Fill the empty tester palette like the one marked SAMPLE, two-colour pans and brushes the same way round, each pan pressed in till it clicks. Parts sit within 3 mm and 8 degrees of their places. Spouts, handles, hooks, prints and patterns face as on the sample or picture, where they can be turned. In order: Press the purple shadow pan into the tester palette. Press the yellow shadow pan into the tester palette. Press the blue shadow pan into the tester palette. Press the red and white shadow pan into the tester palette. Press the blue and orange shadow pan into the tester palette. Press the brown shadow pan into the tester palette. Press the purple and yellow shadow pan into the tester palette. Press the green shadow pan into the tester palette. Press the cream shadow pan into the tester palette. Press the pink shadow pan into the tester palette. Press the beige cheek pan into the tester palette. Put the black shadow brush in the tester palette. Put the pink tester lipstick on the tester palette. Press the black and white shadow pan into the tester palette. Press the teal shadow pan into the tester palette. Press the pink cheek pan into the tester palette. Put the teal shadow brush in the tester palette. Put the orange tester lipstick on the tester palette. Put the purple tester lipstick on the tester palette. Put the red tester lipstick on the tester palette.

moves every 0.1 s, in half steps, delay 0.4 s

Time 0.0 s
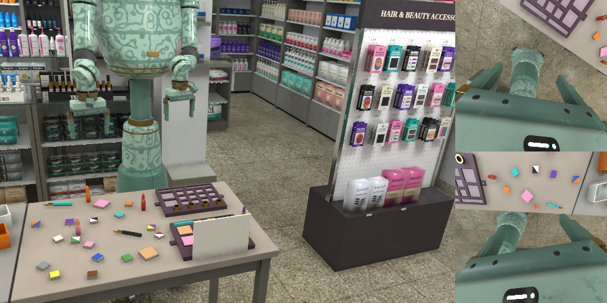C522 R385625576500600501420500440110e360571644 L456626646500600500420500440110e459571719

hold
R502498501
R513496498499496498500
R531492493497490495500e502494488
R554488487496484493500e503490478
R572482484495476490500e503486470
R588478487495472488500e504484466
R595478491496468486500e506480460
R599478497496464486500e505476456
R597480504496462486500e504470451 L499498502
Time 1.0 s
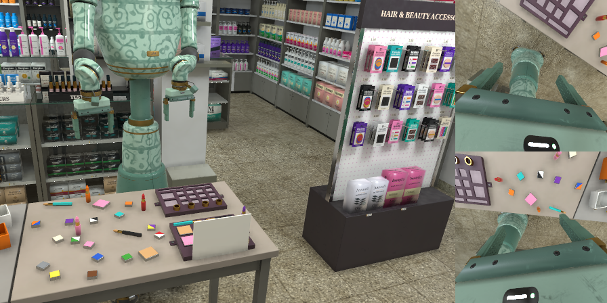C522 R393623575504600499426502433110e361569640 L456626646500600500420500440110e459571718

R589486510497460489500e503466449
R573492514500462494500e502462446
R554500514501466496500e500460446
R533508510502470499500e497456449
R509516505503474503500e494454450
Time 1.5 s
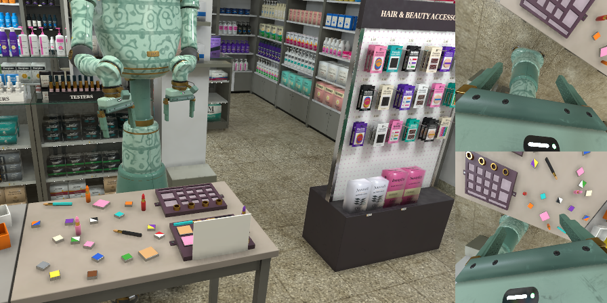C522 R418619574515599498450506414110e363562628 L456626646500600500420500440110e459571719

R487520496503480505500e489454453
R465522485502486507500e487454454
R449520474502492509500e485454460
R438518464501498511500e486456464
R431514458499502510500e486458469
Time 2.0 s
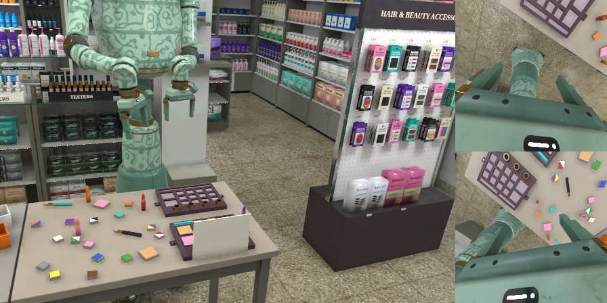C522 R427621576515599504476507403110e362551615 L456626646500600500420500440110e459572719

R430510456497504510500e485462474
R430504456495506509500e484466478
R433502459495506509500e484472483
R442498464496506507500e488476486
R456498472496506505500e490482491
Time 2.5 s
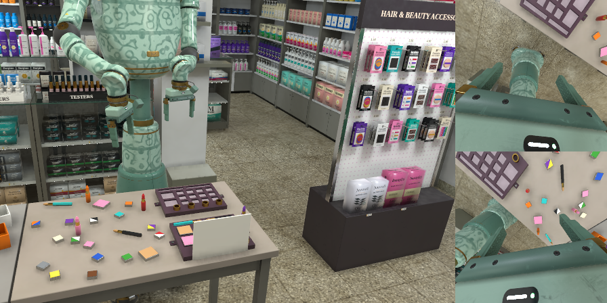C522 R412625567506600504479506402110e358540607 L456626646500600500420500440110e459571719

R470496481e494488494
R484498491e497494497
hold
hold
hold
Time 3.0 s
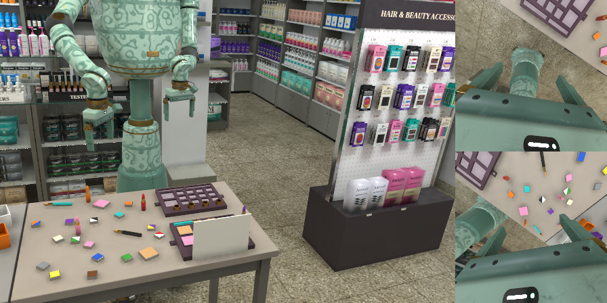C522 R398626557500600500473500404110e355534603 L456626646500600500420500440110e459572719

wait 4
R501498502
Re492502498 L500498500e498508499
Re487506494 Le494518500
Re485508493 L499500502e492522500
R498498499 Le494518500
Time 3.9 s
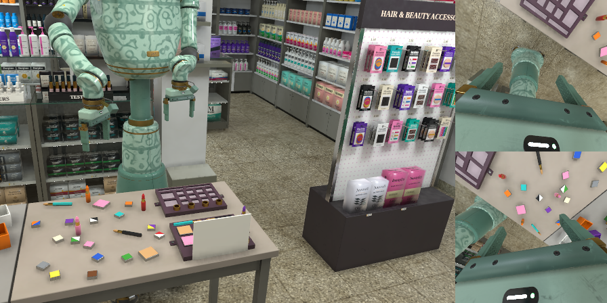C522 R397626557500600500473500404110e355534603 L456626646500600500420500440110e459572719

hold
hold
hold
L500500500
hold
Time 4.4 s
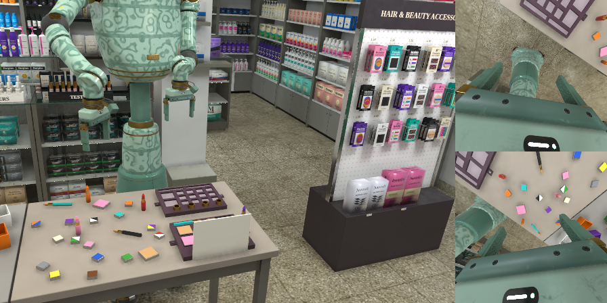C522 R397626557500600500473500404110e352535602 L456626646500600500420500440110e457576719

hold
L505496497
L516488490496502499500e520496496
L531474482493504496500e540492491
L545462474491506495500e558486488
L560448468489508495500e574478483
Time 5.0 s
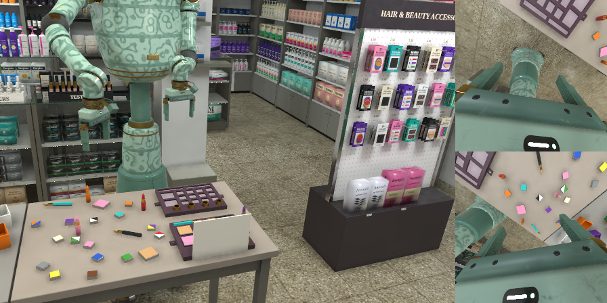C522 R397626557500600500473500404110e352535602 L456626646500600500420500440110e458575718

L571436467490510493500e591468482
L581422468488510492500e606456480
L587410474490510491500e616440483
L593400484492510491500e621424487
L599390499497510491500e623406495
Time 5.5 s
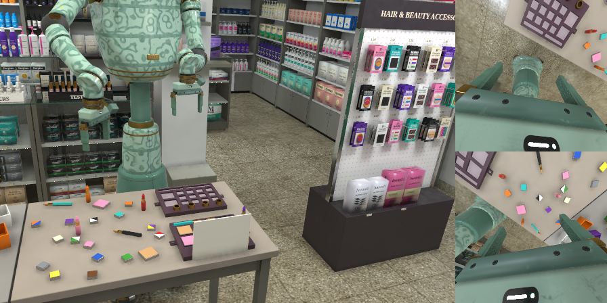C522 R397626557500600500473500404110e352535602 L468615639504600492417499445110e474571715

L600386516500508492500e620392505
L599382532503504490500e614380518
L594380549506498494500e603374533
L589378565509494497500e589368546
L579382578511490499500e572370558
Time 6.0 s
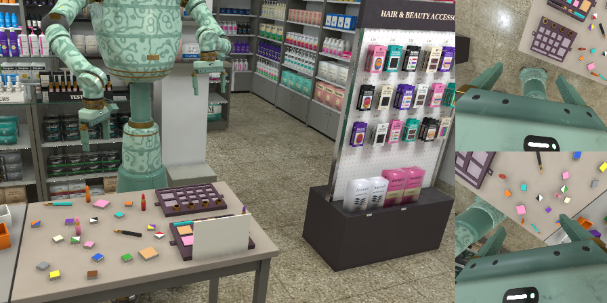C522 R397626557500600500473500404110e352535602 L493589636512598486412504452110e505550713

L567390589510486503500e556378569
L552398597510484507500e541386577
L537408597509482511500e528400582
L522418592507482512500e516422578
L512430585507482512500e505438573
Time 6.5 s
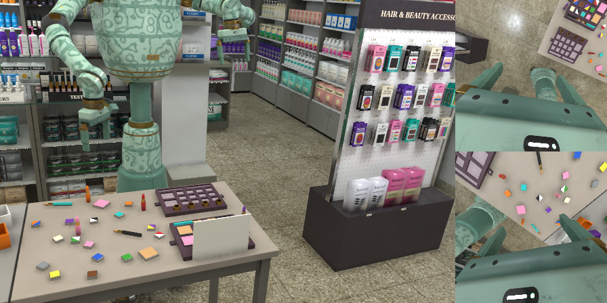C522 R397626557500600500473500404110e352535602 L515559653516598492415510448110e526517726

L503442574504484514500e501452567
L498456562502486513500e497464558
L496468549503490511500e496476547
L494478534502492509500e496482528
L496488520
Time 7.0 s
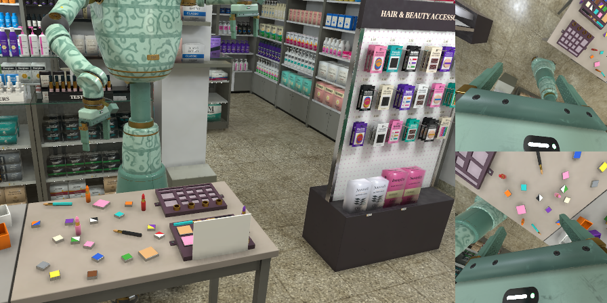C522 R397626557500600500473500404110e352535602 L521538676506600499424504436110e530498747

hold
L499498502
hold
hold
L500500500
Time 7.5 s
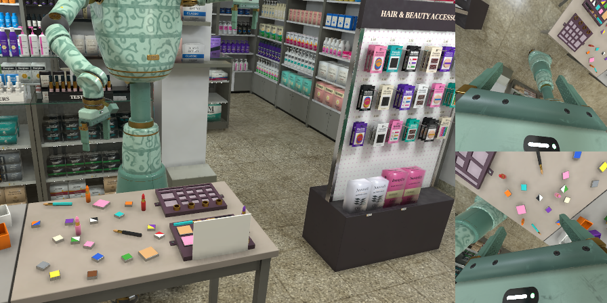C522 R397626557500600500473500404110e352535602 L520533684500600500428500431110e529494755

hold
L500504500
Re496502499 L500506500e500504500
R500498500 L499508502
Re490506497 L499510502e500508500
L498512501e499510502
Re489508497 L498516501e500514500
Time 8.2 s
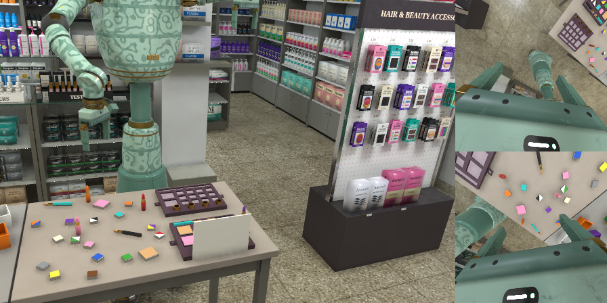C522 R397626557500600500473500404110e352535602 L520534684500600500427500431110e529494754

Re489506497 L500516500e500514500
Re489510497 L500520500e500518500
Re489510497 L500522500e500522500
Re489512497 L499524502e500524500
Re487512496 L499526502e500526500
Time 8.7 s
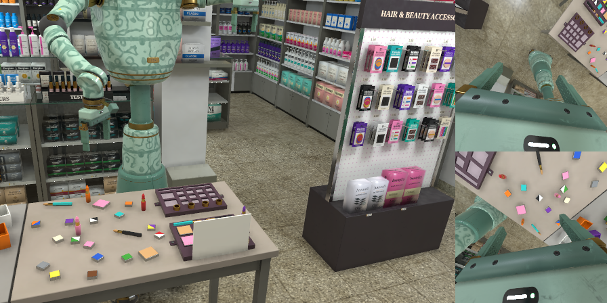C522 R397625557500600500473500404110e350537601 L520537684500600500428500431110e529497755

Re487514496 L499528502e500528500
R499498502e487516496 L500530500e500530500
Re487516496 L500532500e500530500
Re487518496 L498536499e500534500
Re487518496 L498536501e500536500
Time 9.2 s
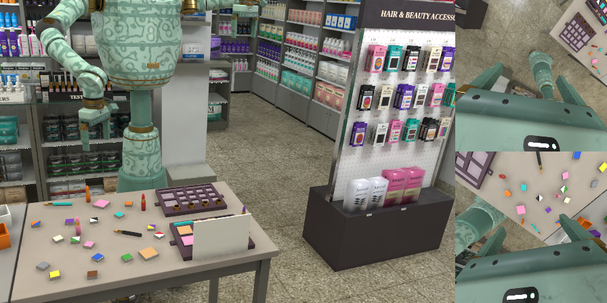C522 R397625557500600500473500404110e347541600 L520544684500600500428500431110e529504755

Re487520496 L499538502e500538500
Re487520496 L499538502e500538500
Re487522496 L500542500e500540500
Re489524497 L500542500e500542500
Re489524497 L500544500e500544500
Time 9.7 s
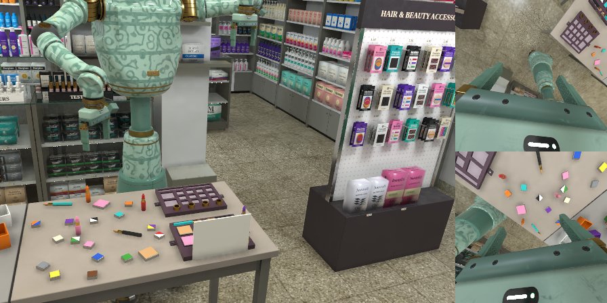C522 R397625557500600500473500404110e343545599 L520553684500600500427500431110e529513755

Re489524497 L499544502e500544500
Re489526497 L499546502e500546500
Re490526497 L499546502e500546500
R498498501e490526497 L500546500e501546498
Re490526497 L500548500e502546499
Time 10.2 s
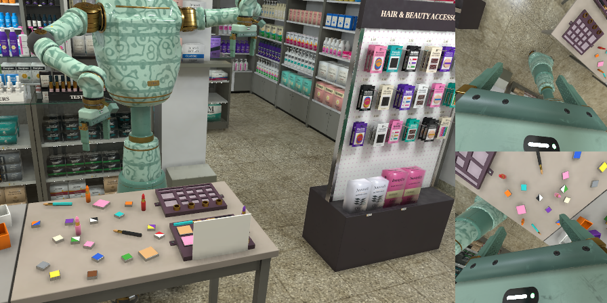C522 R397625557500600500473500404110e340551598 L520564684500600500428500431110e529524755

Re492526498 L498548499e502546499
Re495524496 L498550501e502544501
Re495524496 L499550502e502544501
Re495526496 L499546502e502546501
Re495528496 L500546500e502546499
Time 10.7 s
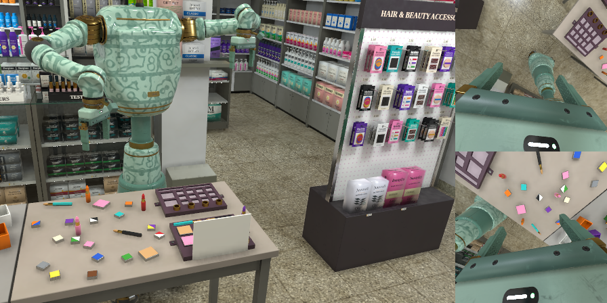C522 R397625557500600500473501404110e337558597 L520577684500600500428500431110e530536755

R498500499499502502500e495528496 L500548500e502546499
Re497528497 L500546500e502546499
R499500502500500500500e497526497 L499544502e502546499
Re497524497 L499540502e502542499
Re499524498 L500540500e501540498
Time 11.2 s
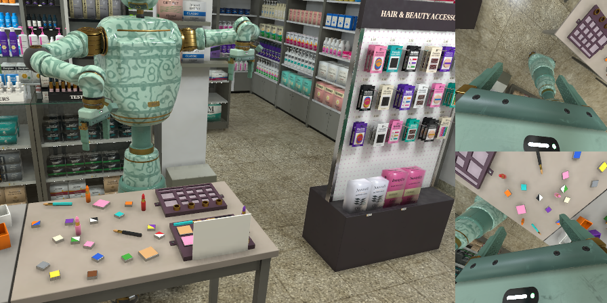C522 R397625557500600500473501404110e336565596 L520590684500600500428500431110e530548755

Re499526496 L500540500e502540499
Re499528496 L500542500e502544499
Re499528496 L499544502e502546499
Re501528496 L499544502e502546499
Re501526496 L499542502e503544497
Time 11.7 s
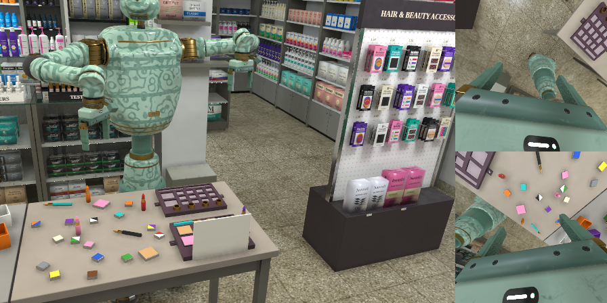C522 R397625557500600500473500404110e335572595 L520601684500600500427500431110e531559755

R500500500e501522496 L500540500e503540497
Re501524496 L498540499e503540497
Re501524496 L498536499e503540497
Re502526494 L499534502e505542497
Re502524494 L499534502e505540497
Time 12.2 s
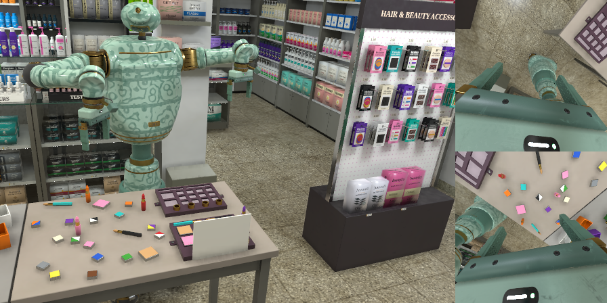C522 R397625557500600500473500404110e335578594 L520612684500600500428500431110e531571755

Re501520496 L499532502e503536497
Re501518496 L500530500e504532499
Re501516496 L500528500e504530499
Re501514496 L500524500e502524499
R499502502 L499524502e502524499
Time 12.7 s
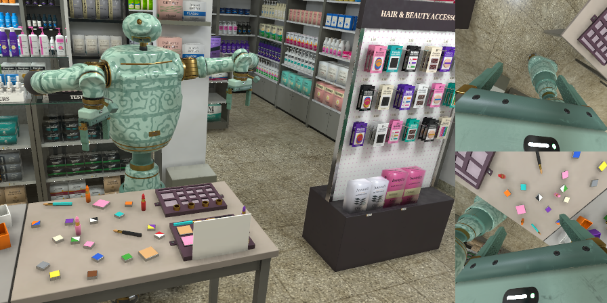C522 R397625557500600500473500404110e336585593 L520622684500600500427500431110e532581754

Re501512498 L499522502e502522499
Re501510498 L499518502e502520499
R498502501e501510498 L499516502e501518496
Re501510498 L500514500e501514496
L500512500e501510498
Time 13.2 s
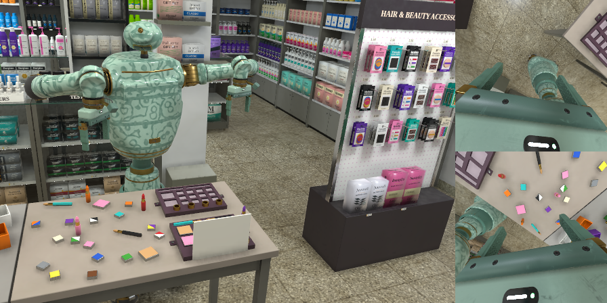C522 R397625557500600500473500404110e336588592 L520629684500600500428500431110e533588754

L500508500e501508498
L499506502e501508498
hold
hold
hold
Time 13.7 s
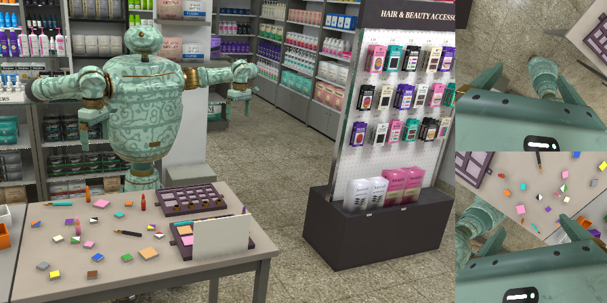C522 R397626557500600500473500404110e336590592 L520633684500600500427500431110e534591754

hold
R500506500 L498506501
R500518500e501514498 L500518500e502516499
R501532498e499526496 L500532500502500501500e505530497
R502546499e497536495 L500546500e505540497
R502542499e497534495 L501542498e505540497
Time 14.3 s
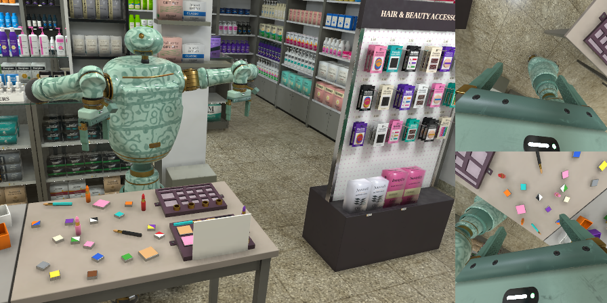C522 R397625557500600500473500404110e337591592 L520633684500600500428500431110e534592754

R500534500e497532495 L500534500e504536499
R499530502e498530493 L499530502e504532499
R499536502e500538494 L500534500e504538499
R500538500e500538494 L500536500e507542498
R500534500e500534494 L500532500e507538498
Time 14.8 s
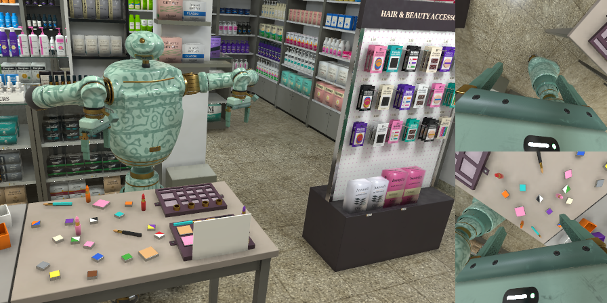C522 R397635556500600500473500404110e336599591 L520642683500600501428500431110e535601753

R498534501e500536494 L499534502e507538498
R498540501e498542493 L499542502e507544498
R500542500e498544491 L500544500e507546498
R500542500e498546491 L498542499499500502500e507548496
R499544502e498548491 L498542501e507552496
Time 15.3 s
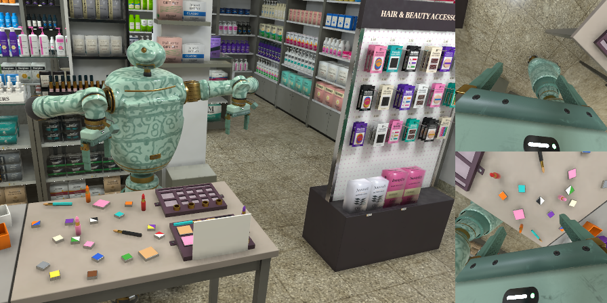C522 R397644556500600500473500404110e335608589 L520651684500600501427500431110e536611753

R499542504e498548491 L499542502500500500500e507552496
R497532503e498542493 L499534502e507544496
R498518501e499530496 L498520501e507532496
R498504501 L497506503498500499500e502520499
Le500508500
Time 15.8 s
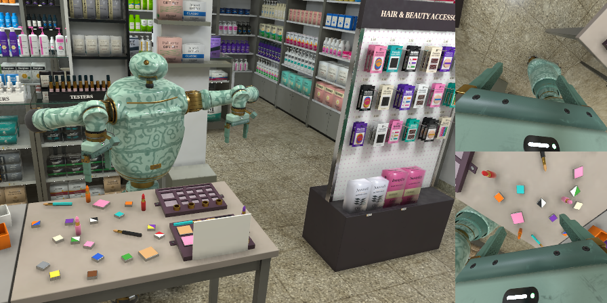C522 R397656556500600500473500404110e334621587 L520663684499600500428500431110e538624752

hold
R499500502
hold
B501498501
B504491508
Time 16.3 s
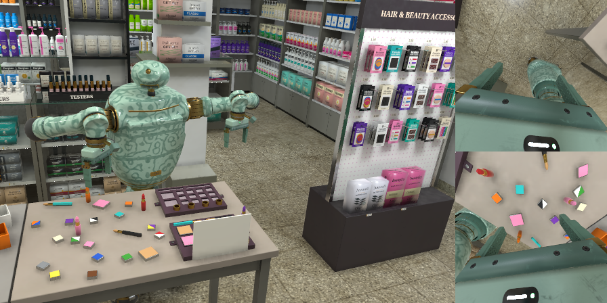C522 R397659557500600500473500404110e334624587 L520666684500600500428500431110e539629752

B509479519
B515466531
R497504495500500500500 B520457540
B524451545
B525450547
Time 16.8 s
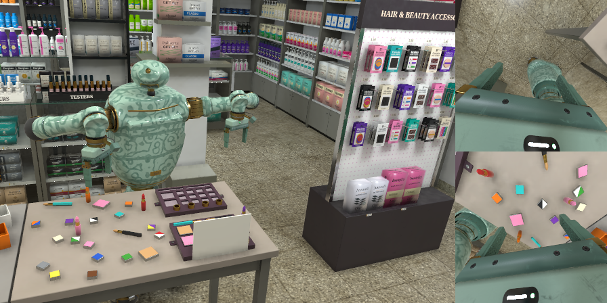C522 R398658555500600500474500403110e335624581 L519666684500600499429499430110e536629752

B523452544
B519458538
B515468529
B509481518
hold
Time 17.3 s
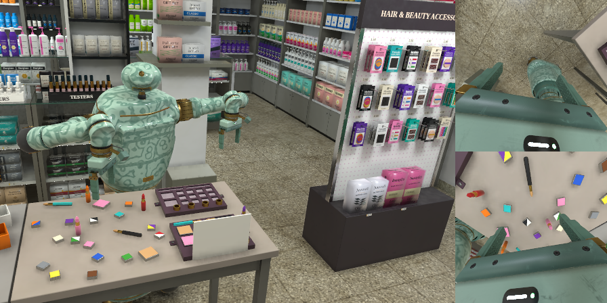C522 R411659532500600500489500401110e345625548 L511666678500600500440500420110e517629748

L501500504500500500500
hold
hold
hold
hold
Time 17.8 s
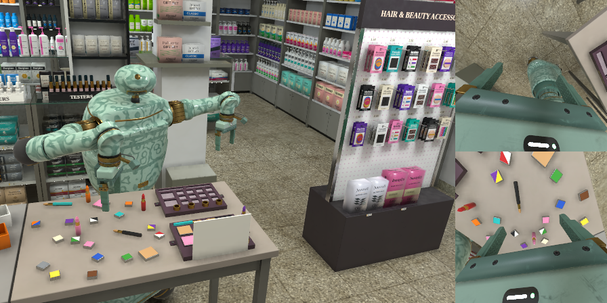C522 R418659522500600500497500400110e350624536 L507667675500600500446500416110e510629746

hold
R481506509500498500460
R459514517500494500460
R432522530500490500460
R415530539500486500473
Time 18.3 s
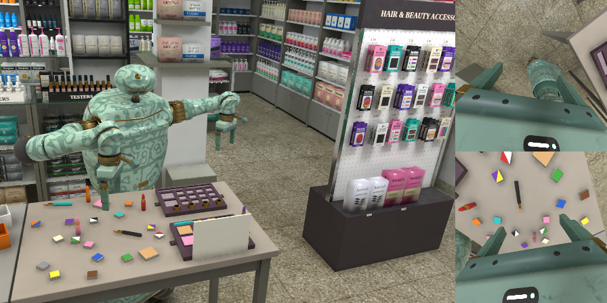C522 R418659523500600500497500400110e350625537 L507666675500600500446500416110e510629746

R406534542500484500500
R403536544502484501500
R403540544502484501500
R405546544501482502500
R413556540501482502500
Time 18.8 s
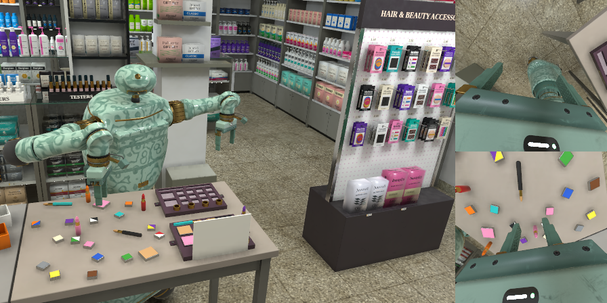C522 R403664529500600499505499400043e332631542 L507666675500600500446500416110e510629746

R420566536502484501500e424538571
R442570526500486500500e444536560
R466566517500488500500e464528541
R485550508e483516520
R495532503e494510506
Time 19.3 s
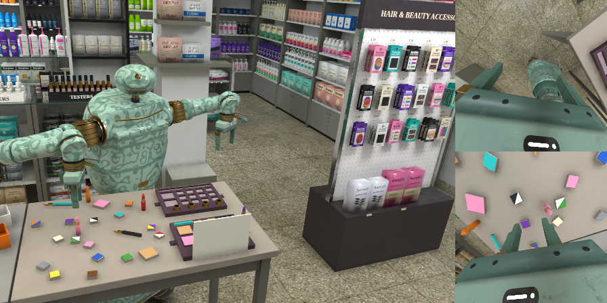C522 R379676540500600500520500402043e309640559 L507666675500600500446500416110e510629746

R498516499e498504501
Re500502500
hold
hold
R500498500500498500500
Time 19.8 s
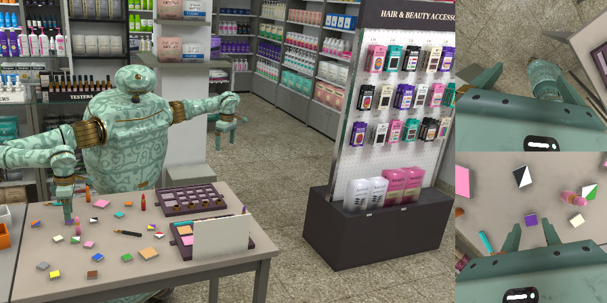C522 R373690543500600500526500403043e304644565 L507666675500600500446500416110e510629746

hold
hold
R499500502
R499502502
R502512501500502500500
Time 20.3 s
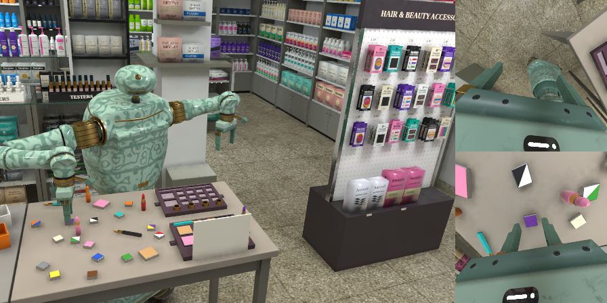C522 R373690542500600500527500404043e304644565 L507666675500600500446500416110e510629746

R502522501500504500500
R502522501
R499518502
hold
hold
hold
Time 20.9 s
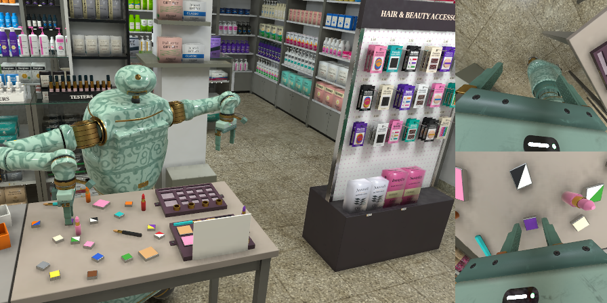C522 R373694543500600500525500403043e304645565 L507666675500600500446500416110e510629746

R500500500500500500460
R500500500500500500460
R500500500500500500460
hold
R500492500
R500482500
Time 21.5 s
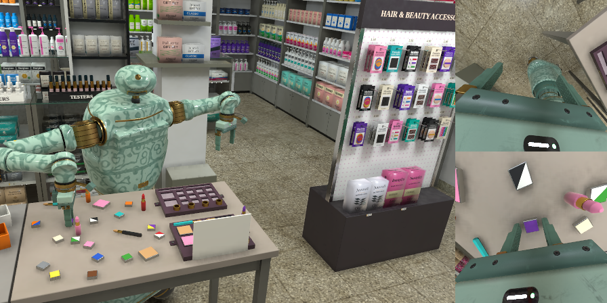C522 R373695543500600500525500403028e304645565 L507666675500600500446500416110e510629746

R508462502
R526438504
R552430507500498500500
R578440511
R598454515500498500500
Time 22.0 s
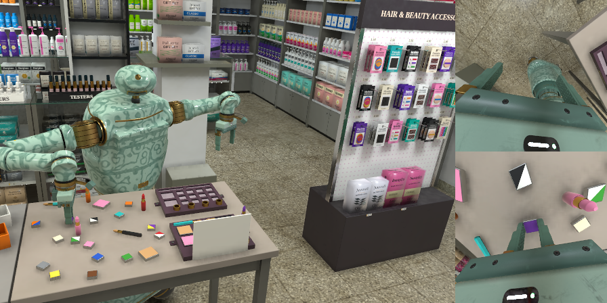C522 R374691543500600500525500403027e305644564 L507666675500600500446500416110e510629746

R607468520500498500500
R610478523500496500500e606460434 Le502500501
R611484525e612456442
R611488527501498498500
R608496529501498498500
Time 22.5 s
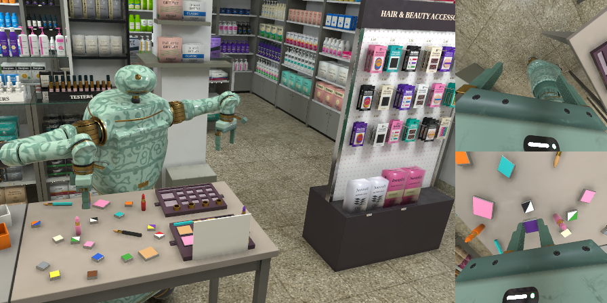C522 R394677546499600500527500404027e323635547 L507666675500600500446500416110e510629745

R610496531
R609498535499498498500
R607500539499496498500
R607500541
R606500543501498498500
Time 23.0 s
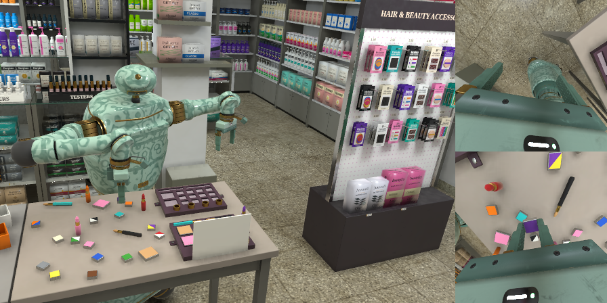C522 R423675553499600500529501404027e354626536 L507666675500600500446500416110e510630745

R606500545501498498500
R603498548
R602498550499498496500
R601500552499496496500
R599504553
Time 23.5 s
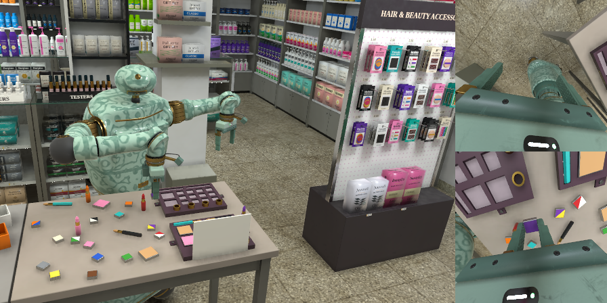C522 R451675564498600500531501405027e384622537 L507666675500600500446500416110e510630745

R598506557499498498500
R597508559499498498500
R594512562
R590520561501496498500
R579528555
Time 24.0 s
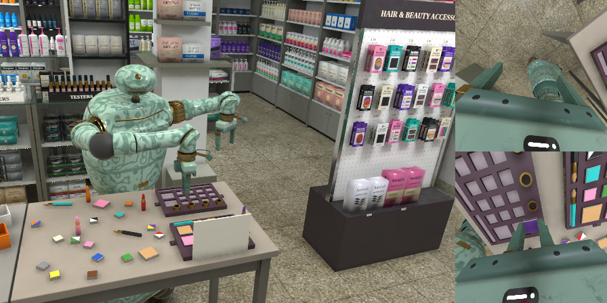C522 R477676579499600500533500406027e411621549 L507666675500600500446500416110e510630745

R563538542499498498500
R542540527
R520534510
R504520499
hold
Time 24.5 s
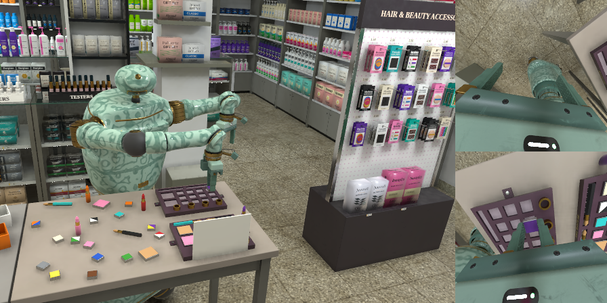C522 R498682594499600501535501406027e431626568 L507667675500600500446500416110e510630745

R499502498
R499500498
hold
hold
hold
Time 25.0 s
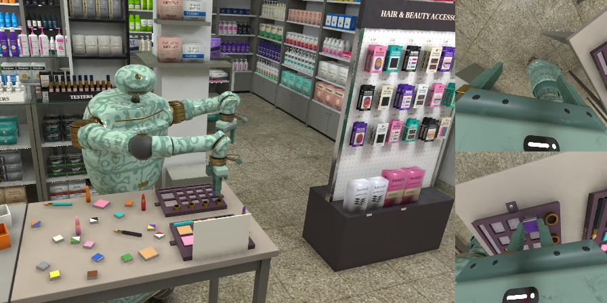C522 R501687595500600500535500406027e433630571 L507666675500600500446500416110e510630745

R500498500
hold
R498504499
R498516501500498500500
R498522501
R498518501
R498512499
R498514499
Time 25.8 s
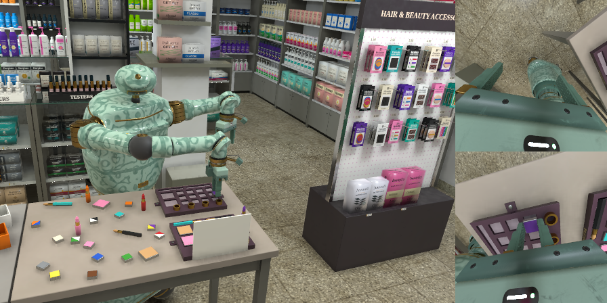C522 R500688595500600500536500407027e432631570 L507666675500600500446500416110e510630745

R500512500
R500506500
hold
hold
R500516500
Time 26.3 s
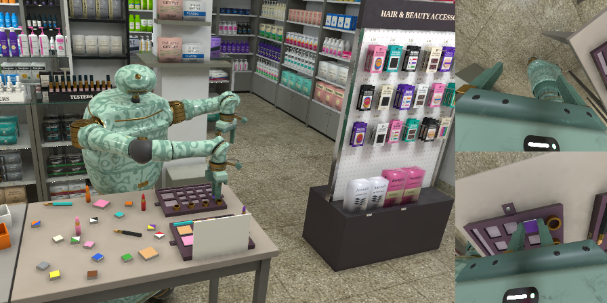C522 R500692595500600500536500407027e432633570 L507666675500600500446500416110e510630745

R500524500
R500526500
hold
hold
hold
R500532500
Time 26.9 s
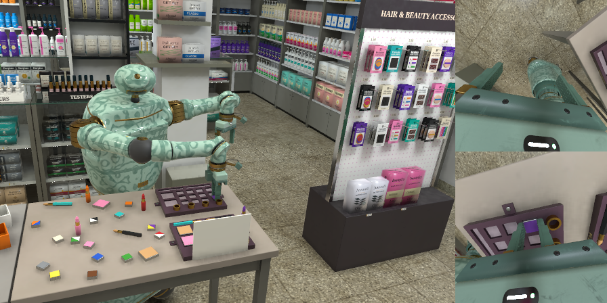C522 R500692595500600501536501407027e433633570 L507666675500600500446500416110e510629745

R500536500
hold
hold
R500542500
R500544500
hold
R500546500
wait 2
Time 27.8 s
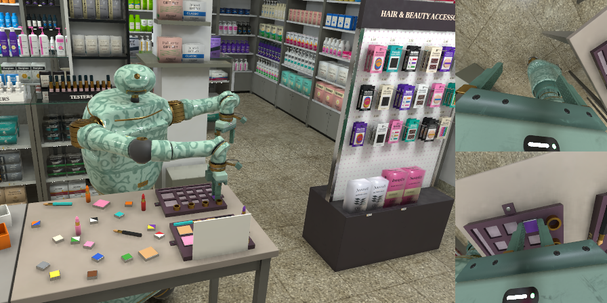C522 R500692595500600501536501407027e433634570 L507666675500600500446500416110e510630745

R500522500
R500504500498500499510
R500500500498500499504
R499496502
R500484500
R498474499
R498480499
hold
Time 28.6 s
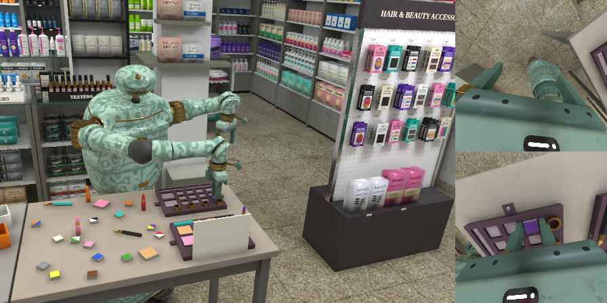C522 R500692595500600500536500407031e433633570 L507666675500600500446500416110e510630745

R500500500
R500500500500500500482
hold
hold
hold
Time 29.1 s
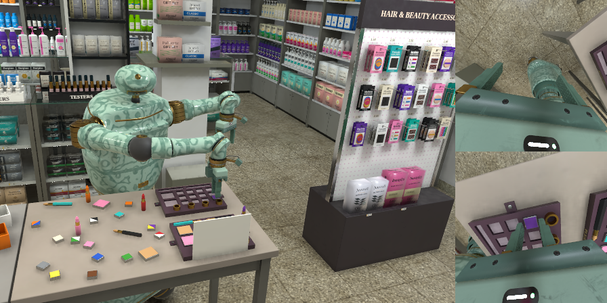C522 R500688595500600500536500407031e432631570 L507666675500600500446500416110e510630745

R498502499
R498512499
R499522502
R499528502
R500526500
R500530500
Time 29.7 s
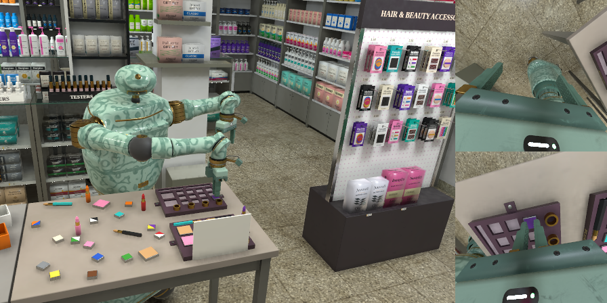C522 R500689595500600500536500407013e432631570 L507666675500600500446500416110e510629745

hold
hold
R500534500
R500538500
R500540500
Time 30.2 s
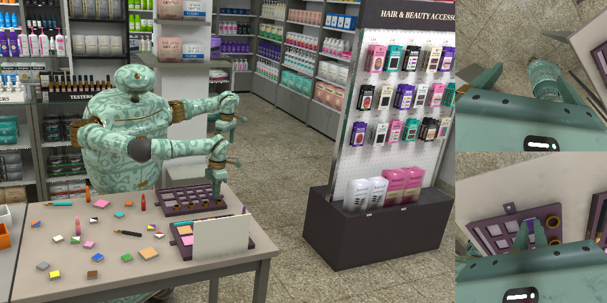C522 R500690595501600500536499407013e432633570 L507666675500600500446500416110e510629745

hold
hold
R500514500
R499490498499500502531
R491474489
R476462476
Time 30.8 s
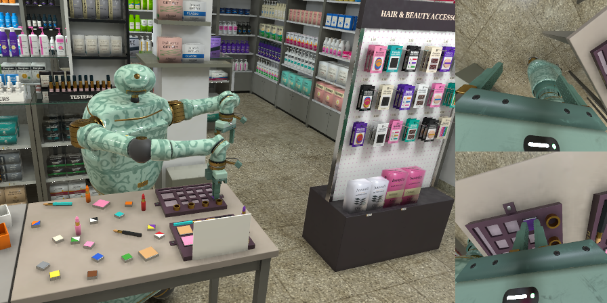C522 R500691595501600500536500407013e432633570 L507666675500600500446500416110e510630745

R455460442497500497500
R436470428501496498500
R426482419
R422488420499498502500
R421492417499498502500
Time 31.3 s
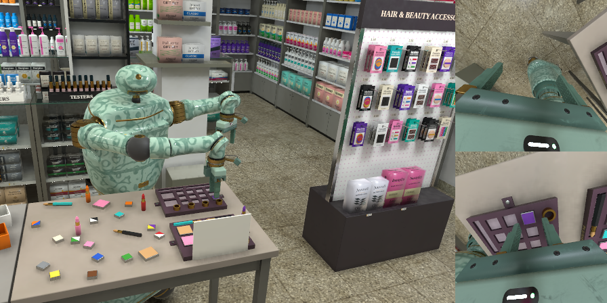C522 R496685590500600500536500407044e428629564 L507666675500600500446500416110e510630746

R421494415499496502500
R421496415
R421498415
R419498415500498500500
R419500415500496500500
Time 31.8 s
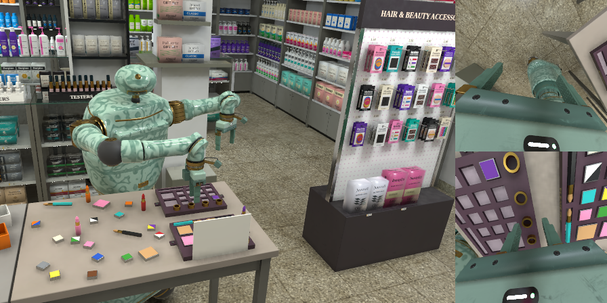C522 R476682569501600500539500408044e407628546 L507666675500600500446500416110e510630745

R421500417499496502500
R422500418
R422500418499498502500
R421500417499496502500
R421500415
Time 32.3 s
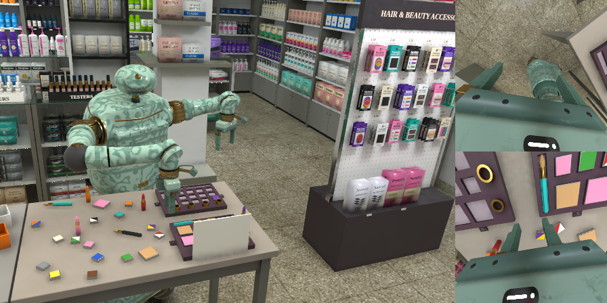C522 R456682547501600500541499409044e384630536 L507666675500600500446500416110e510630745

R421500415500498500500
R423500416500498500500
R422500418
R421500417499498502500
R422500418499498502500
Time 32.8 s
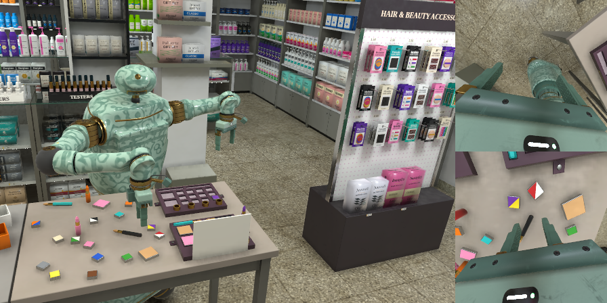C522 R436682525501600500544500410044e364633534 L507666675500600500446500416110e510630745

R422500418499496502500
R423502416
R423504416498498499500
R423506416498498499500
R424510419
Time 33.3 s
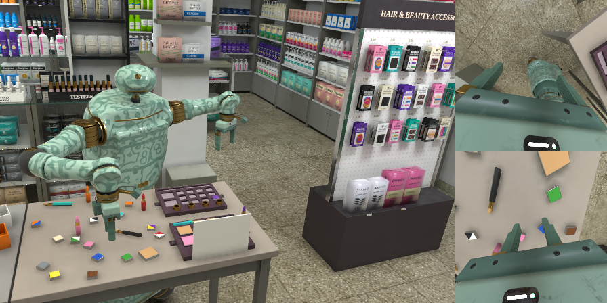C522 R415682503500600501546501411044e351635535 L507666675500600500446500416110e510630745

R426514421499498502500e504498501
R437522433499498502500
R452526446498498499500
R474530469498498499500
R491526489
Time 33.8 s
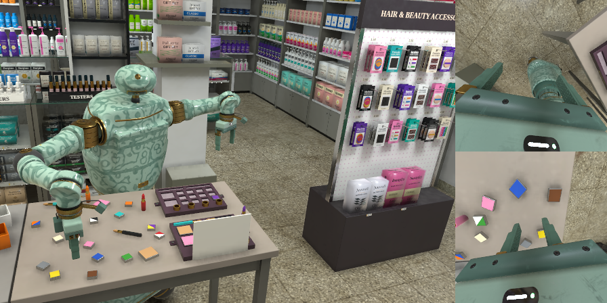C522 R395684481500600501548501412044e349636536 L507666675500600500446500416110e510630745

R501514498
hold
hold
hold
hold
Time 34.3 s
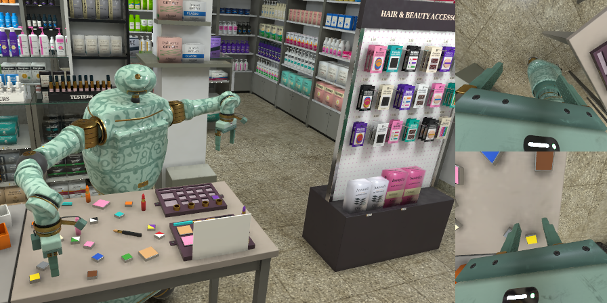C522 R389691474500600501549500413044e351638535 L507666675500600500446500416110e510629745

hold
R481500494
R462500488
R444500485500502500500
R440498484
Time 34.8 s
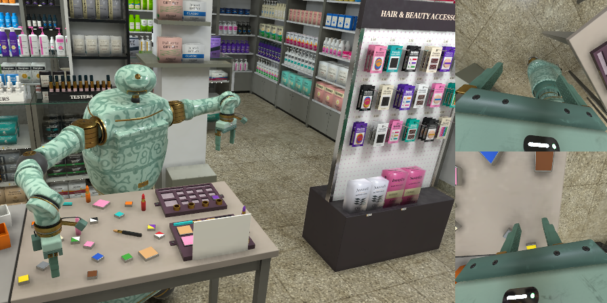C522 R389691474500600500549500413044e351638535 L507666675500600500446500416110e510629745

R450498485
R467500490
R487500496
hold
hold
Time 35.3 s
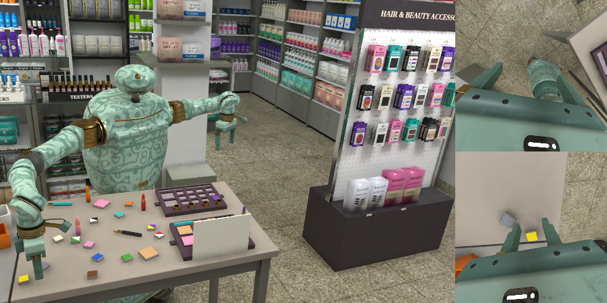C522 R376690470500600500548500412044e347638536 L507666675500600500446500416110e510629745

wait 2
R488504498500502500500
R478510496
R473512492500504500500
R477512493
R487510496
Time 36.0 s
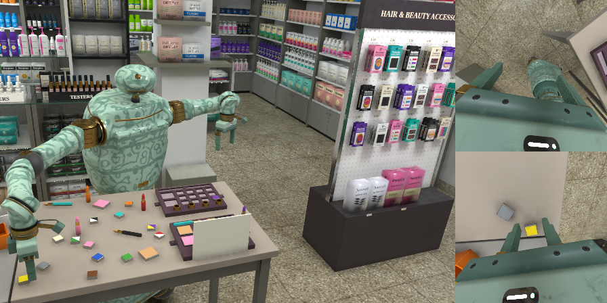C522 R374691469500600500548500412044e347638536 L507666675500600500446500416110e510629745

R494508498
R498504499
hold
R499500502
R499500502500500500460
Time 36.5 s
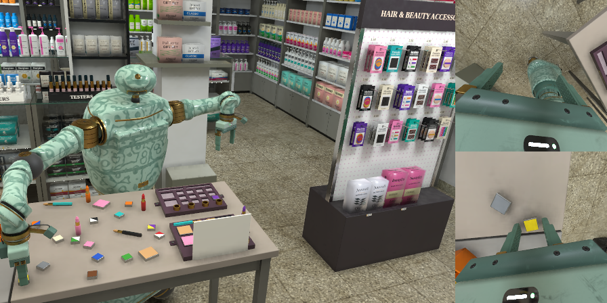C522 R370694468500600500546500411044e347639536 L507666675500600500446500416110e510629745

R500500500500500500460
R500498500500500500460
hold
R499492502
R498482501
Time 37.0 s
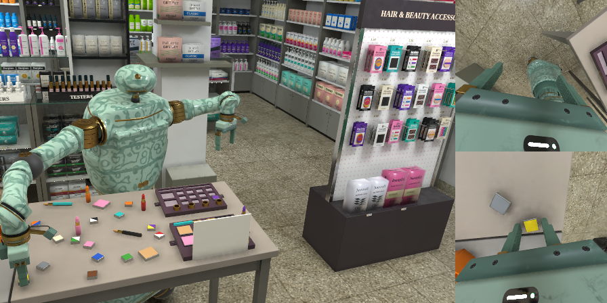C522 R370694468500600500546500411027e347639536 L507666675500600500446500416110e510629745

R506470508500496500500
R522464523500490500500
R543466544500484500500
R560474564500478500500
R571482576500474500500
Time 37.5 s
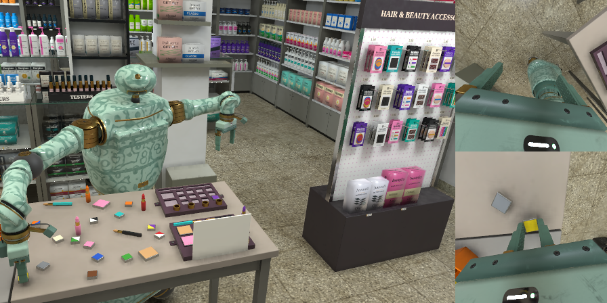C522 R370691468500600500547500412027e346638537 L507666675500600500446500416110e510629745

R576488581502474501500
R578492582502474499500
R580494581502472499500
R580496581502472499500e512494495
R580498581502474501500
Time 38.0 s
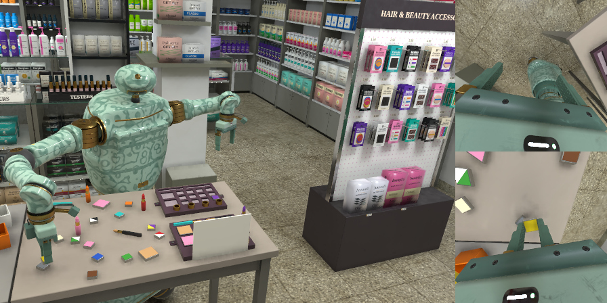C522 R385685484500600499563499422027e339637539 L507666675500600500446500416110e510629745

R578498582500474500500
R578498582500472500500
R578498580502472499500
R578498580502474499500
R578498580501474498500
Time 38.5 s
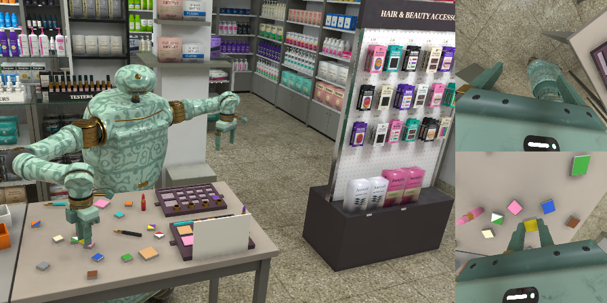C522 R406684505500600499580500440027e342636538 L507666675500600500446500416110e510630745

R578498580500474500500
R578498580500474500500
R578498580500474500500
R576498580501474498500
R576498580502474499500e579492501
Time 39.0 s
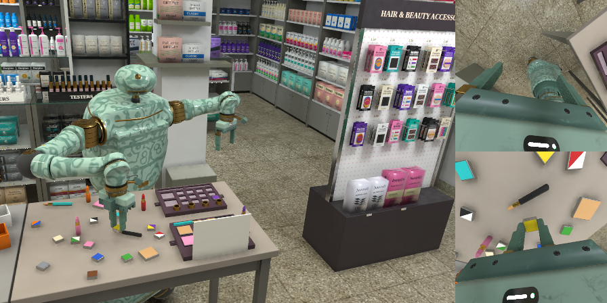C522 R426684525500600499592500460027e355637535 L507666675500600500446500416110e510630745

R576500580500474500500
R577498578500474500500
R576498580500472500500
R576498580501472498500
R576498580501474498500
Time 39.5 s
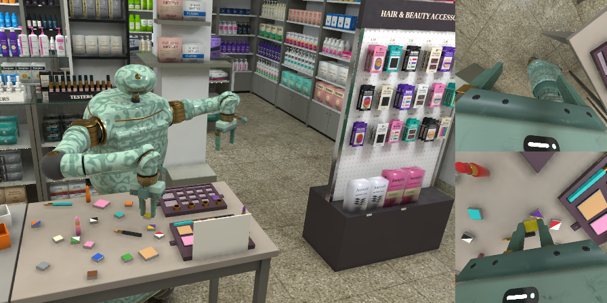C522 R446684546500600500599500483027e375635534 L507666675500600500446500416110e510629745

R576498580501474498500
R577498578500474500500
R577498578500474500500
R577498578501474498500
R575500577501474498500
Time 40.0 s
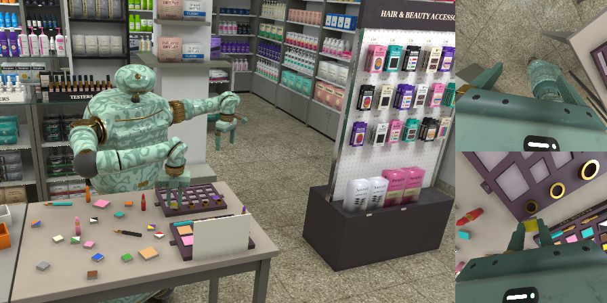C522 R466683567500600500600500508027e399635541 L507666675500600500446500416110e510629745

R565504568499478498500
R553512554499482498500
R535518536501488498500
R516520515501494498500
R503516503
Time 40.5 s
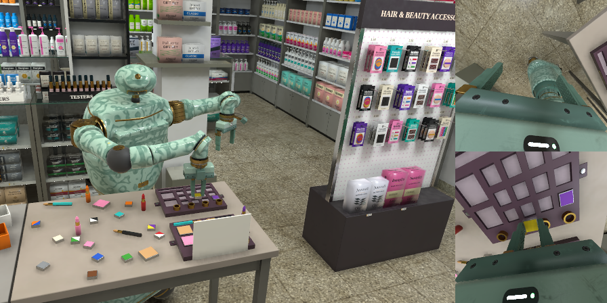C522 R486684587499600500595501530027e421636556 L507667675500600500446500416110e510629745

hold
hold
hold
hold
hold
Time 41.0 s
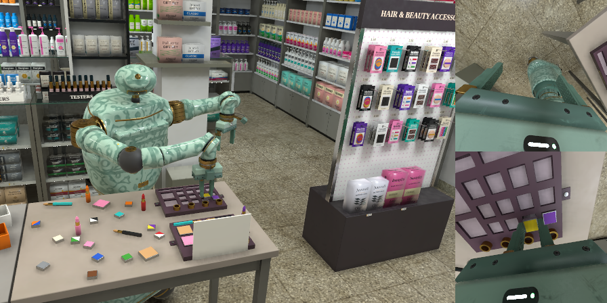C522 R490688592500600500594500535027e425639561 L507666675500600500446500416110e510629745

hold
hold
R499500498
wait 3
R498504501
R495508503
R496512501
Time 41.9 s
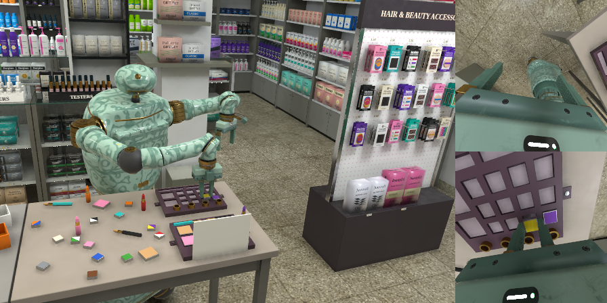C522 R490688591500600500594500535027e425639560 L507666675500600500446500416110e510629745

R498512501
R500512500
R500514500
R498514499
hold
hold
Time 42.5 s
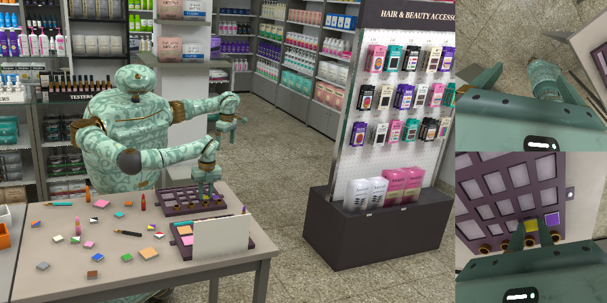C522 R490691591500600500594500535027e425641560 L507666675500600500446500416110e510629745

R498522499
R498534499
R498538499
hold
hold
R498518499
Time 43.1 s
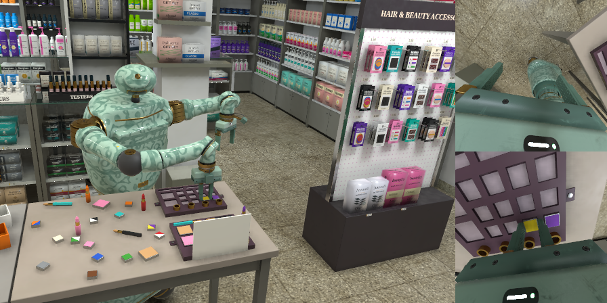C522 R490692591501600500594499535027e425642560 L507666675500600500446500416110e510629745

R498502499501498502510
R498500499501498502504
R498498499
hold
hold
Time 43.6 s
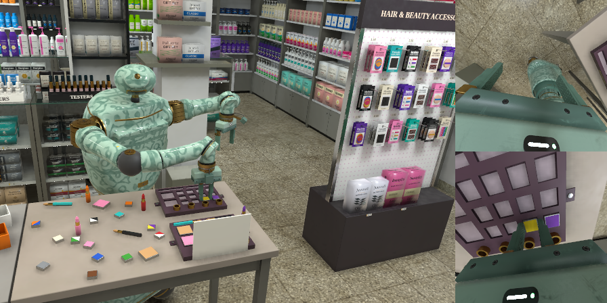C522 R490692592501600500593499535027e425642560 L507667675500600500446500416110e510630745

hold
R498496499
R498486499
R497472497500502500500
R488468486500506500500
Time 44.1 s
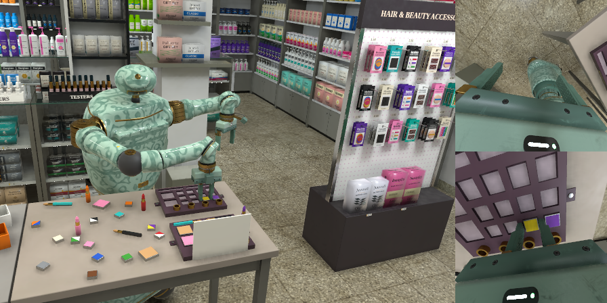C522 R490692591500600500593500536031e425641560 L507666675500600500446500416110e510629745

R472474468500510500500
R454482446500516500500
R440486428500520500513
R433490419500522500500
R431492416500522500500
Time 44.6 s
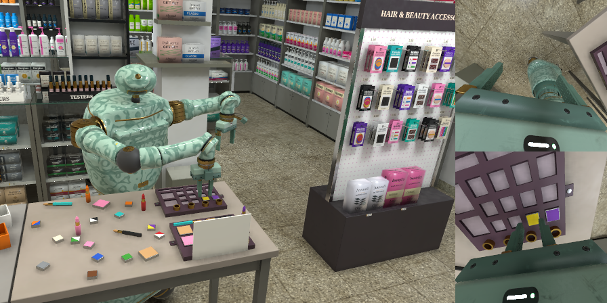C522 R487686588500600500595500532031e422637557 L507666675500600500446500416110e510629745

R431494416500522500500
R429496416499522502500
R429498418501522502500
R431500418501522502500e421508472
R431500416500524500500
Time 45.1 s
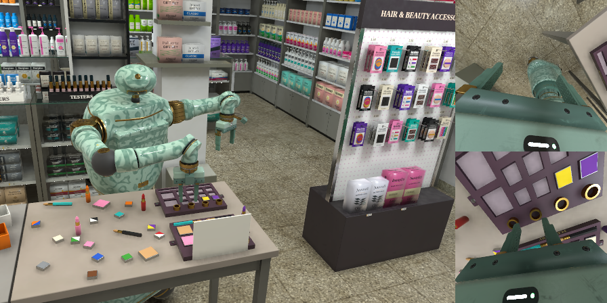C522 R471684568501600500599499514044e403635543 L507666675500600500446500416110e510629745

R429500416500524500500
R431500416499522502500
R431500416499522502500
R431500416500522500500
R431500416500522500500
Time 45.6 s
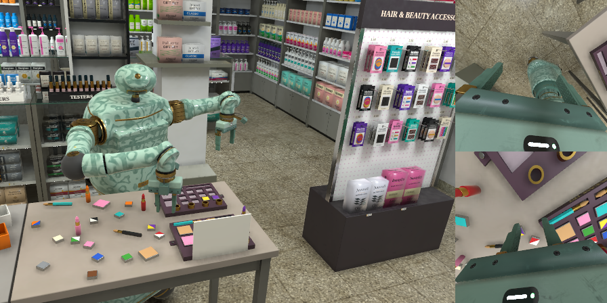C522 R453683546501600500600499493044e381636535 L507666675500600500446500416110e510629745

R431500416500522500500
R431500416499524502500
R429504416498524501500
R431506418498522499500
R433508419500522500500
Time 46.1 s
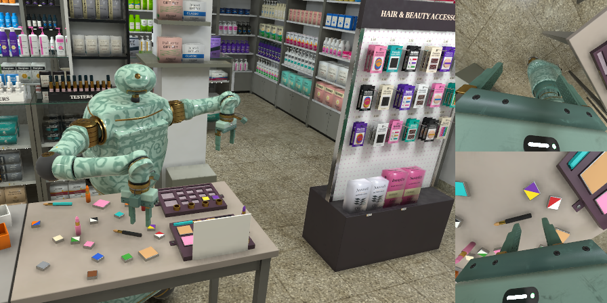C522 R435684524501600501596500473044e364637534 L507666675500600500446500416110e510629745

R438510423500520500500
R448516438499518502500
R461522455498514501500
R478522475498508499500
R490520491
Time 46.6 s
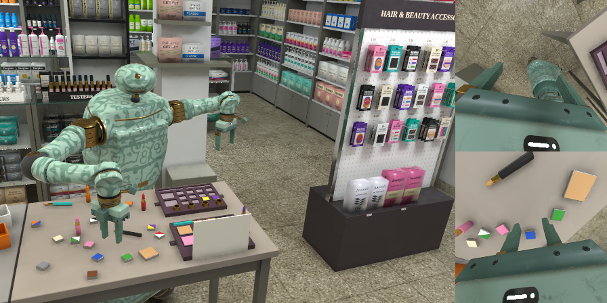C522 R418685502500600501589500455044e354638535 L507666675500600500446500416110e510629745

R498512499
hold
hold
hold
hold
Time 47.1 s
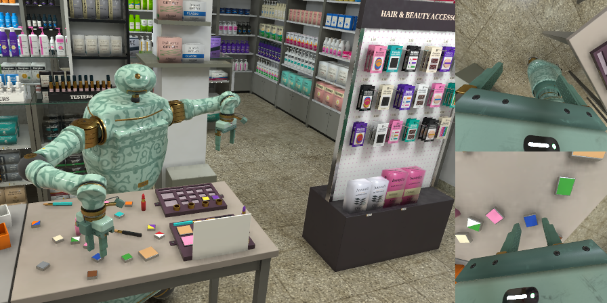C522 R412691496500600500586500449044e352640535 L507666675500600500446500416110e510629745

R500498500
R500500500
R501508502
R501518502
R499518502
R500512500
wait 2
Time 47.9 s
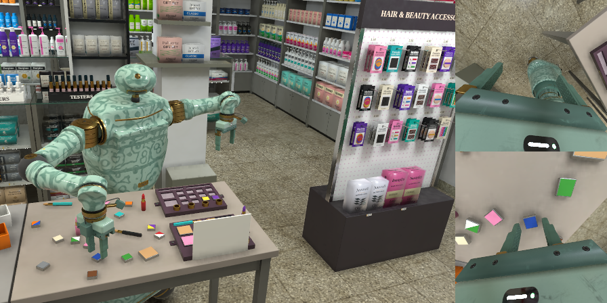C522 R413693496500600500586500449044e352641535 L507666675500600500446500416110e510629745

hold
R498500501500500500460
R498500501500500500460
R499500502500500500468
hold
R500492500
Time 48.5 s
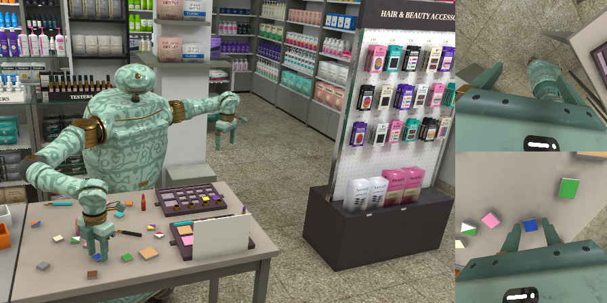C522 R413694496500600500586500449032e352641535 L507666675500600500446500416110e510629745

R500482500
R505470510500498500500
R519464527500492500500
R535466548500484500500
R552474570500478500500
R560480583500476500500
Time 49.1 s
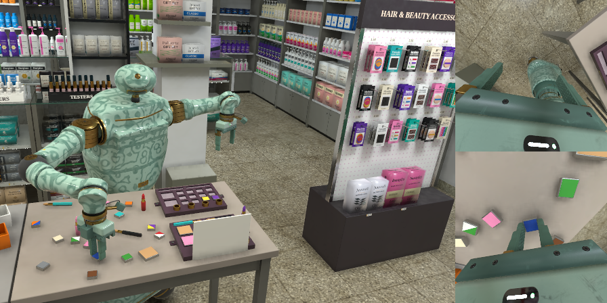C522 R413692496500600500586500449027e352640535 L507666675500600500446500416110e510629745

R563486588502476501500
R565490589502476501500e544490494
R565494589500476500500
R563496588500476500500
R565496589500476500500
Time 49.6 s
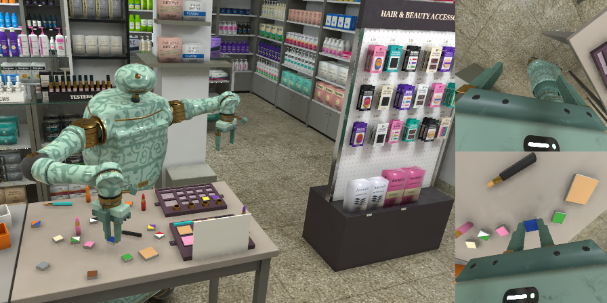C522 R425685512500600499593500464027e357638535 L507666675500600500446500416110e510629745

R565498589502476501500
R565498589502474499500
R564498586501474498500
R565496589501476498500
R565498589500476500500
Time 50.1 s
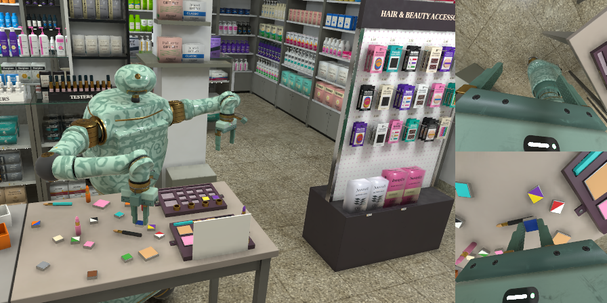C522 R442684535500600499599500485027e372637534 L507666675500600500446500416110e510629745

R565498589500476500500
R563500588500476500500
R565498589501476498500
R564498586501476498500
R564498584501476498500
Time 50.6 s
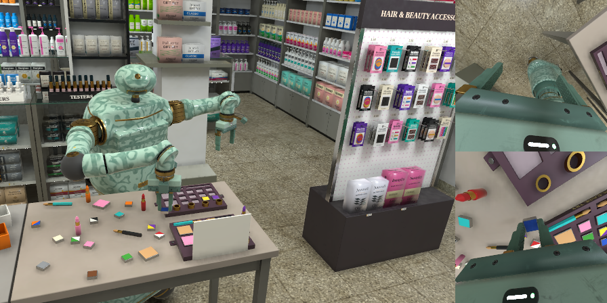C522 R459684558499600500600501508027e392636538 L507666675500600500446500416110e510629745

R555504575500478500500
R544512561501482498500
R528518540501488498500
R513520519
R503516505
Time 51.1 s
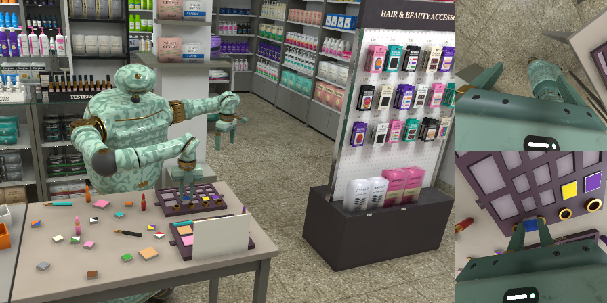C522 R475684581500600500596500529027e413636549 L507666675500600500446500416110e510629745

R498508499
hold
hold
hold
hold
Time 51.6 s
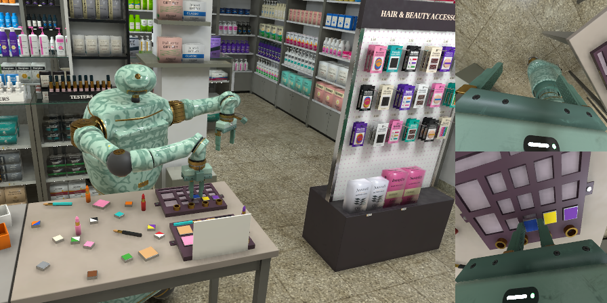C522 R481688588500600500593500536027e417639553 L507666675500600500446500416110e510629745

R498504501
R498508501
R498510501
R500510500
R500514500
R499514502
R498512501
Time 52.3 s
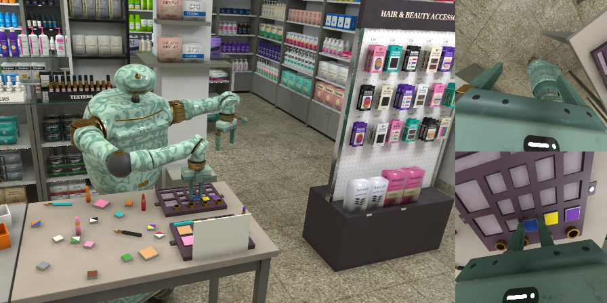C522 R480689588500600500593500536027e417640553 L507666675500600500446500416110e510629745

R498508499
hold
hold
R498504499
R498502499498500501510
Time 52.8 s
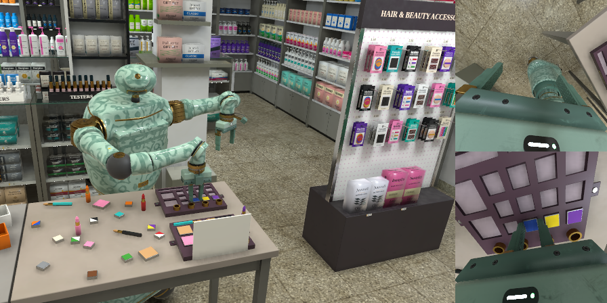C522 R480691588500600501593499536027e417642553 L507666675500600500446500416110e510629745

R498500499498500499504
hold
R500500500500500500500
R499496502
R499484502
R499472498
R491472483500494500500
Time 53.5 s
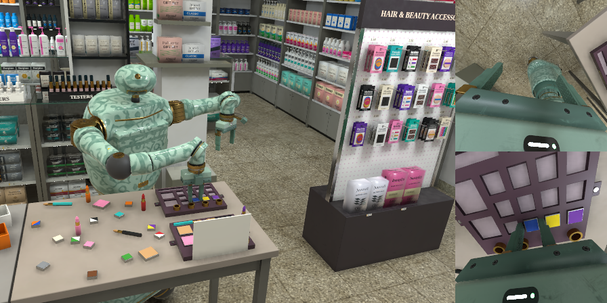C522 R480692588501600500593500535031e417642553 L507666675500600500446500416110e510629745

R482480463500488500500
R469490436500482500500
R462494418500478500513
R457496408499476502500
R456498405499476502500
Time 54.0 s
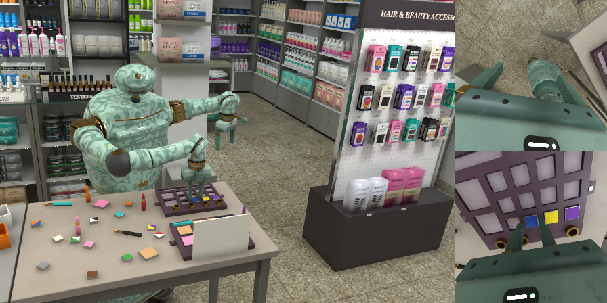C522 R479687586500600500592500538031e415639551 L507666675500600500446500416110e510629745

R456500405500474500500
R456502405500474500500
R456502405498474501500
R456502405498476501500e450522485
R458504410500476500500e453524488
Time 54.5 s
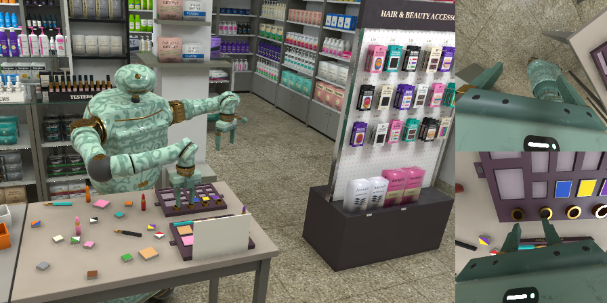C522 R469686563500600500583500556044e399642541 L507666675500600500446500416110e510629745

R461506415500478500500
R467510431498480501500
R476512449498486501500
R487514473500492500500
R495516490
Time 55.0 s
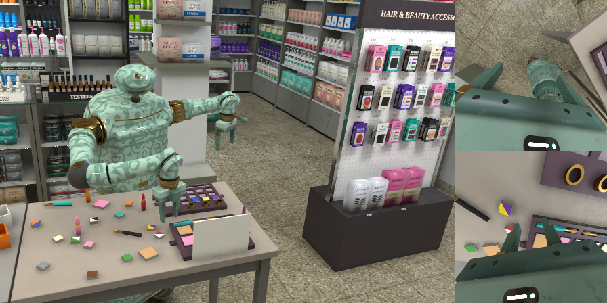C522 R458687539500600501568499573044e386647537 L507666675500600500446500416110e510629745

R498510499
hold
hold
R500500500
hold
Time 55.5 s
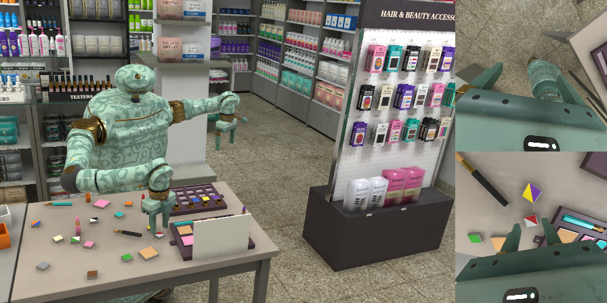C522 R454691530500600500561500579044e383650537 L507666675500600500446500416110e510629745

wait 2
R499508502500496500500
R498518501500494500500
R498520501
R499512502
hold
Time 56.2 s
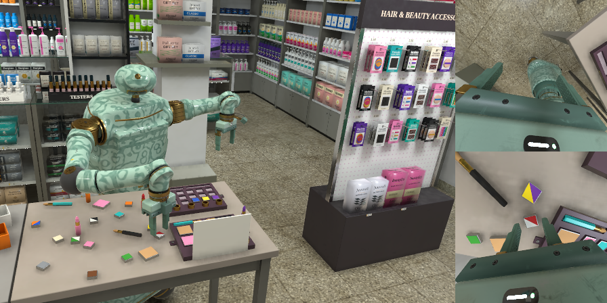C522 R454692530500600500561500580044e384650537 L507666675500600500446500416110e510629745

hold
R498498499500500500460
R498500499500500500460
R500500500500500500468
hold
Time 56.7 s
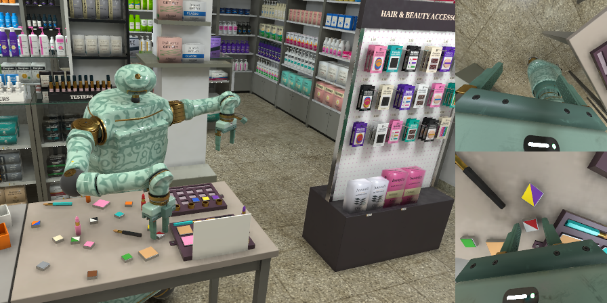C522 R454695530500600500559500581044e383652537 L507666675500600500446500416110e510629745

R499498502
R498488501
R499474504500502500500
R505456518500510500500
R513444541500518500500
R521452569500524500500
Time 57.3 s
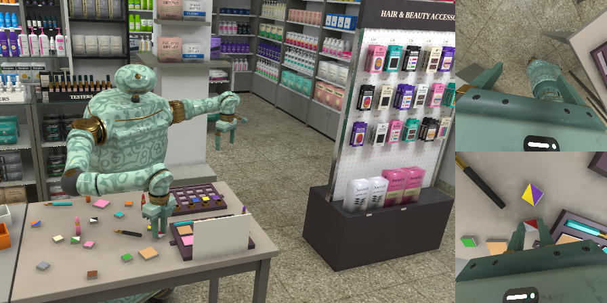C522 R454694530500600500559500581027e383652537 L507667675500600500446500416110e510629745

R528466592500528500500
R531482604500528500500
R533492606500528500500
R531498605502530499500
R531500605502530499500
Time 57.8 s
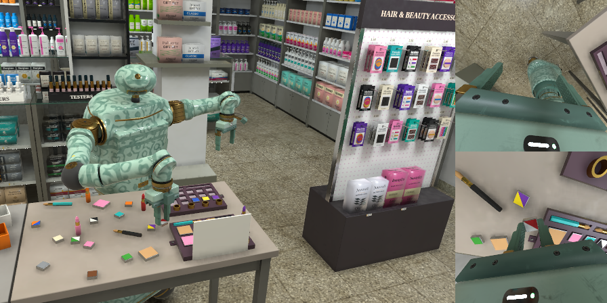C522 R457684540500600500570500572027e388643537 L507666675500600500446500416110e510629745

R531504604501528498500
R531508599500528500500
R525514583502524501500
R519520562502518499500
R509524534501510498500
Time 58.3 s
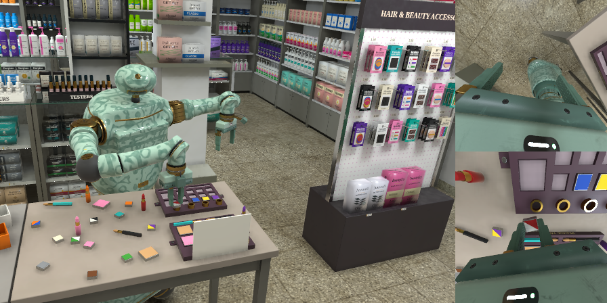C522 R466682568500600500586500551027e401637542 L507666675500600500446500416110e510629745

R502520513
R499512502500502500500
hold
hold
hold
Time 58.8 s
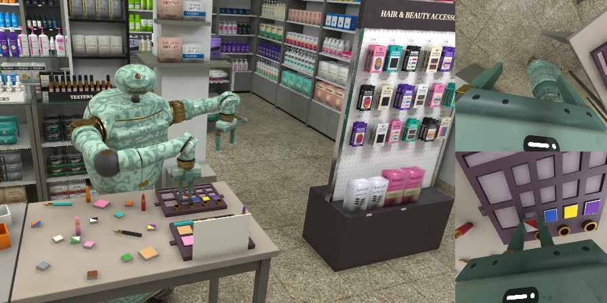C522 R471687584500600500593500536027e409638546 L507666675500600500446500416110e510629745

hold
R500504500
R500510500500502500500
R500512500
R500510500
R499514502
R498518501
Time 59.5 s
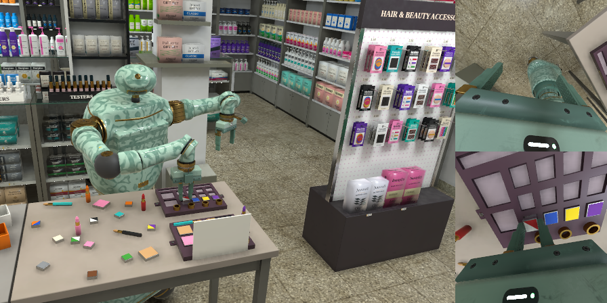C522 R471689584500600500593500536027e409639547 L507666675500600500446500416110e510629745

R500516500
hold
hold
hold
R498506499
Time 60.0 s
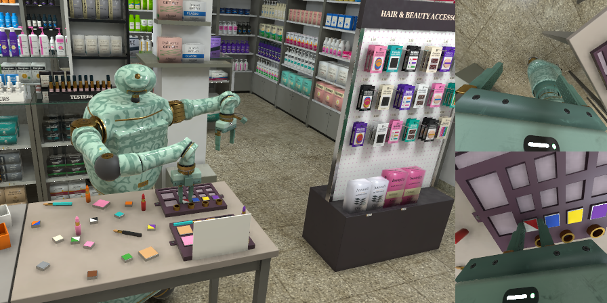C522 R471692584500600500594500535027e409641547 L507666675500600500446500416110e510629745

R498502499501500498510
R498500499501500498504
hold
hold
R502496501
R500484500
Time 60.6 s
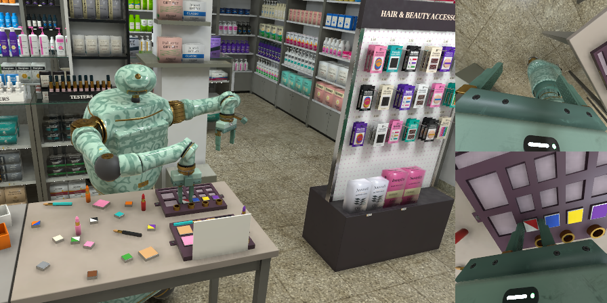C522 R470692584500600500594500535037e409641546 L507667675500600500446500416110e510629745

R496468499
R481448488e485470489
R464434474
R440440457
R422454447499500502513
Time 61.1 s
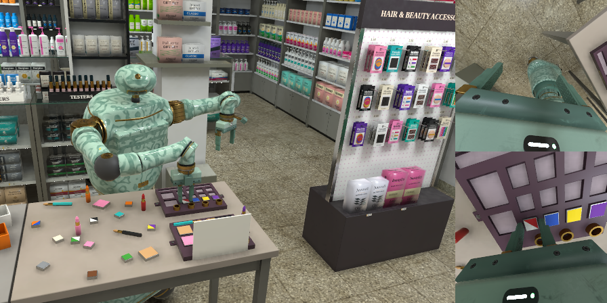C522 R471689584500600500594500535031e409639546 L507666675500600500446500416110e510629745

R409470441
R405480440
R402486443
R400490445
R399494446
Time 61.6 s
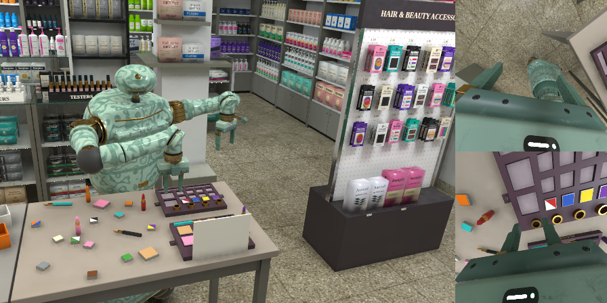C522 R455676573500600500594500535044e392631538 L507666675500600500446500416110e510630745

R399496448
R396498452
R394500455
R394500457
R393502461499502502500
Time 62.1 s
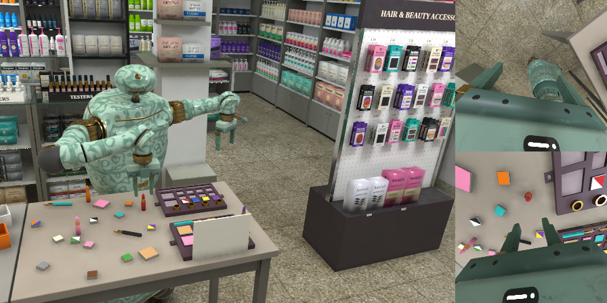C522 R430673558501600500594499535044e362631534 L507666675500600500446500416110e510630745

R392502463
R391500465
R390502469
R389504473
R389506475
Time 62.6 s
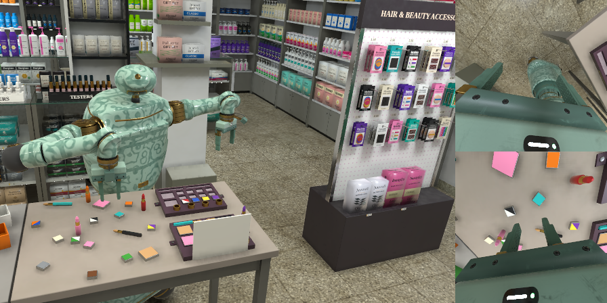C522 R403673548501600500594499534044e332634542 L507666675500600500446500416110e510630745

R388508476
R387514480
R390520483e438522588
R393530486e452536582
R402542487
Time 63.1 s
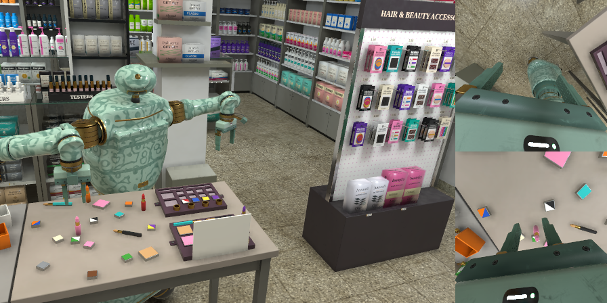C522 R375675540501600500594499534044e307636561 L507666675500600500446500416110e510630745

R425552492
R451556496
R478544497
R492530500
R499514502
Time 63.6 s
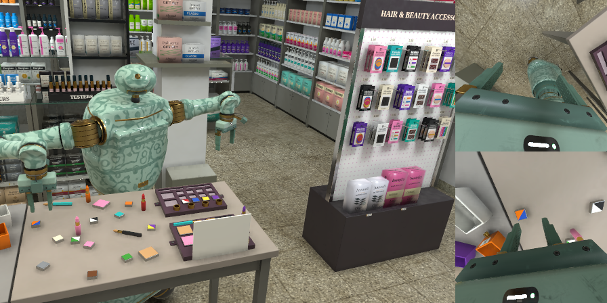C522 R349684537501600500594499534044e295644582 L507666675500600500446500416110e510629745

Re502508499
R500500500
hold
hold
hold
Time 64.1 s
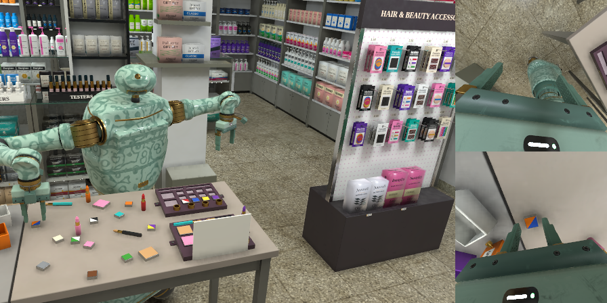C522 R346691537500600500594500534044e294648585 L507666675500600500446500416110e510629745

R500508500500498500500
R500516500502496501500
R500518500
R500512500500498500500
hold
hold
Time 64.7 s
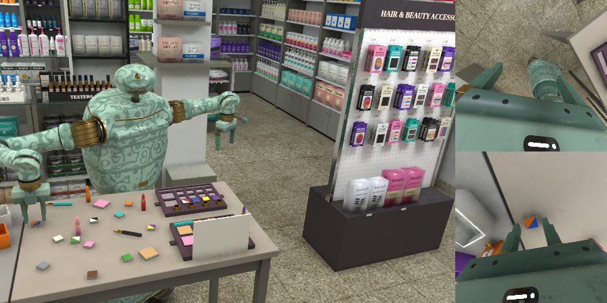C522 R346692536500600500594500535044e294650585 L507666675500600500446500416110e510629745

hold
R500500500500500500460
R500500500500500500460
R499500502500500500462
hold
R499492502
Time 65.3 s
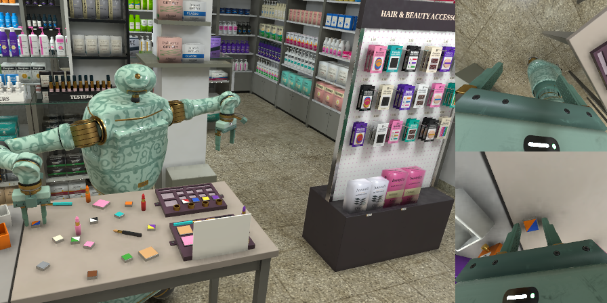C522 R346694536500600500593500536044e294650585 L507666675500600500446500416110e510629745

R500482500
R504466499500508500500
R510450501500520500500e500466485
R524440503500532500500e506460475
R543442505500538500500
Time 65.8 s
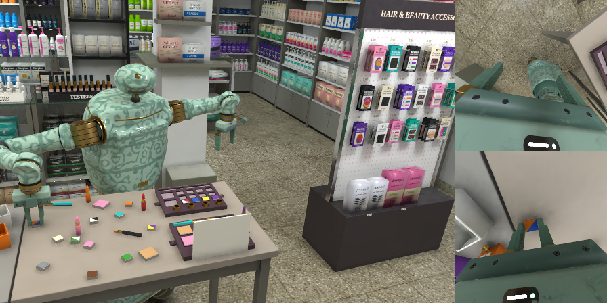C522 R346693536500600500593500536027e294649585 L507666675500600500446500416110e510629745

R560450508500540500500
R570460509500540500500
R574470510501540498500
R576476511501540498500
R578482513501540498500
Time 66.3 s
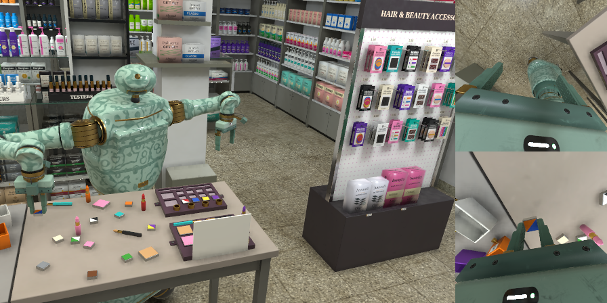C522 R353680537500600500599500513027e296638577 L507666675500600500446500416110e510629745

R579486516501540498500
R579490516501540498500
R578492517500540500500
R580494520500542500500
R578494519499542498500
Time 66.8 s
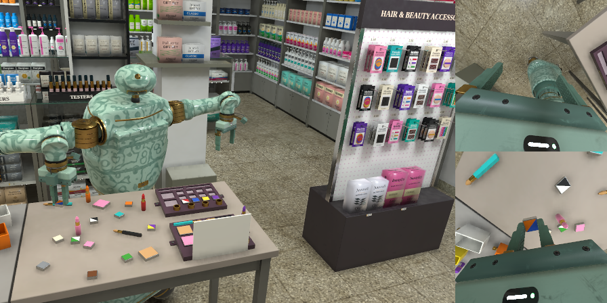C522 R373673540500600500597500477027e307632561 L507666675500600500446500416110e510629745

R577496521499540498500
R577498523501540498500e580514451
R577498523500540500500
R576498525500542500500
R573500526501540498500
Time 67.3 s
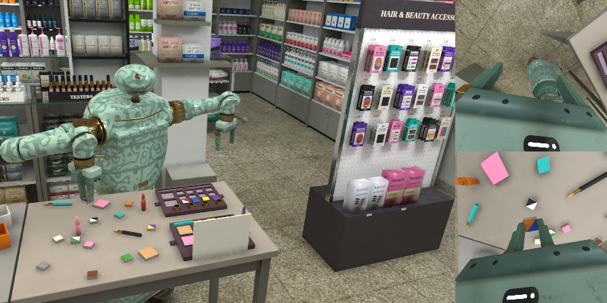C522 R394672545500600500583500444027e326635545 L507666675500600500446500416110e510629745

R573498526501540498500
R573498528501540498500
R572498530499540498500
R572498532499540498500
R571498534501540498500
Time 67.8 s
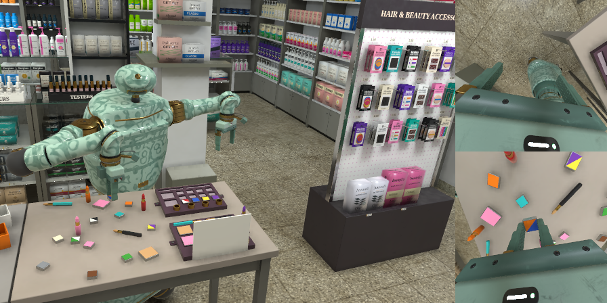C522 R413672551499600500558500418027e348636536 L507666675500600500446500416110e510629745

R571500536501540498500
R569500535501540498500
R568498537501540498500
R567498539501540498500
R569498540501540498500
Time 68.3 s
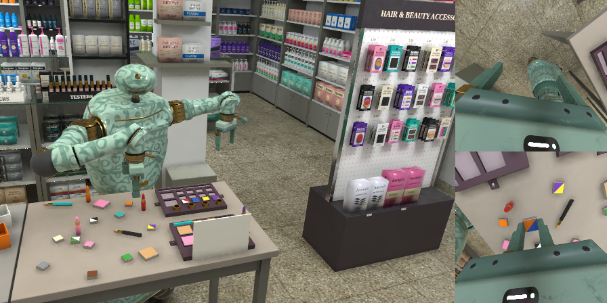C522 R433672559499600500525500403027e369633534 L507666675500600500446500416110e510629745

R569498542501540498500e575486521
R566498543501540498500e572490524
R566500543501540498500
R566500545501540498500
R565502547501540498500
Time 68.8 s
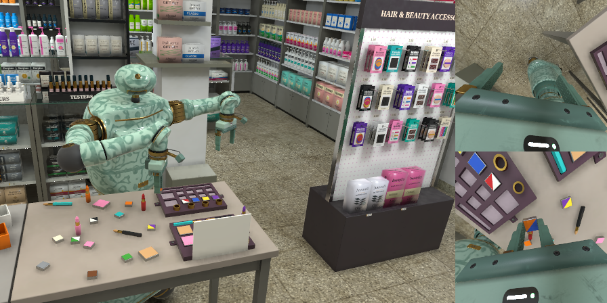C522 R451672569499600500488500401027e389628538 L507666675500600500446500416110e510629745

R565502547501540498500
R563504548501540498500
R562506550501540498500
R562510550501540498500
R562512550501540498500e558502551
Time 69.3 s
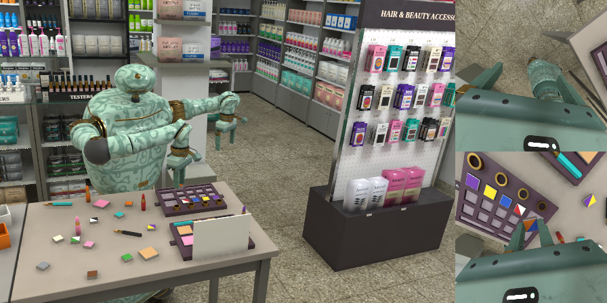C522 R468672581499600500454499411027e408623547 L507667675500600500446500416110e510629745

R560516552501540498500
R557524553501540498500
R553532552499538498500
R544540542501536496500
R529546528501532496500
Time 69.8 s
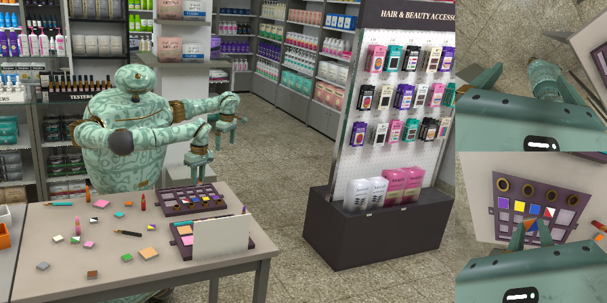C522 R485675594499600500425499434027e423622561 L507667675500600500446500416110e510629745

R514542515501524498500
R506532506
R501520502500504500500
hold
hold
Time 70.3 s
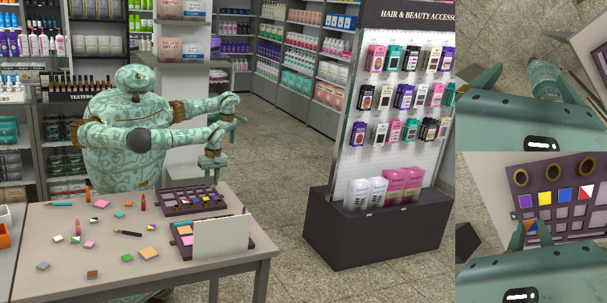C522 R496685605500600500408500461027e432626571 L507667675500600500446500416110e510629745

hold
hold
hold
R498504499
R499508498
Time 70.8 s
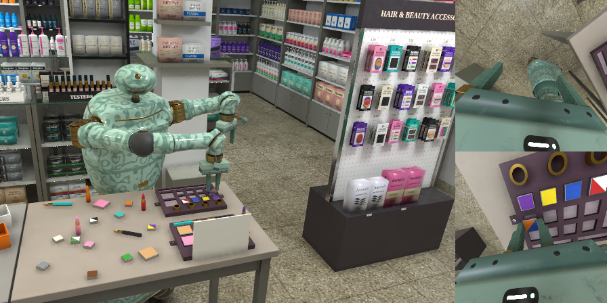C522 R496688605500600500407500464027e433627571 L507666675500600500446500416110e510629745

R499510498
R498510499
R498514501
R498516501
R500512500
hold
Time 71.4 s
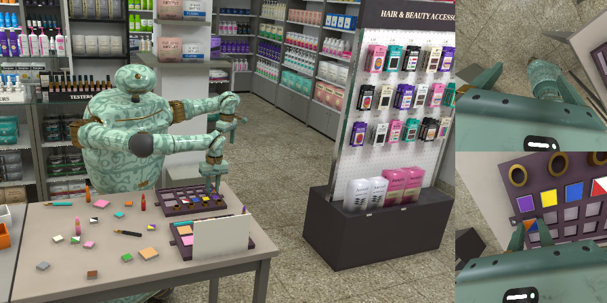C522 R496690605500600500407500464027e433628571 L507667675500600500446500416110e510629745

hold
R500516500
R500522500
hold
R498522499
R498522499500502500500
hold
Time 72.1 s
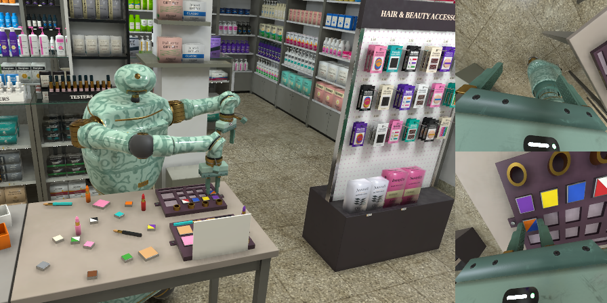C522 R496691605500600500407500464027e433629571 L507666675500600500446500416110e510629745

hold
R498512499
R498502499500500500510
R498500499500500500504
R500496500
R499484502
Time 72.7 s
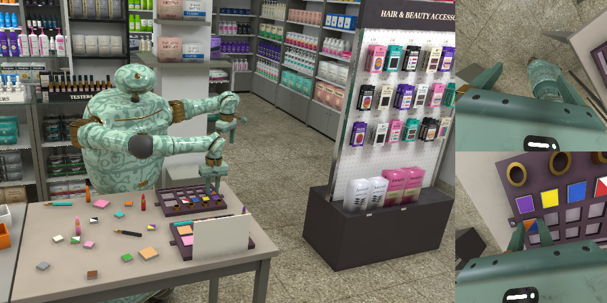C522 R496692605500600500407500465027e433629571 L507667675500600500446500416110e510629745

R498472499
R487472481500494500500
R474480461500486500500
R457488435500478500500
R446492417499472502513
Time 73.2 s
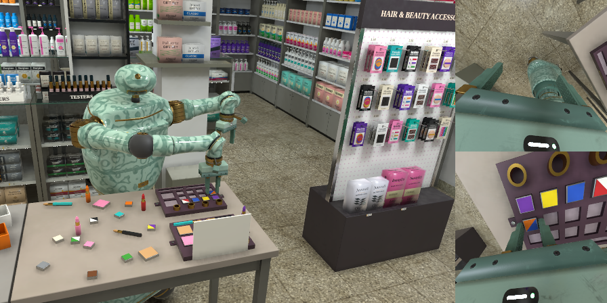C522 R496689605500600500407500464031e432628571 L507666675500600500446500416110e510629745

R440496409499470502500
R439498406499468502500
R437500404500468500500e425522436
R437500404499468502500e423524443
R437502404499468502500
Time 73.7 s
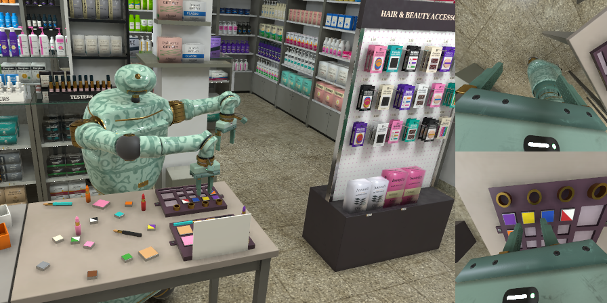C522 R485686588500600500415500447044e420627556 L507666675500600500446500416110e510629745

R439500406499468502500
R439500406499468502500
R439500406499468502500
R439500404499468502500
R439500404498468499500
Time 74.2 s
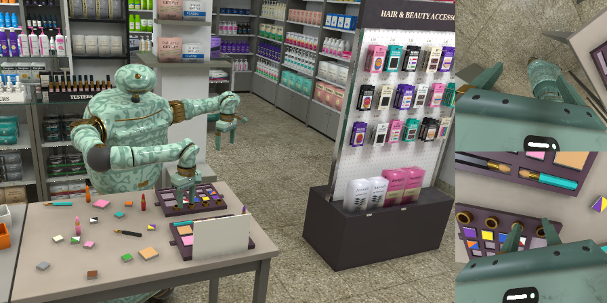C522 R469686563500600500434500425044e400632542 L507666675500600500446500416110e510629746

R439500406500470500500
R439500406499468502500
R439498406499468502500
R439500406498468501500
R441500407498468499500
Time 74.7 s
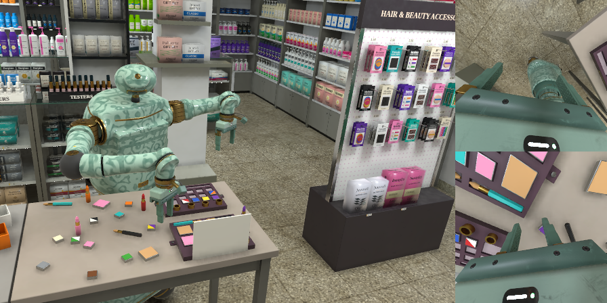C522 R454686538500600500459501409044e381636535 L507666675500600500446500416110e510629745

R441500407500468500500
R439500406499468502500
R439500406498468501500
R439500406498468499500
R441502407500468500500
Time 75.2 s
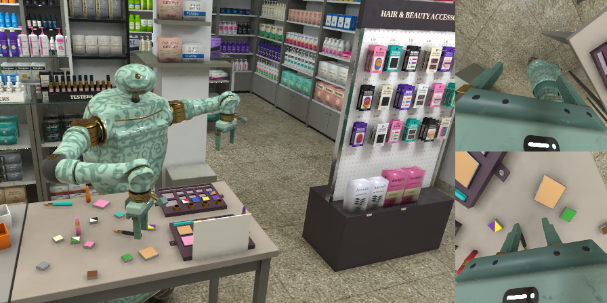C522 R438686513500600501486501401044e369639534 L507666675500600500446500416110e510629745

R442504409499470502500
R445506412498470501500
R455508428498474499500
R466512446498480499500
R482514469
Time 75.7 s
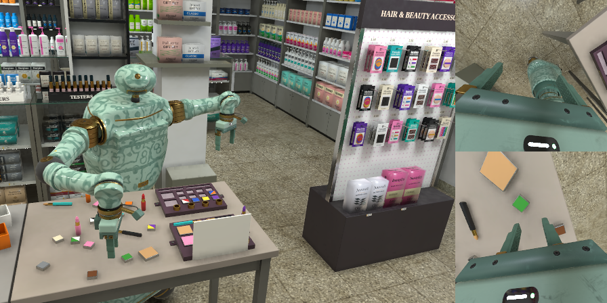C522 R422687488500600501515501401044e367641534 L507666675500600500446500416110e510629745

R493516488498496501500
R501510496
hold
hold
hold
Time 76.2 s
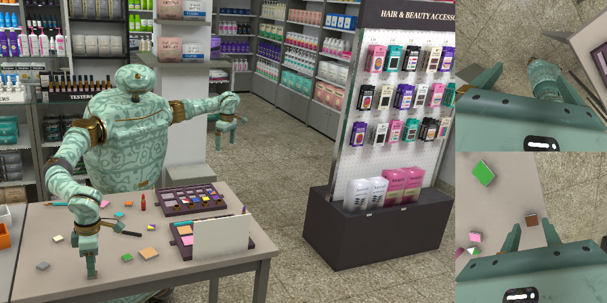C522 R414691476500600501529501404044e372642534 L507666675500600500446500416110e510629745

hold
R501510502500502500500
R501518502500506500500
R502520501
R500512500
hold
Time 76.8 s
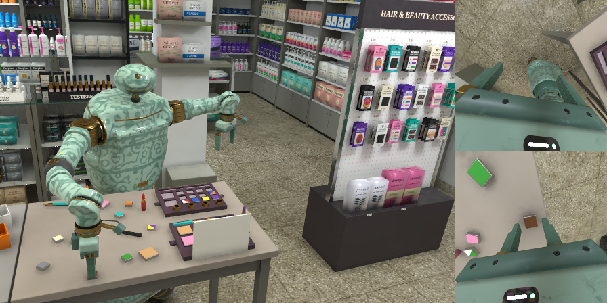C522 R415692476500600500529500404044e372642534 L507666675500600500446500416110e510629745

hold
R500500500500500500460
R500500500500500500460
R500498500500500500468
R499498502
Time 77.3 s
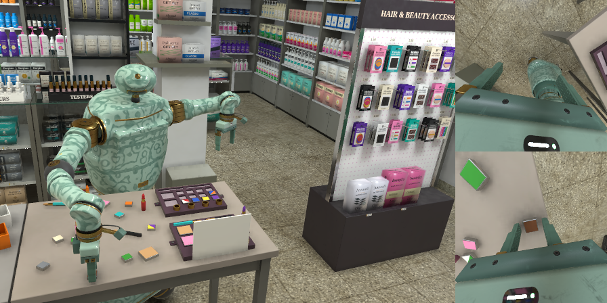C522 R415695476500600500527500404044e372644534 L507666675500600500446500416110e510629745

hold
R499488502
R501474504500498500500
R510460522498490499500
R525452543500478500500
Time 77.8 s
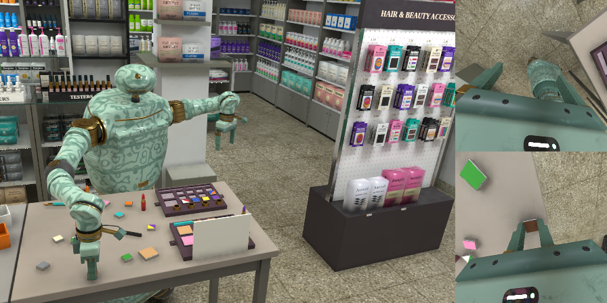C522 R415695476500600500527500404027e373644535 L507666675500600500446500416110e510629745

R539458570500470500500
R550470588502464501500
R555482600502462501500
R557488603502462501500
R557492603502462501500
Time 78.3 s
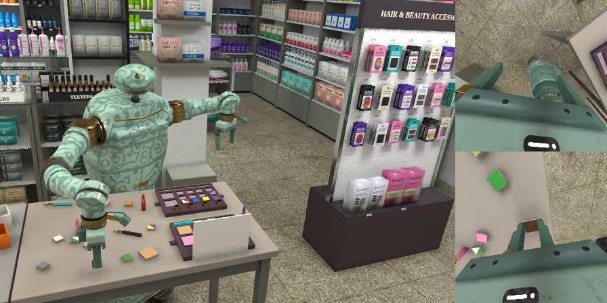C522 R420686484500600499539499408027e368641534 L507666675500600500446500416110e510629745

R558494603502462499500
R559496602502462499500
R558498603502462501500
R557500601500462500500
R557500601500462500500
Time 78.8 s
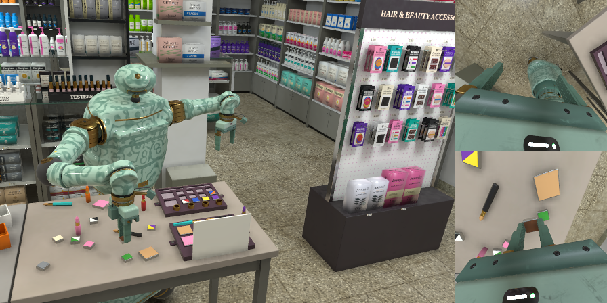C522 R434682510500600499567500426027e368642534 L507666675500600500446500416110e510629745

R557500601502462501500
R557498601502462501500
R557498601500464500500
R557498601501464498500
R557498601501462498500
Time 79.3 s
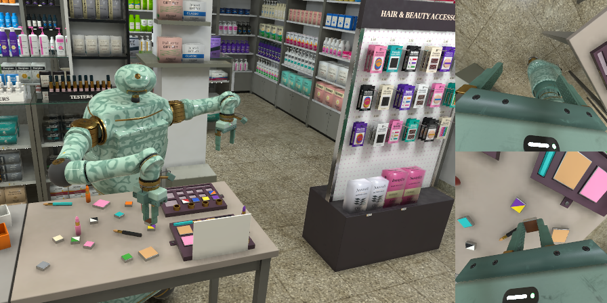C522 R449682536500600500588500453027e379642535 L507666675500600500446500416110e510629745

R557500601500462500500
R555500600500464500500
R557502601500464500500e580510541
R556502598501464498500e580514547
R556504598502462501500e577514555
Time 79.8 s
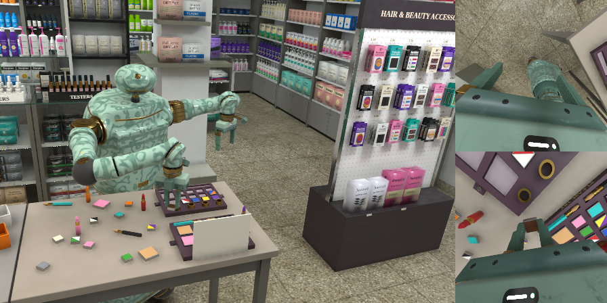C522 R464682562500600499599500485027e397642540 L507666675500600500446500416110e510629745

R554504596500464500500
R551508593501466498500
R543512578501472498500
R533516558501478498500
R518520531501486498500
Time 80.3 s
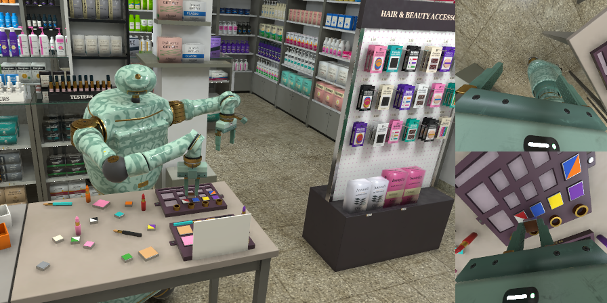C522 R479683588499600500598501519027e418644554 L507666675500600500446500416110e510629745

R507520512
R499512502
R498504499500500500500
hold
hold
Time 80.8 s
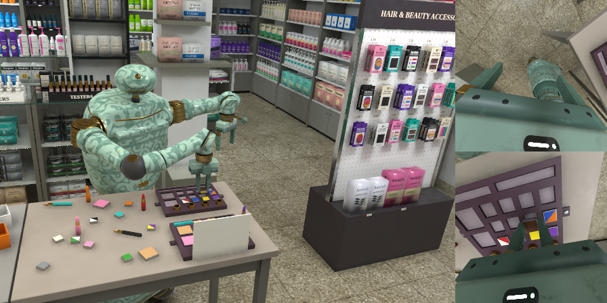C522 R487688601500600500594500535027e427648564 L507666675500600500446500416110e510629745

hold
R498502499
R498508499500498500500
R498510501
R498510501
R498514501
R500516500
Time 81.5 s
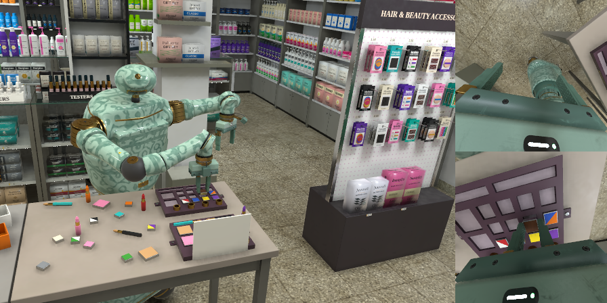C522 R486689601500600500593500536027e426649564 L507666675500600500446500416110e510629745

R500514500
hold
hold
hold
R499514498
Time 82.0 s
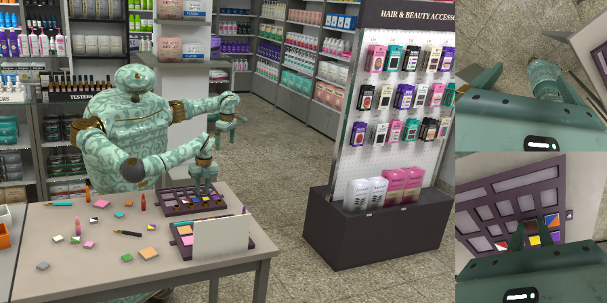C522 R486692601500600500593500536027e426651564 L507666675500600500446500416110e510629745

R499522498
Re499522504
hold
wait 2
R499528498
R499532498
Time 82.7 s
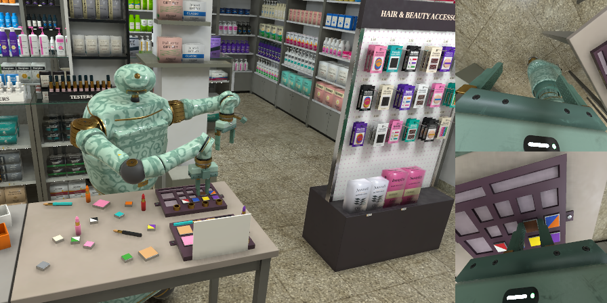C522 R486692601501600500593499536027e426652564 L507666675500600500446500416110e510629745

R499532498
hold
hold
R499516498
R499504498499500502510
R499500498499500502504
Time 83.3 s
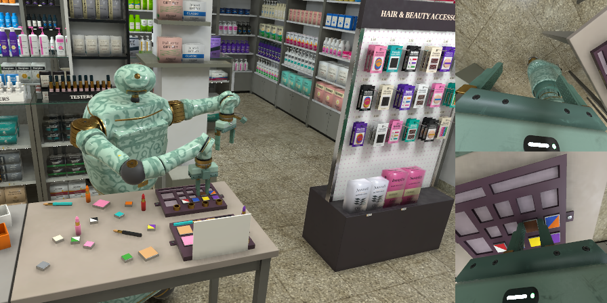C522 R486692601501600500593499536027e426653564 L507666675500600500446500416110e510629745

hold
hold
R500496500
R500484500
R497472497
R486468483501504498500
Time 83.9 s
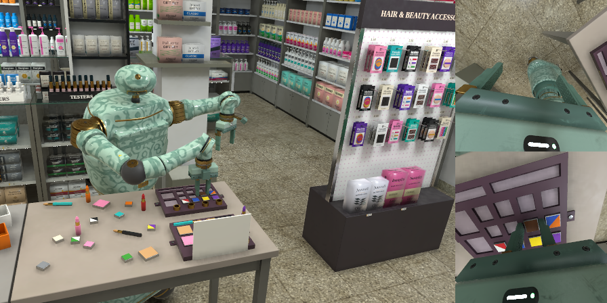C522 R486692601499600500593500536031e426652564 L507666675500600500446500416110e510630745

R472472462500506500500
R455480436500508500500
R443488418500510500513e435496438
R436492407500510500500e425502437
R435494405499510502500e419502442
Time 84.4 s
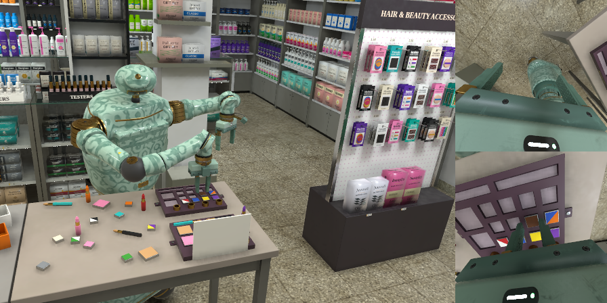C522 R485687599500600500594500534031e424647560 L507666675500600500446500416110e510629745

R433498404499512502500e418502448
R433500404499512502500e413504455
R433502404500512500500
R433504402500510500500
R435508405499510502500
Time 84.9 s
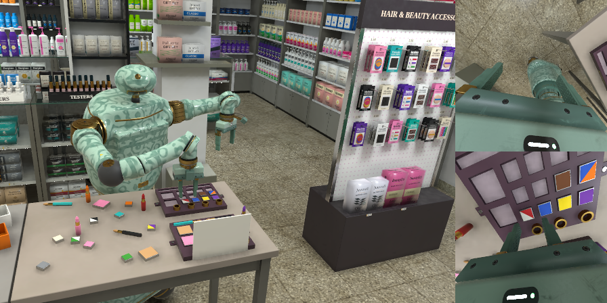C522 R470684577500600500597500526044e404647544 L507666675500600500446500416110e510630745

R439510411499510502500
R446518423499510502500
R457524441500508500500
R475526465500506500500
R491524487e491522503
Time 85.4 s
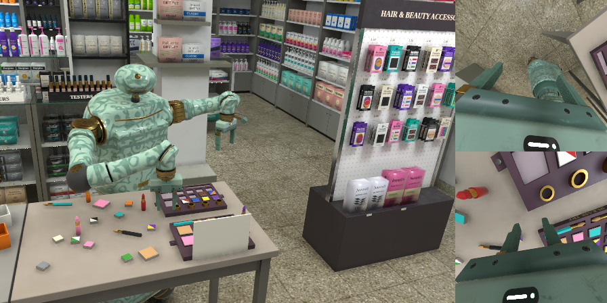C522 R453685551500600500599500516044e382648536 L507666675500600500446500416110e510629745

Re501516502
R499504502
hold
hold
R500500500
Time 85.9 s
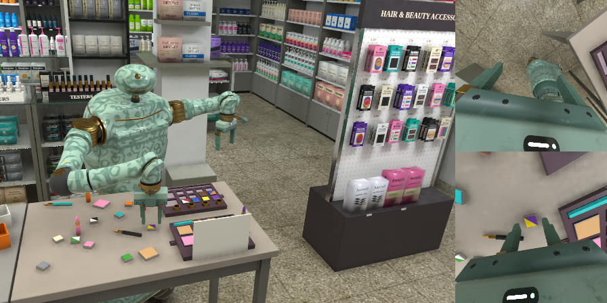C522 R446691541500600501599500511044e375653536 L507666675500600500446500416110e510629745

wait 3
R499508502
R499518502
R499518502
R499512502
hold
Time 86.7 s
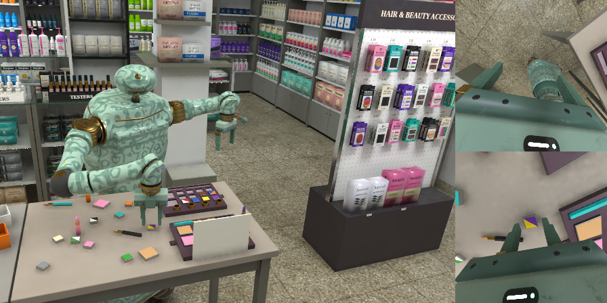C522 R446692541500600500599500511044e375653536 L507666675500600500446500416110e510629745

hold
hold
R498500499500498500460
R498500499500498500460
R498498499500500500473
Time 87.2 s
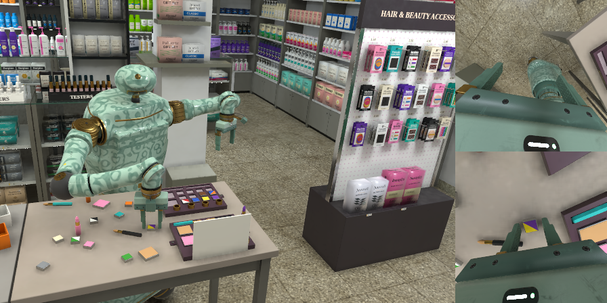C522 R446695541500600500599500511044e375655537 L507666675500600500446500416110e510629745

hold
R499492502
R499482502
R502470507500508500500
R508460515500520500500
R516458530500530500500
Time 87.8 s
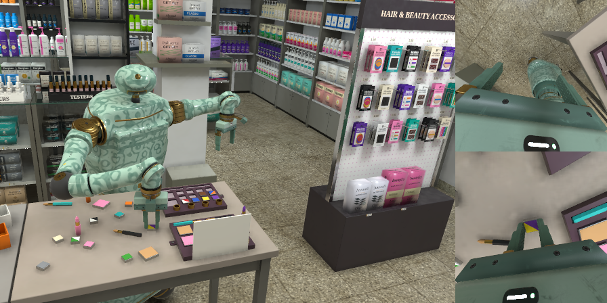C522 R445694541500600500599500512027e375655536 L507666675500600500446500416110e510630745

R524464545500534500500
R529474557500536500500
R532482560500538500500
R534488560500538500500
R534492560502538499500
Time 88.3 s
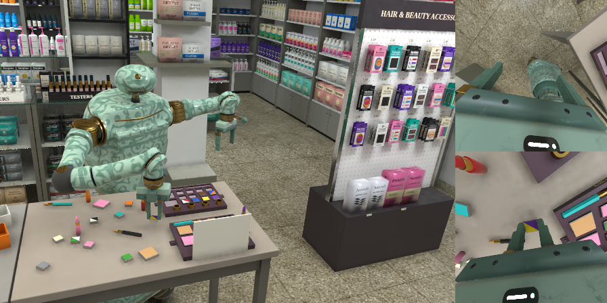C522 R449686547500600500600500493027e379647536 L507666675500600500446500416110e510629745

R531494562502538499500
R531496562501538498500e546486514
R533496562500538500500e549488517
R534498560500538500500
R534498560501538498500
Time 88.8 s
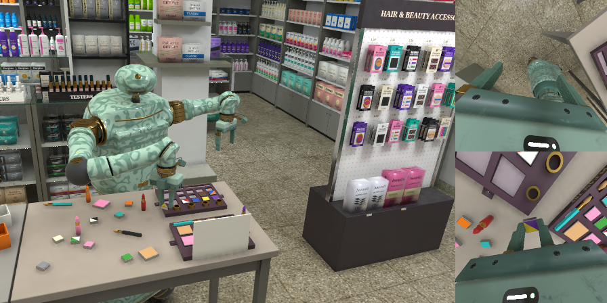C522 R457683562500600500591500459027e391641538 L507666675500600500446500416110e510629745

R531500562501538498500
R531502562501538498500
R533504562501538498500
R534504560502538499500
R532506560502538501500
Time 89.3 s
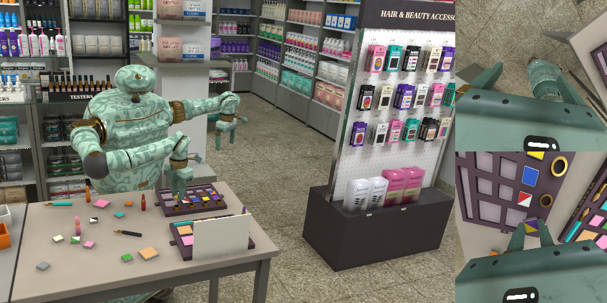C522 R466682578500600500572500431027e404636543 L507666675500600500446500416110e510630745

R528510552500534500500
R522516544501528498500
R514518529501520498500
R506520514501512498500
R501514504
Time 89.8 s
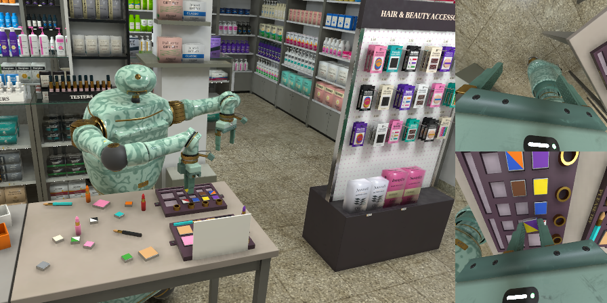C522 R475684594499600500545500411027e416632552 L507666675500600500446500416110e510630745

hold
R498500499
hold
R500500500
hold
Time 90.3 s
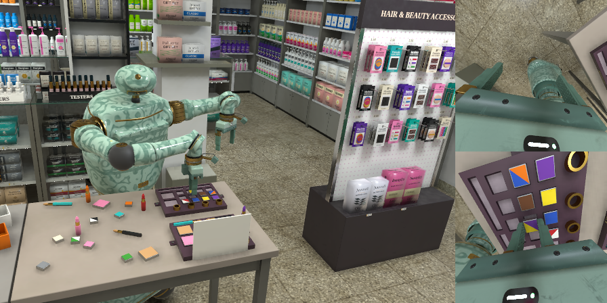C522 R477688598500600500535500406027e419633554 L507666675500600500446500416110e510630745

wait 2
R500502500
R500506500
R500510500e503514503
R500510500e501516502
R499512502
R499514502
R500510500
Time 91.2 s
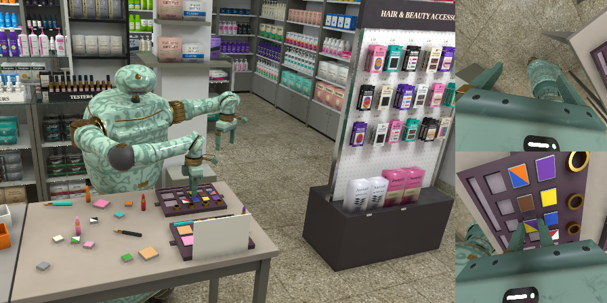C522 R477690597500600500536500407027e419635554 L507666675500600500446500416110e510630745

hold
R498506499
hold
R498508499
R498520499
R498530499
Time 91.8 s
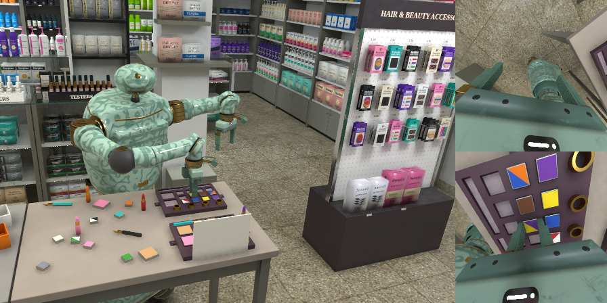C522 R477692598500600500536500407027e419637554 L507667675500600500446500416110e510629745

R498532499
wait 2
R498516499
R498504499499500502510
R498500499499500502504
R498498499
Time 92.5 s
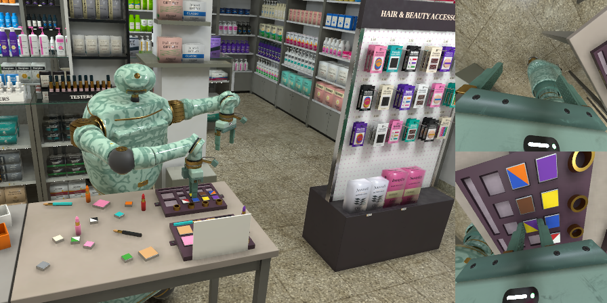C522 R477692598501600500536500407027e419637554 L507666675500600500446500416110e510629745

R500486500
R499472498
R489468480500498500500
R479474458500496500500
R469480430500492500500
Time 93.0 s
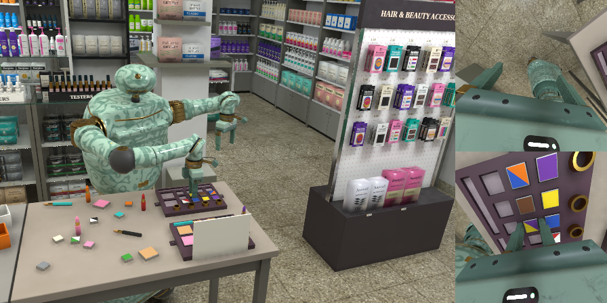C522 R477691597500600500536500407031e419636554 L507666675500600500446500416110e510629745

R461486409500490500513
R454492396500490500500
R453494394500490500500e424518456
R453496394499488502500
R454498396499488502500
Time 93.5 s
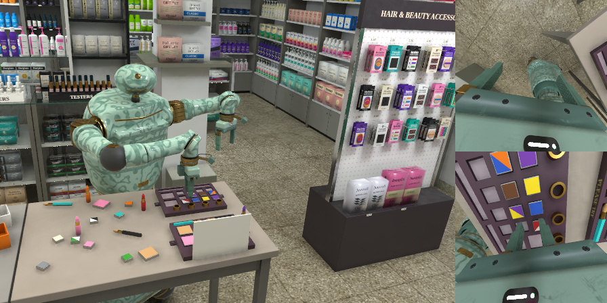C522 R471685584500600500540500408031e409633547 L507666675500600500446500416110e510629745

R455498394500490500500
R455498394500490500500
R453500394499490502500
R455500394498490501500
R454500396498490501500
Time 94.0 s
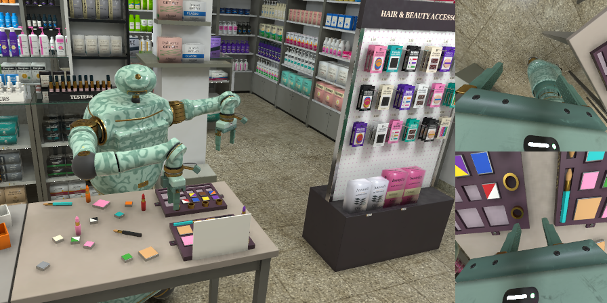C522 R460684556500600501549500413044e390637537 L507666675500600500446500416110e510630745

R454500396498488499500
R454502396500488500500
R455506394500490500500
R455508394498490501500
R457510401498490501500
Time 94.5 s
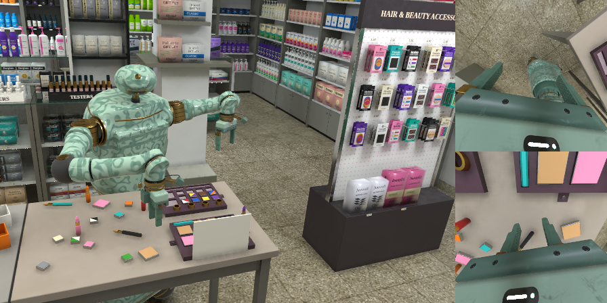C522 R448684529500600500558500418044e376639534 L507666675500600500446500416110e510630745

R463516416498492499500
R472520435498492499500
R484524464
R496522486
R501514498
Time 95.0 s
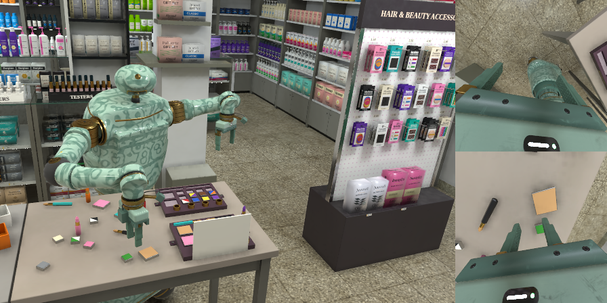C522 R437687503500600501565501424044e372642534 L507666675500600500446500416110e510630745

hold
hold
hold
hold
R501508502
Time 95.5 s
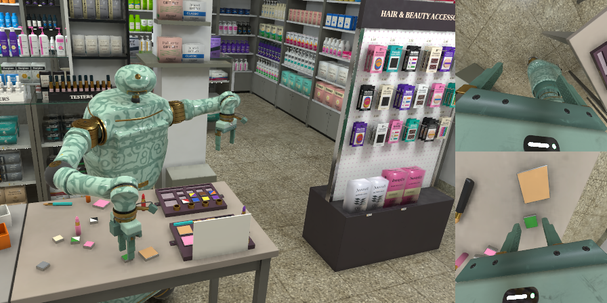C522 R434691498500600500566500425044e373644534 L507666675500600500446500416110e510630745

R503518503
R501518502
R499512502
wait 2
R500498500500500500460
R500500500500500500460
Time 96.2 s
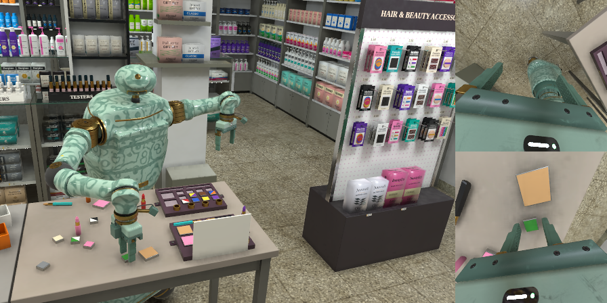C522 R435694498500600500566500425044e373646535 L507667675500600500446500416110e510630745

R500500500500500500472
hold
R499498502
R499488502
R501474504
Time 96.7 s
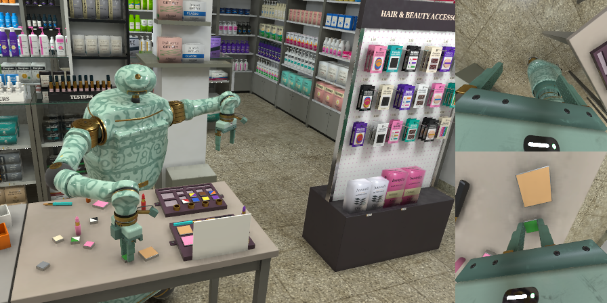C522 R435695498500600500566500425027e373646535 L507666675500600500446500416110e510630745

R506460521500504500500
R512454543500506500500
R522460572500508500500
R529470590502510501500
R534480602502512501500
R535486607502512499500
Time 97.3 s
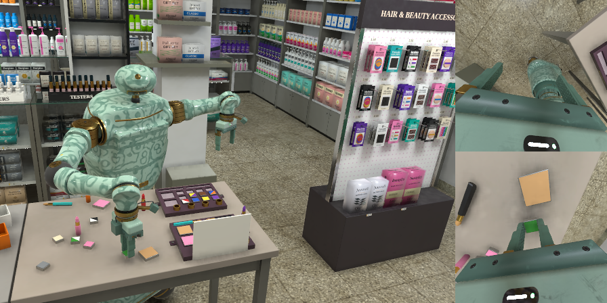C522 R436689501500600499565500424027e372643534 L507666675500600500446500416110e510630745

R535492607502510499500
R535494607502510501500
R535498607502510501500
R535498605500512500500
R535500607502512499500
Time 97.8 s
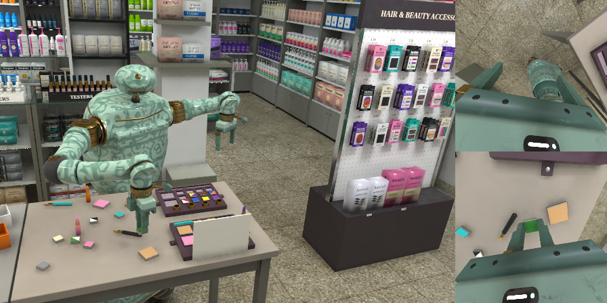C522 R444683525500600499558499418027e373639534 L507667675500600500446500416110e510630745

R535498605502510499500
R535500605502510501500
R533502604500510500500
R533504604501510498500e564496522
R534504602501510498500e569496527
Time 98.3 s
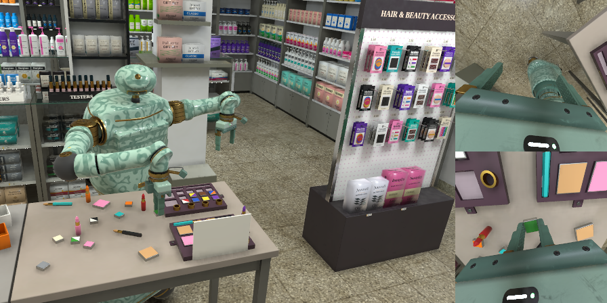C522 R453682552500600500549500413027e384635536 L507666675500600500446500416110e510630745

R532506600502510501500e570494532
R532508595502510501500
R525512577501508498500
R519514556501506498500
R510518530
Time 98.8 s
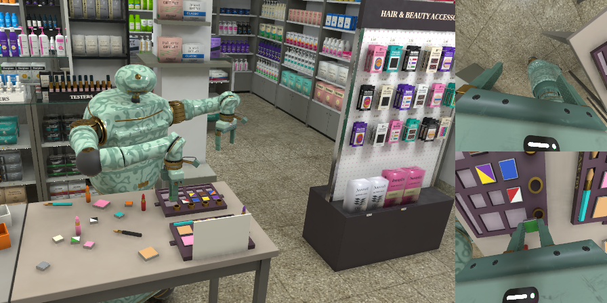C522 R462683579500600499541500409027e402633542 L507666675500600500446500416110e510630745

R502520513
hold
hold
hold
hold
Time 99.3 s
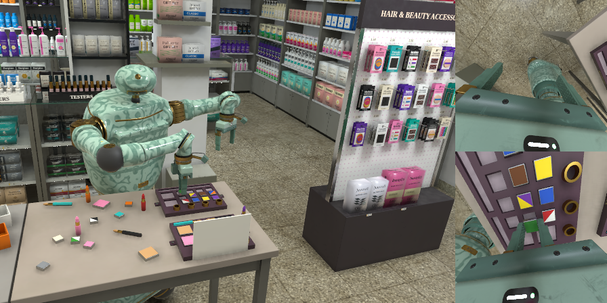C522 R467687594500600500536500407027e411634548 L507667675500600500446500416110e510630745

R500500500
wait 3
R500502500
R502506501500502500500
R502510501
R500510500
R500512500
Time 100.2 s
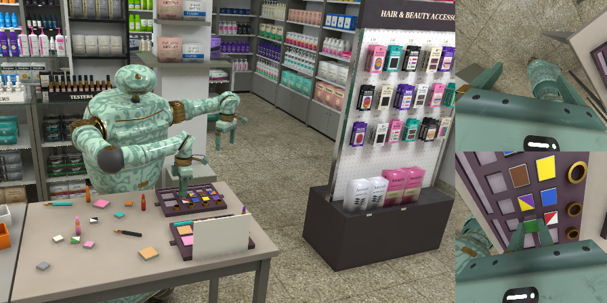C522 R467688594500600500536500407027e411634548 L507666675500600500446500416110e510630745

R498514499
R498510499
hold
hold
R500520500
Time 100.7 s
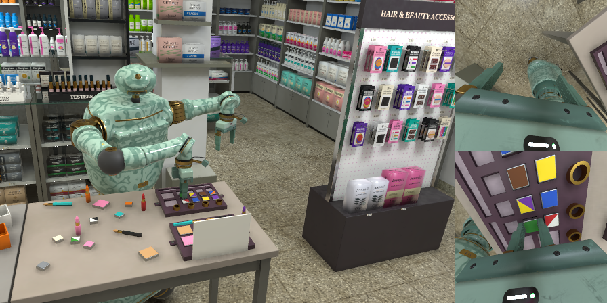C522 R467691594500600500535500406027e412636548 L507666675500600500446500416110e510630745

R500530500
R498532499
R498532499
hold
hold
R498516499
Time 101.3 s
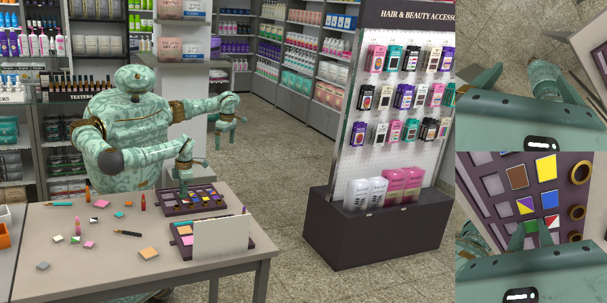C522 R468692594500600500535500406027e412636548 L507666675500600500446500416110e510629745

R498502499500500500510
R498500499500500500504
R498496499
R498484499
R496468499500498500500
R483446488500496500500e482470490
R464432472500492500500
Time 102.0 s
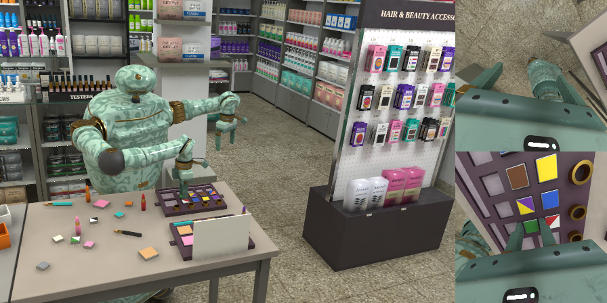C522 R467692594500600500535500406031e412636548 L507667675500600500446500416110e510630745

R441440453500490500500
R424456439500490500513
R416470433500490500500
R413480430499488502500
R411488429499488502500
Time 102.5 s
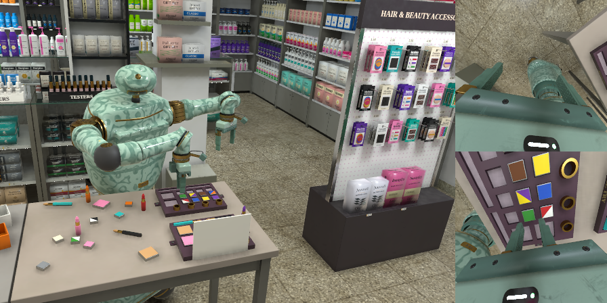C522 R463680590500600500539500408031e404628544 L507666675500600500446500416110e510629745

R409492427499490502500e387516478
R409496427499490502500
R409498427499488502500
R409500428499488502500
R409500428499490502500
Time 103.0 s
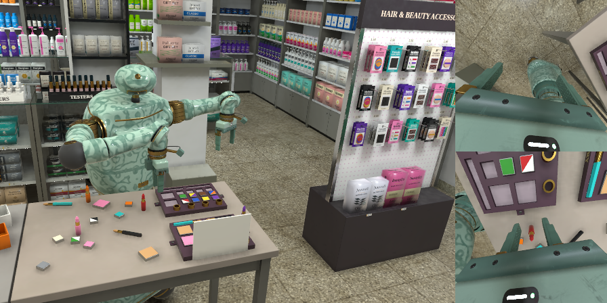C522 R441674572501600500547500412044e375628535 L507666675500600500446500416110e510629745

R409502428499490504500
R409500427499488504500
R411500427499488502500
R409500427499490502500
R409500427499490502500
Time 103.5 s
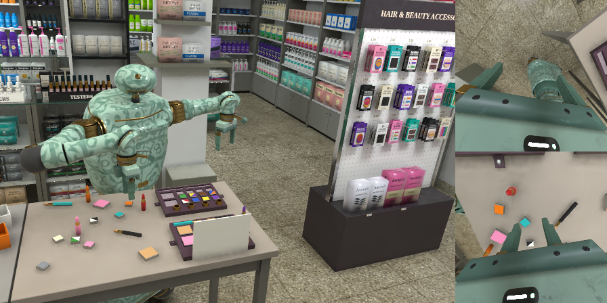C522 R418673553501600500556500417044e346633537 L507666675500600500446500416110e510629745

R409502427499490502500
R411502427499490502500
R411506429499488502500
R419526436500488500500
R434550449500490500500
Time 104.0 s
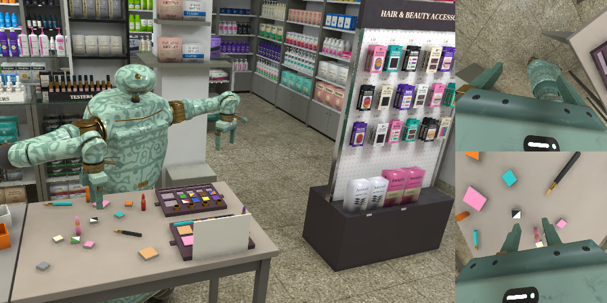C522 R395673534500600500564500423044e324635547 L507666675500600500446500416110e510629745

R458566466498492501500
R479570481498492501500
R492554493
R496534499
R500516500
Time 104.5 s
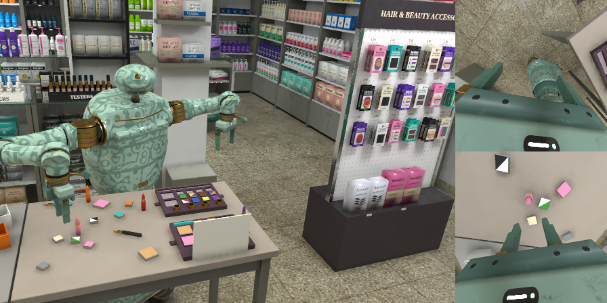C522 R375680518500600501571500429044e313635555 L507666675500600500446500416110e510629745

hold
hold
hold
hold
R499508502
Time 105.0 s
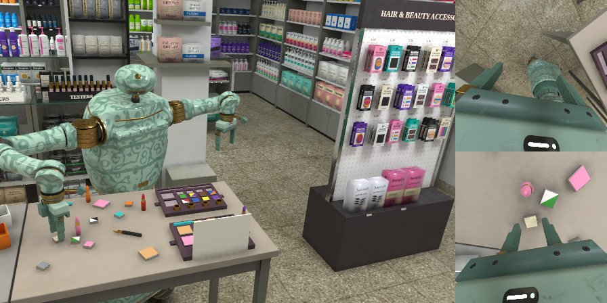C522 R374691517500600500573500431044e313636555 L507666675500600500446500416110e510629745

R501518502500502500500e498506499
R499518502e500508500
R500510500
R500504500
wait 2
R500500500500500500460
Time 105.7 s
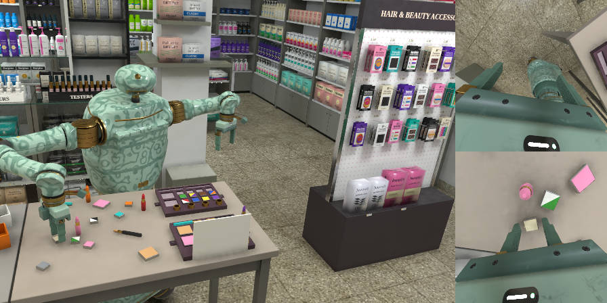C522 R374694517500600500572500431044e313637555 L507667675500600500446500416110e510630745

R500500500500500500460
R499500502500500500465
hold
R498498499
R498488499
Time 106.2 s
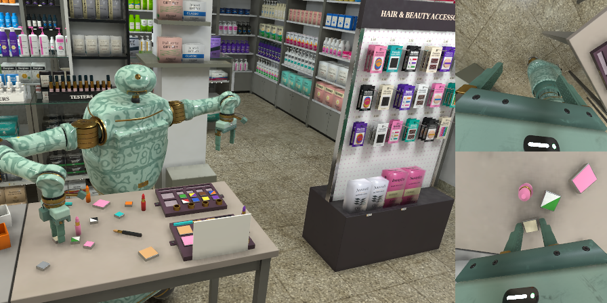C522 R374694517500600500572500431027e313637555 L507666675500600500446500416110e510630745

R500472500
R503442503500504500500
R508420509500506500500
R525410522500508500500
R543418536500508500500
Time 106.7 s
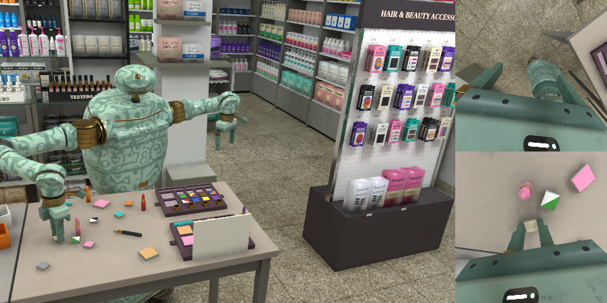C522 R374692517500600500572500431027e313636555 L507666675500600500446500416110e510630745

R565446553500508500500
R580476566502508501500
R587494572502508501500
R588498575502508501500
R588500575501508498500e569494458
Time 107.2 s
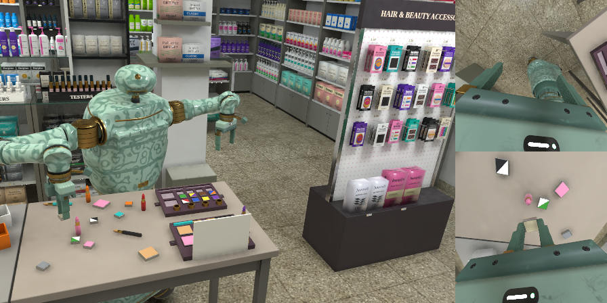C522 R382673524500600499567499426027e317635551 L507666675500600500446500416110e510630745

R591500573501508498500e577486461
R591498573501508498500e591486463
R588498575501508498500
R588500575501508498500
R589500573501508498500
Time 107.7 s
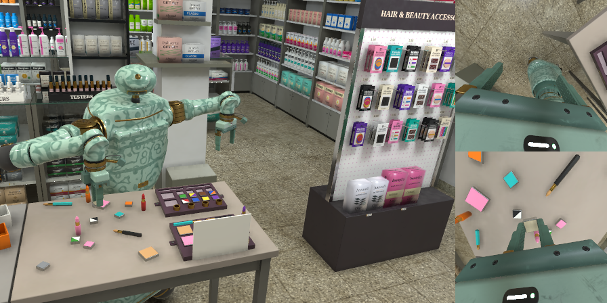C522 R405672542500600499561500421027e335634541 L507666675500600500446500416110e510629745

R591500573502508499500
R591498573502508499500
R589498573501508498500
R589500573501508498500
R590500575501508498500
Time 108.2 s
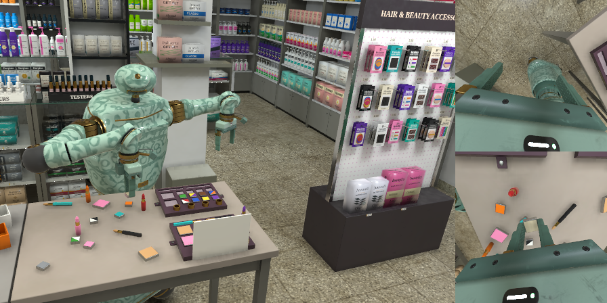C522 R428672562499600500555500417027e363630534 L507666675500600500446500416110e510629745

R589500573501508498500
R589500573501508498500e607494541
R589500573501508498500e603498548
R589504573501508498500
R589506573501508498500
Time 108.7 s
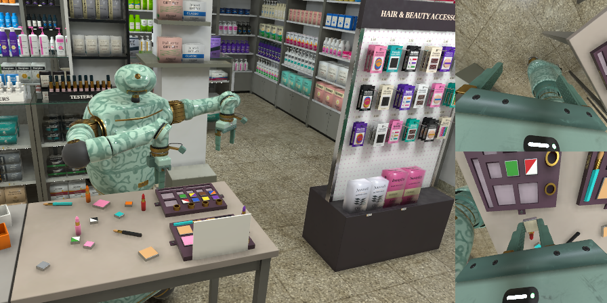C522 R451672581499600500549500413027e393625539 L507666675500600500446500416110e510629745

R589510571501508498500
R589516571501508496500
R585528570499510496500
R579538564499508498500e567532575
R562550550501506498500
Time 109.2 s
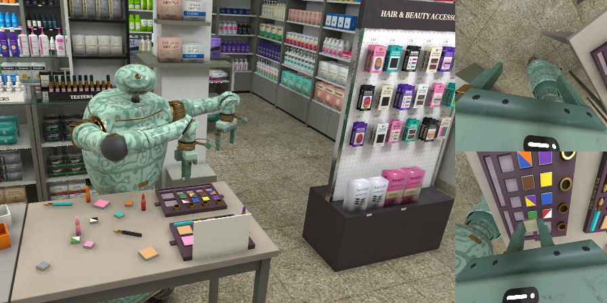C522 R474673599499600500542501409027e418624555 L507666675500600500446500416110e510629745

R543554532501506498500
R521546515
R507532504
R502516501501500498500
R501506498
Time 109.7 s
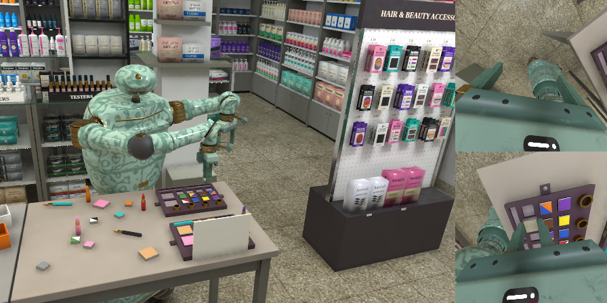C522 R492684614499600500536500407027e433632572 L507667675500600500446500416110e510630745

hold
hold
hold
R500504500
R500508500
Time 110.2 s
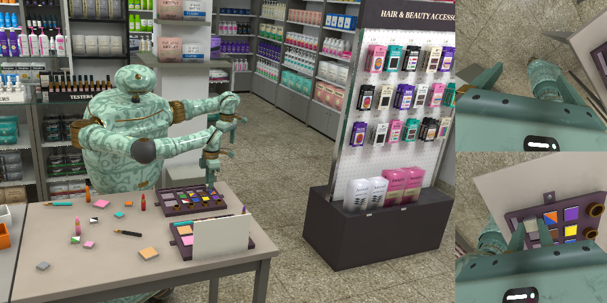C522 R493688614500600500535500406027e434635572 L507666675500600500446500416110e510630745

R499510502
R499510502
R499514502
R500514500
R498510499
hold
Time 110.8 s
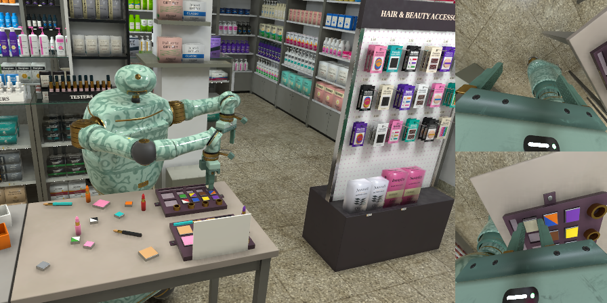C522 R493690615500600500535500406027e434636572 L507667675500600500446500416110e510630745

hold
R500522500
R500532500
R500534500
hold
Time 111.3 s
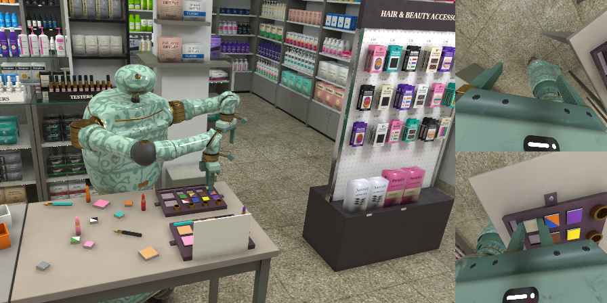C522 R493691615500600500535500406027e434637572 L507666675500600500446500416110e510630745

hold
R498518499
R498504499500500500510
R498500499500500500504
hold
hold
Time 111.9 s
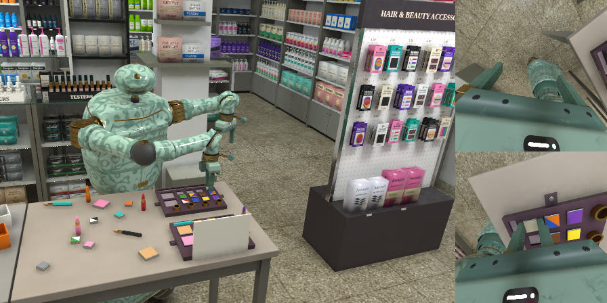C522 R493692615500600500535500406027e434637573 L507666675500600500446500416110e510630745

R500496500
R500484500
R499470498
R486468483500502500500
R473476465500506500500
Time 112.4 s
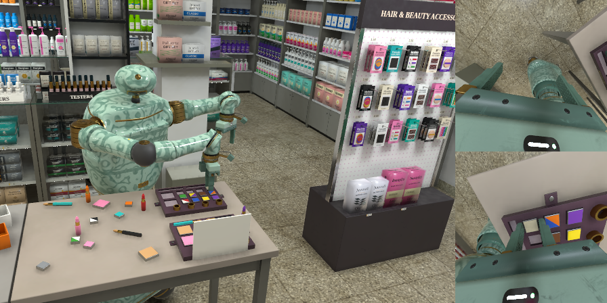C522 R493692615500600500535500406031e434637572 L507666675500600500446500416110e510630745

R458482439500508500500
R445488421500510500513
R437492412499512502500
R433494411499512502500e425500429
R431496410499512502500e422504434
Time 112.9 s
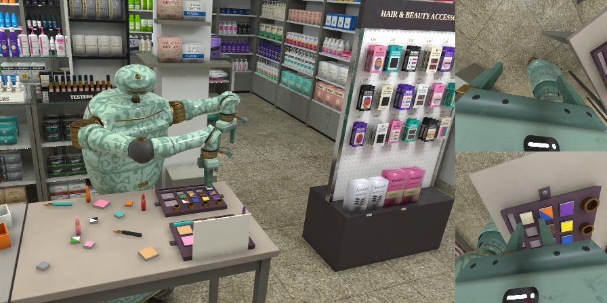C522 R489686610501600500533500406031e429632565 L507666675500600500446500416110e510630745

R431498410500512500500
R429500411499512502500
R428500413499512502500
R428498413499512502500
R427498415499512502500
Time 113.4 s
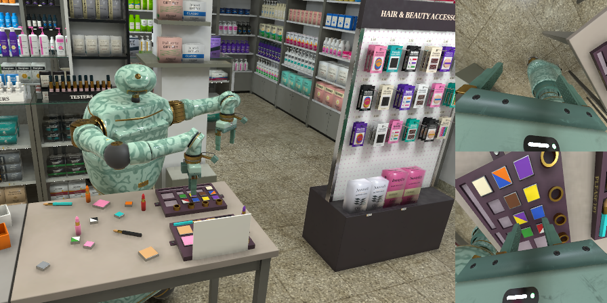C522 R473684587501600500523500403044e409632547 L507666675500600500446500416110e510629746

R426500415499512502500
R425500417500512500500
R422500418500512500500
R422500418499512502500
R422500420499512502500
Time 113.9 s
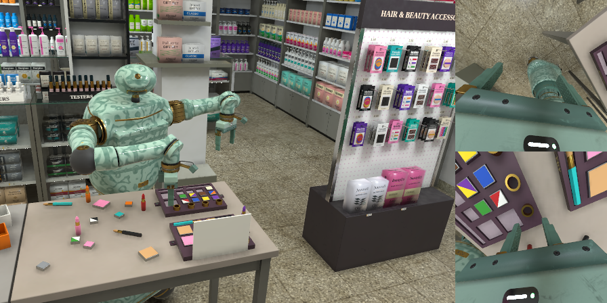C522 R455684564500600500512500401044e385632536 L507666675500600500446500416110e510629745

R422500420499512502500
R421500422499512502500
R419502423500512500500
R418504425500512500500
R418506425499512502500
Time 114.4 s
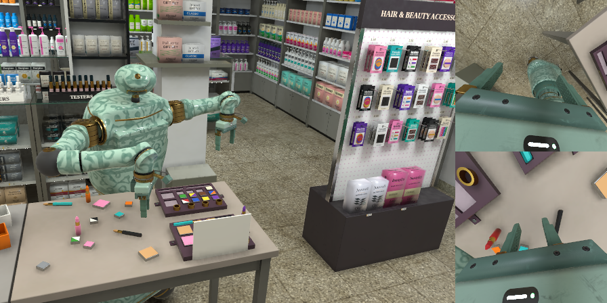C522 R435684543501600500501500400044e361634534 L507666675500600500446500416110e510629745

R420508428499512502500
R422512433500512500500
R435516445500510500500
R450520458499508502500
R472522477
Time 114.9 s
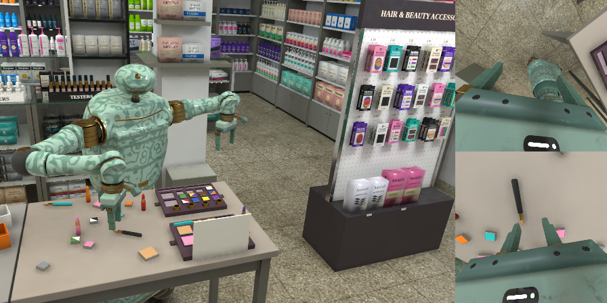C522 R414685523500600500491500400044e342635538 L507666675500600500446500416110e510629745

R490520493498502499500
R498514499
hold
hold
hold
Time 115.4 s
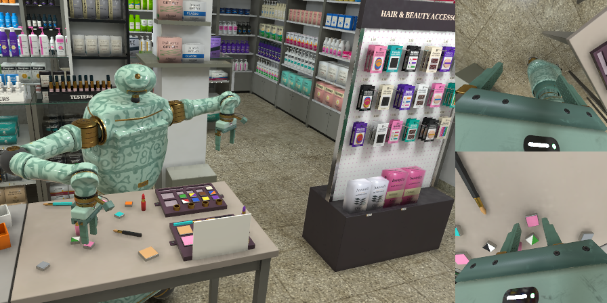C522 R401690511500600501484501401044e335637541 L507666675500600500446500416110e510629745

hold
R498508499
R499516498500502500500
R499516498
R500512500
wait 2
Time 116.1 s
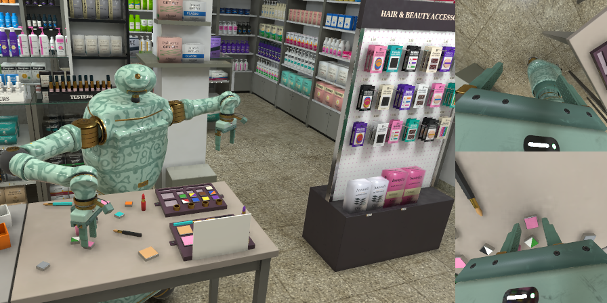C522 R401692511500600500484500401044e335637541 L507666675500600500446500416110e510629745

hold
R500498500500500500460
R500498500500500500460
R499500502500500500468
R499500502
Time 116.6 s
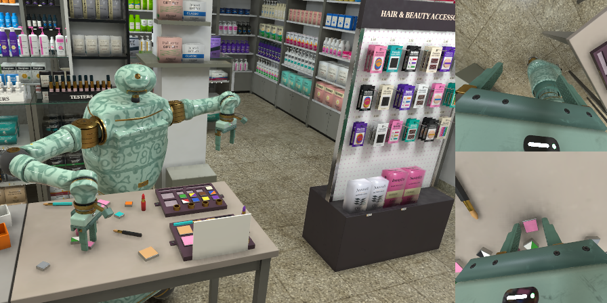C522 R401695511500600500483500402044e335638541 L507666675500600500446500416110e510629745

R499494502
R500482500
R508468507500498500500
R525458520500494500500
R547460539500490500500
R569468556500486500500
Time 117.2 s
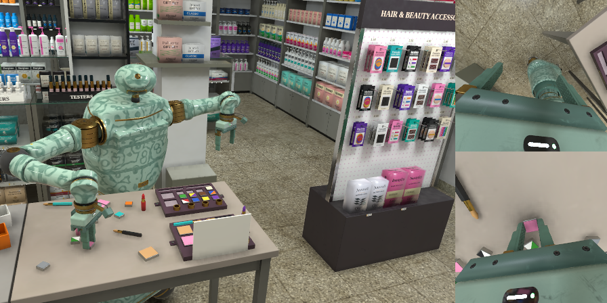C522 R401694511500600500483500402027e335638541 L507666675500600500446500416110e510629745

R578480567500486500500
R580490572500486500500
R579496576500486500500
R576498580500486500500
R573498583501486498500
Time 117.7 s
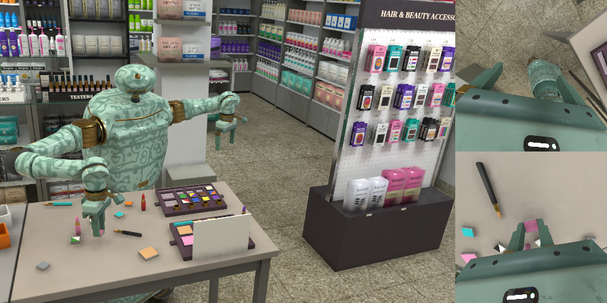C522 R412685520500600500491500400027e344636537 L507666675500600500446500416110e510629745

R570498586502484499500
R568498587502484499500
R563498590500486500500
R559498593500486500500
R557498595500486500500
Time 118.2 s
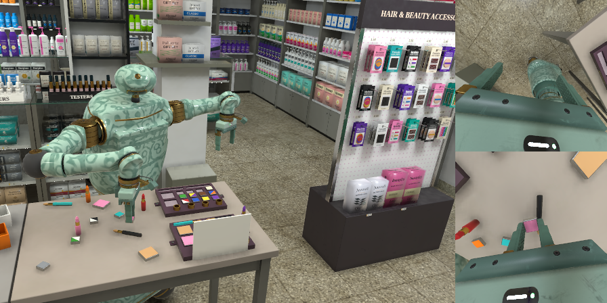C522 R432684540500600499503499400027e362635534 L507666675500600500446500416110e510629745

R554498596501486498500
R549498599501486498500
R545498599501484498500
R543498601502484501500
R539500600502486501500
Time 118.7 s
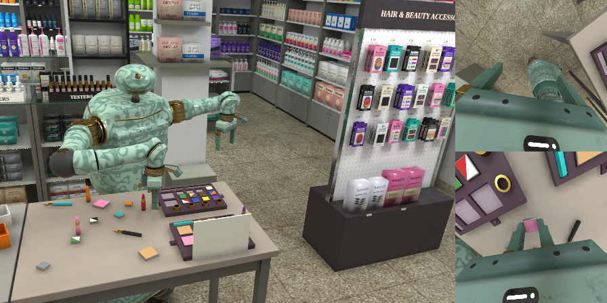C522 R448684564499600499516500401027e385633536 L507666675500600500446500416110e510629745

R535502598501488498500
R528506588501488498500
R520510571501490498500
R511516545502494499500
R504518522
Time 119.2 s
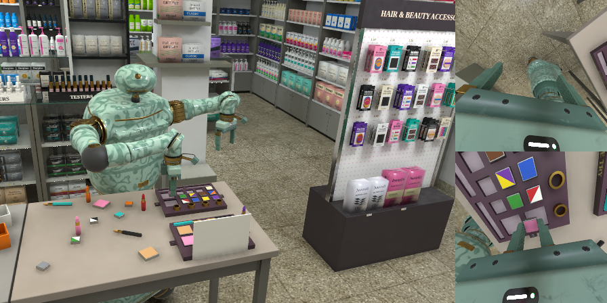C522 R460684590499600500529500404027e406630545 L507667675500600500446500416110e510629745

R500516506500498500500
hold
hold
hold
hold
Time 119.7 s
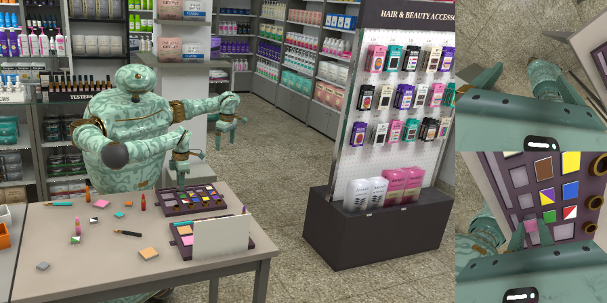C522 R463688604500600500535500406027e414632550 L507666675500600500446500416110e510629745

hold
R500502500
R501506498
R501510498
R498510499
R498512501
R498514501
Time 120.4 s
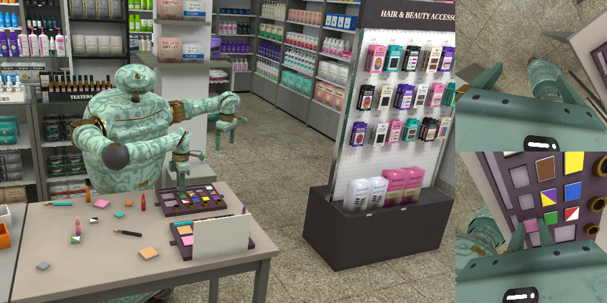C522 R464689604500600500535500406027e414633550 L507666675500600500446500416110e510629745

R500512500
hold
hold
R500520500e502522501
R500530500
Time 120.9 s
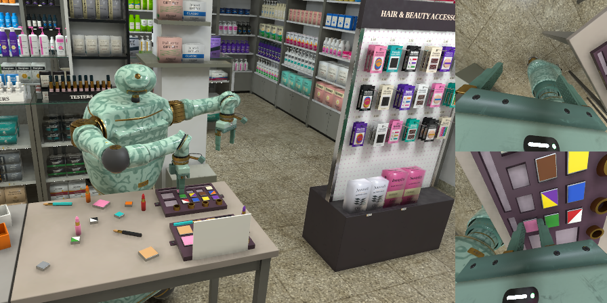C522 R463691603500600500535500406027e414634550 L507666675500600500446500416110e510629745

R500532500
hold
hold
R498516499
R498504499500500500510
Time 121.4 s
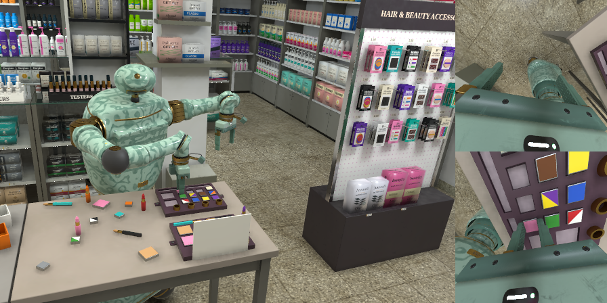C522 R464692604500600500535500406027e415636550 L507666675500600500446500416110e510629745

R498500499500500500504
hold
hold
R500496500
R500484500
R499472498
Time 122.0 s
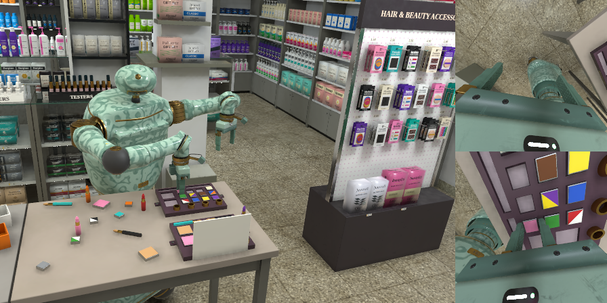C522 R463692603500600500536500407031e414635550 L507667675500600500446500416110e510630745

R496474480500498500500
R492482456500496500500
R490490430500492500500
R486494410500490500534
R485496397499490502500e438520464
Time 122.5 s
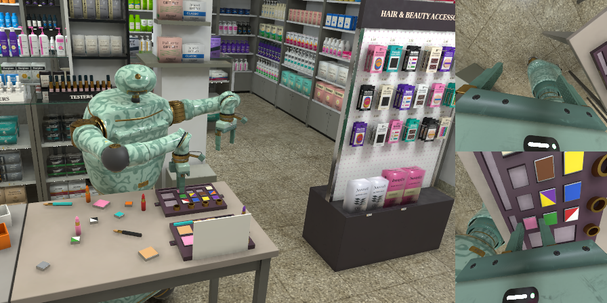C522 R463688602500600500536500407031e413632549 L507666675500600500446500416110e510629745

R484498393499490502500
R484500393500488500500
R484500395498488499500
R484500395498490499500
R484500393498490501500
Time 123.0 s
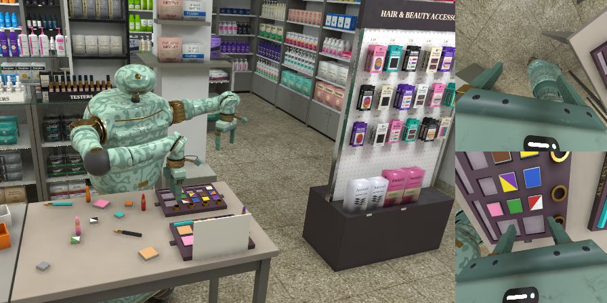C522 R460686579500600500544500410065e399636541 L507666675500600500446500416110e510629745

R484500393499490502500
R484500395500488500500
R484500395498488499500
R484500393498490499500
R486502395498490499500
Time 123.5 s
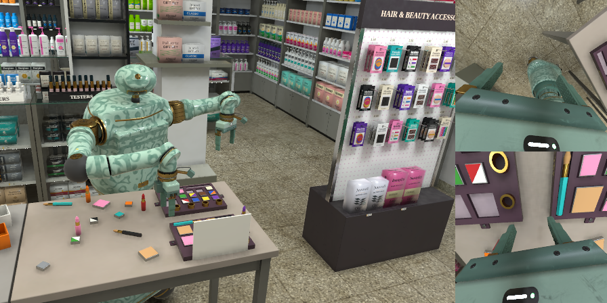C522 R456686551500600501552501415065e386639536 L507666675500600500446500416110e510629745

R486502395498490499500
R485504397498490499500
R487506404498490499500
R490508422498492499500
R495512442498494499500
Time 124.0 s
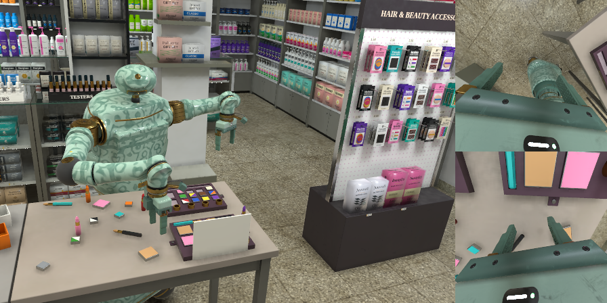C522 R452687523500600501561500420065e382641536 L507666675500600500446500416110e510629745

R497516468498496499500
R499516489
R500510500
hold
hold
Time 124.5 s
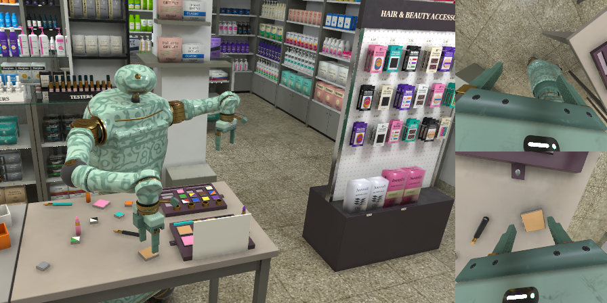C522 R450690504500600501566500425065e385644537 L507666675500600500446500416110e510629745

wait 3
R502508501
R504516501
R503518503
R499512502
hold
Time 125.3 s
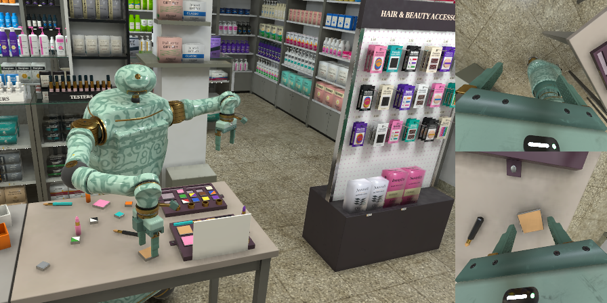C522 R450692504500600500566500425065e385645537 L507666675500600500446500416110e510629745

hold
R500500500500500500460
R500500500500500500460
R499498502500500500460
R499498502500500500490
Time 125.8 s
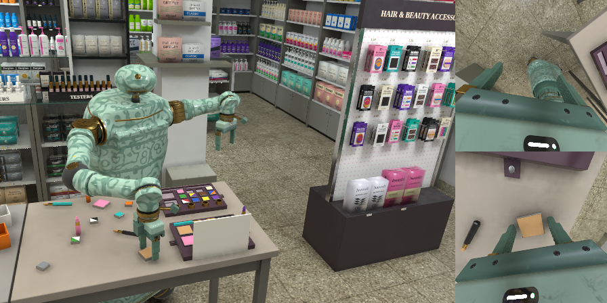C522 R450695505500600500566500425065e385646537 L507666675500600500446500416110e510629745

R500496500500500500490
R500488500500500500490
R501476504500502500500
R503460524500504500500
R506452548500508500500
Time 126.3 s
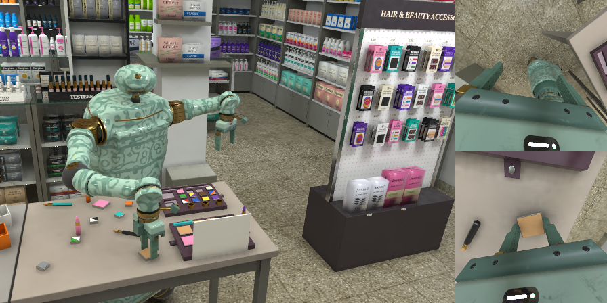C522 R450695505500600500566500425048e386646537 L507666675500600500446500416110e510629745

R515456576500510500500
R517470597502510501500
R517480608502510501500
R514488611502512501500
R511492614502512501500
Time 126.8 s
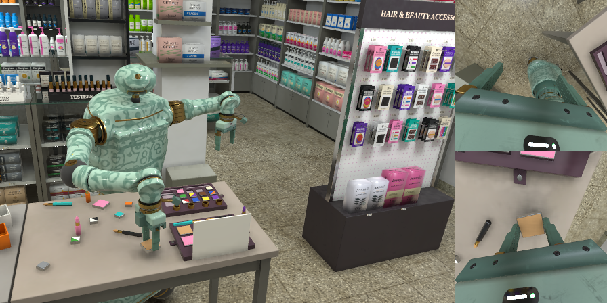C522 R452687511501600499563499422048e384642536 L507666675500600500446500416110e510629745

R507496615502512501500
R505496614502512501500
R503498614502512501500
R499500615502512501500
R496502616502512501500
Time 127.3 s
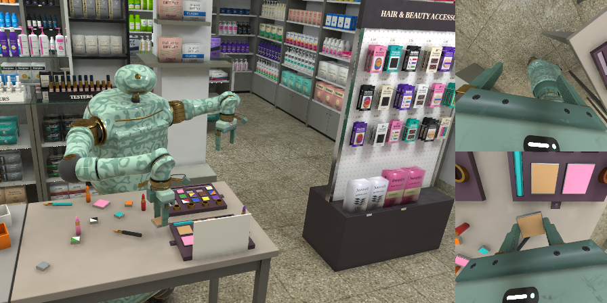C522 R456683539500600499555499416048e384637536 L507667675500600500446500416110e510629745

R492502615501512498500e534492510
R491504612501512498500
R487506611502512501500
R485508604502512501500
R487512586502510501500
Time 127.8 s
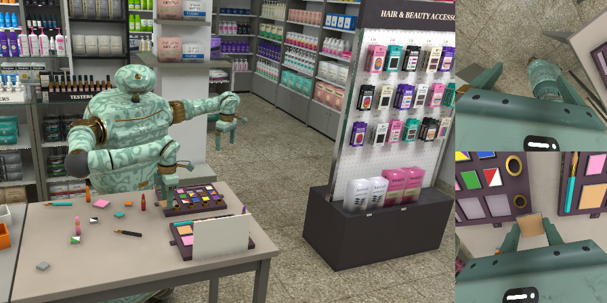C522 R456683568500600500545500411048e391634538 L507666675500600500446500416110e510629745

R489516564502506501500
R493520538
R497518516501502498500
R499512504
hold
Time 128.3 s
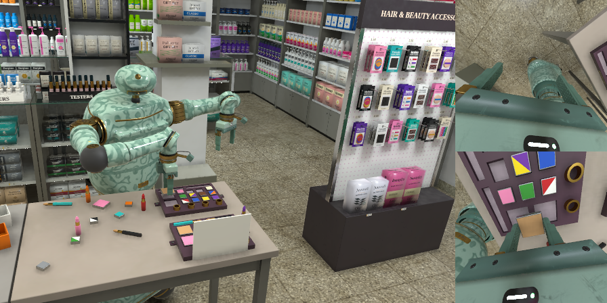C522 R452685593500600500536500407048e402631543 L507666675500600500446500416110e510630745

hold
hold
hold
R498502499500498500500
R498506499
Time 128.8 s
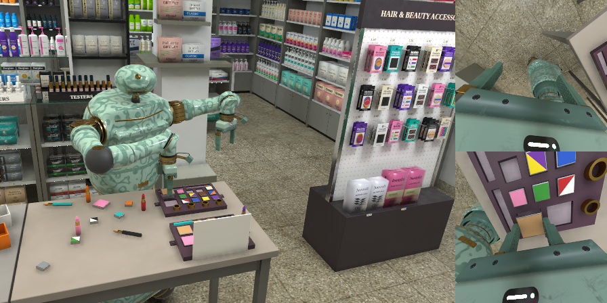C522 R452688596500600500535500406048e403633543 L507666675500600500446500416110e510630745

R499510502
R499512502
R500514500
R498514499
R498510499
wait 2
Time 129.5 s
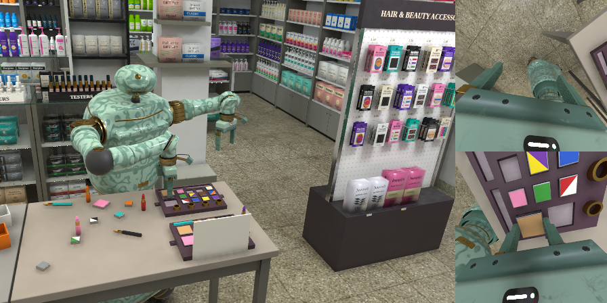C522 R452691596500600500536500407048e403635543 L507666675500600500446500416110e510630745

R498520499
R498530499
R498530499
hold
hold
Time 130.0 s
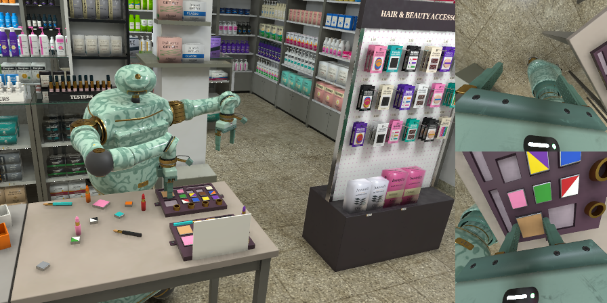C522 R452692596501600500536500407048e403635543 L507666675500600500446500416110e510630745

hold
R498516499e498518499
R498504499499500502510
R498500499499500502505
R497498503500500500500
R498486501
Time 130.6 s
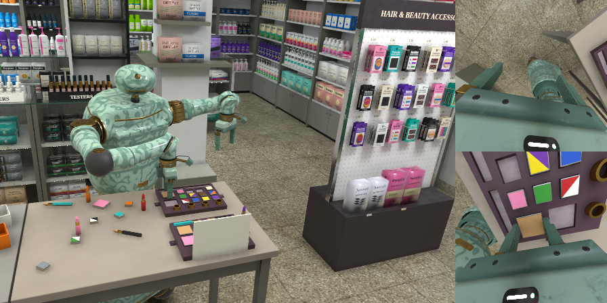C522 R452692596501600500536500407048e403636543 L507667675500600500446500416110e510630745

R497470495
R497454476500506500500
R494448452500514500500
R488456423500520500500
R484470401500522500476
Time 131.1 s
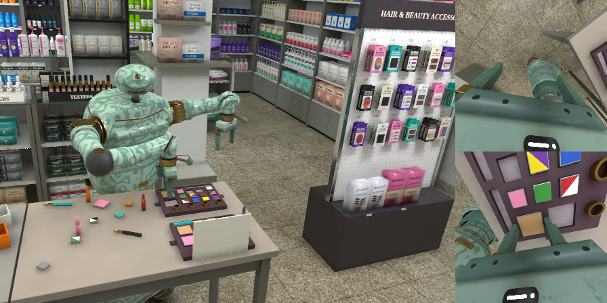C522 R452689596500600500536500407053e403634543 L507666675500600500446500416110e510629745

R479482389500522500500
R473490389500522500500e421510478
R466494391500524500500e424514483
R461500394499524502500
R455504394498524501500
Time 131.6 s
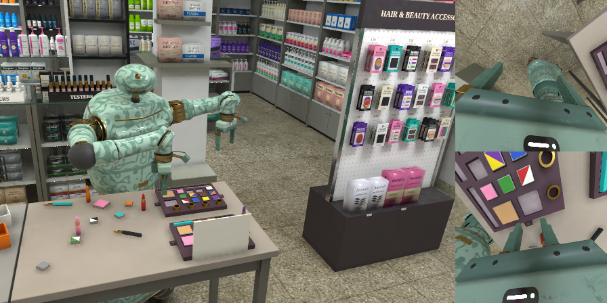C522 R449680575500600501520500402029e387628537 L507666675500600500446500416110e510629745

R452508398498522499500
R447516400498522499500
R446526408500522500500
R454538430499520502500
R467544450498516501500
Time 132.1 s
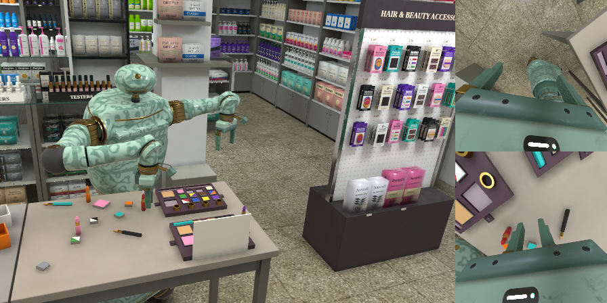C522 R439680548500600501499501400029e367631534 L507666675500600500446500416110e510629745

R483540474498510499500
R492530491
R498514499
R499504502
hold
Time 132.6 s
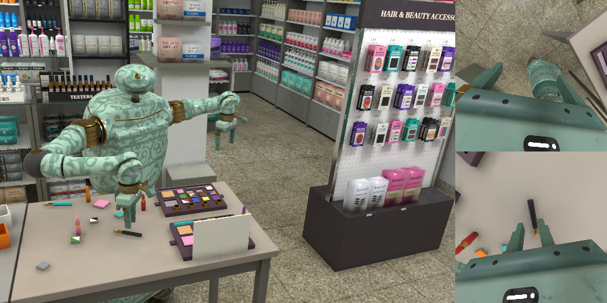C522 R428689531500600500483500401029e356636535 L507666675500600500446500416110e510629745

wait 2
R500508500500504500500
R500518500500506500500
R500522500
R499518502500502500500
R499510502
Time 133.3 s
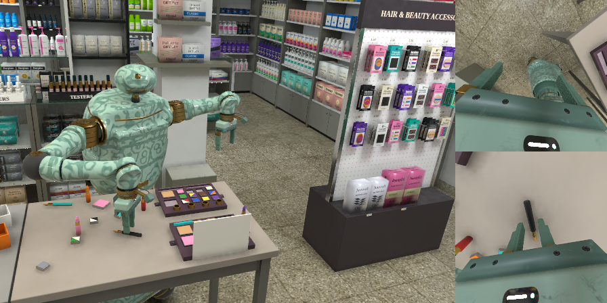C522 R428692531500600500482500402029e356637535 L507666675500600500446500416110e510629745

hold
hold
R500500500500500500480
hold
hold
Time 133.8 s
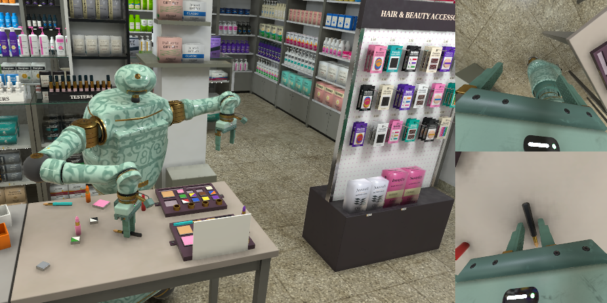C522 R428696531500600500480500402029e356639535 L507666675500600500446500416110e510629745

hold
R498496499
R498488499500500500497
R503476503500500500497
R518460516500496500504
R538452532500490500500
R560460552500486500500
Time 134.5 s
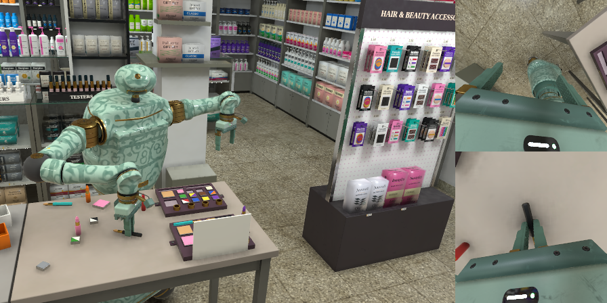C522 R428695531500600500480500402012e356639535 L507666675500600500446500416110e510629745

R575470569500484500500
R581480579500484500500
R579486583500484500500
R574492585500484500500
R571494589501482498500
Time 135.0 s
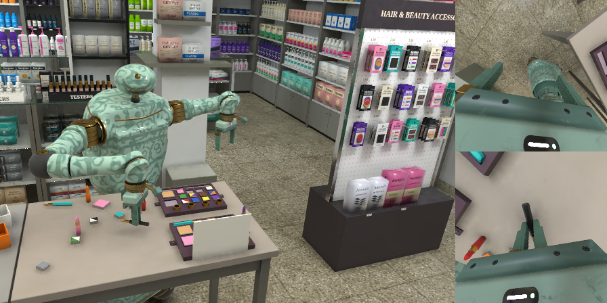C522 R438686539500600500487500401012e368634534 L507666675500600500446500416110e510629745

R568496592501482498500
R563498594501484498500
R558498597500484500500
R555498600500482500500
R550500603501482498500
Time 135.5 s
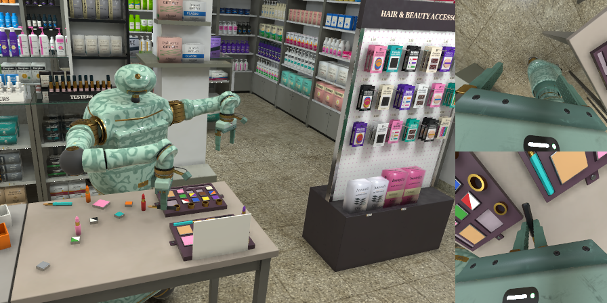C522 R458683561500600500503500400012e392631538 L507666675500600500446500416110e510629745

R546502604501484498500
R543502605501484498500e575506556
R538504608501482498500
R533506606501484498500
R528508600502486501500
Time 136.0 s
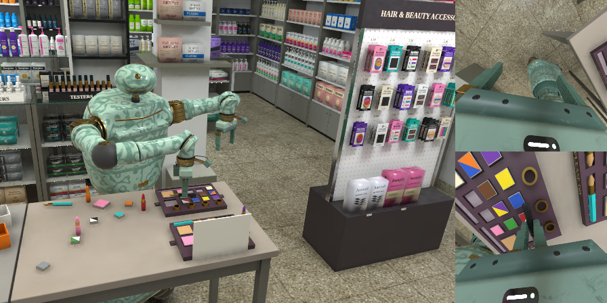C522 R472683587500600500518500402012e413629550 L507667675500600500446500416110e510629745

R520512586502488501500
R512518564501490498500
R506520535501494498500
R502520515
hold
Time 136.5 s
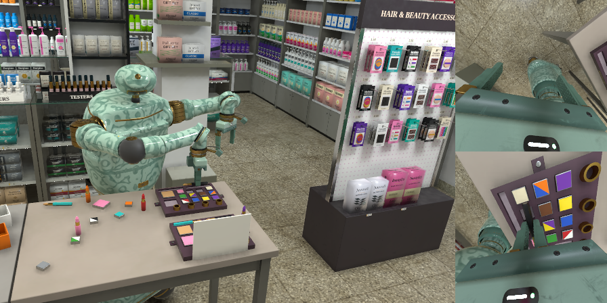C522 R482685614499600500531500405012e430631566 L507666675500600500446500416110e510629745

R498504499
hold
hold
hold
R500504500500498500500
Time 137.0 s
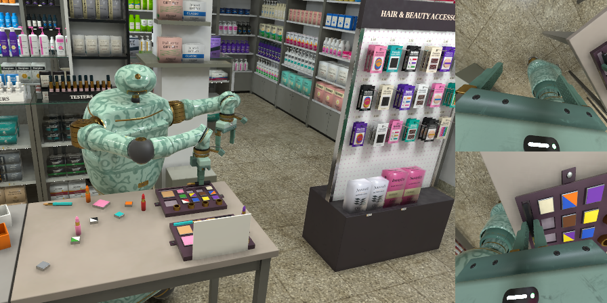C522 R483689620500600500535500406012e432633569 L507667675500600500446500416110e510629745

R498508499
R498510499
R498508499
R499510502
R499510502
hold
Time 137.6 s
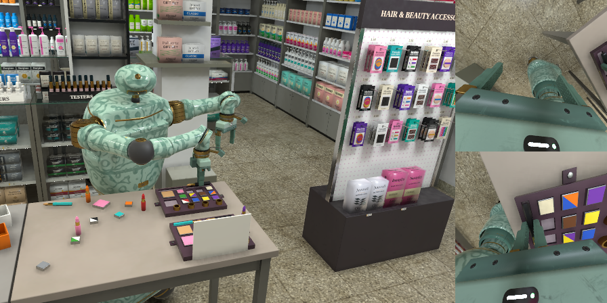C522 R483691620500600500536500407012e432634569 L507667675500600500446500416110e510629745

hold
R500500500
hold
hold
hold
R500500500500500500510
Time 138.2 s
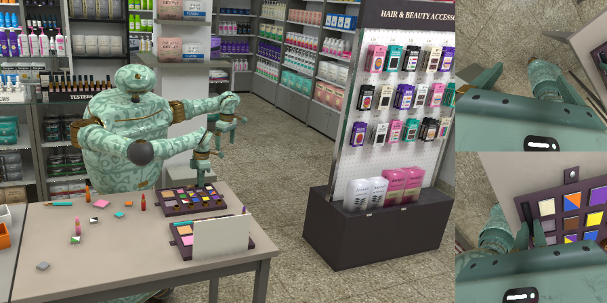C522 R483692620500600500536500407012e432635569 L507667675500600500446500416110e510629745

R500500500500500500504
R499500502
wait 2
R498490501
R498478501
R485458487500502500500
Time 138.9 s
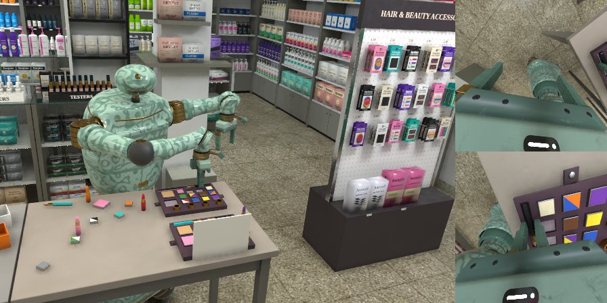C522 R483692620500600500536500407016e432635569 L507666675500600500446500416110e510629745

R466442469500506500500
R445444448500508500500
R429456430500510500523
R419470421500510500500
R416478420499510502500e411486427
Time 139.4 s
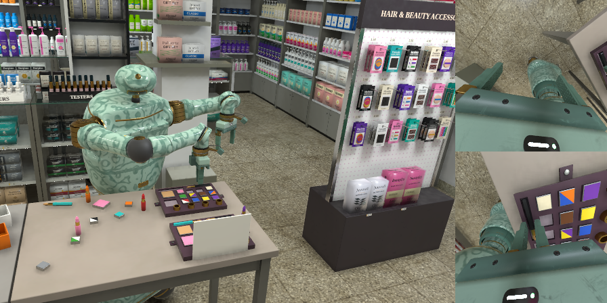C522 R480684617500600500534500406016e429629566 L507667675500600500446500416110e510629745

R414484419499510502500e407494434
R414488418499510502500e401496441
R414492418499510502500e393496447
R412494417499510502500e387504453
R414494419499508502500
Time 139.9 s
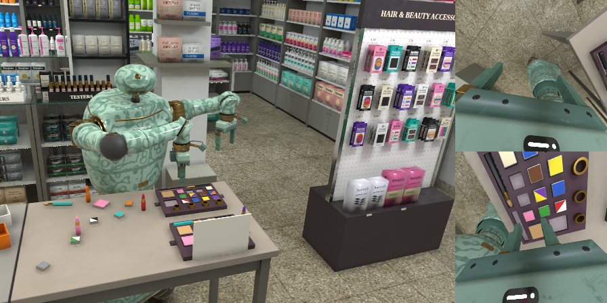C522 R460676598501600500526500403039e408623547 L507666675500600500446500416110e510629745

R414494419499508502500
R414494418499510502500
R412496417499510502500
R414496418499510502500
R414496418499510502500
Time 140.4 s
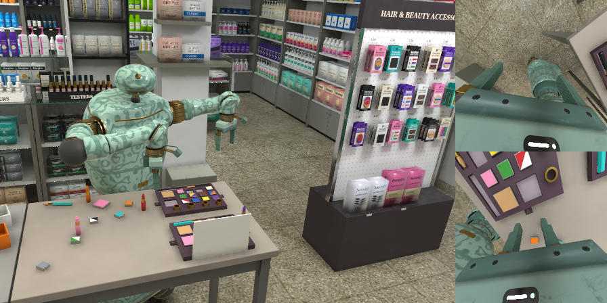C522 R438674577501600500518500402039e378624536 L507666675500600500446500416110e510629745

R414496418499510502500
R414496418499510502500
R414498418499510502500
R414498418498510501500
R414500419498510501500
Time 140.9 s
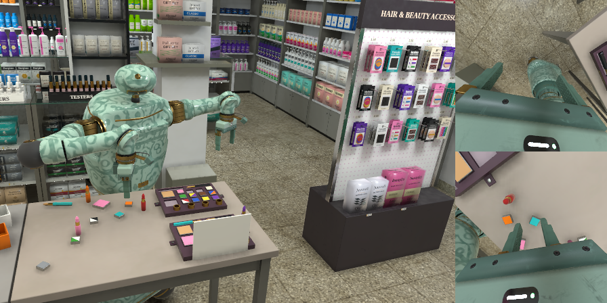C522 R417673556501600501509501400039e347629537 L507666675500600500446500416110e510629745

R417502423499510502500
R429504432499508502500
R442508445499506502500
R463514464
R482518484
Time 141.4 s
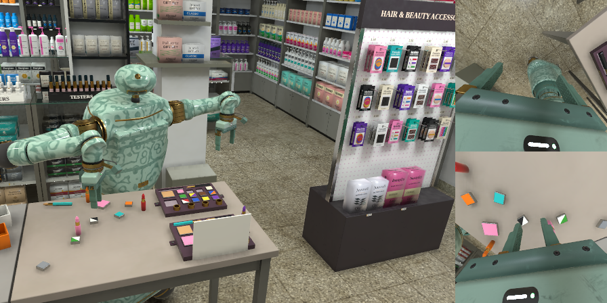C522 R395673535501600501500501400039e325634546 L507666675500600500446500416110e510629745

R495514496
hold
hold
hold
hold
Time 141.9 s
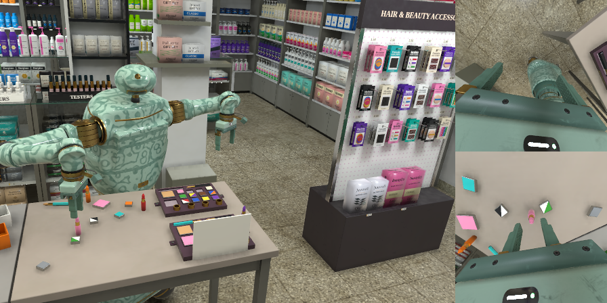C522 R387677527500600501498501400039e319636550 L507666675500600500446500416110e510629745

R498504499
R498514501
R498530501
R499544502
R500550500
R500548500
R500536500
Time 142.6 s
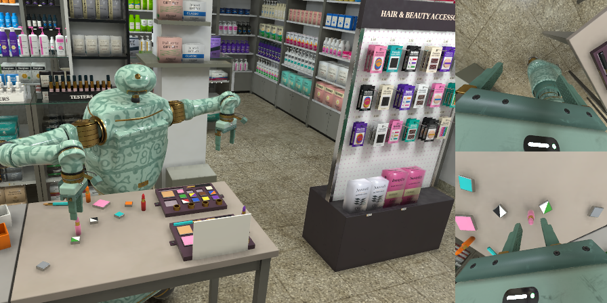C522 R387679527500600500498500400039e319636550 L507666675500600500446500416110e510629745

R498522499
hold
R499502502
hold
R499498502500500500474
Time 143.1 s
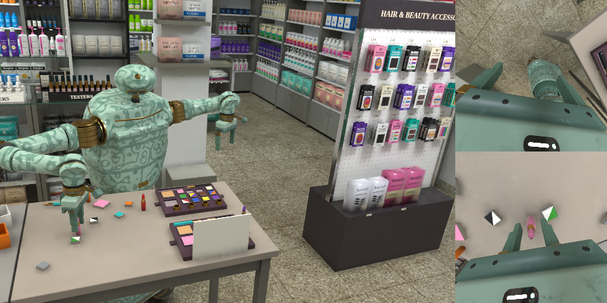C522 R387690527500600500498500400039e318637550 L507666675500600500446500416110e510629745

hold
hold
hold
R500494500
R500482500500500500494
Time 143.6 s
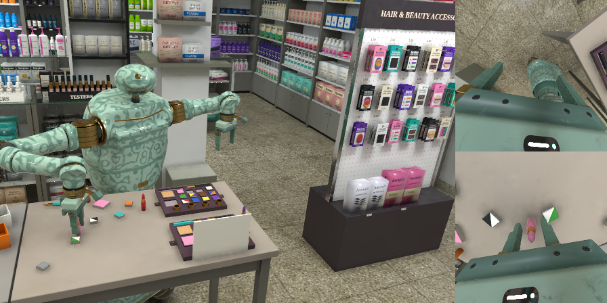C522 R386691527500600500498500400019e318637551 L507666675500600500446500416110e510629745

R509476505500504500500
R528478517500510500500
R552480528500516500500
R573482541500520500500
R587484550500524500500
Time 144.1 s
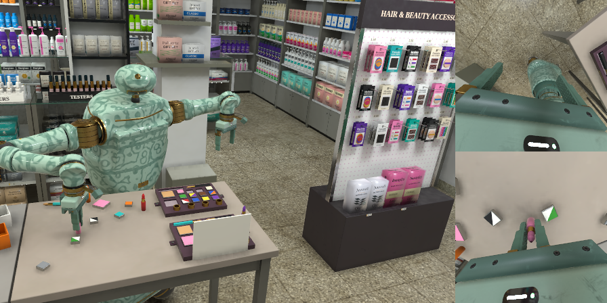C522 R387688527500600500497500400016e319636550 L507666675500600500446500416110e510629745

R593486553500526500500e584482457
R593486553501528498500e584476463
R593484551499528498500
R593486551501528498500
R593488551501528498500
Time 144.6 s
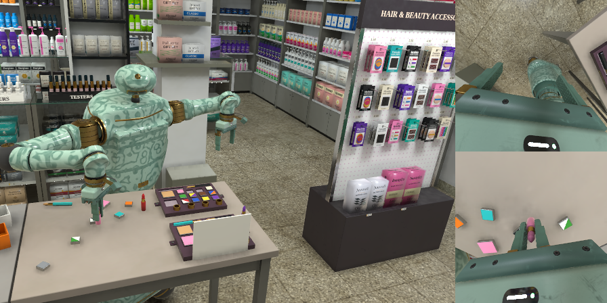C522 R406684538499600500478500402016e334634541 L507666675500600500446500416110e510629745

R594488554501528498500
R593488553501526498500
R593490553501526498500
R593490551501528498500
R593490551501526498500
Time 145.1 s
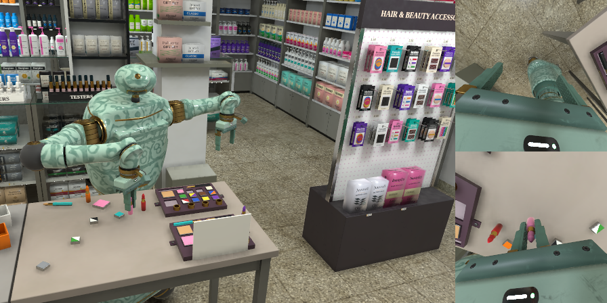C522 R430681551499600500454499411016e360628535 L507666675500600500446500416110e510629745

R590492548501526498500
R579498543501524498500
R563502534499518496500
R541508523499512496500
R518514510501506498500
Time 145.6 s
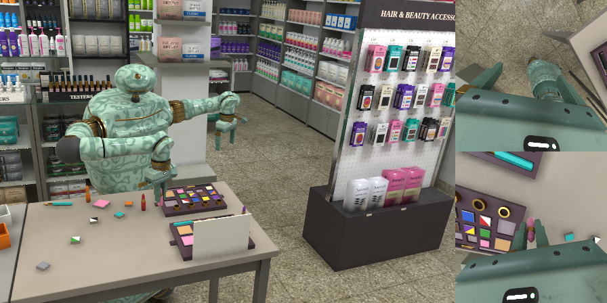C522 R455679565499600500435499424016e388621538 L507666675500600500446500416110e510629745

R505514504
R500508500
hold
hold
R498498499
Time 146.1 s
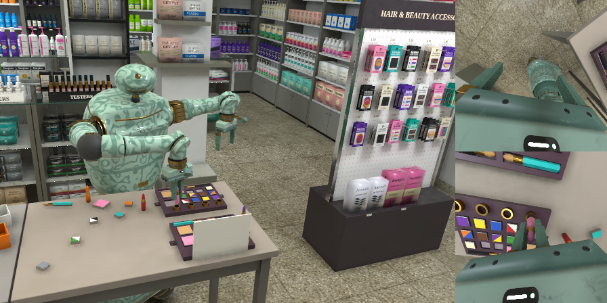C522 R464681570500600500427500431016e398621542 L507666675500600500446500416110e510629745

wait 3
R498504499
R498508499
R498510499
R500510500
R499512502
R499512502
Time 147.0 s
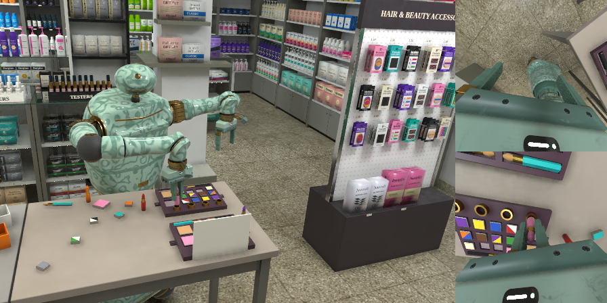C522 R464682570500600500428500431016e397622542 L507666675500600500446500416110e510629745

R498512499
R498510499
R499508502
R500506500
R500502500
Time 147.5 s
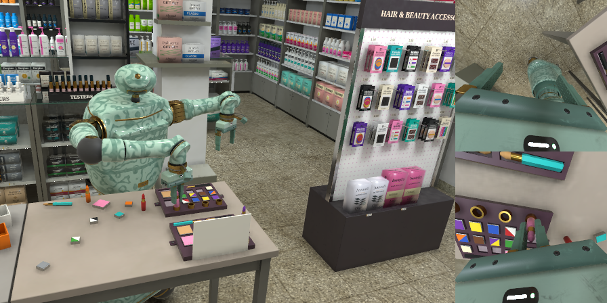C522 R464685570500600500428500431016e398624541 L507666675500600500446500416110e510629745

hold
hold
R498500499500500500512
hold
hold
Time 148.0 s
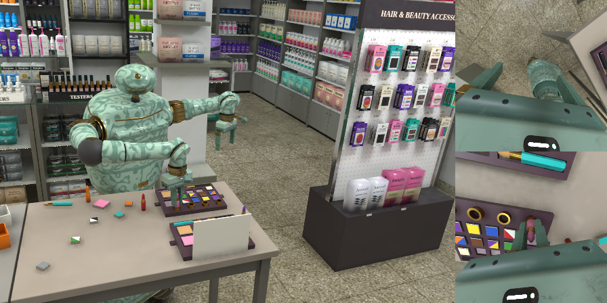C522 R464687570500600500428500431016e398625541 L507666675500600500446500416110e510629745

R499498502
R499490502
R499478502
R500460500
R500444500
R498440501
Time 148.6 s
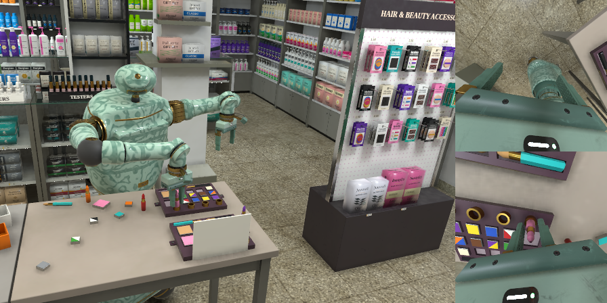C522 R464687570500600500428500431028e398625541 L507666675500600500446500416110e510629745

R498444501
R499456502
R500472500
R500484500
hold
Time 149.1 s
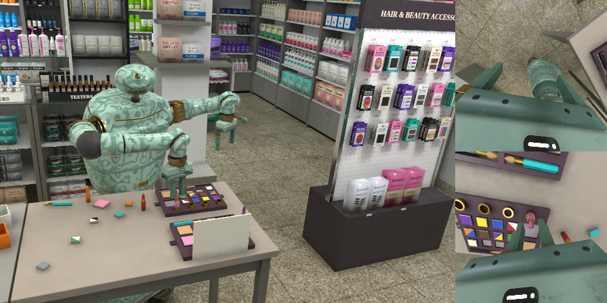C522 R464675570500600500428500431028e397617543 L507666675500600500446500416110e510629745

hold
hold
hold
hold
B501505499
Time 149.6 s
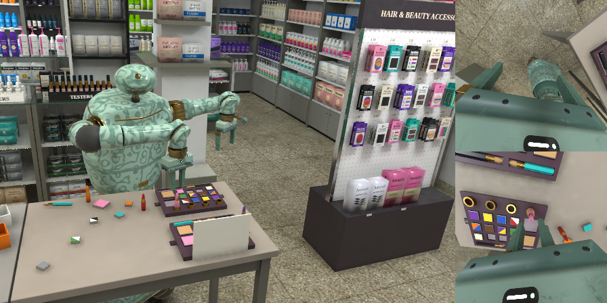C522 R464670570500600500428500431028e397614543 L507666675500600500446500416110e510629745

B503513498
B505522496
B507531495
B508540494
B510548493
B512555491
B513560490
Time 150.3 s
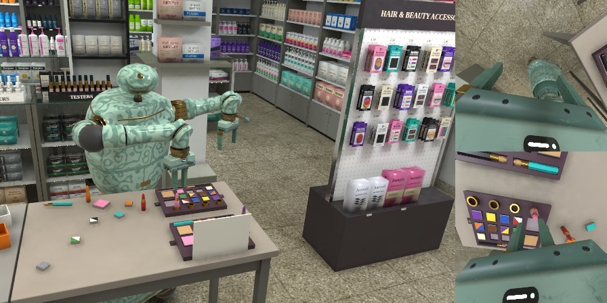C522 R468670573500600500427500432028e402614548 L512666678500600500445500416110e518629749

B514563490
B515567490
B516569489
B515570489
B515569489
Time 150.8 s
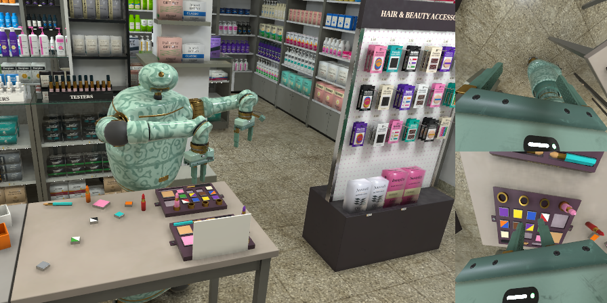C522 R487670588500600500425500434028e421614566 L534667692500600500443500418110e543629763

B515567490
B514564490
B513559491
B512553491
B510546493
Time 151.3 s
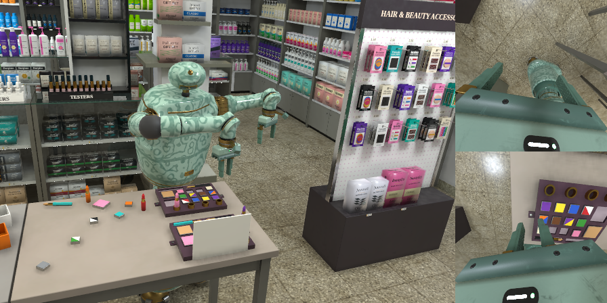C522 R513670607500600500423500437028e446614587 L564666708500600500440500420110e576629780

B508538494
B506530495
B504520497
B502511498
hold
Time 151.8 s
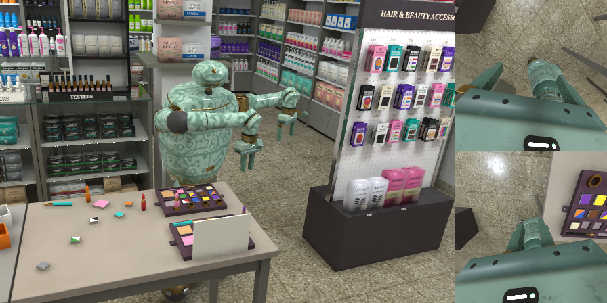C522 R534670620500600500421500439028e465614602 L588667720500600500437500422110e600629791

hold
hold
hold
hold
R480500490500500500515
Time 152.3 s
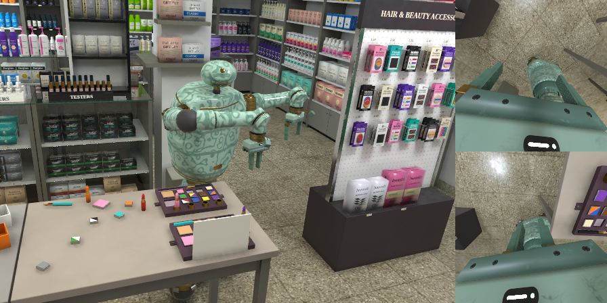C522 R539670624500600500420500440028e469614605 L594666723500600500436500423110e605629793

R456500478500502500500
R429502464500504500500
R413502455500504500500
R402504449500504500500
R399502448500506500500
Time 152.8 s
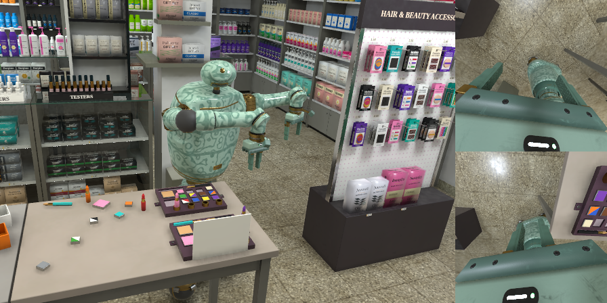C522 R536670622500600500420500440042e464615604 L594667723500600500436500423110e605629793

R397502446499506502500
R397504446499504502500
R397504446499504502500
R397504448499506502500
R397502446499506502500
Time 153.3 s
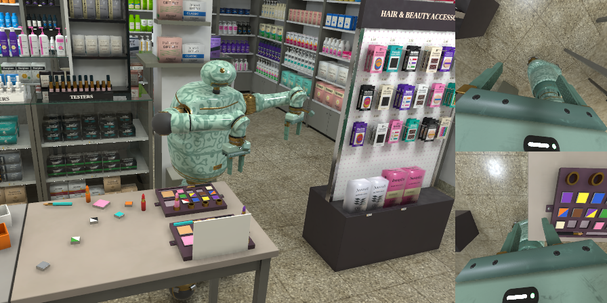C522 R513671610501600500417501444043e438619602 L594666723500600500436500423110e605629793

R395504445499506502500
R397504446
R395502445500504500500
R395502445500506500500
R395502445499506502500
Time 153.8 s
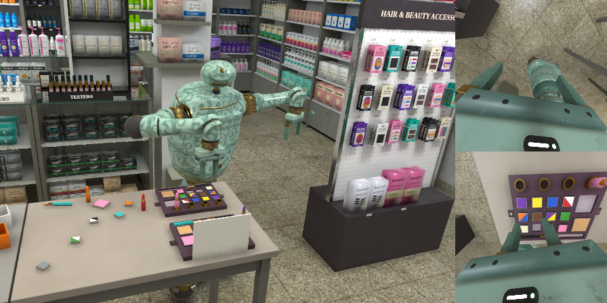C522 R487672596500600500415500447043e413626607 L594666723500600500436500423110e605629793

R397504446499506502500
R397504446499506502500
R395504445
R395502445499504502500
R397504446499506502500
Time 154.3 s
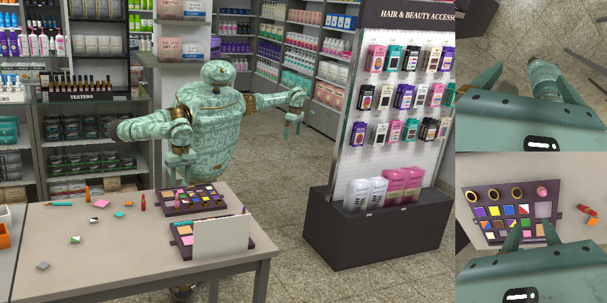C522 R460673582501600500413501451043e397634617 L594666723500600500436500423110e605629793

R398504444499506502500
R398506444499504502500
R397510446499504502500e496508505
R397514446498506501500e502506501
R399518446498506501500e506500494
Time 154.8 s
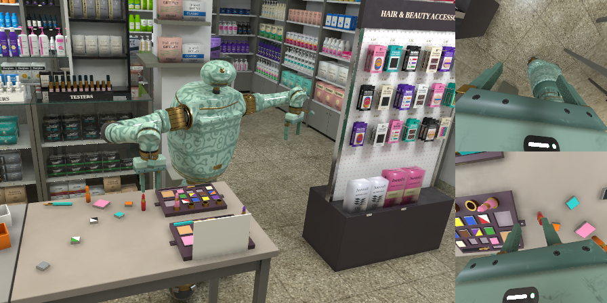C522 R434674568500600501410501455043e390637623 L594666723500600500436500423110e605629793

R401524447498506501500
R404534450499504502500
R427546459499504502500
R450552472
R473544486498502501500
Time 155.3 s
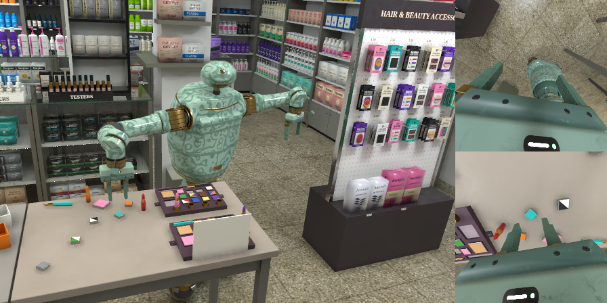C522 R408678554501600501409501459043e391637622 L594666723500600500436500423110e605630793

R490528493
R497514497
hold
hold
hold
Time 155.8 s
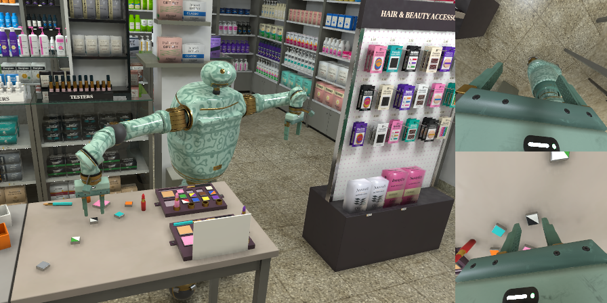C522 R393689547500600501407500462043e395637619 L594666723500600500436500423110e605630793

hold
R499508502500502500500
R499518504
R499518504500502500500
R499512502
hold
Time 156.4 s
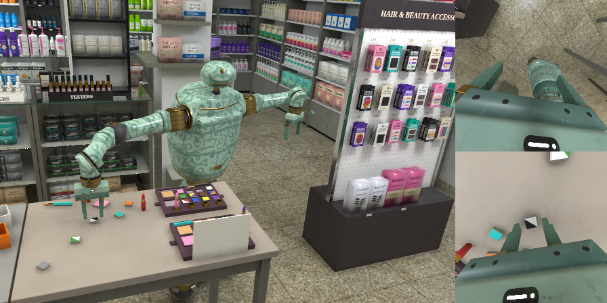C522 R393691546500600500407500463043e395637619 L594666723500600500436500423110e605630793

hold
hold
R500500500500500500460
R500500500500500500460
R500500500500500500460
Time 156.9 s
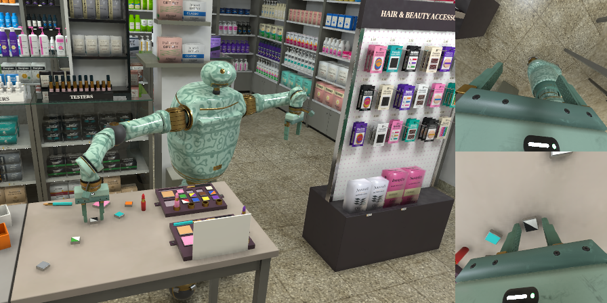C522 R393694547500600500407500463043e394637619 L594666723500600500436500423110e605630793

R499498502
R499492502
R499482502
R502470501500492500500
R503460503500480500500
R510454507500468500500
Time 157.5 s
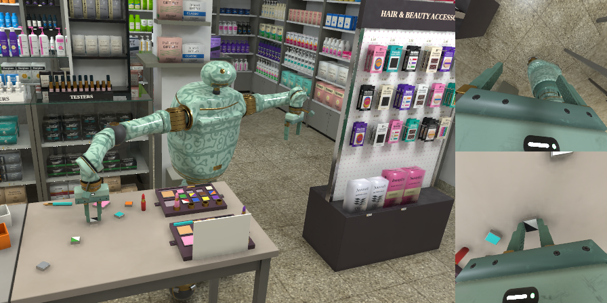C522 R393694547500600500407500463027e394637619 L594666723500600500436500423110e605630793

R517454513500462500500
R525456520500460500500
R530462524500462500500
R536468528500460500500
R537474528502460501500
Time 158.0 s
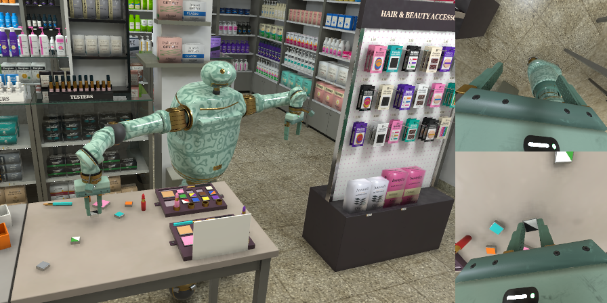C522 R394685548500600500414500448027e393637620 L594666723500600500436500423110e605630793

R541478531502460501500
R543482532502460499500
R543486532501460498500
R543488532500460500500
R543490532500462500500
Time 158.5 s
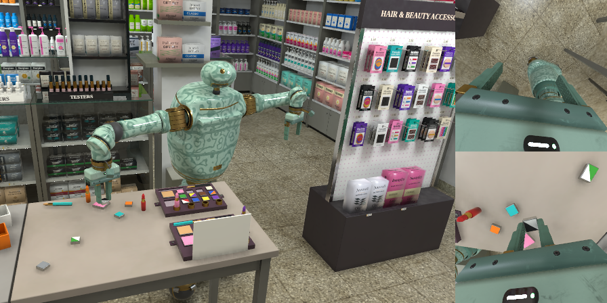C522 R403676554499600499438499421027e389637624 L594666723500600500436500423110e605630793

R545490532502462501500e495506503
R545492532502460499500e498506501
R545494532502460499500e498504501
R545496532500460500500e498502501
R545496532500460500500e498502499
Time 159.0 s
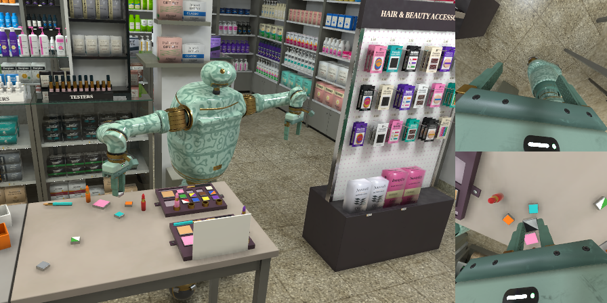C522 R414673563500600499470499405027e387638627 L594666723500600500436500423110e605630793

R545496532500460500500e500502500
R543498532500462500500
R545500532502460499500
R545500532502460499500
R545498532500460500500
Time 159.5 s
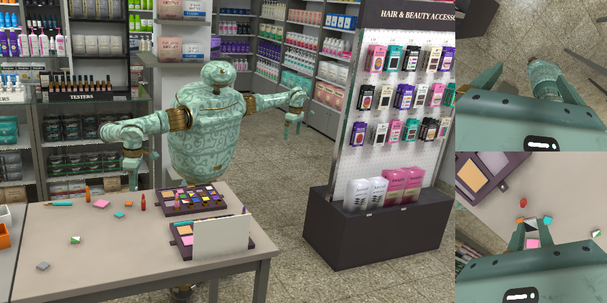C522 R426672571500600499506500400027e387639627 L594666723500600500436500423110e605630793

R545498532500462500500
R545498532500460500500
R545500532500460500500
R545500532500460500500
R545500532500460500500
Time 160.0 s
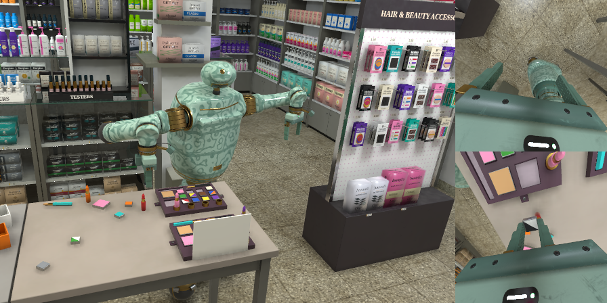C522 R438672579500600500541500409027e388639626 L594666723500600500436500423110e605630793

R545500532501460498500
R545502532502462499500
R545502532502462501500
R545502532500460500500
R545504532500460500500
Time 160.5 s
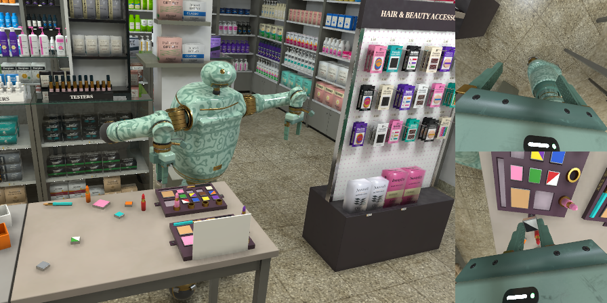C522 R450672588500600499571500429027e390637623 L594666723500600500436500423110e605630793

R543504532500460500500
R543506532500460500500
R545508532501460498500
R543510532500462500500e525488478
R543512532500460500500e527486479
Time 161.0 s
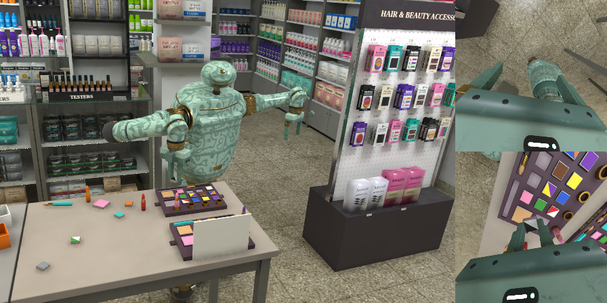C522 R461673596500600500591500459027e396635618 L594666723500600500436500423110e605630793

R543514532500460500500e530488478
R541518531501460498500e529490480
R539524529501462498500
R534530525500462500500
R525534520500464500500
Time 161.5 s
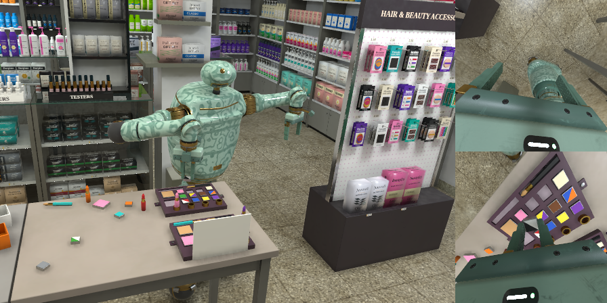C522 R473676604500600500600500494027e403632612 L594666723500600500436500423110e605629793

R517534513500468500500
R508530507501476498500
R503526503500486500500
R499518502
hold
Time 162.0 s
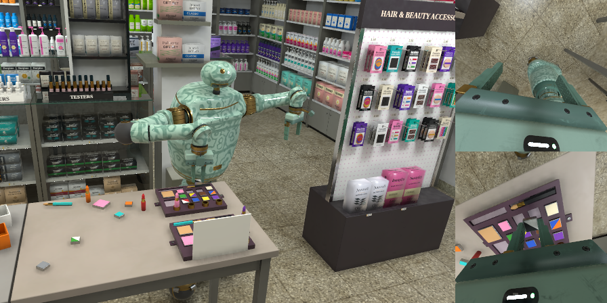C522 R482683610500600500596500528027e410632608 L594666723500600500436500423110e605630793

hold
R500498500
hold
hold
hold
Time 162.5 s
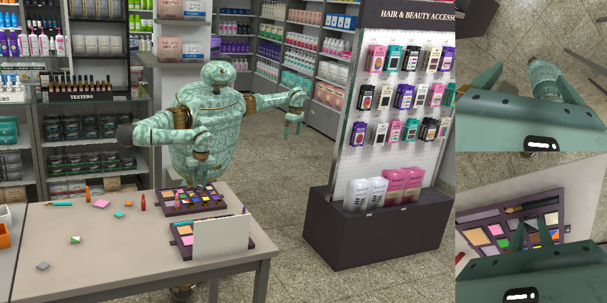C522 R482688611500600500593500536027e410633608 L594666723500600500436500423110e605630793

R500504500
R502508501501502498500
R502510501
R500510500
R500512500
R500514500
R500510500
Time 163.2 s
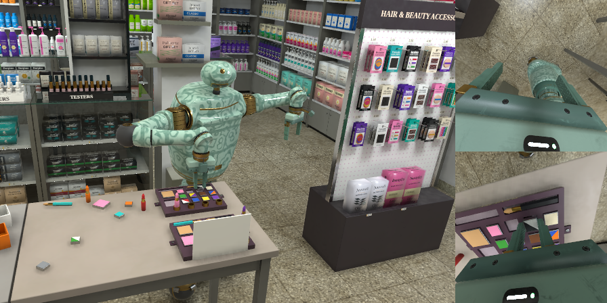C522 R483690611500600500594500535027e410634608 L594666723500600500436500423110e605630793

hold
hold
R498522499
R498532499
R500532500
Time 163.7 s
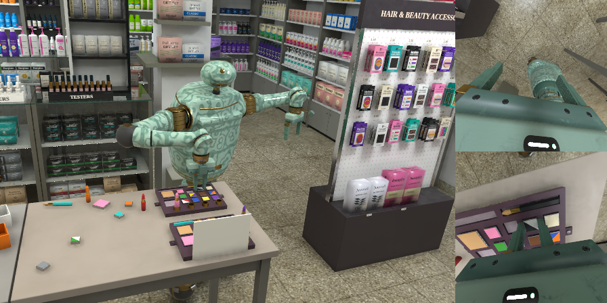C522 R483691611501600500594500535027e410634608 L594666723500600500436500423110e605630793

R500532500
hold
hold
R500516500
R500504500501500502510
R500500500502500501504
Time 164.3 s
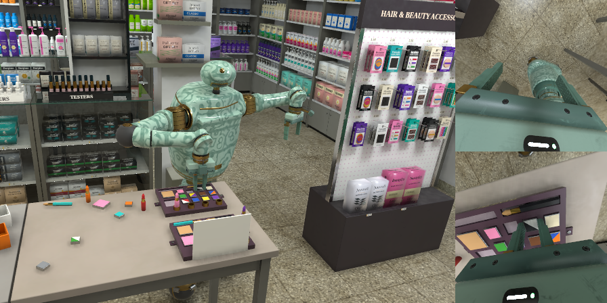C522 R483691611501600499594500535027e410635608 L594667724500600500436500423110e605630793

hold
R499500502500500500500
R499496502
R500484500
R497468497500502500500
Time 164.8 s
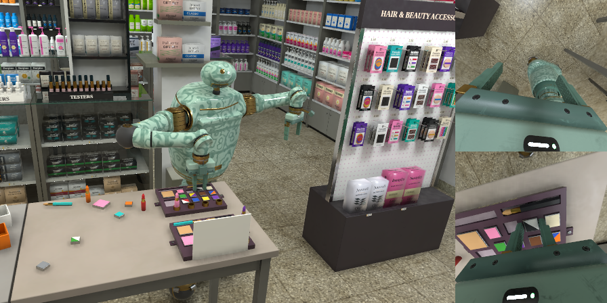C522 R483692611500600500594499535031e410635608 L594666723500600500436500423110e605630793

R483448488500510500500
R462434474500520500500
R440442457500526500500
R423458443500528500513
R411472435500528500500
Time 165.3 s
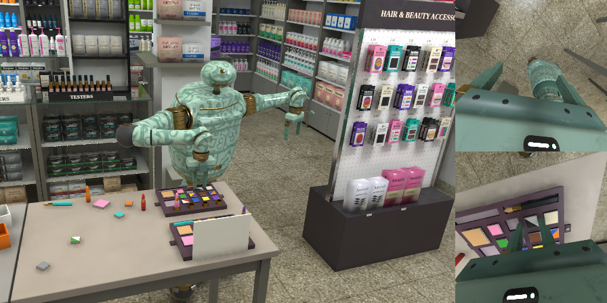C522 R482685610500600500594500533031e409633609 L594666723500600500436500423110e605630793

R408480432499528502500
R408486432499528502500
R410492433499528502500
R408496432499528502500e470516529
R406500432499530502500e477514522
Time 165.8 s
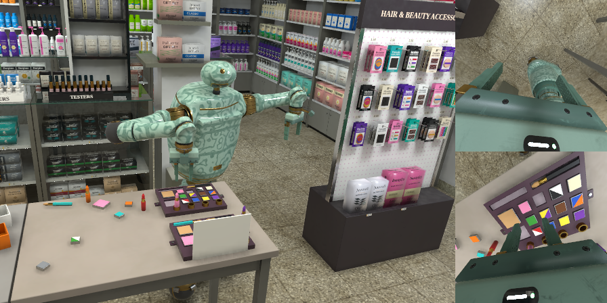C522 R462675595501600500600499509044e395635619 L594666723500600500436500423110e605630793

R406500432500530500500e482512518
R406500432499528502500e488506511
R406506432499528502500e494504505
R410514433499528502500e500504500 Le498500499
R415532437499530502500
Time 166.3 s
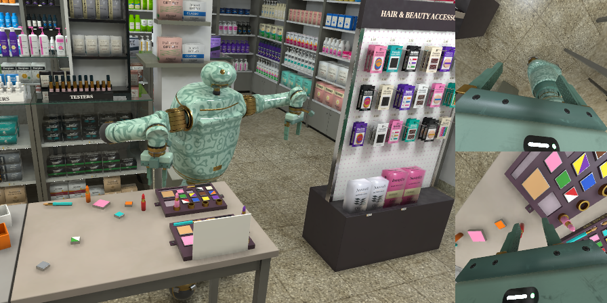C522 R439673578501600500599499484044e388639626 L594666723500600500436500423110e605630793

R425548444498528501500
R445562460498524501500
R468564476498520501500
R485552489499512502500
R493536496499506502500
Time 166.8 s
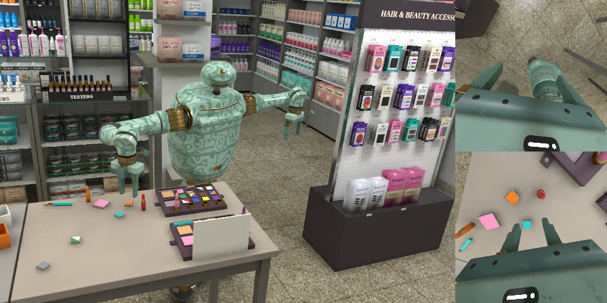C522 R417679561501600501591500459044e388640626 L594666723500600500436500423110e605630793

R498516499
hold
hold
R500500500
hold
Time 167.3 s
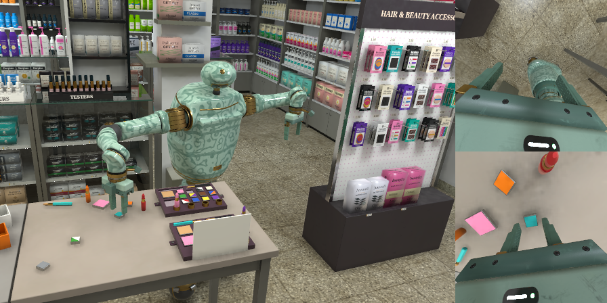C522 R412691558500600501587500450044e388640626 L594666723500600500436500423110e605630793

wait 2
R502508501500502500500
R501516502500504500500
R499518502
R499512502
R500506500
hold
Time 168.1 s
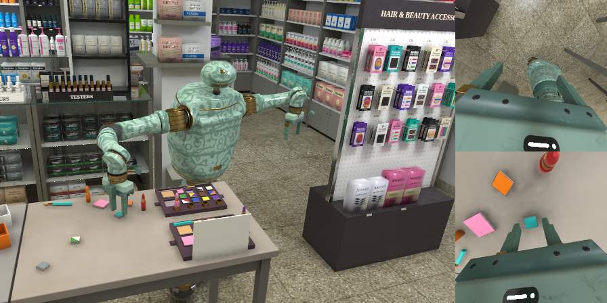C522 R413693558500600500586500449044e388640626 L594666723500600500436500423110e605630793

hold
R499498502498500499460
R499498502498500499460
R500498500500500500472
R500500500
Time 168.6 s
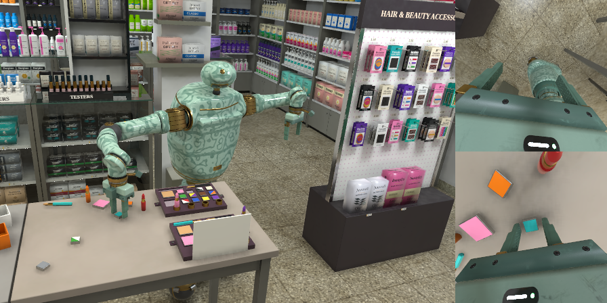C522 R413694558500600500586500449044e388640626 L594666723500600500436500423110e605630793

R500498500
R499488502
R499472502
R507446504500508500500
R518426510500514500500
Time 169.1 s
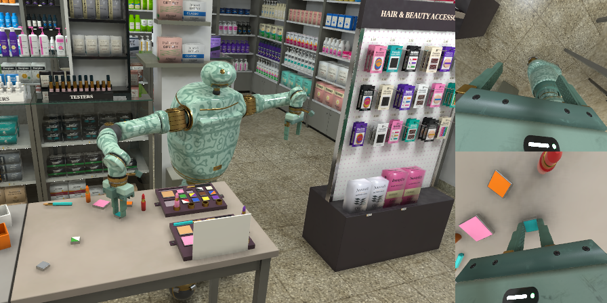C522 R413694558500600500586500449027e388640626 L594666723500600500436500423110e605630793

R540418520500518500500
R561424533500522500500
R577442542500522500500
R587458551502522499500
R589474556502522499500
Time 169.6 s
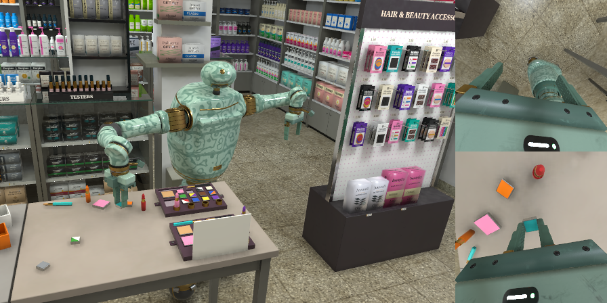C522 R417680560500600499581499442027e388639626 L594666723500600500436500423110e605630793

R590482561502522499500
R588492567501522498500
R587498570501522498500
R584502574502522499500
R582508575502522499500
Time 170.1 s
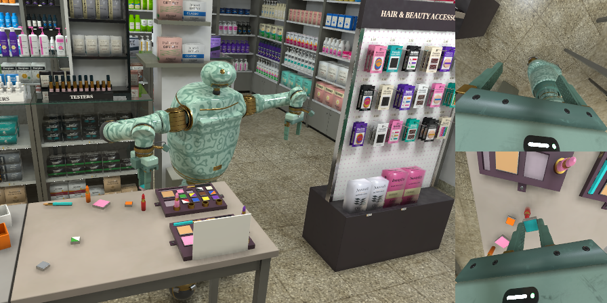C522 R438670573500600499568500427027e390636623 L594666723500600500436500423110e605630793

R581516579502522499500
R576524580502522499500
R567538577501520498500e526494477
R558552572501520498500e523494480
R540560554502518499500e519500485
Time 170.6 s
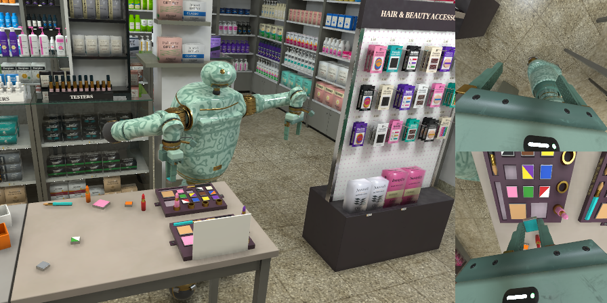C522 R460671592500600499553499415027e395635618 L594666723500600500436500423110e605630793

R524562532502514499500e512506489
R512550514502510499500e501508496
R505530506e500506500
R499514504e496502501
hold
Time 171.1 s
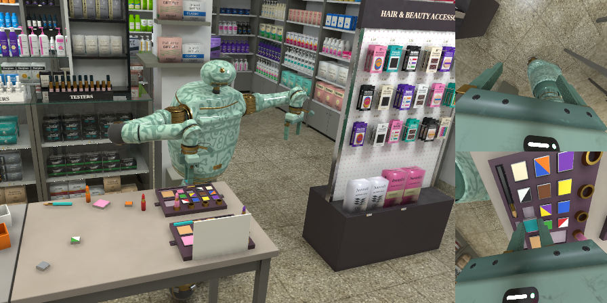C522 R472684607499600500538500407027e401635614 L594667723500600500436500423110e605630793

hold
hold
hold
R500504500
R501508498
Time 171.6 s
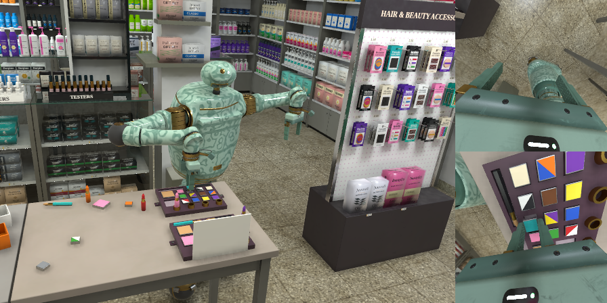C522 R473688607500600500536500407027e401636614 L594666723500600500436500423110e605630793

R502510499
R502510501
R499512502
R498514501
R500510500
R500508500
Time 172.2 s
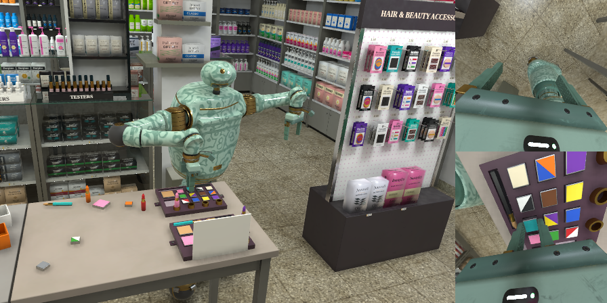C522 R473690607500600500536500407027e401636614 L594666723500600500436500423110e605630793

hold
hold
R500522500
R500532500
R500532500
hold
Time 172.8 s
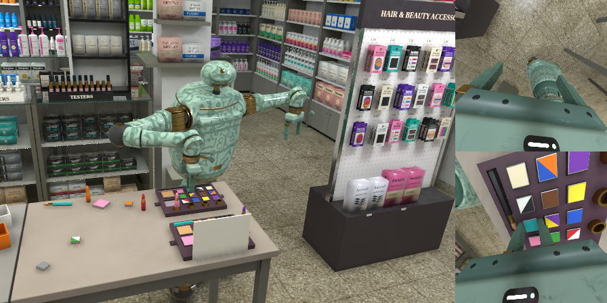C522 R473691607500600500536500407027e401636614 L594667723500600500436500423110e605630793

hold
hold
R500516500
R500504500500502500510
R500500500500500500504
hold
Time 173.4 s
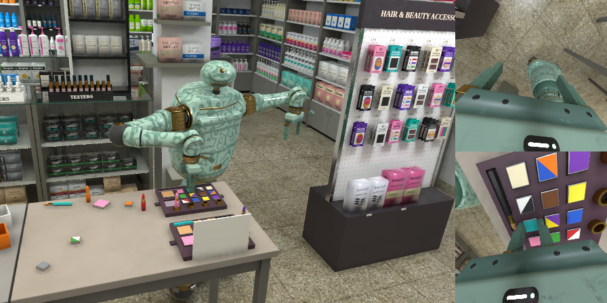C522 R473692607500600499536499407027e401636614 L594667724500600500436500423110e605630793

hold
hold
hold
R499496502
R499484502
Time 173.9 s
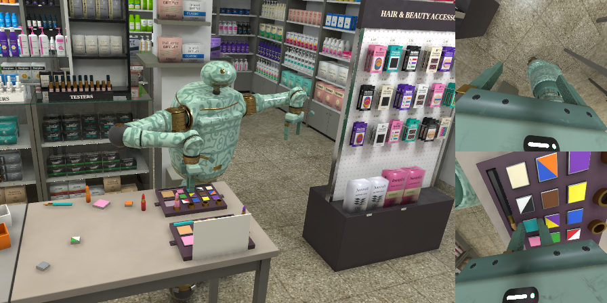C522 R473692607500600500536500407027e401636614 L594666723500600500436500423110e605630793

R496474501500502500500
R478474497500506500500
R456482493500510500500
R429490487500516500500
R409494483500520500534
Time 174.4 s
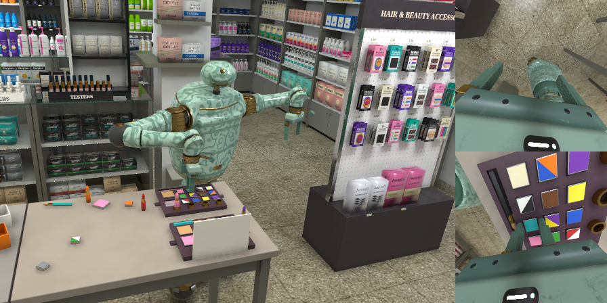C522 R473690607500600500536500407031e401636614 L594666723500600500436500423110e605630793

R398496479500522500500e427522574
R394498476500522500500
R395500472500522500500
R395502468499524502500
R396500464499524502500e470516558
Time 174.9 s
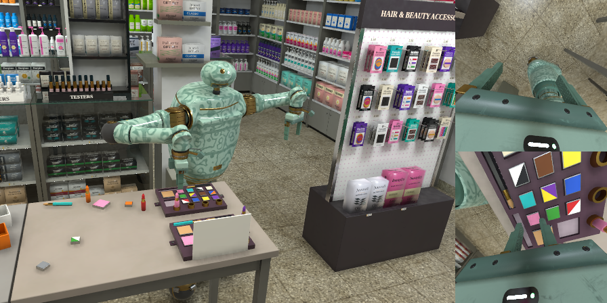C522 R457686604500600500523500403063e386638628 L594666723500600500436500423110e605630793

R396500462499524502500e477516549
R400502459500522500500e485512537
R401502455500522500500e490510526
R401502453499524502500e496510513
R402504449499524502500e498506506
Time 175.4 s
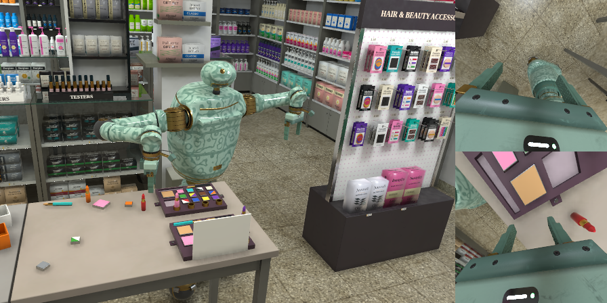C522 R430686596501600500503500400065e376643645 L594666723500600500436500423110e605630793

R407504449499522502500e501506496
R415506451499520502500e506504487
R430508456499518502500e508504481
R450512466499514502500e507508483
R473514479
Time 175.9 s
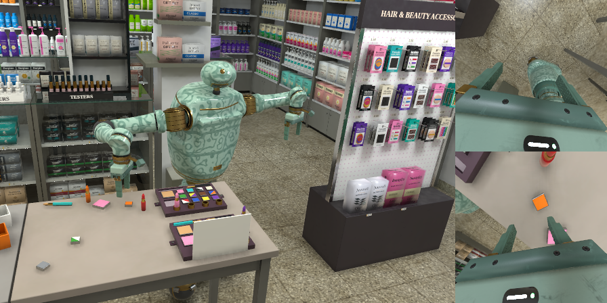C522 R405687584501600500482500402065e374645649 L594666723500600500436500423110e605629793

R488516490
hold
R501504498
hold
hold
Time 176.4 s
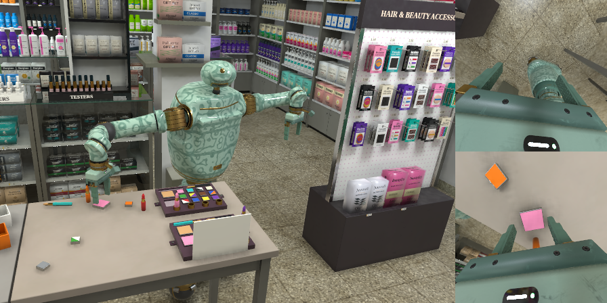C522 R391690576501600500471501404065e376647646 L594666723500600500436500423110e605629793

hold
R502508501500502500500
R504516499500504500500
R502518499500504500500
R500512500
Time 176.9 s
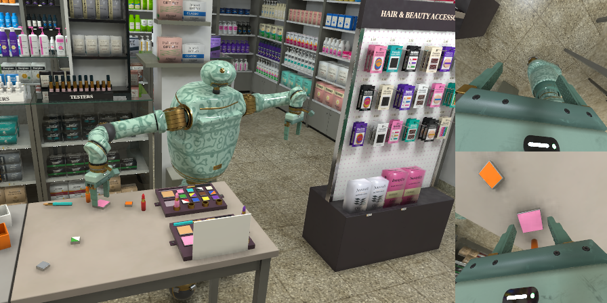C522 R391691576500600500471500404065e376647646 L594666723500600500436500423110e605629793

hold
hold
hold
R500500500500500500460
R500500500500500500460
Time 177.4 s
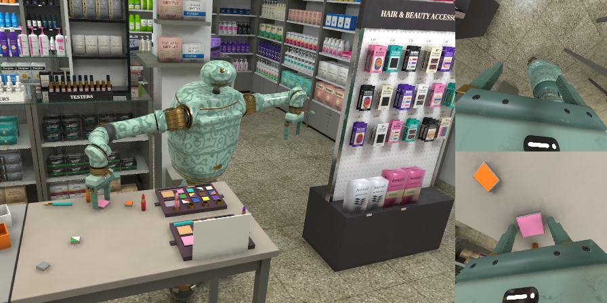C522 R391694575500600500469500405065e376647646 L594666723500600500436500423110e605629793

R500498500500500500460
R500498500500500500490
R500494500500500500490
R500482500500500500490
R506460502500506500500
R513436504500516500500e500478494 Le502500501
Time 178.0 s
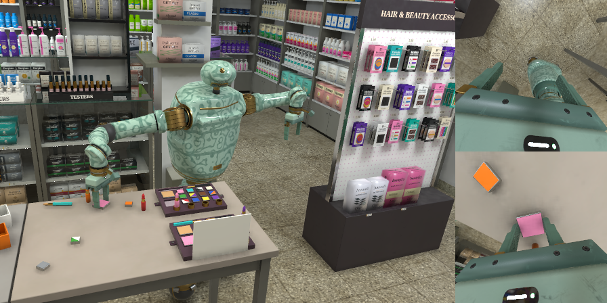C522 R391694575500600500469500405048e376647646 L594666723500600500436500423110e605629793

R532424505500526500500e504472487
R556426507500530500500
R579438507500532500500
R593456509500532500500
R601472510501532498500
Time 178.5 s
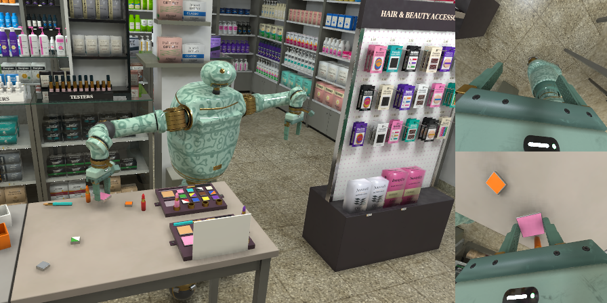C522 R394683576500600500459500409048e376643644 L594667723500600500436500423110e605630793

R606486509501532498500
R606494509501534498500e526494456
R605500511501534498500
R606504509501532498500
R605512511501532498500
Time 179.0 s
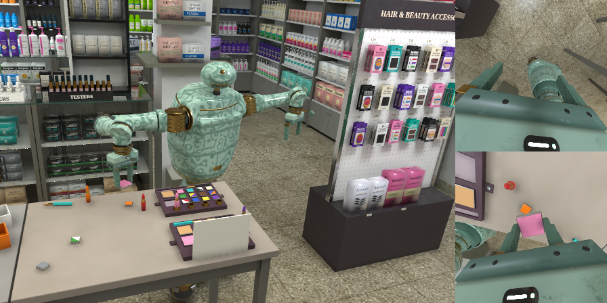C522 R418672578500600499435499424048e380634637 L594666723500600500436500423110e605630793

R601522510501532498500
R593536509499532498500
R575548508498530499500
R547556504500526500500
R525550501501518498500
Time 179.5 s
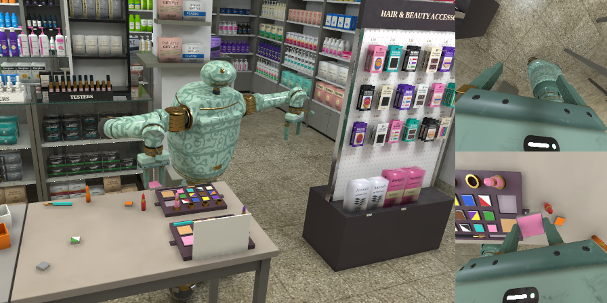C522 R446675581500600500415500447048e390634624 L594667723500600500436500423110e605629793

R508536500
R499520502
R498508501500502500500
hold
R500498500500500500500
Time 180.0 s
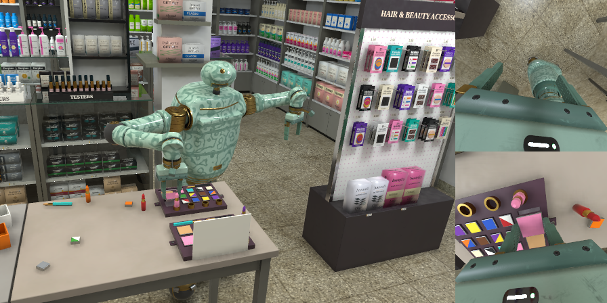C522 R458687581500600500407500464048e395636618 L594666723500600500436500423110e605629793

hold
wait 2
R498504499
R498508499
R498510499
R500510500
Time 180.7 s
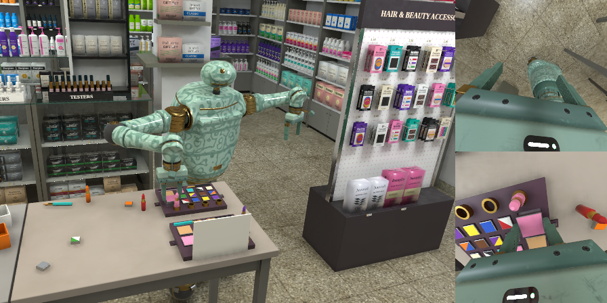C522 R457688582500600500407500464048e395636618 L594666723500600500436500423110e605629793

R500512500
R499514502
R499510502
hold
hold
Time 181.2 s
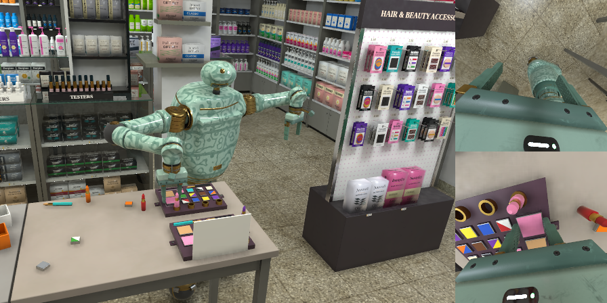C522 R457691581500600500407500464048e395636618 L594666723500600500436500423110e605629793

R500520500
R500530500
R500532500
hold
hold
R499516502
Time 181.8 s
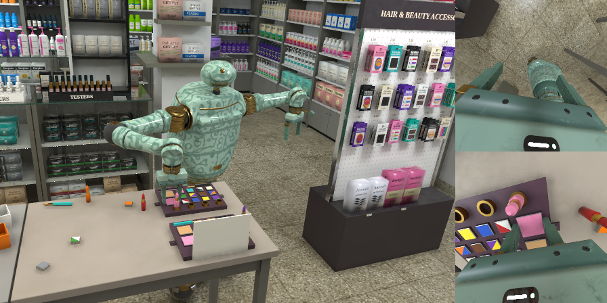C522 R457692581500600500407500464048e395636618 L594666724500600500436500423110e605629793

R498502501502500501510
R499500502502500501505
hold
hold
R500496500
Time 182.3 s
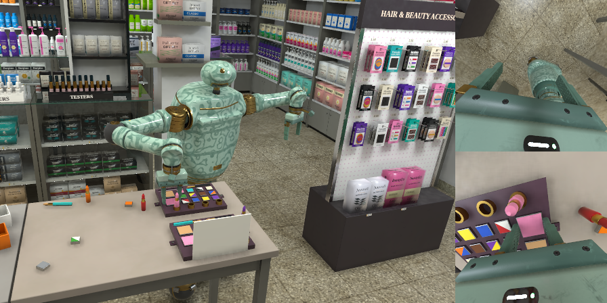C522 R457692581500600500407500464051e395637619 L594667723500600500436500423110e605629793

R500484500
R498468501498502499500
R485450500498514499500
R471436498500526500500
R449438495502534501500
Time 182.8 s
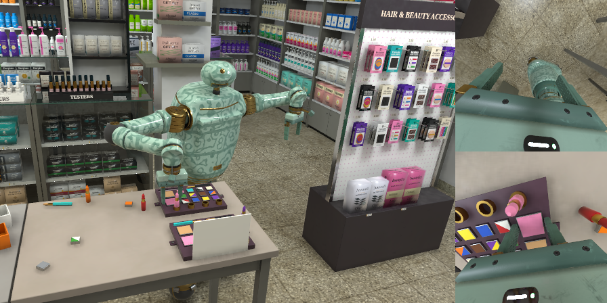C522 R457691581500600500407500464053e395636618 L594666723500600500436500423110e605629793

R433450494500538500476
R418464494500540500500e461496540
R412472494500538500500
R410480494502538501500
R410486494502538501500
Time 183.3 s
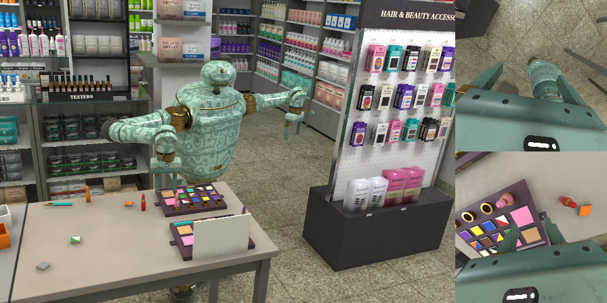C522 R448677580500600500401500487037e390634623 L594666723500600500436500423110e605629793

R410490494500540500500
R411492492500538500500
R409496491499538502500e479498535
R409498491499538502500e482500532
R408500493500540500500e484498531
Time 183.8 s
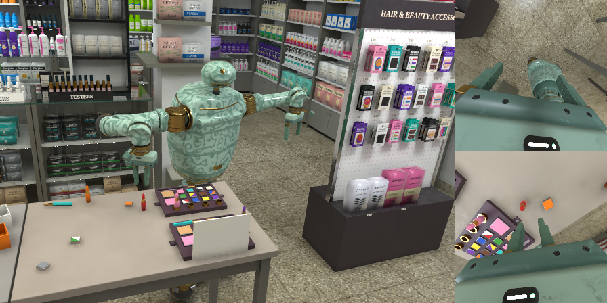C522 R425671578501600500402501522029e381632635 L594666723500600500436500423110e605629793

R408500493500538500500e489496524
R408500493499538502500e490498520
R408502493499538502500e493498517
R410506494500538500500e495500511
R411508492500538500500e498502508
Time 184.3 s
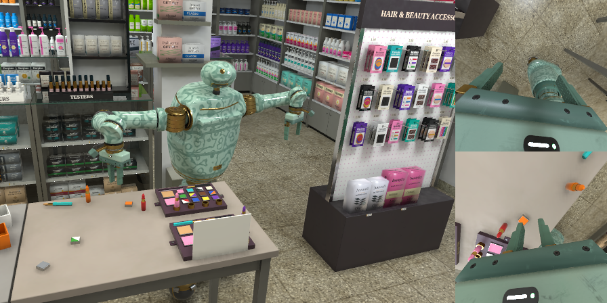C522 R401671576501600500416501554029e377631643 L594667723500600500436500423110e605629793

R411510492499538502500e499502502
R411514492499538502500e502506492
R413520490499538502500
R417526491500538500500
R423538493500538500500
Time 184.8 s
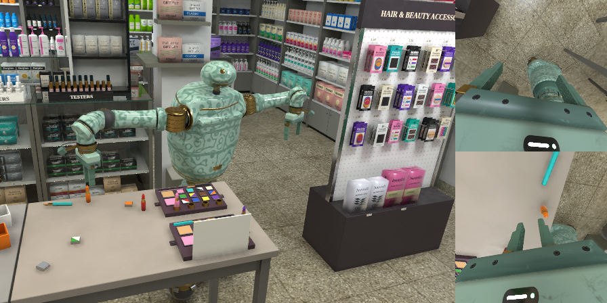C522 R377673574501600500439500580029e376631645 L594666723500600500436500423110e605629793

R431548494499538502500
R450554493499532502500
R472552496498526501500
R489542497498516501500
R496528499
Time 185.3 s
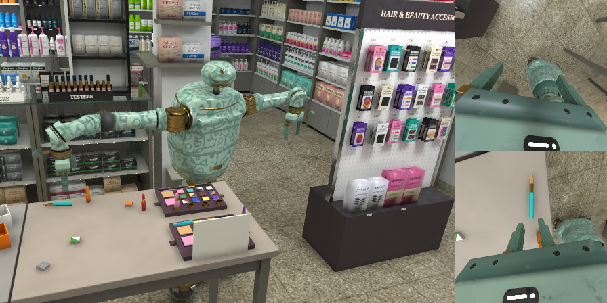C522 R356681572501600501471500596029e378633640 L594666723500600500436500423110e605629793

R500512500500502500500
hold
hold
hold
R500500500
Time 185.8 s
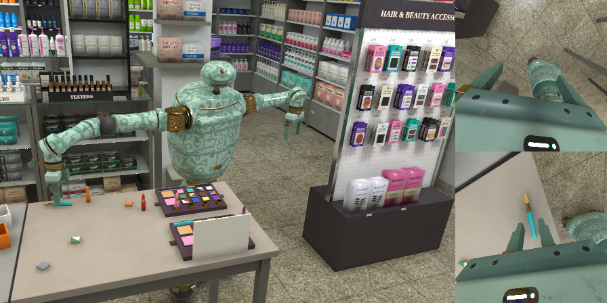C522 R352691572500600500483500599029e379635639 L594666723500600500436500423110e605629793

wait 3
R500510500500502500500
R499520502500504500500e499512502
R499522502500504500500
R500518500
hold
hold
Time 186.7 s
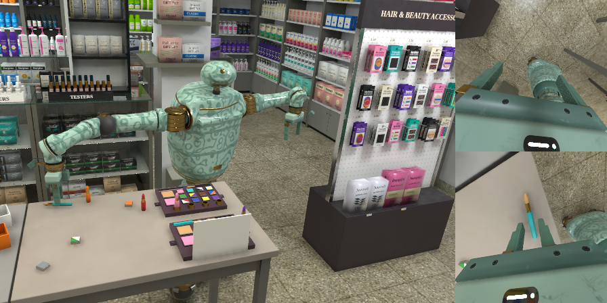C522 R352692572500600500484500599029e379636639 L594666723500600500436500423110e605629793

hold
R499500502500500500480
hold
hold
hold
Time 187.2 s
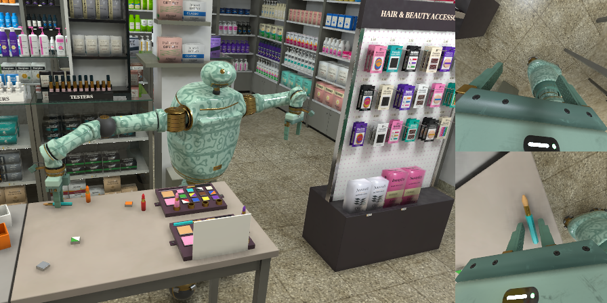C522 R352695572500600500486500599029e379637639 L594666723500600500436500423110e605629793

R500494500500500500496
R500482500
R500470500500494500500
R499462502500480500500
R501456502500470500500
R505452504500464500500
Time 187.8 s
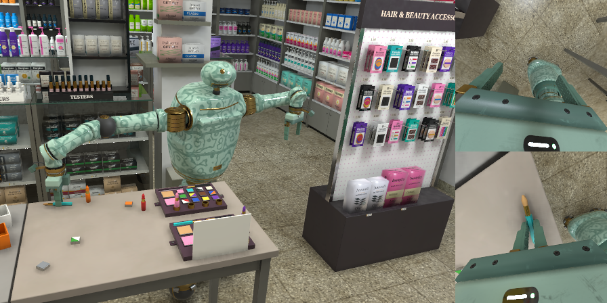C522 R352694572500600500486500599012e379637639 L594666723500600500436500423110e605629793

R509450505500460500500
R513452506500460500500
R520456508500462500500
R528462511500462500500e492498519
R535470515500460500500e489502522
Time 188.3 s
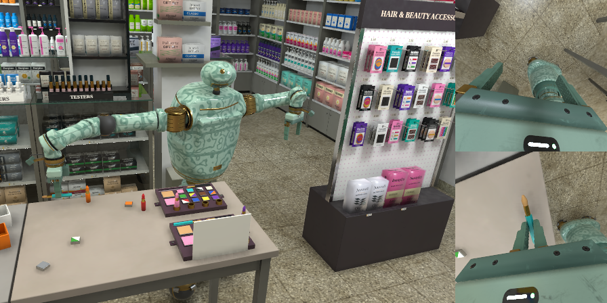C522 R353683572500600500464500593012e378634640 L594666723500600500436500423110e605629793

R541480517500460500500e488502519
R545488516502462501500e491504522
R547496516502462501500
R547498518501460498500
R547500518501460498500
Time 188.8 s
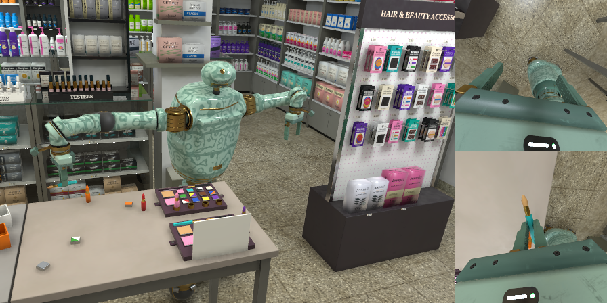C522 R360674575500600499433500574012e376633645 L594666723500600500436500423110e605629793

R549500519501462498500
R549500517501462498500
R549500517501462498500e496510513
R547500518500462500500e497512511
R547500518500460500500e497510510
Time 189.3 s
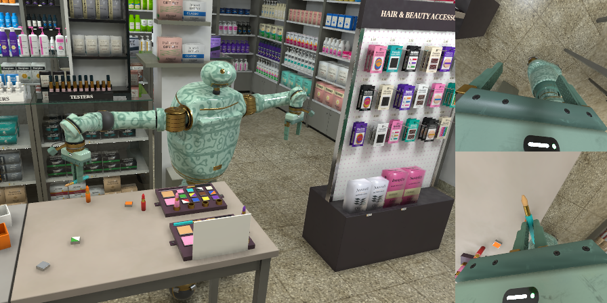C522 R372673579499600500411500546012e373634650 L594666723500600500436500423110e605629793

R547498518502460501500e498506508
R547498518502462501500e499506504
R547500518501462498500
R547500516501462498500
R547498516500462500500
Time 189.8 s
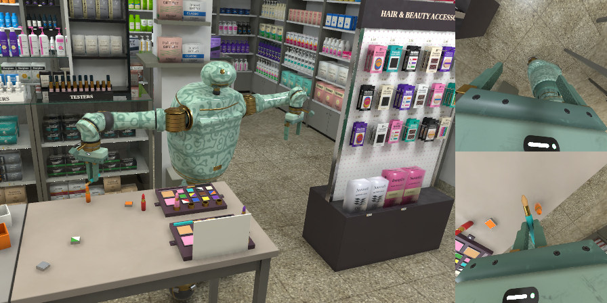C522 R385673584500600499401500512012e372637653 L594666723500600500436500423110e605630793

R549498519500460500500
R547500518500460500500e502510494
R547500518501462498500
R547500516501462498500
R547500518502460501500e502490492
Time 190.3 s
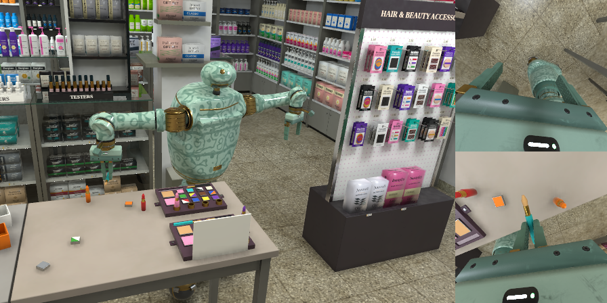C522 R397673588499600499403499477012e372637654 L594666723500600500436500423110e605630793

R547500518502460501500
R547500518500462500500
R549500517500462500500
R549500517500460500500
R547502516500460500500
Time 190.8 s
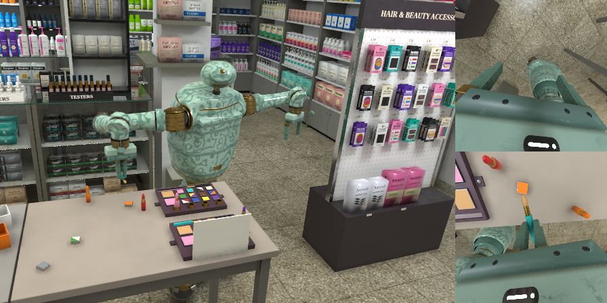C522 R409673593500600500417500444012e373637652 L594666723500600500436500423110e605629793

R547504518501462498500e508514480
R547504518501462498500
R547504518500462500500
R547506518500460500500
R547506516500460500500
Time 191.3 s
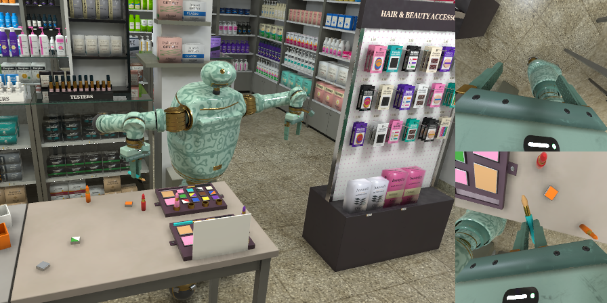C522 R422673598499600500442499419012e374639648 L594666723500600500436500423110e605629793

R545508516500462500500
R545510518500462500500e518508470
R545512518501460498500
R545514518501460498500
R543518517500462500500
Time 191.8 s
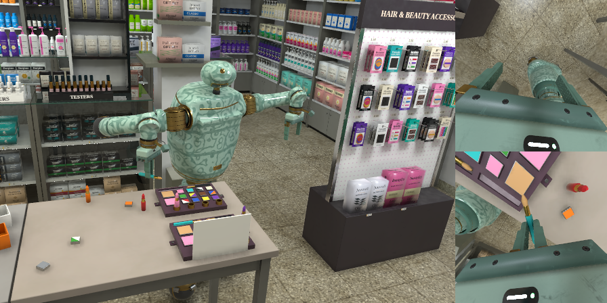C522 R435675602500600500474499404012e377639641 L594666723500600500436500423110e605629793

R542524515500462500500
R536530513500462500500
R528532511500464500500
R517532507500468500500
R509528505500478500500
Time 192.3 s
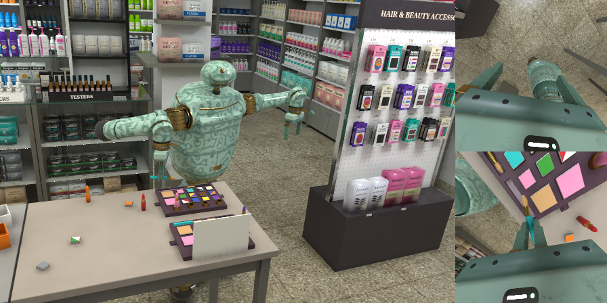C522 R446679607500600500509500400012e382640634 L594666723500600500436500423110e605629793

R503524503500488500500
R500516500
Re498510501
hold
hold
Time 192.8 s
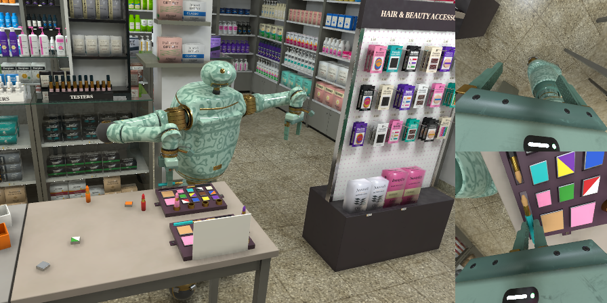C522 R452688609500600500535500406012e384640631 L594666723500600500436500423110e605629793

R499498502
hold
hold
hold
R500504500
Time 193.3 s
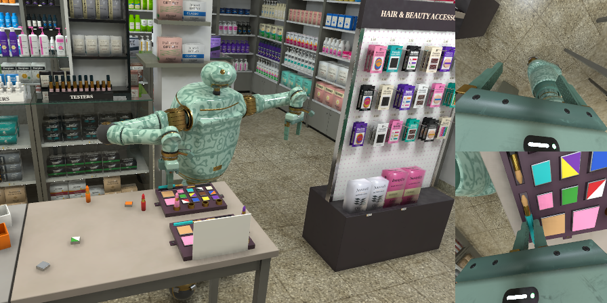C522 R452689608500600500536500407012e384642631 L594666723500600500436500423110e605630793

R499508502
R499510502
R499510502
R500510500
R500510500
hold
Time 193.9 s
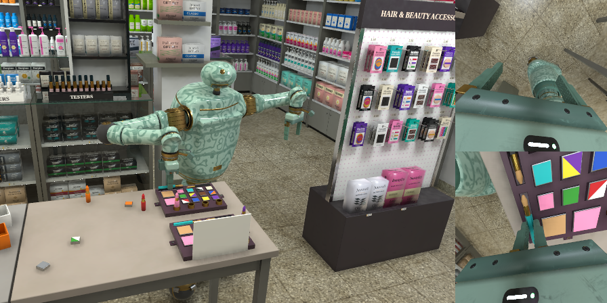C522 R452690609499600500536500407012e383642632 L594666723500600500436500423110e605630793

hold
hold
R500500500
hold
hold
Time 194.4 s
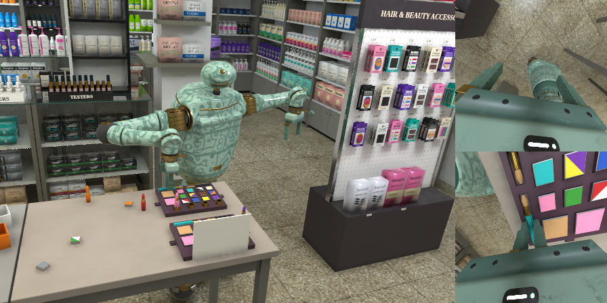C522 R452692609500600500536500407012e383642632 L594667723500600500436500423110e605630793

hold
R500500500500500500510
R500500500500500500504
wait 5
R499492502
R499480502
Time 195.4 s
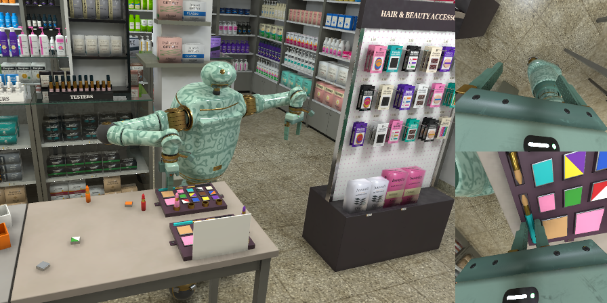C522 R452692608499600500536500407016e384642631 L594666723500600500436500423110e605630793

R484474497501506498500
R462476488501512498500
R436476478500520500500
R413476469499526502523e471512554
R402476464500528500500e472514558
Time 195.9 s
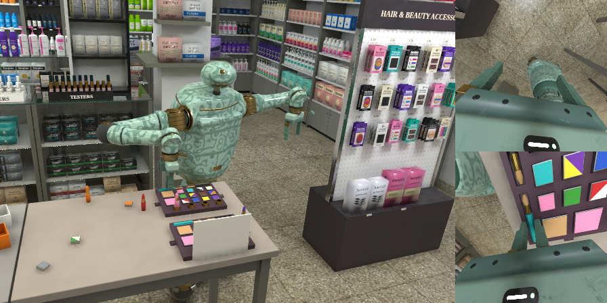C522 R452689609500600500535500407016e383641632 L594666723500600500436500423110e605630793

R396476462500530500500e475510555
R394478464499530502500e479502550
R394478464499532502500e483498541
R395480462499532502500e489500530
R396480462499530502500e495496517
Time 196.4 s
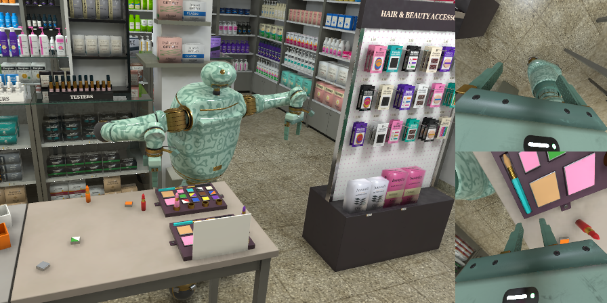C522 R432683601501600500516500401039e375644646 L594666723500600500436500423110e605630793

R395480462499530502500e493482517
R395480462500530500500
R396482462499530502500
R400488463499530502500
R416492468499526502500e505498483
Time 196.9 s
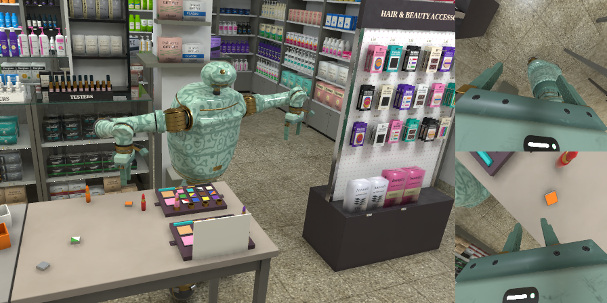C522 R405678592501600500488500401039e373643653 L594667723500600500436500423110e605630793

R432498475499520502500e506508487
R457506485498512501500
R481514492
R495512496499502502500
R498506499
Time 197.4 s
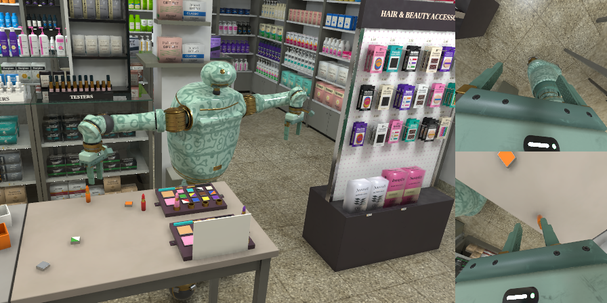C522 R381674583501600501464501407039e373640651 L594666723500600500436500423110e605630793

hold
hold
hold
R500506500
R500514500
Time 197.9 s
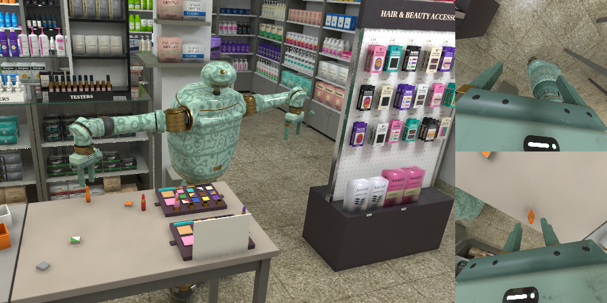C522 R377676581500600500460500408039e373642651 L594666723500600500436500423110e605630793

R500530500
R500544500
R500550500e501530502
R500548500e502534507
R500536500
R499522502
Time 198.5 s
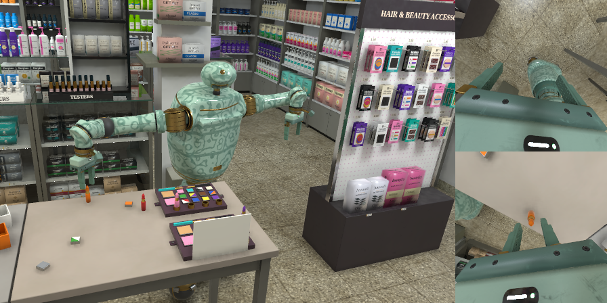C522 R377681581500600500460500408039e373644652 L594666723500600500436500423110e605630793

R499510502
hold
hold
R500498500500500500474
hold
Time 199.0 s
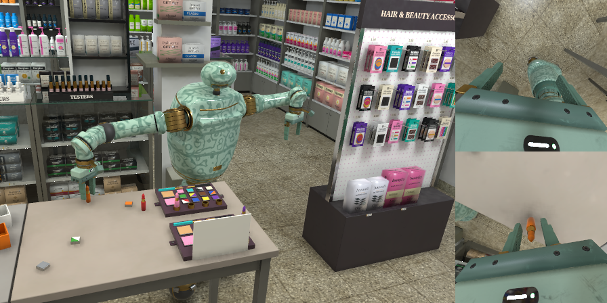C522 R377691581500600500460500408039e374649652 L594666723500600500436500423110e605630793

hold
hold
R500498500
R500488500500500500494
R502476501
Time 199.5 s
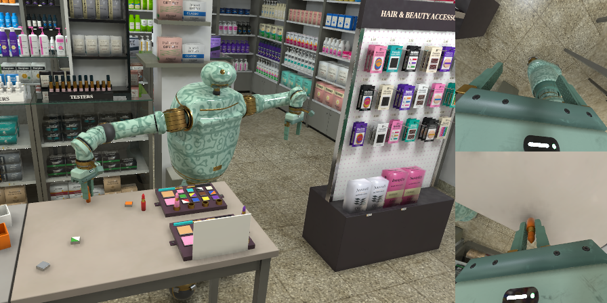C522 R377691581500600500460500408017e374649652 L594666723500600500436500423110e605630793

R519472506500504500500
R543472509500508500500
R573476514500514500500e497482503
R595480516501518498500e499478496
R608484516501520498500e500474492
R610488515501520498500e506474479
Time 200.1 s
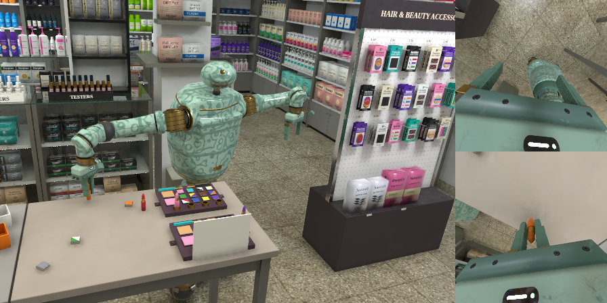C522 R379686582500600500458500409016e373646652 L594666723500600500436500423110e605630793

R613490513501518498500e512478468
R613490513501518498500e517478459
R614490511501520498500e521478450
R612492509501520498500e525482445
R613494507499520498500e534490437
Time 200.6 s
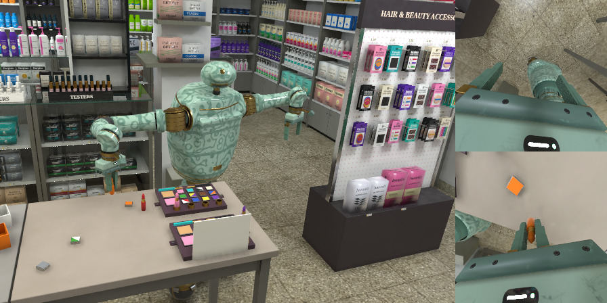C522 R405682586499600500444499417016e374640649 L594667723500600500436500423110e605630793

R613494505501520498500
R614492503501520498500
R612492503500518500500
R613492501498520499500
R611492498499520498500
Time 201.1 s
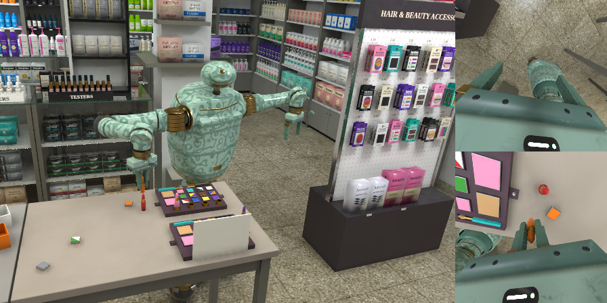C522 R434680588500600500430500428016e382636634 L594666723500600500436500423110e605629793

R612492496499520498500
R612492496501520498500
R612492494501520498500
R611494494499520498500
R607496491498518499500
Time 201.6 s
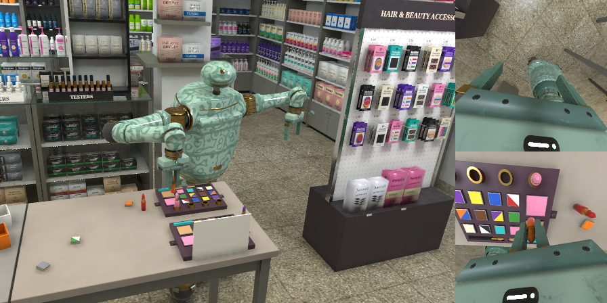C522 R463679588500600500419500442016e400636614 L594666723500600500436500423110e605629793

R601498491498518499500
R584504492499514498500
R565510493499512498500
R535516496
R511518497
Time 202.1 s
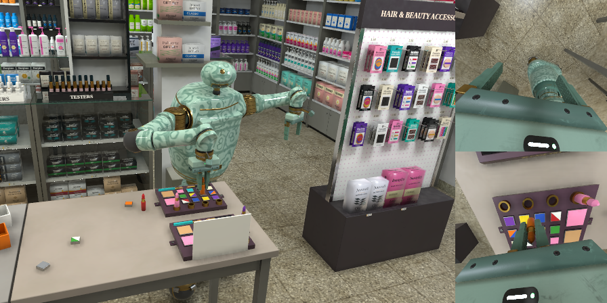C522 R492678586499600500410500456016e426637602 L594666723500600500436500423110e605629793

hold
R498502499
hold
hold
hold
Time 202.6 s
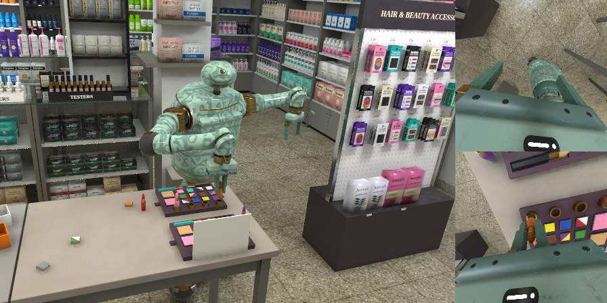C522 R504681585500600500407500463016e434639600 L594666723500600500436500423110e605629793

R498502501
R498506501500502500500
R496510499
R498510499
R500510500
R499510502
R499510502
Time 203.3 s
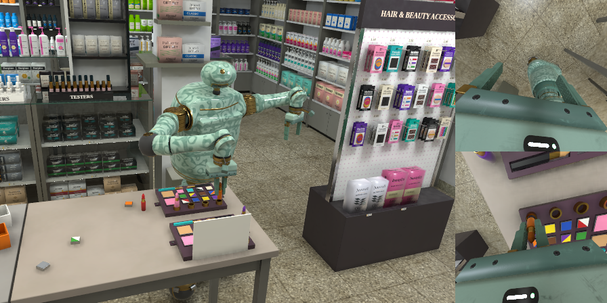C522 R504682585500600500407500464016e434639600 L594666723500600500436500423110e605629793

R498512499
R500512500
R500510500
R499504502
hold
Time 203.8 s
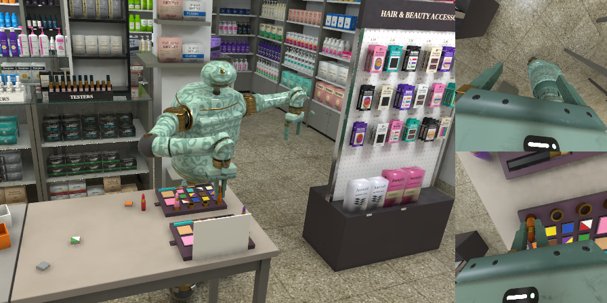C522 R504685585500600500407500464016e434641600 L594666723500600500436500423110e605629793

hold
R498498499500500500512
hold
hold
R499490502
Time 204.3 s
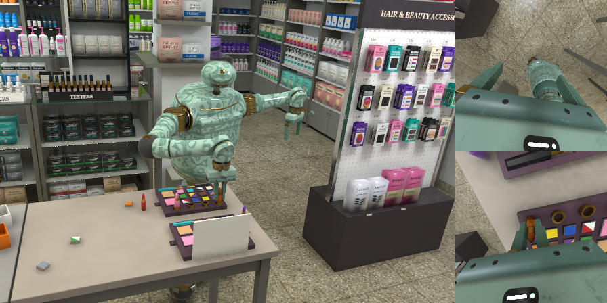C522 R504687585500600500407500464016e433642600 L594666723500600500436500423110e605629793

R499476502
R499454502
R500434500
R506424494
R515424486
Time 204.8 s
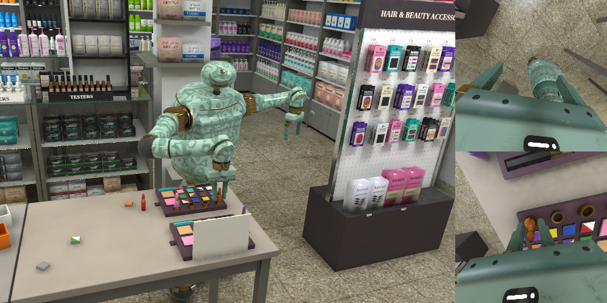C522 R504686585500600500407500464028e433640600 L594666723500600500436500423110e605629793

R531440468
R547462447499500502510
R558484434
R564498427
R563512429
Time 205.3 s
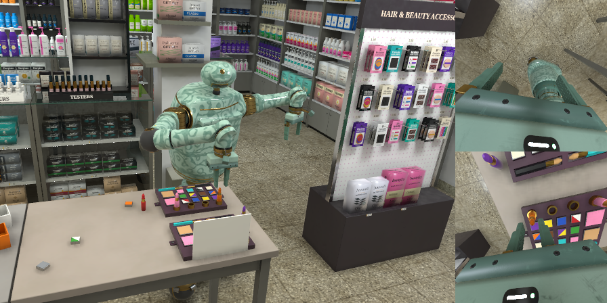C522 R506669583500600500407500464028e439631599 L594666723500600500436500423110e605629793

R560524434
R545538449
R529548467
R513542483
R504530493
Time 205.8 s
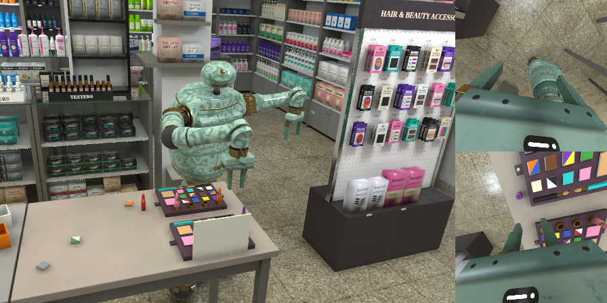C522 R521667566499600501407500464038e463631601 L594666723500600500436500423110e605629793

R501516498
hold
hold
R499500502
hold
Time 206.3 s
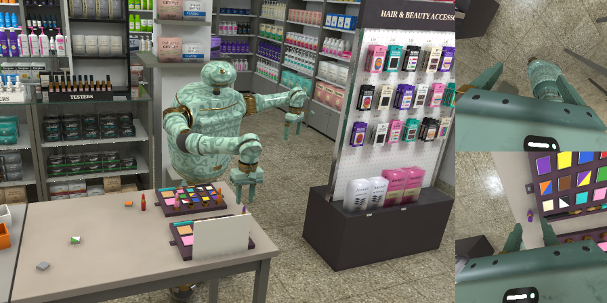C522 R527676559500600500407500464038e470635602 L594666723500600500436500423110e605629793

hold
hold
R501504502
R501512502
R501530502
R499546502
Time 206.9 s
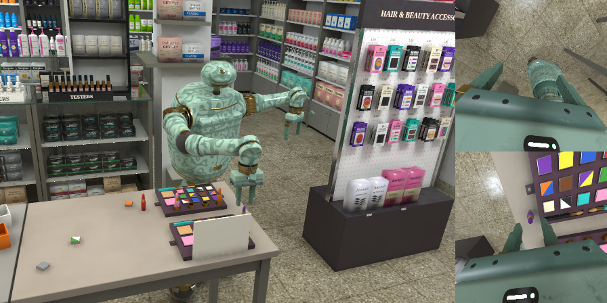C522 R527677559500600500407500464038e470635602 L594666723500600500436500423110e605629793

R499552502
R500548500
R500534500
R498522501
R498508501501500498500
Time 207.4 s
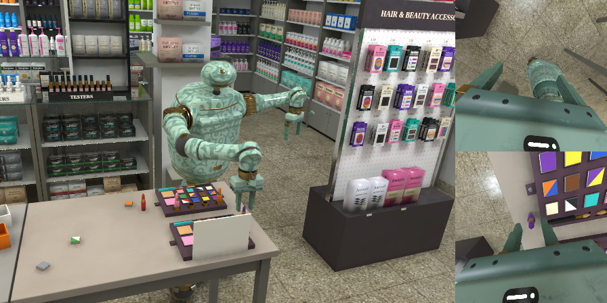C522 R527686560500600500407500464038e469640602 L594666723500600500436500423110e605629793

hold
hold
R500500500500500500474
hold
hold
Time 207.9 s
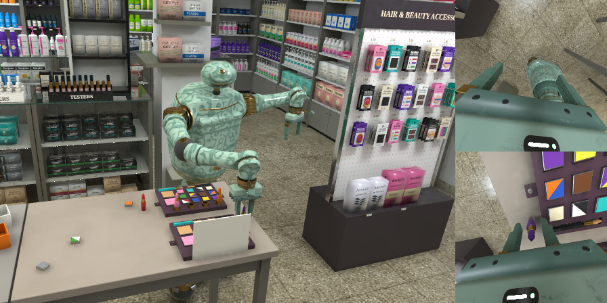C522 R527691560500600500407500464038e468643602 L594666723500600500436500423110e605629793

hold
R499496502
R499486502500500500494
R496474501
R477460501
R454452507
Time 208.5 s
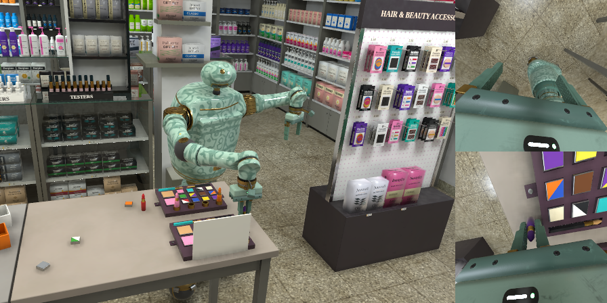C522 R527691560500600500407500464017e468643602 L594666723500600500436500423110e605629793

R428456516
R409466525
R401476537
R403484550
R412490561
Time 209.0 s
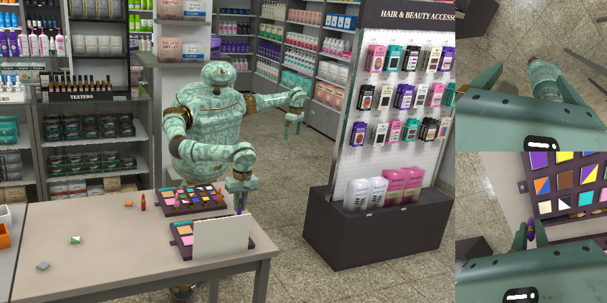C522 R519682561501600499407500464016e458639600 L594666723500600500436500423110e605629793

R426496563
R445504557
R461510547
R479516527
R493516510
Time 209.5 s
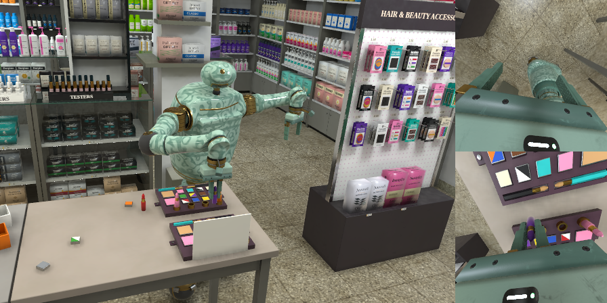C522 R496678574501600499407500464016e430638601 L594666723500600500436500423110e605629793

R499512502
hold
hold
hold
hold
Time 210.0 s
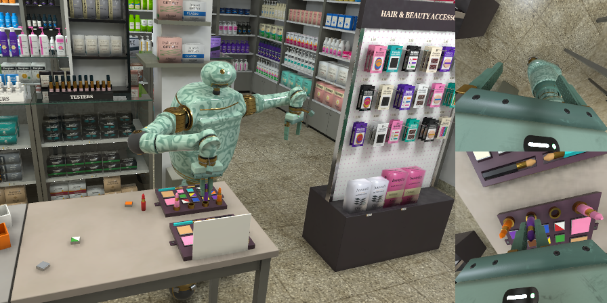C522 R491681580500600500407500464016e423639603 L594667723500600500436500423110e605629793

R499500502
R499506502
R498510501
R498510501
R499510502
R499512502
R499512502
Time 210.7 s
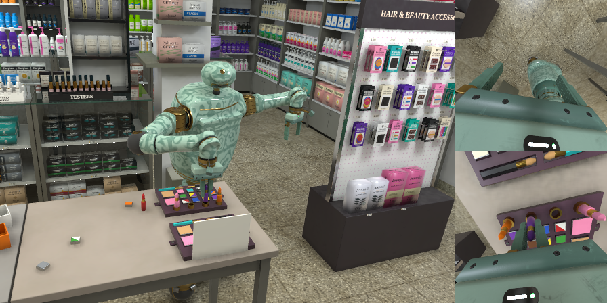C522 R490683580500600500407500464016e423639603 L594666723500600500436500423110e605629793

R500510500
R500510500
R500510500
hold
hold
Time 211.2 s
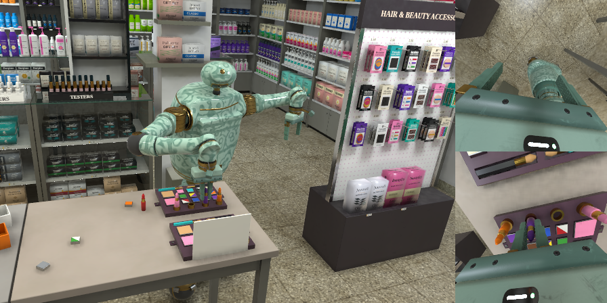C522 R490686580500600500407500464016e422640603 L594666723500600500436500423110e605629793

R498502499500500500512
hold
hold
R499500502
R499492502
R500478500
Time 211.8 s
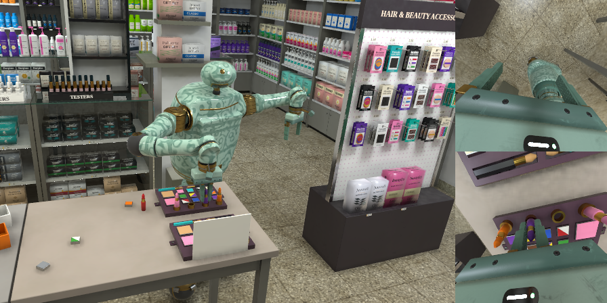C522 R490687580500600500407500464028e422641603 L594667723500600500436500423110e605629793

R500458500
R499438502
R493422502
R480414498
R457422495
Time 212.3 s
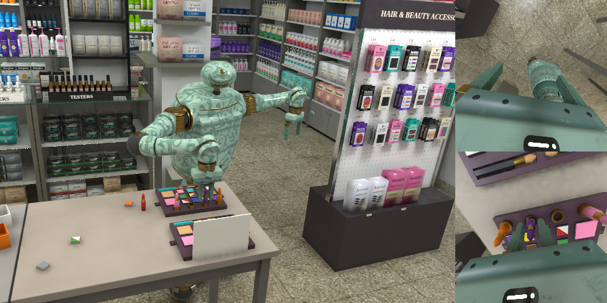C522 R490684580500600500407500464028e422639603 L594666723500600500436500423110e605629793

R430446491
R408472487499500502510
R398490486
R395498487
R395500487
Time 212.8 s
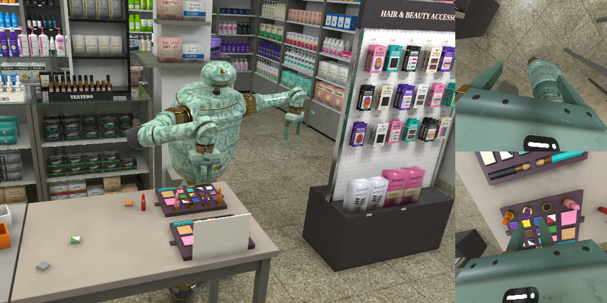C522 R484665580501600500407501464028e418632605 L594667723500600500436500423110e605629793

R396502485
R396506485
R398516486
R403528487
R419540490
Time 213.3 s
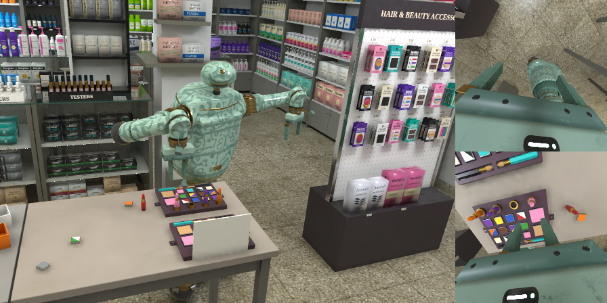C522 R458663576500600499407500463038e400634615 L594666723500600500436500423110e605629793

R445550494502500501500
R472548496
R490536499
R498520501
hold
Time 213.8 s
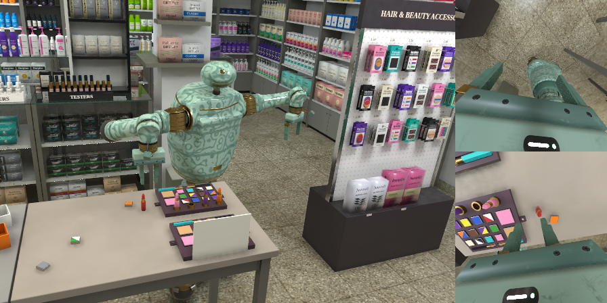C522 R434670572500600500407500464038e388636625 L594666723500600500436500423110e605629793

R500502500
hold
hold
hold
R500504500
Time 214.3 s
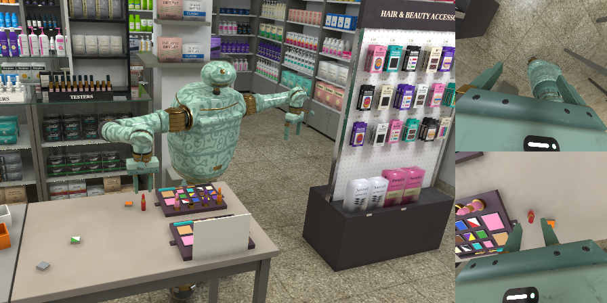C522 R432677572500600500407500464038e387637627 L594666723500600500436500423110e605629793

R500512500
R500530500
R500544500
R500550500e494510505
R499546502e494512505
R499534502
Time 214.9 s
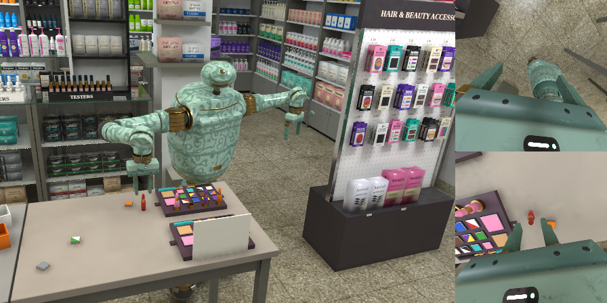C522 R432680572500600500407500464038e387637627 L594666723500600500436500423110e605629793

R499522502
hold
R500502500
hold
R500498500500500500474
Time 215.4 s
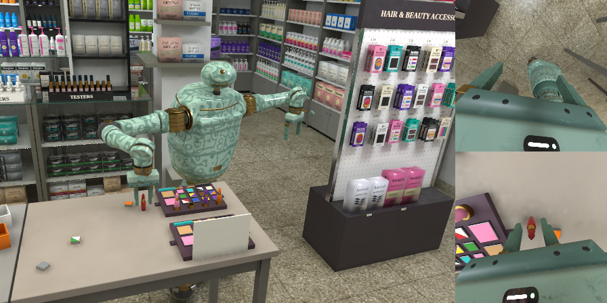C522 R432690572500600500407500464038e386638628 L594666723500600500436500423110e605630793

hold
hold
hold
R500494500
R500482500498500499494
R500460500
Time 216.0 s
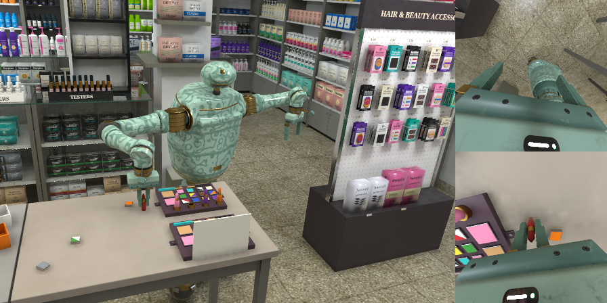C522 R432691572500600500407500464017e386638628 L594666723500600500436500423110e605630793

R503436503
R516418503
R530410503
R551418503
R572434505
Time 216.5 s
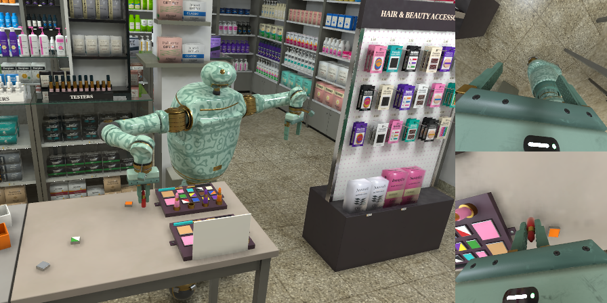C522 R433683572500600499407500464016e387638627 L594666723500600500436500423110e605630793

R588456506
R598476507
R602494508
R602508508
R596528508e554496466
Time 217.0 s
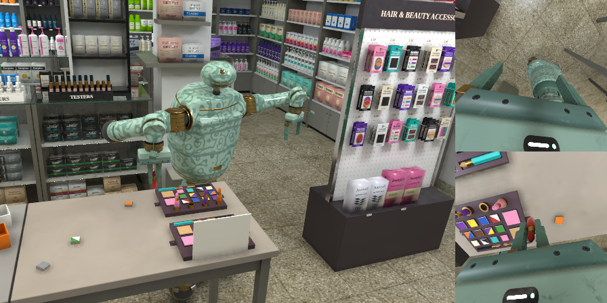C522 R447665573500600500407500463016e396635618 L594666723500600500436500423110e605630793

R582548506
R561560506
R534562504
R515552500
R502536501
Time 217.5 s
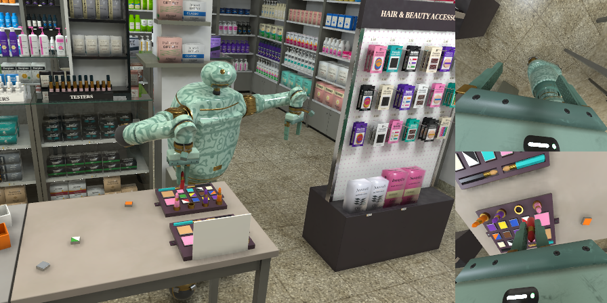C522 R472669575499600500407499464016e411634607 L594666723500600500436500423110e605630793

R498520501
hold
R500500500
R500498500
hold
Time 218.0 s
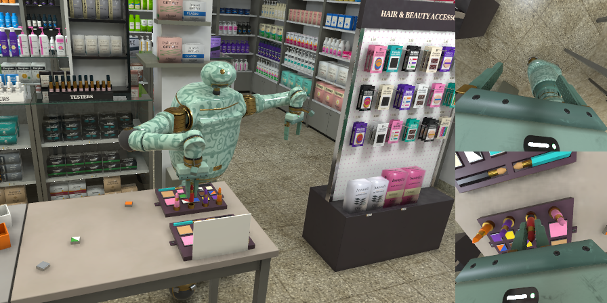C522 R477681575500600500407500464016e413638607 L594666723500600500436500423110e605630793

hold
R499502502
R501506502
R502508501
R500510500
R500510500
R499510502
R499510502
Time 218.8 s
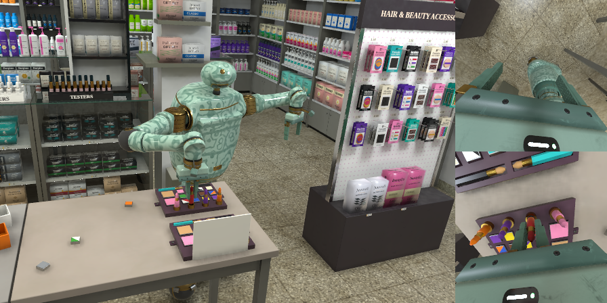C522 R477682575500600500407500464016e413638606 L594666723500600500436500423110e605630793

R500512500
R500512500
R500508500
hold
hold
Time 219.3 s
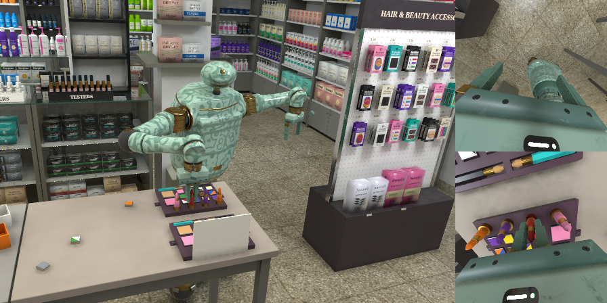C522 R477685575500600500407500464016e413639607 L594666723500600500436500423110e605630793

R499500502500500500512
hold
hold
R498498499
R498496499
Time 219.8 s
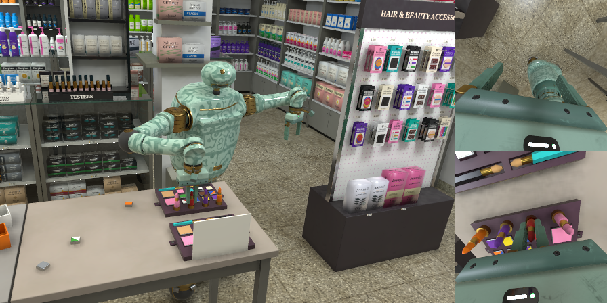C522 R477687575500600500407500464028e413639607 L594666723500600500436500423110e605630793

R500484500
R500466500
R499444502
R501428504500500500540
R507418512500500500540
R518414524500500500539
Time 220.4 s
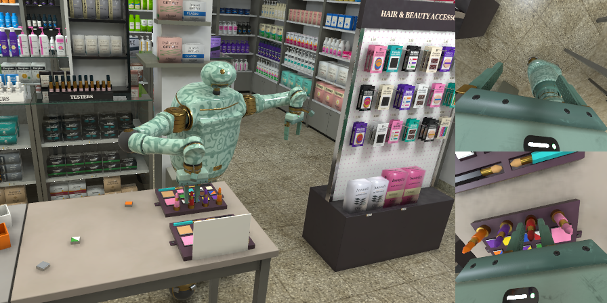C522 R477685575500600500407500464028e413638607 L594666723500600500436500423110e605630793

R533424541
R545438558
R554452569
R558462572
R557470574e540458493
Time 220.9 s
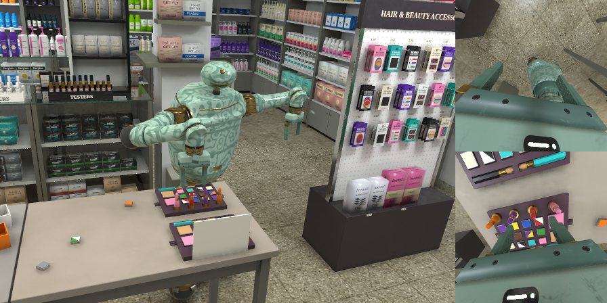C522 R480665578500600500407500464080e417631605 L594666723500600500436500423110e605630793

R556476571
R548480563
R539488550
R526492533
R516494522
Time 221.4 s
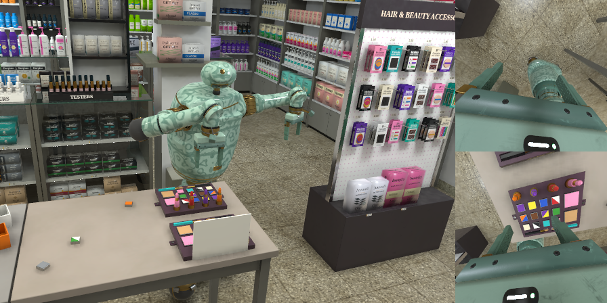C522 R494654596500600499407499464080e427622603 L594666723500600500436500423110e605629793

R507496512
hold
hold
hold
hold
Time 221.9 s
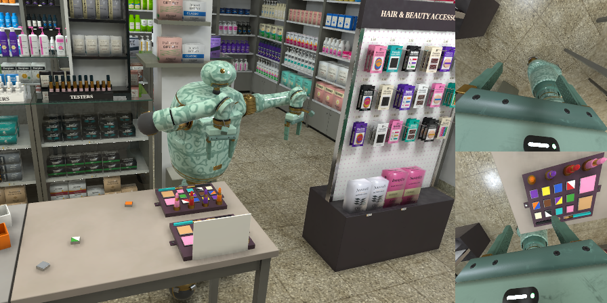C522 R502652606500600500407500464080e433618602 L594666723500600500436500423110e605629793

hold
hold
hold
hold
hold
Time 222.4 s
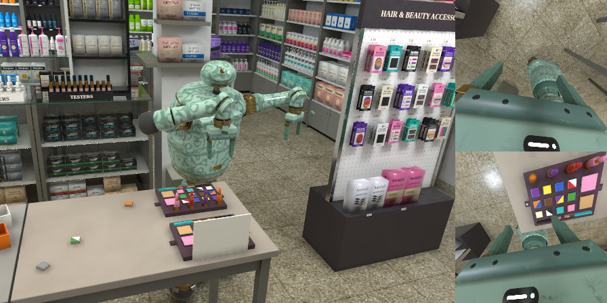C522 R502652606500600500407500464080e433618602 L594666723500600500436500423110e605629793

hold
hold
hold
hold
hold
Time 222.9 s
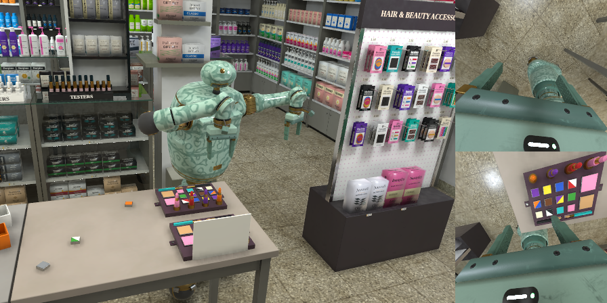C522 R502652606500600500407500464080e433618602 L594666723500600500436500423110e605629793

done
